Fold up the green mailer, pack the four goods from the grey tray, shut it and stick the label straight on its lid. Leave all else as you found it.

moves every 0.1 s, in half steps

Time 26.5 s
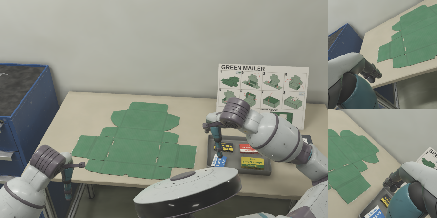C537 R541740516500600500480500598119t521486652i530630654m506630655e642747470 L406755481500600500519500402119t521513652i530370654m506370654e350765381

hold
R500496500 L500496500
R500488500e505480497 L500488500e498484496
R500476500e509462492 L500476500e498470493
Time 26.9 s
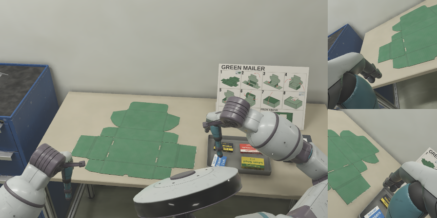C537 R541738517500600500480500598119t521486652i530630654m506630655e642745470 L406753481500600500519500402119t521513652i530370654m506370654e350764381

R500462497e509450489 L500464497e499458492
R501454496e508444491 L501456498e499452494
R501446498502500501500e506440492 L500446500e500446497
R502440501e504438495 L500438500e500446503
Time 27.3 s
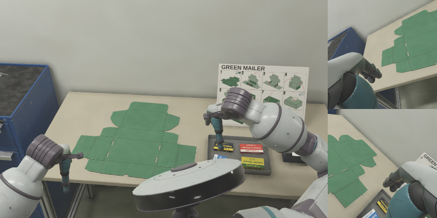C537 R541729516500600500480500598119t521486652i530630654m506630655e643734468 L406745481500600500519500402119t521513652i530370654m506370654e350754381

R500444503e501442496 L500442500e500448503
R499450502e501446496 L500450500e500452497
R500452500e501448496 L500452500502500501500e500452497
R500454500e502450494 L500456500e500456497
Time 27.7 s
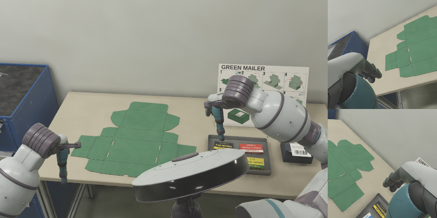C537 R541717516500600501480499598119t521486652i530630654m506630655e644722467 L405732481500600501519501402119t521513652i530370654m506370654e350743381

R500456500e501452496 L500456500e501458498
R500460500e502454494 L502460501e503458497
R500454500e502450494 L500454500e501454498
R500456500e502452494 L500456500e501456496
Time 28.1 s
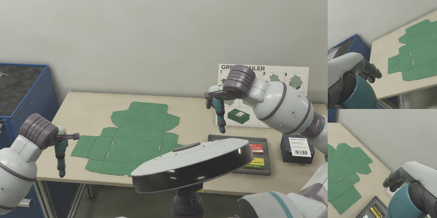C537 R541709516500600500480499598119t521486652i530630654m506630655e644712466 L406724481500600501519501402119t521513652i530370654m506370654e350734381

R500452500e502450494 L500452500e501454496
R500452500e502448494 L500452500e501452496
R500452500e503446493 L499452502e501452496
R501458498e502450491 L500458500e502454494
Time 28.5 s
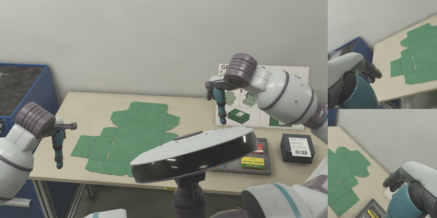C537 R541699516500600500479499598119t521486652i530630654m506630655e644701465 L405714481500600501519501402119t521513652i530370654m506370654e350724380

R500456500e503448490 L500456500e502454494
R500458500e503448490 L500456500e502452491
R500464500e504450488 L500462500e503454487
R500476500e505456484 L500476500e504460483
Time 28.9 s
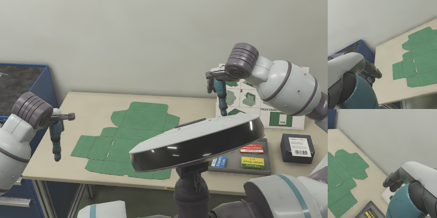C537 R541690516500600500480500598119t521486652i530630654m506630655e645690462 L406705481500600501519501402119t521513652i530370654m506370654e351714379

R499488502500500500500e504472488 L500490500498500499500e503476487
R499500502 L500500500
R499506502
R502498501500500500500 L499498502
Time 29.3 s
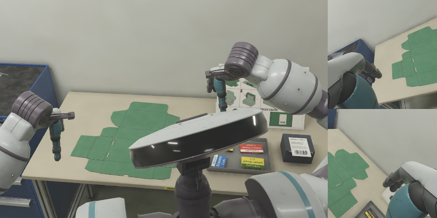C537 R540690516500600500480500598119t521486652i530630654m506630655e645687461 L406705481500600500519500402119t521513652i530370654m506370654e352712377

hold
hold
hold
B501502499
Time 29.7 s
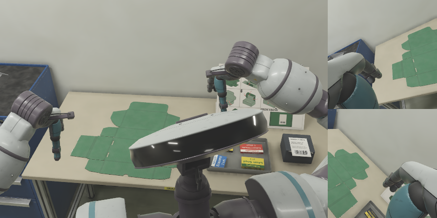C537 R541689516500600500480500598119t521486652i530630654m506630655e645687461 L406705481500600500519500402119t521513652i530370654m506370654e351711377

B503506496
B505510494
B506514492
B508518490
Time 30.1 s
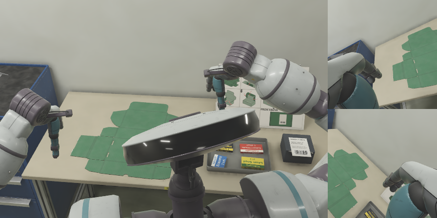C537 R539689517500600500481500598119t521486652i530630654m506630655e643687460 L403705484500600500517500401119t521513652i530370654m506370654e348711380

B510521487
B511524485
B512527484
B514530482
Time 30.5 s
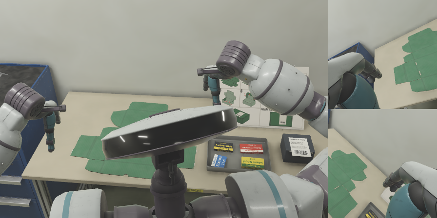C537 R536689519500600500486500599119t521486652i530630654m506630655e637687457 L398704492500600500513500401119t521513652i530370654m506370654e339711390

B515533481
B516535480
B517537479
B518538477
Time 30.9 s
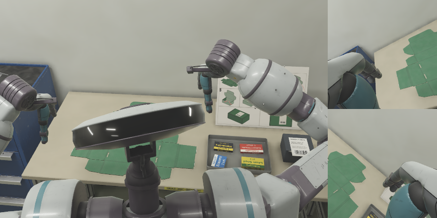C537 R530689521500600500492500600119t521486652i530630654m506630655e628687454 L391704502500600500507500400119t521513652i530370654m506370654e326711404

B518539476
B519539476
B519540476
B519540476
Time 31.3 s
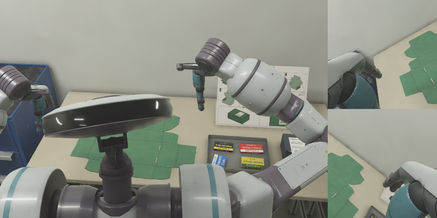C537 R525689524500600500498500600119t521486652i530630654m506630655e618687450 L385704514500600500501500400119t521513652i530370654m506370654e313711422

R499500502 B519540476
B518539477
B517538478
B517536479
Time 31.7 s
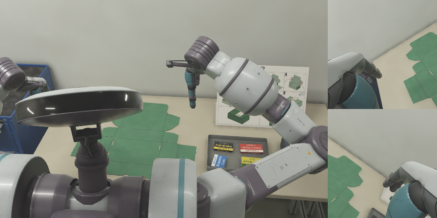C537 R519689528500600500505500600119t521486652i530630654m506630655e607687448 L379705527500600500494500400119t521513652i530370654m506370654e301711440

B516534480
B515532481
B514529482
B513527484
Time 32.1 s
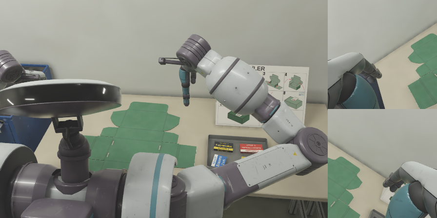C537 R515689531500600500510500599119t521486652i530630654m506630655e598687446 L375705538500600500488500401119t521513652i530370654m506370654e292711455

B511524486
B509521488
B508517489
B506513492
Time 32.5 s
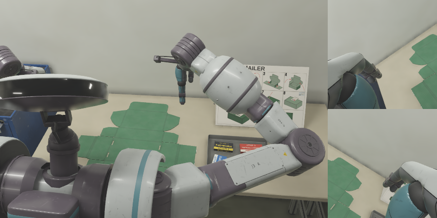C537 R512689534500600500514500599119t521486652i530630654m506630655e592687446 L373705546500600500484500401119t521513652i530370654m506370654e287711466

B504509494
B502506497
hold
hold
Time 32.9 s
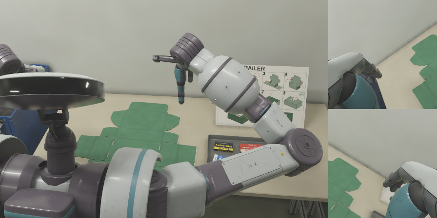C537 R511689534500600500515500599119t521486652i530630654m506630655e590687445 L372705548500600500483500401119t521513652i530370654m506370654e285711469

hold
hold
hold
hold
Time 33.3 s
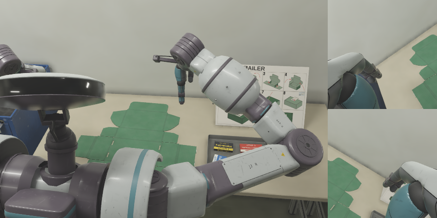C537 R511689534500600500515500599119t521486652i530630654m506630655e590687445 L372704548500600500483500401119t521513652i530370654m506370654e285711469

hold
hold
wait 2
Li498500500m500512500
Li495500500m500542491
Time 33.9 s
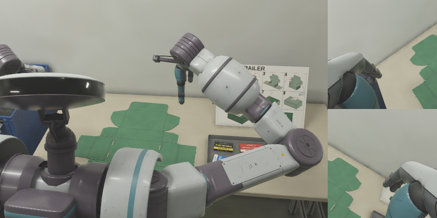C537 R511689534500600500515500599119t521486652i530630654m506630655e590687445 L372704548500600500483500401119t521514652i529370654m506373655e285711469

Li493500499m501566464
Li494500499m502557446
Lm501529457
Lm501507481
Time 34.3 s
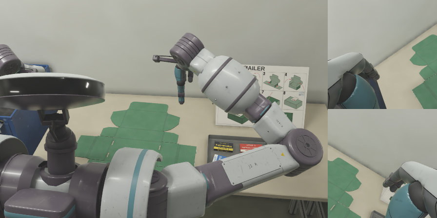C537 R511689534500600500515500599119t521486652i530630654m506630655e590687445 L372704548500600500483500401086t521514652i522371653m507444603e285711469

Lm501501490
hold
hold
hold
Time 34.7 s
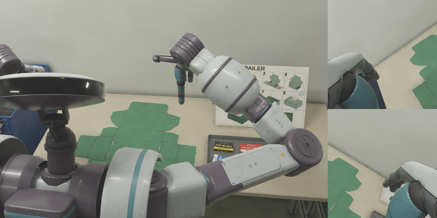C537 R511689534500600500515500599119t521486652i530630654m506630655e590687445 L372704548500600500483500401086t521514652i522371653m508445594e285711469

Ri499500500m500495500
Ri496500500m500471496
Ri494500499m501438475
Ri493500499m502438452
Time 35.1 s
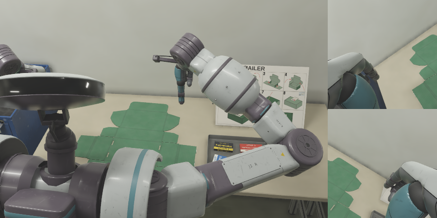C537 R511689534500600500515500599097t521486652i525629653m506579639e590687445 L372704548500600500483500401086t521514652i522371653m508445593e285711469

Rm502462449
Rm502486470
Rm501496490
Rm500498494
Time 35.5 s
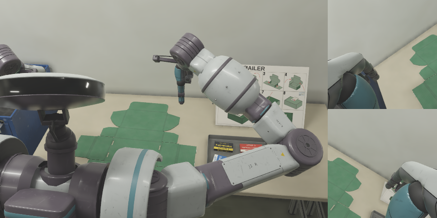C537 R511689534500600500515500599085t521486652i521629653m508555598e590687445 L372704548500600500483500401086t521514652i522371653m508445593e285711469

hold
hold
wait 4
R498502499
R496506499497498503500
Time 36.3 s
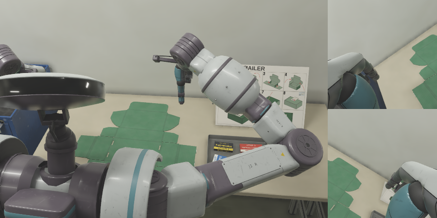C537 R511689534500600500515500599085t521486652i521629653m508554593e590687445 L372704548500600500483500401086t521514652i522371653m508445593e285711469

R491510498496496505500
R487514497495496506500
R481518495492496509500
R478522492490494512500e500506497
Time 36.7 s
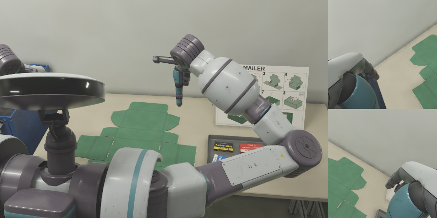C537 R509692533496600497513503599085t521486652i521629653m508554593e590689446 L372704548500600500483500401086t521514652i522371653m508445593e285711469

R473524492489492514500e501506496
R470526489487492516500e501510496
R466528488487492520500e500516497
R463530486484490523500e501518496
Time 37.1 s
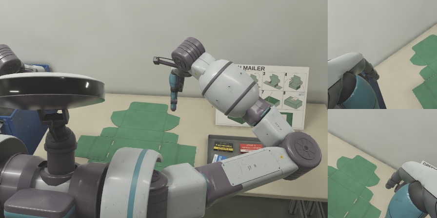C537 R503697531487598488506513599085t521486652i521629653m508554593e590691445 L372704548500600500483500401086t521514652i522371653m508445593e285711469

R458530482483490525500e499518494
R455528479480490528500e499518494
R452524477479490532500e498520493
R449524474478490534500e498524493
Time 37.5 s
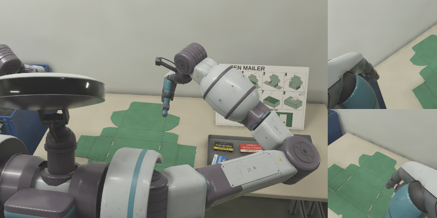C537 R491703525468590472494528596085t521486652i521629653m508554593e589695444 L372705548500600500483500401086t521514652i522371653m508445593e285711469

R447518473477492535500e498524493
R447516473474494538500e499526492
R447510473472496542500e498528490
R449500474471496546500e497528488
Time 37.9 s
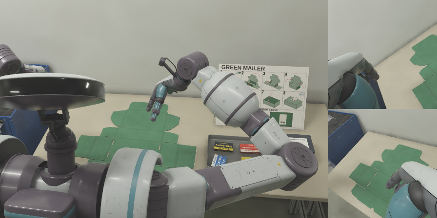C537 R479705519448573455480541589085t521486652i521629653m508554593e589700443 L372705548500600500483500401086t521514652i522371653m508445593e285711469

R452494477470498547500e497528488
R457488481467502548500e497530488
R460480486466504549500e497532488
R464474494463506552500e497532485
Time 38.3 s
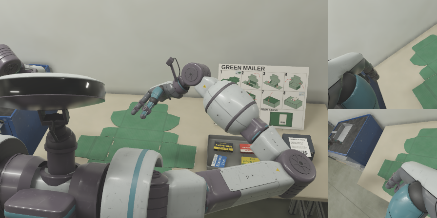C537 R469701514429540442464551578085t521486652i521629653m508554593e588705441 L372704548500600500483500401086t521514652i522371653m508445593e285711469

R470472502460508553500e495534483
R480470509457510553500e494534482
R488472521455514553500e494536482
R495476532450516552500e494538482
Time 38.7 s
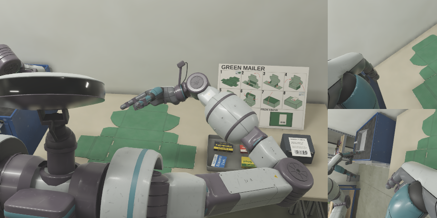C537 R464693515419494442449557565085t521486652i521629653m508554593e587712438 L372704548500600500483500401086t521514652i522371653m508445593e285711469

R502484542445518553500e492538481
R510494552440518552500e492538481
R517508562437520550500e489540481
R523520570431520547500e489540481
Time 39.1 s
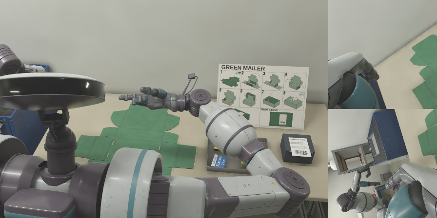C537 R465689527424445465435560548085t521486652i521629653m508554593e585720435 L372705548500600500483500401086t521514652i522371653m508445593e285712469

R530528578427520546500e489534481
R536532583424520547500e493528484
R541524587420520546500e497518485
R547508589414516546500e503504487
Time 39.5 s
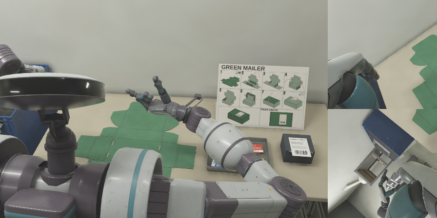C537 R472692543442419505423557528085t521486652i521629653m508554593e583725432 L372704548500600500483500401086t521514652i522371653m508445593e285712469

R553478584411512547500e510486490
R552452573413508548500e518470494
R544432553418504547500e524458496
R535418533424500547500
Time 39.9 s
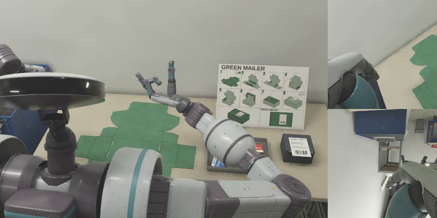C537 R484685564474428564406535501085t521486652i521629653m508554593e586720431 L372704548500600500483500401086t521514652i522371653m508445593e285711469

R529416518428498545500
R522420505431496545500
R519432495431498545500
R518450491429500543500
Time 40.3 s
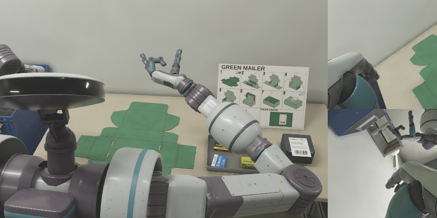C537 R490672567488457590401505489085t521486652i521629653m508554593e591710431 L372704548500600500483500401086t521514652i522371653m508445593e285711469

R519476492429502541500
R519506495432504537500
R522536498435508530500
R526558500436510523500e503494500
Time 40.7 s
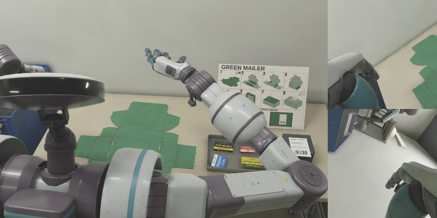C537 R495673566497511599404471500085t521486652i521629653m508554593e593705430 L372705548500600500483500401086t521514652i522371653m508445593e285711469

R527576498438510517500e497506503
R524590496439508512500e493516505
R519598489441504509500e491524505
R515598481444502506500e489526504
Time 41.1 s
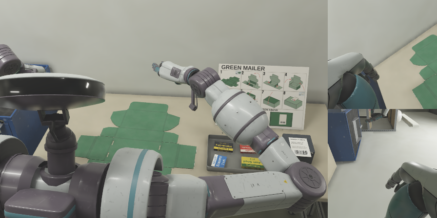C537 R500693564499552586408466519085t521486652i521629653m508554593e592707430 L372704548500600500483500401086t521514652i522371653m508445593e285711469

R513598474447498506500e488528506
R509588466449496506500e489526504
R505582458451494504500e488526506
R501570454453490504500e488524506
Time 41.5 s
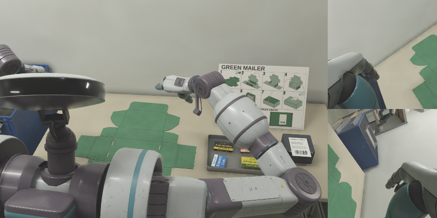C537 R502713556495579561408472528085t521486652i521629653m508554593e590713430 L372704548500600500483500401086t521514652i522371653m508445593e285712469

R499562453458488505500e488524506
R499554453461488504500e489522504
R499546453463488504500e489520504
R499536453468488505500e490518502
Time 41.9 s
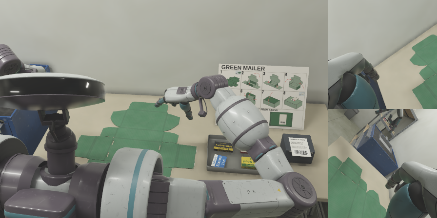C537 R501725545488592537407477527085t521486652i521629653m508554593e587718430 L372704548500600500483500401086t521514652i522371653m508445593e285711469

R498530455471488505500e490518502
R498526458473488504500e490516502
R499520463478488505500e492514504
R498516468481488505500e493514502
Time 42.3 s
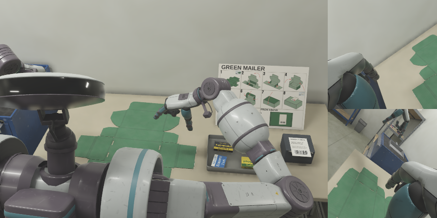C537 R501731535482597518405478523085t521486652i521629653m508554593e586721430 L372704548500600500483500401086t521514652i522371653m508445593e285711469

R500512472485490503500e492512504
R500508477488492503500
R501508480489494501500
R501504486490494502500
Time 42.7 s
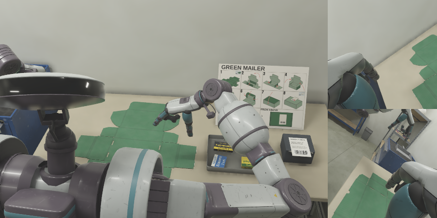C537 R500733529479597507404478519085t521486652i521629653m508554593e585723430 L372704548500600500483500401086t521514652i522371653m508445593e285711469

R501500493
R500502497497498500500
hold
hold
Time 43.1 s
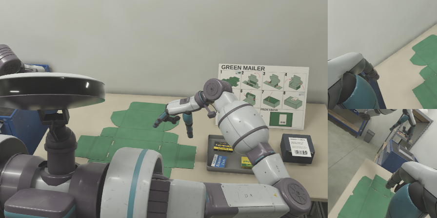C537 R501734528478597504404478518085t521486652i521629653m508554593e585723430 L372704548500600500483500401086t521514652i522371653m508445593e285711469

hold
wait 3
R500498500t500503501i500490502 L512510497501516498500t500497501i500510502
R501498498t500506501i500486502 L522520495504530495500t500494501i500514502
Rt500509501i500486501 L528526494504538495500t500491501i500514501
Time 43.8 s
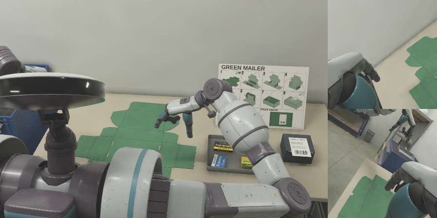C537 R501733528478597504404478518080t522488652i521623654m508554593e585723430 L374706547501600501476501403081t522512652i522377654m508445593e285713467

Rt500510500i500489500 L528526494504538495500t500490500i500511500
Rt500510500i500490500 L529526495504538495500t500490500i500510500
Rt500510500i500490496 L528526497503538493500t500490500i500510496
Rt500510500i501490491 L527526496503538493500t500490500i501511490
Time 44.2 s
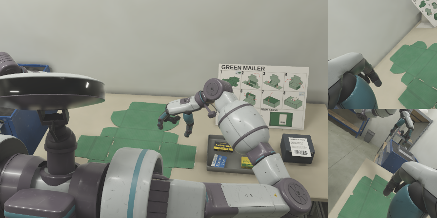C537 R501733527478597504404478518056t522502653i522605653m508554593e585723430 L381712546505600503448505415057t522498653i522395653m508445593e284716464

Rt500510499i502490486 L527526496503538493500t500490499i502510485
Rt500510494i502491485 L528526494502538494500t500490494i502509485
Rt501511487i501496492 L528526494504538495500t501489487i501503492
Rt502511482i501497496 L529526495504536495500t502489482i501503497
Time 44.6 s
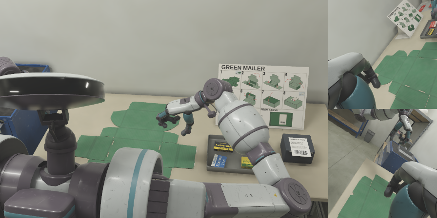C537 R501733527478597504404478518038t522515650i524592637m508554593e585723430 L386716545509600503429509430038t522485650i524408637m508445593e286721463

Rt501505490 L529526495502536494500t501495489
Rt501504493 L527526496502538494500t501496493
Rt500501499 L527526496503538493500t500500501i500502499
Rt500504499i500497499m500500498 L528526497503538493500t500497501i500504499m500500498
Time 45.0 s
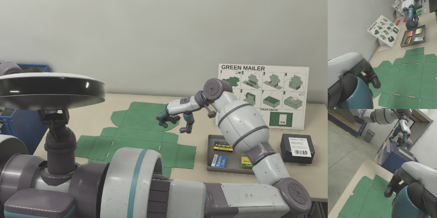C537 R501733527478597504404478518028t524524635i525591635m508554593e585723430 L393722544515599503412514455028t524476635i525410635m508445593e289726464

Rt500501499i500499500m500500499 L528526497504538495500t500499499i500499500m500500499
Rt501500500i500499500 L529526495503538497500t500499499i500501500
R500500500t501502499i501497499m501500498 L529524495504538495500t501499497i500498500m500500501
Rt500501499i500501500m500500501 L527524496502536494500
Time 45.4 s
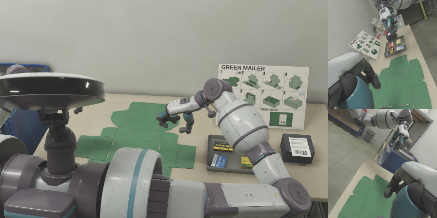C537 R501733527478597504404478518025t525526634i525588635m508554592e585723430 L399728543519598501404519481026t524475634i525411635m508445592e296731468

L528526494502536494500t500499499
L527526496503538497500
L528524497503536497500
L518514499503522497500
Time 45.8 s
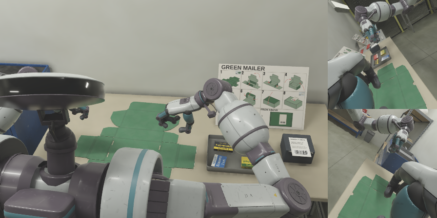C537 R501733527478597504404478518025t524526633i525590635m508554593e585723430 L405733542522598498403522508026t524474633i525410635m508445593e303735473

hold
hold
hold
hold
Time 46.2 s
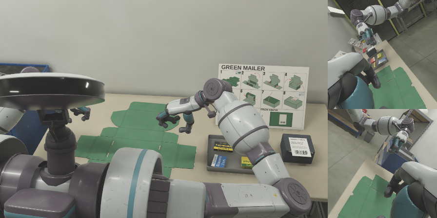C537 R501733527478597504404478518025t524526633i525590635m508554593e585723430 L406733542523597498403523511026t524474633i525410635m508445593e304736474

hold
R498540499 L503542500
R495578496 L507580498499502502500
R492602494 L510604498
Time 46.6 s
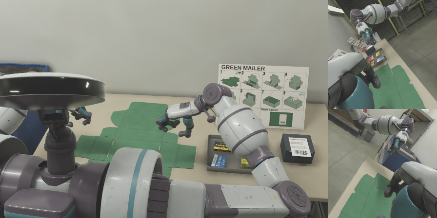C537 R500741527478597504404478518025t524526633i525590635m508554593e584726428 L406742542522597497403522511026t524474633i525410635m508445593e304739471

R495596496 L508596499500500500500
R494598495 L507598498
R494596495 L508598496
R494596495 L510598498
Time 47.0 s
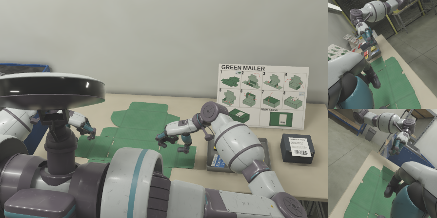C537 R499759526478597504404477518025t524526633i525590635m508554593e582733423 L408759541522597497403523511026t524474633i525410635m508445593e306746465

R494598495500502500500 L508598499
R495596493 L508594499
R495588496 L507590498
R494576498 L506578499
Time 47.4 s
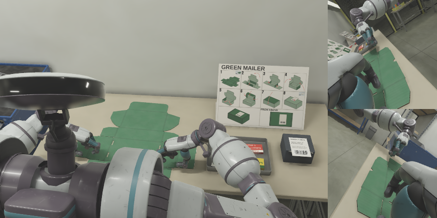C537 R498781525477597504404477519025t524526633i525590635m508554593e578740419 L410782541523597497403523511026t524474633i525410635m508445593e309752460

R494562498 L504564498
R492534501 L508536499
R486512502 L515512497
R473506504 L528508494t500501501
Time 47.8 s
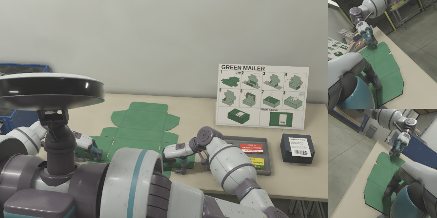C537 R496789525478597504404477519025t524527633i525590635m508554593e575744419 L411789541522598497403522511026t524473633i525410635m508445593e311755459

R468504508t500499500 L533508493
R477504507 L527508496
R490504502t500499501
hold
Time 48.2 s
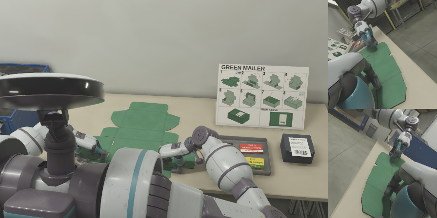C537 R492789526479598504404478519027t524525633i525590635m508554593e574745420 L415789540521598498403521511027t524475633i525410635m508445593e313755460

hold
R490500502t500502500e502498504 L510502498
R488492503 L511492499t500499501
R488480503 L514480498
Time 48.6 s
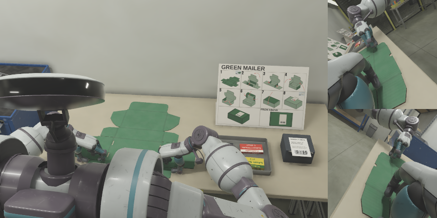C537 R492788526479598504404478519028t524523635i525590635m508554593e575744421 L416788540521598498403521511029t524477635i525410635m508445593e313756460

R486468502t500504499 L514470498t501496499
R480460502 L518460497
R475460503t499506497 L523458493t500493496
R468462505t500507497 L532462492t500492496
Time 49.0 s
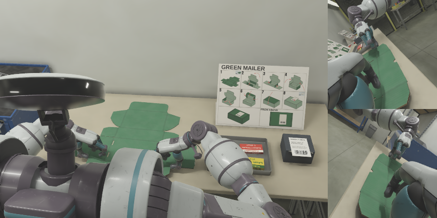C537 R490781526479598504404478519029t524522635i525590635m508554593e575742423 L418781540522598498403522511030t524478635i525410635m508445593e313754462

R462468506t500508496 L537470492
R457476506 L545476492t501493498
R453484508t500506499 L546484493
R453488508501500506500 L547490492499502494500
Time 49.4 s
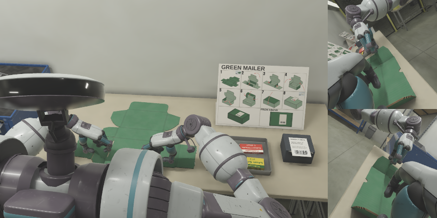C537 R483773527478598504404478519022t524529630i525590635m508554593e574742427 L425774539522598498403522511023t524471630i525410635m508445593e316754466

R454494509501500508500t500501502 L546494493498502490500
R457498509503500518500t500498503 L545498492497500482500t501501502
R457500509504500527500t500496504 L543502494496500473500t501503503
R461508507505500529500t500495504 L539508493495500471500t501505504
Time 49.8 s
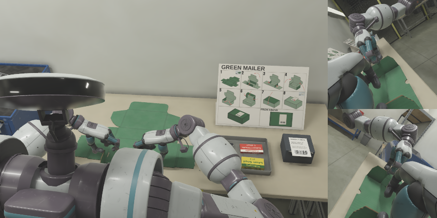C537 R474772529470595506406470518019t524532630i525590635m508554593e569747428 L433772537530595497405530512020t524468630i525410635m508445593e321758465

R462512506506500531500t500494504 L538510494497500469500t501505504
R465514505506500531500t500496502 L535514495497500469500t500504502
R468520505506500531500 L531520494497500469500t500503501
R473528504507500529500 L525526494495500471500
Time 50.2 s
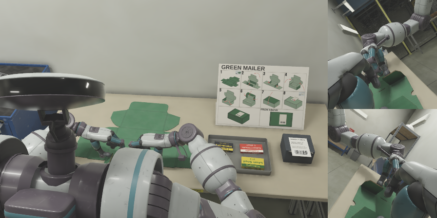C537 R466773530451587509415450517026t524526635i525590635m508554593e562756424 L442774536549587494414550511026t525474634i525410635m508445593e328766459

R478532502507500529500t500499499 L521532496495500471500
R484536500505500529500 L515536497497500469500t499500500
R490536500504500527500t500500499 L510536498497498472500
R494526501503500518500e474524484 L505526497498498483500t499499500
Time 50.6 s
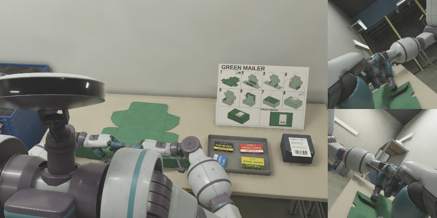C537 R461779531434574512427433514027t524525634i525590635m508554593e553765419 L446779535567574492427567509027t524475634i525410635m508445593e335773451

R497514500501500506500t500501500e492506494 L504514498499500494500
R512484502498500493500e523484503 L491484505499502507500t501500500
R528444500495500483500t502499500e550458512 L474444510501502518500
R546412501495500478500e569434522 L458412515503500525500
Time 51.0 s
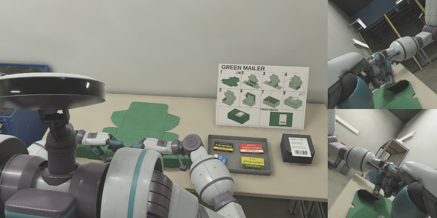C537 R465775531437577512424436515025t524526633i525590635m508554593e558761420 L443775536564577492424564509026t524474634i525410635m508445593e331771454

R554410503494500475500 L449412518504500527500t501500499
R567450525494500475500 L445450546503500525500
R580488554495500478500 L443486577502500522500
R583514572495500478500 L444514596501500521500
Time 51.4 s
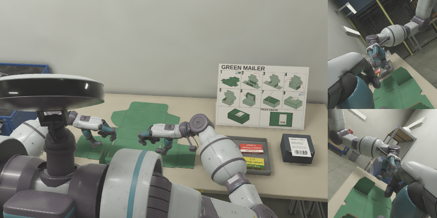C537 R479764535452587510414451517026t524526633i525590635m508554593e568749428 L431764545548587495413549511026t525474633i525410635m508445593e323759466

R582518576495500478500 L446520596501500521500
R575524576496500479500 L452524595502500522500
R567532577495500481500 L461530594504500521500
R556542581497500482500 L473542594503500518500
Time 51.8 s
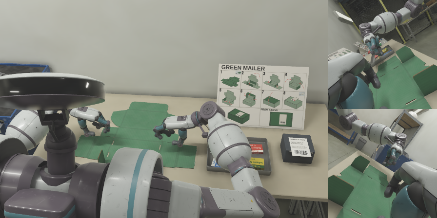C537 R495769551465593506408464518026t524526633i525590635m508554593e567743441 L421770565535594495407535512026t525474633i525410635m508445593e326751479

R548550584497500482500e472476573 L482552596502500517500
R539558585498500483500e466478575 L491558595503498515500
R533560583500500484500e460480573 L496558589504498514500
R519564559499502489500 L500564561504498511500
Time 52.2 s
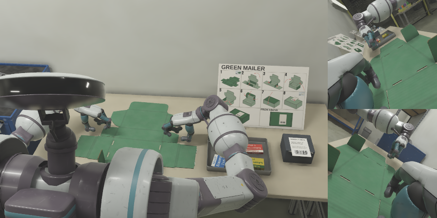C537 R503779567473596504405473518026t524526633i525590635m508554593e559738456 L418780583527596496404527512026t525474633i525410635m508445593e337745492

R507562533501502493500 L505562532
R494542511 L511542509502500504500
R483514505 L516514500
R472508503 L527508496
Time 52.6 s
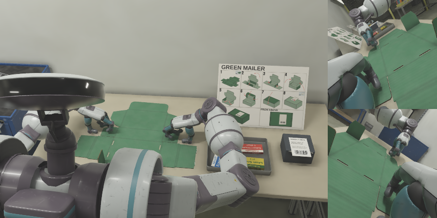C537 R504788573478597504404477519026t524526633i525590635m508554593e555739460 L419789589522597497403523512026t525474633i525410635m508445593e342744495

R467508507 L534508496t499500500
R477508507500500500500 L527508496t499500501
hold
R496506499t499500501
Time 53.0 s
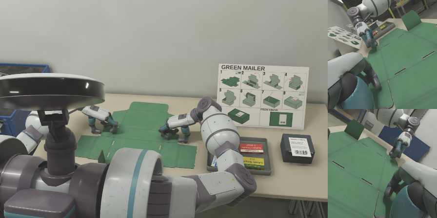C537 R500789574479598504404478519026t525526633i525590635m508554593e553740461 L423789588522598497403522512026t524474633i525410635m508445593e344745495

hold
hold
R493500502 L508500499
R489492504 L512492497
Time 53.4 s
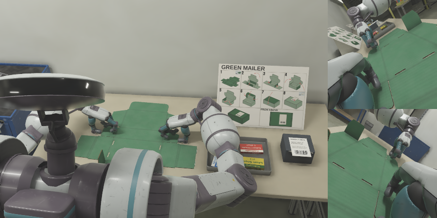C537 R500788574479598504404478519027t524525634i525590635m508554593e553740461 L423788588522598497403522512027t524475634i525410635m508445593e344745495

R488480503t500501501 L514480498
R486468502 L515470497
R482460503t500504498 L519460495501500498500t500497498
R475460503 L525460494
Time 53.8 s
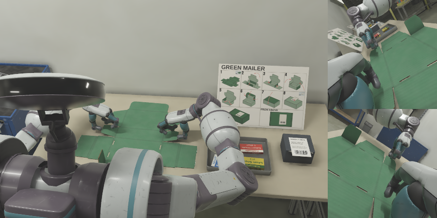C537 R498781575479598504404478519029t524523635i525590635m508554593e554738462 L425782588522598498403522512029t524477635i525410635m508445593e343744495

R468464505t500506497 L531464494t501496497
R462470506 L536470493t501496498
R457478506t500505498 L542476493t501496498
R454484507t500505499e490496512 L546482493
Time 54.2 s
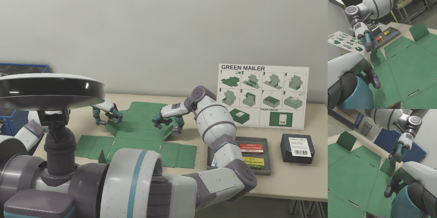C537 R493774575479598505404478519025t524526632i525590635m508554593e553737464 L430775587522598498403522512026t524473632i525410635m508445593e345743497

R453490508501500506500 L547490492498500496500
R451494510501500511500t501502501 L547494492498500490500t501499501
R454500509503500518500t501500502 L546500491497500482500t501500502e518518494
R458504507506500525500t500498503 L545504492496500473500t501501503
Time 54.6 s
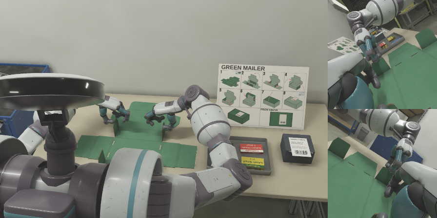C537 R482771577471595506406470518020t525532631i525590635m508554593e550738466 L441771585529596497405530512022t524470630i525410635m508445593e349744498

R459510506505500529500t500496503 L541510494497500469500t501503504
R459516506505500532500t500494504 L539516493497500469500t501505504
R464522507506500531500t500495503 L537518496497500469500t501504502
R468522505506500531500t500497501 L532520495497500469500t500503501
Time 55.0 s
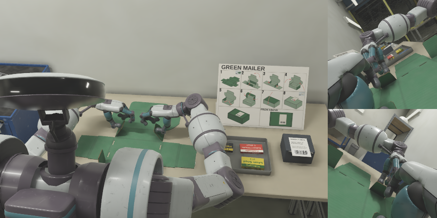C537 R474773578452587509415451517026t524526635i525590635m508554593e544746464 L449774584549587494414550511027t525475635i525410635m508445593e355750494

R472526503506500531500t500498500 L526526493497500469500
R476532501507500529500 L522532495495500471500
R483536502506500528500 L515538497495500471500
R490538500504500527500 L510538498497498472500t500499499
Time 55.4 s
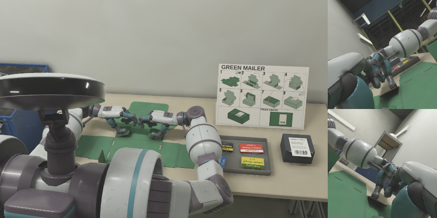C537 R469779579435575513427433514027t524525634i525590635m508554593e535753462 L454779583567574492426567509028t524475635i525410635m508445593e362756490

R493526499503500518500t500500499 L504526498498498483500
R497516497501500506500 L504514498499500494500
R511484499498500493500e525488497 L492486504499502507500
R531444499494500482500t502499500e554468497 L474452507500500516500
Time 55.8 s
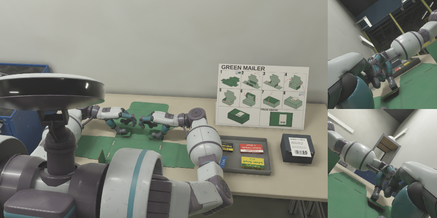C537 R471777579435575512426434514026t524526633i525590635m508554593e535753462 L452778584566575492426566509026t524474634i525410635m508445593e362757490

R549408493494500475500e571450498 L460418509502500522500
R556410478494500472500e573448495 L452414500503500525500
R573442461496500473500t500501500e576458476 L433438490503500525500
R585480448496500476500e575470458 L417472482502500522500
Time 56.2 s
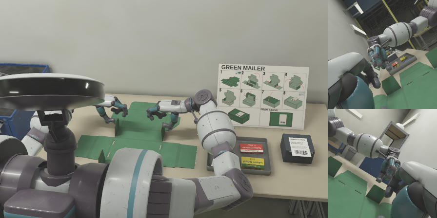C537 R485763573452587510414451517026t524526633i525590635m508554593e550743460 L440764583551586494415551510027t525474634i525410635m508445593e350750493

R593502441495500478500e573476448 L407492479501500521500
R593504439493500479500e568474447 L406498476501500521500
R591508437495498478500e565472447 L404502472502502520500
R587516436495498478500 L406506471502502520500
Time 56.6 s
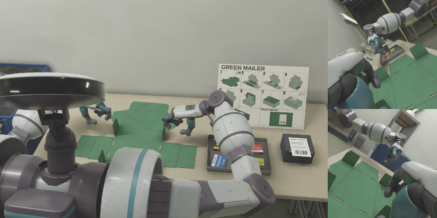C537 R503764562464593508409464518025t524526633i525590635m508554593e565738448 L422764579540592496409540511027t525474634i525410635m508445593e334747488

R580538439495498481500 L406516473502500520500
R572558442494500485500 L412528473501500518500e434484470
R560578448496500489500 L420548472500502516500
R545586457496500492500 L430562475500502513500
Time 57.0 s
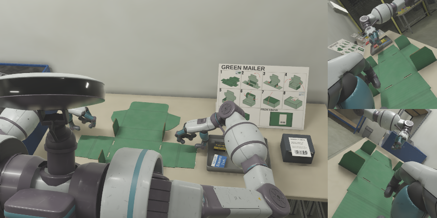C537 R518775550475597505405475519025t524526633i525590635m508554593e574737436 L403769573528596497405528512027t525474634i525410635m508445593e321745481

R527584473 L440576475500500510500
R512572489 L452578480499500507500
R500546497 L470574486
R492518501500500497500 L489562494
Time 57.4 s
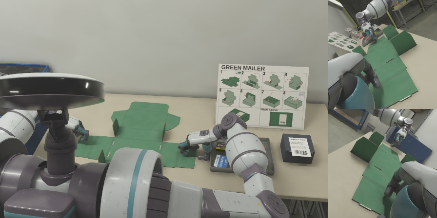C537 R522789546478597504405477519025t524527633i525590635m508554593e573741433 L392787568523597497403523512027t525474634i525410635m508445593e316747474

R483506502t500499501 L507536498
R479506504 L517514498
R483504505t500499501 L522506498
L522506498
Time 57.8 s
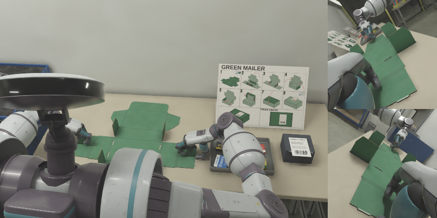C537 R519789546479598504404479519025t524526633i525590635m508554593e572741433 L395789568522597497403522512026t525474633i525410635m508445593e318749474

L516506500
Lt499500500
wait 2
R493498502 L508500499
R490490502 L511492499
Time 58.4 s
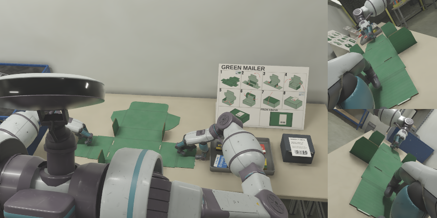C537 R519789546479598504404479519026t524525634i525590635m508554593e572741433 L396789568522598497403522512027t524475633i525410635m508445593e318749474

R488478503e505492504 L514480498t499499500
R486466504e506488505 L514468498t499497499
R479456504t499503498e505488509 L519458495
R471454505t499505498e501490511 L528456494
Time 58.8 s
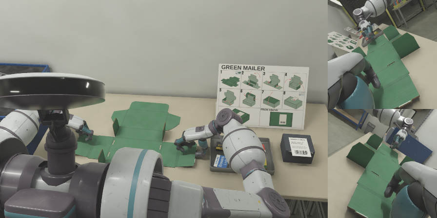C537 R517783547479598504404479519029t524522635i525590635m508554593e574739434 L398783568522598497403522512029t523477635i525410635m508445593e318748475

R462456506500498503500t499505497 L538458494t500495497
R454464509t500506497 L546464493t501494497
R447474509t500506497 L552476493
R443484511t500505499 L556486491t501496499
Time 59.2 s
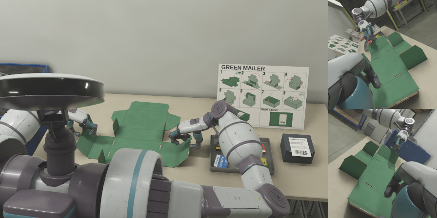C537 R512774547479598505404479519026t524525632i525590635m508554593e573737437 L404774567522598498403522512026t523474632i525410635m508445593e319747478

R442492512 L557494492
R442500512 L557500492
R444510512 L557510492t502500503
R444518512t500498503 L556518494t502502503
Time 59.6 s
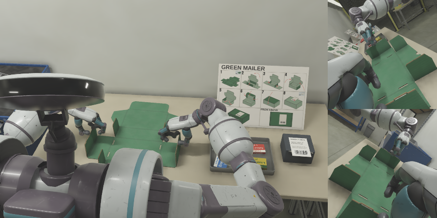C537 R499771549479598504404478518020t524532629i525590635m508554593e569739441 L416772565522598498403522512021t524468629i525410635m508445593e324748480

R450524511t500496504 L552528493t501504504
R454528509t500494504 L543532494t501507505
R472514506t501496503 L529516495t500504504
R494502501 L507500498t500503503
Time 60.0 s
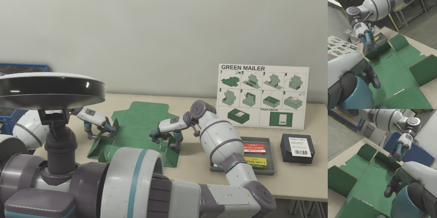C537 R491776551478598504404478518025t524526634i525590635m508554593e565742444 L425776563522597497403522512026t525474634i525410635m508445593e329751480

R537484492 L462484506
R574476488t500499500e538474474 L424474511e454476494
R589494484 L409492514
R578526486t500500499 L422524511t500499499
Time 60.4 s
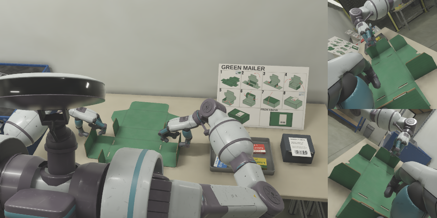C537 R503773549478597505404478518027t524525635i525590635m508554593e571738439 L412773565523597498403523512028t525476636i525410635m508445593e322748479

R535560495t500501499 L465562505t500498498
R492576504 L510576500
R461570507 L539570496
R458548507t500501499 L542546495
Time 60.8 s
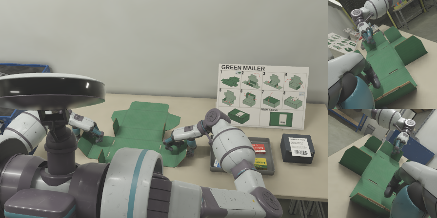C537 R504786549477597504404477518026t524525634i525590635m508554593e568743438 L411787566523597496403523512026t525474634i525410635m508445593e323752476

R467516507 L533516493
R479498501 L521498493t500500499
R484478500500500497500 L514480496502500501500t500499499
R485464503499500494500 L515466497502500504500
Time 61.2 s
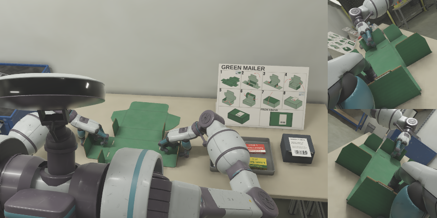C537 R500787549478598504404478518027t525525634i525590635m508554593e566744439 L415788565522597497403522512028t525476634i525410635m508445593e325753477

R473450504498500490500t499503499 L527450496501500511500t499497498
R461446504497500485500 L539444493502500517500t499496498m500501500
R444446509496500479500m501500499e495468547 L556448491502500522500
R444456509495500478500t499505498 L556458491502500522500t499495498
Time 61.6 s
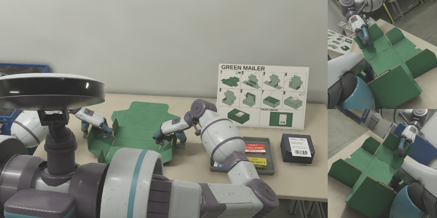C537 R495776550490599502402490519028t524523634i525590635m508555593e567739445 L421776564510599499401510512028t524476633i525410635m508445593e327748483

R479466504498500490500t499505498 L521466496500500510500m500501500
R525472497500500503500 L475472506498500496500
R553462491501500511500t500503499 L448460510499500489500t500497500
R553446489502500514500 L447446506498500486500
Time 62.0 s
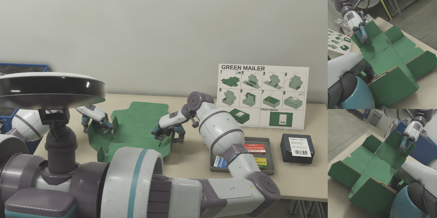C537 R497768550492600502402492519024t523528632i525590635m509554592e569735447 L419769565509600499401509512024t524472632i525410635m508446593e325745485

R544438489503500515500 L455438505498500486500t500499500
R535436495503500512500t501499501m499500501 L466438504497500488500t501501500m500499500
R518458499501500508500t501498501 L481458505498500493500t501502501
R507484501t500498501 L493486502t500502501
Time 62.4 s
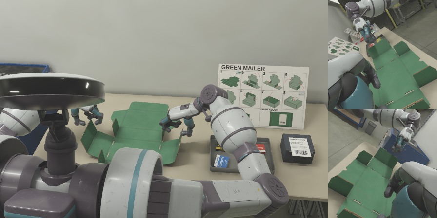C537 R503756549483598504403483519024t524528633i525590635m508554593e573732443 L412756565517599498402517512024t524472633i525410635m508445593e321742484

Lt500502501
hold
Li500500501
Lt500503504i499496507m500500505
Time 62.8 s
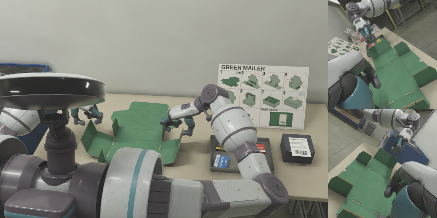C537 R504756549483598503403482519025t524527633i525590635m508554593e573732443 L412757565517599498402517512026t524474633i525410635m508445593e321742484

Lt500512514i500484516m499497524
Lt502527519i502470517m498470550
Lt499531513i504472510m498442551
Lt498526504i505480502m499432532
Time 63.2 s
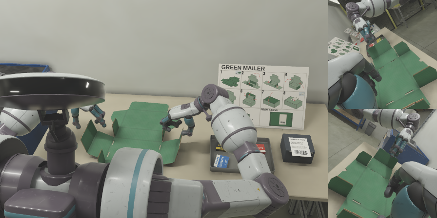C537 R504756549483598503403482519025t524527633i525590635m508554593e573732443 L412757565517599498402517512095t524505653i527375654m506403651e321742484

Lt497513499
Lt498505499m500479501
hold
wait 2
Rt500497505i499504507m500500505
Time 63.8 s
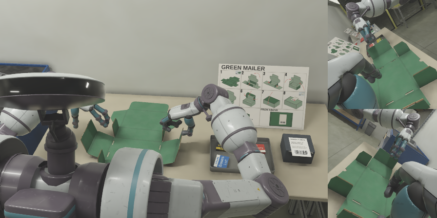C537 R504756549483598503403482519025t524527633i525590635m508554593e573732443 L412757565517599498402517512119t522513652i529371654m506370655e321742484

Rt500487515i500517516m499504524
Rt500476519i502530517m498529549
Rt501469513i505528510m498566552
Rt500475504i505520502m499561532
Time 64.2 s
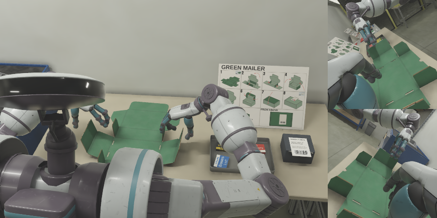C537 R504756549483598503403482519066t524507651i525617654m507570635e573732443 L412757565517599498402517512119t522513652i529371654m506370655e321742484

Rt497486499m500539508
Rt497494499m500519500
Rt498497499
hold
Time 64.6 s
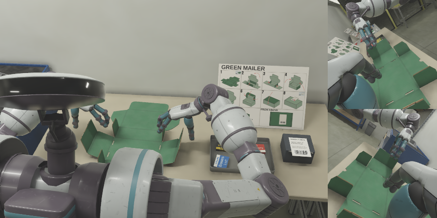C537 R504756549483598503403482519119t522487652i529628654m506629655e573732443 L412757565517599498402517512119t522513652i529371654m506370655e321742484

hold
hold
R483500486513502493500t500507502i500498501m500498500 L511500483514498501500t500498501i500503501m500502500
R468500472526502487500t500511502i500494501m500494500 L522500463529498503500t500495502i500506501m500505500
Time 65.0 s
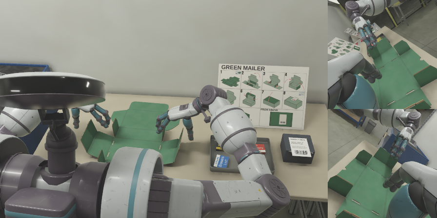C537 R502757548486599509403484519117t522490653i529627654m506629654e574732442 L413757564516599504402516512119t522512652i529373655m506371655e320742483

R462498462533502485500t500513501i501491500m500491500 L526498449536498503500t500492501i500509500m500508499
R462496462534502486500t500511500i501490500m500490500 L524494450537496502500t500490501i501508500m500510500
R460500463534504486500t500509499i500491499m500490500 L526498454536496503500t500490500i501505499m500510500
R462504467534504486500t500509500i500491500m500490500 L527502457536498503500t500490500i500506499m500511500
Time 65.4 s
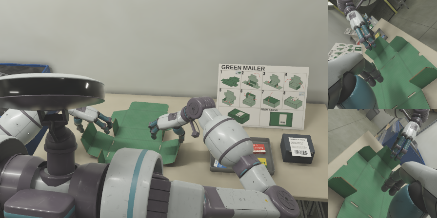C537 R494756541497594533402490518089t522505653i530613654m506616654e579733431 L418756555513594530401510513095t522499654i530384655m506384655e313746473

R462502467534502486500t500510500i500490500m500489500e516502454 L527502457536498503500t499490500i500508500m500511500
R462504464533500485500t500511500i500490500m500489500 L526504454536498503500t499490500i500509500m500511500
R463508463533502488500t500510500i500489500m500489500 L525508453536498500500t500490500i500510500m500510500
R466516462533502488500t500510500i500489500m500490500 L522516453536498500500t500491500i500510500m500510500
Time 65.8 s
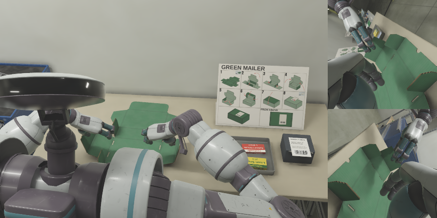C537 R487757535506584554402496518063t522517653i530600655m506602654e581735422 L424757547511584553401505513070t521487654i530397655m506398655e309750463

R469530462534502489500t500509500i500489500m500490500 L519530454536498500500t500491500i500510500m500511500
R472542462533500491500t500508500i500494500m500489500 L515542456534500499500t500491500i500510500m500511500
R479556462531500494500t500502500i500495500m500495500 L510556459531500497500t500491500i500506500m500505500
R485562465531500494500t500502500i500496500m500495500 L506562461529500495500t500492500i500506500m500505500
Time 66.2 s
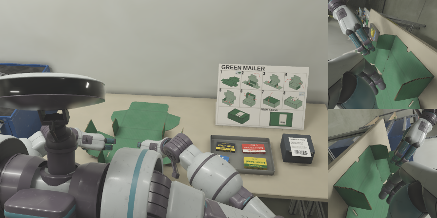C537 R482765528511569571402497518045t522525653i530591655m506591655e580742408 L426766539511569571401503513048t521476654i530407655m506409655e305756447

R486568466528500494500t500500499i500499500m500499500 L503566461528500497500t500497500i500505500
R485562467525498494500t500509498i500495499m500496499 L502562466528500497500t500501500i500502500m500501500
R491540480517498495500t500502500i500499500m500499500 L502540478t501496499i500505499m500502499
R499516492507500498500t500503500i500497500m500498500 Lt500498500i500501500m500501500
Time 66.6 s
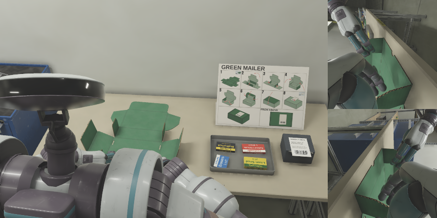C537 R480775523513557581402498517038t522530653i530587654m506588654e576749394 L427775533513557581401503513040t522473653i530413655m506412654e304761430

R502502501t500508499i500493499m500496499 L499502502
Rt500498500i500501500m500501500 L499504502500500500500
Rt500496501
Rm500502501 L500500500
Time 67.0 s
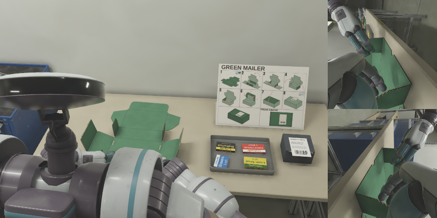C537 R480775523513557581402498518038t522529653i530587654m506588654e576749393 L427775533513557581401503513040t521472654i530412655m506412655e304761430

Rt500500501i500499500m500499500 Lt500497500i500503500m500502500
Rt500505500i500496500m500495500 Lt500494500i500506500m500505500
Rt500506500m500495500 Li500507500m500505500
Rt500505500i500496500m500495500 Lt500494500i500507500m500505500
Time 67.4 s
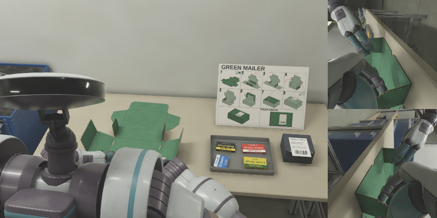C537 R480775523513557581402498518030t522533653i530584654m506584654e576749393 L427775533513557581401503513029t521467654i530418655m506417655e304761430

Rt500504500i500496500m500495500 Lt500495500i500507500m500505500
Rt500504500i500496500m500495500 Lt500495500i500507500m500505500
Rt500504500i500496500m500495500 Lt500495500i500507500m500505500
Rt500504500i500496500m500495500 Lt500495500i500507500m500505500
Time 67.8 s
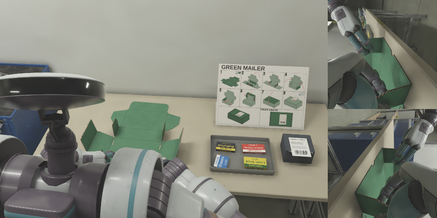C537 R480775523513557581402498518021t522537653i530579654m506578654e576749393 L427775533513557581401503513017t522461654i530426655m506422655e304761430

Rt499504500i500496500m500495500 Lt500494500i500507500m500505500
Rt499505500i500496500m500495500 Lt500494500i500507500m500505500
Rt500505500i500496500m500495500 Lt500494500i500505499m500505500
Rt500505500i500496500m500495500 Lt500494500m500505500
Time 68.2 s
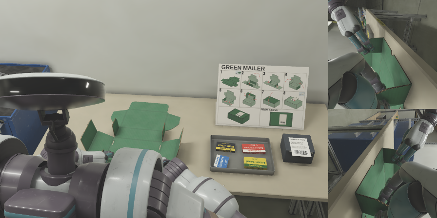C537 R480775523513557581402498518008t521543653i530574654m506571655e576749393 L427775533513557581401503513002t522455654i530434655m506430655e304761430

Rt500505500i500496500m500495500 Lt500499499m500505499
Rt500505500i500495500m500495500 Lt500497499m500502499
Rt500505500i500495500m500496500 Lt501488496i500508497m500502498
Rt500500499i500495500m500500499 Lt502478493i499514495m500504498
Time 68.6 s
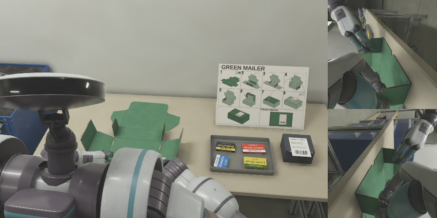C537 R480775523513557581402498518001t521547654i530569655m506567655e576749393 L427775533513557581401503513000t522453654i530434655m506432654e304761430

Rt500503499i500499500m500498499 Lt503472489i499518492m500507496
Rt501512496i500495498m500495498 Lt503474489i499518492
Rt502522493i499490495m500492497 Lt503475490m500508497
Rt503528489i499485493m501490495 Li498518492m501508497
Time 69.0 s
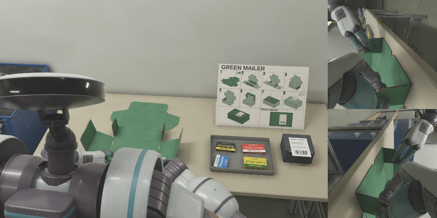C537 R480775523513557581402498518000t521548653i530567654m506567655e576749393 L427775533513557581401503513000t522451653i531435655m506432654e304761430

Rt503526489
hold
R500500503499500502500t503525490 L502498501497500500500
R500492510485500503500 L502492510485500503500
R502484520471502505500 L505484519471500505500
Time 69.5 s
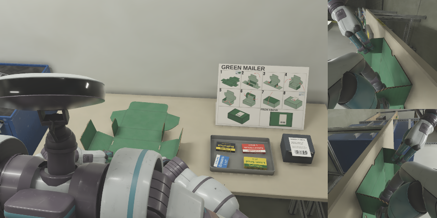C537 R480775523512560579402497517000t521549653i529566654m506567655e576748396 L427775534512561579401503513000t522451653i531435655m506432654e304761433

R503482528461502507500 L506482528462500506500
R503488528458500507500 L506486528459500506500
R503488528458500507500 L507486526459500506500
R502490527460500509500 L508488525459500506500
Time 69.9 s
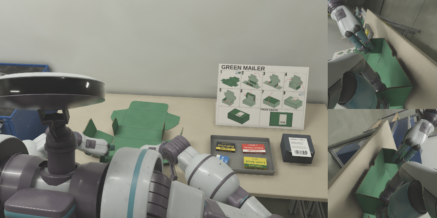C537 R480772528510580560402498518000t521549653i529566654m506566654e578743412 L428773538509579560401502513000t522452653i531435655m506432654e308757450

R502492527460500509500e484494574 L507492526458500505500
R502496530458500507500 L506494528458500505500
R501500531458502507500 L507496529458500505500
R501504531458502507500 L507500529459500506500e550492563
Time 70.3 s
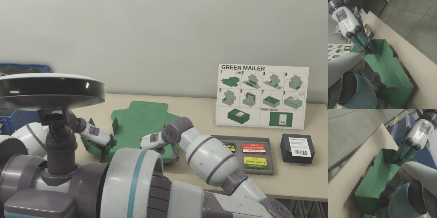C537 R481772533506593536402499519000t521549653i529566654m506567654e575741427 L429772543506593535401501513000t521452653i531436655m506432654e315754466

R502508530458502507500 L507504529459498506500
R505508529458500507500 L507506529459498506500
R503512528458500507500 L506510528459500506500
R503518528459502506500 L506512528459500506500
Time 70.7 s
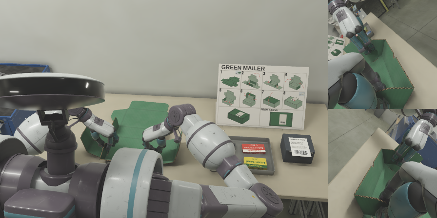C537 R481772537501600508402499519000t521549653i529566654m506567654e569740441 L430774547501600508401500513000t521452653i531436655m506431654e325752477

R503522528459502506500 L506514528459498506500
R503526525459500506500 L506516528461498507500
R502530522458500507500 L506518528461500507500t505474490m500509496
R502534522462502506500 L506522525462500506500
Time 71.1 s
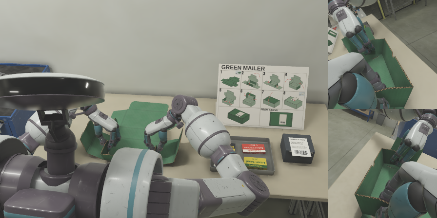C537 R482774541497599484402500519000t521549653i529566653m506567655e560739454 L431776551497599483401500513000t521452653i531436655m506431655e336749488

R503536518475502503500 L505522522476498504500
R503536512 L503524518
R502536507 L502522514
R501534506 L501522511
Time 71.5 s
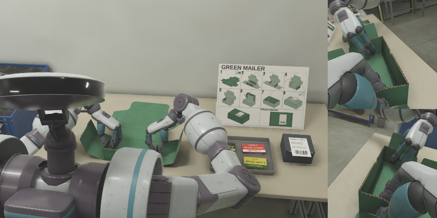C537 R482779545495595470402501519000t520549653i529566653m506567655e555740459 L431781555495595469401499512000t521452653i531436654m506431655e342748491

R501524506 L502516507
L502510504
hold
hold
Rt502513496i500493498m500495498 Lt503487496i499508497m500505498
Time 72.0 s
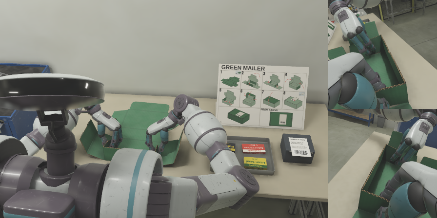C537 R483780546495595470402501519000t521549653i529566653m507567655e555740459 L431782556495595469401499512000t521452653i531436654m506431655e343748492

Rt499500500i500499500m500499500 Lt499500500i500501500m500501500
Rt500499500i500501500m500501500 Lt500501500i500499500m500499500
hold
Rt500500499i500501499m500501499 Lt500500499i500499500m500499500
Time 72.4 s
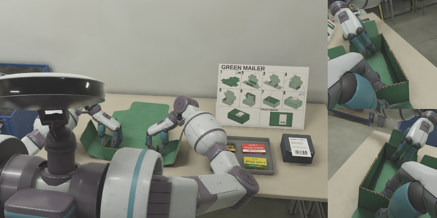C537 R483782546495595470402501519001t520546653i529567654m506569655e555740459 L431783556495595469401499512002t521454654i531435655m506430655e343748491

Ri500501500m500501500 Li500499500m500498500
Rt500496500i500505500m500505500 Lt500504500i500494500m500495500
Rt500492500i500510501m500509500 Lt500507500i500488500m500493499
Rt501489501i500513501m500511500 Lt500510500i499487500m500491499
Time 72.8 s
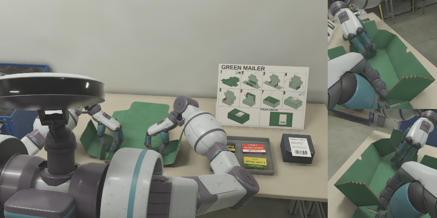C537 R483782546495595470402501520014t520541653i529575654m506576655e555740459 L431782556495595470401499512014t521459653i531426655m506424655e343748491

Rt501489500i501513501m500511500 Lt501510500i499488500m500490500
Rt501489500i501512500m499510499 Lt501511500i499489500m500490500
Rt500489500m499507500 Lt500508500i500492500m500492500
Rt500491500i500503500 Lt500505500i500495500m500496500
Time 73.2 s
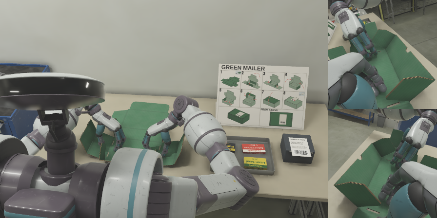C537 R482782546495595470402501519037t522530653i530588654m506587654e555740459 L431782556495595470401499512037t521470653i530414655m506413654e343748491

Rt500493500 Lm500499500
hold
hold
R506490512497500500500t500499500 L499490514498500499500t500501500
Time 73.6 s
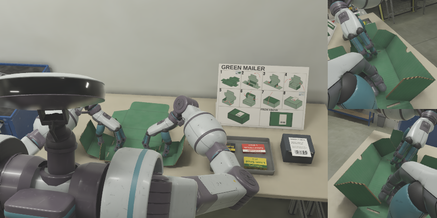C537 R483782546495595470402501519043t522524653i530588654m505588655e555740459 L431782556495595470401499512040t521472653i530412655m506412655e343748491

R512470536496500502500 L500470538496500499500
R516458559496500502500t500502500 L502458561494500501500
R517466568496500499500t500503500 L505466571
R516482569496500499500 L508482570
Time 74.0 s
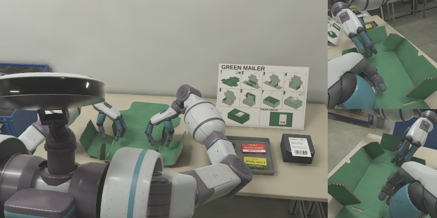C537 R486775558495594466402501519041t522526653i530588654m505588655e550735468 L432775569496594467401500512040t521472653i530412655m506412655e349742499

R513498567t500502500 L509498566499500502500
R510508564 L510508564
R508514563 L510516564
R510516564 L513516564
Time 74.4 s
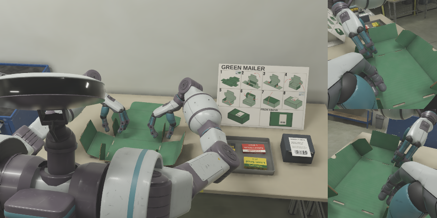C537 R488776571494594466402501519040t522528653i530588654m505588655e541730479 L434777582495594465401499512040t521472653i530412655m506412655e361734508

R510518564 L511518563
R507514549 L510514549
R503506525 L504508524
L501502506
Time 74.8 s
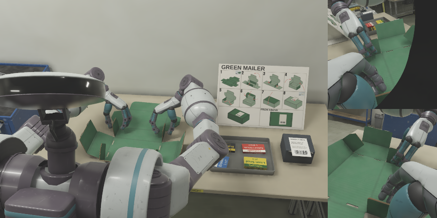C537 R489779580494594466402501519040t522528653i530588654m505588655e532724488 L435779590495594466401499512040t521472653i530412655m506412655e371726514

hold
hold
R500502500t500502500i500497500m500496499 Lt500496500i500503500m500504500
Rt500504500i500496500m500494499 Lt500495500i500505500m500505500
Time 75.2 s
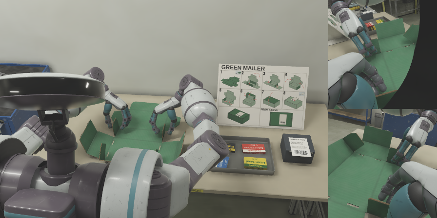C537 R489779580495594466402502519037t522529653i530587654m505586654e532724487 L435779590495594466401499512036t521470653i530413655m506414655e371726514

Ri500496500 Lt500495500i500505500m500505500
Rt499504500i500496500m500496500 Lt500496500i500505500m500505500
Rt499503500i500496500m500496500 Lt500496500i500505500m500505500
Rt500503500i500496500m500496500 Lt500496500i500505500m500505500
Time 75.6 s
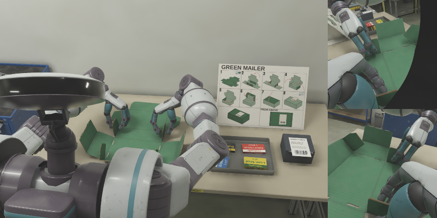C537 R489779580495594466402502519027t521533653i530581654m506580654e532724487 L435779590495594467401499512024t522465653i530420655m506420655e370726514

Rt500504500i500496500m500496500 Lt500496500i500505500m500505500
Rt500504500i500496500m500496500 Lt500496500i500505500m500505500
Rt500504500i500495500m500496500 Lt500496500i500505500m500505500
Rt500504500i500495500m500496500 Lt500496500i500505500m500505500
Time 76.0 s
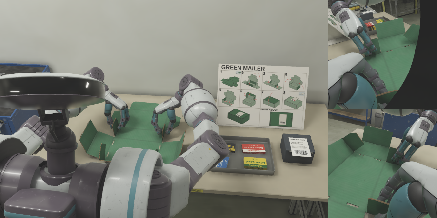C537 R489779580495594466402502519017t522538653i530576655m506575654e532724487 L435779590495594467401499512013t522460653i530426655m506427655e370726514

Rt500504500i500495500m500496500 Lt500496500i500505500m500505500
Rt500504500i500495500m500496500 Lt500496500i500506500m500505500
Rt500504500i500495500m500496500 Lt499496500i500506500m500505500
Rt500504500i500495500m500496500 Lt499495500i500505500m500505500
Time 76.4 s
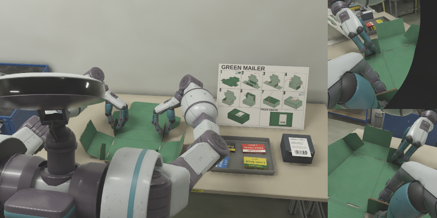C537 R489779580495594466402502519008t522542653i530570655m506570654e532724487 L435779590495594467401499512004t522456653i530432655m506432655e370726513

Rt500504500i500495500m500495500 Lt500495500
Rt500504500i500495500m500495500 Lt501492497i500506497m500503498
Rt500502500m501500500 Lt502483493i499511495m500506496
Rt501508497i500495497m501498498 Lt503475490i499516493m501509495
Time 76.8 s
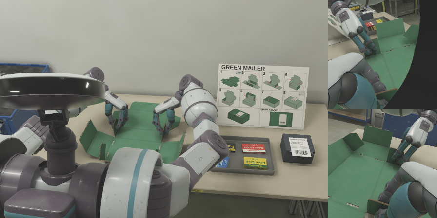C537 R489779580495594466402501519001t522545653i530565655m506567655e532724487 L435779590495594467401499512000t521453653i529436654m506434654e370726513

Rt502518494i499490495m501495497
Rt503525490i499485493m500492496
Rt502523491m500492496
Ri500484493m500491496
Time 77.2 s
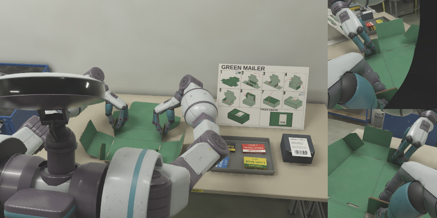C537 R489779580495594466402501519000t522548652i530565654m506567654e532724487 L435779590495594466401499512000t521453653i529436654m507434654e371726514

R499498494508500499500e525508484 L499496494507502498500
R497492482521502496500 L497490485521502496500
R495486471531502494500 L495486478532502495500
R494482469536502493500 L494484475538502494500
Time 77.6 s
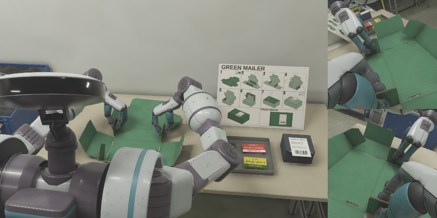C537 R489778577497598478402502520000t522548652i532565654m505566654e541729479 L435778589496598479401499513000t521453653i529436654m507434655e362733509

R494486475538500494500 L496486476536500493500
R496492479537500496500 L496492479536500493500e427536454
R495494481537500496500 L496494479536500493500
R495494478536500493500 L496494479536500493500
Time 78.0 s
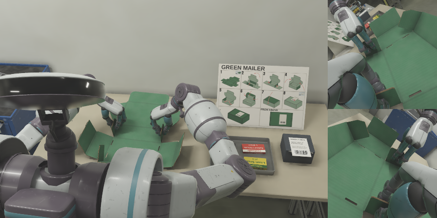C537 R488775574501600504402500521000t522547653i532564654m505566654e553734466 L435775585500600505401500513000t521453653i529436654m507434655e347740500

R494496475536498493500 L497496475536500493500
R496496476538498494500 L496496476537500492500
R496498476538500494500 L496500476536500493500
R496502476536500493500 L498502478536502493500
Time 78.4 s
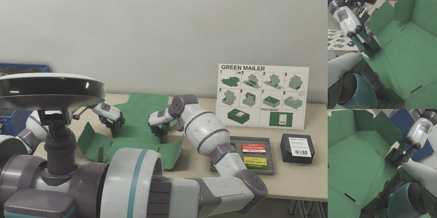C537 R487774570506594533402499521000t522547653i532564654m505566654e561739454 L434774581505594533401501513000t521453653i529436654m507434655e336747489

R496506476536498493500 L498506478536502493500
R498508478536498493500e528516436 L495510478538500494500m500509495
R497506482529500495500t504523491e523512449 L495506483529500495500
R499502492517500498500 L498502490515500497500
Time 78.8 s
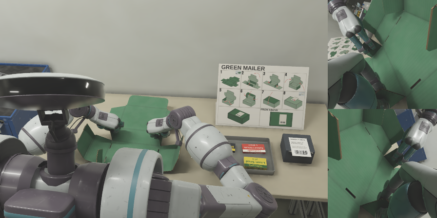C537 R486775566509584553402498521000t521547653i532564654m505566654e566742442 L434775577509584553401502514000t521453653i529436654m506434655e328753478

hold
hold
hold
hold
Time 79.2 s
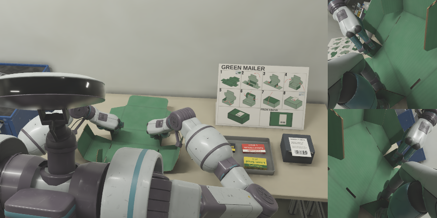C537 R486775567509584553402498520000t521547653i532564654m505566654e566743441 L434775577509584553401502514000t521453653i529436654m506434655e327753477

R500500503486500502500t503518494i498489496m501494497 L500496503488500503500t503482493i500511495m500507496
R502500507472500503500t501506498i499496499m500498499 L502496504473500504500t501494498i500504499m500502499
R506502512465500505500t500499500i500501500m500501500 L501494508465500505500t500501500i500499500m500499500
R504506511464500507500 L502498507462500506500
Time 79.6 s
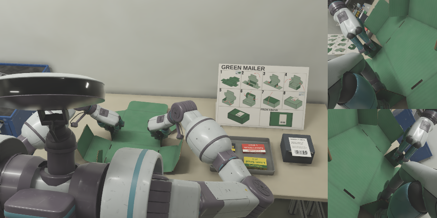C537 R486776567507592539402499520000t521545653i532565654m505566654e564740447 L434775577507592540401502514000t521454653i529435655m506433655e331750483

R504502511464502507500m500501500 L502492507464500507500i500499500m500499500
R502500510464502507500t500500499i500501500m500501500 L502492504464500507500t500500499m500499500
R502502510464500507500t500498500i500503500m500503500 L500494503464500507500t500502500i500497500m500497500
R502504510464500507500t500493500i500511501m500509500 L502496504464500507500t500507500i500488501m500492500
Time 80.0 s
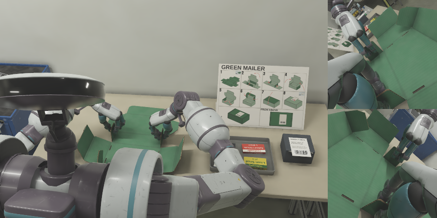C537 R487777568502599511402499521005t521544653i532568654m506569654e559737458 L434774577502599512401501514005t521457653i529432655m506431655e338745492

R504504511464500507500t500489500i499512500m500512500 L502498507464500507500t500511500i500486500m500489500
R504504511464502507500t500488500i499513500m500512500 L502498507464502507500t500511500i500488500m500488500
R504504511464502507500t500489500i499511500m500511500 L501498506464502507500t500511500i500490499m500489500
R502506510465500505500t500492500i499509500m500509500 L502496507464500507500t501509501i500492500m500491500
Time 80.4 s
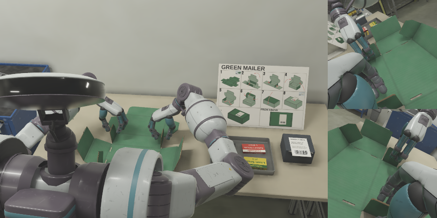C537 R488778569496599485402500522034t521530653i531584655m505585654e551734468 L434774577498599485401500515034t521470653i529416654m506416655e348739501

R502506510465500505500t500496500m500505500 L502498507464500507500t501505501
R502506510465500505500 L502500504467500507500t500501500
R503504505478500502500 L502500501478500505500
hold
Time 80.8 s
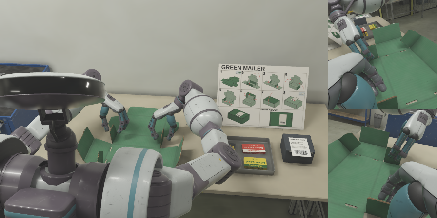C537 R488779570494594466402501521040t521527653i530588654m505588654e542730478 L434774578494594466401499515040t521473653i529413655m506412655e357734507

hold
hold
hold
hold
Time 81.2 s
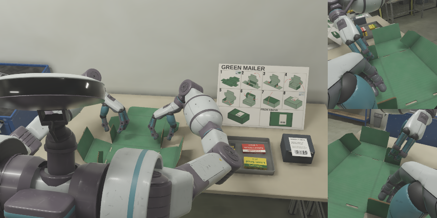C537 R488778569494594467402501521040t521527653i530588654m505588654e542730478 L434773577494594466401499515040t521472653i529412655m506412655e358734507

R500502503
L499502502
R500500500
hold
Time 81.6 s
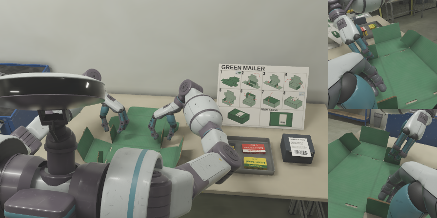C537 R488778570494594467402501521040t521527653i530588654m505588654e542730478 L434773577494594466401499515040t521472653i529412655m506412655e358734507

hold
hold
R498502496500498500500t500503500i500497500m500497500 L499500489500496500500t500496500i500504500m500504500
R496502489500494500500t500505500i500496500m500496500 L496502476500494500500t500495500i500506500m500505500
Ri500496500m500496500 L495502481t500495500i500506500m500505500
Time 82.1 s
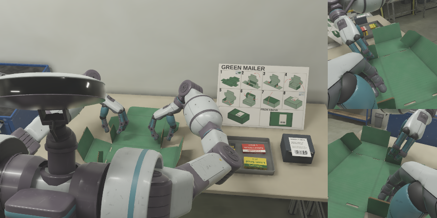C537 R488779569495594466402501519035t521529653i530585654m505586654e542730478 L434774575494594466401499512034t521469653i529416655m506415655e355736505

Rt500503500i500496500m500496500 L498500493t500496500m500504500
Rt500503500i500497500m500496500 Lt500499500m500501500
Lt501493499i500506499m500503499
Rt500499500i500501500m500501500 Lt500499500i501500500m500501500
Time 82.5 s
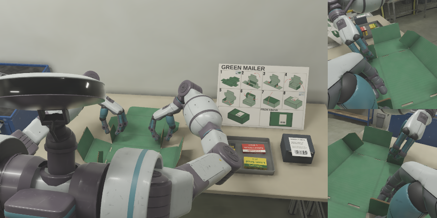C537 R488779568495594466402502519028t521533653i530581654m506581654e542730478 L433774574495594466401499512027t521466653i529419655m506418655e354737505

Rt500503500i500497500m500499500 Lt500497500i500503500m500502500
Rt500501500i500497500m500497500 Lt499502500i500501500
Rt500504500i500496500m500496500 Lt500498500i500505500m500504500
Rt500503500i500496500m500495500 L500500500t500497500i500505500m500505500
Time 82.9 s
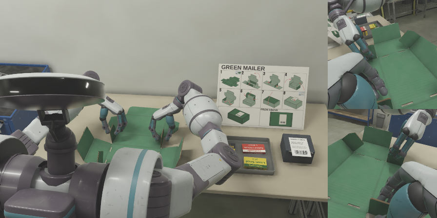C537 R488779568495594466402502519023t521535653i530578654m506579654e542730478 L433774574495594466401499512021t522464653i530424655m506421654e355737505

Rt500503500i500496500m500495500 Li500505500m500505500
Rt500503500i500495500m500495500 Lt500497500i500505500m500505500
Rt500503500i500495500m500495500 Lt500497500i500505500m500505500
Rt500503500i500495500m500495500 Lt499497500i500505500m500505500
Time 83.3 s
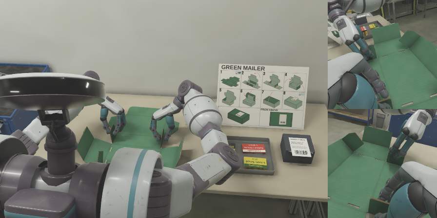C537 R488779568495594466402501519013t522539653i530573655m506572654e542730478 L433774574495594466401499512010t522460653i530430655m506428655e354737505

Rt500503500i500495500m500495500 Lt499496500i500506500m500505500
Rt500503500i500495500m500495500 Lt500496500m500505500
Rt500504500i500495500m500495500 Lt500496501m500505500
Ri500496500 Lt500499500i500503499m500501500
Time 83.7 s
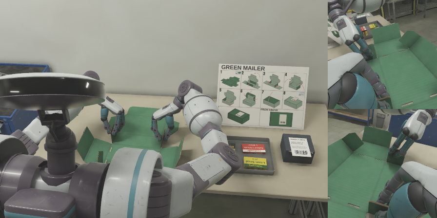C537 R488779568495594466402501519004t522542653i530567655m506567655e542730478 L433774574495594466401499512002t521456653i530435655m506433655e354737505

Rt500501500i500499500m500499500 Lt501490497i500508497m500502498
Rt501510497i499494497m501496498 Lt502480492i499514494m500505496
Rt502519493i499488494m501493496 Lt503475490i499517493m501507496
Rt502524491i499486493m501491495 Lt503477491
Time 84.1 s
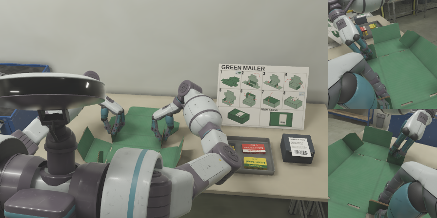C537 R488779568495594466402501519000t522545652i529563654m506565654e542730478 L433774574495594466401499512000t521454653i530437655m506435654e354737505

Rt502522492 Lt503477491i499518493m501508497
Ri500486494m500491496
R500500500503500500500i500486494 L500500497503500500500
R498496493514500498500 L499498489514500498500
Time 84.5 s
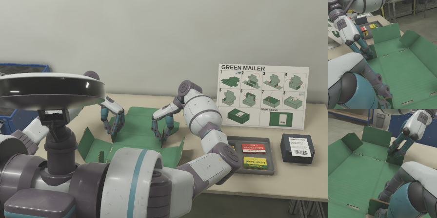C537 R488779568495594467402501519000t522546652i530563653m505565654e542730477 L433774574495594466401499512000t523455653i536439655m507436654e354737504

R497490485527500496500 L498498480528500497500
R498486478535500495500e559516442 L496498473535500495500
R496486476538500494500 L497502472538500494500
R496490479538500494500 L498506473536502493500
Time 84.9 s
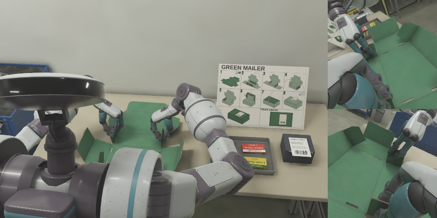C537 R487777566498599485402501519000t522546652i530563653m505565655e553734467 L433773571498599485401500511000t523456653i536440654m507436654e343742497

R495494481535500495500 L499512476535502495500
R495496481535500495500 L496516476535502495500t502474490i492515492m500505497
R495496478537500496500 L497518475538502494500
R495496478537500496500 L497520475538502494500
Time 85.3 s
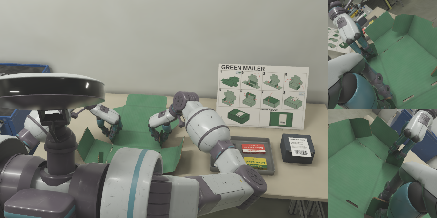C537 R486776562503599514402500519000t522546652i530563653m505564654e561737455 L433773567502599515401501511000t523457653i537441653m507437653e333748487

R496498479537500496500 L498524478537500496500i492512495m500505497
R496500479536498493500 L499526479535502495500
R496504479536498493500 L498528480536502493500
R495504481538500494500 L497526482538502494500i498516492
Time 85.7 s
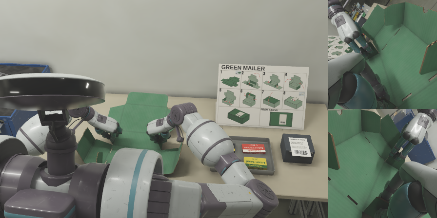C537 R486775559506593536402499518000t522546652i530563653m505564654e568741442 L433775564506593536401502511000t519455653i530438655m506436653e324753475

R496506479535500495500 L495524483535500495500
R497502485522500498500 L497516488522500498500
hold
hold
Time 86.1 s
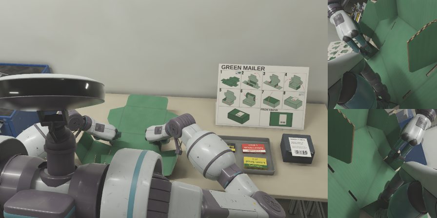C537 R485775556508584554402498519000t522546652i530563653m505564654e570743434 L432776561508584554401502512000t519455653i531439654m506436653e320756467

hold
hold
hold
R500500500501500498500
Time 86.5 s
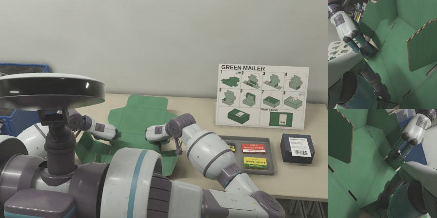C537 R485775556508584554402498519000t522546652i530563653m505564654e570743434 L432776562508584554401502512000t519455653i531439654m506436653e320756467

hold
R502500501
hold
hold
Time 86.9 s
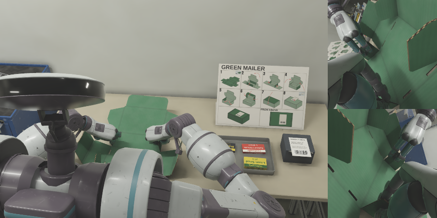C537 R485775556509584554402498519000t522546652i530563653m505564654e570743434 L432776562508584554401502512000t519455653i531439654m506436653e320756467

hold
R500496500488500503500t501511496i499493497m501496497
R501494498475500506500t499500500i500499500m500499500
R501490498468502505500t500499500i500501500m500501500
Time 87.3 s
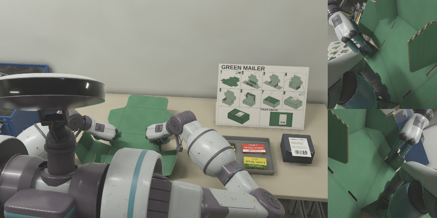C537 R485775556507587549402498519000t522545652i530563654m505564654e570742437 L432776562508584554401502512000t519455653i531439654m506436653e320756467

R501492496468502505500
R501490496468502505500t500500499i500501500m500502500
R503492497468502505500m500502500
R501490498468502505500t500496500i500505500m500505500 Lt507476491i498515493m500508496
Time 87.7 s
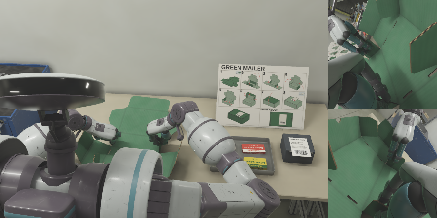C537 R486773554504597526402499520002t522543652i530565654m505566654e568739444 L432776562508584554401502512000t519455653i531439654m506435654e320756467

R500492497468500505500t500491500i500511499m500511500
R501492498468500505500t500488501i500515500m500513500 Li496513494
R501492498469502506500i500513501m500512500 Lt509476492i494509496
R501496498482502503500t500496500 Lm501512494
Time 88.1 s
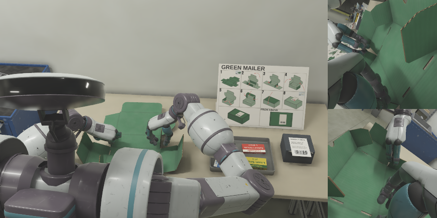C537 R486772552500600503402500521028t522532653i530580654m505580654e564736452 L432777562508584554401502512000t519450651i530443652m505433655e320756467

Rt500500501 Lt507483494i499508497
Rt500502500m501501500 L501502498t506489496m501511495
Lt504486495m501508496
Lt505483494i499511495m501508496
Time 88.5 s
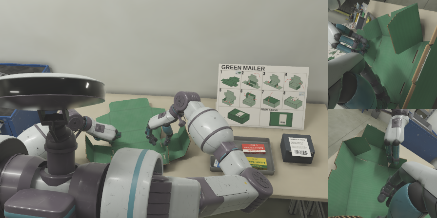C537 R486771552500600501402500521030t521532653i530583654m506583654e564736453 L432778562508584554401502512000t518451651i529443653m505435655e320756467

Lt506480492i499512494m501509495
R500502500 Lt506481493i500511495m501509496
Lt507485496i502509497m501507497
R498502499
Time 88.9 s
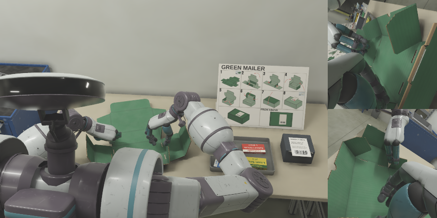C537 R486771552500600501402500521029t521533653i530583654m506583654e564736453 L432778562508584554401502512000t516451652i529442653m505435655e320756467

Lt507484495i500510496m502508496
R500502500 Lt507482493i499511495m502509495
Lt507481492i499512494m501510495
Lt507480492i499512494
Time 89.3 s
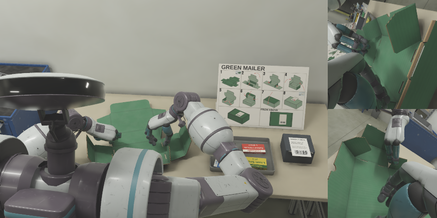C537 R486772552500600501402500521029t521533653i530583654m506583654e564736453 L432778562508584554401502512000t517450652i529442653m506435655e320756467

Lt507479492i500513494m501511495
R502500504499496502500t500497500i500503500m500503500 Lt505486496i500509497m501507497
R505498517500484500500 Lt503497499i502503499m500502499
R508498532503472500500i500503500 L500498503497498500500t502500500i502500500m500499500
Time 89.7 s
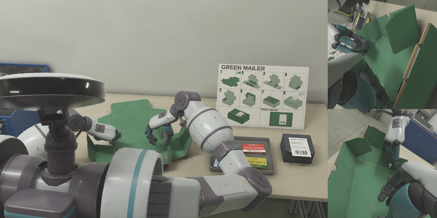C537 R486772553500600501401500517034t521531653i530585654m506585654e563736454 L432778562508584554401502512000t515451652i528442653m505434655e320756467

R508496537503468500500 L501494508486490499500i501499500
R510498542503468500500 L500490516476484498500t502500500m500499500
R508498547503468500500 L502486517473482499500t501501500i500499500m500499499
R503500554501470498500 L502488517472480500500t501503500i500495501m500497499
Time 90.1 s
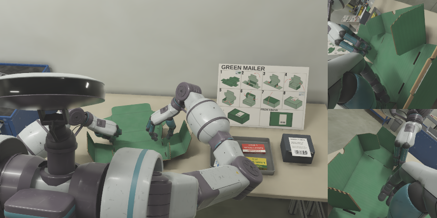C537 R488771562499600503400499493036t521530653i530586655m506586654e556732465 L432776564504591542400504502000t515453652i529441653m505432655e324755472

R496502559501478498500 L503488518470480499500t503508501i500490502m500492499
R490504561504488498500e456474555 L501488518470480499500t504511501i500484501m500489500
R486506563e458476549 L501488518470480499500t504513501i500485501m500489500
R485504554 L501486518472480500500t503513501i501484500m500490500
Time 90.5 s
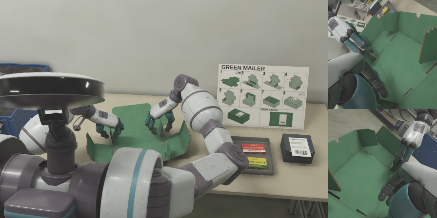C537 R486772575499600504402500482036t521530653i530586655m506586654e546727477 L432774567500598522401503487020t519464653i529425655m505421655e330754479

R491504531 L502488517473480499500i501489500m500493500
L500490516476482498500t501504500
L499496507484490500500t501500500i500497500
L502496501t500498500
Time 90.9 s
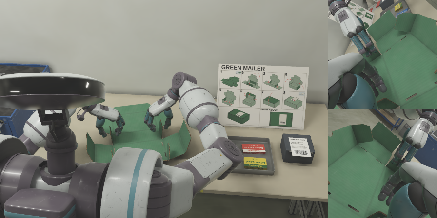C537 R485772579499600505402500482036t521530653i530586655m506586654e543726480 L433772569499600505403500475037t521472653i530414655m505414655e335752484

hold
Lt500499500
hold
hold
R502498501
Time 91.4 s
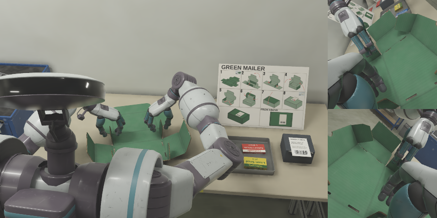C537 R485772579499600505402500483036t521530653i530586655m506586654e543726480 L433772569499600505403500476036t521470653i530414655m505414655e335752484

hold
hold
hold
R504502511500502500500t500503500i500498500m500498500 L503502515500502500500t500497500i500503500m500503500
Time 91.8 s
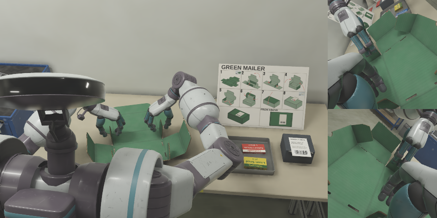C537 R485772579499600505402500483036t521530653i530586655m506586654e543726480 L433772569499600505403500476036t521470653i530414655m505414655e335752484

R509502518502504501500t500505500i500495500m500496500 L509502527500504500500t500499500i500501500m500501500
R507502516m500496500 L507502523t500493499i500505499m500503499
R505502507500502500500i500499500m500499500 Lt500499500i500502500m500502500
Rt501509498i500495498m500498499 Lt500499500i500501500m500501500
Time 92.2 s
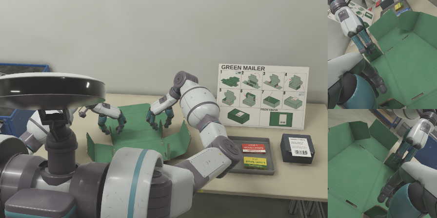C537 R487773582499600505401500485027t521535653i530582655m506582654e542725481 L434773573499600505403500477028t522466653i530418654m505417654e337751486

Rt500499500i500499500m500501500 Lt501492498i500505499m500503499
Rt500503499i500497500m500498500 Lt500500501i500501500m500501500
Rt500507498i500494499m500497499 Lt500498500i500502500m500501500
Rt500500501i500500501m500498501 Lt499503501i500499501
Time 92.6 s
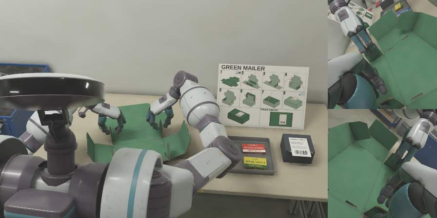C537 R487772581499600505401500485018t522540652i530578654m506580654e542725481 L434772572499600505403500477024t522464653i530420654m505419654e337751486

Rt500499502i500499501m500497501 Lt500498500i500503500m500504500
Rt499499502i500498501m500497501 Lt500496500i500505500
Rt500503500i500495500m500495500 Lt500495500i500505500m500504500
Rt500505500i500494500m500495500 Lt500496500i500505500m500504500
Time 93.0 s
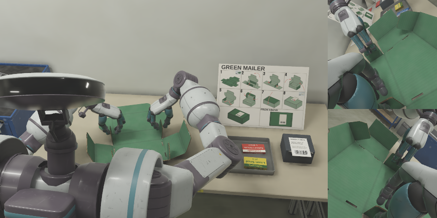C537 R487772581499600505401500485015t521540653i530575655m506576655e542725481 L434772572499600505403500477017t522461653i530424655m505423654e337751486

Rt500505500i500494500m500495500 Lt500496500i500505500m500504500
Rt500504500i500494500m500495500 Lt500496500i500505500m500505500
Rt500505500i500494500m500494500 Lt500496500i500505500m500505500
Rt500505500i500495500m500494500 Lt499495500i500505500m500505500
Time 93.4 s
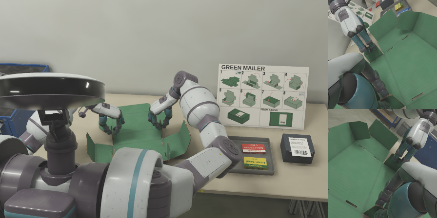C537 R487772581499600505401500485003t522546653i530568655m506570655e542725481 L434773572499600505403500477006t522456653i530430655m505428654e337751486

Rt500503500m500495500 Lt499495500i500506500m500505500
Rt501509497i499493497m500498498 Lt500495500m500505500
Rt502519492i499487494m500496496 Lt500496499i500503499m500501500
Rt503526489i499483492m500493495 Lt502486495i500509496m501503498
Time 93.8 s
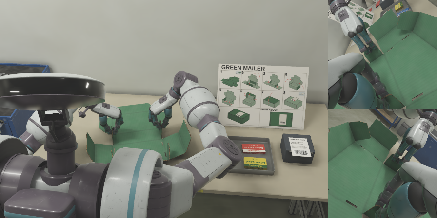C537 R487772581499600505401500485000t522547654i530566655m506567655e542725481 L434772572499600505403500477000t521454654i530434655m505432655e337751486

Rt503524490 Lt503477490i499514493m501506496
Rm501492497 Lt503475490i499516493m501507496
Lt503475490i499517493m500508496
R503500497500504500500 L501500506500504500500
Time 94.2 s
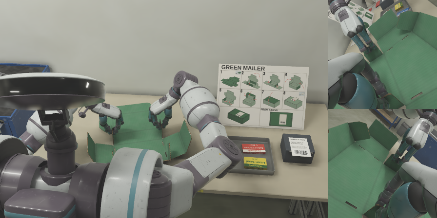C537 R487772581499600505401500485000t522548653i530565655m506567654e542725481 L434773573499600505403500477000t521451653i530434655m506433654e337751486

R506500492500512500500 L503500515500512500500
R510500488500518500500 L505498522500518500500
R510500485500522500500 L506498528500522500500
R509500482500524500500 L507498529500524500500
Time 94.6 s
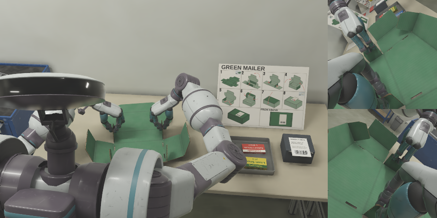C537 R488772580500600505400500494000t522548653i530565655m506567654e547728476 L434772576499600505401500487000t521451653i530435655m505433654e340748491

R508500481500524500500 L507500529500524500500
R508500481500522500500 L507500526500522500500
R507498482500520500500 L508500522500520500500
R504500485500518500500 L506500518500518500500
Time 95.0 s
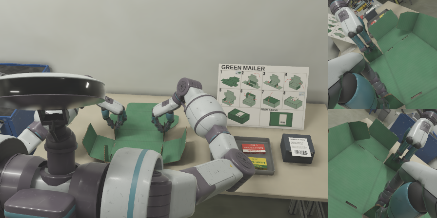C537 R490772575501600505401500513000t522548653i530565655m507567654e553731469 L436773582501600505400501505000t521451653i530435655m505433654e346744497

R502500488502512501500 L506498515500514500500
R500500487508508499500 L503500503508508499500
R498498480521504496500 L500498487522502498500
R494494472532500495500e542514441 L497496475534500496500
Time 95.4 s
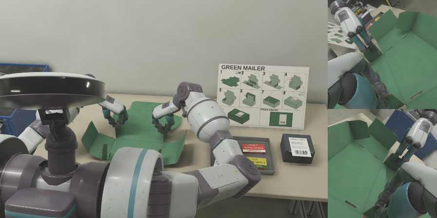C537 R490772573502600509402500519000t522548653i530565655m507567654e557733463 L437772584502600509401501512000t521451653i530435655m505433654e346744496

R494496469535500495500e544516435 L497496469537500496500
R494500472538500494500 L495502471538500494500
R493508474536498493500 L496508473536500493500
R493508477536498493500 L497512475536500493500
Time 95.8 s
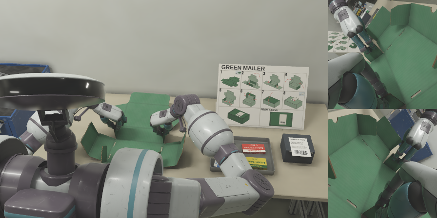C537 R489772568507593537402499519000t522548653i530565654m507567654e565737450 L437771578506593537401502512000t521451653i530435655m505433654e336751485

R495512478535500495500 L499516476537500496500
R495514478534500496500 L499520476534500496500
R496516479528498497500 L496522479527502496500
R497518485518498497500 L498524483518502497500
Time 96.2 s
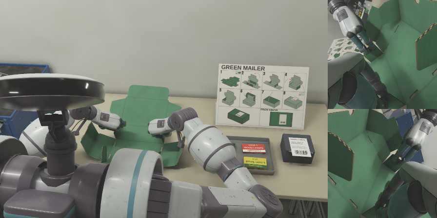C537 R488772564509581558402497519000t521548653i530565654m507567655e570741437 L436772574509581558401502513000t520451653i530435655m505433654e328756474

R499520489 L497526488506500499500
R498520490497500500500 L498528490
R499522492493500499500 L495530493493500502500
R499522494493500499500 L497530495
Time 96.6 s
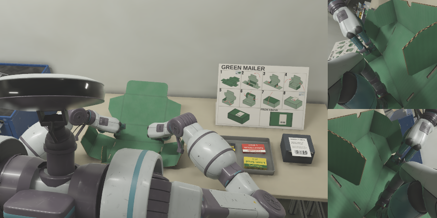C537 R487773561509580560402498519000t520549652i530565654m507567654e570742434 L436773571510579560401503513000t519450652i530434655m505432654e327758471

R500520497
R502518501
hold
hold
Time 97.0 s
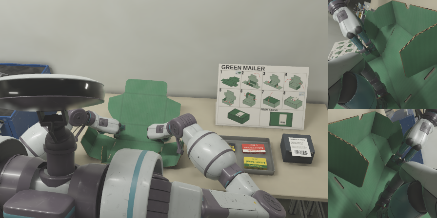C537 R487774560510580560402498519000t520549652i530565655m507567654e571742434 L436774570510580560401503513000t518450652i530434655m505432654e326758470

R499516494492500501500 L497522497493500502500t506478491m501507497
R497518485489500501500t505521492i499484494m500494497 L494522488488500503500
R497520482485500503500 L494526485485500503500t505479492i499516493
R497520485482500503500 L496526486482500503500
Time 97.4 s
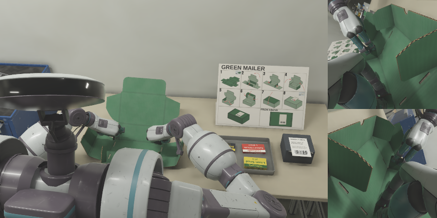C537 R486776557508584554402498519000t520549652i529566655m506567654e571742433 L435775567509583555401502513000t518450652i529434655m506432654e325758470

R499520489478500502500t506520493i500484493 L497526488476500504500t505480493
R499522492472500503500t505520493 L499528492472500506500
R499524494471500505500 L499528494471500505500
R499526494469500506500 L499532494471500505500
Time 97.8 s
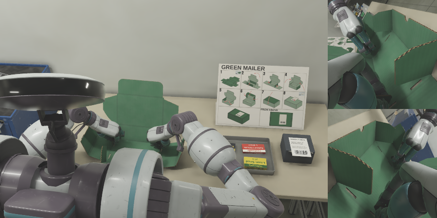C537 R486780554506592539402499519000t523548653i529565655m506566653e570741437 L435780564507592539401502512000t520451653i528434655m506433653e327756474

R498528496471500505500 L499530494471500505500i501515494m501505498
R500524497473500504500t501520493m500496499 L500528497472500506500
R501518498482500503500 L500522497482500503500
R500508500492500501500 L501512498492500501500t502480492i499514494m500505498
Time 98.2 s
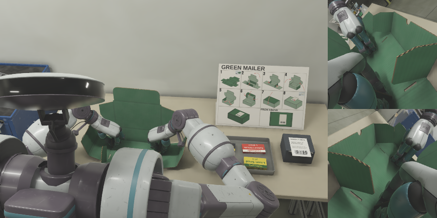C537 R486784553503597525402499519000t523548653i528566655m506566654e567741442 L435784563504597526401501512000t520451653i530434655m506433654e331755478

hold
hold
Rt501515495i500488496m500497499
R500508500t500505499i500496499m500499500
Rt500499500i500501500m500501500
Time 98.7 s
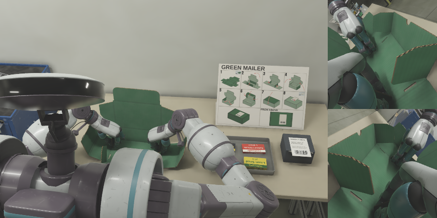C537 R486783553504597525402499519000t523548653i528566655m506566654e567741442 L435784563504597525401501512000t520451653i529434655m506433654e331755478

hold
Rt500499500i500501500m500501500 L500508500
Rt500499500i500501500m500501500
Rt500497500i500504500m500503500
Rt500492500i500510500m500507500
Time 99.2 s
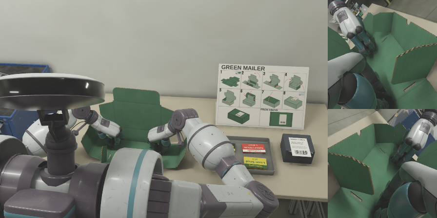C537 R486784553504597524402499519001t522546653i528568654m506569654e567741442 L435784563505597525401501512000t520451652i529434655m506433654e331755478

Rt499488500i501512499m500509500 Lt501480492
Rt499487500i502514499
Rt499488501i502511500
Rt500490502i502507501
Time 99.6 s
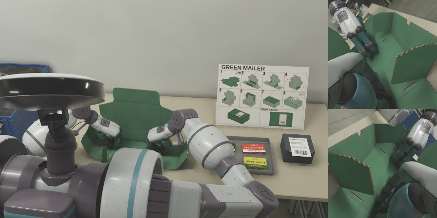C537 R485784553504597524402499519022t521537652i530581653m506577654e567741443 L435784563505597525401501512000t520451652i529434655m506433654e331755478

Rt500499501i500502501
Rt500502501i500500501
Rt501504500i500499501
Ri500498501
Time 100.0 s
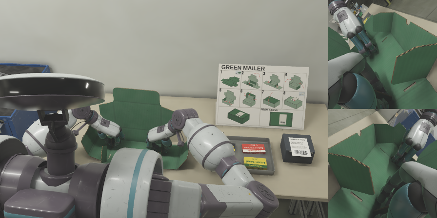C537 R486784552504597524402499519022t521537653i530581654m506577654e567741442 L435784563505597525401501512000t520451652i529434655m506433654e331755478

Ri500497500
Ri499500500
Rt501507499i500497499m500498500
Rt502512497i500493498m500496499
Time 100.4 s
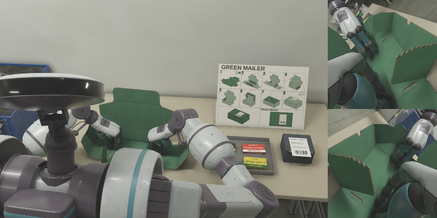C537 R485784552504597524402499519016t521541653i530580654m506576654e567741442 L435784563505597525401502512000t520451652i529434655m506433654e331755478

R502506504t502513497i500492498
R507494508504500498500t501508498
R510482513507500498500t500501500i500498500
R512472517510502498500t499496501i500502501
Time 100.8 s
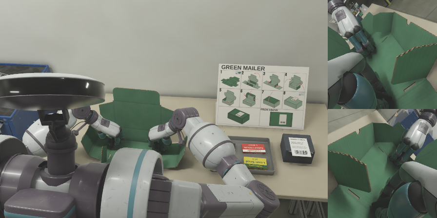C537 R487782554504596526402499519003t523550650i530573653m506573653e567740442 L435784563505597525401501512000t520451652i529434655m506433654e331755478

R510474516510502498500t499492502i500504502m500503501 Lt500480492
R507484511t499490502m500504501
R502494504
hold
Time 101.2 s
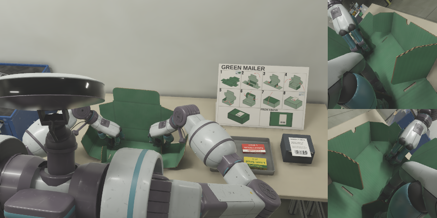C537 R488778556506595530402499520017t521540653i530577655m506577654e568739443 L435784563505597525401501512000t519451652i529434655m506433654e331755478

hold
hold
Rt500501500i500498500m500499500
Rt500504500i500495500m500495500
Ri500495500
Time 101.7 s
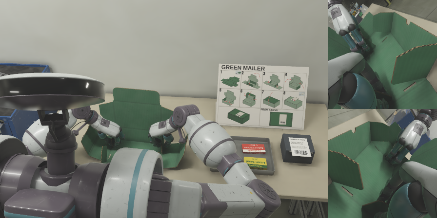C537 R488778556506595530402499520014t521540653i530575655m506576654e568739443 L435784563505597525401501512000t519451652i529434655m506433654e331755478

Rt500504500i500495500m500495500
Rt500503500i500495500m500495500
Rt500503500i500495500m500495500
Rt500503500i500494500m500495500
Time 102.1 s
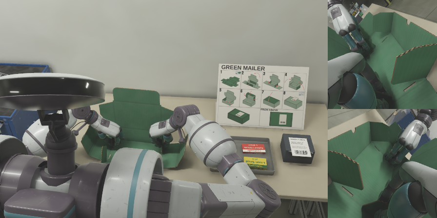C537 R488778556506595530402499520003t522545653i530568655m506568655e568739443 L435784563505597525401501512000t519451652i529434655m506433654e331755478

Rt500503500m500495500
Rt500502499i500498499m500499499
Rt501507497i500496497m500498498
Rt501513495i500494496m500497497
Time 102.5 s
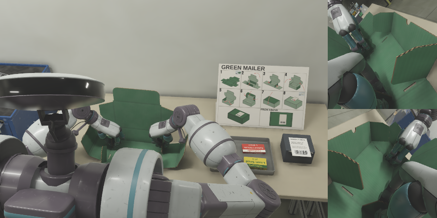C537 R488778556506595530402499520000t522546653i530565654m506568654e568739443 L435784563505597525401502512000t519451652i529434655m506433654e331755478

Ri500493497m500496498 Lt499480492
Rt501511497
hold
R500502500
R498508499m501495498
R497514500
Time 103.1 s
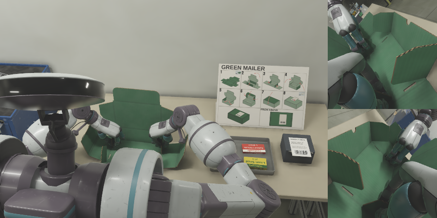C537 R488779556506595531402499520000t522547652i530565654m506567654e568739442 L435784563505597525401501512000t519451652i529434655m506433654e331755478

R497522497
R500528497
R501526498
R500516500
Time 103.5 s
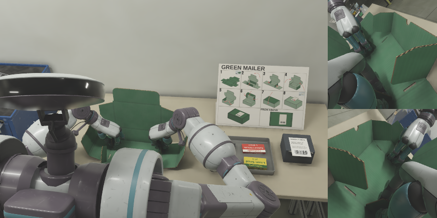C537 R487781556505595531402499520000t520547652i530565654m506567654e568740442 L435784563505597525401502512000t519452652i529434655m506433654e331755478

hold
hold
Lt499490497i500507498m500502499
Rt504511497 Lt500501500i500501500m500501500
Li500499500m500499500
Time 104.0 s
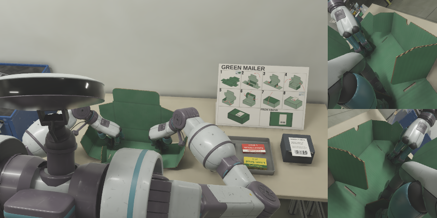C537 R487781556506595531402499520000t520547652i530565654m506567654e568741442 L435784563505597525401502512000t519452653i529434655m506433654e331755478

hold
Lt500500499i500498500m500498500
Li500497500
Lt500504500i500493500m500495500
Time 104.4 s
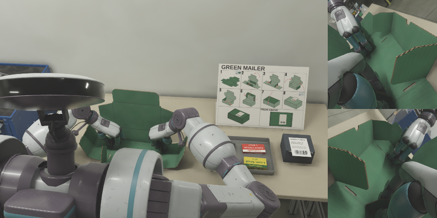C537 R487781556506595531402499520000t521547652i530565654m506566654e568741442 L435784563504597525401501512002t519454652i529434654m506431654e331755478

Lt501509500i500486500m500491500
Lt502515501i501480501m500489501
Lt503520501i501479500m500488501
Lt503523500i502480499m500489500
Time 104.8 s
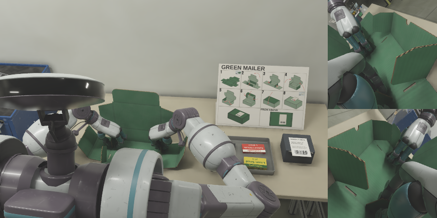C537 R487781556506595531402499520000t521547652i530565654m506566654e568741442 L435784563504597525401501512028t520466652i529415654m506419655e331755478

Rt505511496m500497498 Lt503519500i502485499m500493500
hold
Lt501501501i500494501
Lt499493501i499504502
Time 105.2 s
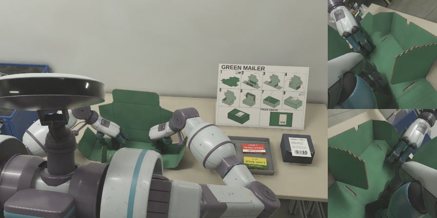C537 R487781556506595531402499520000t521547652i530565654m506567653e568741442 L435784563504597525401501512055t523483652i531402653m506412654e331755478

Li499509502
Lt499494500i499510501
Lt500495500i500505500
Li500505499
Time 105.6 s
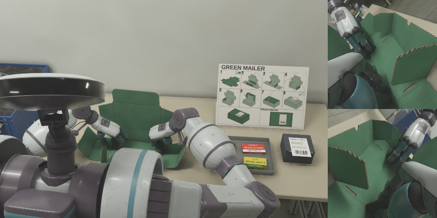C537 R487781556505595531402499520000t521547652i530565654m506567653e568741442 L435784563505597525401502512045t521475653i530407655m506412654e331755478

Lt501494499i500506499m500502499
Lt501488498i500511498m500504499
Lt501485497i500511498m500505499
L498496493506500499500t501490498m500502499
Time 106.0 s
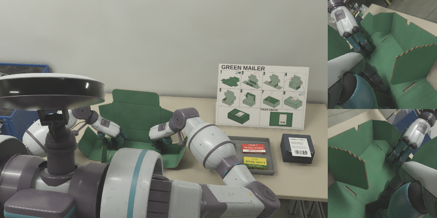C537 R487781556506595531402499520000t521547652i530565654m506567653e568741442 L435784563505597525401502512027t522464651i530417653m506416654e331755478

L492476478520500498500t500498500i500502500m500499500
R500508500500500500500 L488458464531500497500t499511503i500493502m500496501
L487452456532500495500t499512503i500492502m500496502
L490462448529500495500m500497501
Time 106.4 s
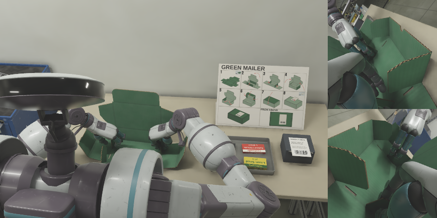C537 R487781556505595531402499520000t521547652i530565654m506567653e568741442 L433777557507591542401502512035t521469653i530414654m506413654e322756470

L491476441525502497500
L490492436520502498500
Rt505512497i499494498m500497500 L491500434515500497500
L494504449510500498500
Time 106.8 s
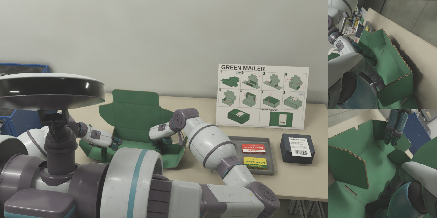C537 R487781556505595531402499520000t521547652i530565654m506567653e568741442 L431773545509583555401502513040t521472654i530412655m506412655e313757458

L498502473
R502510501
L500504503500500500500
hold
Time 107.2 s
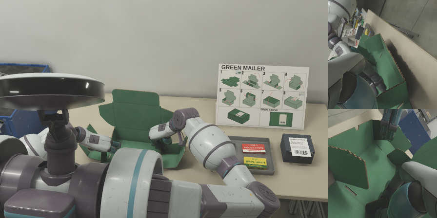C537 R487781556505595531402499520000t522547652i529566654m506567654e568741441 L430773541509582557401502513040t521472654i530412655m506412655e311757455

hold
Rt505513495i500492497m500496498 Lt500494500i500504500m500504500
Rt505514495 Lt500492500i500505500m500505500
Li500505500m500505500
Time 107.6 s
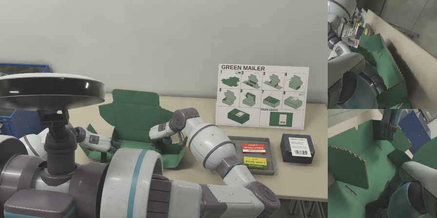C537 R487781556505595531402499520000t522548652i530565654m506567654e568741442 L430773541509582557401502513032t521467654i530415655m506415655e311757455

Lt500494500i500505500m500505500
Lt500495500i500505500m500505500
Lt500495500i500506500m500505500
Lt500495500i500506500m500505500
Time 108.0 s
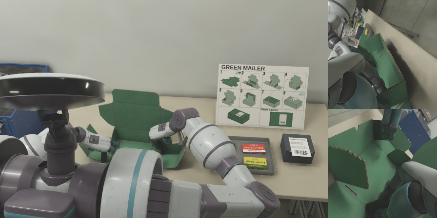C537 R487781556505595531402499520000t522548652i530565654m506567654e568741442 L430773541509582557401502513019t522461654i530421655m506421655e311757455

Lt500494500i500506500m500505500
Lt500494500i500506500m500505500
Lt500494500i500506500m500505500
Lt500494500i500506500m500506500
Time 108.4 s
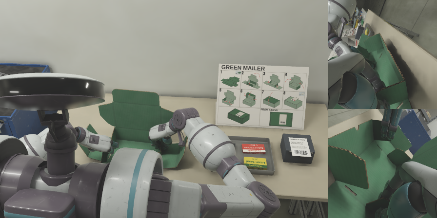C537 R487781556505595531402499520000t522548652i530565654m506567654e568741442 L430773541509582557401502513005t522454654i530429655m506428655e311757455

Lt500494500i500506500m500506500
Lt500498499i500502499m500501499
Lt501492497i500504498m500502498
L502504507492500501500t501485494i500507496m500504497
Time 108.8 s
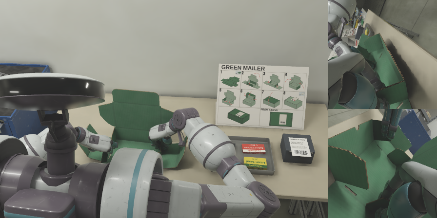C537 R487781556505595531402499520000t522548652i530565654m506567654e568741442 L430773541509582557401502513000t522452654i530433655m506430655e311757455

L502504517479502504500t502482493i500510496m500506497
L501506524471502505500
L504508527467502507500t502484494
L507512523465500505500e541496554
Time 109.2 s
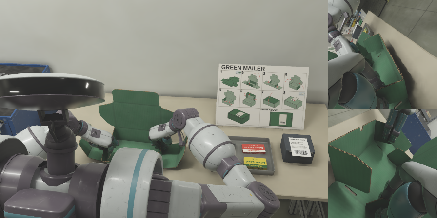C537 R487781556505595531402499520000t522548652i530565654m506567654e568741442 L431774544507591541401502514000t521450653i530433654m505430654e316755464

L507514523465500505500e542498549
L505516522467500507500
L505518522467500507500
R500510500507500498500 L507520521465498505500
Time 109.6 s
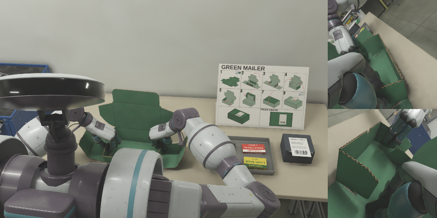C537 R487781556505595531402499520000t522548652i530565654m506567654e568741442 L432777548504598519401501514000t521450653i530433654m505430654e324754474

R498512496521502493500 L508522519465500505500
R498514493532504489500 L506524518472500506500
R498514493536504488500 L504526514
R498514493537504486500 L502526510
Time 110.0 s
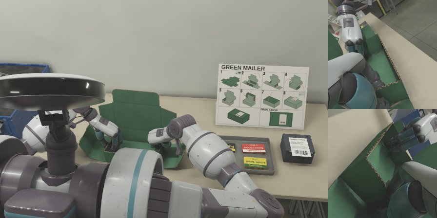C537 R487782555512587548402501522000t523548652i530566654m506567654e570743434 L433780551501600500401501514000t520450653i530434654m505429655e331752481

R498512493538504487500 L502526507
R498512493538504487500 L501522506
R498514493538504487500 L502516504
R498516493538504487500 Lt505484495m501508497
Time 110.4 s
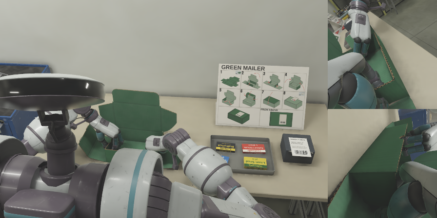C537 R487782555520570569403503526000t523548652i530566654m506567654e569749424 L433782552501600500401501514000t520450653i530434654m505429655e332753481

R499518494538502487500
R498518496530502491500t503514495m500495497
R500516497517500495500t500513496i499491497m500496498
hold
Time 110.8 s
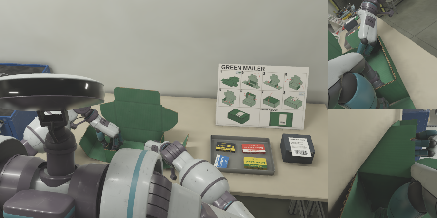C537 R487782555524557579404502527000t523548652i530566654m506566654e567754416 L433781552501600500401501514000t521451653i530434654m506430655e332753481

hold
hold
L500516503
Lt502491498i499504499m500503499
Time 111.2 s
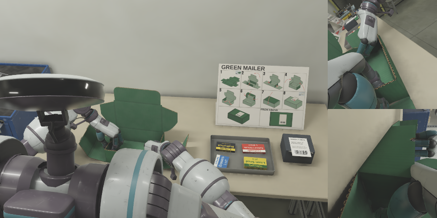C537 R487782554524557579404503527000t523548652i529566654m505566654e567754417 L433782552501600500401501514000t521451653i530434654m506430654e332753481

Lt501500500i500501500m500501500
Lt500501500i500499500m500499500
hold
Li500499500m500498500
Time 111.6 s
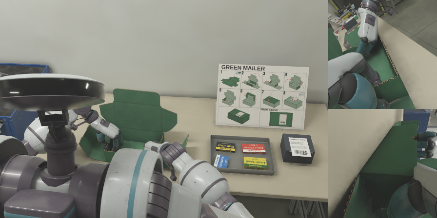C537 R487783554524556579404503527000t522548652i529566654m505566654e567755415 L433783552501600500401500514002t521453654i530433654m506430655e332753481

Lt500500499i500498500
Lt500505499i500494500m500495500
Lt500510499i500490500m500492500
Lt500512500i500488500m500490500
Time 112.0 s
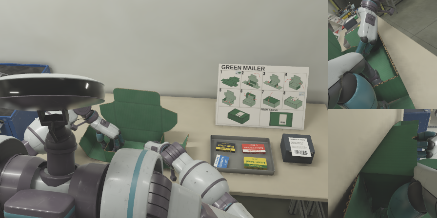C537 R487783554524555580404503527000t522548652i529566654m505566654e567755415 L433783552500600500401500514008t521456653i530429654m506426655e332753481

Lt500510501i500490501m500491500
Lm500496500
hold
hold
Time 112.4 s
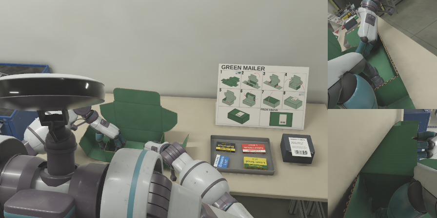C537 R487783554524555580404503527000t522548652i529566654m505566654e567755415 L433783552500600500401500514030t521467654i530417655m506416655e332753481

Lt501500500
L500484503
L500450503
L497422503
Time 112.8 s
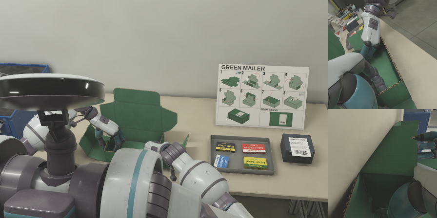C537 R487783554524555580404503527000t522548652i529566654m505566654e567755415 L433776552501600501401500514030t521467654i530417655m506416655e332752482

L495414503
L475426516501502493500
L443444536505502484500
L413464551508504478500
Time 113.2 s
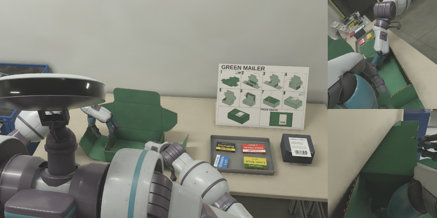C537 R487783554524555580404503527000t522548652i529566654m505566654e567755415 L428763555506600503401505515030t522467654i530417655m506416655e328747485

L400474558508504473500
L398480560510504472500
L398484560510504475500
L401494559508504473500
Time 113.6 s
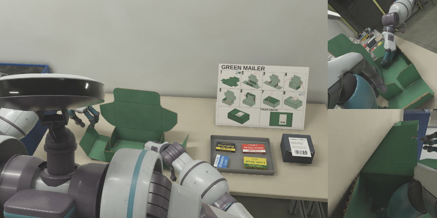C537 R487783554524555580404503527000t522547652i529566654m505566654e567755415 L408757567525596509405523519030t522467654i530417655m506416655e318745479

L405514557508504471500
L429550543503504471500
L464586525496504473500
L492588509494504482500
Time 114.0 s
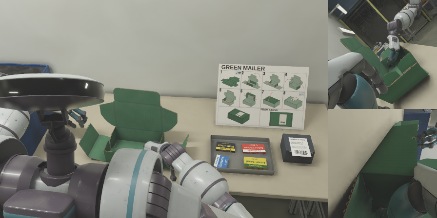C537 R486783554524555580404503527000t522547652i529566654m505566654e567755415 L394765576545589510412542522030t522467654i530417655m506416655e319748476

L503554503
hold
hold
hold
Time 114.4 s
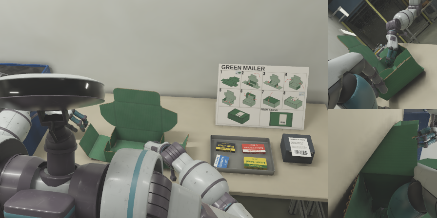C537 R487783554524555580404503527000t522547652i529566654m505566654e567755415 L394771576548587508414545523030t522467654i530417655m506417655e321751475

hold
L503504503498500499500
hold
hold
hold
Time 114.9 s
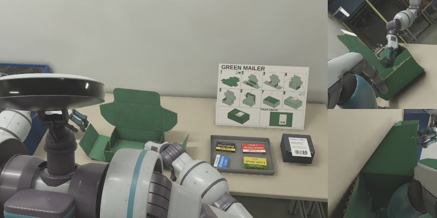C537 R487783554524555580404503527000t522547652i529566654m505566654e567755415 L394771576548587508414546522030t522467654i530417655m506417655e321751475

L520530498498500496500
L541554494499500492500
L557554489498500490500
L563526489499502494500
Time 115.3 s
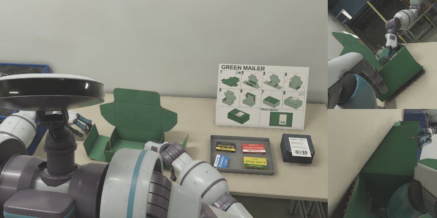C537 R486783554524555580404503527000t522547652i529566654m505566654e567755415 L401779574553585507416550522030t522467654i530417655m506416654e326755474

L556486491504502495500
L547460492507500498500
L547452492508500499500
L554456490510500498500i500498500
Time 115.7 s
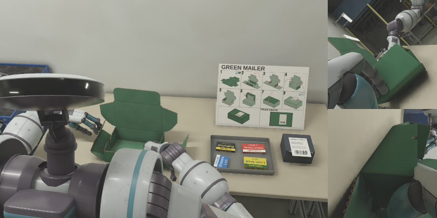C537 R486783554524555580404503527000t522547652i529566654m505566654e567755415 L412772572554583510417551525029t522467654i530420654m506417654e329757474

L563466489510500498500i500496500
L564476490508500496500
L557486492507500498500i499495501
L546496493506500499500i499496501
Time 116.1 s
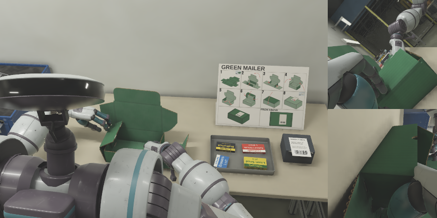C537 R487783554524555580404503527000t522547652i529566654m505566654e567755415 L423766570556582515418551528030t522467654i530418654m506417654e333759474

L539500493506500499500
L535502495504500498500i500497501
L524502499
L510502500i501499500
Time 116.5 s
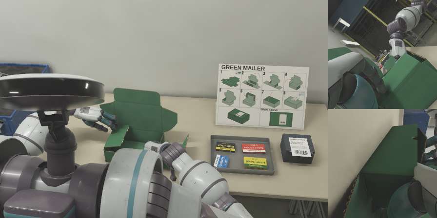C537 R487783554524555580404503527000t522547652i529566654m505566654e567755415 L431765569556581518418550529031t522467654i529415655m506417654e335761473

hold
Li501501500
hold
Li500501500
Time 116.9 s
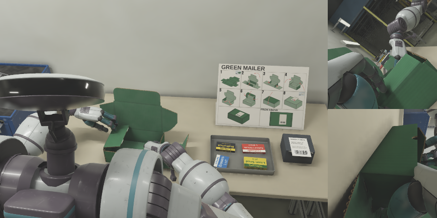C537 R487783554524555580404503527000t522547652i529566654m505566654e567755415 L431765568556581518419550529031t522467654i530415655m506417654e335761473

Li500501500
Li500501500
Li500502500
hold
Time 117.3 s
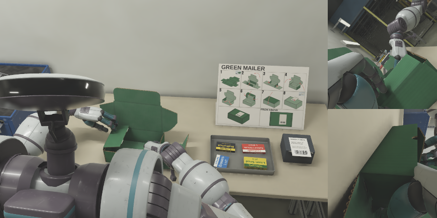C537 R487783554524555580404503527000t522547652i529566654m505566654e567755415 L431765568556581518419550529031t522467654i530416655m506417654e335761473

hold
hold
Li500501499
L506506499502498504500
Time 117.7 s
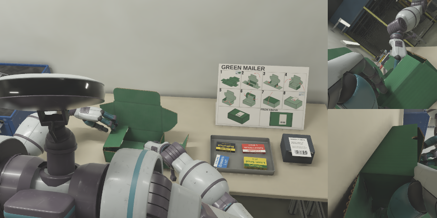C537 R487783554524555580404503527000t522547652i529566654m505566654e567755415 L431765568556581518419550529030t522467654i530417655m506417654e335761473

L513514493503494512500e485494496
L522520489504492524500i500499500
L525522492505490532500
L522524498505488535500
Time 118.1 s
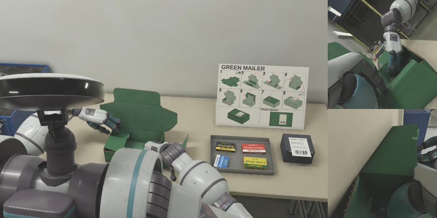C537 R487783554524555580404503527000t522547653i529566655m505566654e567755415 L433768567546586522412540527030t522467654i530417654m506417654e333759474

L514526501506488538500
L512528502505490535500
L510530503505490529500i500501501
L509534502504492521500
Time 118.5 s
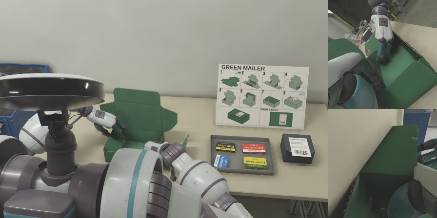C537 R487783554524555580404503527000t522547652i529566654m505566654e567755415 L436773567521594528403515520031t522467654i530415654m506417654e332756478

L506532502i500503500
L500528503507502498500
L495524503519504489500i500504499
L491518505528504487500i500504499
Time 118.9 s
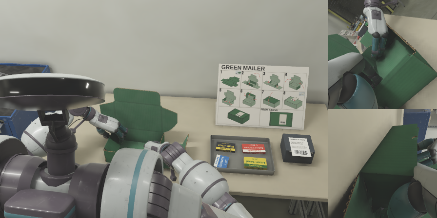C537 R487783554524555580404503527000t522547652i529566654m505566654e566755415 L437778567518592535403511520032t522467654i530414655m506416655e332758475

Rt502513495i500491496 L489518507534504486500i500505499
L490518510536504488500i500506499
L490520510536504488500i500507499m500501500
L490516510529502490500
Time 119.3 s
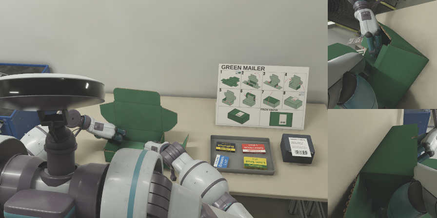C537 R487783554524555580404503527000t523548652i529566654m505566654e566755415 L436781568527579554405515526032t522467654i530414655m506416655e327762465

Li500508499
Li500509499
hold
Li499509498
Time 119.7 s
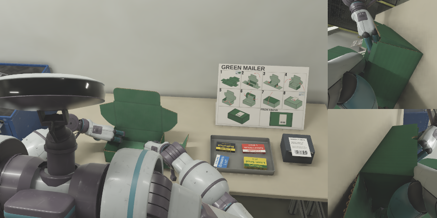C537 R487783554524555580404503527000t523548652i529566654m505566654e566755415 L435781569529575559405516527031t522467654i530415655m506417655e326764462

hold
Lt500496500i500506499m500504500
Lt500494500i500503500m500506500
Lm500501500
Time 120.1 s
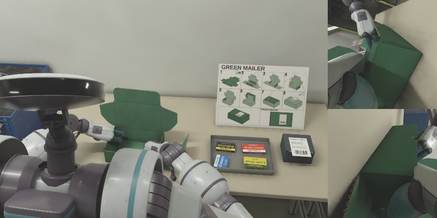C537 R487783554525555580404503528000t523548652i529566654m505566654e566755415 L435781569529575559405516527027t522464654i530415656m506418655e326764461

L495504506500500500500t500495500i500503499m500500499
Lt500495500m500500499
Lt500495500i500504499
L498502506t500495499i500503499
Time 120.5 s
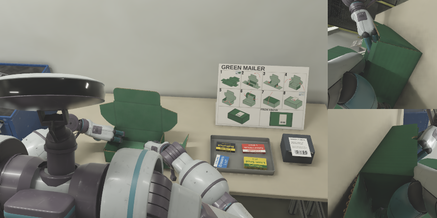C537 R487783554524555580404503527000t523548652i529566654m505566654e566755415 L435781569529575559405516527022t522458654i530414655m506417655e326764462

Lt499495499
Lt500497499i500506499m500502499
Lt501489496i500512497m500505498
Lt502481493i499517496m500508497
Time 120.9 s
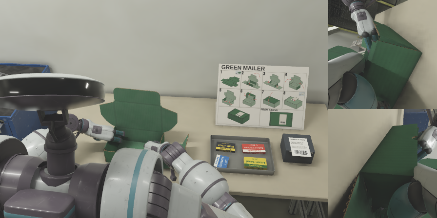C537 R487783554524555580404503527000t523548652i529566654m505566654e567755415 L435781569529575559405515527017t522454652i530416655m506418654e326764462

Lt502479492i499518495m500509497
hold
Li500513496
Lt504483494
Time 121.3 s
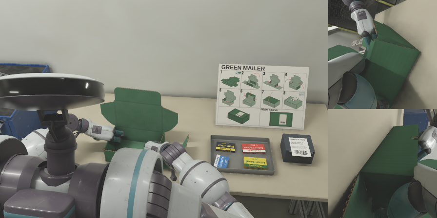C537 R487783554524555580404503527000t523548652i529566654m505566654e567755415 L435781570529575559405515527010t520451651i530420654m506420654e326764462

hold
L503504500506496502500
L504510498514490508500
L505512497514490508500
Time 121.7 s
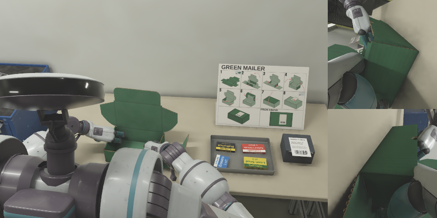C537 R487783554524555580404503527000t523548652i529566654m505566654e567755415 L435782570525573564404512524009t521451651i530421653m506421653e326764460

hold
hold
hold
Lt505483494i499509498m500505499
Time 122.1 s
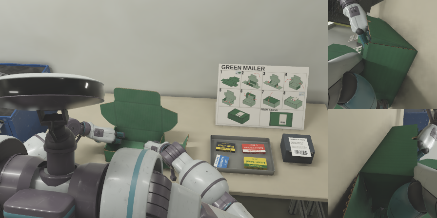C537 R486783554524555580404503527000t523548652i529566654m505566654e567755415 L435782570522571566403509522007t520450651i530423653m506422653e326765459

hold
hold
Lt505487495i500505498m501503498
Lt505490497i500503499m501502499
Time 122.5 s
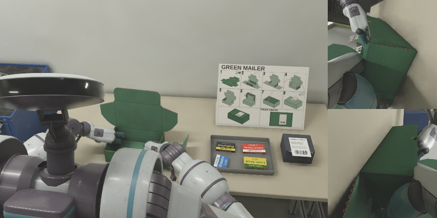C537 R487783554524555580404503527000t523548652i529566654m505566654e567755415 L434782570522571566403509522006t520450651i530424653m506423653e326765459

Lt505492498i500501500m500501499
Lt504494498i500501500
Li500501500
Lt504495499i500501500m500501500
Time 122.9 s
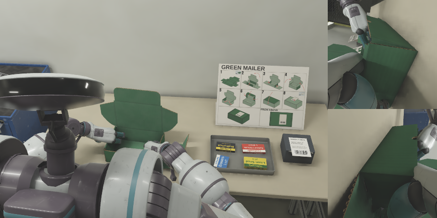C537 R487783554524555580404503527000t523548652i529566654m505566654e567755415 L435782570522571567403509523009t521451652i530423654m506422653e326765459

L503508500502500501500
L503510500i500501500
L503512500
L503514500501500498500
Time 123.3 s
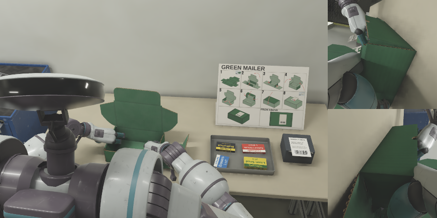C537 R487783554525555580404503527000t523548652i529566654m505566654e567755415 L435783570522571567403509522010t522452652i530422654m506422654e326765458

L503518500503500500500
L501520498504500501500t502494498
L500522500506502499500
L500524500508502499500t500494498i500503499
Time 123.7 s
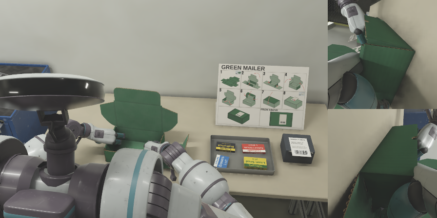C537 R487783554525555580404503528000t523548652i529566654m505566654e566755415 L435783569522570568403509522010t522452652i530422654m506422654e326766458

L500526500511502499500
L501530498514502498500
Rm501496498 L501530498518502497500
L501532498522504495500
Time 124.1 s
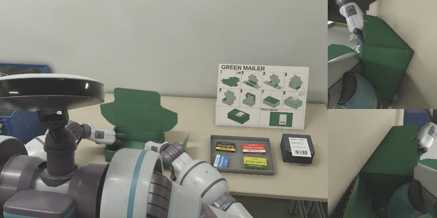C537 R487783554525555580404503528000t523548652i529566654m506566654e566755416 L435783569521568570403509521008t521452652i530424653m506423654e326766457

L501532498525504494500
L500534497524504496500
L500534497524506496500
L501534498527508496500
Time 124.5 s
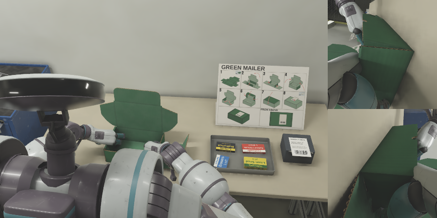C537 R487783554525555579404503528000t523547652i529566654m506566653e566755416 L435783569520567571402508520008t522452652i530424653m506423654e327767455

L501534498528508494500
hold
hold
L501534496521506493500
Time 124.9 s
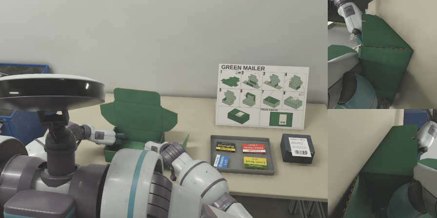C537 R487783554525555579404503528000t523547652i529566654m506566653e566755416 L435782570520566573402507520008t522452652i530424653m506423654e327767455

L501528498512506494500t500496499i499500500
L503520500503508497500t500497499e495500493
L503510503498508499500i500499500m500499500
R503514503507500498500 L502502504490506500500t501497499
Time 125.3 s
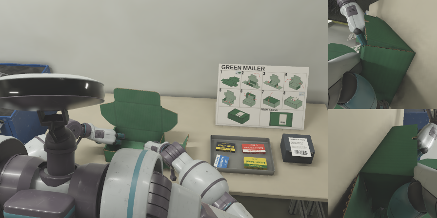C537 R487783554525555580404503527000t523547652i529566654m506566653e566755416 L435783569520571567403508521010t520452652i529423654m506422654e327767457

L502500507484504500500
L502502507480502502500t501498500
L502504507476502504500t501500500
L502506507476502504500t501499500
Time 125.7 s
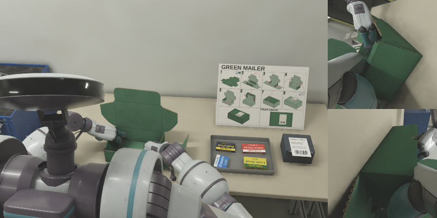C537 R487783554525555580404503528000t523547652i529566654m506566653e566755415 L435783570520582554403509521011t521453653i530422654m506421654e329763464

L502506504485500503500i500500501
hold
hold
Li500500499
Lt501495499i500502499m500501500
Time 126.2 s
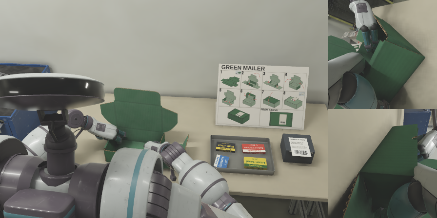C537 R487783554525555580404503528000t523547652i529566654m506566653e566755415 L435784570519584551403509520012t521453653i529422654m506421654e330762467

Lt501488496i500506498m500503499
Lt502481493i500512496m500506498
L502502501t503477491i500513496m501507498
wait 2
Li500511496m500506498
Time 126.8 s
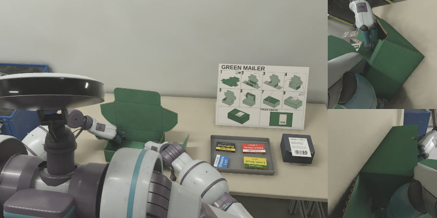C537 R487783554525555580404503528000t523547652i529566654m506566653e566755415 L435784570519584551403509520004t521450652i530426653m506424653e330762467

L502502501498504493500
L500502500497508488500
L500502500
hold
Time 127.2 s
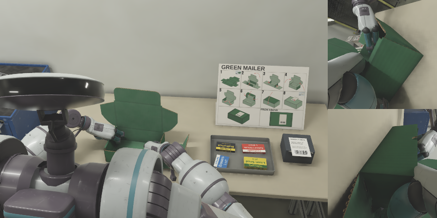C537 R487783554525555580404503528000t523547652i529566654m506566653e566755415 L434784570525584549404515523004t521449652i530426653m506424654e329762466

hold
Lt502483493i499508497m500504498
Lt502486495i499506498m500503499
Lt502488496i500505499
L503500500501500498500t502489496i500505499m500503499
L504500498508500499500t502490497i500504499
L504502498517496501500m500502499
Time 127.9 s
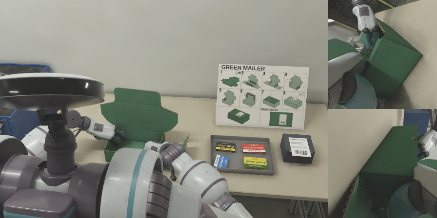C537 R487783554525555580404503528000t523547652i529566654m506566653e566755415 L435784570525582551404514524005t521450652i530425654m506424654e329763465

L504502495522494505500t501491497
L504502495522494505500i500503499
L504502498514498501500
L503502500i500504499m500503499
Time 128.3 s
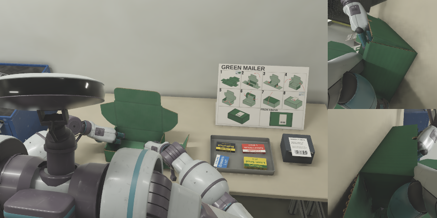C537 R487783554525555580404503528000t523547652i529566654m506566653e566755415 L435784569521575562403509522006t521450652i530425653m506424654e327765461

hold
hold
Li500503499
L502502501506500499500
L503504500511500499500
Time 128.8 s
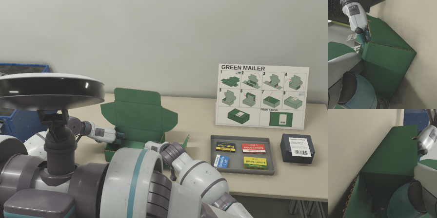C537 R487783554525555580404503528000t523547652i529566654m506566653e566755415 L435784570521575563403509522006t521451652i530426653m506424654e327765460

L501508498514500498500
L501512498512500497500
L500516497512500497500
L500520497512502497500
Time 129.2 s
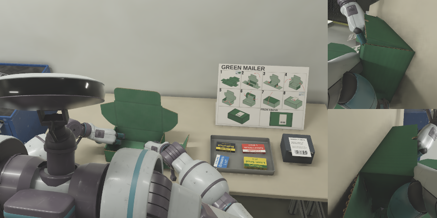C537 R487783554525555580404503528000t523547652i529566654m506566653e566755415 L435784570521571567403508521006t522451652i530426653m506424654e327766458

Rt503513496 L501522498515502497500
L501526498517504495500t501490497
L500526497521504496500
L500528497525504494500
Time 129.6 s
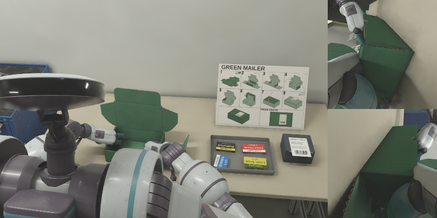C537 R487783554525555580404503528000t523547652i529566654m506566653e566755415 L435783569520570569403508521006t522451653i530426653m506424654e327766457

L500530497528504494500
L498530496528506494500
L500530497528506494500
L500532497529506493500i500503499
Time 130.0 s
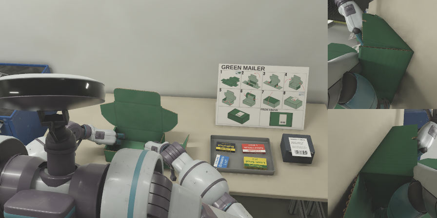C537 R487783554525555579404503528000t523547652i529566654m506566653e566755416 L435783569520568571402508520006t523451653i530426653m506424654e327767456

L500532497529508493500e486516453
hold
hold
hold
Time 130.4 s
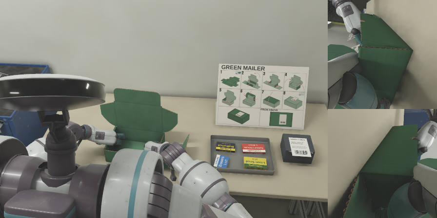C537 R487783554525556579404503528000t523547652i529566654m506566653e566755416 L435782570519565573402505520006t524450653i530425653m506424654e328768455

hold
L499540494
L499544494
L499548494
L499552494
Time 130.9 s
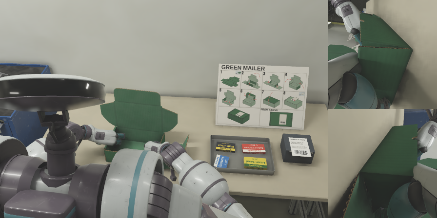C537 R487783554525555579404503528000t523547652i529566654m506566653e566755416 L435782570519564574402505521006t524450653i530425654m506424654e328769454

hold
hold
Lt499488496i500506499m500503499
L498554493516508490500t499485495i500508498m500504499
L498554493518510494500t499485494
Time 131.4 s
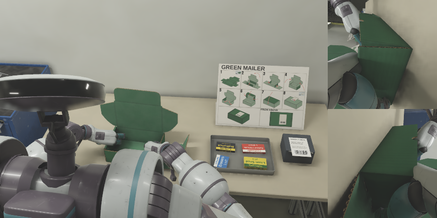C537 R487783554525555579404503528000t523547652i529566654m506566653e566755416 L435782570519564575402504521005t524449653i530425654m506424654e328769454

L499556494520514498500t499485494m500505498
L499556494522516502500
L498556493522518502500
L498558493520514498500
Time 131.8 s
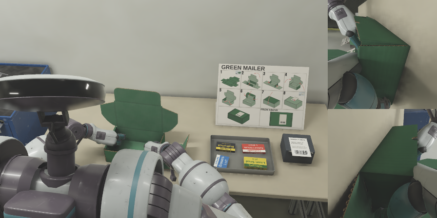C537 R487783554525555579404503528000t523547652i529566654m506566653e566755416 L435782570518564575403497526004t525450653i530425654m506425653e327766458

hold
L496558492516510490500
hold
hold
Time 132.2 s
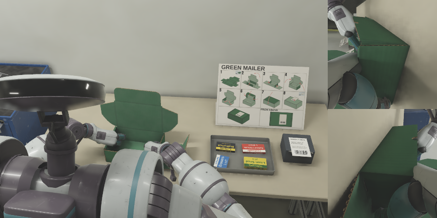C537 R487783554525555579404503528000t523547652i529566654m506566653e566755415 L435782570518563575404495526004t525450653i530425654m506426653e327766458

L496550492514508488500t498487495
L496542492513506484500t497490497i499505499m500501500
L498534493512504482500t498492498i499504499
L498524496514504483500t499494498i500502499m501500500
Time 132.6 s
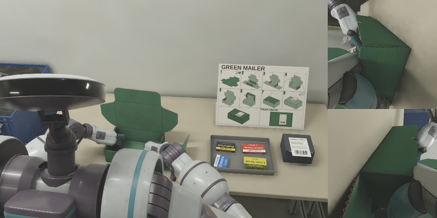C537 R487783554525555579404503528000t523547652i529566654m506566653e566755415 L435783570518566573403501523005t522450653i529425654m505425654e327766457

L498514496515504484500t500495498
L498506499516506487500t500496499i500501500
L498500499513504487500m500501500
L498494499512502489500t500496499m499500500
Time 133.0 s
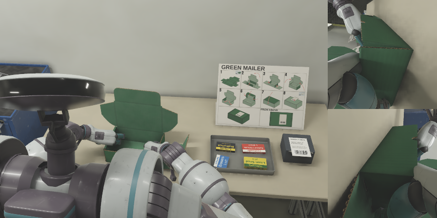C537 R487783554525555580404503528000t523547652i529566654m506566653e566755415 L435782569520564574403506522007t522452653i530425654m506424654e326767455

L498496499509504492500i500500499
L500500500507504495500
Lt499497499
hold
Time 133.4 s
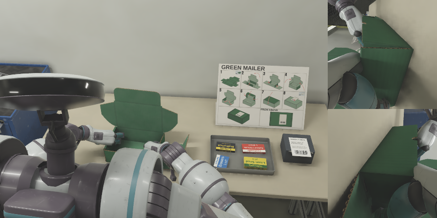C537 R487783554525555580404503527000t524547652i529566654m506566653e567755415 L435781569523562575403508523008t522452653i530424654m505423654e325767453

Li500500501
hold
hold
hold
Rt501513496i500492497
L501506498
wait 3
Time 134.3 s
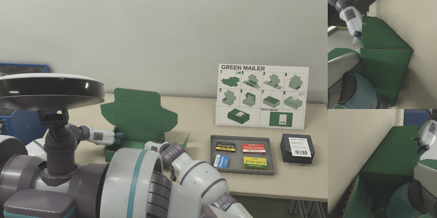C537 R487783554525555580404503528000t523548652i530566654m506566653e566755415 L435781569523561575403508523008t522452653i530424655m505423654e325767453

Rt500506498i500496498m500498499 L502516501497500500500t500493498i500503499m501502499
Rt501500500i500499500m500499500 L502526501494500501500t500490497i500505498m501503499
Rt500499500i500501500m500501500 L502524501
R503510503 Lt503490497m500503499
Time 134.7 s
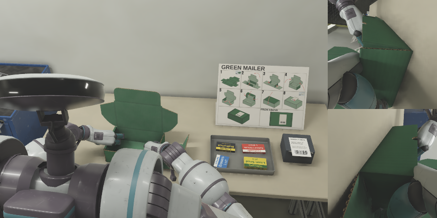C537 R487783554525555580404503528001t523546653i530567654m506566654e566755415 L435782569523564573403509522006t518451653i530426654m506424654e325767454

R499488494t500500499i500501500m500502500
R494462485t500499500i500501500 L503520503503502500500
R492438478t500495500i500505500m500505500
R493434479499498502500t499489500i500511500m500510500
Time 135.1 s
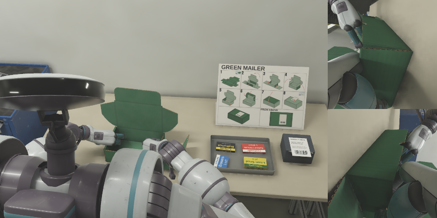C537 R486775551525553581404503528005t523544653i530569654m506569653e568754414 L435782569523565573403509522005t518451653i530426654m506424654e325767454

R498436490488496508500t499488500i500513500m500513500
R502440501477494512500t499492501i500510500m500510501
R504448508470494515500t499497501m500506501
R507458511466492517500
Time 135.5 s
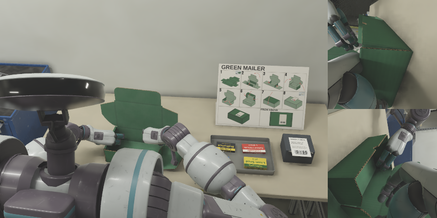C537 R485762549517567572403499523030t522532653i530583654m506582654e574744421 L435782569523565573403509522005t518451653i530426654m506424654e325767455

R508466512465492518500
R516466513467492519500
R524468512467492519500
R538472510468492521500
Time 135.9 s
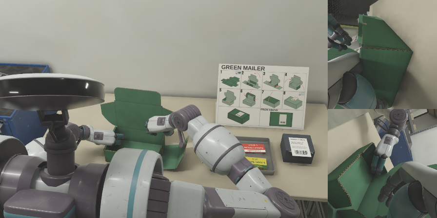C537 R488755550504583555402492519030t522533653i530583654m506583654e579734430 L435782569523565572403509522005t518451653i530426654m506424654e325767455

R566480504472492522500
R591492499477492522500
R606498495480492522500
R612502495480494522500
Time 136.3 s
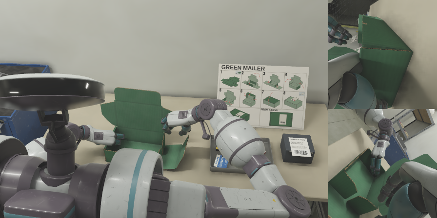C537 R506754548488590542403480515030t522533653i530583654m506583654e584728426 L435782569523565572403509522006t518451653i530426654m506424654e325767455

R613502496481494521500
R609508495481494521500
R599526498484494523500
R584552498486492524500
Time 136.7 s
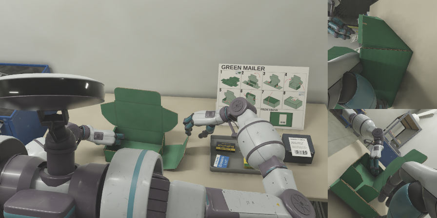C537 R526756546471591530407466514030t522533653i530583654m506583654e586727422 L435782569523565572403509522006t518451653i530426654m506424654e325767455

R550584502490494525500
R519594505494496521500
R502570504497498513500 L500518503
hold
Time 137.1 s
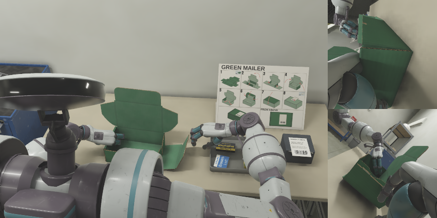C537 R530771547458587526412454512030t522533653i530583654m506583654e580736423 L435782569523565572403509522005t518451653i530426654m506424654e325767455

R502506501498500499500
hold
R496508502
R481530505501500506500
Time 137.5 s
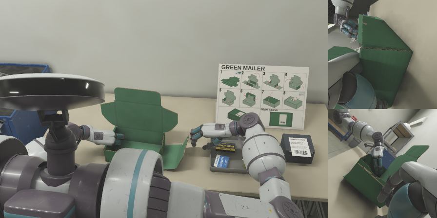C537 R530771546459587526412455512030t522533653i530583654m506583654e580736423 L435782569523565572403509522005t518451653i530426654m506424654e325767455

R462554506502502510500e478530498
R447550509502502510500 Le506508489
R442522512502500507500
R444488512505500504500
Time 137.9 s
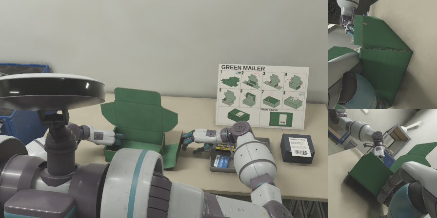C537 R518778548453584527415449512030t522533653i530583654m506583654e576742423 L435782569523565572403509522005t518451653i530426654m506424654e326767454

R453460511508500499500
R454450512510500498500m499501500
R448454514510500498500
R441464516508500499500e496500512
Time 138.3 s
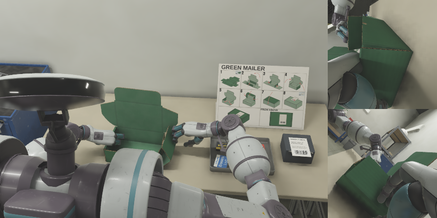C537 R508768550455583533414450509029t522533653i530581654m505584654e575742424 L435782569523565572403509522005t518451653i530426654m506424654e326767454

R436474516508500499500i500502501e493504515
R445488515507500501500i500503501e489508514
R454498512506500499500i500503501
R463500511506500499500i500503501
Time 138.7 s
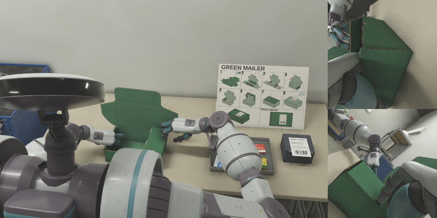C537 R498765552455582537414450506030t522533653i530582654m505584654e573743427 L435782569523565572403509522005t518451653i530426654m506424654e326767454

R466502511
R477502507503500500500
hold
hold
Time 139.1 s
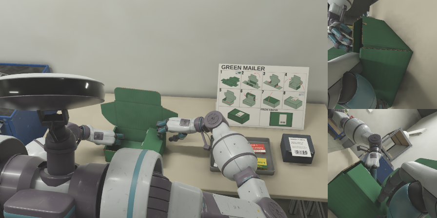C537 R493765553456581539414450505031t522533653i530584655m505584654e572744428 L435782569523565572403509522005t518451653i530426654m506424654e326767454

hold
hold
hold
R490510500498502490500
R481518498495506481500
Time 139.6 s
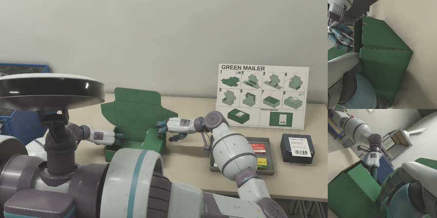C537 R493765553458582539413452506031t522533653i530585655m505584654e572744429 L435782569523565572403509522005t518451653i530426654m506424654e326767454

R474522500491510473500i500499499
R478524505491512467500
R484524507490512464500i500498499
R489528507492510465500
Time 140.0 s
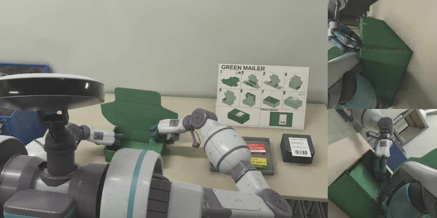C537 R489770553480591536405473515031t522533653i529586654m505584654e575738433 L435782569523565572403509522005t518451653i530426654m506424654e326767454

R492534507492510468500
R494544508491510473500i501495500
R497534507495506483500i501495500m501500500
R499528504501500496500i500495500
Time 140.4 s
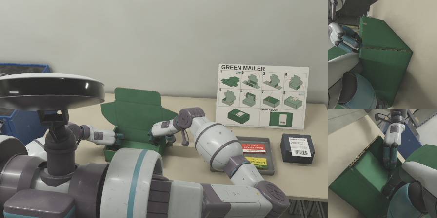C537 R488776554498595532403491522031t522533653i530585655m505584654e573736439 L435782569523565572403509522005t518451653i530426654m506424654e326767454

R505526504510498500500e504504485
R511524506518498499500i500494499m500499500
R515522510524498499500
R517524508525498497500
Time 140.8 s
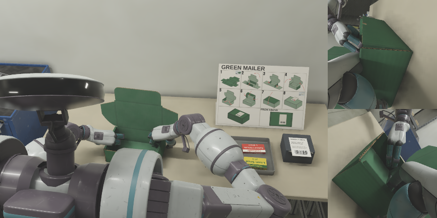C537 R489779555498591541403489520032t522533653i530585655m506584655e574737434 L435782569523565572403509522005t518451653i530426654m506424654e326767454

R512526507522500492500i500493499m500498500
R507526503518502491500
R503520503511502493500
Ri499493498
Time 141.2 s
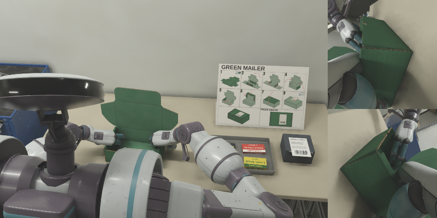C537 R490783556502584554402490519031t522533653i530584655m506584655e575740430 L435782569523565572403509522005t518451653i530426654m506424654e326767454

Ri499493498
hold
R507506503t500502500i500496499
Rt500505500i500498500
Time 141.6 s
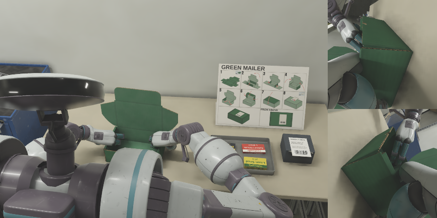C537 R490783556502584554402490519030t522534653i529584655m506584655e575740429 L435782569523565572403509522005t518451653i530426654m506424654e326767454

Rt500505500i500499500m500499500
Rt500505500i500499500
Rt500505500
Rt500505500
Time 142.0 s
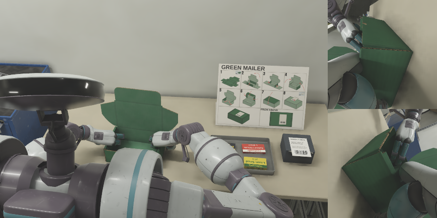C537 R490783556502584554402490519024t522540653i529586655m506584655e575740429 L435782569523565572403509522005t518451653i530426654m506424654e326767454

Rt500504500
Rt499504500
Rt499504500
Rt500504500
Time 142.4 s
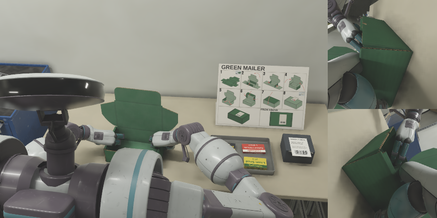C537 R490783556502584554402490519019t521545654i529586655m506585655e575740429 L435782569523565572403509522005t518451653i530426654m506424654e326767454

Rt500504499
Rt500504499
Rt500504500
Rt500502499i500495499m500497499
Rt501511496i500489497m500494498
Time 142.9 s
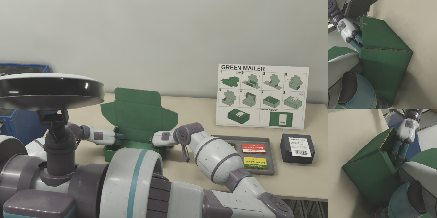C537 R490783556502584554402490519016t521549653i529586655m506585655e575740429 L435782569523565572403509522005t518451653i530426654m506424654e326767454

Rt502519491i500483495m500490496
Rt503521491i500482495m500490497
hold
Ri500487496
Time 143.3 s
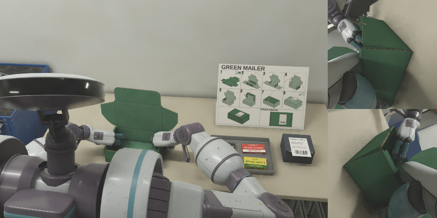C537 R491783556502584554402491519007t521553651i530580654m506580654e575740429 L435782569523565572403509523005t518451653i530426654m506424654e326767454

hold
hold
R502502501501496506500
R502502501503494512500
R502502501502494510500
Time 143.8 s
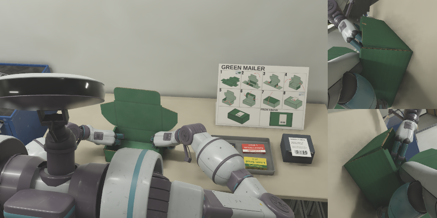C537 R491783556499584554402488517006t521553651i530580654m506580654e575739428 L435782569523565572403509523005t518451653i530426654m506424654e326767454

hold
hold
hold
R500502503500500503500
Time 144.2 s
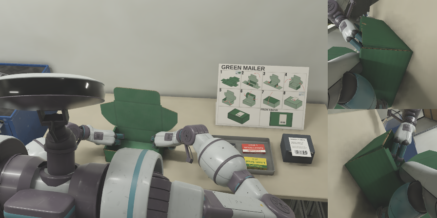C537 R491783556496583555402485515006t521553651i530580654m506581654e576739428 L435782569523565572403509523005t518451653i530426654m506424654e326767454

R500500503501498506500
R500498503501496506500
R500498503501496506500i499487496m500492497
R500500503501498506500
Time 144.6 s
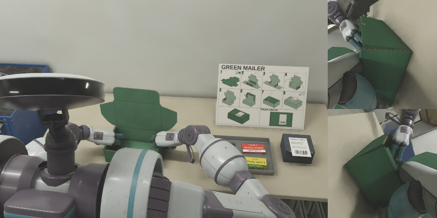C537 R491783556492583556403482513006t521553651i530580654m506580654e576740427 L435782569523565572403509523005t518451653i530426654m506424654e326767454

hold
hold
hold
Rt503511496i500491498m501495498
Rt503507498i500494499m501496498
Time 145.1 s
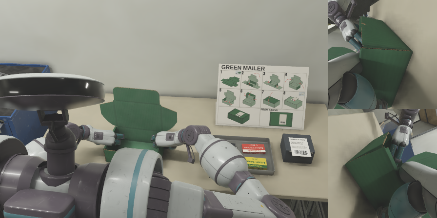C537 R491783556492583556403481514007t521553651i530580654m506581654e576740427 L435782569523565572403509523005t518451653i530426654m506424654e326767454

R499504502498502496500t503504499i500496499m500497499
R496508502498506490500t502502500i500497499m500498499
R496510502497508488500t502501500i500498499
R496512502496508489500t501500500i500499500
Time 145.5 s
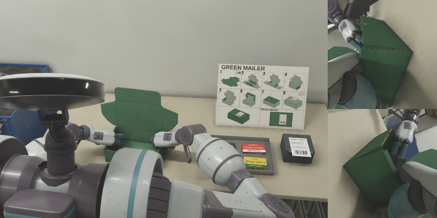C537 R491783556500584555402488518010t522551652i530581654m506581654e575739428 L435782569523565572403509522005t518451653i530426654m506424654e326767454

R499508502496504492500m500499500
Rt501500500i499500500
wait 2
Rt500503499i500498499m500498499
Rt501510496i500493498m500496498
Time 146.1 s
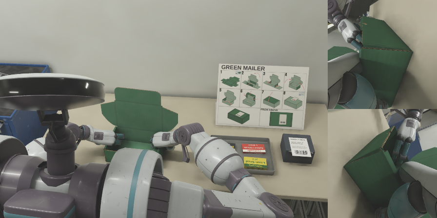C537 R490784556503584554402491519011t522550652i529581654m506581654e575740429 L435782569523565572403509522005t518451653i530426654m506424654e326767454

Rt502519493i500487497m500493497
Rt502520492i500486496m500492497
R500504503
R500504503500500500500
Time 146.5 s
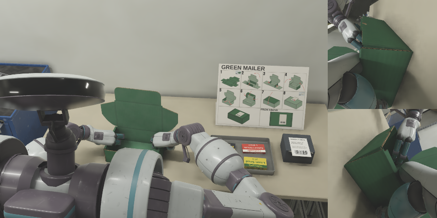C537 R491784556503584554402491519005t522553651i529578653m506579653e575739429 L435782569523565572403509522005t518451653i530426654m506424654e326767454

R500504503502496507500
R502502501504494511500e509492492
R502500501501494508500
R500500503500498503500
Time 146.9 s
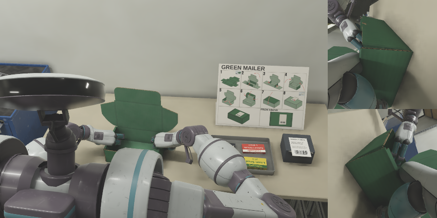C537 R491784556496583555402485516004t522554651i529577653m506579653e576738428 L435782569523565572403509523005t518451653i530426654m506424654e326767454

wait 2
Rt501515494i501491497
Rt501512495i501493498m500496498
Rt500510497i500495499m500496499
Rt500508497i500496499m500497499
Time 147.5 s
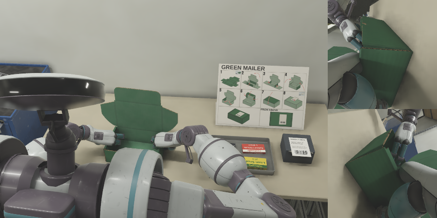C537 R491784556496583555402485516004t522553651i530577653m506579653e576738428 L435782569523565572403509523005t518451653i530426654m506424654e326767454

R496502502508502496500t500507498
R497502500515504491500i500497499
R496502499520504488500t500507498m500498499
R496502499520504488500m500497499
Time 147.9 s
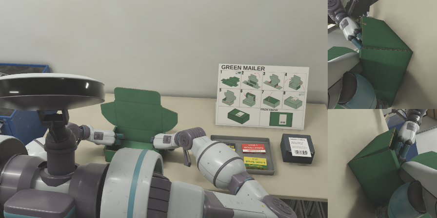C537 R491784556502578562402489517005t522552652i530578653m506579654e576739426 L435782569523565572403509523005t518451653i530426654m506424654e326767454

R497504500518504491500
R497506500518502494500t499507497
R498512499517500495500
R498516499514500496500
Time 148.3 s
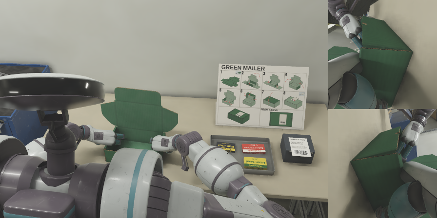C537 R490783556506572569402491518006t523551652i530577653m506578653e576741422 L435782569523565572403509522005t518451653i530426654m506424654e326767454

R500522497511500496500t498509497i500498500m500499500
R501524498512498497500i500499500
R501526498515496497500t501509497i500497499
R501528498518496497500i500497499
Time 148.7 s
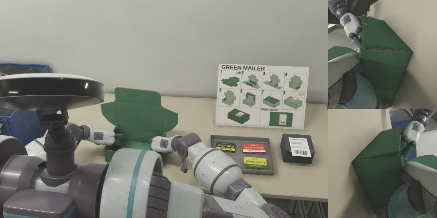C537 R490783556507570571402491519006t521551652i530577653m506578654e575743421 L435782569523565572403509522005t518451653i530426654m506424654e326767454

R501530498522496495500
R501530496525496494500
R501530496523494493500
R503532497523494493500
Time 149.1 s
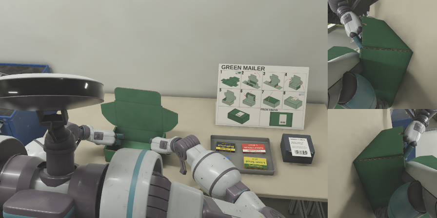C537 R490783556509567573402492520006t523550652i530576653m506578654e574745420 L435782569523565572403509522005t518451653i530426654m506424654e326767454

R503530497525494494500
R501530496527494496500
hold
hold
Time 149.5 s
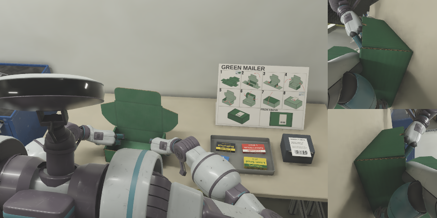C537 R490782555510565575402492520006t523550653i530576653m506578654e574746418 L435782569523565572403509522005t518451653i530426654m506424654e326767454

hold
R504520501514492496500t499509497i500499500 L501506506507502501500
R503510503507494498500t499507498i500501500 L501498506508502499500t504493498i500502500m500502500
R505506504508494499500t499506498m500501500 L501496506t503494499
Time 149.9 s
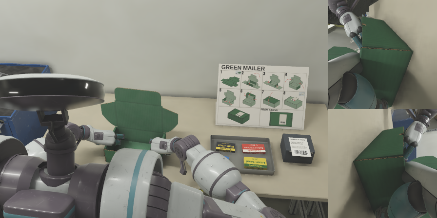C537 R490783555509567573402493519006t523550653i530576653m506578654e575745419 L435782568523565572403508523006t519450653i530425654m506424654e326767454

R503506503t500504499i500501500 Lt502495499i500501500
L500506503t500496498m500502499
Rt499503499i500501501 L502512501506500499500t500496498
Rm500501500 L500518500
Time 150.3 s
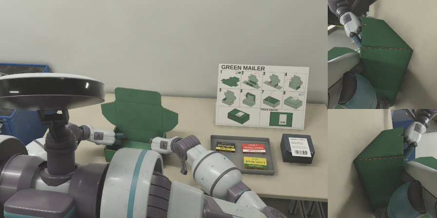C537 R490782556509566575402492519008t523549653i530578654m506579654e575744419 L435781569523563574403508523007t521451653i530425654m506424655e326767454

L499522502504502498500t499496499m500501499
Rt499503499 L499526502507502498500
L497532500511502499500t501496499
L498536499514502498500t502496499
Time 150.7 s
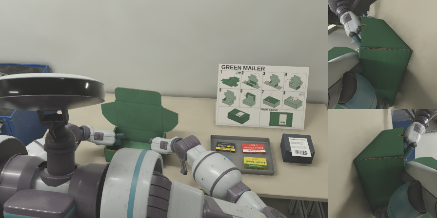C537 R491782556509565575402492518009t523549653i530578654m506579654e575744419 L435782569523563574403509522007t520451653i530425654m506423654e326767453

L500540500517502498500i500501500
L499540502
hold
L499538502
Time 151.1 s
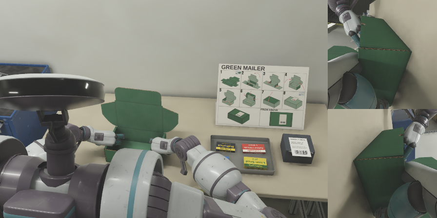C537 R491782555509566575402492519009t522549653i530578654m506579654e575744419 L435782569522564574403509521007t520451653i530424655m506423654e327768453

R500510500506496499500
hold
hold
Li500501499
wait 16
Rt499501500i500501500 Lt501498500i500501500m500501500
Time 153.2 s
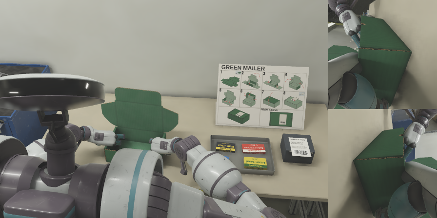C537 R490782555509565575402492518009t522549653i530578654m506579654e575744419 L435783569522565573403509521007t520451653i530424654m506423654e327768453

Rt499493500i500504500m500504500 Lt500499500i500501500m500501500
Rt499485500i500508500m500507500 Lt500501500i500499500m500499500
R502512501t499481500i500509500m500508501
Lt500502500i500498500m500499500
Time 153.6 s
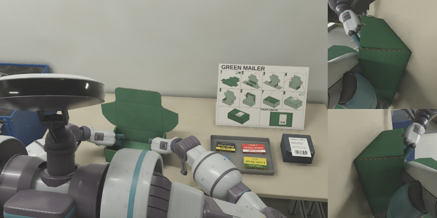C537 R490782555509565575402492518025t521539653i530584654m506585654e575744419 L435783569522565573403509521009t520451653i530423654m506422655e327768453

Rt500492500 Lm500498500
Lt500505500i500495500m500495500
Lt501512500i500492500m500492500
Lt501516500i500489500m500490500
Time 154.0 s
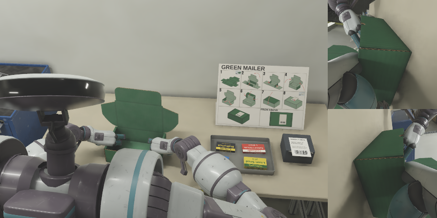C537 R490782555508565575402492518040t521528653i530588654m506588655e575744419 L435783569521565573403509521020t520457653i530418654m506416655e327768453

Lt501515500i500490500m500492500
Li500494500
Li500499500m500499500
R503506503500498500500 L500530503518506497500m500502500
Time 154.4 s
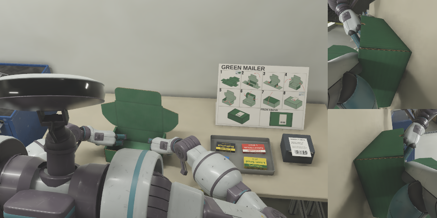C537 R490782555508565575402492518040t521528653i530588654m506588655e575744419 L435783569521565573403509521043t521472653i530408654m506409655e327768453

R502496504493498502500 L500520503511506499500i500502500
R502490504492498504500 L501508506503506500500i500503500m500503500
R502492504496498502500 L501494506500504500500
L501486506498502499500m500501500
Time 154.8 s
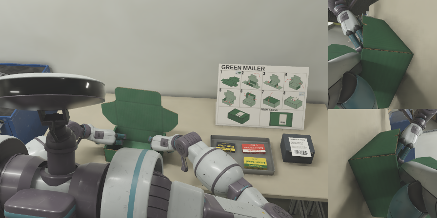C537 R490781556507569572402491518040t521528653i530588654m506588655e576742421 L435783569522569569403508522040t521472653i530412654m506412655e326766456

L501490498500502500500
hold
L500502500
hold
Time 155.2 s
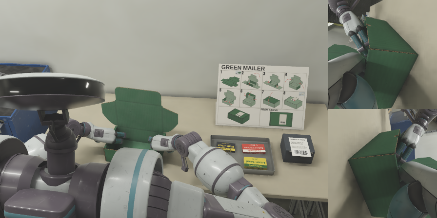C537 R491780556507569572402492518040t521528653i530588654m506588655e577742421 L435781569522569569403508523040t521472653i530412654m506412655e326766457

hold
hold
R498506499
hold
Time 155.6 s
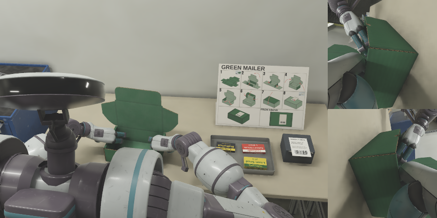C537 R490781556507569572402492518040t521528653i530588654m506588655e576742421 L435781569522569569403508523040t521472653i530412654m506412655e326766457

hold
hold
R500474490 L498476490e497500497
R499444482 L495450483e492496501
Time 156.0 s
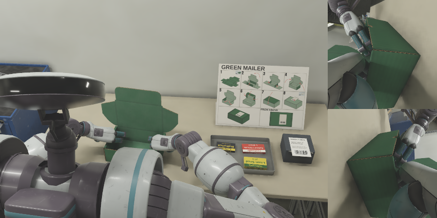C537 R491777555507569572402492518040t521528653i530588654m506588655e577741421 L435778568522569569403508523040t521472653i530412654m506412655e326766457

R498426478 L493434479
R496430479496500502500 L493436479497500500500
R498424490485500503500 L494432488489502501500
R502422501474502507500 L497428497482502503500
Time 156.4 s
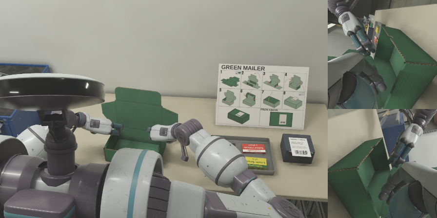C537 R490761551506573568402491518040t521528653i530588654m506588655e581736422 L433763565522572566403509523040t521472653i530412654m506412655e323762460

R503426505465502508500 L499430507473504504500
R508438496461502510500 L497438507467504507500
R517444475461502510500 L481444505464504507500e510456567
R529452451461502510500 L463450496465504508500e500458551
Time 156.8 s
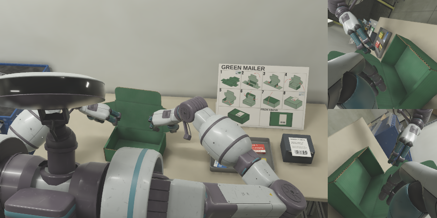C537 R493749547502588547403491522040t521528653i530588654m506588655e583727431 L431751565520585548403510524040t521472653i530412654m506412655e324754474

R538458430461500510500 L437460486467502507500
R541464423463500508500 L418468478468500508500
R527480447475500506500 L409474473469500506500
R511494480 L412476476472500506500
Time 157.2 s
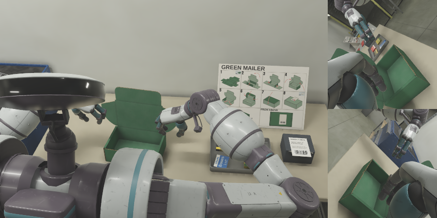C537 R499743534498596529403491524040t521528653i530588654m506588655e589719426 L416745560517593531403510522040t521472653i530412654m506412655e317745477

L442486487481500505500
R500502503497500500500
hold
hold
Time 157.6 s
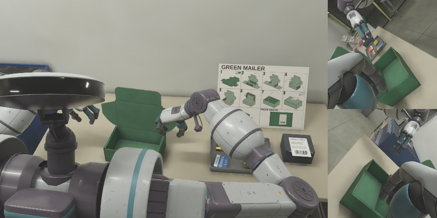C537 R499743534498596528403491524040t521528653i530588654m506588655e588719427 L409743558515596524403510522040t521472653i530412654m506412655e313742477

hold
L498502499
hold
R500498500 L498500499
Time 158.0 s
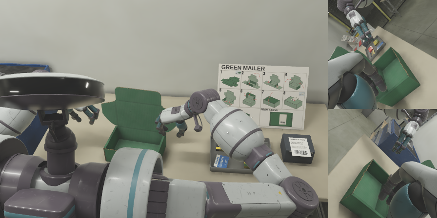C537 R499743534498596527403491524040t521528653i530588654m506588655e588719427 L409744558515596523403509522040t521472653i530412654m506412655e313742477

R500498500 L498500499
hold
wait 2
Lt500501500i499498501m500501500
Lt500510502i498487503m500511493
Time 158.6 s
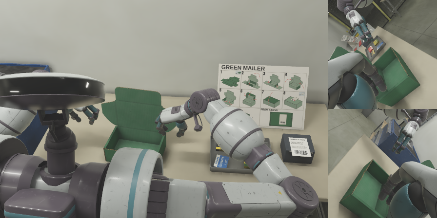C537 R499743534498596527403491524040t521528653i530588654m506588655e588719427 L409744557515596523403509522040t521472653i530411654m506412654e313742477

Lt500524502i495473502m501524474
Lt501531500i494470499m502530453
Lt501529497i494474496m502520455
Lt500519497
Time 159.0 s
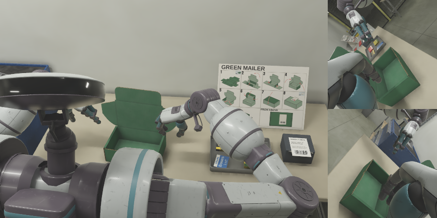C537 R499743534498596527403491524040t521528653i530588654m506588655e588719427 L409743557515596523403509522073t522504654i523377655m508445608e313742477

Lm501502489
L500500500m500500493
Li500499500
hold
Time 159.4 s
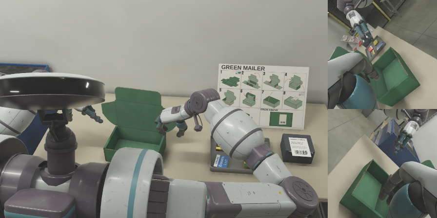C537 R499743534498596527403491524040t521528653i530588654m506588655e588719427 L409743557515596523403509522085t521513652i522371653m508446595e313742477

hold
Rt500495501i499507502m500494497
Rt500482502i497520503m501479482
Rt500469501i494533500m502471462
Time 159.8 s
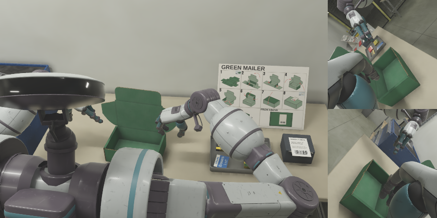C537 R499743534498596527403491524047t521521654i528598657m506578648e588719427 L409743557515596523403509522084t521513652i522372653m508446594e313742477

Rt500467498i493531496m502477453
Rt500477496m502489461
Rm501496483
Rm500498492
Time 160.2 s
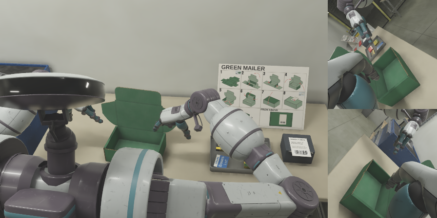C537 R499743534498596527403491524083t521488652i522629653m508555597e588719427 L409743557515596523403509522084t521513652i522372653m508446594e313742477

Ri500501500m500500496
Rt501499500
hold
hold
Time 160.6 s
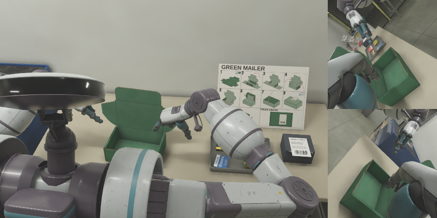C537 R499743534498596527403491524086t522486652i522630653m508555593e588719427 L409743557515596523403509522084t521513652i522372653m508446594e313742477

hold
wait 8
R538508507497516503500t500509502i500497501 Lt500493501i499503501
R577514513495532503500t500512502i500494502 Lt500489501i499507501
R600516516493538505500t500513501i500491502 Lt500488501i500510501
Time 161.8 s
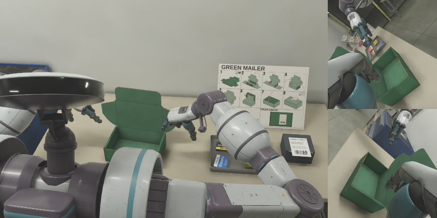C537 R509745536500597525408490538073t522496654i522625654m508555593e590717422 L409744558515596523403510522072t521504653i521378655m508446594e313742477

R599514518493538505500t500511500i500490501 Lt500489500i500510500
R596516518493538505500t500510500i500490500 Lt500490500i500509500
R593518518493540505500t500510500i500491500 Lt500489500i500509500
R596516518495540503500t500506500i500490500 Lt500489500i500510500
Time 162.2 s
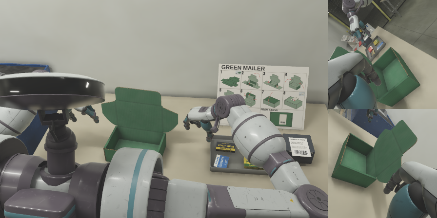C537 R529748540502598519423489563054t522509654i522611655m508555593e594713414 L409744557515596523403510522053t521491653i521391655m508446594e313742477

R597516516495538503500t500504500i500490500e515474471 Lt500489500i500511500
R597516516495538503500t500503500i500497500 Lt500490500i500511500
R596516518495538503500i500497500 Lt500491500i500510500
R594516517495538503500i500498500m500500499 Lt500491500i501510500
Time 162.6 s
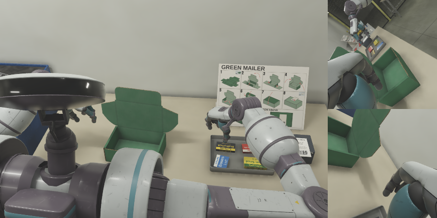C537 R549752543503599514443491582047t522512654i522604655m508555593e597709408 L409743557515596523403509522033t521479653i521404655m508446593e313742477

R596516518493540502500t500509499i501490499m500500497 Lt500501500i500502500m500500499
R596516518492540504500t499501500i499500500m500499500 Lt501493499i501510499m500500497
R596516518493538505500i499502500m500500501 Lt500500499i500502500m501500500
R596518518495538503500 Lt500497500i500504500m500500501
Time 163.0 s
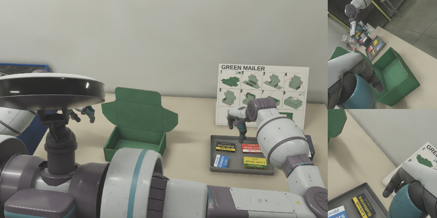C537 R569755547502600507468494595044t521514653i521602655m508554593e597708407 L409743557515596523403509522026t522475653i522411654m509446592e313742477

R594518517493538502500t500498500 Lt500497500i500504500m500500501
R594518517493540502500 Lt501487498i502513497m500500497
R593522518493538502500e497500513 Lt500500501i500499500m500500501
R583544515496534502500e493510515 Lt499502501i499495501m500500501
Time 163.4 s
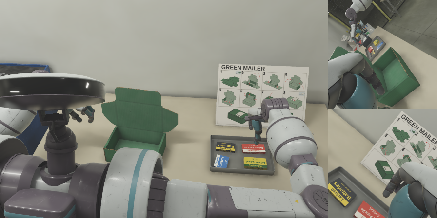C537 R589760550500600501495499600045t521513653i521603655m508555593e597708409 L409743557515596523403509522018t522469653i523415654m509446592e313742477

R564560513497526500500e490520512 Lt499505501
R535550505497514500500
R513520503
hold
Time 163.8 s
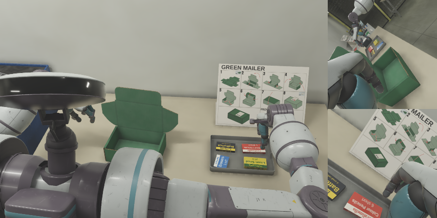C537 R596767552499600500504500600045t521513653i521603655m508555593e596711411 L409743558514596523403509522023t521472653i522412655m509446593e313742477

hold
hold
hold
L502500501
L503498503
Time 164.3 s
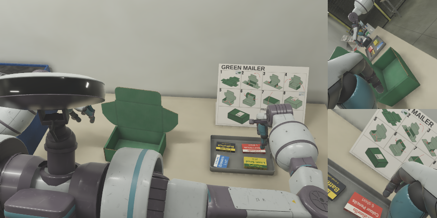C537 R596767552500600500504500600045t521513653i521603655m508555593e595711411 L409743558515596523403509522023t521472653i522412655m509446593e313742477

R499500502
hold
hold
hold
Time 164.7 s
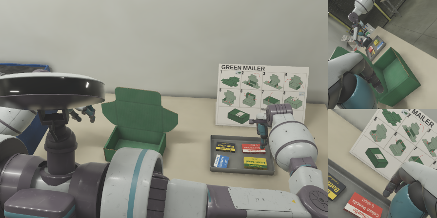C537 R595767552500600500504500600045t521513653i521603655m508555593e595711412 L409743558515596523403509522023t521472653i522412655m509446593e314742478

R488530511
R477560522
R474572523
R485560516
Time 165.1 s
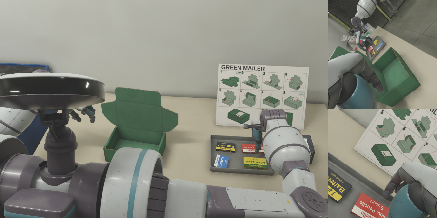C537 R591778556499600500504500600045t521513653i521603655m508555593e593717415 L409743558514596523403509522023t521472653i522412655m509446593e314742477

R493550505
R497544500
R501526498
hold
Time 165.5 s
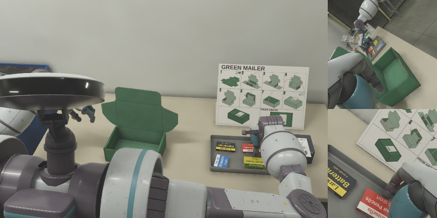C537 R591784556500600501504499600045t521513653i521602655m508555593e591720416 L409743557515596524403509522023t521472653i522412655m509446593e314742478

hold
Ri500501500
Rt500502500i500499500
R500506500t500505500i500495500
R500502500t500509500i500492500
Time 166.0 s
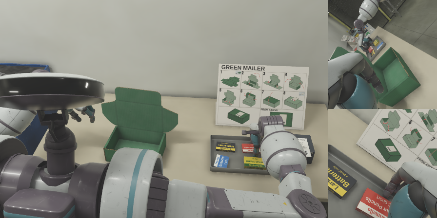C537 R591784556500600500504500600044t521514653i521602655m508555593e591720416 L409743558515596523403509522023t521472653i522412655m509446593e314742477

Rt500512500i501489500
Rt500511500i501488500
Rt500501500i500496500
R501498498t500507499i501491499m500500497
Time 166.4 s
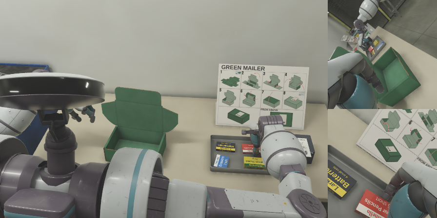C537 R591784556500600500504500600030t521523654i521593655m508555593e591720416 L409743558515596523403509522023t521472653i522412655m509446593e314742477

R501466498t501514497i502484497m500499496
R498432499t501517497i502483497m500500496
R481412495500494500500t502519496i503482496m500500496
R456422488500488500500t502518497m500500496e518466491
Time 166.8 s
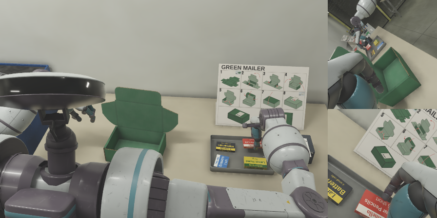C537 R590773555500600500503500600027t521525653i522591655m509554588e593716415 L409743558515596523403509522023t521472653i522412655m509446593e314742478

R428442481500478500500m500500496
R410464474500472500500m500500496
R400478471499468502500
R397480471499466502500m500500496
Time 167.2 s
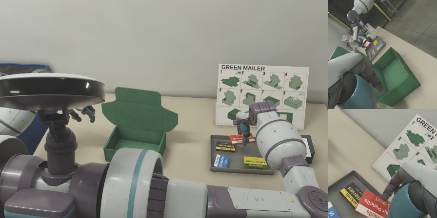C537 R573764550501600501485499599027t521524653i522590654m509554583e595712412 L409743558515596523403509522023t521472653i522412655m509446593e314742478

R394480472499466502500
R394480472499468502500
R397480471499468502500i502483497m500501498
R396480470497466503500
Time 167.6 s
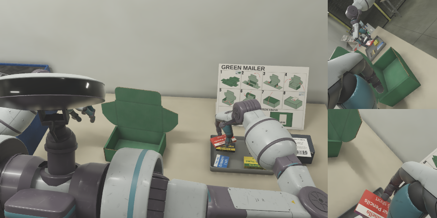C537 R551760544501600501462499593028t521524653i522590654m509555580e595712412 L409743558515596523403509522023t521472653i522412655m509446593e314742478

R396478470497466503500e495502516
R396478473499466502500e492504522
R395480475499468502500
R392484478499468502500
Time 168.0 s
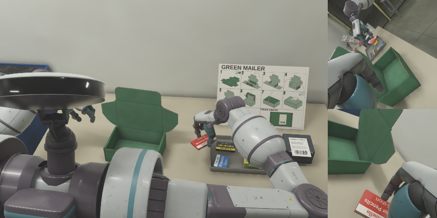C537 R530755538501600501441500581028t521525653i522591655m509555579e594714415 L409743558514596523403509522023t521472653i522412655m509446593e314742477

R393484486499468502500
R393488496499468502500
R391492505499468502500
R391494515499468502500
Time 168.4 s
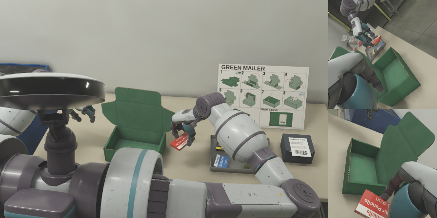C537 R508753536500600501424500565028t521525653i522591655m509555579e588720427 L409743558514596523403509522023t521472653i522412655m509446593e314742478

R395498526499470502500
R396502534499472502500
R398504538500474500500e439522592
R399504540500474500500e436516590
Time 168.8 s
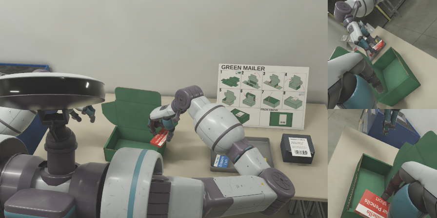C537 R486753542500600500412500548028t521525653i522591655m509555579e576727445 L409743558514596523403509522023t521472653i522412655m509446593e314742478

R399504540500474500500e431514586
R400508538500474500500
R408526534500476500500
R425548530500480500500
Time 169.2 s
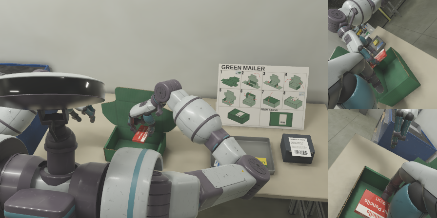C537 R465755550500600500405501531028t521525653i522591655m509555579e561730462 L409743558514596523403509522023t521472653i522412655m509446593e314742477

R456576516
R485596506502496501500
R501604498
R501592498
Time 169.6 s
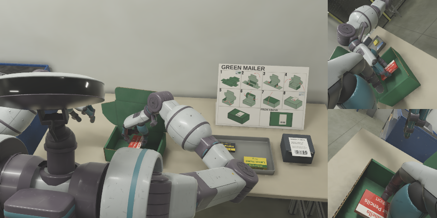C537 R460773552500600499403500526028t522525653i522591655m509555579e554737462 L409743558514596523403509522023t521472653i522412655m509446593e314742477

R501570498
R500548500
R500524500
hold
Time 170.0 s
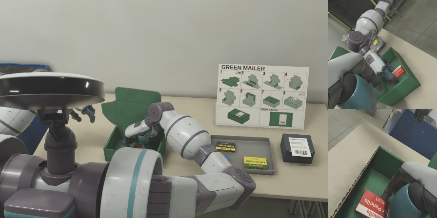C537 R459784552500600500403500526028t522525653i522590655m509555579e553741460 L409743558515596523403509522023t521472653i522412655m509446593e314742477

Rt503518497
hold
Rt502514498i502487498
Rt500505499i500496499
Rt499500500i500501500
Rt499499500
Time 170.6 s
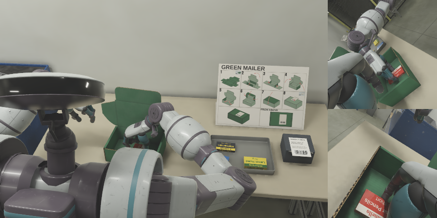C537 R459784552500600500403500526030t522523653i522592654m509555579e553741459 L409743558515596523403509522023t521472653i522412655m509446593e314742477

Ri500501500
Rt500499500
Rt500497500i500503500
Rt500493500i500507500m500499504
Rt500489500i500512500m500500507
Rt500486499i500516500m500500507
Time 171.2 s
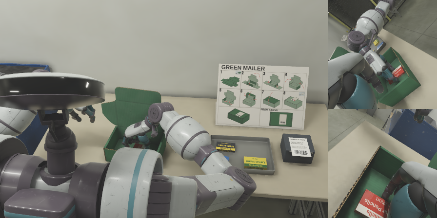C537 R459784552500600500403500526037t522518653i522596654m509555581e553741459 L409743558515596523403509522023t521472653i522412655m509446593e314742477

Rt500492500i500515500m500500508
Rt500498500i500510499m500500507
R501494498t500502500m500500505
R507454495t500504500i500501500m500500503e518480507
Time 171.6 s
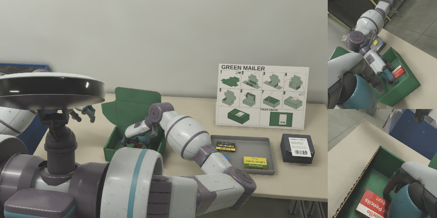C537 R460784552500600500403500526054t522509653i522613654m509555592e553741459 L409743558515596523403509522023t521472653i522412655m509446593e314742477

R510412490t500509500i500490501m500499499e527464511
R513388487t501514500i501483501m500499496e528456513
R518390484500504500500t500498500i500496500m500500501
R545410479500514500500i499502500
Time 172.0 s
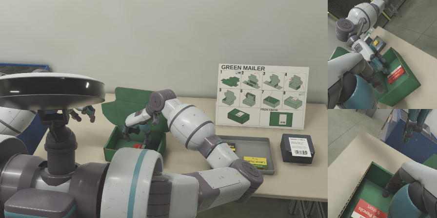C537 R462764549500600501404500527038t522519653i522601655m509554590e559733461 L409743558515596523403509522023t521472653i522412655m509446593e314742478

R571438472499524502500i499505500
R592464469499532502500
R600480465499538502500
R604490463498538499500
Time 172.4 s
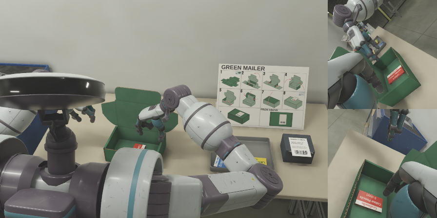C537 R480755543500600500412499547049t522511653i521605655m509554593e572729448 L409743558515596523403510522023t521472653i522412655m509446593e314742477

R603490465500538500500
R603490467500538500500
R605492469500540500500e561458411
R608496471498538499500
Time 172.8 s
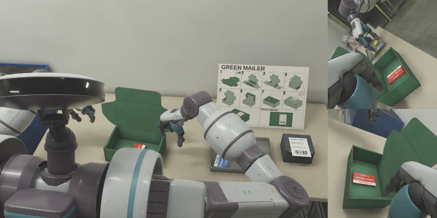C537 R501753536500600500429499570049t522511653i521605655m509554593e586722429 L409743558515596523403510522023t521472653i522412655m509446593e314742478

R611498476498536499500
R612502482500536500500
R612506488500534500500
R613510490500532500500
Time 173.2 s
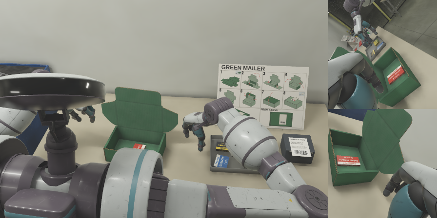C537 R524753532499600500449500586049t522510653i521606655m509554593e595713413 L409743558515596523403510522023t521472653i522412655m509446593e314743478

R612510495501532498500
R613510496501532498500
R612510498500532500500
R614512499498532499500
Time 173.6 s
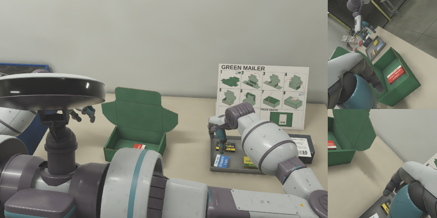C537 R548755532499600500470500596049t522510653i521606655m509554593e599704401 L409743558515596523403510522023t521472653i522412655m509446593e314742478

R612512498500530497500e513458464
R612512498501530498500
R613510496501532498500
R612514495500532500500
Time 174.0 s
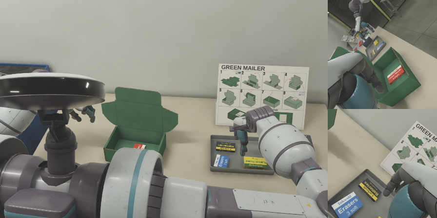C537 R572758531499600500493500600049t522510653i521606655m509554593e602697394 L409743558515596523403510522023t521472653i522412655m509446593e314742478

R608516497501530498500
R592538497500526497500
R571558498500520497500
R538548500501512498500
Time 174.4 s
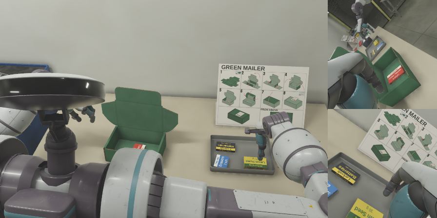C537 R591765531499600500512501599049t522510653i521606655m509554593e602696392 L409743558515596523403509522023t521472653i522412655m509446593e314742478

R513520500501504498500
hold
hold
hold
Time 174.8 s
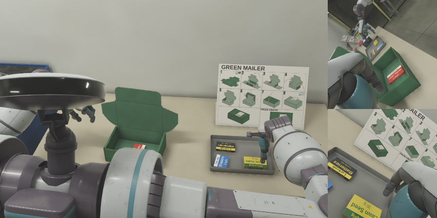C537 R593767531500600500513500599049t522510653i521606655m509554593e602696392 L409743558515596523403509522023t521472653i522412655m509446593e314742478

hold
R489532514
R478560524
R477572522
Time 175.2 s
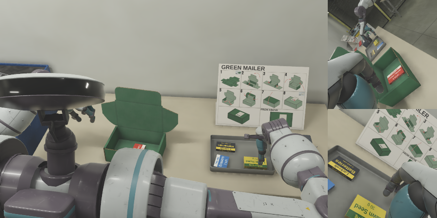C537 R591773533500600500513500599049t522510653i521606655m509554593e600702394 L409743558514596523403509522023t521472653i522412655m509446593e314742478

R487560516
R495552506
R497542500
R500524497
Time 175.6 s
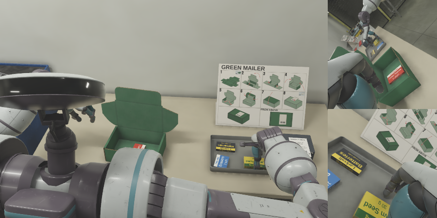C537 R589784535500600500513500599049t522511653i521606655m509554593e598709397 L409743558515596523403509522023t521472653i522412655m509446593e314742478

hold
hold
hold
R500504500t500503500i500499500
R500502500t500507500i500495500
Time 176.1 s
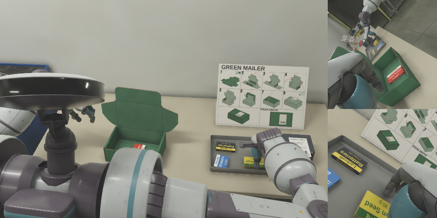C537 R589785535500600500513500599048t522511653i521606655m509554593e598709397 L409743558515596523403509522023t521472653i522412655m509446593e314742478

Rt500510500i500492500
Rt500512500i500489500
Rt500510500i501488500
R500496500t500502500i501496500m500500499
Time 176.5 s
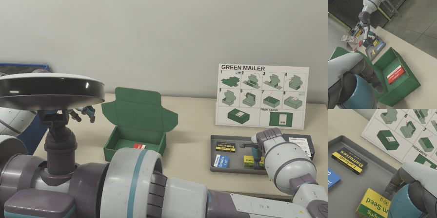C537 R589785535500600500513500599034t521521653i521597655m509554593e598709397 L409743558515596523403509522023t521472653i522412655m509446593e314742478

R500466500t501508499i502491499m500500497e507476498
R497430500t501515498i502485498m500499496
R480410499500492500500t501517497i501485497m500500496
R453422498500484500500t501519497i501482497m500500496
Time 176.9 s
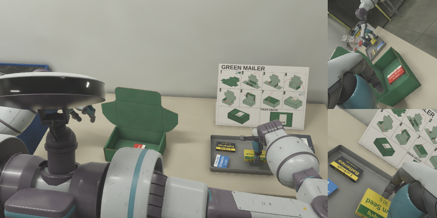C537 R587773535500600500511500599032t521522653i522595654m509554589e600703396 L409743558515596523403509522023t521472653i522412655m509446593e314742477

R426440500500474500500i502482497m500500496
R404464498499468502500m500500496
R393476496499464502500m500500496
R390478496499462502500
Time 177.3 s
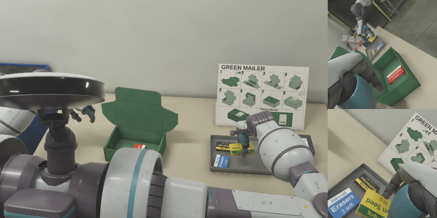C537 R569764534501600501490500600031t521522653i521595654m509554584e600702397 L409743558514596523403509522023t521472653i522412655m509446593e314742477

R389478498499462502500t502518497m500500496
R390478499499462502500
R389478498499462502500
R390478496499462502500m500501498e488524544
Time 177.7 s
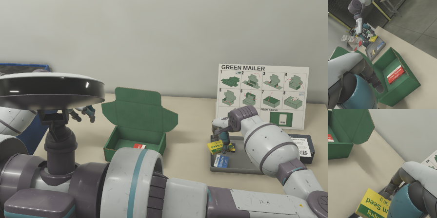C537 R549760533501600500467500594031t522523653i521595654m509554580e598707403 L409743558514596523403509522023t521472653i522412655m509446593e314742477

R390478496499462502500e485526547
R390478499499462502500e482530555
R389480504499462502500
R388486508499464502500
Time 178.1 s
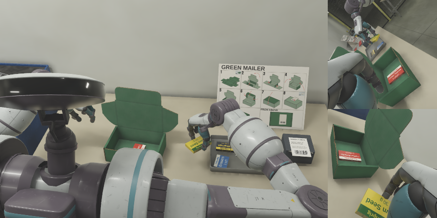C537 R527755533501600500443500582032t522523653i521595654m509555578e594713414 L409743558514596523403509522023t521472653i522412655m509446593e314742478

R391486515499464502500
R391492520499466502500
R392494529499468502500
R393500532499468502500
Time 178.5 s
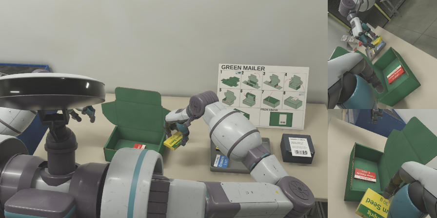C537 R501752537500600500422500563032t522523653i521595654m509555578e585722431 L409743558514596523403509522023t521472653i522412655m509446593e314742478

R393502537500470500500
R396504540500472500500
R396504540500472500500e433518590
R396504540502472501500e430512587
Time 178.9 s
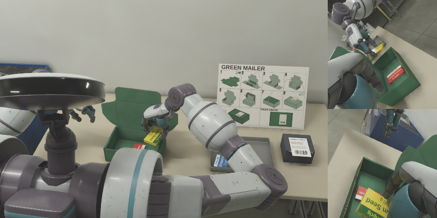C537 R479753544500600500410500544032t522523653i521595654m509555578e571728451 L409743558514596523403509522023t521472653i522412655m509446593e314742478

R399512540502472501500
R407526536500474500500
R436558526500482500500
R467588512502492501500
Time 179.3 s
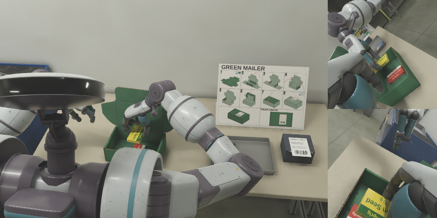C537 R461759552501600500404501527032t522523653i521595654m509555578e557731465 L409743558514596523403509522023t521472653i522412655m509446593e314742478

R493602502502498501500
R501596498
R503572500
R500550500
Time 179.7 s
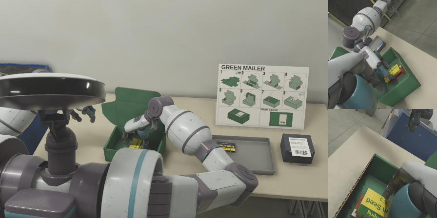C537 R460778552500600500404500527032t522523653i521595654m509555578e554739461 L409743558514596523403509522023t521472653i522412655m509446593e314742478

R500524500
hold
hold
hold
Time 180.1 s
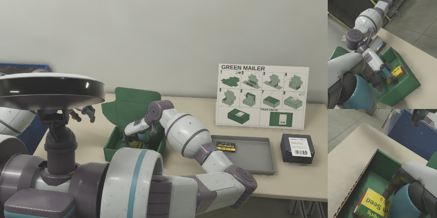C537 R459781552500600500404500527032t522523653i521595654m509555578e554740460 L409743558515596523403509522023t521472653i522412655m509446593e314742478

hold
Rt501509499i501491499
Rt499500500i500499500
Rt500499500i500501500
hold
Rt500499500i500501500
hold
Rt500495500i500504500m500500501
Rt500492500i500508500m500499507
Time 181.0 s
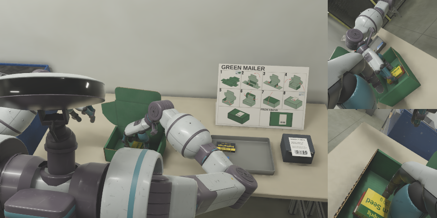C537 R460781552500600500404500527037t521519653i521598654m509555579e554740460 L409743558515596523403509522023t521472653i522412655m509446593e314742478

Ri500506500
Rt500497500i500502500m500500507
Rm500500507
Rm500500507
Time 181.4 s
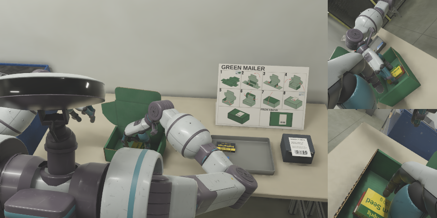C537 R460781552500600500404500527046t522513653i521603654m509554588e554740460 L409743558515596523403509522023t521472653i522412655m509446593e314742478

R503476497
R508434491e519470508
R514400488
R521394483500502500500
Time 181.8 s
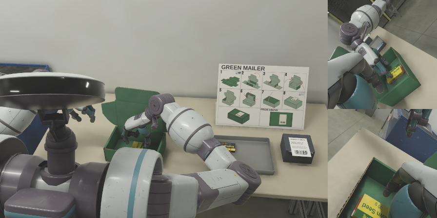C537 R461769551500600501404500527046t521513653i521603654m509554593e557735461 L409743558515596523403509522023t521472653i522412655m509446593e314742478

R539412477497510500500
R565438473497524500500
R589464469500532500500
R597482465500536500500
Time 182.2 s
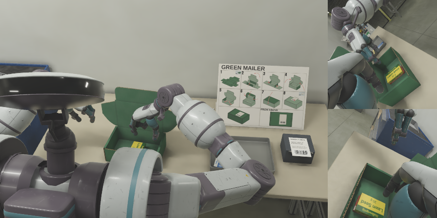C537 R471756546500600500407500538046t521513653i521603654m509554593e568730454 L409743558515596523403510522023t521472653i522412655m509446593e314742477

R598488464499538502500
R599490466500538500500
R596492469500538500500e562466416
R595494474500538500500
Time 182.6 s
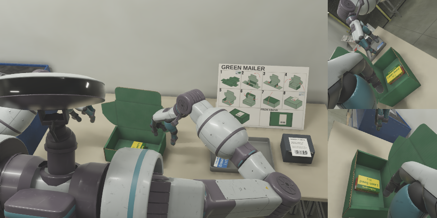C537 R494753538500600501423499564045t521513653i521603654m509554593e582725436 L409743558515596523403510522023t521472653i522412655m509446593e314742477

R595496481500538500500
R593498490498536499500
R591502499498536499500
R591504509500538500500
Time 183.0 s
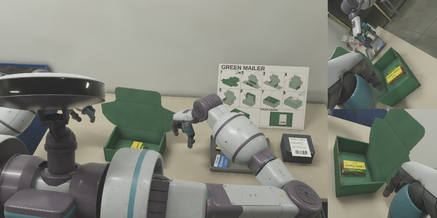C537 R513753536500600500443500582045t521513653i521603654m509554593e590718422 L409743558515596523403510522023t521472653i522412655m509446593e314742477

R590508516500538500500
R588510524501538498500
R586512530501538498500
R585514535501538498500
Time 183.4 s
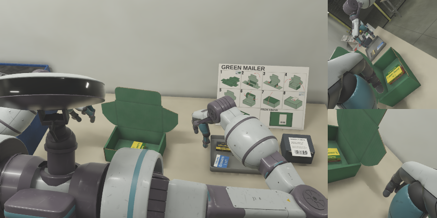C537 R532755541499600500468500595045t521513653i521603654m509554593e593716416 L409743558515596523403509522023t521472653i522412655m509446593e314742477

R585514535501538498500
R585514535501538498500
R586514536500538497500e499500507
R585516538500538497500
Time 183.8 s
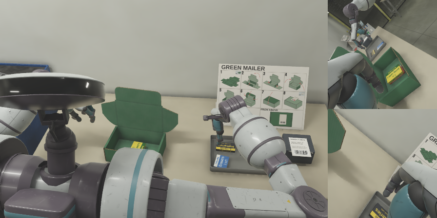C537 R549758548499600500495500600045t521513653i521603654m509554593e593716416 L409743558515596523403509522023t521472653i522412655m509446593e314742478

R578530534501534498500
R564554528501530498500
R543556519501520498500
R518534509
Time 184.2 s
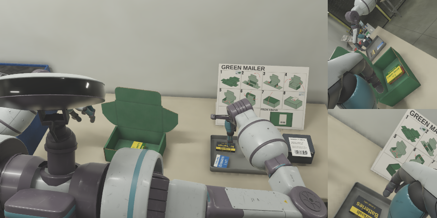C537 R563767554499600500516501599045t521513653i521603654m509554593e591719417 L409743558514596523403509522023t521472653i522412655m509446593e314742478

R505508504
hold
hold
R490530512t500502500i500498500
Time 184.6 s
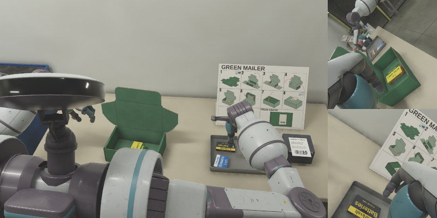C537 R564767555500600500516500599045t521513653i521603654m509554593e591720417 L409743558515596523403509522023t521472653i522412655m509446593e314742478

R481560523t500505500i501494500m500500498
R478572524498498499500t500501500i500498500m500500501
R486560517i500501500m500500501
R494550508
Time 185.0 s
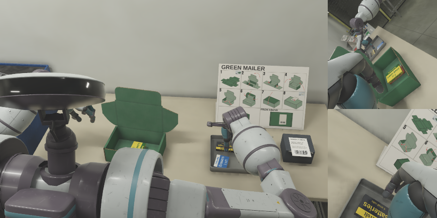C537 R560778559500600500516500599041t522515653i522600654m509554593e586727421 L409743558514596523403509522023t521472653i522412655m509446593e314742478

R498544499
R501526498
hold
Ri500501500
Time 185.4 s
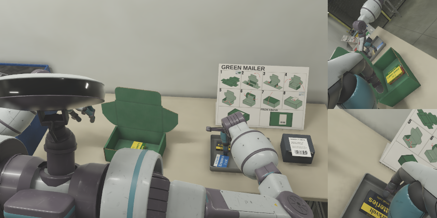C537 R560784559500600500516500599043t522514653i521601654m509554593e585729421 L409743557515596524403509522023t521472653i522412655m509446593e314742478

hold
Rt500502500i500498500
R500506500t500505500i500495500
R500502500t500509500i500491500
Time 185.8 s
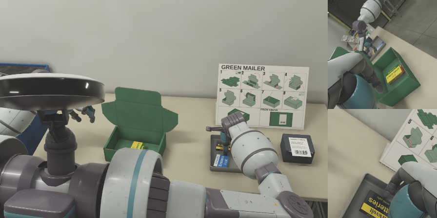C537 R560784559500600500516500599041t521516653i521599654m509554593e585729421 L409743558515596523403509522023t521472653i522412655m509446593e314742478

Rt500512500i501488500e504492498
Rt500511500i501489500
Rt500509500i501495500
R500496500t500501500
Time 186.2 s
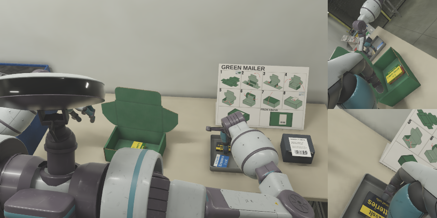C537 R560784559500600500516500599028t521524654i522591655m509554593e586728421 L409743558515596523403509522023t521472653i522412655m509446593e314742478

R500466500t500507498i501491498m500500497
R498428499500498500500t501513497i502484497m500499496
R482410491502490501500t501516497i502483497m500499496
R461418479500480500500t501518497i502482497m500500496
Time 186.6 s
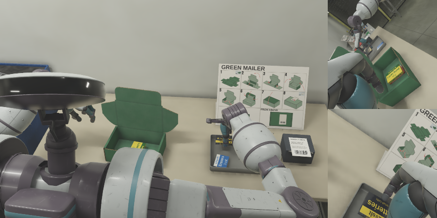C537 R557771558500600501511499599027t521524653i522589654m509554589e588724421 L409743558515596523403509522023t521472653i522412655m509446593e314742478

R444442471500470500500m500500496
R435462466499462502500t502518497m500500496
R430476462499460502500m500500496
R430478462499460502500
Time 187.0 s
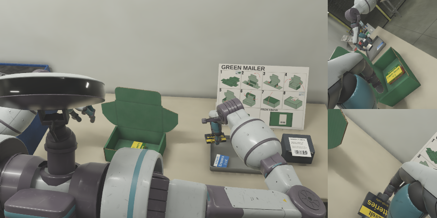C537 R546763551501600501489499599027t521524653i522589655m509554584e591719418 L409743558515596523403509522023t521472653i522412655m509446593e314742478

R429478461499460502500m500500496
R430476462499460502500
R429476464499460502500
R428478465497460500500m500501498
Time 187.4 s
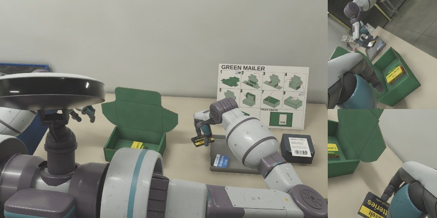C537 R530758542501600501458499591027t521524653i522589655m509554580e592717417 L409743558515596523403509522023t521472653i522412655m509446593e314742478

R424480467497460500500e498494519
R422480473497460503500
R417482479497460503500
R409484489499460502500
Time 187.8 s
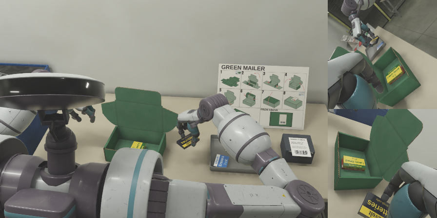C537 R514753537501600501434500575027t521524653i522589655m509555579e591717422 L409743558514596523403509522023t521472653i522412655m509446593e314742478

R400490500499462502500
R395494513499462502500
R392498526499464502500
R392502536499468502500
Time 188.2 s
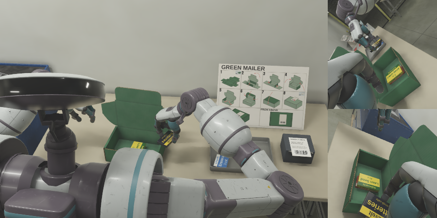C537 R492752540500600500416500555027t521524653i522589655m509555579e582724437 L409743558514596523403509522023t521472653i522412655m509446593e314742478

R393504540499470502500
R393504540500470500500
R393504540500470500500e427510591
R399512540500472500500
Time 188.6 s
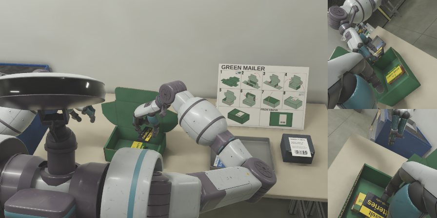C537 R470753548500600500407500535027t521524653i522589655m509555579e567728457 L409743558514596523403509522023t521472653i522412655m509446593e314742478

R420540533500478500500
R445574520500484500500
R474594510
R493594502
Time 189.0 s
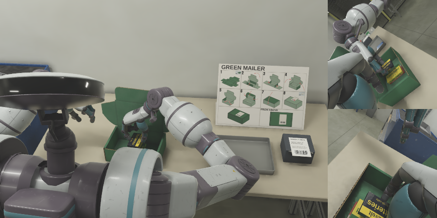C537 R459766552500600499403500526027t521524653i522589655m509555579e555734464 L409743558514596523403509522023t521472653i522412655m509446593e314742478

R501576498
R501550498
R501524498
R500508500
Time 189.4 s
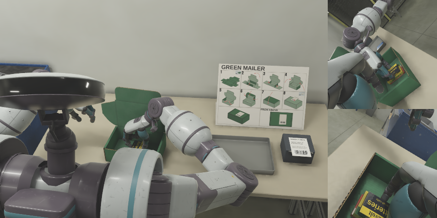C537 R460778552500600500404500527027t521524653i522589655m509555579e554738461 L409743558515596523403509522023t521472653i522412655m509446593e314742478

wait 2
Rt502514498i502487498m500501500
Rt501505499i501496499m500501500
Rt500499500i500501500m500499500
Rm500499500
Rt500499500
Ri500501500
Rt500497500i499503500
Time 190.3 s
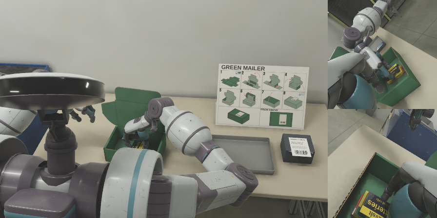C537 R459778552500600500404500527030t522522653i522591655m509555579e554739461 L409743558515596523403509522023t521472653i522412655m509446593e314742477

Rt500494500i499508500m500500504
Rt500491500i500510500m500500507
Rt500490500i500510500m500500510
Rt500494500m500500508
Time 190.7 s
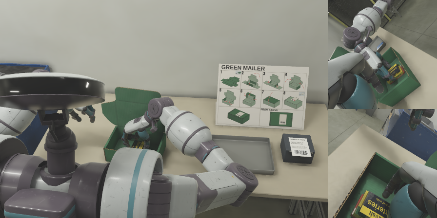C537 R460778552500600500404500527044t521513653i521601655m509554586e554739461 L409743558515596523403509522023t521472653i522412655m509446593e314742478

Rt500498500m500500506
R501492498
R506456492m500500502
R516416487
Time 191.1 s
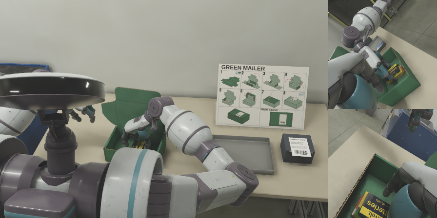C537 R460775551500600500404500527048t521511653i521604655m509554592e555738461 L409743558515596523403509522023t521472653i522412655m509446593e314742477

R528398481e536456503
R543408475e545456492
R568438470
R590466467
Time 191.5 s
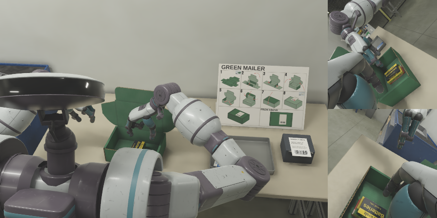C537 R466757548500600501404500527048t521511653i521604655m509554593e564729459 L409743558515596523403510522023t521472653i522412655m509446593e314742477

R606486464
R607490463
R606490464
R606492467498502499500
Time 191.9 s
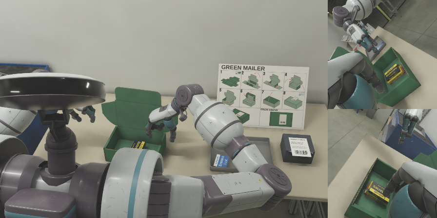C537 R490754539500600501404500527048t521511653i521604655m509554593e577725445 L409743558515596523403510522023t521472653i522412655m509446593e314742478

R607494473
R608498477e546466439
R611502486e538466449 L500500500
R612506495
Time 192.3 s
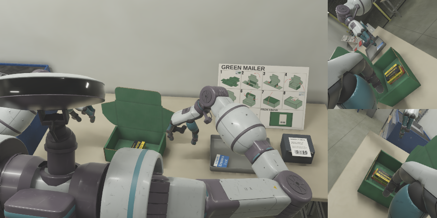C537 R513753535500600501404500527048t521511653i521604655m509554593e587719432 L409743558515596523403510522023t521472653i522412655m509446593e314742477

R608512502500502500500
R609514508
R610518514498502499500
R607518517
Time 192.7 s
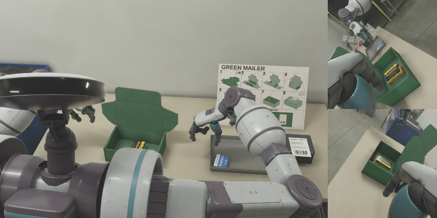C537 R536756536499600501404499528048t521511653i521604655m509554593e590716426 L409743558515596523403510522023t521472653i522412655m509446593e314742477

R607520517
R604524517e504488501
R588544514
R567560510500502497500
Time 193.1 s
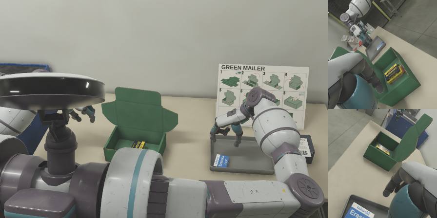C537 R555760540499600500404499529048t521511653i521604655m509554593e591714426 L409743558515596523403509522023t521472653i522412655m509446593e314742478

R535548505
R513520503
hold
hold
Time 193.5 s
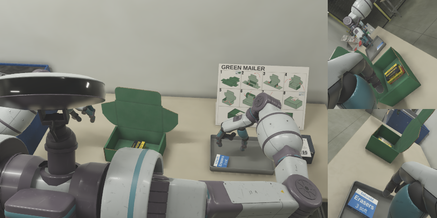C537 R562768541500600500404500529048t521511653i521604655m509554593e590716426 L409743558515596523403509522023t521472653i522412655m509446593e314742478

hold
hold
R501508486497500488500
R503516471492500475500
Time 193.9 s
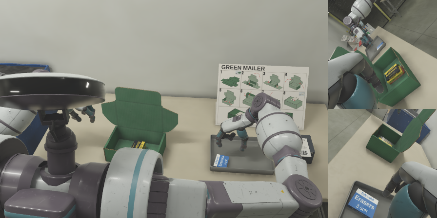C537 R562768540501600500404501530048t521511653i521604655m509554593e590715425 L409743558515596523403509522023t521472653i522412655m509446593e314742478

R502522463491500470500
R501526467491500473500
R502532478492500481500
R502534491496500492500
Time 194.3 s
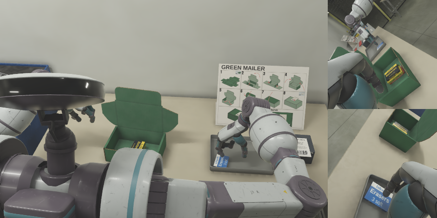C537 R563773533521598494407522529048t521511653i521604655m509554593e592714423 L409743558515596523403509522023t521472653i522412655m509446593e314742478

R501534498500500497500
R500530500
R500516500
hold
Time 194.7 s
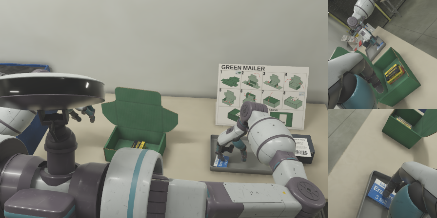C537 R563778533523597493407524529047t521511653i521603655m509554593e591715423 L409743558515596524403509522023t521472653i522412655m509446593e314742478

R501510498i500502500
Ri500503500
R503510500
R512508502i500504500
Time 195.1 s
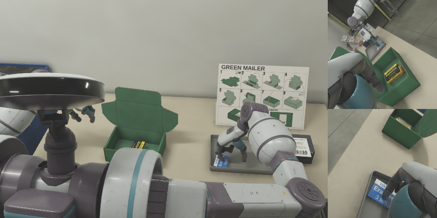C537 R563778533522597494407523529047t521511653i521603655m509554593e591715422 L409743558515596523403509522023t521472653i522412655m509446593e314742477

R522508505
R529510505i500503500
R531510507
R531510507i500498500
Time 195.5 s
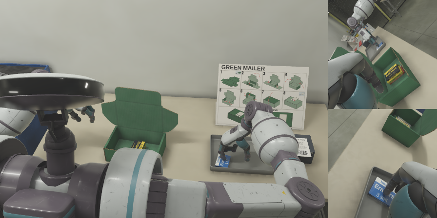C537 R567778534521597494407522528050t521511653i522609654m509554593e591715423 L409743557515596524403510522023t521472653i522412655m509446593e314742477

R532510505
R530510504i500495500
R529506505
R519484505i500495500
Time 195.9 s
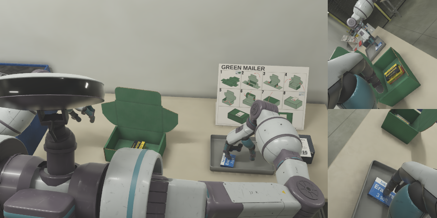C537 R573778535521597494407522529049t521511653i521607654m509554593e591715424 L409743558515596523403509522023t521472653i522412655m509446593e314742478

R506462505500500500500i500495501e507480503
R487450510504500511500i500499500
R475458516507500523500i500501500
R470470522509500530500
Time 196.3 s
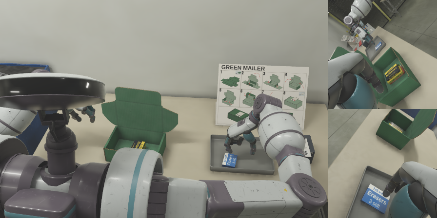C537 R571770537514599496405514529047t521511653i521604654m509554593e592713425 L409743558515596523403509522023t521472653i522412655m509446593e314742478

R471480523509500530500
R482490516
R493498505502500507500
R500500500
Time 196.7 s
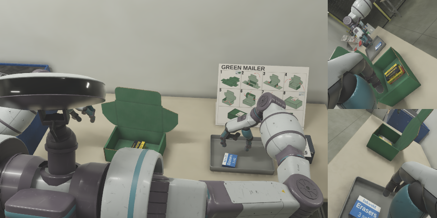C537 R566767540500600500404500529048t521511653i521604654m509554593e590715426 L409743558515596523403509522023t521472653i522412655m509446593e314742478

hold
R498506499
R488534493
R479560488500498500500
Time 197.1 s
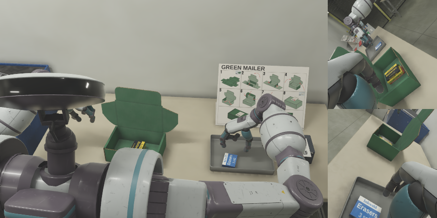C537 R565770540500600500404500529048t521511653i521604654m509554593e590716425 L409743558515596523403509522023t521472653i522412655m509446593e314742478

R479568488
R488558493
R494548498
R497542497
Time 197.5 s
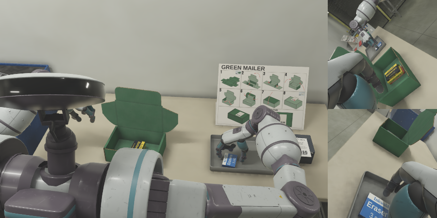C537 R562782538500600500404500529048t521511653i521604654m509554593e588721424 L409743558515596523403509522023t521472653i522412655m509446593e314742478

R498526499e499502502
R500510500
hold
Rt500501500
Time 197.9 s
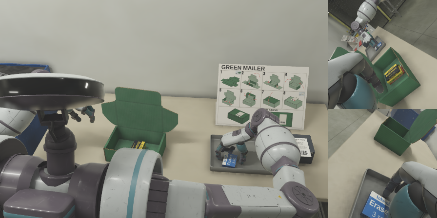C537 R562784538499600501404499529048t521511653i521604654m509554593e588721424 L409743557515596524403509522023t521472653i522412655m509446593e314742477

Rt500502500i500498500
R500506500t500506500i500494500
R500502500t500509500i500490500
Rt500512500i500487500
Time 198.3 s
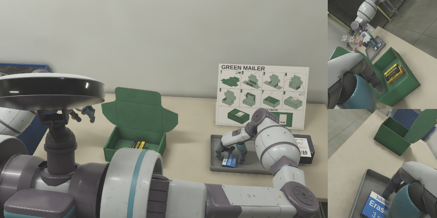C537 R562784538500600500404499529039t521517653i521598654m509554593e588721424 L409743558515596523403509522023t521472653i522412655m509446593e314742478

Rt500511500i501488500
Rt500509500i501495500
R503496500t500500499i500498500
R500466500t501506499i501491499m500500498
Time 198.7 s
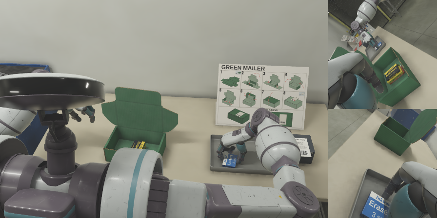C537 R562784538500600500404500529032t521522653i521594655m509554593e588721424 L409743558515596523403509522023t521472653i522412655m509446593e314742478

R496428502t501512498i502484498m500499496
R477408500t501516498i502483497
R454416494t501519497i502482497m500500496
R425438491t501520497m500500496
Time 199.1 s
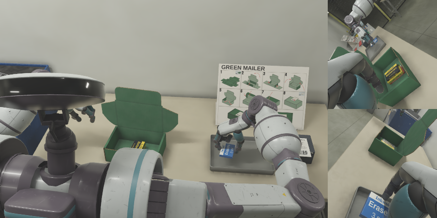C537 R556766537500600500404500529030t521522653i522591655m509554587e591716423 L409743558515596523403509522023t521472653i522412655m509446593e314742478

R405454491500498500500m500500496e503492503
R394466489m500500496e498498509
R392466491e494502513
R391466492m500500496e489508520
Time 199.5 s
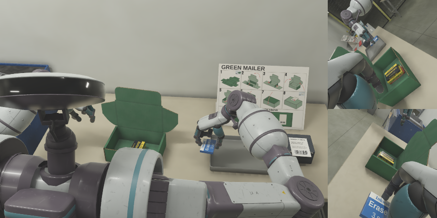C537 R534759535501600500404501528030t521522653i522592655m509554583e591715424 L409743558515596523403509522023t521472653i522412655m509446593e314742478

R393468493e487510526
R393472499500498503500e482514535
R391478505m500502498
R389484514
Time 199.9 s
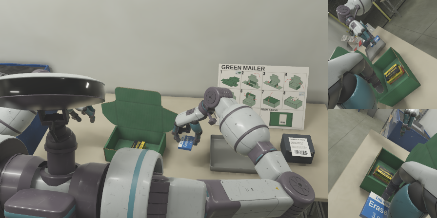C537 R511753535501600500404500527031t521522653i522592655m509555579e587718431 L409743558514596523403509522023t521472653i522412655m509446593e314742478

R390488522
R391496530
R393498537
R395504539e444520573
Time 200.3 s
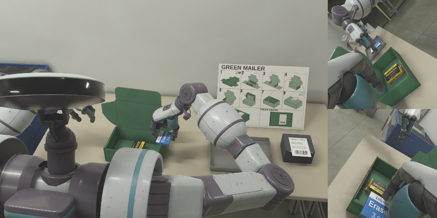C537 R491752540500600500404500527031t521522653i522592655m509556579e577724445 L409743558514596523403509522023t521472653i522412655m509446593e314742478

R396504540e442516572
R395504539e438516571
R396508540
R409528537
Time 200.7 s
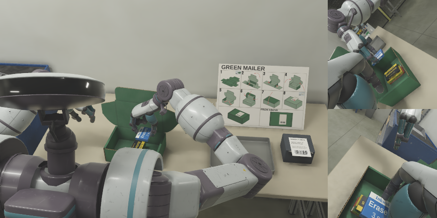C537 R467754549500600500404500527031t521522653i522592655m509556579e564728461 L409743558514596523403509522023t521472653i522412655m509446593e314742478

R426554528502498501500
R458580515
R486590504
R503576500
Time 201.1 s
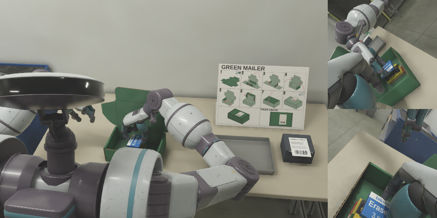C537 R459770552500600500403500526031t521522653i522592655m509556579e555735464 L409743558514596523403509522023t521472653i522412655m509446593e314742478

R504552498
R501524498
hold
hold
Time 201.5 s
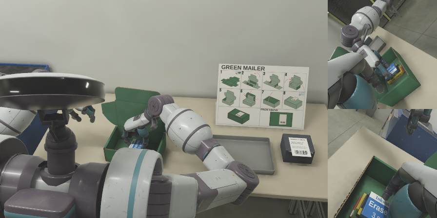C537 R459774552500600500403500526031t521522653i522592655m509556579e555737462 L409743558515596523403509522023t521472653i522412655m509446593e314742478

hold
Rt502514498i502486498
Rt501505500i501495500
Rt500499500i500501500
hold
Rt500499500
Ri500501500
Rt500497500i500503500
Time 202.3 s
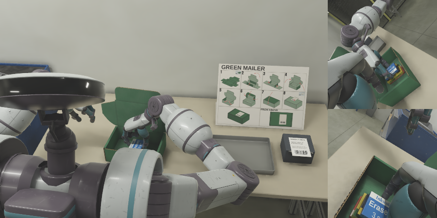C537 R460774552500600500403500526034t521520653i522594655m509556579e555737462 L409743558515596523403509522023t521472653i522412655m509446593e314742478

Rt500494500i500507500m500499504
Rt500493500i500508500m500500507
Rt500496500i500505500m500500507
Rm500500507
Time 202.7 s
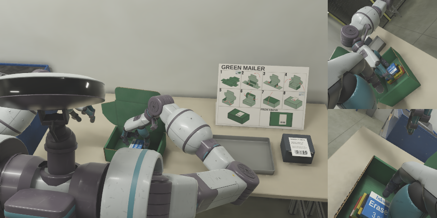C537 R460775552500600500403500526045t521514653i522602655m509555586e555737462 L409743558515596523403509522023t521472653i522412655m509446593e314742478

Rm500499506
R500494500m500499505
R506458492m500500503
R517420485e527464504
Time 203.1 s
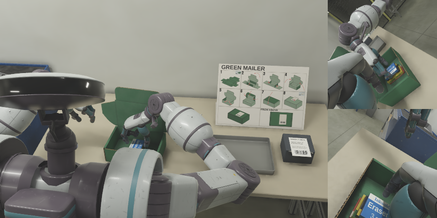C537 R460772551500600500403500526044t521513653i522602655m509554592e556736462 L409743558515596523403509522023t521472653i522412655m509446593e314742478

R535406479503500500500m500500501
R553418473504500498500
R575442468508500496500
R590462467512500497500 L500500503501502498500
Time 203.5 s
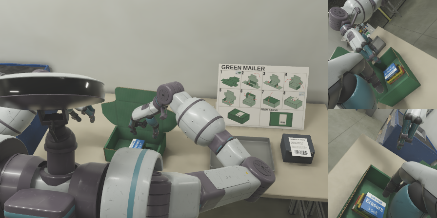C537 R470755546501600505403500526044t521513653i522602655m509554593e566728457 L409743558515596523403510522023t521472653i522412655m509446593e314742477

R602476466515500497500 L501500511508512496500
R602478466515500497500 L501502521515524491500
R599476466514500496500 L497502529519530489500
R596478469514498496500 L496504530519532489500
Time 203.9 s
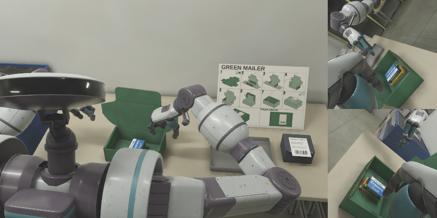C537 R494749539504598518404499526044t521513653i522602655m509554593e580723441 L409743563525592530409512539023t521472653i522412655m509446593e315743478

R590480477517492498500 L499504530519532489500
R578484486520484501500e543468430 L499504530517532488500
R561490498522478502500 L501504531519530489500
R544492509522474502500 L498502532519530489500
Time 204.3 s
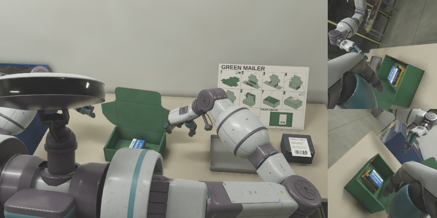C537 R509746538500595533401495514044t521513653i522602655m509554593e589717426 L410743569540585535421513560023t521472653i522412655m509446593e319743481

R529498515520470503500 L498504532519530489500
R523498519520470503500 L498504532519532489500
R519502518520470503500 L499504533519532489500
R518500519520470503500 L501504531519530489500
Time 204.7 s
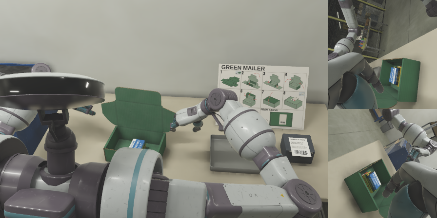C537 R512745541490589544401492494044t521513653i522602655m509554593e590718424 L410744575554577535436510576023t521472653i522412655m509446593e324742486

R517502521520470503500 L501504531519530489500
R515502523520470503500 L498504532518530491500
R512504523520470503500 L499504533518530491500
R512502523519470502500 L501504531518528491500
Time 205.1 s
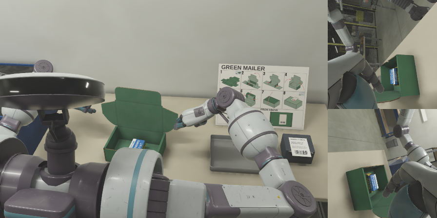C537 R515745547475580554406492468044t521513653i522602655m509554593e587722426 L410744582569566530458503591023t521472653i522412655m509446593e330740492

R512502523517470504500 L499502520512518494500
R515500523519470505500
R515502523520470503500
R515500523519470502500e484506533
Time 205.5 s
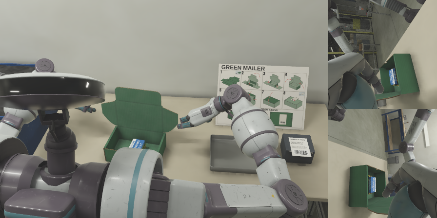C537 R518745552460571558415495447044t521513653i522602655m509554593e583726431 L410744584571564528463500593023t521472653i522412655m509446593e332738495

R512502523519470502500e483504537
R512502523519472502500e482504535
R507502516512482502500
R502500507
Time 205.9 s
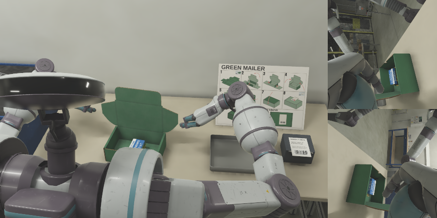C537 R519745556448564557426500433044t521513653i522602655m509554593e580727437 L410744584571564529463500593023t521472653i522412655m509446593e332738495

hold
hold
hold
hold
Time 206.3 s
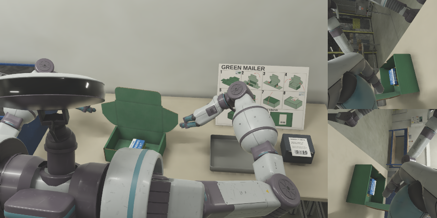C537 R519744556449564557425500433044t521513653i522602655m509554593e580727438 L410744583571564529463500593023t521472653i522412655m509446593e332738495

R479504507t500503500i500497500 L522504498
R459504513t500507500i500494500 L543504494
R447506519t500510500i500491500 L556506491
R449504518t500511500i500490500 L553506491
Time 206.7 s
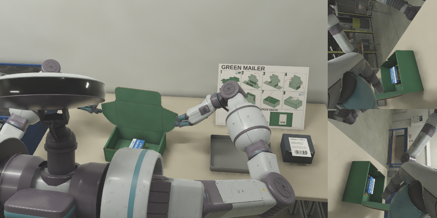C537 R511745559449564557425500434033t521521653i522594655m509554593e577729441 L419745582571564529463500593023t521472653i522412655m509446593e335740495

R448506517t500502500i500497500 L554506490
R452506515t501507499i501492499m500500498e482506522 L547504492
R468504508t500500499i500497500m499500500e492502514 L531502494
R488500503t500503500i500498500m500500501
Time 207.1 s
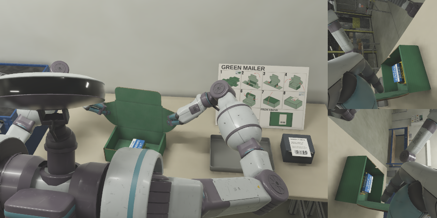C537 R503746561449565557425500434024t521526653i522588655m508554592e573730445 L427746581571564529463500593023t521472653i522412655m509446593e340742496

Rt500504499i501495499m500501500
Rt500499501i500499500m500500501
Rt500500501i500499500
Ri500503501
Rt500503500i500498500 Lt500496500i500503500
Rt500506499i500495500 Lt500495500i500505500
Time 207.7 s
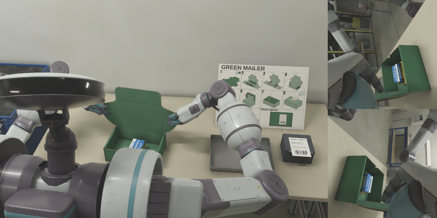C537 R503746561449564557425500434022t521528654i523587655m508554593e573730445 L427746581571564529463500593022t521471653i522412655m509446593e340742496

Rt500507500 Lt500495500i501505500
Rt500505500i501495500 Lt500496500i501505500
Rt500504500i501495500 Lt500496500i501505500
Rt500504500i501495500 Li500505500
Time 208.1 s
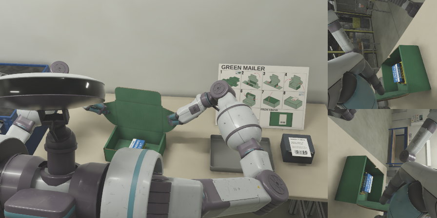C537 R503746561449564557425500434012t522535653i524580655m508554593e573730445 L427746581571564529463500593013t522465653i523419655m509446593e340742496

Rt500505500i500495500 Lt500496500i500505500
Rt500505500i500495500 Lt500496500i500505500
Rt499505500i500495500 Lt500496500i501505500
Rt500505500i501495500 Lt500496500i501505500
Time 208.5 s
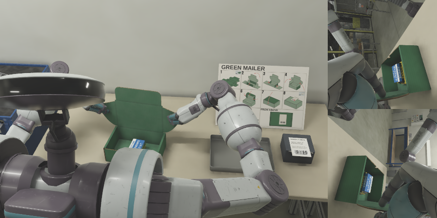C537 R503746561449564557425500434003t522541653i524574655m508554593e573730445 L427746581571564529463500593005t522461653i524425655m509446593e340742496

Rt500505500i501495500 Lt500496500i501505500
Rt500505500i501495500 Lt500496500i500501500
Rt500501500i500495500 Lt500496500
Rt501507498i501494498m500500498 Lt499500500i500501500
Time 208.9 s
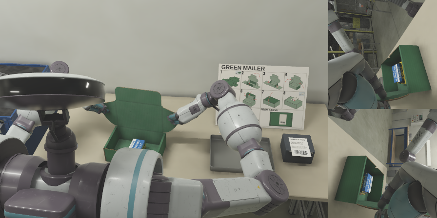C537 R503746561449564557425500434000t521544654i525570656m508554593e574730445 L427746581571564529463500593000t522457653i524427655m509446593e340742496

R500500500t501514495i502487495m500499496 Lt500494498i501509497m500500499
Rt502521492i503482491 Lt501487496i502517495m500500496
Rt502518493i503482492m500500496 Lt502482493i503520492
Rt502517494i503482493m500500496 Li503516494m500500496
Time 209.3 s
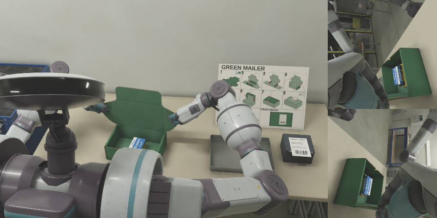C537 R503746561449564557425500433000t521548652i525568654m508553589e573730445 L427746581571564528463500593000t521453652i525433654m509446589e340742496

Rm500500496 Lt502484494i503516493m500500496
Rm500500496 Li503516494m500500496
R496500489500506500500m500500496 L499500489500494500500m500500496
R490502471500514500500 L498502470500484500500t503484495m500500496
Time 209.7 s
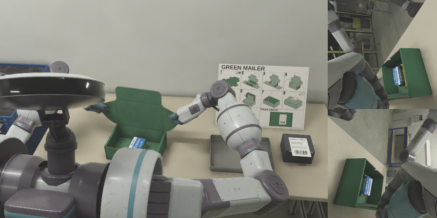C537 R503746561449564557425500434000t521548652i525567654m508554584e574731444 L427746581571564528463500593000t521453652i525433654m509446585e339743495

R484502459501522498500m500500497 L499504456500478500500
R480502464503524500500 L503502458500476500500m500500497
R480502474502524501500m500501498 L508502468501476498500
R479506481499524502500 L510504475501476498500t503483494m500499498
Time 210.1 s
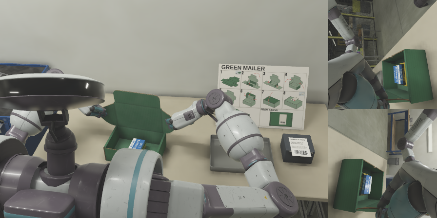C537 R500747554460564565415500448000t521548652i525566654m508554580e579732433 L427746573565564541447500585000t522454652i526435654m509446580e333749485

R478506482502524501500t503518494m500502498 L513508474501476498500
R475506483504526501500 L514508473501474498500
R474510484504528501500e514500460 L517510473503472497500
R473510486506528502500 L517512475504472495500
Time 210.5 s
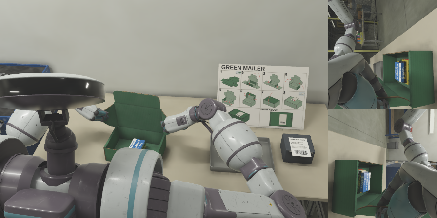C537 R496748550473563573406501465000t522548653i525565654m508556579e582732425 L429747568556563553432499573000t522453652i526436653m509445579e329755476

R473510489506528502500 L519512479504472495500
R472510490505526504500 L521512481504474495500i502512495m500499499
R473508496506524502500 L524510483504476495500
R473508496504524501500 L525510484504476495500
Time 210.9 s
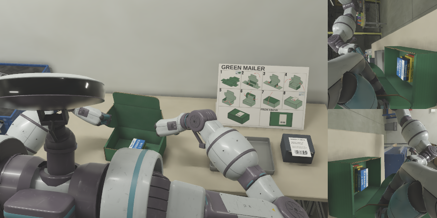C537 R491749548487560579401500483000t522548652i525565654m508556579e583733419 L432748564547560565419500559000t522453652i526435654m509444579e328761467

R468510498504522501500 L530512485504478498500
R460512502504518501500 L537514483504482498500
R463518496507512501500 L532520479505488497500
R475530483511504499500 L514534473509496495500
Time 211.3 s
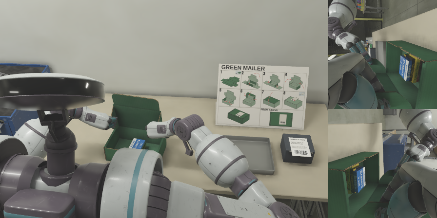C537 R485749547496558582400500496000t523548653i525566654m508556579e579739418 L437749561539557572412500548000t523452652i526434654m509444578e330766461

R490542471513500500500 L498544470511500493500
R497546472513500500500 L491548473509500495500i502516494
R500546477510500500500 L491548480508500496500
R499546482508498499500t500516494 L493548484508502496500
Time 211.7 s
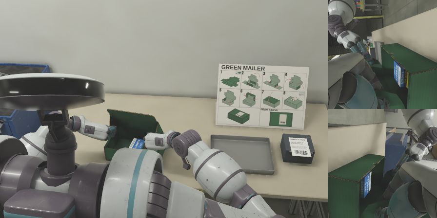C537 R483758541498549587400500498000t523549652i525566654m508556579e579742409 L436757555540550577412500547000t523452652i525433654m509444578e327770448

R500536487506498499500 L496538489507502498500
R499520494 L498522496
hold
R499504502500500500500
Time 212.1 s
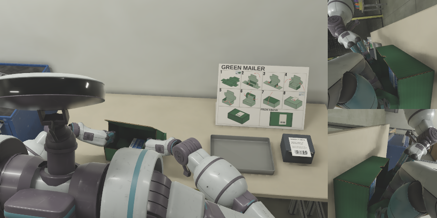C537 R484762540497547588400500497000t523549652i525566654m508556579e579743405 L435761553541547578412500547000t523451652i525433654m509444578e325771443

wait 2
Rt500508498i502491497
Rt500501500i500499500
Rt500499500i500501500
hold
Rt500500499i500501499
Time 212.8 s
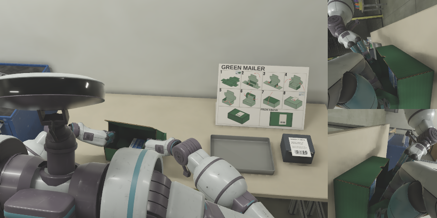C537 R483762540497547588400500497000t522546653i525568655m508556579e579743405 L435761553541547578412500547000t523451652i525433654m509444578e325771443

Rt500500499
Rt500496500i499506500m500500501
Rt500490500i499510500m500501504
Rt499485500i498512500m500500506 Lt500486495i503516493
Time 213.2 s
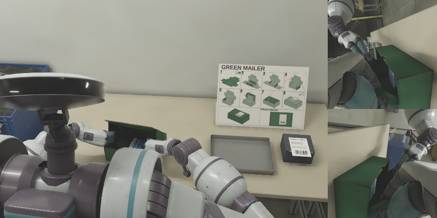C537 R483762540497547588400500497003t522541653i524574654m509556580e579743405 L435761553541547578412500547000t523451652i525433654m509444578e325771443

Rt499485500i498512500m500498509
Rt499489501i498512501m500499506
Rt500491501i499512501
Rt500491500i499511500m500500503
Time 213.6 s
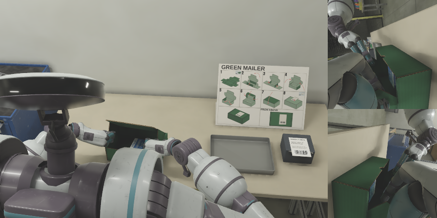C537 R483762540497547588400500497024t521527653i522587655m509555588e579743405 L435761553541547578412500547000t523451652i525434654m509444578e325771443

Rt500489500i499511500m500500504
Rt500489500i499510500m500500505
Rt500493500i500507500m500500505
Rm500500505
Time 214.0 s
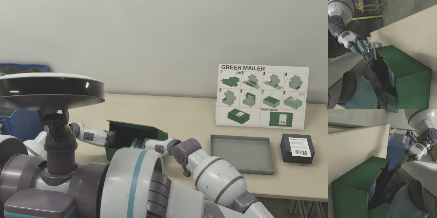C537 R483762540497547588400500497045t521513653i521602655m509555592e579743405 L435761553541547578412500547000t523451652i525434654m509444578e325771443

Rm500500504
R500490487
R503472461
R504454441499502502500m500500498
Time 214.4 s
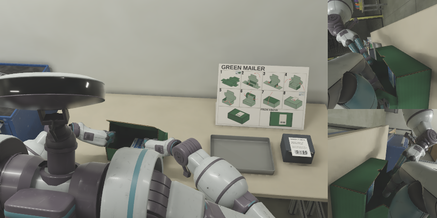C537 R483760536497547588400500497046t521512653i521603655m509555596e581742403 L435761553542547578412500547000t522451652i525433654m509444578e325771443

R507444437496506502500m500500497
R510444452492514507500
R518446474487524513500 L502504501
R522448489485530516500
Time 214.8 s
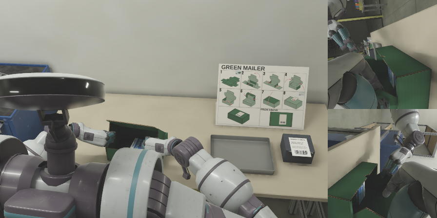C537 R486748526503552586400495507046t521512653i521603655m509555593e582740395 L435761553542547578412500547000t522451652i525434654m509444578e325771443

R524448496483532515500
R525450497483532515500e472538513
R525450497485532516500e472534519
R525450497485532516500e474530526
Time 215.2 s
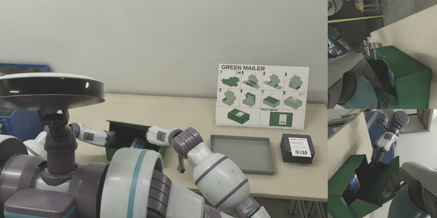C537 R491739525514561578404487527046t521512653i521603655m509555593e577746397 L435762553542547578412500547000t522451652i525434654m509444578e325772443

R525450497485532516500
R524450496483532515500
R522452498483532515500
R519454502484530513500
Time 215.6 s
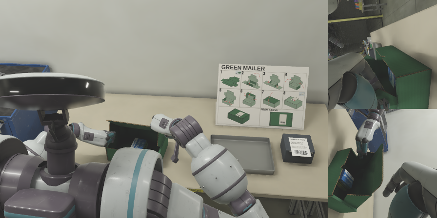C537 R497728523523573564416481551046t521512653i522603655m509555593e574750405 L435762553541547578412500547000t522451652i525434654m509444578e326771443

R511460506484530513500
R501466511483532515500
R493472518483532515500
R487478523483532515500
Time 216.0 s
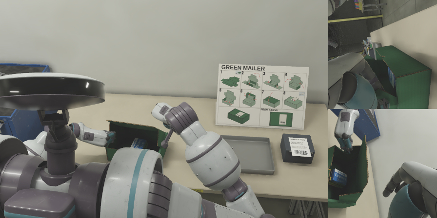C537 R499722524527581552430480568046t521512653i522603655m509555593e568751421 L435762553541547578412499547000t522451652i525434654m509444578e326771443

R477484525483530515500
R471488530483530515500
R467490532483530515500
R464492535483530515500
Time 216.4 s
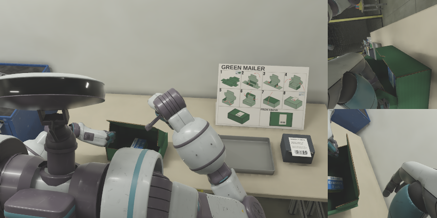C537 R493719529526591533451483586046t521512653i522603655m509555593e557753441 L435762553541547578412499547000t522451652i525434654m509444578e326771443

R462494534484530513500
R462494534484530513500
R462494534484530513500e457478573
R464494535485532516500e476462568
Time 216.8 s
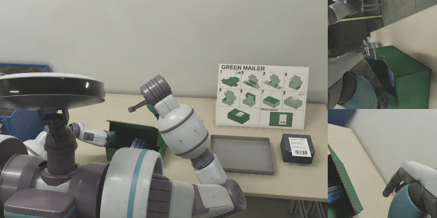C537 R485718535522596516473490596046t521512653i522603655m509555593e545751457 L435762553541547578412500547000t522451652i525433654m509444578e326772443

R467496535485532516500e484458562
R465496534485530516500e495448557
R462494534486528514500e520422555
R467494535486530514500e534408550
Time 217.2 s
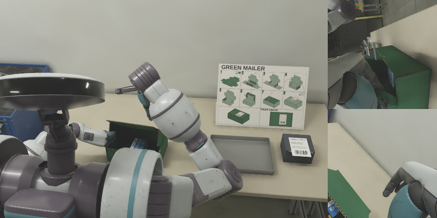C537 R478717541515599502493499600046t521512653i522603655m509555593e544739470 L435762553541547578412500547000t522451652i525433654m509444578e326772443

R468496533485530516500e528410545
R468500533483530517500e516424541
R465504534485530519500e501440537
R467522525487524516500e502460522
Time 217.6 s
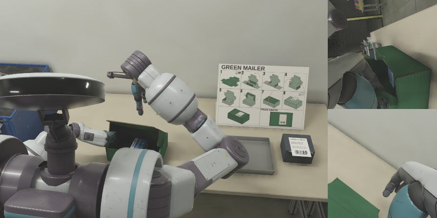C537 R470717548502599487517512598046t521512653i522603655m509555593e547722479 L435762553541547578412500547000t522451652i525434654m509444578e326772443

R472542513492516509500e515470507
R479558501496508505500e529472493
R484560495e536470488
R489548494e533476488
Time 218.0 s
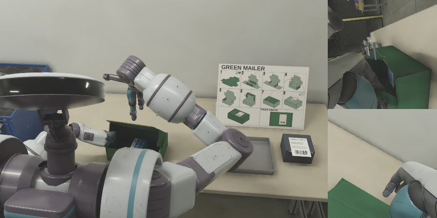C537 R465728549497598483525517595046t521512653i522603655m509555593e552716479 L435762553541547578412500547000t522451652i525433654m509444578e326771443

R495526496e519490492
hold
hold
hold
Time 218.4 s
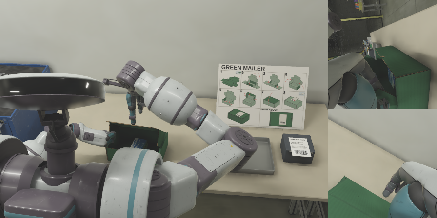C537 R464731548496599483524517596046t521512653i522603655m509555593e554714479 L435762553542547578412500547000t522451652i525433654m509444578e326772443

Lt500493498i501509497
Lt500499500i500501500
Lt500501500i500499500
hold
Lt500501500i500500499
Lt500501500i500499500
Lt500505500i499495500m500500501
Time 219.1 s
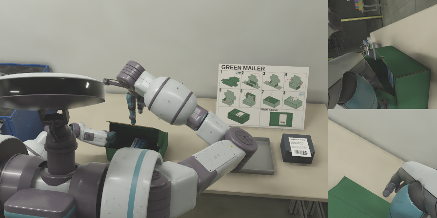C537 R464731548496599483524517596046t521513653i522603655m509555593e554714479 L435762553542547578412500547000t522454652i525431654m509444578e326772444

Lt500512500i499487500m500499504
Rt501500500 Lt499515501i498486500m500502508
Lt499514501i498487500m500502510
Lt499512501i498489501
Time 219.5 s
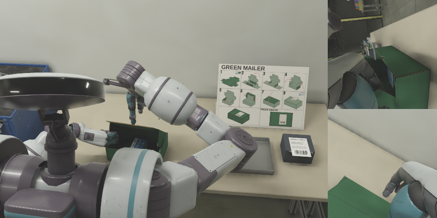C537 R464731548496599483524517596046t521513653i522603655m509555593e554714479 L435762553542547578412500547017t521469653i523416654m509446586e326772444

Lt500511500i499489500m500499505
Lt500511500i499489500m500500504
Lt500512500i499489500m500499505
Lt501512500i500489500m500500505
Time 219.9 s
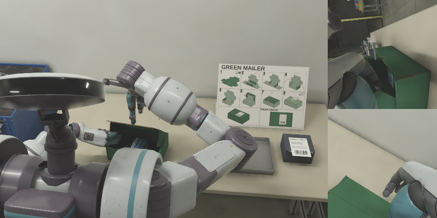C537 R464731548496599483524517596045t522513653i522603655m509555593e554714479 L435762553542547578412500547038t521483653i521402655m509446592e325772444

Lt500511500i500490500
Lt500506500m499500503
hold
hold
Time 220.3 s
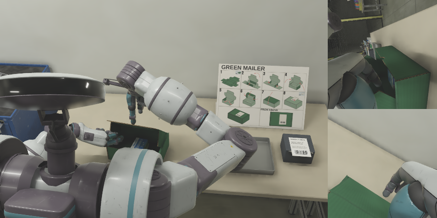C537 R464731548496599483524517596045t522513653i522603655m509555593e554714479 L435762553542547578412500547053t521493653i521392655m508446595e325772444

Rt500499501 Lm500499500
L492492488
L472478465
Rt499499500 L455464454497500500500m500500499
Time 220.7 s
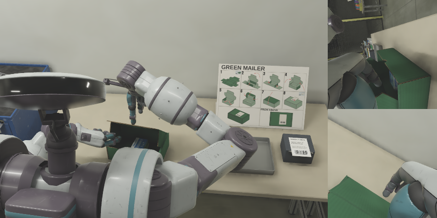C537 R464731549496598483524517596046t522513654i522603655m509555593e554714479 L432759549541547578412500547054t521493653i521392655m508445595e323771441

Rt499499499 L443460462489498504500m500501498
L443462488478498508500
L447470521470498512500e474460558
L452476544466496514500
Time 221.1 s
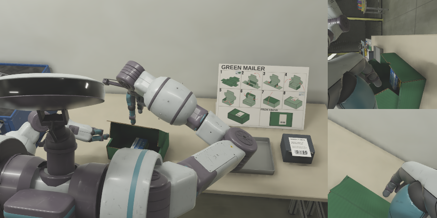C537 R464731548496599483524517596046t521512653i522603655m509555593e554714479 L420753548537561570411502546053t521493653i521392655m508446593e313764444

L454480551462494516500
R499508494e508496496 L460480550462494516500
R497520482e520486491 L467480551465496515500
R497532475500498500500e524488486 L482486552465496515500
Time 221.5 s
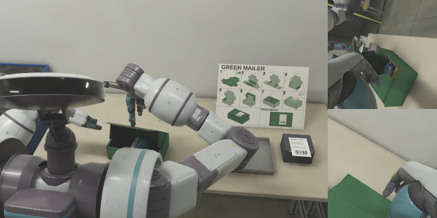C537 R463734546496599483524517596046t521512653i522603655m509555593e555713478 L412750557527581552409503542053t521493653i521392655m508446593e313754462

R497536472e519504482 L496492556463496517500
R496540473e512518482 L514500560462494516500
R496540476 L533506565463494514500
R496538476 L549512567465494515500
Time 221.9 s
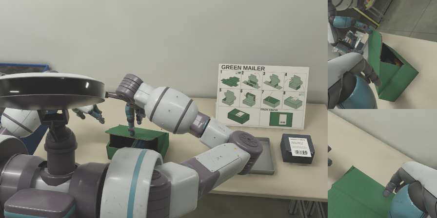C537 R462741541496598483523517596046t521512653i522603655m509555593e558715475 L415751569517594529408505538053t521493653i521392655m508446593e323746482

R496538476 L559516568466496517500
R495538478 L565516570466496517500
R495540481t500501500 L567518569465494515500
R497542482 L567522569465494515500
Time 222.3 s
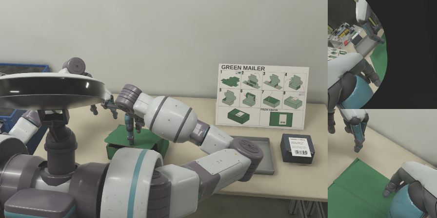C537 R462749537496598483523518596045t521513653i522603655m509555593e559719472 L428755582505600504406504534053t521493653i521392655m508446593e345737501

R495542483 L570528566467496515500
R495550481508498499500t500499500e510520478 L575538550474496513500
R496560479519498495500e515526468 L577552526482496509500
R496554479521500496500e512526469 L572564504491498505500
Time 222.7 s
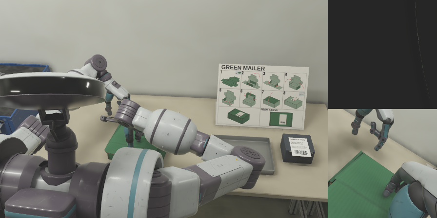C537 R461760533498600491523510597046t522513653i521604655m509555593e560724467 L443764590497599484405502532053t521493653i521392655m508446593e368726513

R497528488512500497500 L567566487
L563566479
Ri500498500 L562570478
L549556483
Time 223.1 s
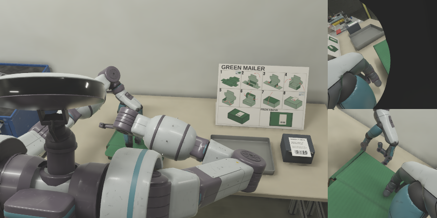C537 R461762532499600494523506597046t522513653i521604655m509555593e561726465 L454776587497599484405502532053t521493653i521392655m508446593e378730512

R500502500 L525528492
hold
hold
hold
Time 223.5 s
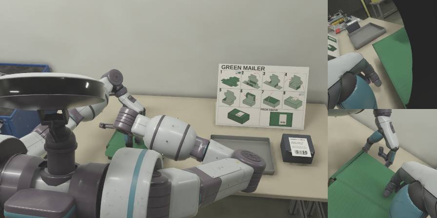C537 R461762532499600494523506597046t521513653i521604655m509555593e561726465 L457779586497599485405502532053t521493653i521392655m508446593e380732511

Ri500498500
R500502500502500501500 L501500498
R500506497510502498500 L502500491
R498512493521502493500 L501500483499502502500
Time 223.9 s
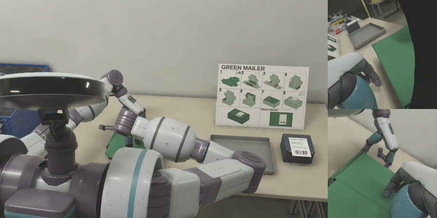C537 R461763532500600499524501597045t521512653i521602655m509555593e561726464 L458779585497599485405502532053t521493653i521392655m508446593e379732510

R498514490526502493500 L500500477500504500500
R498514490528502494500i500501500 L502498478500506500500
R499516492529504493500 L501500486
R498516493529504493500e499516489
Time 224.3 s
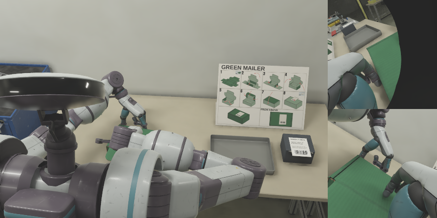C537 R460765531505598519525481595046t521512653i521603655m509555593e561730461 L458779581496599485406501535053t521493653i521392655m508446593e378735509

R496516492530502491500
R498514490533500491500t501501501
R498514490534500489500
R499514492537500489500e496520486
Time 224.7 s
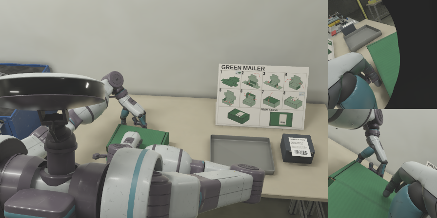C537 R460767530511591540524459588046t521513654i521603655m509555593e561734458 L458779581496599485406502535053t521493653i521392655m508446593e378735509

R499514492537500489500e494518488
R498516490536500490500e493520487
R496516486533500491500t501500500e490524487
R495518481530500491500t501499500e489524488
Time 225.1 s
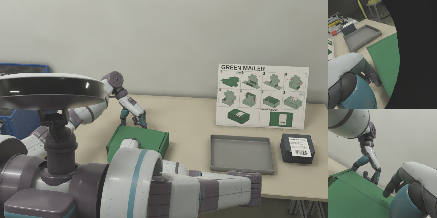C537 R459768528516578560520438576043t521515654i521603655m509555593e560738456 L458779581496599485406502535053t521493653i521392655m508446593e378735509

R495518478527500491500t501498500
R495516481527500491500
R498508493526500493500t501497499
R501496506523500493500t500496499e493518487
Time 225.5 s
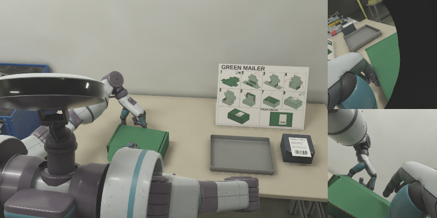C537 R459770525519567572517426565045t522513653i521603655m509555593e558742453 L458779581496599485406502534053t521493653i521392655m508446593e378735509

R503470512517500495500e498516483
R502448510t499500500e503502493
R504438514e507484508
R507442521500500500500e506476518
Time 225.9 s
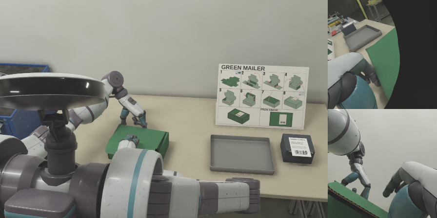C537 R459759528520561576516421559046t521512653i521603655m509555593e559742452 L458779581496599485406502534053t521493653i521392655m508446593e378735509

R509452527e506478518
R509462533e506478515
R510472536e504480514
R509484533e504484511
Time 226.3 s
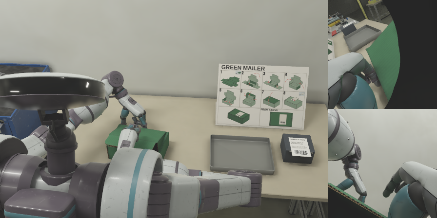C537 R461752535520562576516421559046t521512653i521603655m509555593e560738456 L458779581496599485406502534053t521493653i521392655m508446593e378735509

R507494521
R504496508
hold
hold
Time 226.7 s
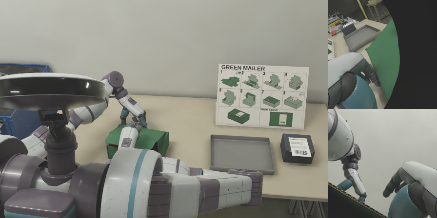C537 R462751537520562576516421559046t521512653i521603655m509555593e561737456 L458779581496599485406502534053t521493653i521392655m508446593e378735509

hold
R502488504
R502478510
R501470511 Li500499500
R502472510
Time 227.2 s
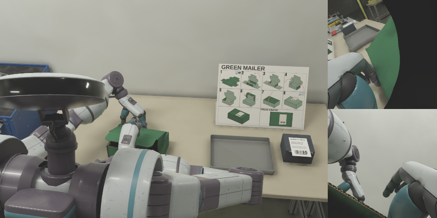C537 R462748538520561576516421559046t521512653i521603655m509555593e561735457 L458779581496599485406502534053t521493653i521392655m508446593e378735509

R503470512e507482511
R504472514e506478512
R503470515
R501474508497500500500
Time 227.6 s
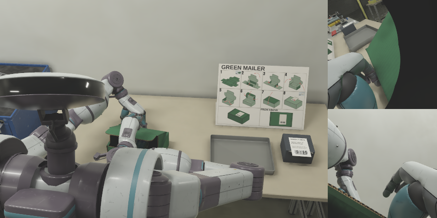C537 R463742541520561576516421559046t521512653i521603655m509555593e562732459 L458779581496599485406502534053t521493653i521392655m508446593e378735509

R495484481490498502500
R488494452483500505500e497506500
R483500435478500505500e490510502
R482496439474500507500e487510507
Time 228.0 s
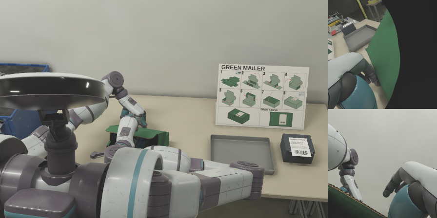C537 R461740533518570570517428567046t521512653i521603655m509555593e561732460 L458779581496599485406502534053t521493653i521392655m508446593e378735509

R490484464470500509500e486500514
R496474489464502510500e487488526
R502466507463502508500
R502464514461500510500 Li500501500
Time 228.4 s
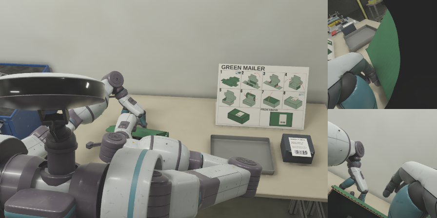C537 R460736528513585551521447582046t521512653i521603655m509555593e559731464 L458779581496599485406502534053t521493653i521392655m508446593e378735509

R505466519463500511500
R505470522463500511500e487480528
R507480523464500510500e487480526
R509486527464500510500e486484524
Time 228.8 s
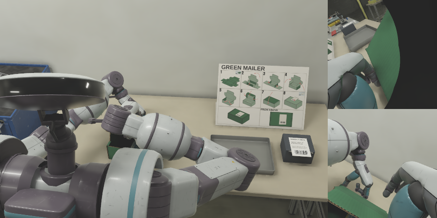C537 R460731531507595530524470592046t521512653i521603655m509555593e556727469 L458779581496599485406502534053t521493653i521392655m508446593e378735509

R509490530463500511500e485486522 Li500499500
R509494530464500510500e492476522
R505496519478500505500e497476516
R502498507e501488506
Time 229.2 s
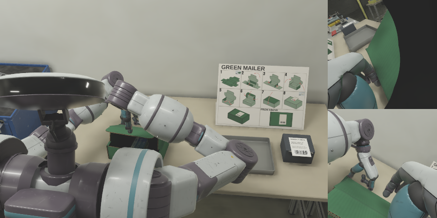C537 R462730536501600504525495597046t521512653i521603655m509555593e554723473 L458779581496599485406502534053t521493653i521392655m508446593e378735509

Re502500501
hold
hold
R505512517
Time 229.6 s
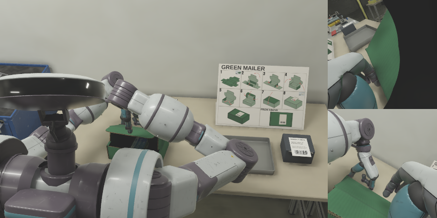C537 R462730536501600503525497597046t521512653i521603655m509555593e554723473 L458779581496599485406502534053t521493653i521392655m508446593e378735509

R509528530503500500500
R509538527
R505538517503500500500
R500534503
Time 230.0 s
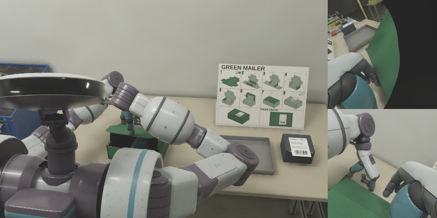C537 R463736541501600504525495597046t521512653i521603655m509555593e555725471 L458779581496599485406502534054t521493653i521391655m508446593e378735509

R498534490
R496536486e507512482
R497538488t500501501
R499534494
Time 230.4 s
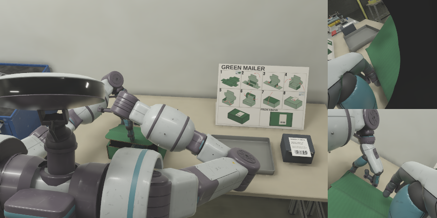C537 R462743539501600505525495597046t521512653i521603655m509555593e556728468 L458779581496599485406502534054t521493653i521391655m508446593e378735509

R500536497503500500500
R500530503510500498500t500501500
R502524504519500495500
R502520504523500493500
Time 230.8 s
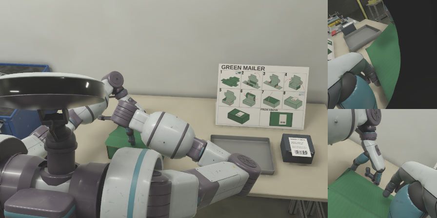C537 R463749540503599512525488596045t521513654i521603655m509555593e557731464 L458779581496599485406502534054t521493653i521391655m508446593e378735509

R502520507523500493500
R504520514522500495500
R505520517517500495500e509504489
R503514512510500498500t500500499 Li501501500
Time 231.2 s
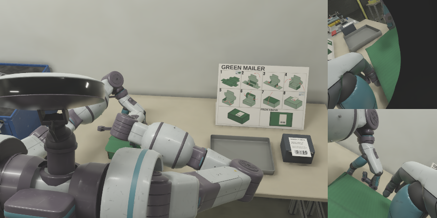C537 R463753542506597525524474594045t521513654i521603655m509555593e559733461 L458779581496599485406502534054t521493653i521391655m508446593e378735509

R502506507
Rt501500499
hold
R500500497500500500500
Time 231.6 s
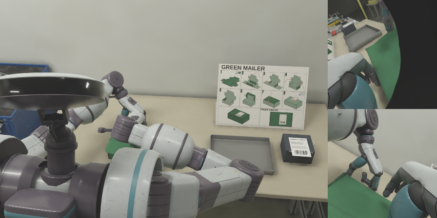C537 R464754543507596527524472593045t522513652i521603655m509555593e559733461 L458779581496599485406502534053t521493653i522392655m508446593e378735509

R494496482493500502500
R488496464488500503500t500500501
R485504452489500504500 Li500499500
R486514453e499512492
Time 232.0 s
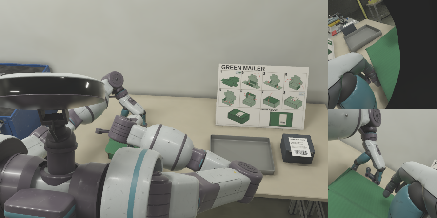C537 R461754535505598521525478594046t522513653i521603655m509555593e558735461 L458779581496599485406502534053t521493653i522392655m508446593e378735509

R490526464504500498500e503512487
R493536477512500494500
R496544486515500494500
R498544490518500494500t499499500
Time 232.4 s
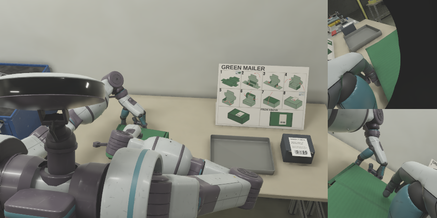C537 R460761531508595529524470592045t522513653i521603655m509555593e559738457 L458779581496599485406502534053t521493653i521392655m508446593e378735509

R499534494523500493500
R499526494526500493500e505514478
R498520496528500494500e504512483
R500520497526500493500
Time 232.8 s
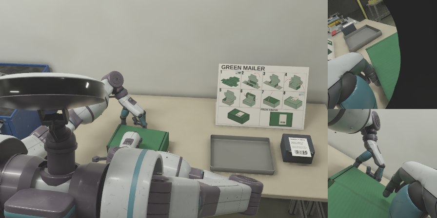C537 R460765531511589544523455586046t521512653i521603655m509555593e559742453 L458779581496599485406502534054t521493653i521392655m508446593e378735509

R500518497523498493500
R500514500523500493500
R502512501522500495500 Li500501500
R500514503521500493500
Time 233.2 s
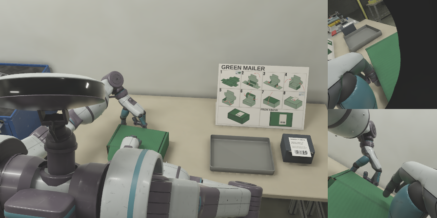C537 R460768531515581557521441578045t521513653i521603655m509555593e559745449 L458779581496599485406502534053t521493653i521392655m508446593e378735509

R502512504521500493500e498506493
R502512504521500493500e498504496
R503512505521500493500
R501512506521500493500
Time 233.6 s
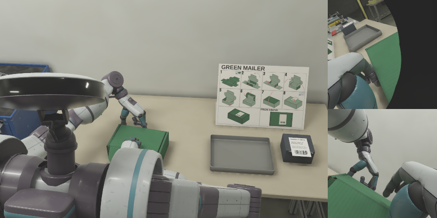C537 R460769531518570569518429568045t521513653i521603655m509555593e559746448 L458779581496599485406502534053t521493653i521392654m508446593e378735509

hold
Rt501499500
R503506505503500500500 Li501499500
hold
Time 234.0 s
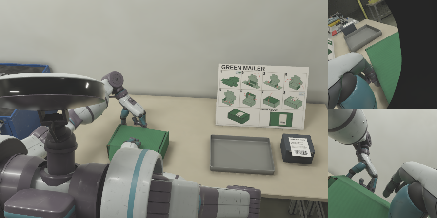C537 R460769532518568572517426565045t521514653i521603655m509555593e558747447 L458779581496599485406502534053t521493653i521392654m508446593e378735509

hold
R504508508500500500500t502497500i500501500
R504512511498500499500t502493500i500505500 Li501499501
R504514514497500500500t502487500i500508500
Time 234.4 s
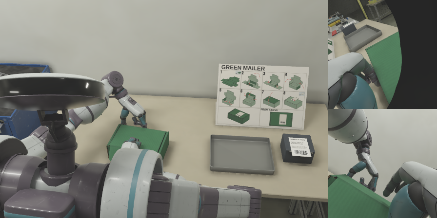C537 R460770532518569571517427566048t521512653i521606655m509555593e559746447 L458779581496599485406502534053t521493653i521392655m508446593e378735509

R504516514497500500500t502482499i500510500
R504516511497502500500t501480499i500510500
R503514505497502500500t501485498i500507500 Li501500500
hold
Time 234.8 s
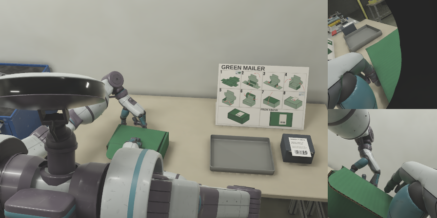C537 R461772533518571568518429569076t523490652i521618655m509555593e558747447 L458779581496599485406502534054t521493653i522391655m508446593e378735509

Rt499504501 Li500500499
R500502500t499508502
hold
R498500499t499502501i500503500
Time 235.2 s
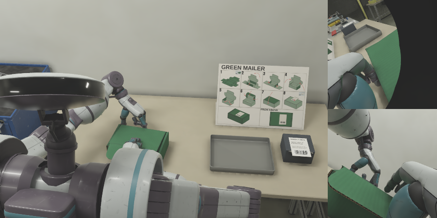C537 R461772533518571568518429568070t522496653i521618655m509555593e558747447 L458779581496599485406502534053t521493653i521392654m508446593e378735509

R496490486493500502500t500496500i501506500
R494480475488500503500t500492499i501508499m500499500e505492504
R495468478483500505500t500492498i500507498e506486512
R498460490481500505500
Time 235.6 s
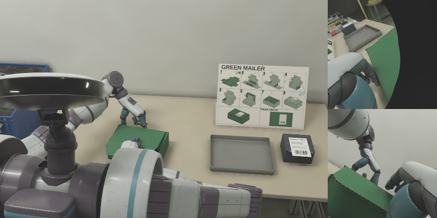C537 R460768529516577562519436575082t521488652i522627654m509554593e559746448 L458779581496599485406502534053t521493653i521392654m508446593e378735509

R500458500479500507500
R501460506481500505500i500503499m500501500
R502476504488500503500
hold
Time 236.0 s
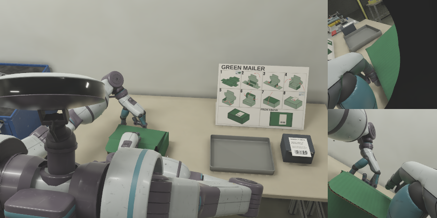C537 R460762529513584553521446581084t521487651i521628653m509555593e559743451 L458779581496599485406502534054t521493653i521391654m508446593e378735509

hold
Li500501500
hold
hold
Li500500501
hold
hold
hold
hold
hold
Li500501499
hold
hold
Li500499500
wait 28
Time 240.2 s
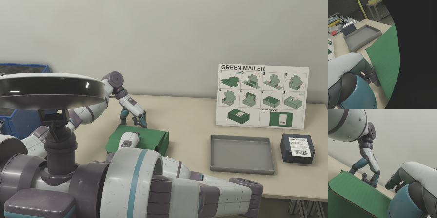C537 R460762529513584553521445581084t521487651i521628653m509555593e559743451 L458779581496599485406502534053t521493653i521392654m508446593e378735509

hold
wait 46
R498480499e500490510
R500462497e499486517
R498450496503500500500e498484519
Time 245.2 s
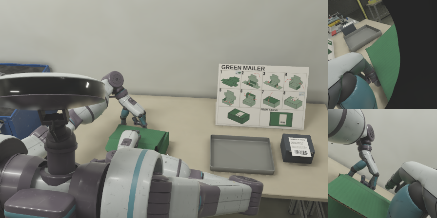C537 R460758529513584553521445581084t521487651i521628653m509555593e559741453 L458779581496599485406502534053t521493653i521392654m508446593e378735509

R498456496
R501460506504500498500
R503474512504500498500
R505488517
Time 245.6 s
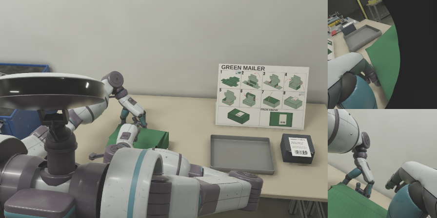C537 R460750530514582555520443580084t521487651i521628653m509555593e559739455 L458779581496599485406502534053t521493653i521392654m508446593e378735509

R503500518
R503504518
R505504519
R508504525t501501501e506490505
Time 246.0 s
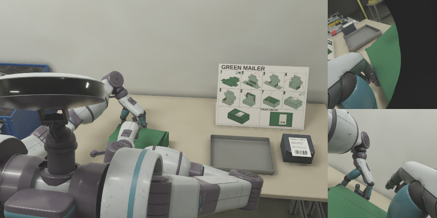C537 R461750533514582555520443580086t521484651i521628653m509555593e559739455 L458779581496599485406502534053t521493653i521392654m508446593e378735509

R509504530t501502501e506488505
R509504533t501506502e505490504
R511504532t501508502e503492503
R509506530e503494503 Li501500500
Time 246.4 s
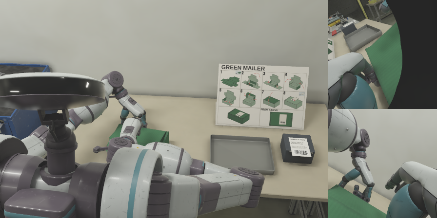C537 R462751539514582555520443580085t522485651i521628653m509555593e560737457 L458779581496599485406502534053t521493653i521392654m508446593e378735509

R509504530t500503501e503494503
R509504530e503494503 Li502499501
R509504527t500502500e503494503
R506504518
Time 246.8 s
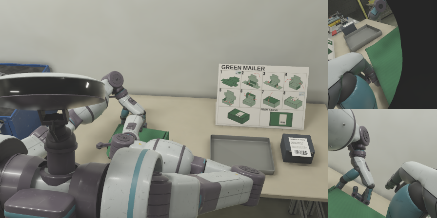C537 R464752546514582555520443580083t522487652i521628653m509555593e561735457 L458779581496599485406502534054t521493653i521391655m508446593e378735509

hold
Rt500504501
Li501501500
R499500502
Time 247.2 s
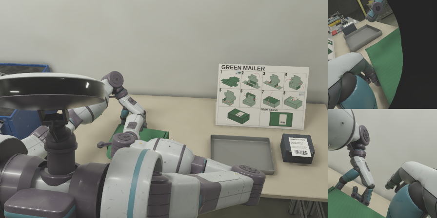C537 R464752546514582555520443580082t521489652i521628653m509555593e561735457 L458779581496599485406502534053t521493653i522392655m508446593e378735509

Li501501499
Rt501503501
Rt501503500
Rt501502500
Rt501502501
Rt501502501
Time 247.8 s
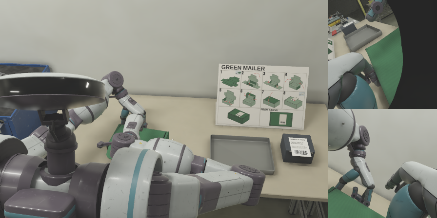C537 R464752546514582555520443580080t522490652i521628653m509555593e561735458 L458779581496599485406502534053t521493653i522392654m508446593e378735509

Li501499501
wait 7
Li500500499
hold
hold
hold
Li500499501
Li501499501
hold
hold
Rt500501500 Li501500500
hold
hold
hold
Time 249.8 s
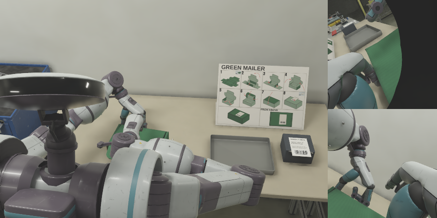C537 R464752546514582555520443580080t522491652i521628653m509555593e561735458 L458779581496599485406502534053t521493653i521392655m508446593e378735509

hold
Li501500500
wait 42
R494478488500500500500t499509503i500498501 L506488502500498500500
R487456474497500500500t499510502i500495502 L515478504500496500500
R482442468t500506500e490488522 L519470502500494500500
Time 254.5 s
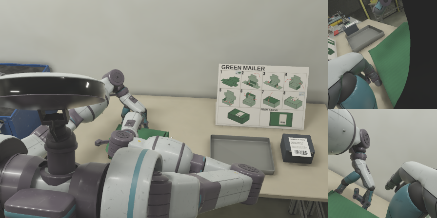C537 R462746543514583554520444580070t521499654i522624654m509555593e560735459 L460776582496599485405502532053t521493653i522392655m508446593e378734510

R482446462496500502500t500500499i500495501e488488524 L518472497500494500500i499500500
R479458450493500502500t500500499i500496500e484496520 L518474494500494500500
R476472434492500501500t500504500i500499499e477506515 L518476491500494500500
R476488422490502502500i500503498e475516508 L512484492
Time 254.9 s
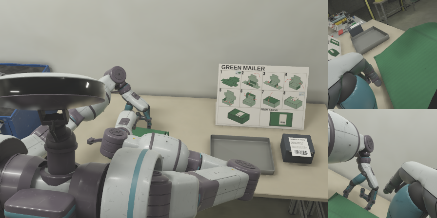C537 R458738531512585551521448583062t522501653i522614657m509555593e557734462 L463771580497599484404501528053t521493653i521392655m508446593e379734510

R476500414488502503500t500505500i500505498e473524504
R477516417486500502500t500504500i500505498e474530500 L500500500
R479532427486500502500t500504500i500505498e477532494
R485550445488502503500t500504500i500510498e484534482
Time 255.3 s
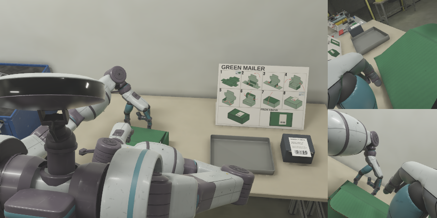C537 R454742516511589544522454586058t522506653i522614657m509555593e553739462 L463771580497599484404501528053t521493653i521392655m508446593e379734510

R489562463488502503500t500504500e493532474
R495568483489500501500t500504500e503526471
R500564497492500501500t500504500e508518473
R506550515494500501500
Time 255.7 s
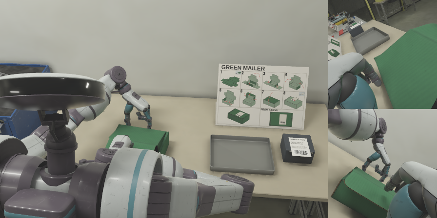C537 R453755511510592538523461589057t522510653i522622655m509555593e553745456 L464771580497599484404502528053t521493653i521392655m508446593e379734510

R507536526t500503500
R507520521
Rt499502500
Rt499503500
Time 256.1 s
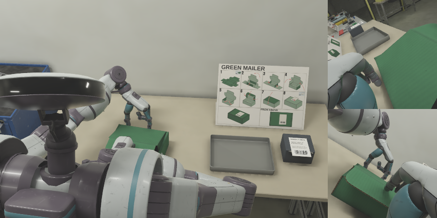C537 R454760515510593537523462590055t522513653i522622655m509555593e554745454 L463770580497599484404502528053t521493653i521392655m508446593e379734510

hold
Rt500502500
Rt500502500
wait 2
Rt500501500
Rt500501500
Rt500501500
Rt500501500
Rt500501500
hold
Ri499498501m500500499
Rt500497500i499502500m500499500
Rt500501500i500498500
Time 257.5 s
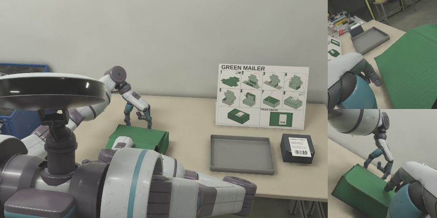C537 R454759515510593537523462590050t521517653i521621655m509555593e555745454 L464770580497599484404502528053t521493653i521392655m508446593e379734510

Ri500497500
Ri500498500
Ri500503498
Rt500501500i500505498
Rt500501500i500505498
Rt500502500i500505498
Ri500510498
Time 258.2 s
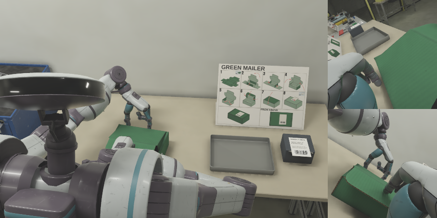C537 R454759515510593537523462590044t521519653i522614657m509554593e554745454 L463770580497599484404502528053t521493653i521392655m508446593e379734510

Rt500502500
Rt500502500
hold
Rt500502500
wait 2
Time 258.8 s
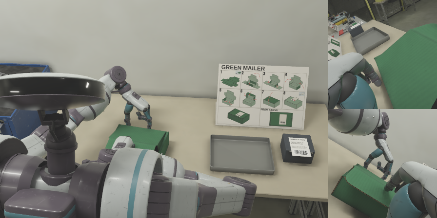C537 R454759515510593537523462590045t521522653i522622655m509554593e554745454 L463770580497599484404502528053t521493653i521392655m508446593e379734510

Rt500501500
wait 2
Rt500498500i499500500
Rt501508498i500490502m500500497
Rt500498500i500501500m500501500
Rt499500500i500500499
Rt500499500i500502498
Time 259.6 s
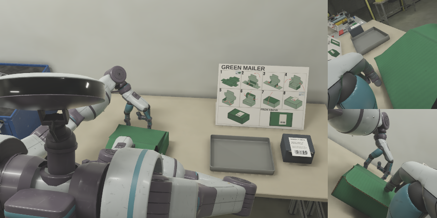C537 R454759515510593537523462590042t521524653i521619656m509555593e554745454 L463770580497599484404502528053t521493653i521392655m508446593e379734510

Rt500501500i500500499
Ri500504498
Ri500505498
Rt500501500i500505498
Ri500506498
Ri500510497
Rt500501500
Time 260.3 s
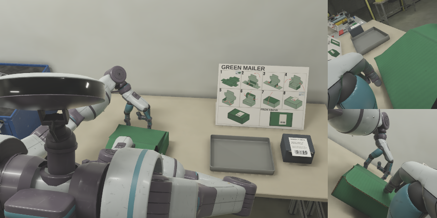C537 R454759515510593537523462590040t521525653i522617656m509555593e555745454 L463770580497599484404502528053t521493653i521392655m508446593e379734510

hold
Rt501504499i500498500m500499499
Rt500496500i500506498m500499500
Rt500499500i500504498
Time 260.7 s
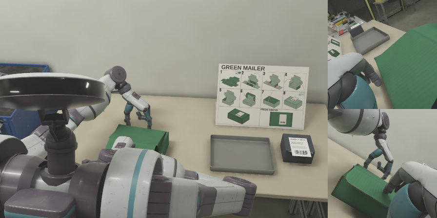C537 R454759515510593537523462590039t522525653i522616657m509554593e554745454 L463770580497599484404502528053t521493653i521392655m508446593e379734510

Rt499500501i499505498
Rt500501500
Rt500501500i500504498
Rt500501500i500505498
Ri500505498
Ri500510497
Rt500501500
hold
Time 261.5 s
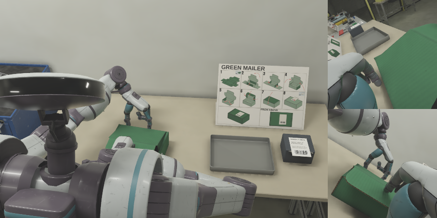C537 R454759515510593537523462590038t522527653i522617656m509554593e554745454 L463770580497599484404502528053t521493653i521392655m508446593e379734510

Rt500501500
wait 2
Rt500501500
Rt500499500i500503500
Rt501508498i500492501m500500497
Rt501518496i500480503m500499496
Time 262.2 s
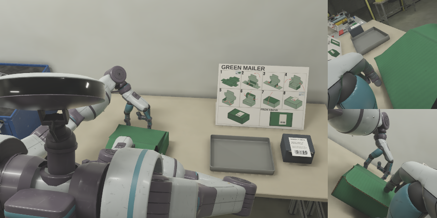C537 R454759515510593537523462590036t522530653i522617656m509554592e554745454 L463770580497599484404502528053t521493653i521392655m508446593e379734510

Rt499498501i499503499m500500501
Rt499495502i500508497
Rt499494502i500511497
Ri500502498
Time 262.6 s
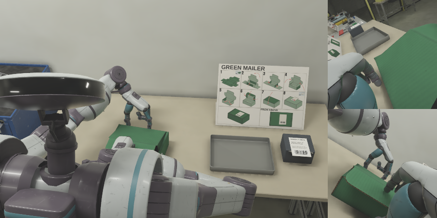C537 R454759515510593537523462590033t521532653i522617655m509554593e554745454 L463770580497599484404502528053t521493653i521392655m508446593e379734510

Rt500502500i500497500
Rt500503500i500495500
Rt500502500i500495500
Ri500496500
Rt500501500i500496500
Ri500495500
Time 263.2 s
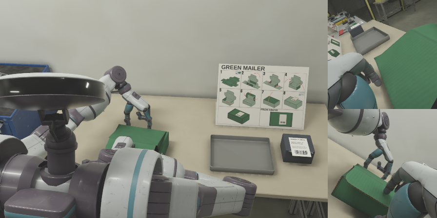C537 R454759515510593537523462590027t521534653i522611655m509554593e554745454 L463770580497599484404502528053t521493653i521392655m508446593e379734510

Rt500502500
Ri500495500
Ri500495500
R498500499506500499500t501502500i500495500
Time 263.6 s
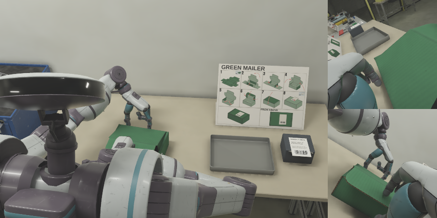C537 R454759515510593537523462590022t521536653i522604655m509554593e554745454 L463770580497599484404502528053t521493653i521392655m508446593e379734510

R498500496512500497500i500495500
R498502493519500495500t500502500i500495500 L500500497500498500500
R499502494521500493500t500502500i500495500
R499504494521500493500t500503500i500495500e504500495
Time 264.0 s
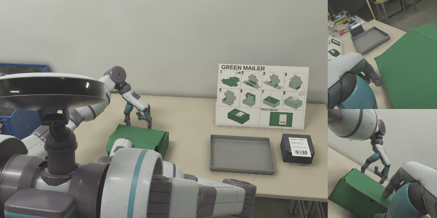C537 R454759515512588546522453585018t522538653i522599655m509554593e555746453 L464770580497599484404502527053t521493653i521392655m508446593e378735509

R498504496521500493500t500503500i500495500e501510486 L498500499
R498504496522500495500t500503500i500495500e497528469
R497504495521500496500t499503500i500495500e494540457 L500502497
R498504493521500493500t499503500i500495500e493540451 L500500497500498500500
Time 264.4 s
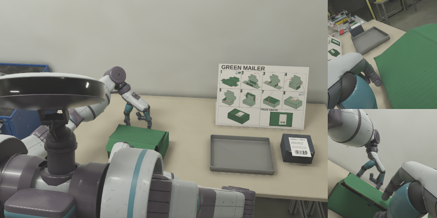C537 R454760514515579560520438576010t522542653i522592655m509554593e554751447 L463771579497599484404502527053t521493653i521392655m508446593e378735509

R499502494521500493500t500504500i501495500e494538449
R499504494522500495500t500504500i501495500e494536449 L498500499
R498506496522498495500t500504500i500495500e497528459 L500500497
R500504497522498495500t500504500i500495500
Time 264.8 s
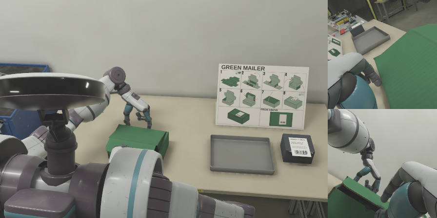C537 R454759513518570569518428568004t521546653i523587655m509554593e553758438 L463771579497599484404502526053t521493653i521392655m508446593e377735509

R500504497521500493500t500504500i500495500
R500504497521500493500t500504500i501495500
R498506496522500495500i501495500
R498504496522500495500i501495500e501500496
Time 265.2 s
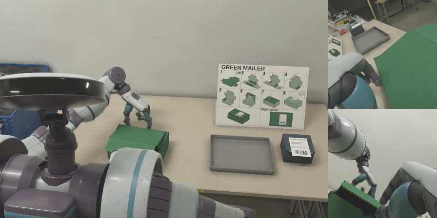C537 R453760513521556580514417554000t522551654i523580655m509554593e553759435 L463770579497599484404502526053t521493653i521392655m508446593e377736509

R498504496519500495500i500495500
R500502500514500496500i500495500
R500504503507500498500i501495500
R502500504i501495500
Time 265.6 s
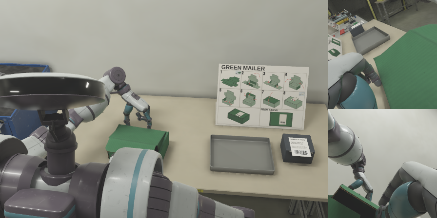C537 R453760513522547586512412545000t521551654i524573655m509554593e553759435 L463771579497599484404502526053t521493653i521392655m508446593e377735509

R502500504i501495500
R502500504i500495500
R502502504i500495500
R502502504t501507497i501493497m500500499
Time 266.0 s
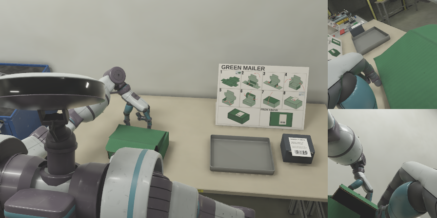C537 R454760514522547586512412545000t521551654i524569656m509554593e553759435 L463770579497599484404502526053t521493653i521392655m508446593e377735509

Rt502515494i503486494m500500496
R500500503t501508497i501493497
R501500506t500503499i500497499m500500496
Rt500502499i500498499m500500496
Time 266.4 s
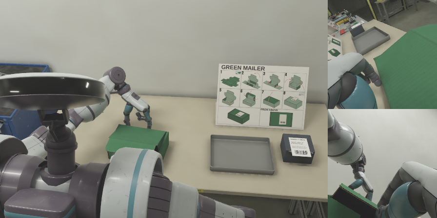C537 R454760515522547586512412545000t521552653i525568655m509554589e553758435 L463770579497599484404502526053t521493653i521392655m508446593e377735509

R500500503m500500496
R500500503i501497500m500501497
hold
R500500500
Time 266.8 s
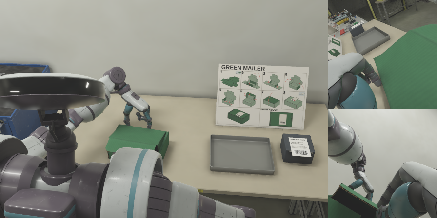C537 R454760515522547586511412545000t521551653i525568655m509555585e553758435 L463770579497599484404502526053t521493653i521392655m508446593e377735509

Rm500500501
Rt500503499
hold
R502500504i500498499
R504500514
R507500523e504490514
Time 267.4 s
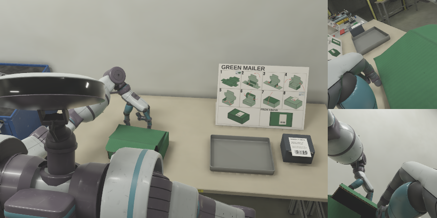C537 R454760516522547586511412545000t521551653i525568655m509555585e553758436 L463770579497599484404502526053t521493653i521392655m508446593e377735509

R506502525
R507502523
R507502523t501505499i501497499
R508502525t501507499i501496499m500500501
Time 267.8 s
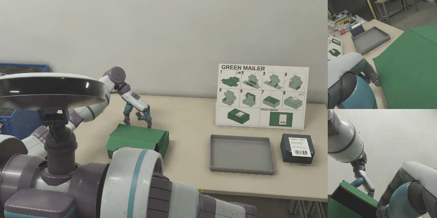C537 R455760521522547586512412545000t521552652i525567655m509555585e554757438 L463770579497599484403502526053t520493653i521392655m508446593e377735509

R506502525 Lt502500500i501500500
R505502522i500495498m500500502 L501500498500500500500
R504502514 Li502500500
R504502508t501507498 Lt503499500
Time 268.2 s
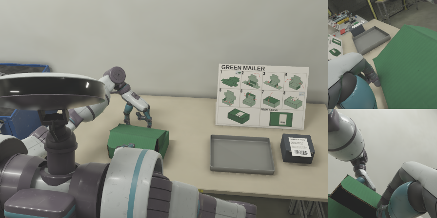C537 R456761525522547586512412545000t520552653i525567655m509555587e554756438 L463770579497599485403501526054t520493653i520392655m508446593e377735509

L500500497
hold
hold
R504504514503500500500e502492510 Lt503499501
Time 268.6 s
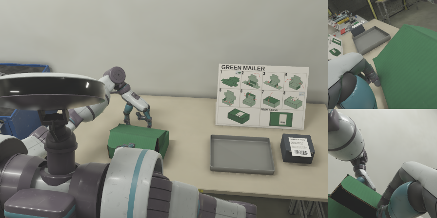C537 R456761525522547586512412545000t520552653i525567655m509555588e554756438 L463770579497599485403501526053t520492653i521392654m508446593e377735509

R507506526506500499500 Li502500500
R509506533507500498500 Lt504499501
R509506533507500498500
R509504530508500496500t502507498i501494499
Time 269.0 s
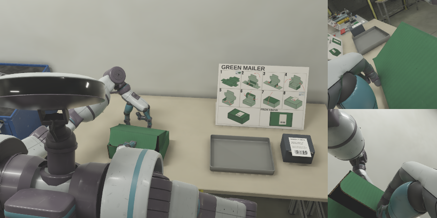C537 R458762530522543588511410541000t520552653i525567655m509555588e555755440 L463770579497599485403501526053t522492654i521392654m508446593e377735509

R507504529511500496500t502507497i501493498 Lt503499500
R507506529512500497500t502508497i501492497m500500499e497494513
R507506529510500498500t502510497i501491497
R505504519507500498500t503511497m500500498 Lt502499500i502501501
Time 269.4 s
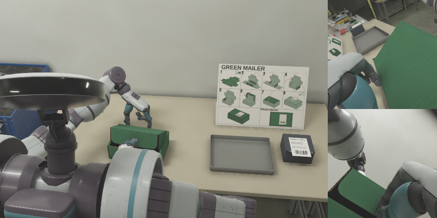C537 R459762535523536590509407535000t520551653i525566654m509555587e554754442 L463770579497599485403501526053t522492654i522392654m508446593e377735509

Rt503512496i502490497
Rt503513496i502489496 Li501501501
Rt503514495i502488495m500500499 Lt500500499i500501500
R500498500499500502500t503513495 Lt500496500i500504500m501500499
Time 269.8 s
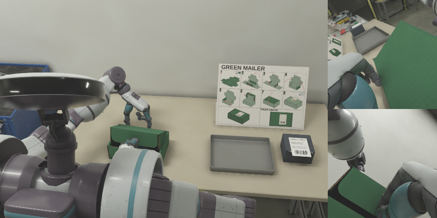C537 R459762537523534591508406533000t520552653i525566655m509555586e554754442 L463770579497599485403501526053t522492654i522392655m508446593e377735509

R499496489496500502500t502500498i500501499m500500501 Lt499492500i500508500m501500496
R497492475490500502500t502482501i499517502m500499505 Lt500491500i501509500
R496490466488498503500t501465501i497532502m500500507 Lt500497500i500504500m500500496
R495488465488498503500t501465500i497538500m500500506e510496490 Lt500502500i500499500m500500496
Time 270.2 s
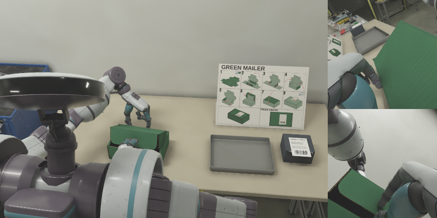C537 R459761532522539589510408538012t521535654i524581656m509554590e555754440 L463770579497599484403502526042t521485653i522399655m509446589e377735509

R497482469485498503500t500476499i497530497e511494496 Lt500504500i500497500m500500496
R497476475481500505500t500490499i498517497e508494499 Lt500504500i500496500
R500470484477500507500i500502500e507492503 Lt500503500m500499500
R502462494474500507500i500495501e507488511 Lt500503500i500497500m500500502
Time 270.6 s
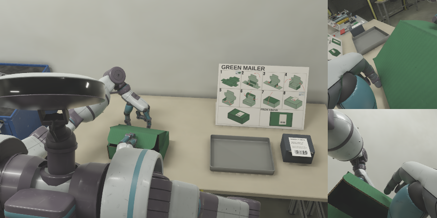C537 R458757527520551583512414550050t521512653i521610654m509554593e557752440 L463770579497599484403502526048t521489653i521395655m509446585e377735509

R506460502472500506500e506484518 Lm500500507
R508458509472500506500t500501500i500496500e502482522 Lt500503500i500497500m500500507
R507460516470500509500e500480528 Li500497500
R508464519467500509500e498478534 Li500497499
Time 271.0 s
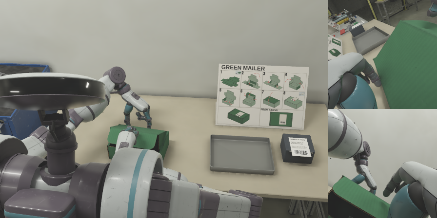C537 R459750528517569571516427567046t521512653i521604654m509554593e558749444 L463770579497599484403502526052t521492653i521392655m509446592e377735509

R510468523464500510500e496476537
R510474526463500508500e493478538
R509482530463500508500e491478537 Li501499500
R509490533461500510500e490480535 Li501500500
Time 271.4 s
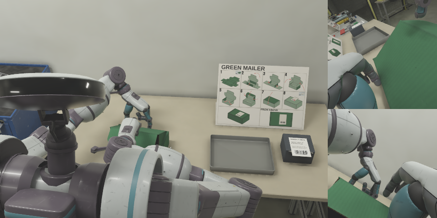C537 R461745531513584553519445581046t521512653i521604654m509554593e557744452 L463770579497599484403501526054t521492653i521391654m509445593e377736509

R510494536461500510500e488480534 Li500501501
R509498533464500510500e488484531
R505498522478500505500
Li500501500
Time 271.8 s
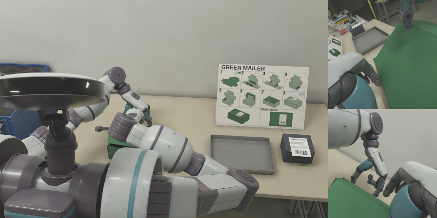C537 R463745538507596529522471593046t521512653i521604654m509554593e555741458 L463770579497599484403501526054t521492653i521391655m509445593e377736509

hold
R501498498
L500500500
hold
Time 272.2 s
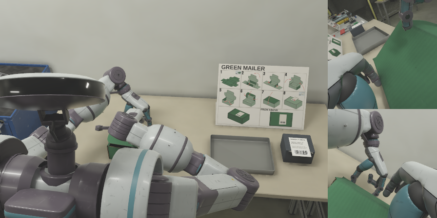C537 R463745538507596529522471593046t521512653i521604654m509554593e555741458 L463770579497599484403501526053t521492653i521392655m509445593e377736509

R500504500496500502500
R500512503486502504500
R500518503481502505500
R499520504478500505500
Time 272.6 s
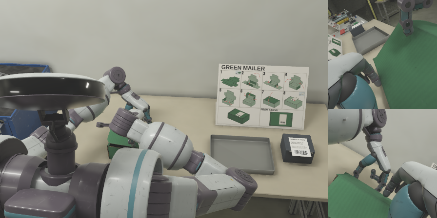C537 R463748538505598519523481595046t521512653i521604654m509554593e554742459 L463770579497599484403501526053t521492653i521392655m509445593e377736509

R499516504
R501512508504500498500
R502512510518500497500
R504514511522500495500e515504481
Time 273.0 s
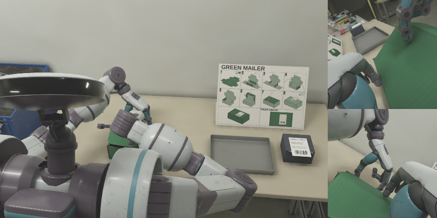C537 R463750540505597522523477595047t521512653i521604654m509554593e554743458 L463770579497599484403502526053t521492653i521392655m509445593e377736509

R504516514521500493500e514502483
R507516521517500495500e508502486
R505514519511500499500e506502489
Rt500503501
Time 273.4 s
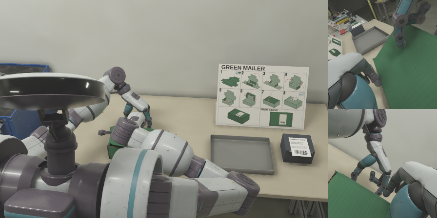C537 R464753543508594532522467592048t521511653i521604654m509554593e556743455 L463770579497599484403502526053t521492653i521392655m509445593e377735509

R500502503
hold
Rt500504500 Li501500500
hold
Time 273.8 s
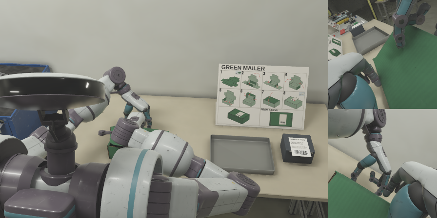C537 R464753543507594532522467592047t521512654i521604654m509554593e556743455 L463770579497599484403502526053t521492653i521392655m509445593e377735509

R502506504503500500500
R504516511508500496500
R506520518504500498500
R507518523488500503500t500503499 Li501500499
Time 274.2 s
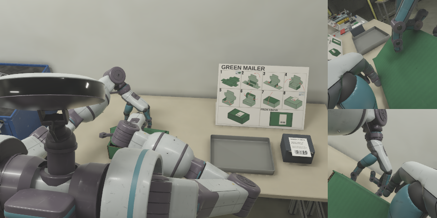C537 R464756546508594534522465591047t521512654i521604654m509554592e556744454 L463770579497599485403501526053t521492653i521392655m509445593e377735509

R507510529477500507500
R507506529471500507500
R507502526471500507500t501505500e490482528
R507498521475500508500e492482527
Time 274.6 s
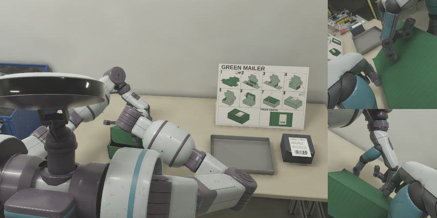C537 R465758550504599516523483596047t521511653i521604654m509554593e554741459 L463770579497599485403501526053t521492653i521392654m509445593e377735509

R505498517479500507500 Li500499501
R505500517479500507500t501506500
R503504512485500503500 Li501499501
R502516501497500500500t501507501
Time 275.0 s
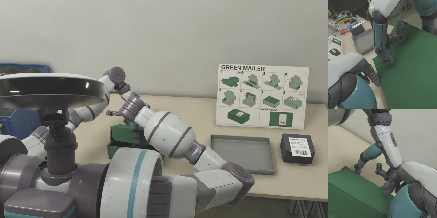C537 R466758552500600502523497597047t521511653i521604654m509554593e552739463 L463770579497599485403501526053t521492653i521392655m509445593e377735509

R499522492510500498500i500499501
R499526489512500497500
R499524492507500498500
R499526494t501504499i501498500
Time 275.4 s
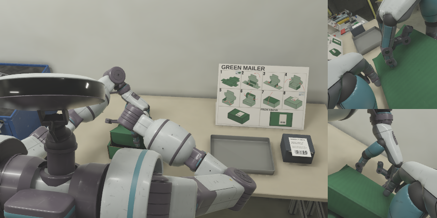C537 R465761550502599510523489597047t522512654i521605655m509554593e553742459 L463770579497599485403502526053t521492653i521392655m509445593e377735509

R501522498494502501500t500506499i501495500m500500499
Ri501494500m500500496 Lt501500500i502500500
Rt500508500i501493500
R502514501494500501500t500509500i501492500m500500496
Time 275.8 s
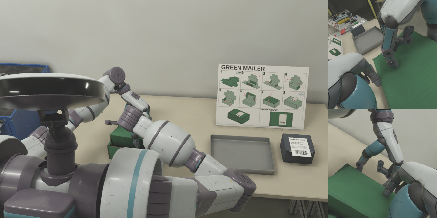C537 R465762550502599510523489597048t522511653i521605654m509554590e553743459 L463770579497599485403502526053t521492653i521392655m509445593e377735509

Rt500510500i501491500m500500496
Rt500509500i501493501m500500496
Rt500507500i501495501m500500496
R501510496494500501500t500506500
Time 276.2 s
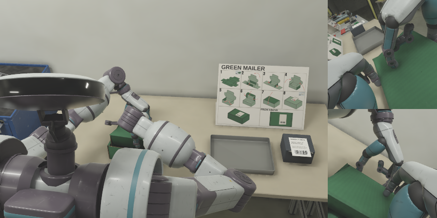C537 R465762550502599511523489597047t522512653i521604655m509555584e553743458 L463770579497599485403501525053t521492653i521392655m509445593e377735509

R497498482503500500500t500502500i501498500m500500501
R494490469507500498500t500496500i501503500m500500506e509500492
R494490472500500500500t500492500i500506500m500501508e504496498
R495498483489500501500t500493500i500506500m500500507
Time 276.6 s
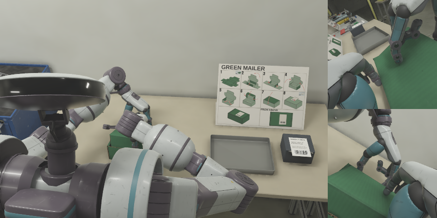C537 R465761545503599514523486596055t522507653i522610655m509555591e554743457 L463770579497599485403502526054t522492653i523392655m509445593e377736509

R496506489485500503500 Li499500500
R498510490483500505500
R498510493483500505500i500499500
R498510496485500503500
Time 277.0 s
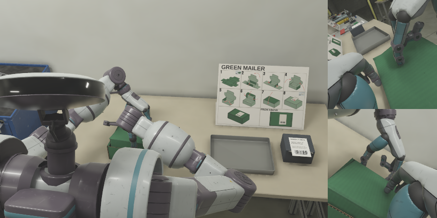C537 R464762543501600504523496597060t522504653i521615654m509554593e553743458 L463770579497599484403502526054t522492653i522392655m509445593e377735509

R498512496485500503500i500497501
R500514497485500503500i501496501
R500518497488500503500i501494501
R500522497i501493501
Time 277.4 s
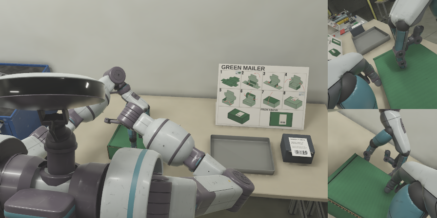C537 R464764543499600495523505597061t521503653i521615654m509554593e551743459 L463770579497599485403501526054t522492653i522392655m509445593e377735509

R500518497496500502500
Ri501493500
hold
hold
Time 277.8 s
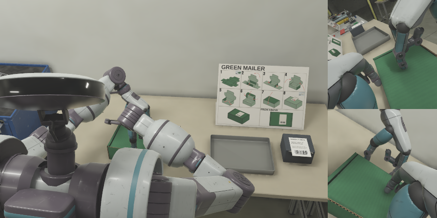C537 R464765543498600496523505597060t521503653i521614654m509554593e551744458 L463770579497599484403502526054t522492653i522392655m509445593e377735509

Ri501492501
Ri501492501
R503500497t500502500 L500492500t500498500i500502500
R508460496496502499500t500505500i500490501e505480517 L500458500t500495500i500505500e479472517
R522424498498506499500t500508500i500489500e512464523 L497422500t500491500i500508500e470458525
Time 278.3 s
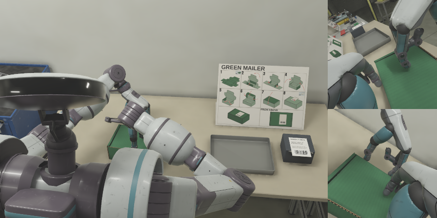C537 R464763542499600495524506597055t522505653i522607655m509554593e552743459 L464768579497599484403501526051t522490653i522394655m509445593e376734510

R555418495505512497500t500510500i500491500 L481404498503500500500t500490500i500510500
R587448490511516493500t500511500i500490500 L465418490506498499500t500489500i500511500
R606472490515520491500t499510500i500490500 L439438487508498499500t499490500i500511500
R610484491516522490500t500510500i500494500e565478444 L421456483511498499500t500491500i501511500
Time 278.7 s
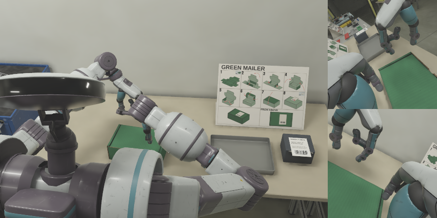C537 R483750541503600503536496593034t521519653i522593655m509554593e561737455 L454749577498599490403500525029t521476653i522409655m509445593e366729512

R610492491516522490500t500509500i500495500e563476440 L410472481511498499500t500491500i501510500
R610490491516522490500t500499500i500498500e560474438 L405476481510498500500t500491500i501505500
R610490488515522491500t500505499i501490499m500500498e557476435 L407478479510498500500t500496500i501505500
R612490488515522491500t500501500i500498500m499500500e554472436 L417480479510498500500t500496500i500504500
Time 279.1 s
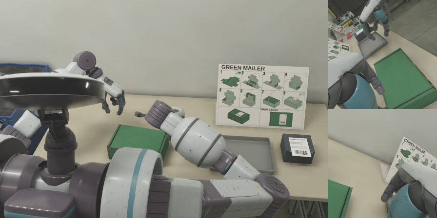C537 R503748540509599512548485586027t521524653i522589654m509554593e574732442 L437744574498600498403499523017t521468653i523416655m509445593e348732506

R612494488513520490500t500501500e552470432 L449488487t500498499
R612492488513518490500t501508499i501493499m500500499e551466430 L481496498500500500500t501490498i501509498m500500497
R611494486512514492500t500501500i500501500m501500500e550462428 Lt500498500i500501500m499500500
R612496485511512493500t500503500i500498500e550458425 Lt500497499i501504499m499500500
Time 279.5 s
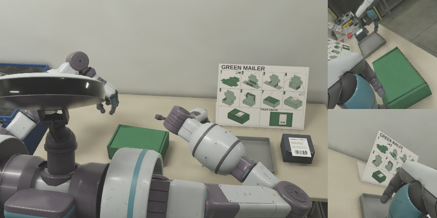C537 R530747537518596521558473577020t522529653i523585654m509554592e585725427 L431743572499600501403498523008t522462653i524423654m508446592e342732503

R612492485509510495500t499498501i499504501m500500501e547450422 Lt499503501i499496501m500500502
R611490484508508496500e545442421
R610492481507506498500t500499500i500502500e542436419
R610494478505504497500e539430419
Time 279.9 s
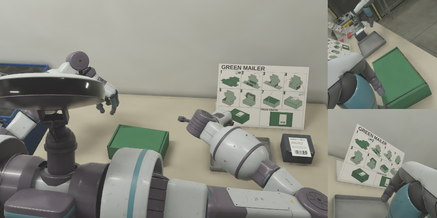C537 R553745534521595524561468572023t521528653i522588655m509554593e595713411 L431743572498600500403498523011t521465653i523420655m509445593e342732504

R612494479e535422421
R612494479503500500500e533414421
R611492476503498500500e528408420
R611494474501496498500e521404429
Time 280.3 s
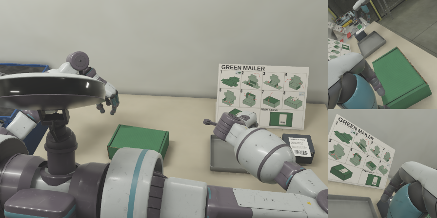C537 R574744530522594526561466572023t521528653i522588655m509554593e602696395 L431743572498600500403498523012t521465653i523420655m509445593e342732504

R610492475500496500500
R611494476500496500500
R611494476502496501500
R611494476502494501500
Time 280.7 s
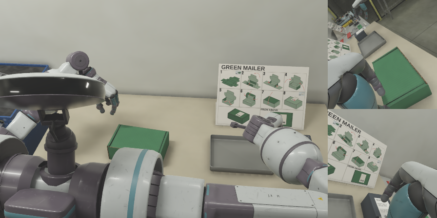C537 R597743526522594526559466573023t521528653i522588655m509554593e604677383 L431743572498600500403498523012t521465653i523420655m509445593e342732504

R611494476
R611494474500496500500
R611494474500496500500
R602494479500496500500
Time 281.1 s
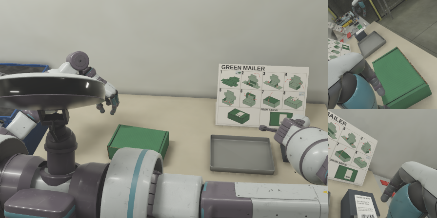C537 R620742521521594527557466575023t521528653i522588655m509554593e603663376 L431743572498600500403498523012t521465653i523420655m509445593e342732504

R561498488
R522500495
L500500500
R497498500501500498500
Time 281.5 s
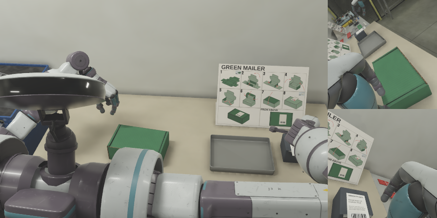C537 R628741519520594527556466576023t521528653i522588655m509554593e603660375 L431743572498600500403498523012t521465653i523420655m509445593e342732504

hold
hold
R501520496507496488500
R502540491514492476500
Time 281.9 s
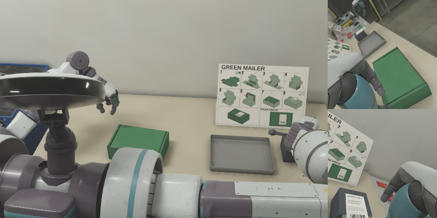C537 R628743518525592531552460575023t521528653i522588655m509554593e603660374 L431743572498600500403498523012t521465653i523420655m509445593e342732504

R501552486518490468500
R501550486518490468500
R500550487519490469500
R499550489519490469500
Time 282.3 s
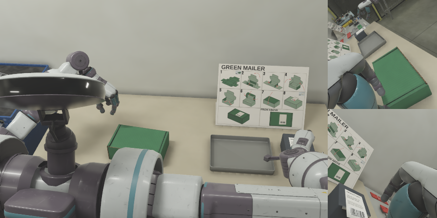C537 R630752516540581543538443573023t521528653i522588655m509554593e603664374 L431743572498600500403498523012t521465653i523420655m509445593e342732504

R502550488518490468500
R502550488519490467500
R503552490521490468500
R503556497521490471500
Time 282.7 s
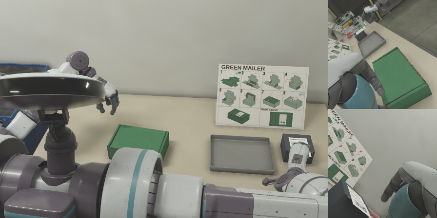C537 R630762515554561558516425564023t521528653i522588655m509554593e604673377 L431743572498600500403498523012t521465653i523420655m509445593e342732504

R505554517519494477500
R505550535515496484500
R506532538509498492500
R505512532
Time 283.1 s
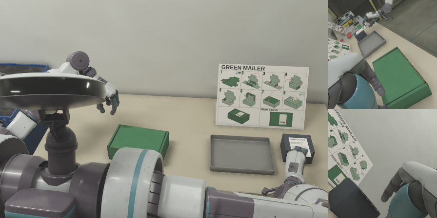C537 R632770521557551564507419558023t521528653i522588655m509554593e603689383 L431743572498600500403498523012t521465653i523420655m509445593e342732504

R504498527
R503498525
R502500527
R503502525
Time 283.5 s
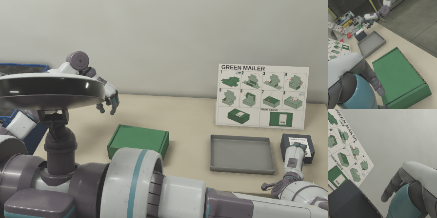C537 R632770527557550565507419558023t521528653i522588655m509554593e602693386 L431743572498600500403498523012t521465653i523420655m509445593e342732504

R502502517
R501500506
hold
hold
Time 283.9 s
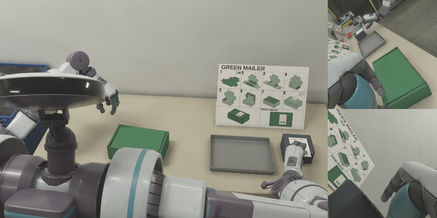C537 R632770528557550564507419558023t521528653i522588655m509554593e602694386 L431743572498600500403498523012t521465653i523420655m509445593e342732504

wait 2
Rt500504500i500497500
Rt500505500i500495500
Rt500505500
Rt500504500i501495500
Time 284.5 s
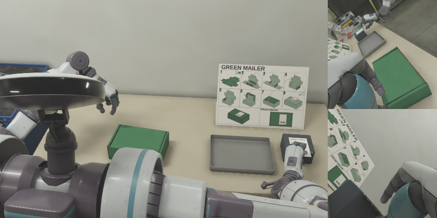C537 R632770528557550565507419558016t522533653i523583655m509554593e602694386 L431743572498600500403498523012t521465653i523420655m509445593e342732504

Rt500504500i501495500
Rt500504500i501495500
Rt500504500i500495500
Rt500504500i500496500
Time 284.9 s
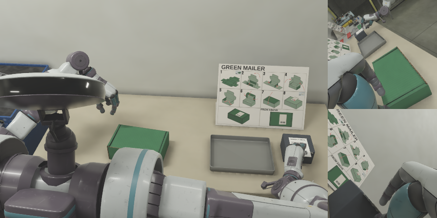C537 R632770528557550565507419558009t522537653i524578655m509554593e602694386 L431743572498600500403498523012t521465653i523420655m509445593e342732504

Rt499504500i500495500
Rt499504500i500495500
Rt500504500i501495500
Rt500505500i501495500
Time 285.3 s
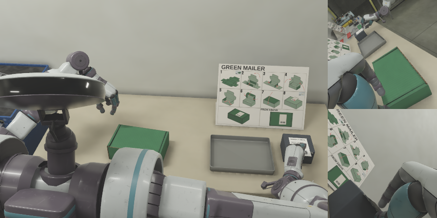C537 R632770528557550565507419558000t521542653i524571655m509554593e602694386 L431743572498600500403498523012t521465653i523420655m509445593e342732504

Rt500505500i501495500
Rt500505500i500495500
Rt500505500i500498500
Rt500503499i500496499
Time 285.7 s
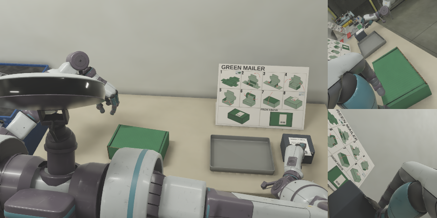C537 R632770528557550565507419558000t521546654i524568656m509554593e602694386 L431743572498600500403498523012t521465653i523420655m509445593e342732504

Rt501508497i502491496m500500497
Rt502512495i503485494m500499496
Rt502513495m500500496
Ri502485495m500500496
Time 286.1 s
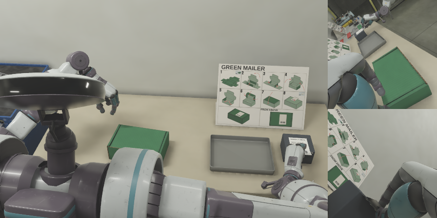C537 R633769528557550565507418557000t522549652i525568655m509554588e602694386 L431743572498600500403498523012t521465653i523420655m509445593e342732504

Rm500500496
Rt501511497m500500496
R499498494m500500496
R497490485m500500496
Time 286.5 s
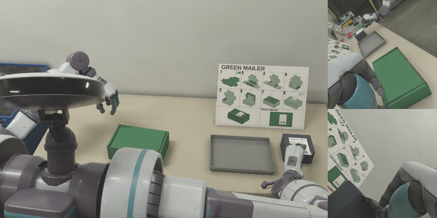C537 R632769528557550565507418557000t522549653i525567655m509554584e602694386 L431743572498600500403498523012t521465653i523420655m509445593e342732504

R496478476m500500496
R495468471t500510496m500501497
R496462473
R496464476t500506498i501492497m500502498
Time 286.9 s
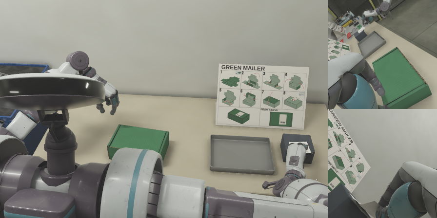C537 R632762522557550564507419558000t522549652i525565654m509555579e603687383 L431743572498600500403498523012t521465653i523420655m509445593e342732504

R493458484497500500500t500502499i501496498m500501499
R484446495493500499500
R473436502490500500500t500503499m500500501
R469432503489500501500
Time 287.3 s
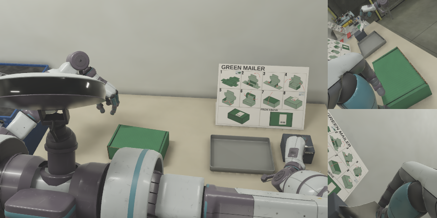C537 R628751521558554562507422562000t522549652i525565654m509556579e604676379 L431743572498600500403498523012t521465653i523420655m509445593e342732504

R468434502489500501500
R470434502489500501500
R478450502490500502500
R489474501t500504499
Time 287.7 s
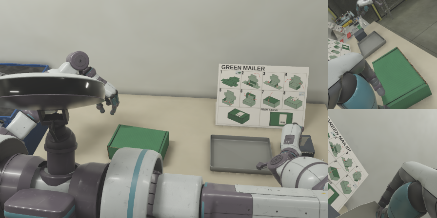C537 R623740521557558558508426567000t522549652i525565654m509556579e603666375 L431743572498600500403498523012t521465653i523420655m509445593e342732504

Ri500496499
hold
hold
R500500500
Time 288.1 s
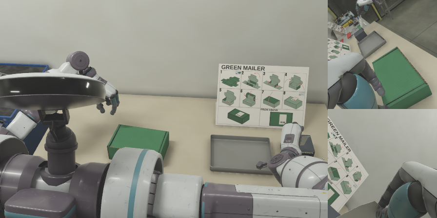C537 R622740521557559558508426567000t521549652i525565654m509556579e603666375 L431743572498600500403498523012t521465653i523420655m509445593e342732504

hold
R500498500
hold
hold
hold
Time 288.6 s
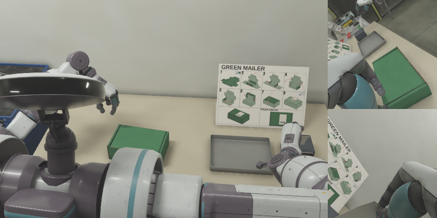C537 R622739521557559558508426567000t521549652i525565654m509556579e603665375 L431743572498600500403498523012t521465653i523420655m509445593e342732504

R456496511499504507500
R411494518499508514500
R386494524499510517500t501505499i501495499
R389492524499512517500t501506498i501494498
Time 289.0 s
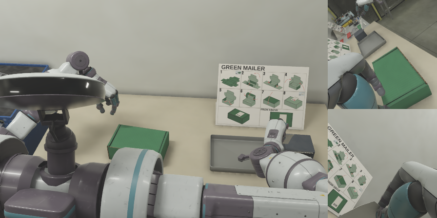C537 R605739524554564554519428567000t521549653i525565655m509556579e604670377 L431743572498600500403498523012t521465653i523420655m509445593e342732504

R389494524496512517500t501507498i501492497
R390494525496512517500t501509497i501491496m500500499
R390496525499512517500t501507497i501493497e497576554
R392494523499510517500t501506498i501494498e491578562
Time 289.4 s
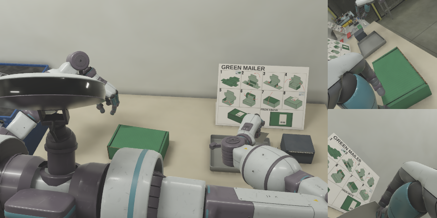C537 R582738529550572549533432566000t521549652i525565654m509556579e603685386 L431743572498600500403498523012t521465653i523420655m509445593e342732504

R390492525499510517500t501507498i501493498e488580570
R390498522497510516500t501506499i501494498
R389496524500510513500t501507498i501493497
R390496525500510510500t502509497i502491497
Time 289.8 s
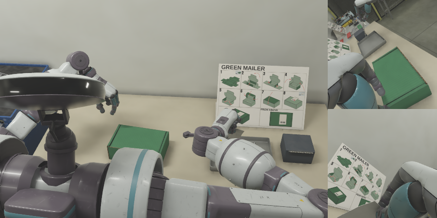C537 R561737533545577545544437564000t521549653i525565654m509556579e600703401 L431743572498600500403498523012t521465653i523420655m509445593e342732504

R389498524499508507500t502510496i502490496e455594597
R389500524501506506500t502511496i502488495e447586598
R387502522502506501500e440582601
R387502522504506498500i502489496e433578600
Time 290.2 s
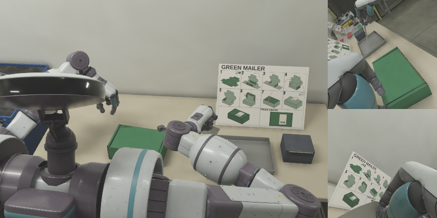C537 R538736537544579544549439562000t522549652i525564654m509556579e589721421 L431743572498600500403498523012t521465653i523420655m509445593e342732504

R387504522504504495500i502489496e427572598
R387504522503502493500e422562594
R388506521504500488500e419554591
R387508520506500487500t501509498i501491497e409562578
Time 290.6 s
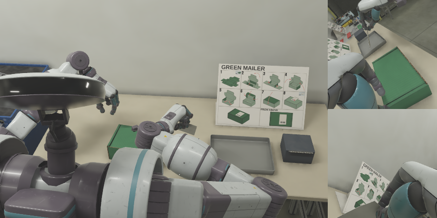C537 R512737542549574546546433559000t522549652i525564654m509556579e573734441 L431743572498600500403498523012t521465653i523420655m509445593e342732504

R386510521505498484500t502507498i501492497e390586558
R386508521507498482500t502506498i501494498e375600538
R387512520508498481500t502508497i502492497e368602520
R387510520508498481500t502509497i502491497e366594508
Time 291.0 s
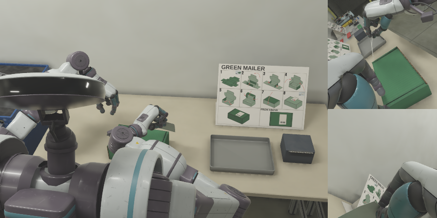C537 R491738546556567549538427556000t522549652i526565654m509556579e548753450 L431743572498600500403498523012t521465653i523420655m509445593e342732504

R388512518508496481500t502511497i502489496e364588496
R394518517511496480500e367582483
R413536510515498481500t502512496i501488495e392574459
R438554501518498484500e421560442
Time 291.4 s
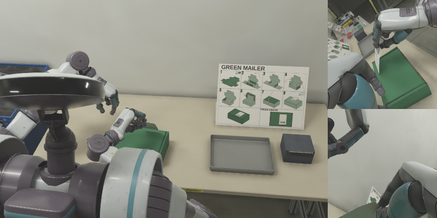C537 R470741549563556554528419551000t522549653i526564654m509556579e521770448 L431743572498600500403498523012t521465653i523420655m509445593e342732504

R468570492522498489500e466542440
R489572488522498492500e499524453
R500556487518498494500e514510470
R500536487511498496500
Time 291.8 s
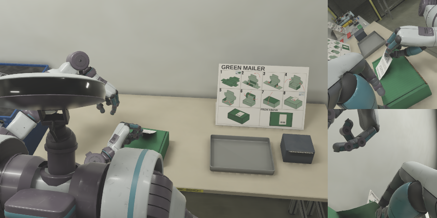C537 R465754547566543562522410539000t521550652i525564654m509556579e517776438 L431743572498600500403498523012t521465653i523420655m509445593e342732504

R497524488510498498500t502509497i501490497
R497522488510500498500t502505498i501495498
R497528488510500498500t502503499i501496499
R497532488507500498500t502504499m500500501
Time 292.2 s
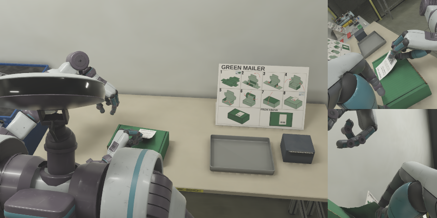C537 R465758545566538564521408533000t522549652i525565654m509556579e518777435 L431743572498600500403498523012t521465653i523420655m509445593e342732504

R499522492506500499500
hold
R500500500
hold
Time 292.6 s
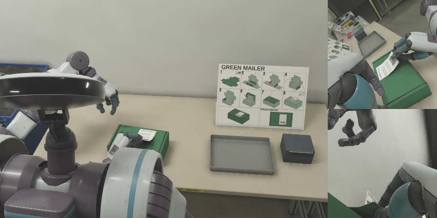C537 R464761544566536565521407531000t522548653i525565655m509556579e518778434 L431743572498600500403498523012t521465653i523420655m509445593e342732504

L506502499
L541512497
L581524495
L605530494
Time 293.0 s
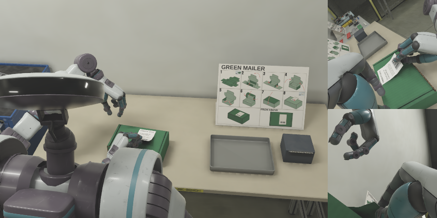C537 R464761544567536565521407531000t522548653i525565655m509556579e518778434 L442746572498600500403498523012t521465653i523420655m509445593e348733505

L606528495
L603528493
L602530492
L597534491
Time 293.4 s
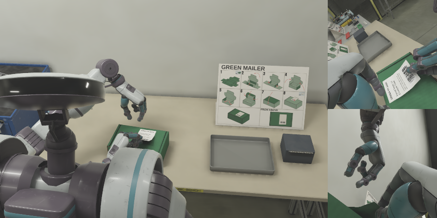C537 R464761544567536565521407531000t522548653i525565655m509556579e518778434 L463752570498600500403498523012t521465653i523420655m509445593e363735507

L590538490
L562548486
L534554483
L510544488
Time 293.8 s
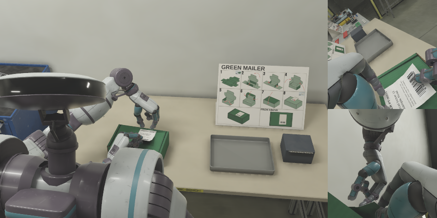C537 R465761544567537565521407531000t522548653i525565655m509556579e518778434 L474761568498600500403498523012t521465653i523420655m509445593e372739506

L502526494
L500516500
L500516500
L500510500
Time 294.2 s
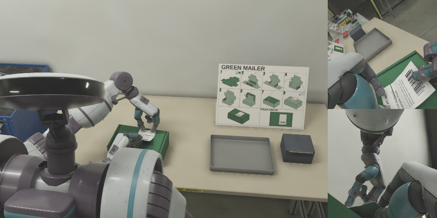C537 R465760544566536565521407531000t522548653i525565655m509556579e518778434 L475765567499600501403499523011t521465653i523421655m509445593e372740505

Li500499500
hold
Li500498501
Rt501504499i500497499
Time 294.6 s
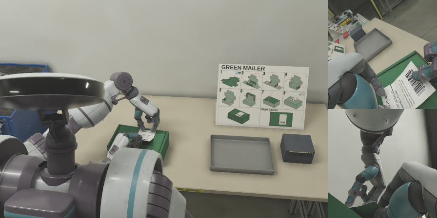C537 R464761544566536565521407531000t522548653i525565655m509556579e518778434 L475765567499600501403499523011t521465653i523421654m509445593e372741505

Rt500501500i500499500
Rt500499500i500501500 Li499497500
hold
Rt500499500i500501500
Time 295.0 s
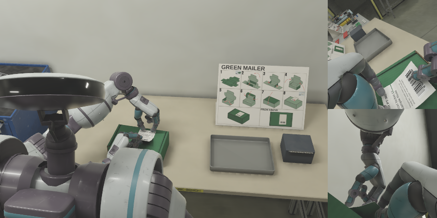C537 R464761544566536565521407531000t522547653i525566655m509556579e518778434 L475765567499600501403499523011t521465653i523420654m509445593e372741505

Rt500499500i500502500
Rt500496500i500503500 Li499497501
Rt500492500i499509500m500499504
Rt500489500i498510500m500500507 Li499496501
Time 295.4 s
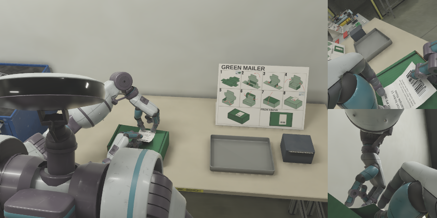C537 R464761544567536565521407531002t521541653i525572655m509555582e518778434 L475765567499600501403499523011t521465653i523420655m509445593e372741505

Rt500490500m500500507
Rt500493500m500500503
Rt501496500m500500503
Rm500500503
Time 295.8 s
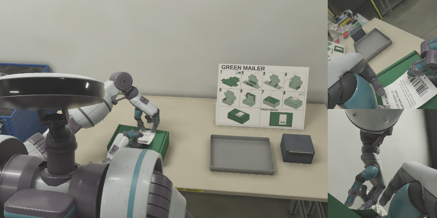C537 R465761544567536565521407531013t521533653i523577655m509555588e518778434 L475765567499600501403499523011t521465653i523420655m509445593e372741505

R499496502t501500500
R498494499t501501500m500500503
R495494483t501502500 Li499495501
R490496464t501503500e493514471
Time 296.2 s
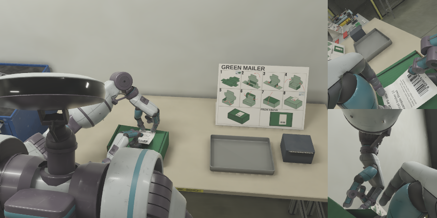C537 R465760543567536565521407531013t522532653i523577655m509555591e518778433 L475765567499600500403499523011t521465653i523420655m509445593e372741505

R486496453t500504500m500499501e482522452
R484498449499500502500t499505500m500499501e485522452
R486506450495494506500t499504500m500499501 Li499496501
R491518454490488512500t499502500
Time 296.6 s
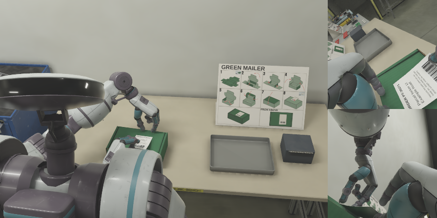C537 R462760533565539566522408533008t522537653i523577655m509554592e516782424 L475765567499600500403499523012t521465653i523418655m509445593e372741505

R496528461486482517500t499501500
R499536466482478522500t499501500
R500542477480478525500 Li499497501
R500546487477482525500e529496467
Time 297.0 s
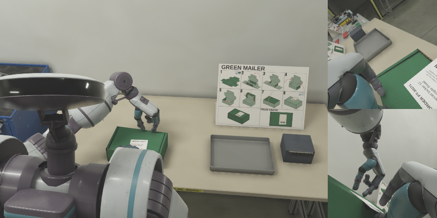C537 R460769525546558568530418549007t521539653i523577655m509554593e522783414 L475765567499600501403499523012t521465653i523419655m509445593e371741505

R502552504477490522500t499499499e514498483
R505550517478496518500e501500496 Li499497501
R503544515481498511500t500498500 Li500498500
R504518511492500504500t500500501i500497500 Li500500499
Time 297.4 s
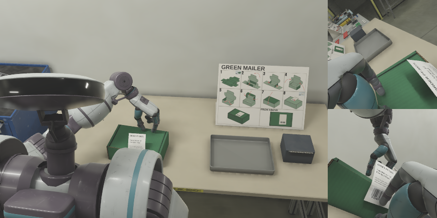C537 R460778527537570561536429560008t521537653i523578655m509554593e524782411 L475765567499600500403499523013t521465653i523418656m509445593e372741505

Ri500499500
R500500500
Li500501500
Ri500501500
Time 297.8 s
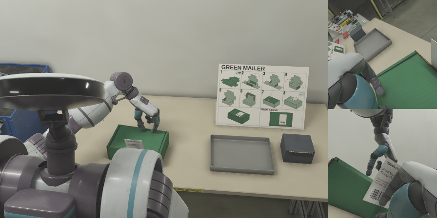C537 R460777527537570561537429560007t521538654i524577655m509554593e523782412 L475765567499600500403499523013t521465653i523417655m509445593e372741505

Li500502500
hold
Lt500501500i500501500
L494488498497490500500t500502500
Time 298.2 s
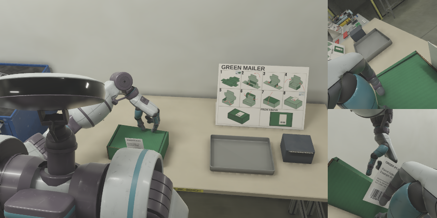C537 R460777527537570561537429560007t521538654i524577655m509554593e523782412 L475765567499600500403499523013t521465653i523418655m509445593e372741505

L489458494490478497500
L486436489488468493500i500499500
L484436485486466492500i500499500
L483454483485464493500
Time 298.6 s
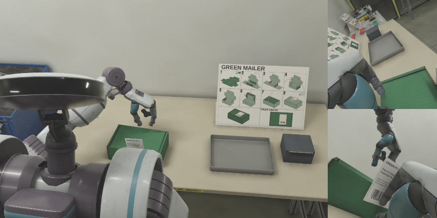C537 R460777527537570561537429560007t521538654i524577655m509554593e523782412 L472753564505600492400505500015t521467653i523418655m509445593e367742503

L484468482485464493500
L485480480485466493500
L482486481486466492500
L482490481486466492500
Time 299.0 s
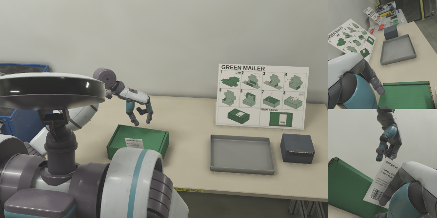C537 R460778527537571561537429560007t521538654i524577655m509554593e523782412 L469748560513598484404509474015t521467653i523418655m509445593e361747499

L482492478486466492500
L482494478485466493500
L482498478485464493500
L483498479486464492500
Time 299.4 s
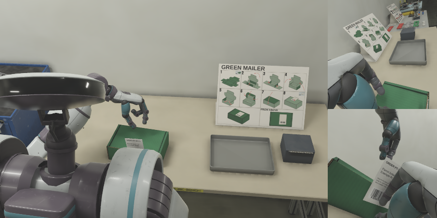C537 R460777527537571561537429560007t521538654i524577655m509554593e523782412 L466747555524595478414510449015t521467653i523418655m509445593e356753491

L483496479486466492500
L482496478486466492500
L482496478486466492500
L483496476485466493500
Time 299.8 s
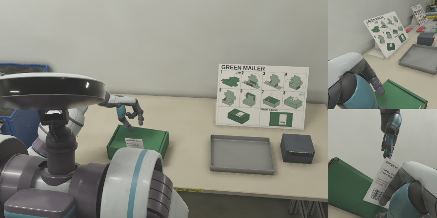C537 R460777527537571561537429560007t521538654i524577655m509554593e523782412 L463746550536590476430509429015t521467653i523418655m509445593e352760483

L483496476485466493500
L483496476485466493500
L483498476486466492500
L484496475488466493500
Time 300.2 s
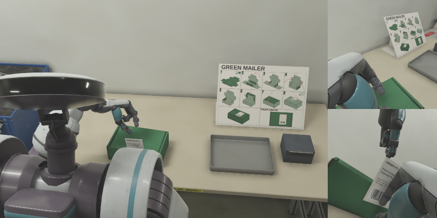C537 R460777527537571561537429560007t521538654i524577655m509554593e523782412 L460745546547585477451504413015t521467653i523418655m509445593e350765475

L483496473487466494500
L482494475485464493500
L483496476485464493500
L484498475485466493500
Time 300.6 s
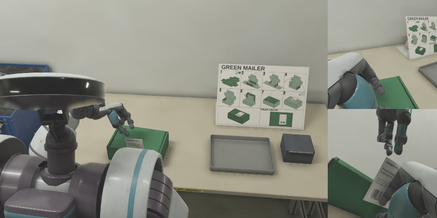C537 R460778527537571561537429560007t521538654i524577655m509554593e523782412 L456743541557580482475496403015t521467653i523418655m509445593e350771467

L484496475487466494500
L488498480491474495500
L495498491496488499500
hold
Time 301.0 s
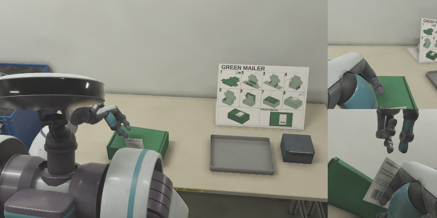C537 R460777527537570561537429560007t521538654i524577655m509554593e523782412 L455742537562578486489491401015t521467653i523418655m509445593e352775461

hold
L502504501
L507516498
L512528494
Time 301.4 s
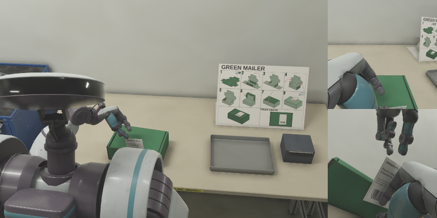C537 R460777527537570561537429560007t521538654i524577655m509554593e523782412 L455744538561578486489491401015t521467653i523418655m509445593e352775461

L516536493
L518538494
L519538492
L516532493
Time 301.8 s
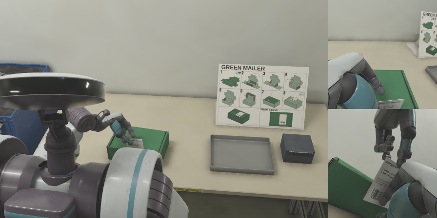C537 R460778527537571561537429560007t521538654i524577655m509554593e523782412 L459752536561578486489491401015t521467653i523418655m509445593e353777456

L509520495
L504508498
hold
hold
Lt500498500i500502500
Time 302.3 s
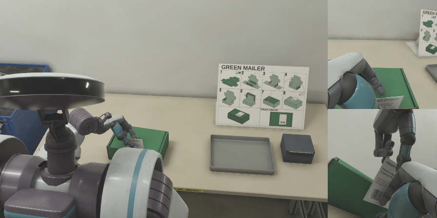C537 R460778527537570561537429560007t521538654i524577655m509554593e523782412 L460754536561578486489491401015t521467653i523418655m509445593e354778454

Lt500494500i500505500
Li500505500
Lt500495500i501506500
Lt500495500i501506500
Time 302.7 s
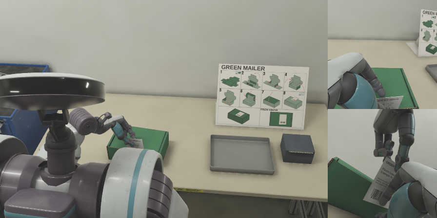C537 R460778527537570561537429560007t521538654i524577655m509554593e523782412 L460754536561578486489491401006t521461653i523423655m509445593e354778454

Lt500495500i501506500
Lt500495500i500506500
Lt500495500i500505500
Lt500495500i501506500
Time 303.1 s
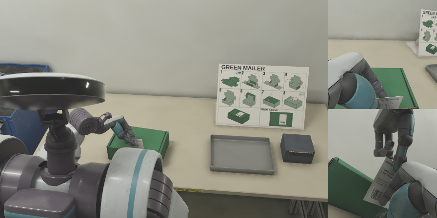C537 R460778527537570561537429560007t521538654i524577655m509554593e523782412 L460754536561578486489491401000t521454653i524431655m509445593e354778454

Lt500495500i501505500
hold
Lt500495498i501506498m500500499
Lt501491496i502510496m500501496
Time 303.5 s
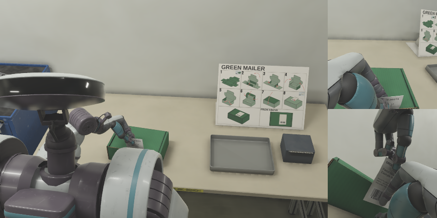C537 R460778527537570561537429560007t521538654i524577655m509554593e523782412 L460754536561578486489491401000t521452654i525434655m509445593e354778454

Lt501487495i502512495
Li501509496m500500496
R500496497t501499500i500501500 Lt501492498i500502499m500500496
R494482488t501498500i500503500 Lm500500496
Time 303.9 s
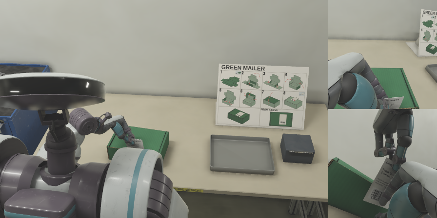C537 R460777527537570561537429560007t521538654i524578655m509554593e523782412 L460754536561578486489491401000t521453653i525438654m509446588e354778454

R489466478 L498496499t501490497m500500496
R490456471496492499500 L497484497m500500496
R498456473491482495500e536488500 L498470496m500500496
R512462479487474494500e564474500 L501456496500500503500t501489497m500500496
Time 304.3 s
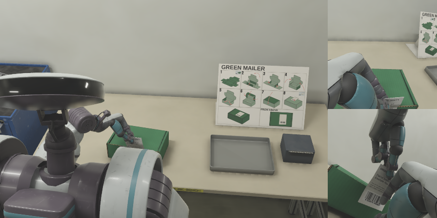C537 R459768521533572561530431566011t522536654i524580655m509554593e526782411 L460750535561578486489491401000t521453653i526438654m509446582e354778456

R521472486484470495500e580466500 L504446498t502488497i501504499m500499497
R526474490484468495500e588458499 L507438501501500506500t502487496i501505498
R526478490484466495500e592452500 L507442503498502509500t502487496i501507497m500499499
R526476490484466495500e594446501 L511454519488502511500i501510496m500499499
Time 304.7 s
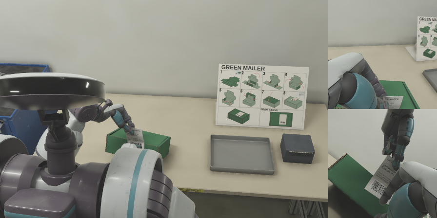C537 R463764519523578558510438578011t522536654i524580655m509554593e543774411 L461738535557581485489490401000t521450653i525435655m509445579e358773466

R526478490484466495500e594440504 L513472531476500511500i502512496
R527478491484466495500e592432507 L516492541468500511500i502512496e542458572
R526478493484466495500e591426509 L515506545466500511500e522452569
R522478495483466496500 L515514545464502510500e505446568
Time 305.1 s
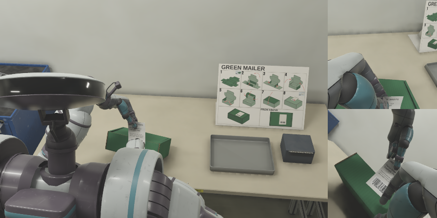C537 R467760517515583555490446584011t522536654i524580655m509554593e561761412 L463737542552580470490470405000t521450653i525435655m509444579e365765481

R518480497481466495500 L512514546465500508500e499444566
R516482503482466493500 L512516546465500508500e498444560
R513484506484466495500 L512518546465500508500e499444558
R511486509483466496500 L512518546465500508500e502442555
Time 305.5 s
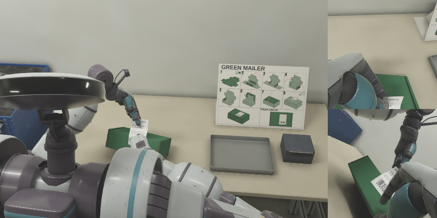C537 R470757516507588547467458584011t522536654i524580655m509554593e576744416 L466740550547572449492446416000t521450653i525435655m509444579e366753494

R507488511483466496500 L512518546465498508500e507442552
R504486514483466496500 L512516546467498507500e511440550
R503490515481466495500 L512520543467500509500e515440548
R502490520481466495500 L513520541467500509500e519440546
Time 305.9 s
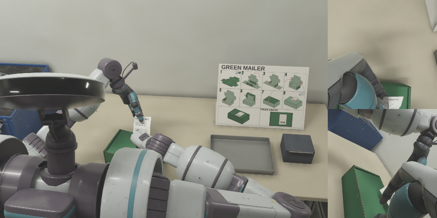C537 R471755518501593536443471577011t522536654i524580655m509554593e584730421 L469744559542558430497424435000t521450653i525435655m509444579e368740505

R501490521483466496500 L514516540469498506500e524442540
R498492522483466496500 L507510526482498503500e517464524
R495492522483468496500 L502502510e505486509
R494492521481468495500 L498502499500500500500
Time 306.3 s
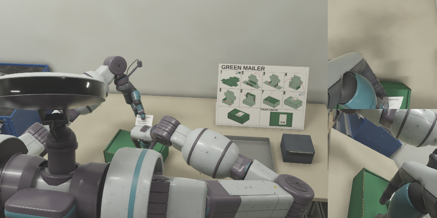C537 R470753521498597524425483564011t522536654i524580655m509554593e587719430 L470746564541550424499417445000t521450653i525435655m509444579e372732510

R494492523481466495500
R493492525482466493500 L500498500
R493494525482466493500
R494494523482468493500
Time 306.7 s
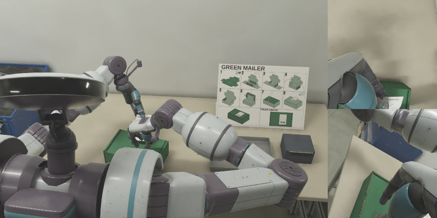C537 R468752525499599512411494545011t522536654i524580655m509554593e585714441 L470746564541550424499417445000t521450653i525435655m509444579e372732510

R494494523481468495500
R492496522482466493500
R492496519484468495500
R494496513490480497500
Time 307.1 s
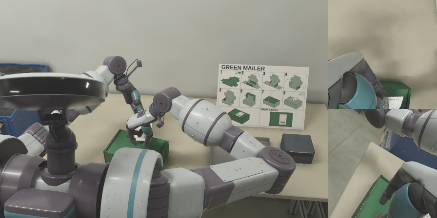C537 R467751529501600502403501526011t522536654i524580655m509554593e579713453 L470746563541550424499417444000t521450653i525435655m509444579e372732510

hold
hold
hold
hold
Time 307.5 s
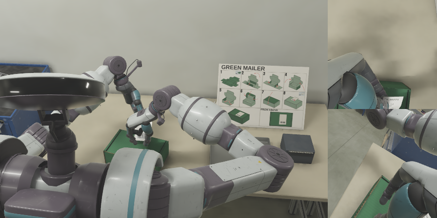C537 R467751529501600500403501523011t522536654i524580655m509554593e577712454 L470745563541550424499417444000t521450653i525435655m509444579e372732510

L498508478498504509500e484486507
L498514455496510515500e469470513
L497514443496512517500e463460517
L497516443495512516500e468458518
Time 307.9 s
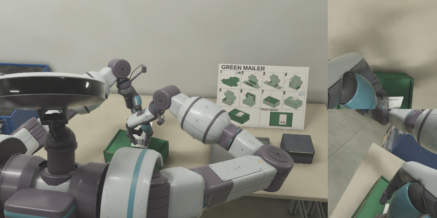C537 R467751529502600500403502523011t522536654i524580655m509554593e577712454 L469748554531552421504416446000t521450653i525435655m509444579e367728512

L495524455494510513500e473466514
L495532471492506509500e478476511
R499500502 L496530489e488480508
L500522503496500502500e497484507
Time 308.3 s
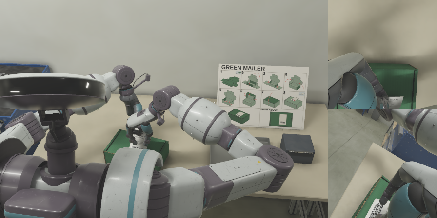C537 R467751529502600500403502523011t522536654i524580655m509554593e577713454 L468754549525551417507414449000t521450653i525435655m509444579e362722515

L502514510e502484507
L502520510499500502500e505488507
L504520511497500500500e509492505
L504526511496500502500
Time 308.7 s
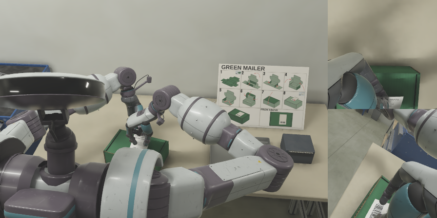C537 R467751529502600500403502523011t522536654i524580655m509554593e577712454 L469758551524549416507413451000t521450653i525435655m509444579e363719516

L502520507
hold
hold
hold
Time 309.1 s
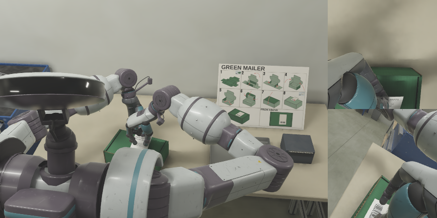C537 R467751529502600500403502523011t522536654i524580655m509554593e577712454 L469760552524549416508413452000t521450653i525435655m509444579e365720516

hold
R492518509500508500500
R486536517500516500500 Lt504489497
R483544517500516500500 L500502500
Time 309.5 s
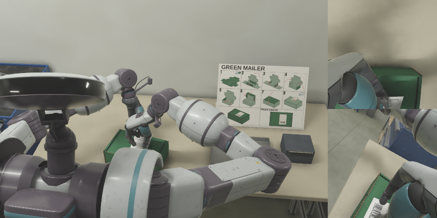C537 R465756531502600499404502529011t522536654i524580655m509554593e576714455 L469760551524549416508413452000t521450653i525435655m509444579e365720516

R486538514500514500500
R491536508
R496532502e498508499
R500524500
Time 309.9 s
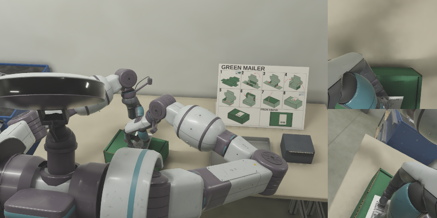C537 R463762533502600499406502534011t522536654i524580655m509554593e574717455 L469760551524549416508413452000t522450653i525435655m509444579e365720516

R502516501
R500514500
R500512500
R498508499500502500500
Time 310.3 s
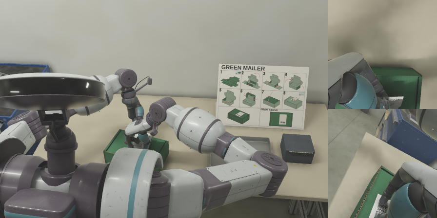C537 R464765533501600499406502534010t522536654i524580655m509554593e574718455 L469760551524549416508413452000t521450653i525435655m509444579e365720516

R500504500
Ri499501500
L502500501
Lt502492497i501509497
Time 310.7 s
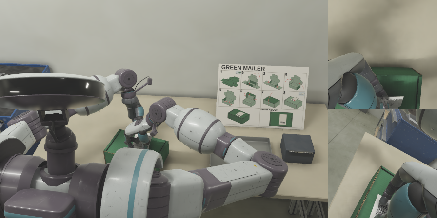C537 R463765533501600499406501535010t522536654i523580655m509554593e574719454 L469760551524549416508413452000t521450653i525435655m509444579e365720516

R500506500 Lt501497499i501503499
R500510500 Lt500501500i500499500
hold
Ri499502501
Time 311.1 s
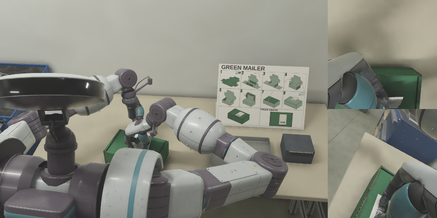C537 R463765533501600499406501535010t522536654i523579654m509554593e574719454 L469760551524549416508413452000t521451653i525433655m509444579e365720516

Lt500501500i500499500
Ri499503501 Lt501504500i500497499
Lt501507500i499490500m500501504
Lt500509500i498487499m500502508
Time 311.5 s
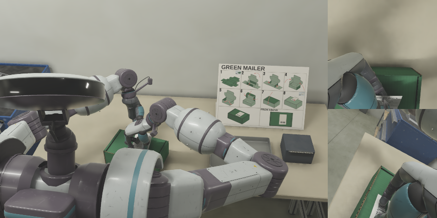C537 R463765533501600500406501535010t522536654i523579655m509554593e574719454 L469760551524549416508413452000t522456653i524427655m509445581e365720516

Lt499506500i498489499m500500506
Rt500499500i499504501 Lt500503500i499493499m500500503
Li499496500m500500503
Rt500498500 Lm500500503
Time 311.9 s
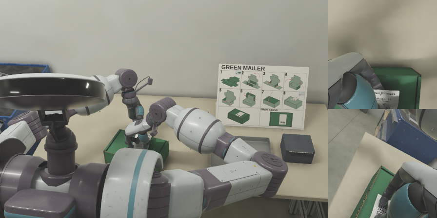C537 R463765533501600499406501535009t521537653i523580655m509554593e574719454 L470760551524549416508413452008t522461653i523419654m509446587e365720516

Ri499504500 Li500500501m500500503
Li500501501m500500503
Rt500498500 Li500502501m500500503
Li500502500m500500503
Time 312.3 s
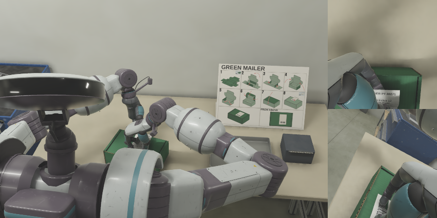C537 R463765533501600499406501535010t521536653i523580654m509554593e574719454 L469760551524549416508413452008t522461653i523420655m509446591e365720516

Rt500498500 Li500502500
Rt500499500i499503500 L500500503i500502500m500500502
Rt500504500i500498500m500500499 L503500515i500502500
Rt501508499i501494499m500499496 L509498530i500502500
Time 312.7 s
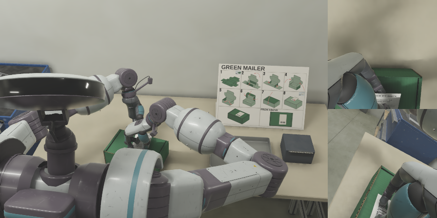C537 R463766533501600499406501535009t521537653i523580654m509554592e574719454 L470760553524549416508413452007t522461653i523422655m509446593e365720516

Rt501512498i501490498 L512498540
Rt500497501i500502501m500500502 L513498541
Rm500500503 L511500544
Ri499508502 L507504549
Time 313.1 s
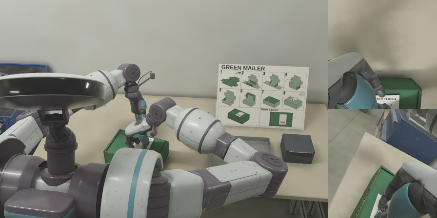C537 R463766533501600499406501535006t521538653i524576654m509554592e574719454 L472759562524548416508413452006t522461653i524424655m509446593e373716519

Rt500495501i499508502m500501501 L500516554503500500500
Rt500496500i499508502 L494524559504500498500
Ri498509502 L489540545504500498500
Ri498509502 L490554525507500498500
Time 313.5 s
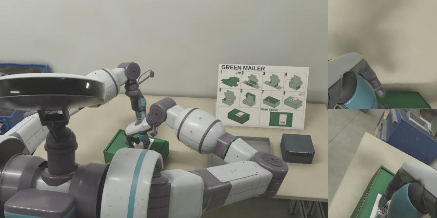C537 R464766533501600499406501535011t521534653i524577654m509554593e574719454 L471765572524549417507413451006t522461653i524424655m509446593e380713520

Rt500501500i498510502 L492562507e491518492
L491558498506498499500e483520492
Ri498511501 L490544487
L489530478
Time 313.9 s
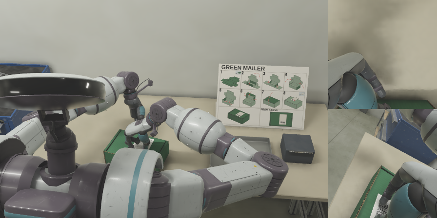C537 R464765533501600499406501535011t521535653i523579655m509554593e574719454 L469775572525552418506415448006t522461653i524424655m509446593e378718518

Ri498510501 L493516484501500498500
hold
Lt499500500
hold
L500502500
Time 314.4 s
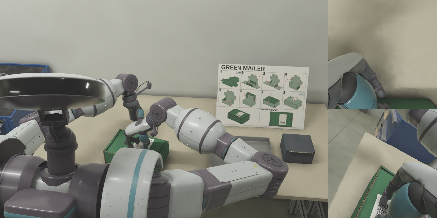C537 R464765533501600499406501535012t521535653i523582655m509555593e574719454 L468777570525552418506415448006t522460653i524424655m509446593e375720517

R502508507i499507502
R504508514i499506502
R507508521 Lt499501500
R507508521
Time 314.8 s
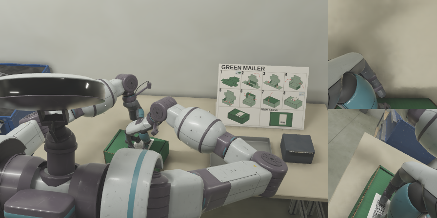C537 R464765535500600499406501534013t521535653i523584656m509555593e574719455 L468777569525552418506415448005t522460653i524424655m509446593e375720517

R507508516i499503500
Ri499502500
Ri499500500 Lt498501501
Ri499499500
R503508503
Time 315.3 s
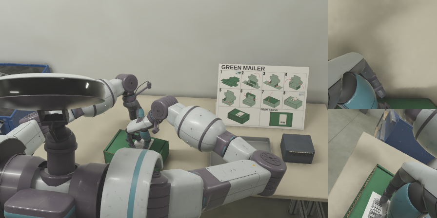C537 R465765537500600499406501534013t521535653i522584656m509555593e574719456 L468777570525552418506415448005t522460654i524424655m509446593e375720517

R507508513i499498499 Lt498502500
R511508524i500497499
R513508531
R515506533i499499500
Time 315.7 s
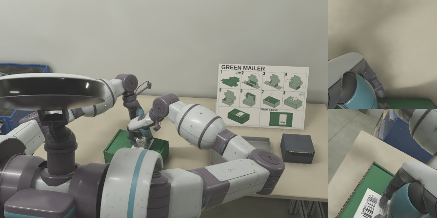C537 R466765541500600499406501534011t521535653i523580655m509555593e572719457 L468777570525552418506415448005t522460653i524424655m509446593e375720517

R517506534i499500500
R515506535 Lt497502500
R515506535
R514506534 Lt497503500
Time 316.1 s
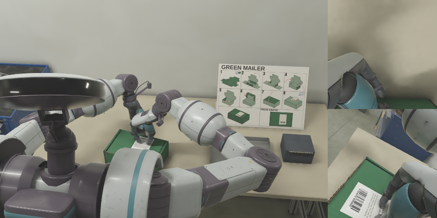C537 R469765548501600499406501534011t521535653i523579654m509555593e571718460 L468777570525552418506415448006t522460653i524424655m509446593e375720517

R515508535
R514508534i499502501
R510508523
Ri499503501
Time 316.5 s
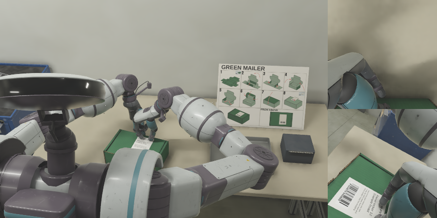C537 R471765553500600499406501534010t521535653i523578654m509555593e569718462 L468777570525552418506415448006t522461653i524424655m509446593e375720517

Ri499504501
hold
R503506503i498506501e502492501 L499498502t497504501i500498500
R503488503t500496500i498510501 L495486516t497509501i499494500
R504462501t500492500i497515500 L488468534t497514500i499491500
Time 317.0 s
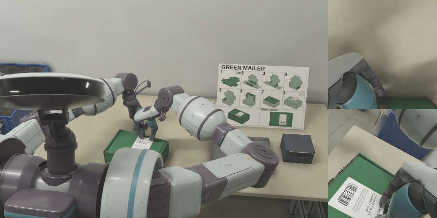C537 R471763554501600499406501535016t521533653i522586655m509555593e569717462 L468775572525552418506415448013t519466654i523420655m509446593e376719517

R511444486t500490500i498512499 L476452540504500498500t500513500i499490500
R524438470t500491500i499506499 L460442534508500493500t502509500i499490500
R538448453i500501500 L441438519513502490500i499492500
R546454442 L427434508516502487500
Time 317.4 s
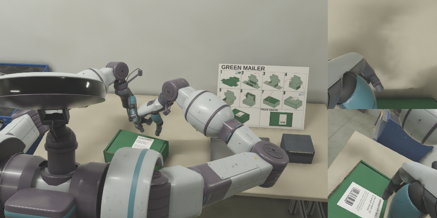C537 R477751547502600500406502535030t521523653i521594655m509555593e574712459 L458763578527556422501419442030t521477654i522408655m509446593e369714519

R551464433e556472437 L419436502520502485500
R555466434499500502500e555470434 L418436501518502484500e384492479
R555464434e551470430 L418436501518502484500
R555464434499498502500e546470429 L418436501518502484500
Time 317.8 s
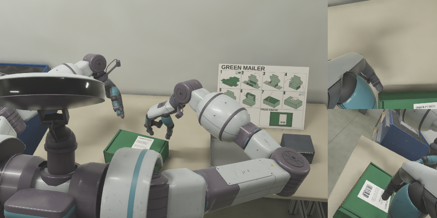C537 R488744533501600500406501535030t521523653i522594655m509555593e586706445 L442750578533564430492429431031t521477654i522407655m509446593e345713515

R555466434e545466428 L419436499518502484500
R554468433499500502500 L422442499515502484500
R553466434 L449460500509502489500
R553466437 L479484501
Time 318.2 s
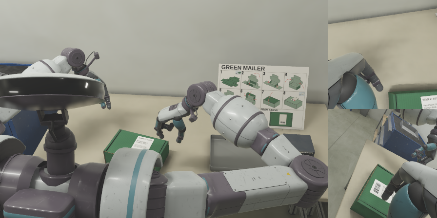C537 R498737521500600501406500535030t521523653i522594655m509555593e595699429 L429740579538568437485437424031t521477654i522407655m509446593e328711508

R538478459
hold
hold
R497502503
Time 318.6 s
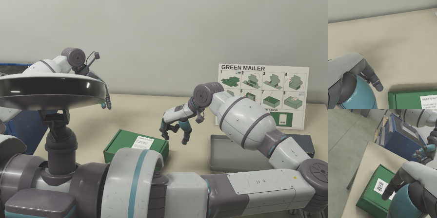C537 R503735515500600500406500535030t521523653i522593655m509555593e598696422 L429740579538567436485436424031t521477654i522407655m509446593e328711508

hold
L501500498
R501500498
R501502498 L501500498
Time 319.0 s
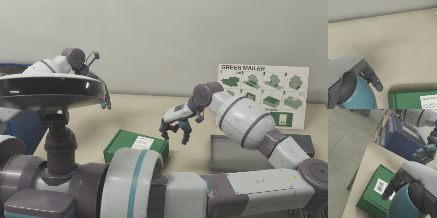C537 R503735515500600500406500535030t521523653i522593655m509555593e597696422 L429740578538567436485436424031t521477654i522407655m509446593e329711508

hold
R500500500
L500502500
hold
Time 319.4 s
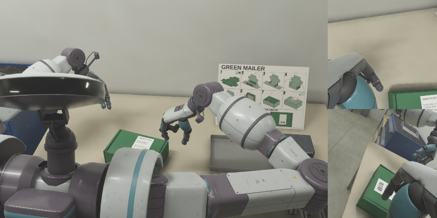C537 R503735515500600500406500535030t521523653i522593655m509555593e598696422 L429740578538567436485436424031t521477654i522407655m509446593e328711508

hold
hold
hold
hold
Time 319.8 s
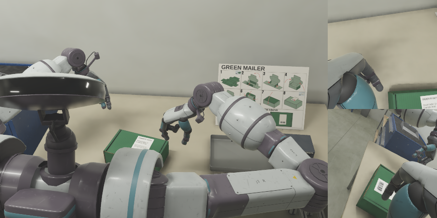C537 R503735515500600500406500535030t521523653i522593655m509555593e598696422 L429740578538567436485436424031t521477654i522407655m509446593e329711508

hold
hold
hold
hold
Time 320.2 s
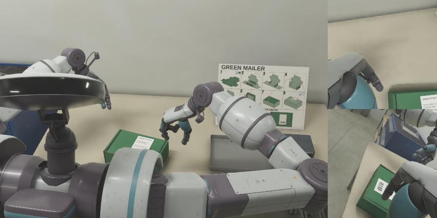C537 R503735515500600500406500535030t521523653i522593655m509555593e598696422 L429740578538567436485436424031t521477654i522407655m509446593e329711508

done
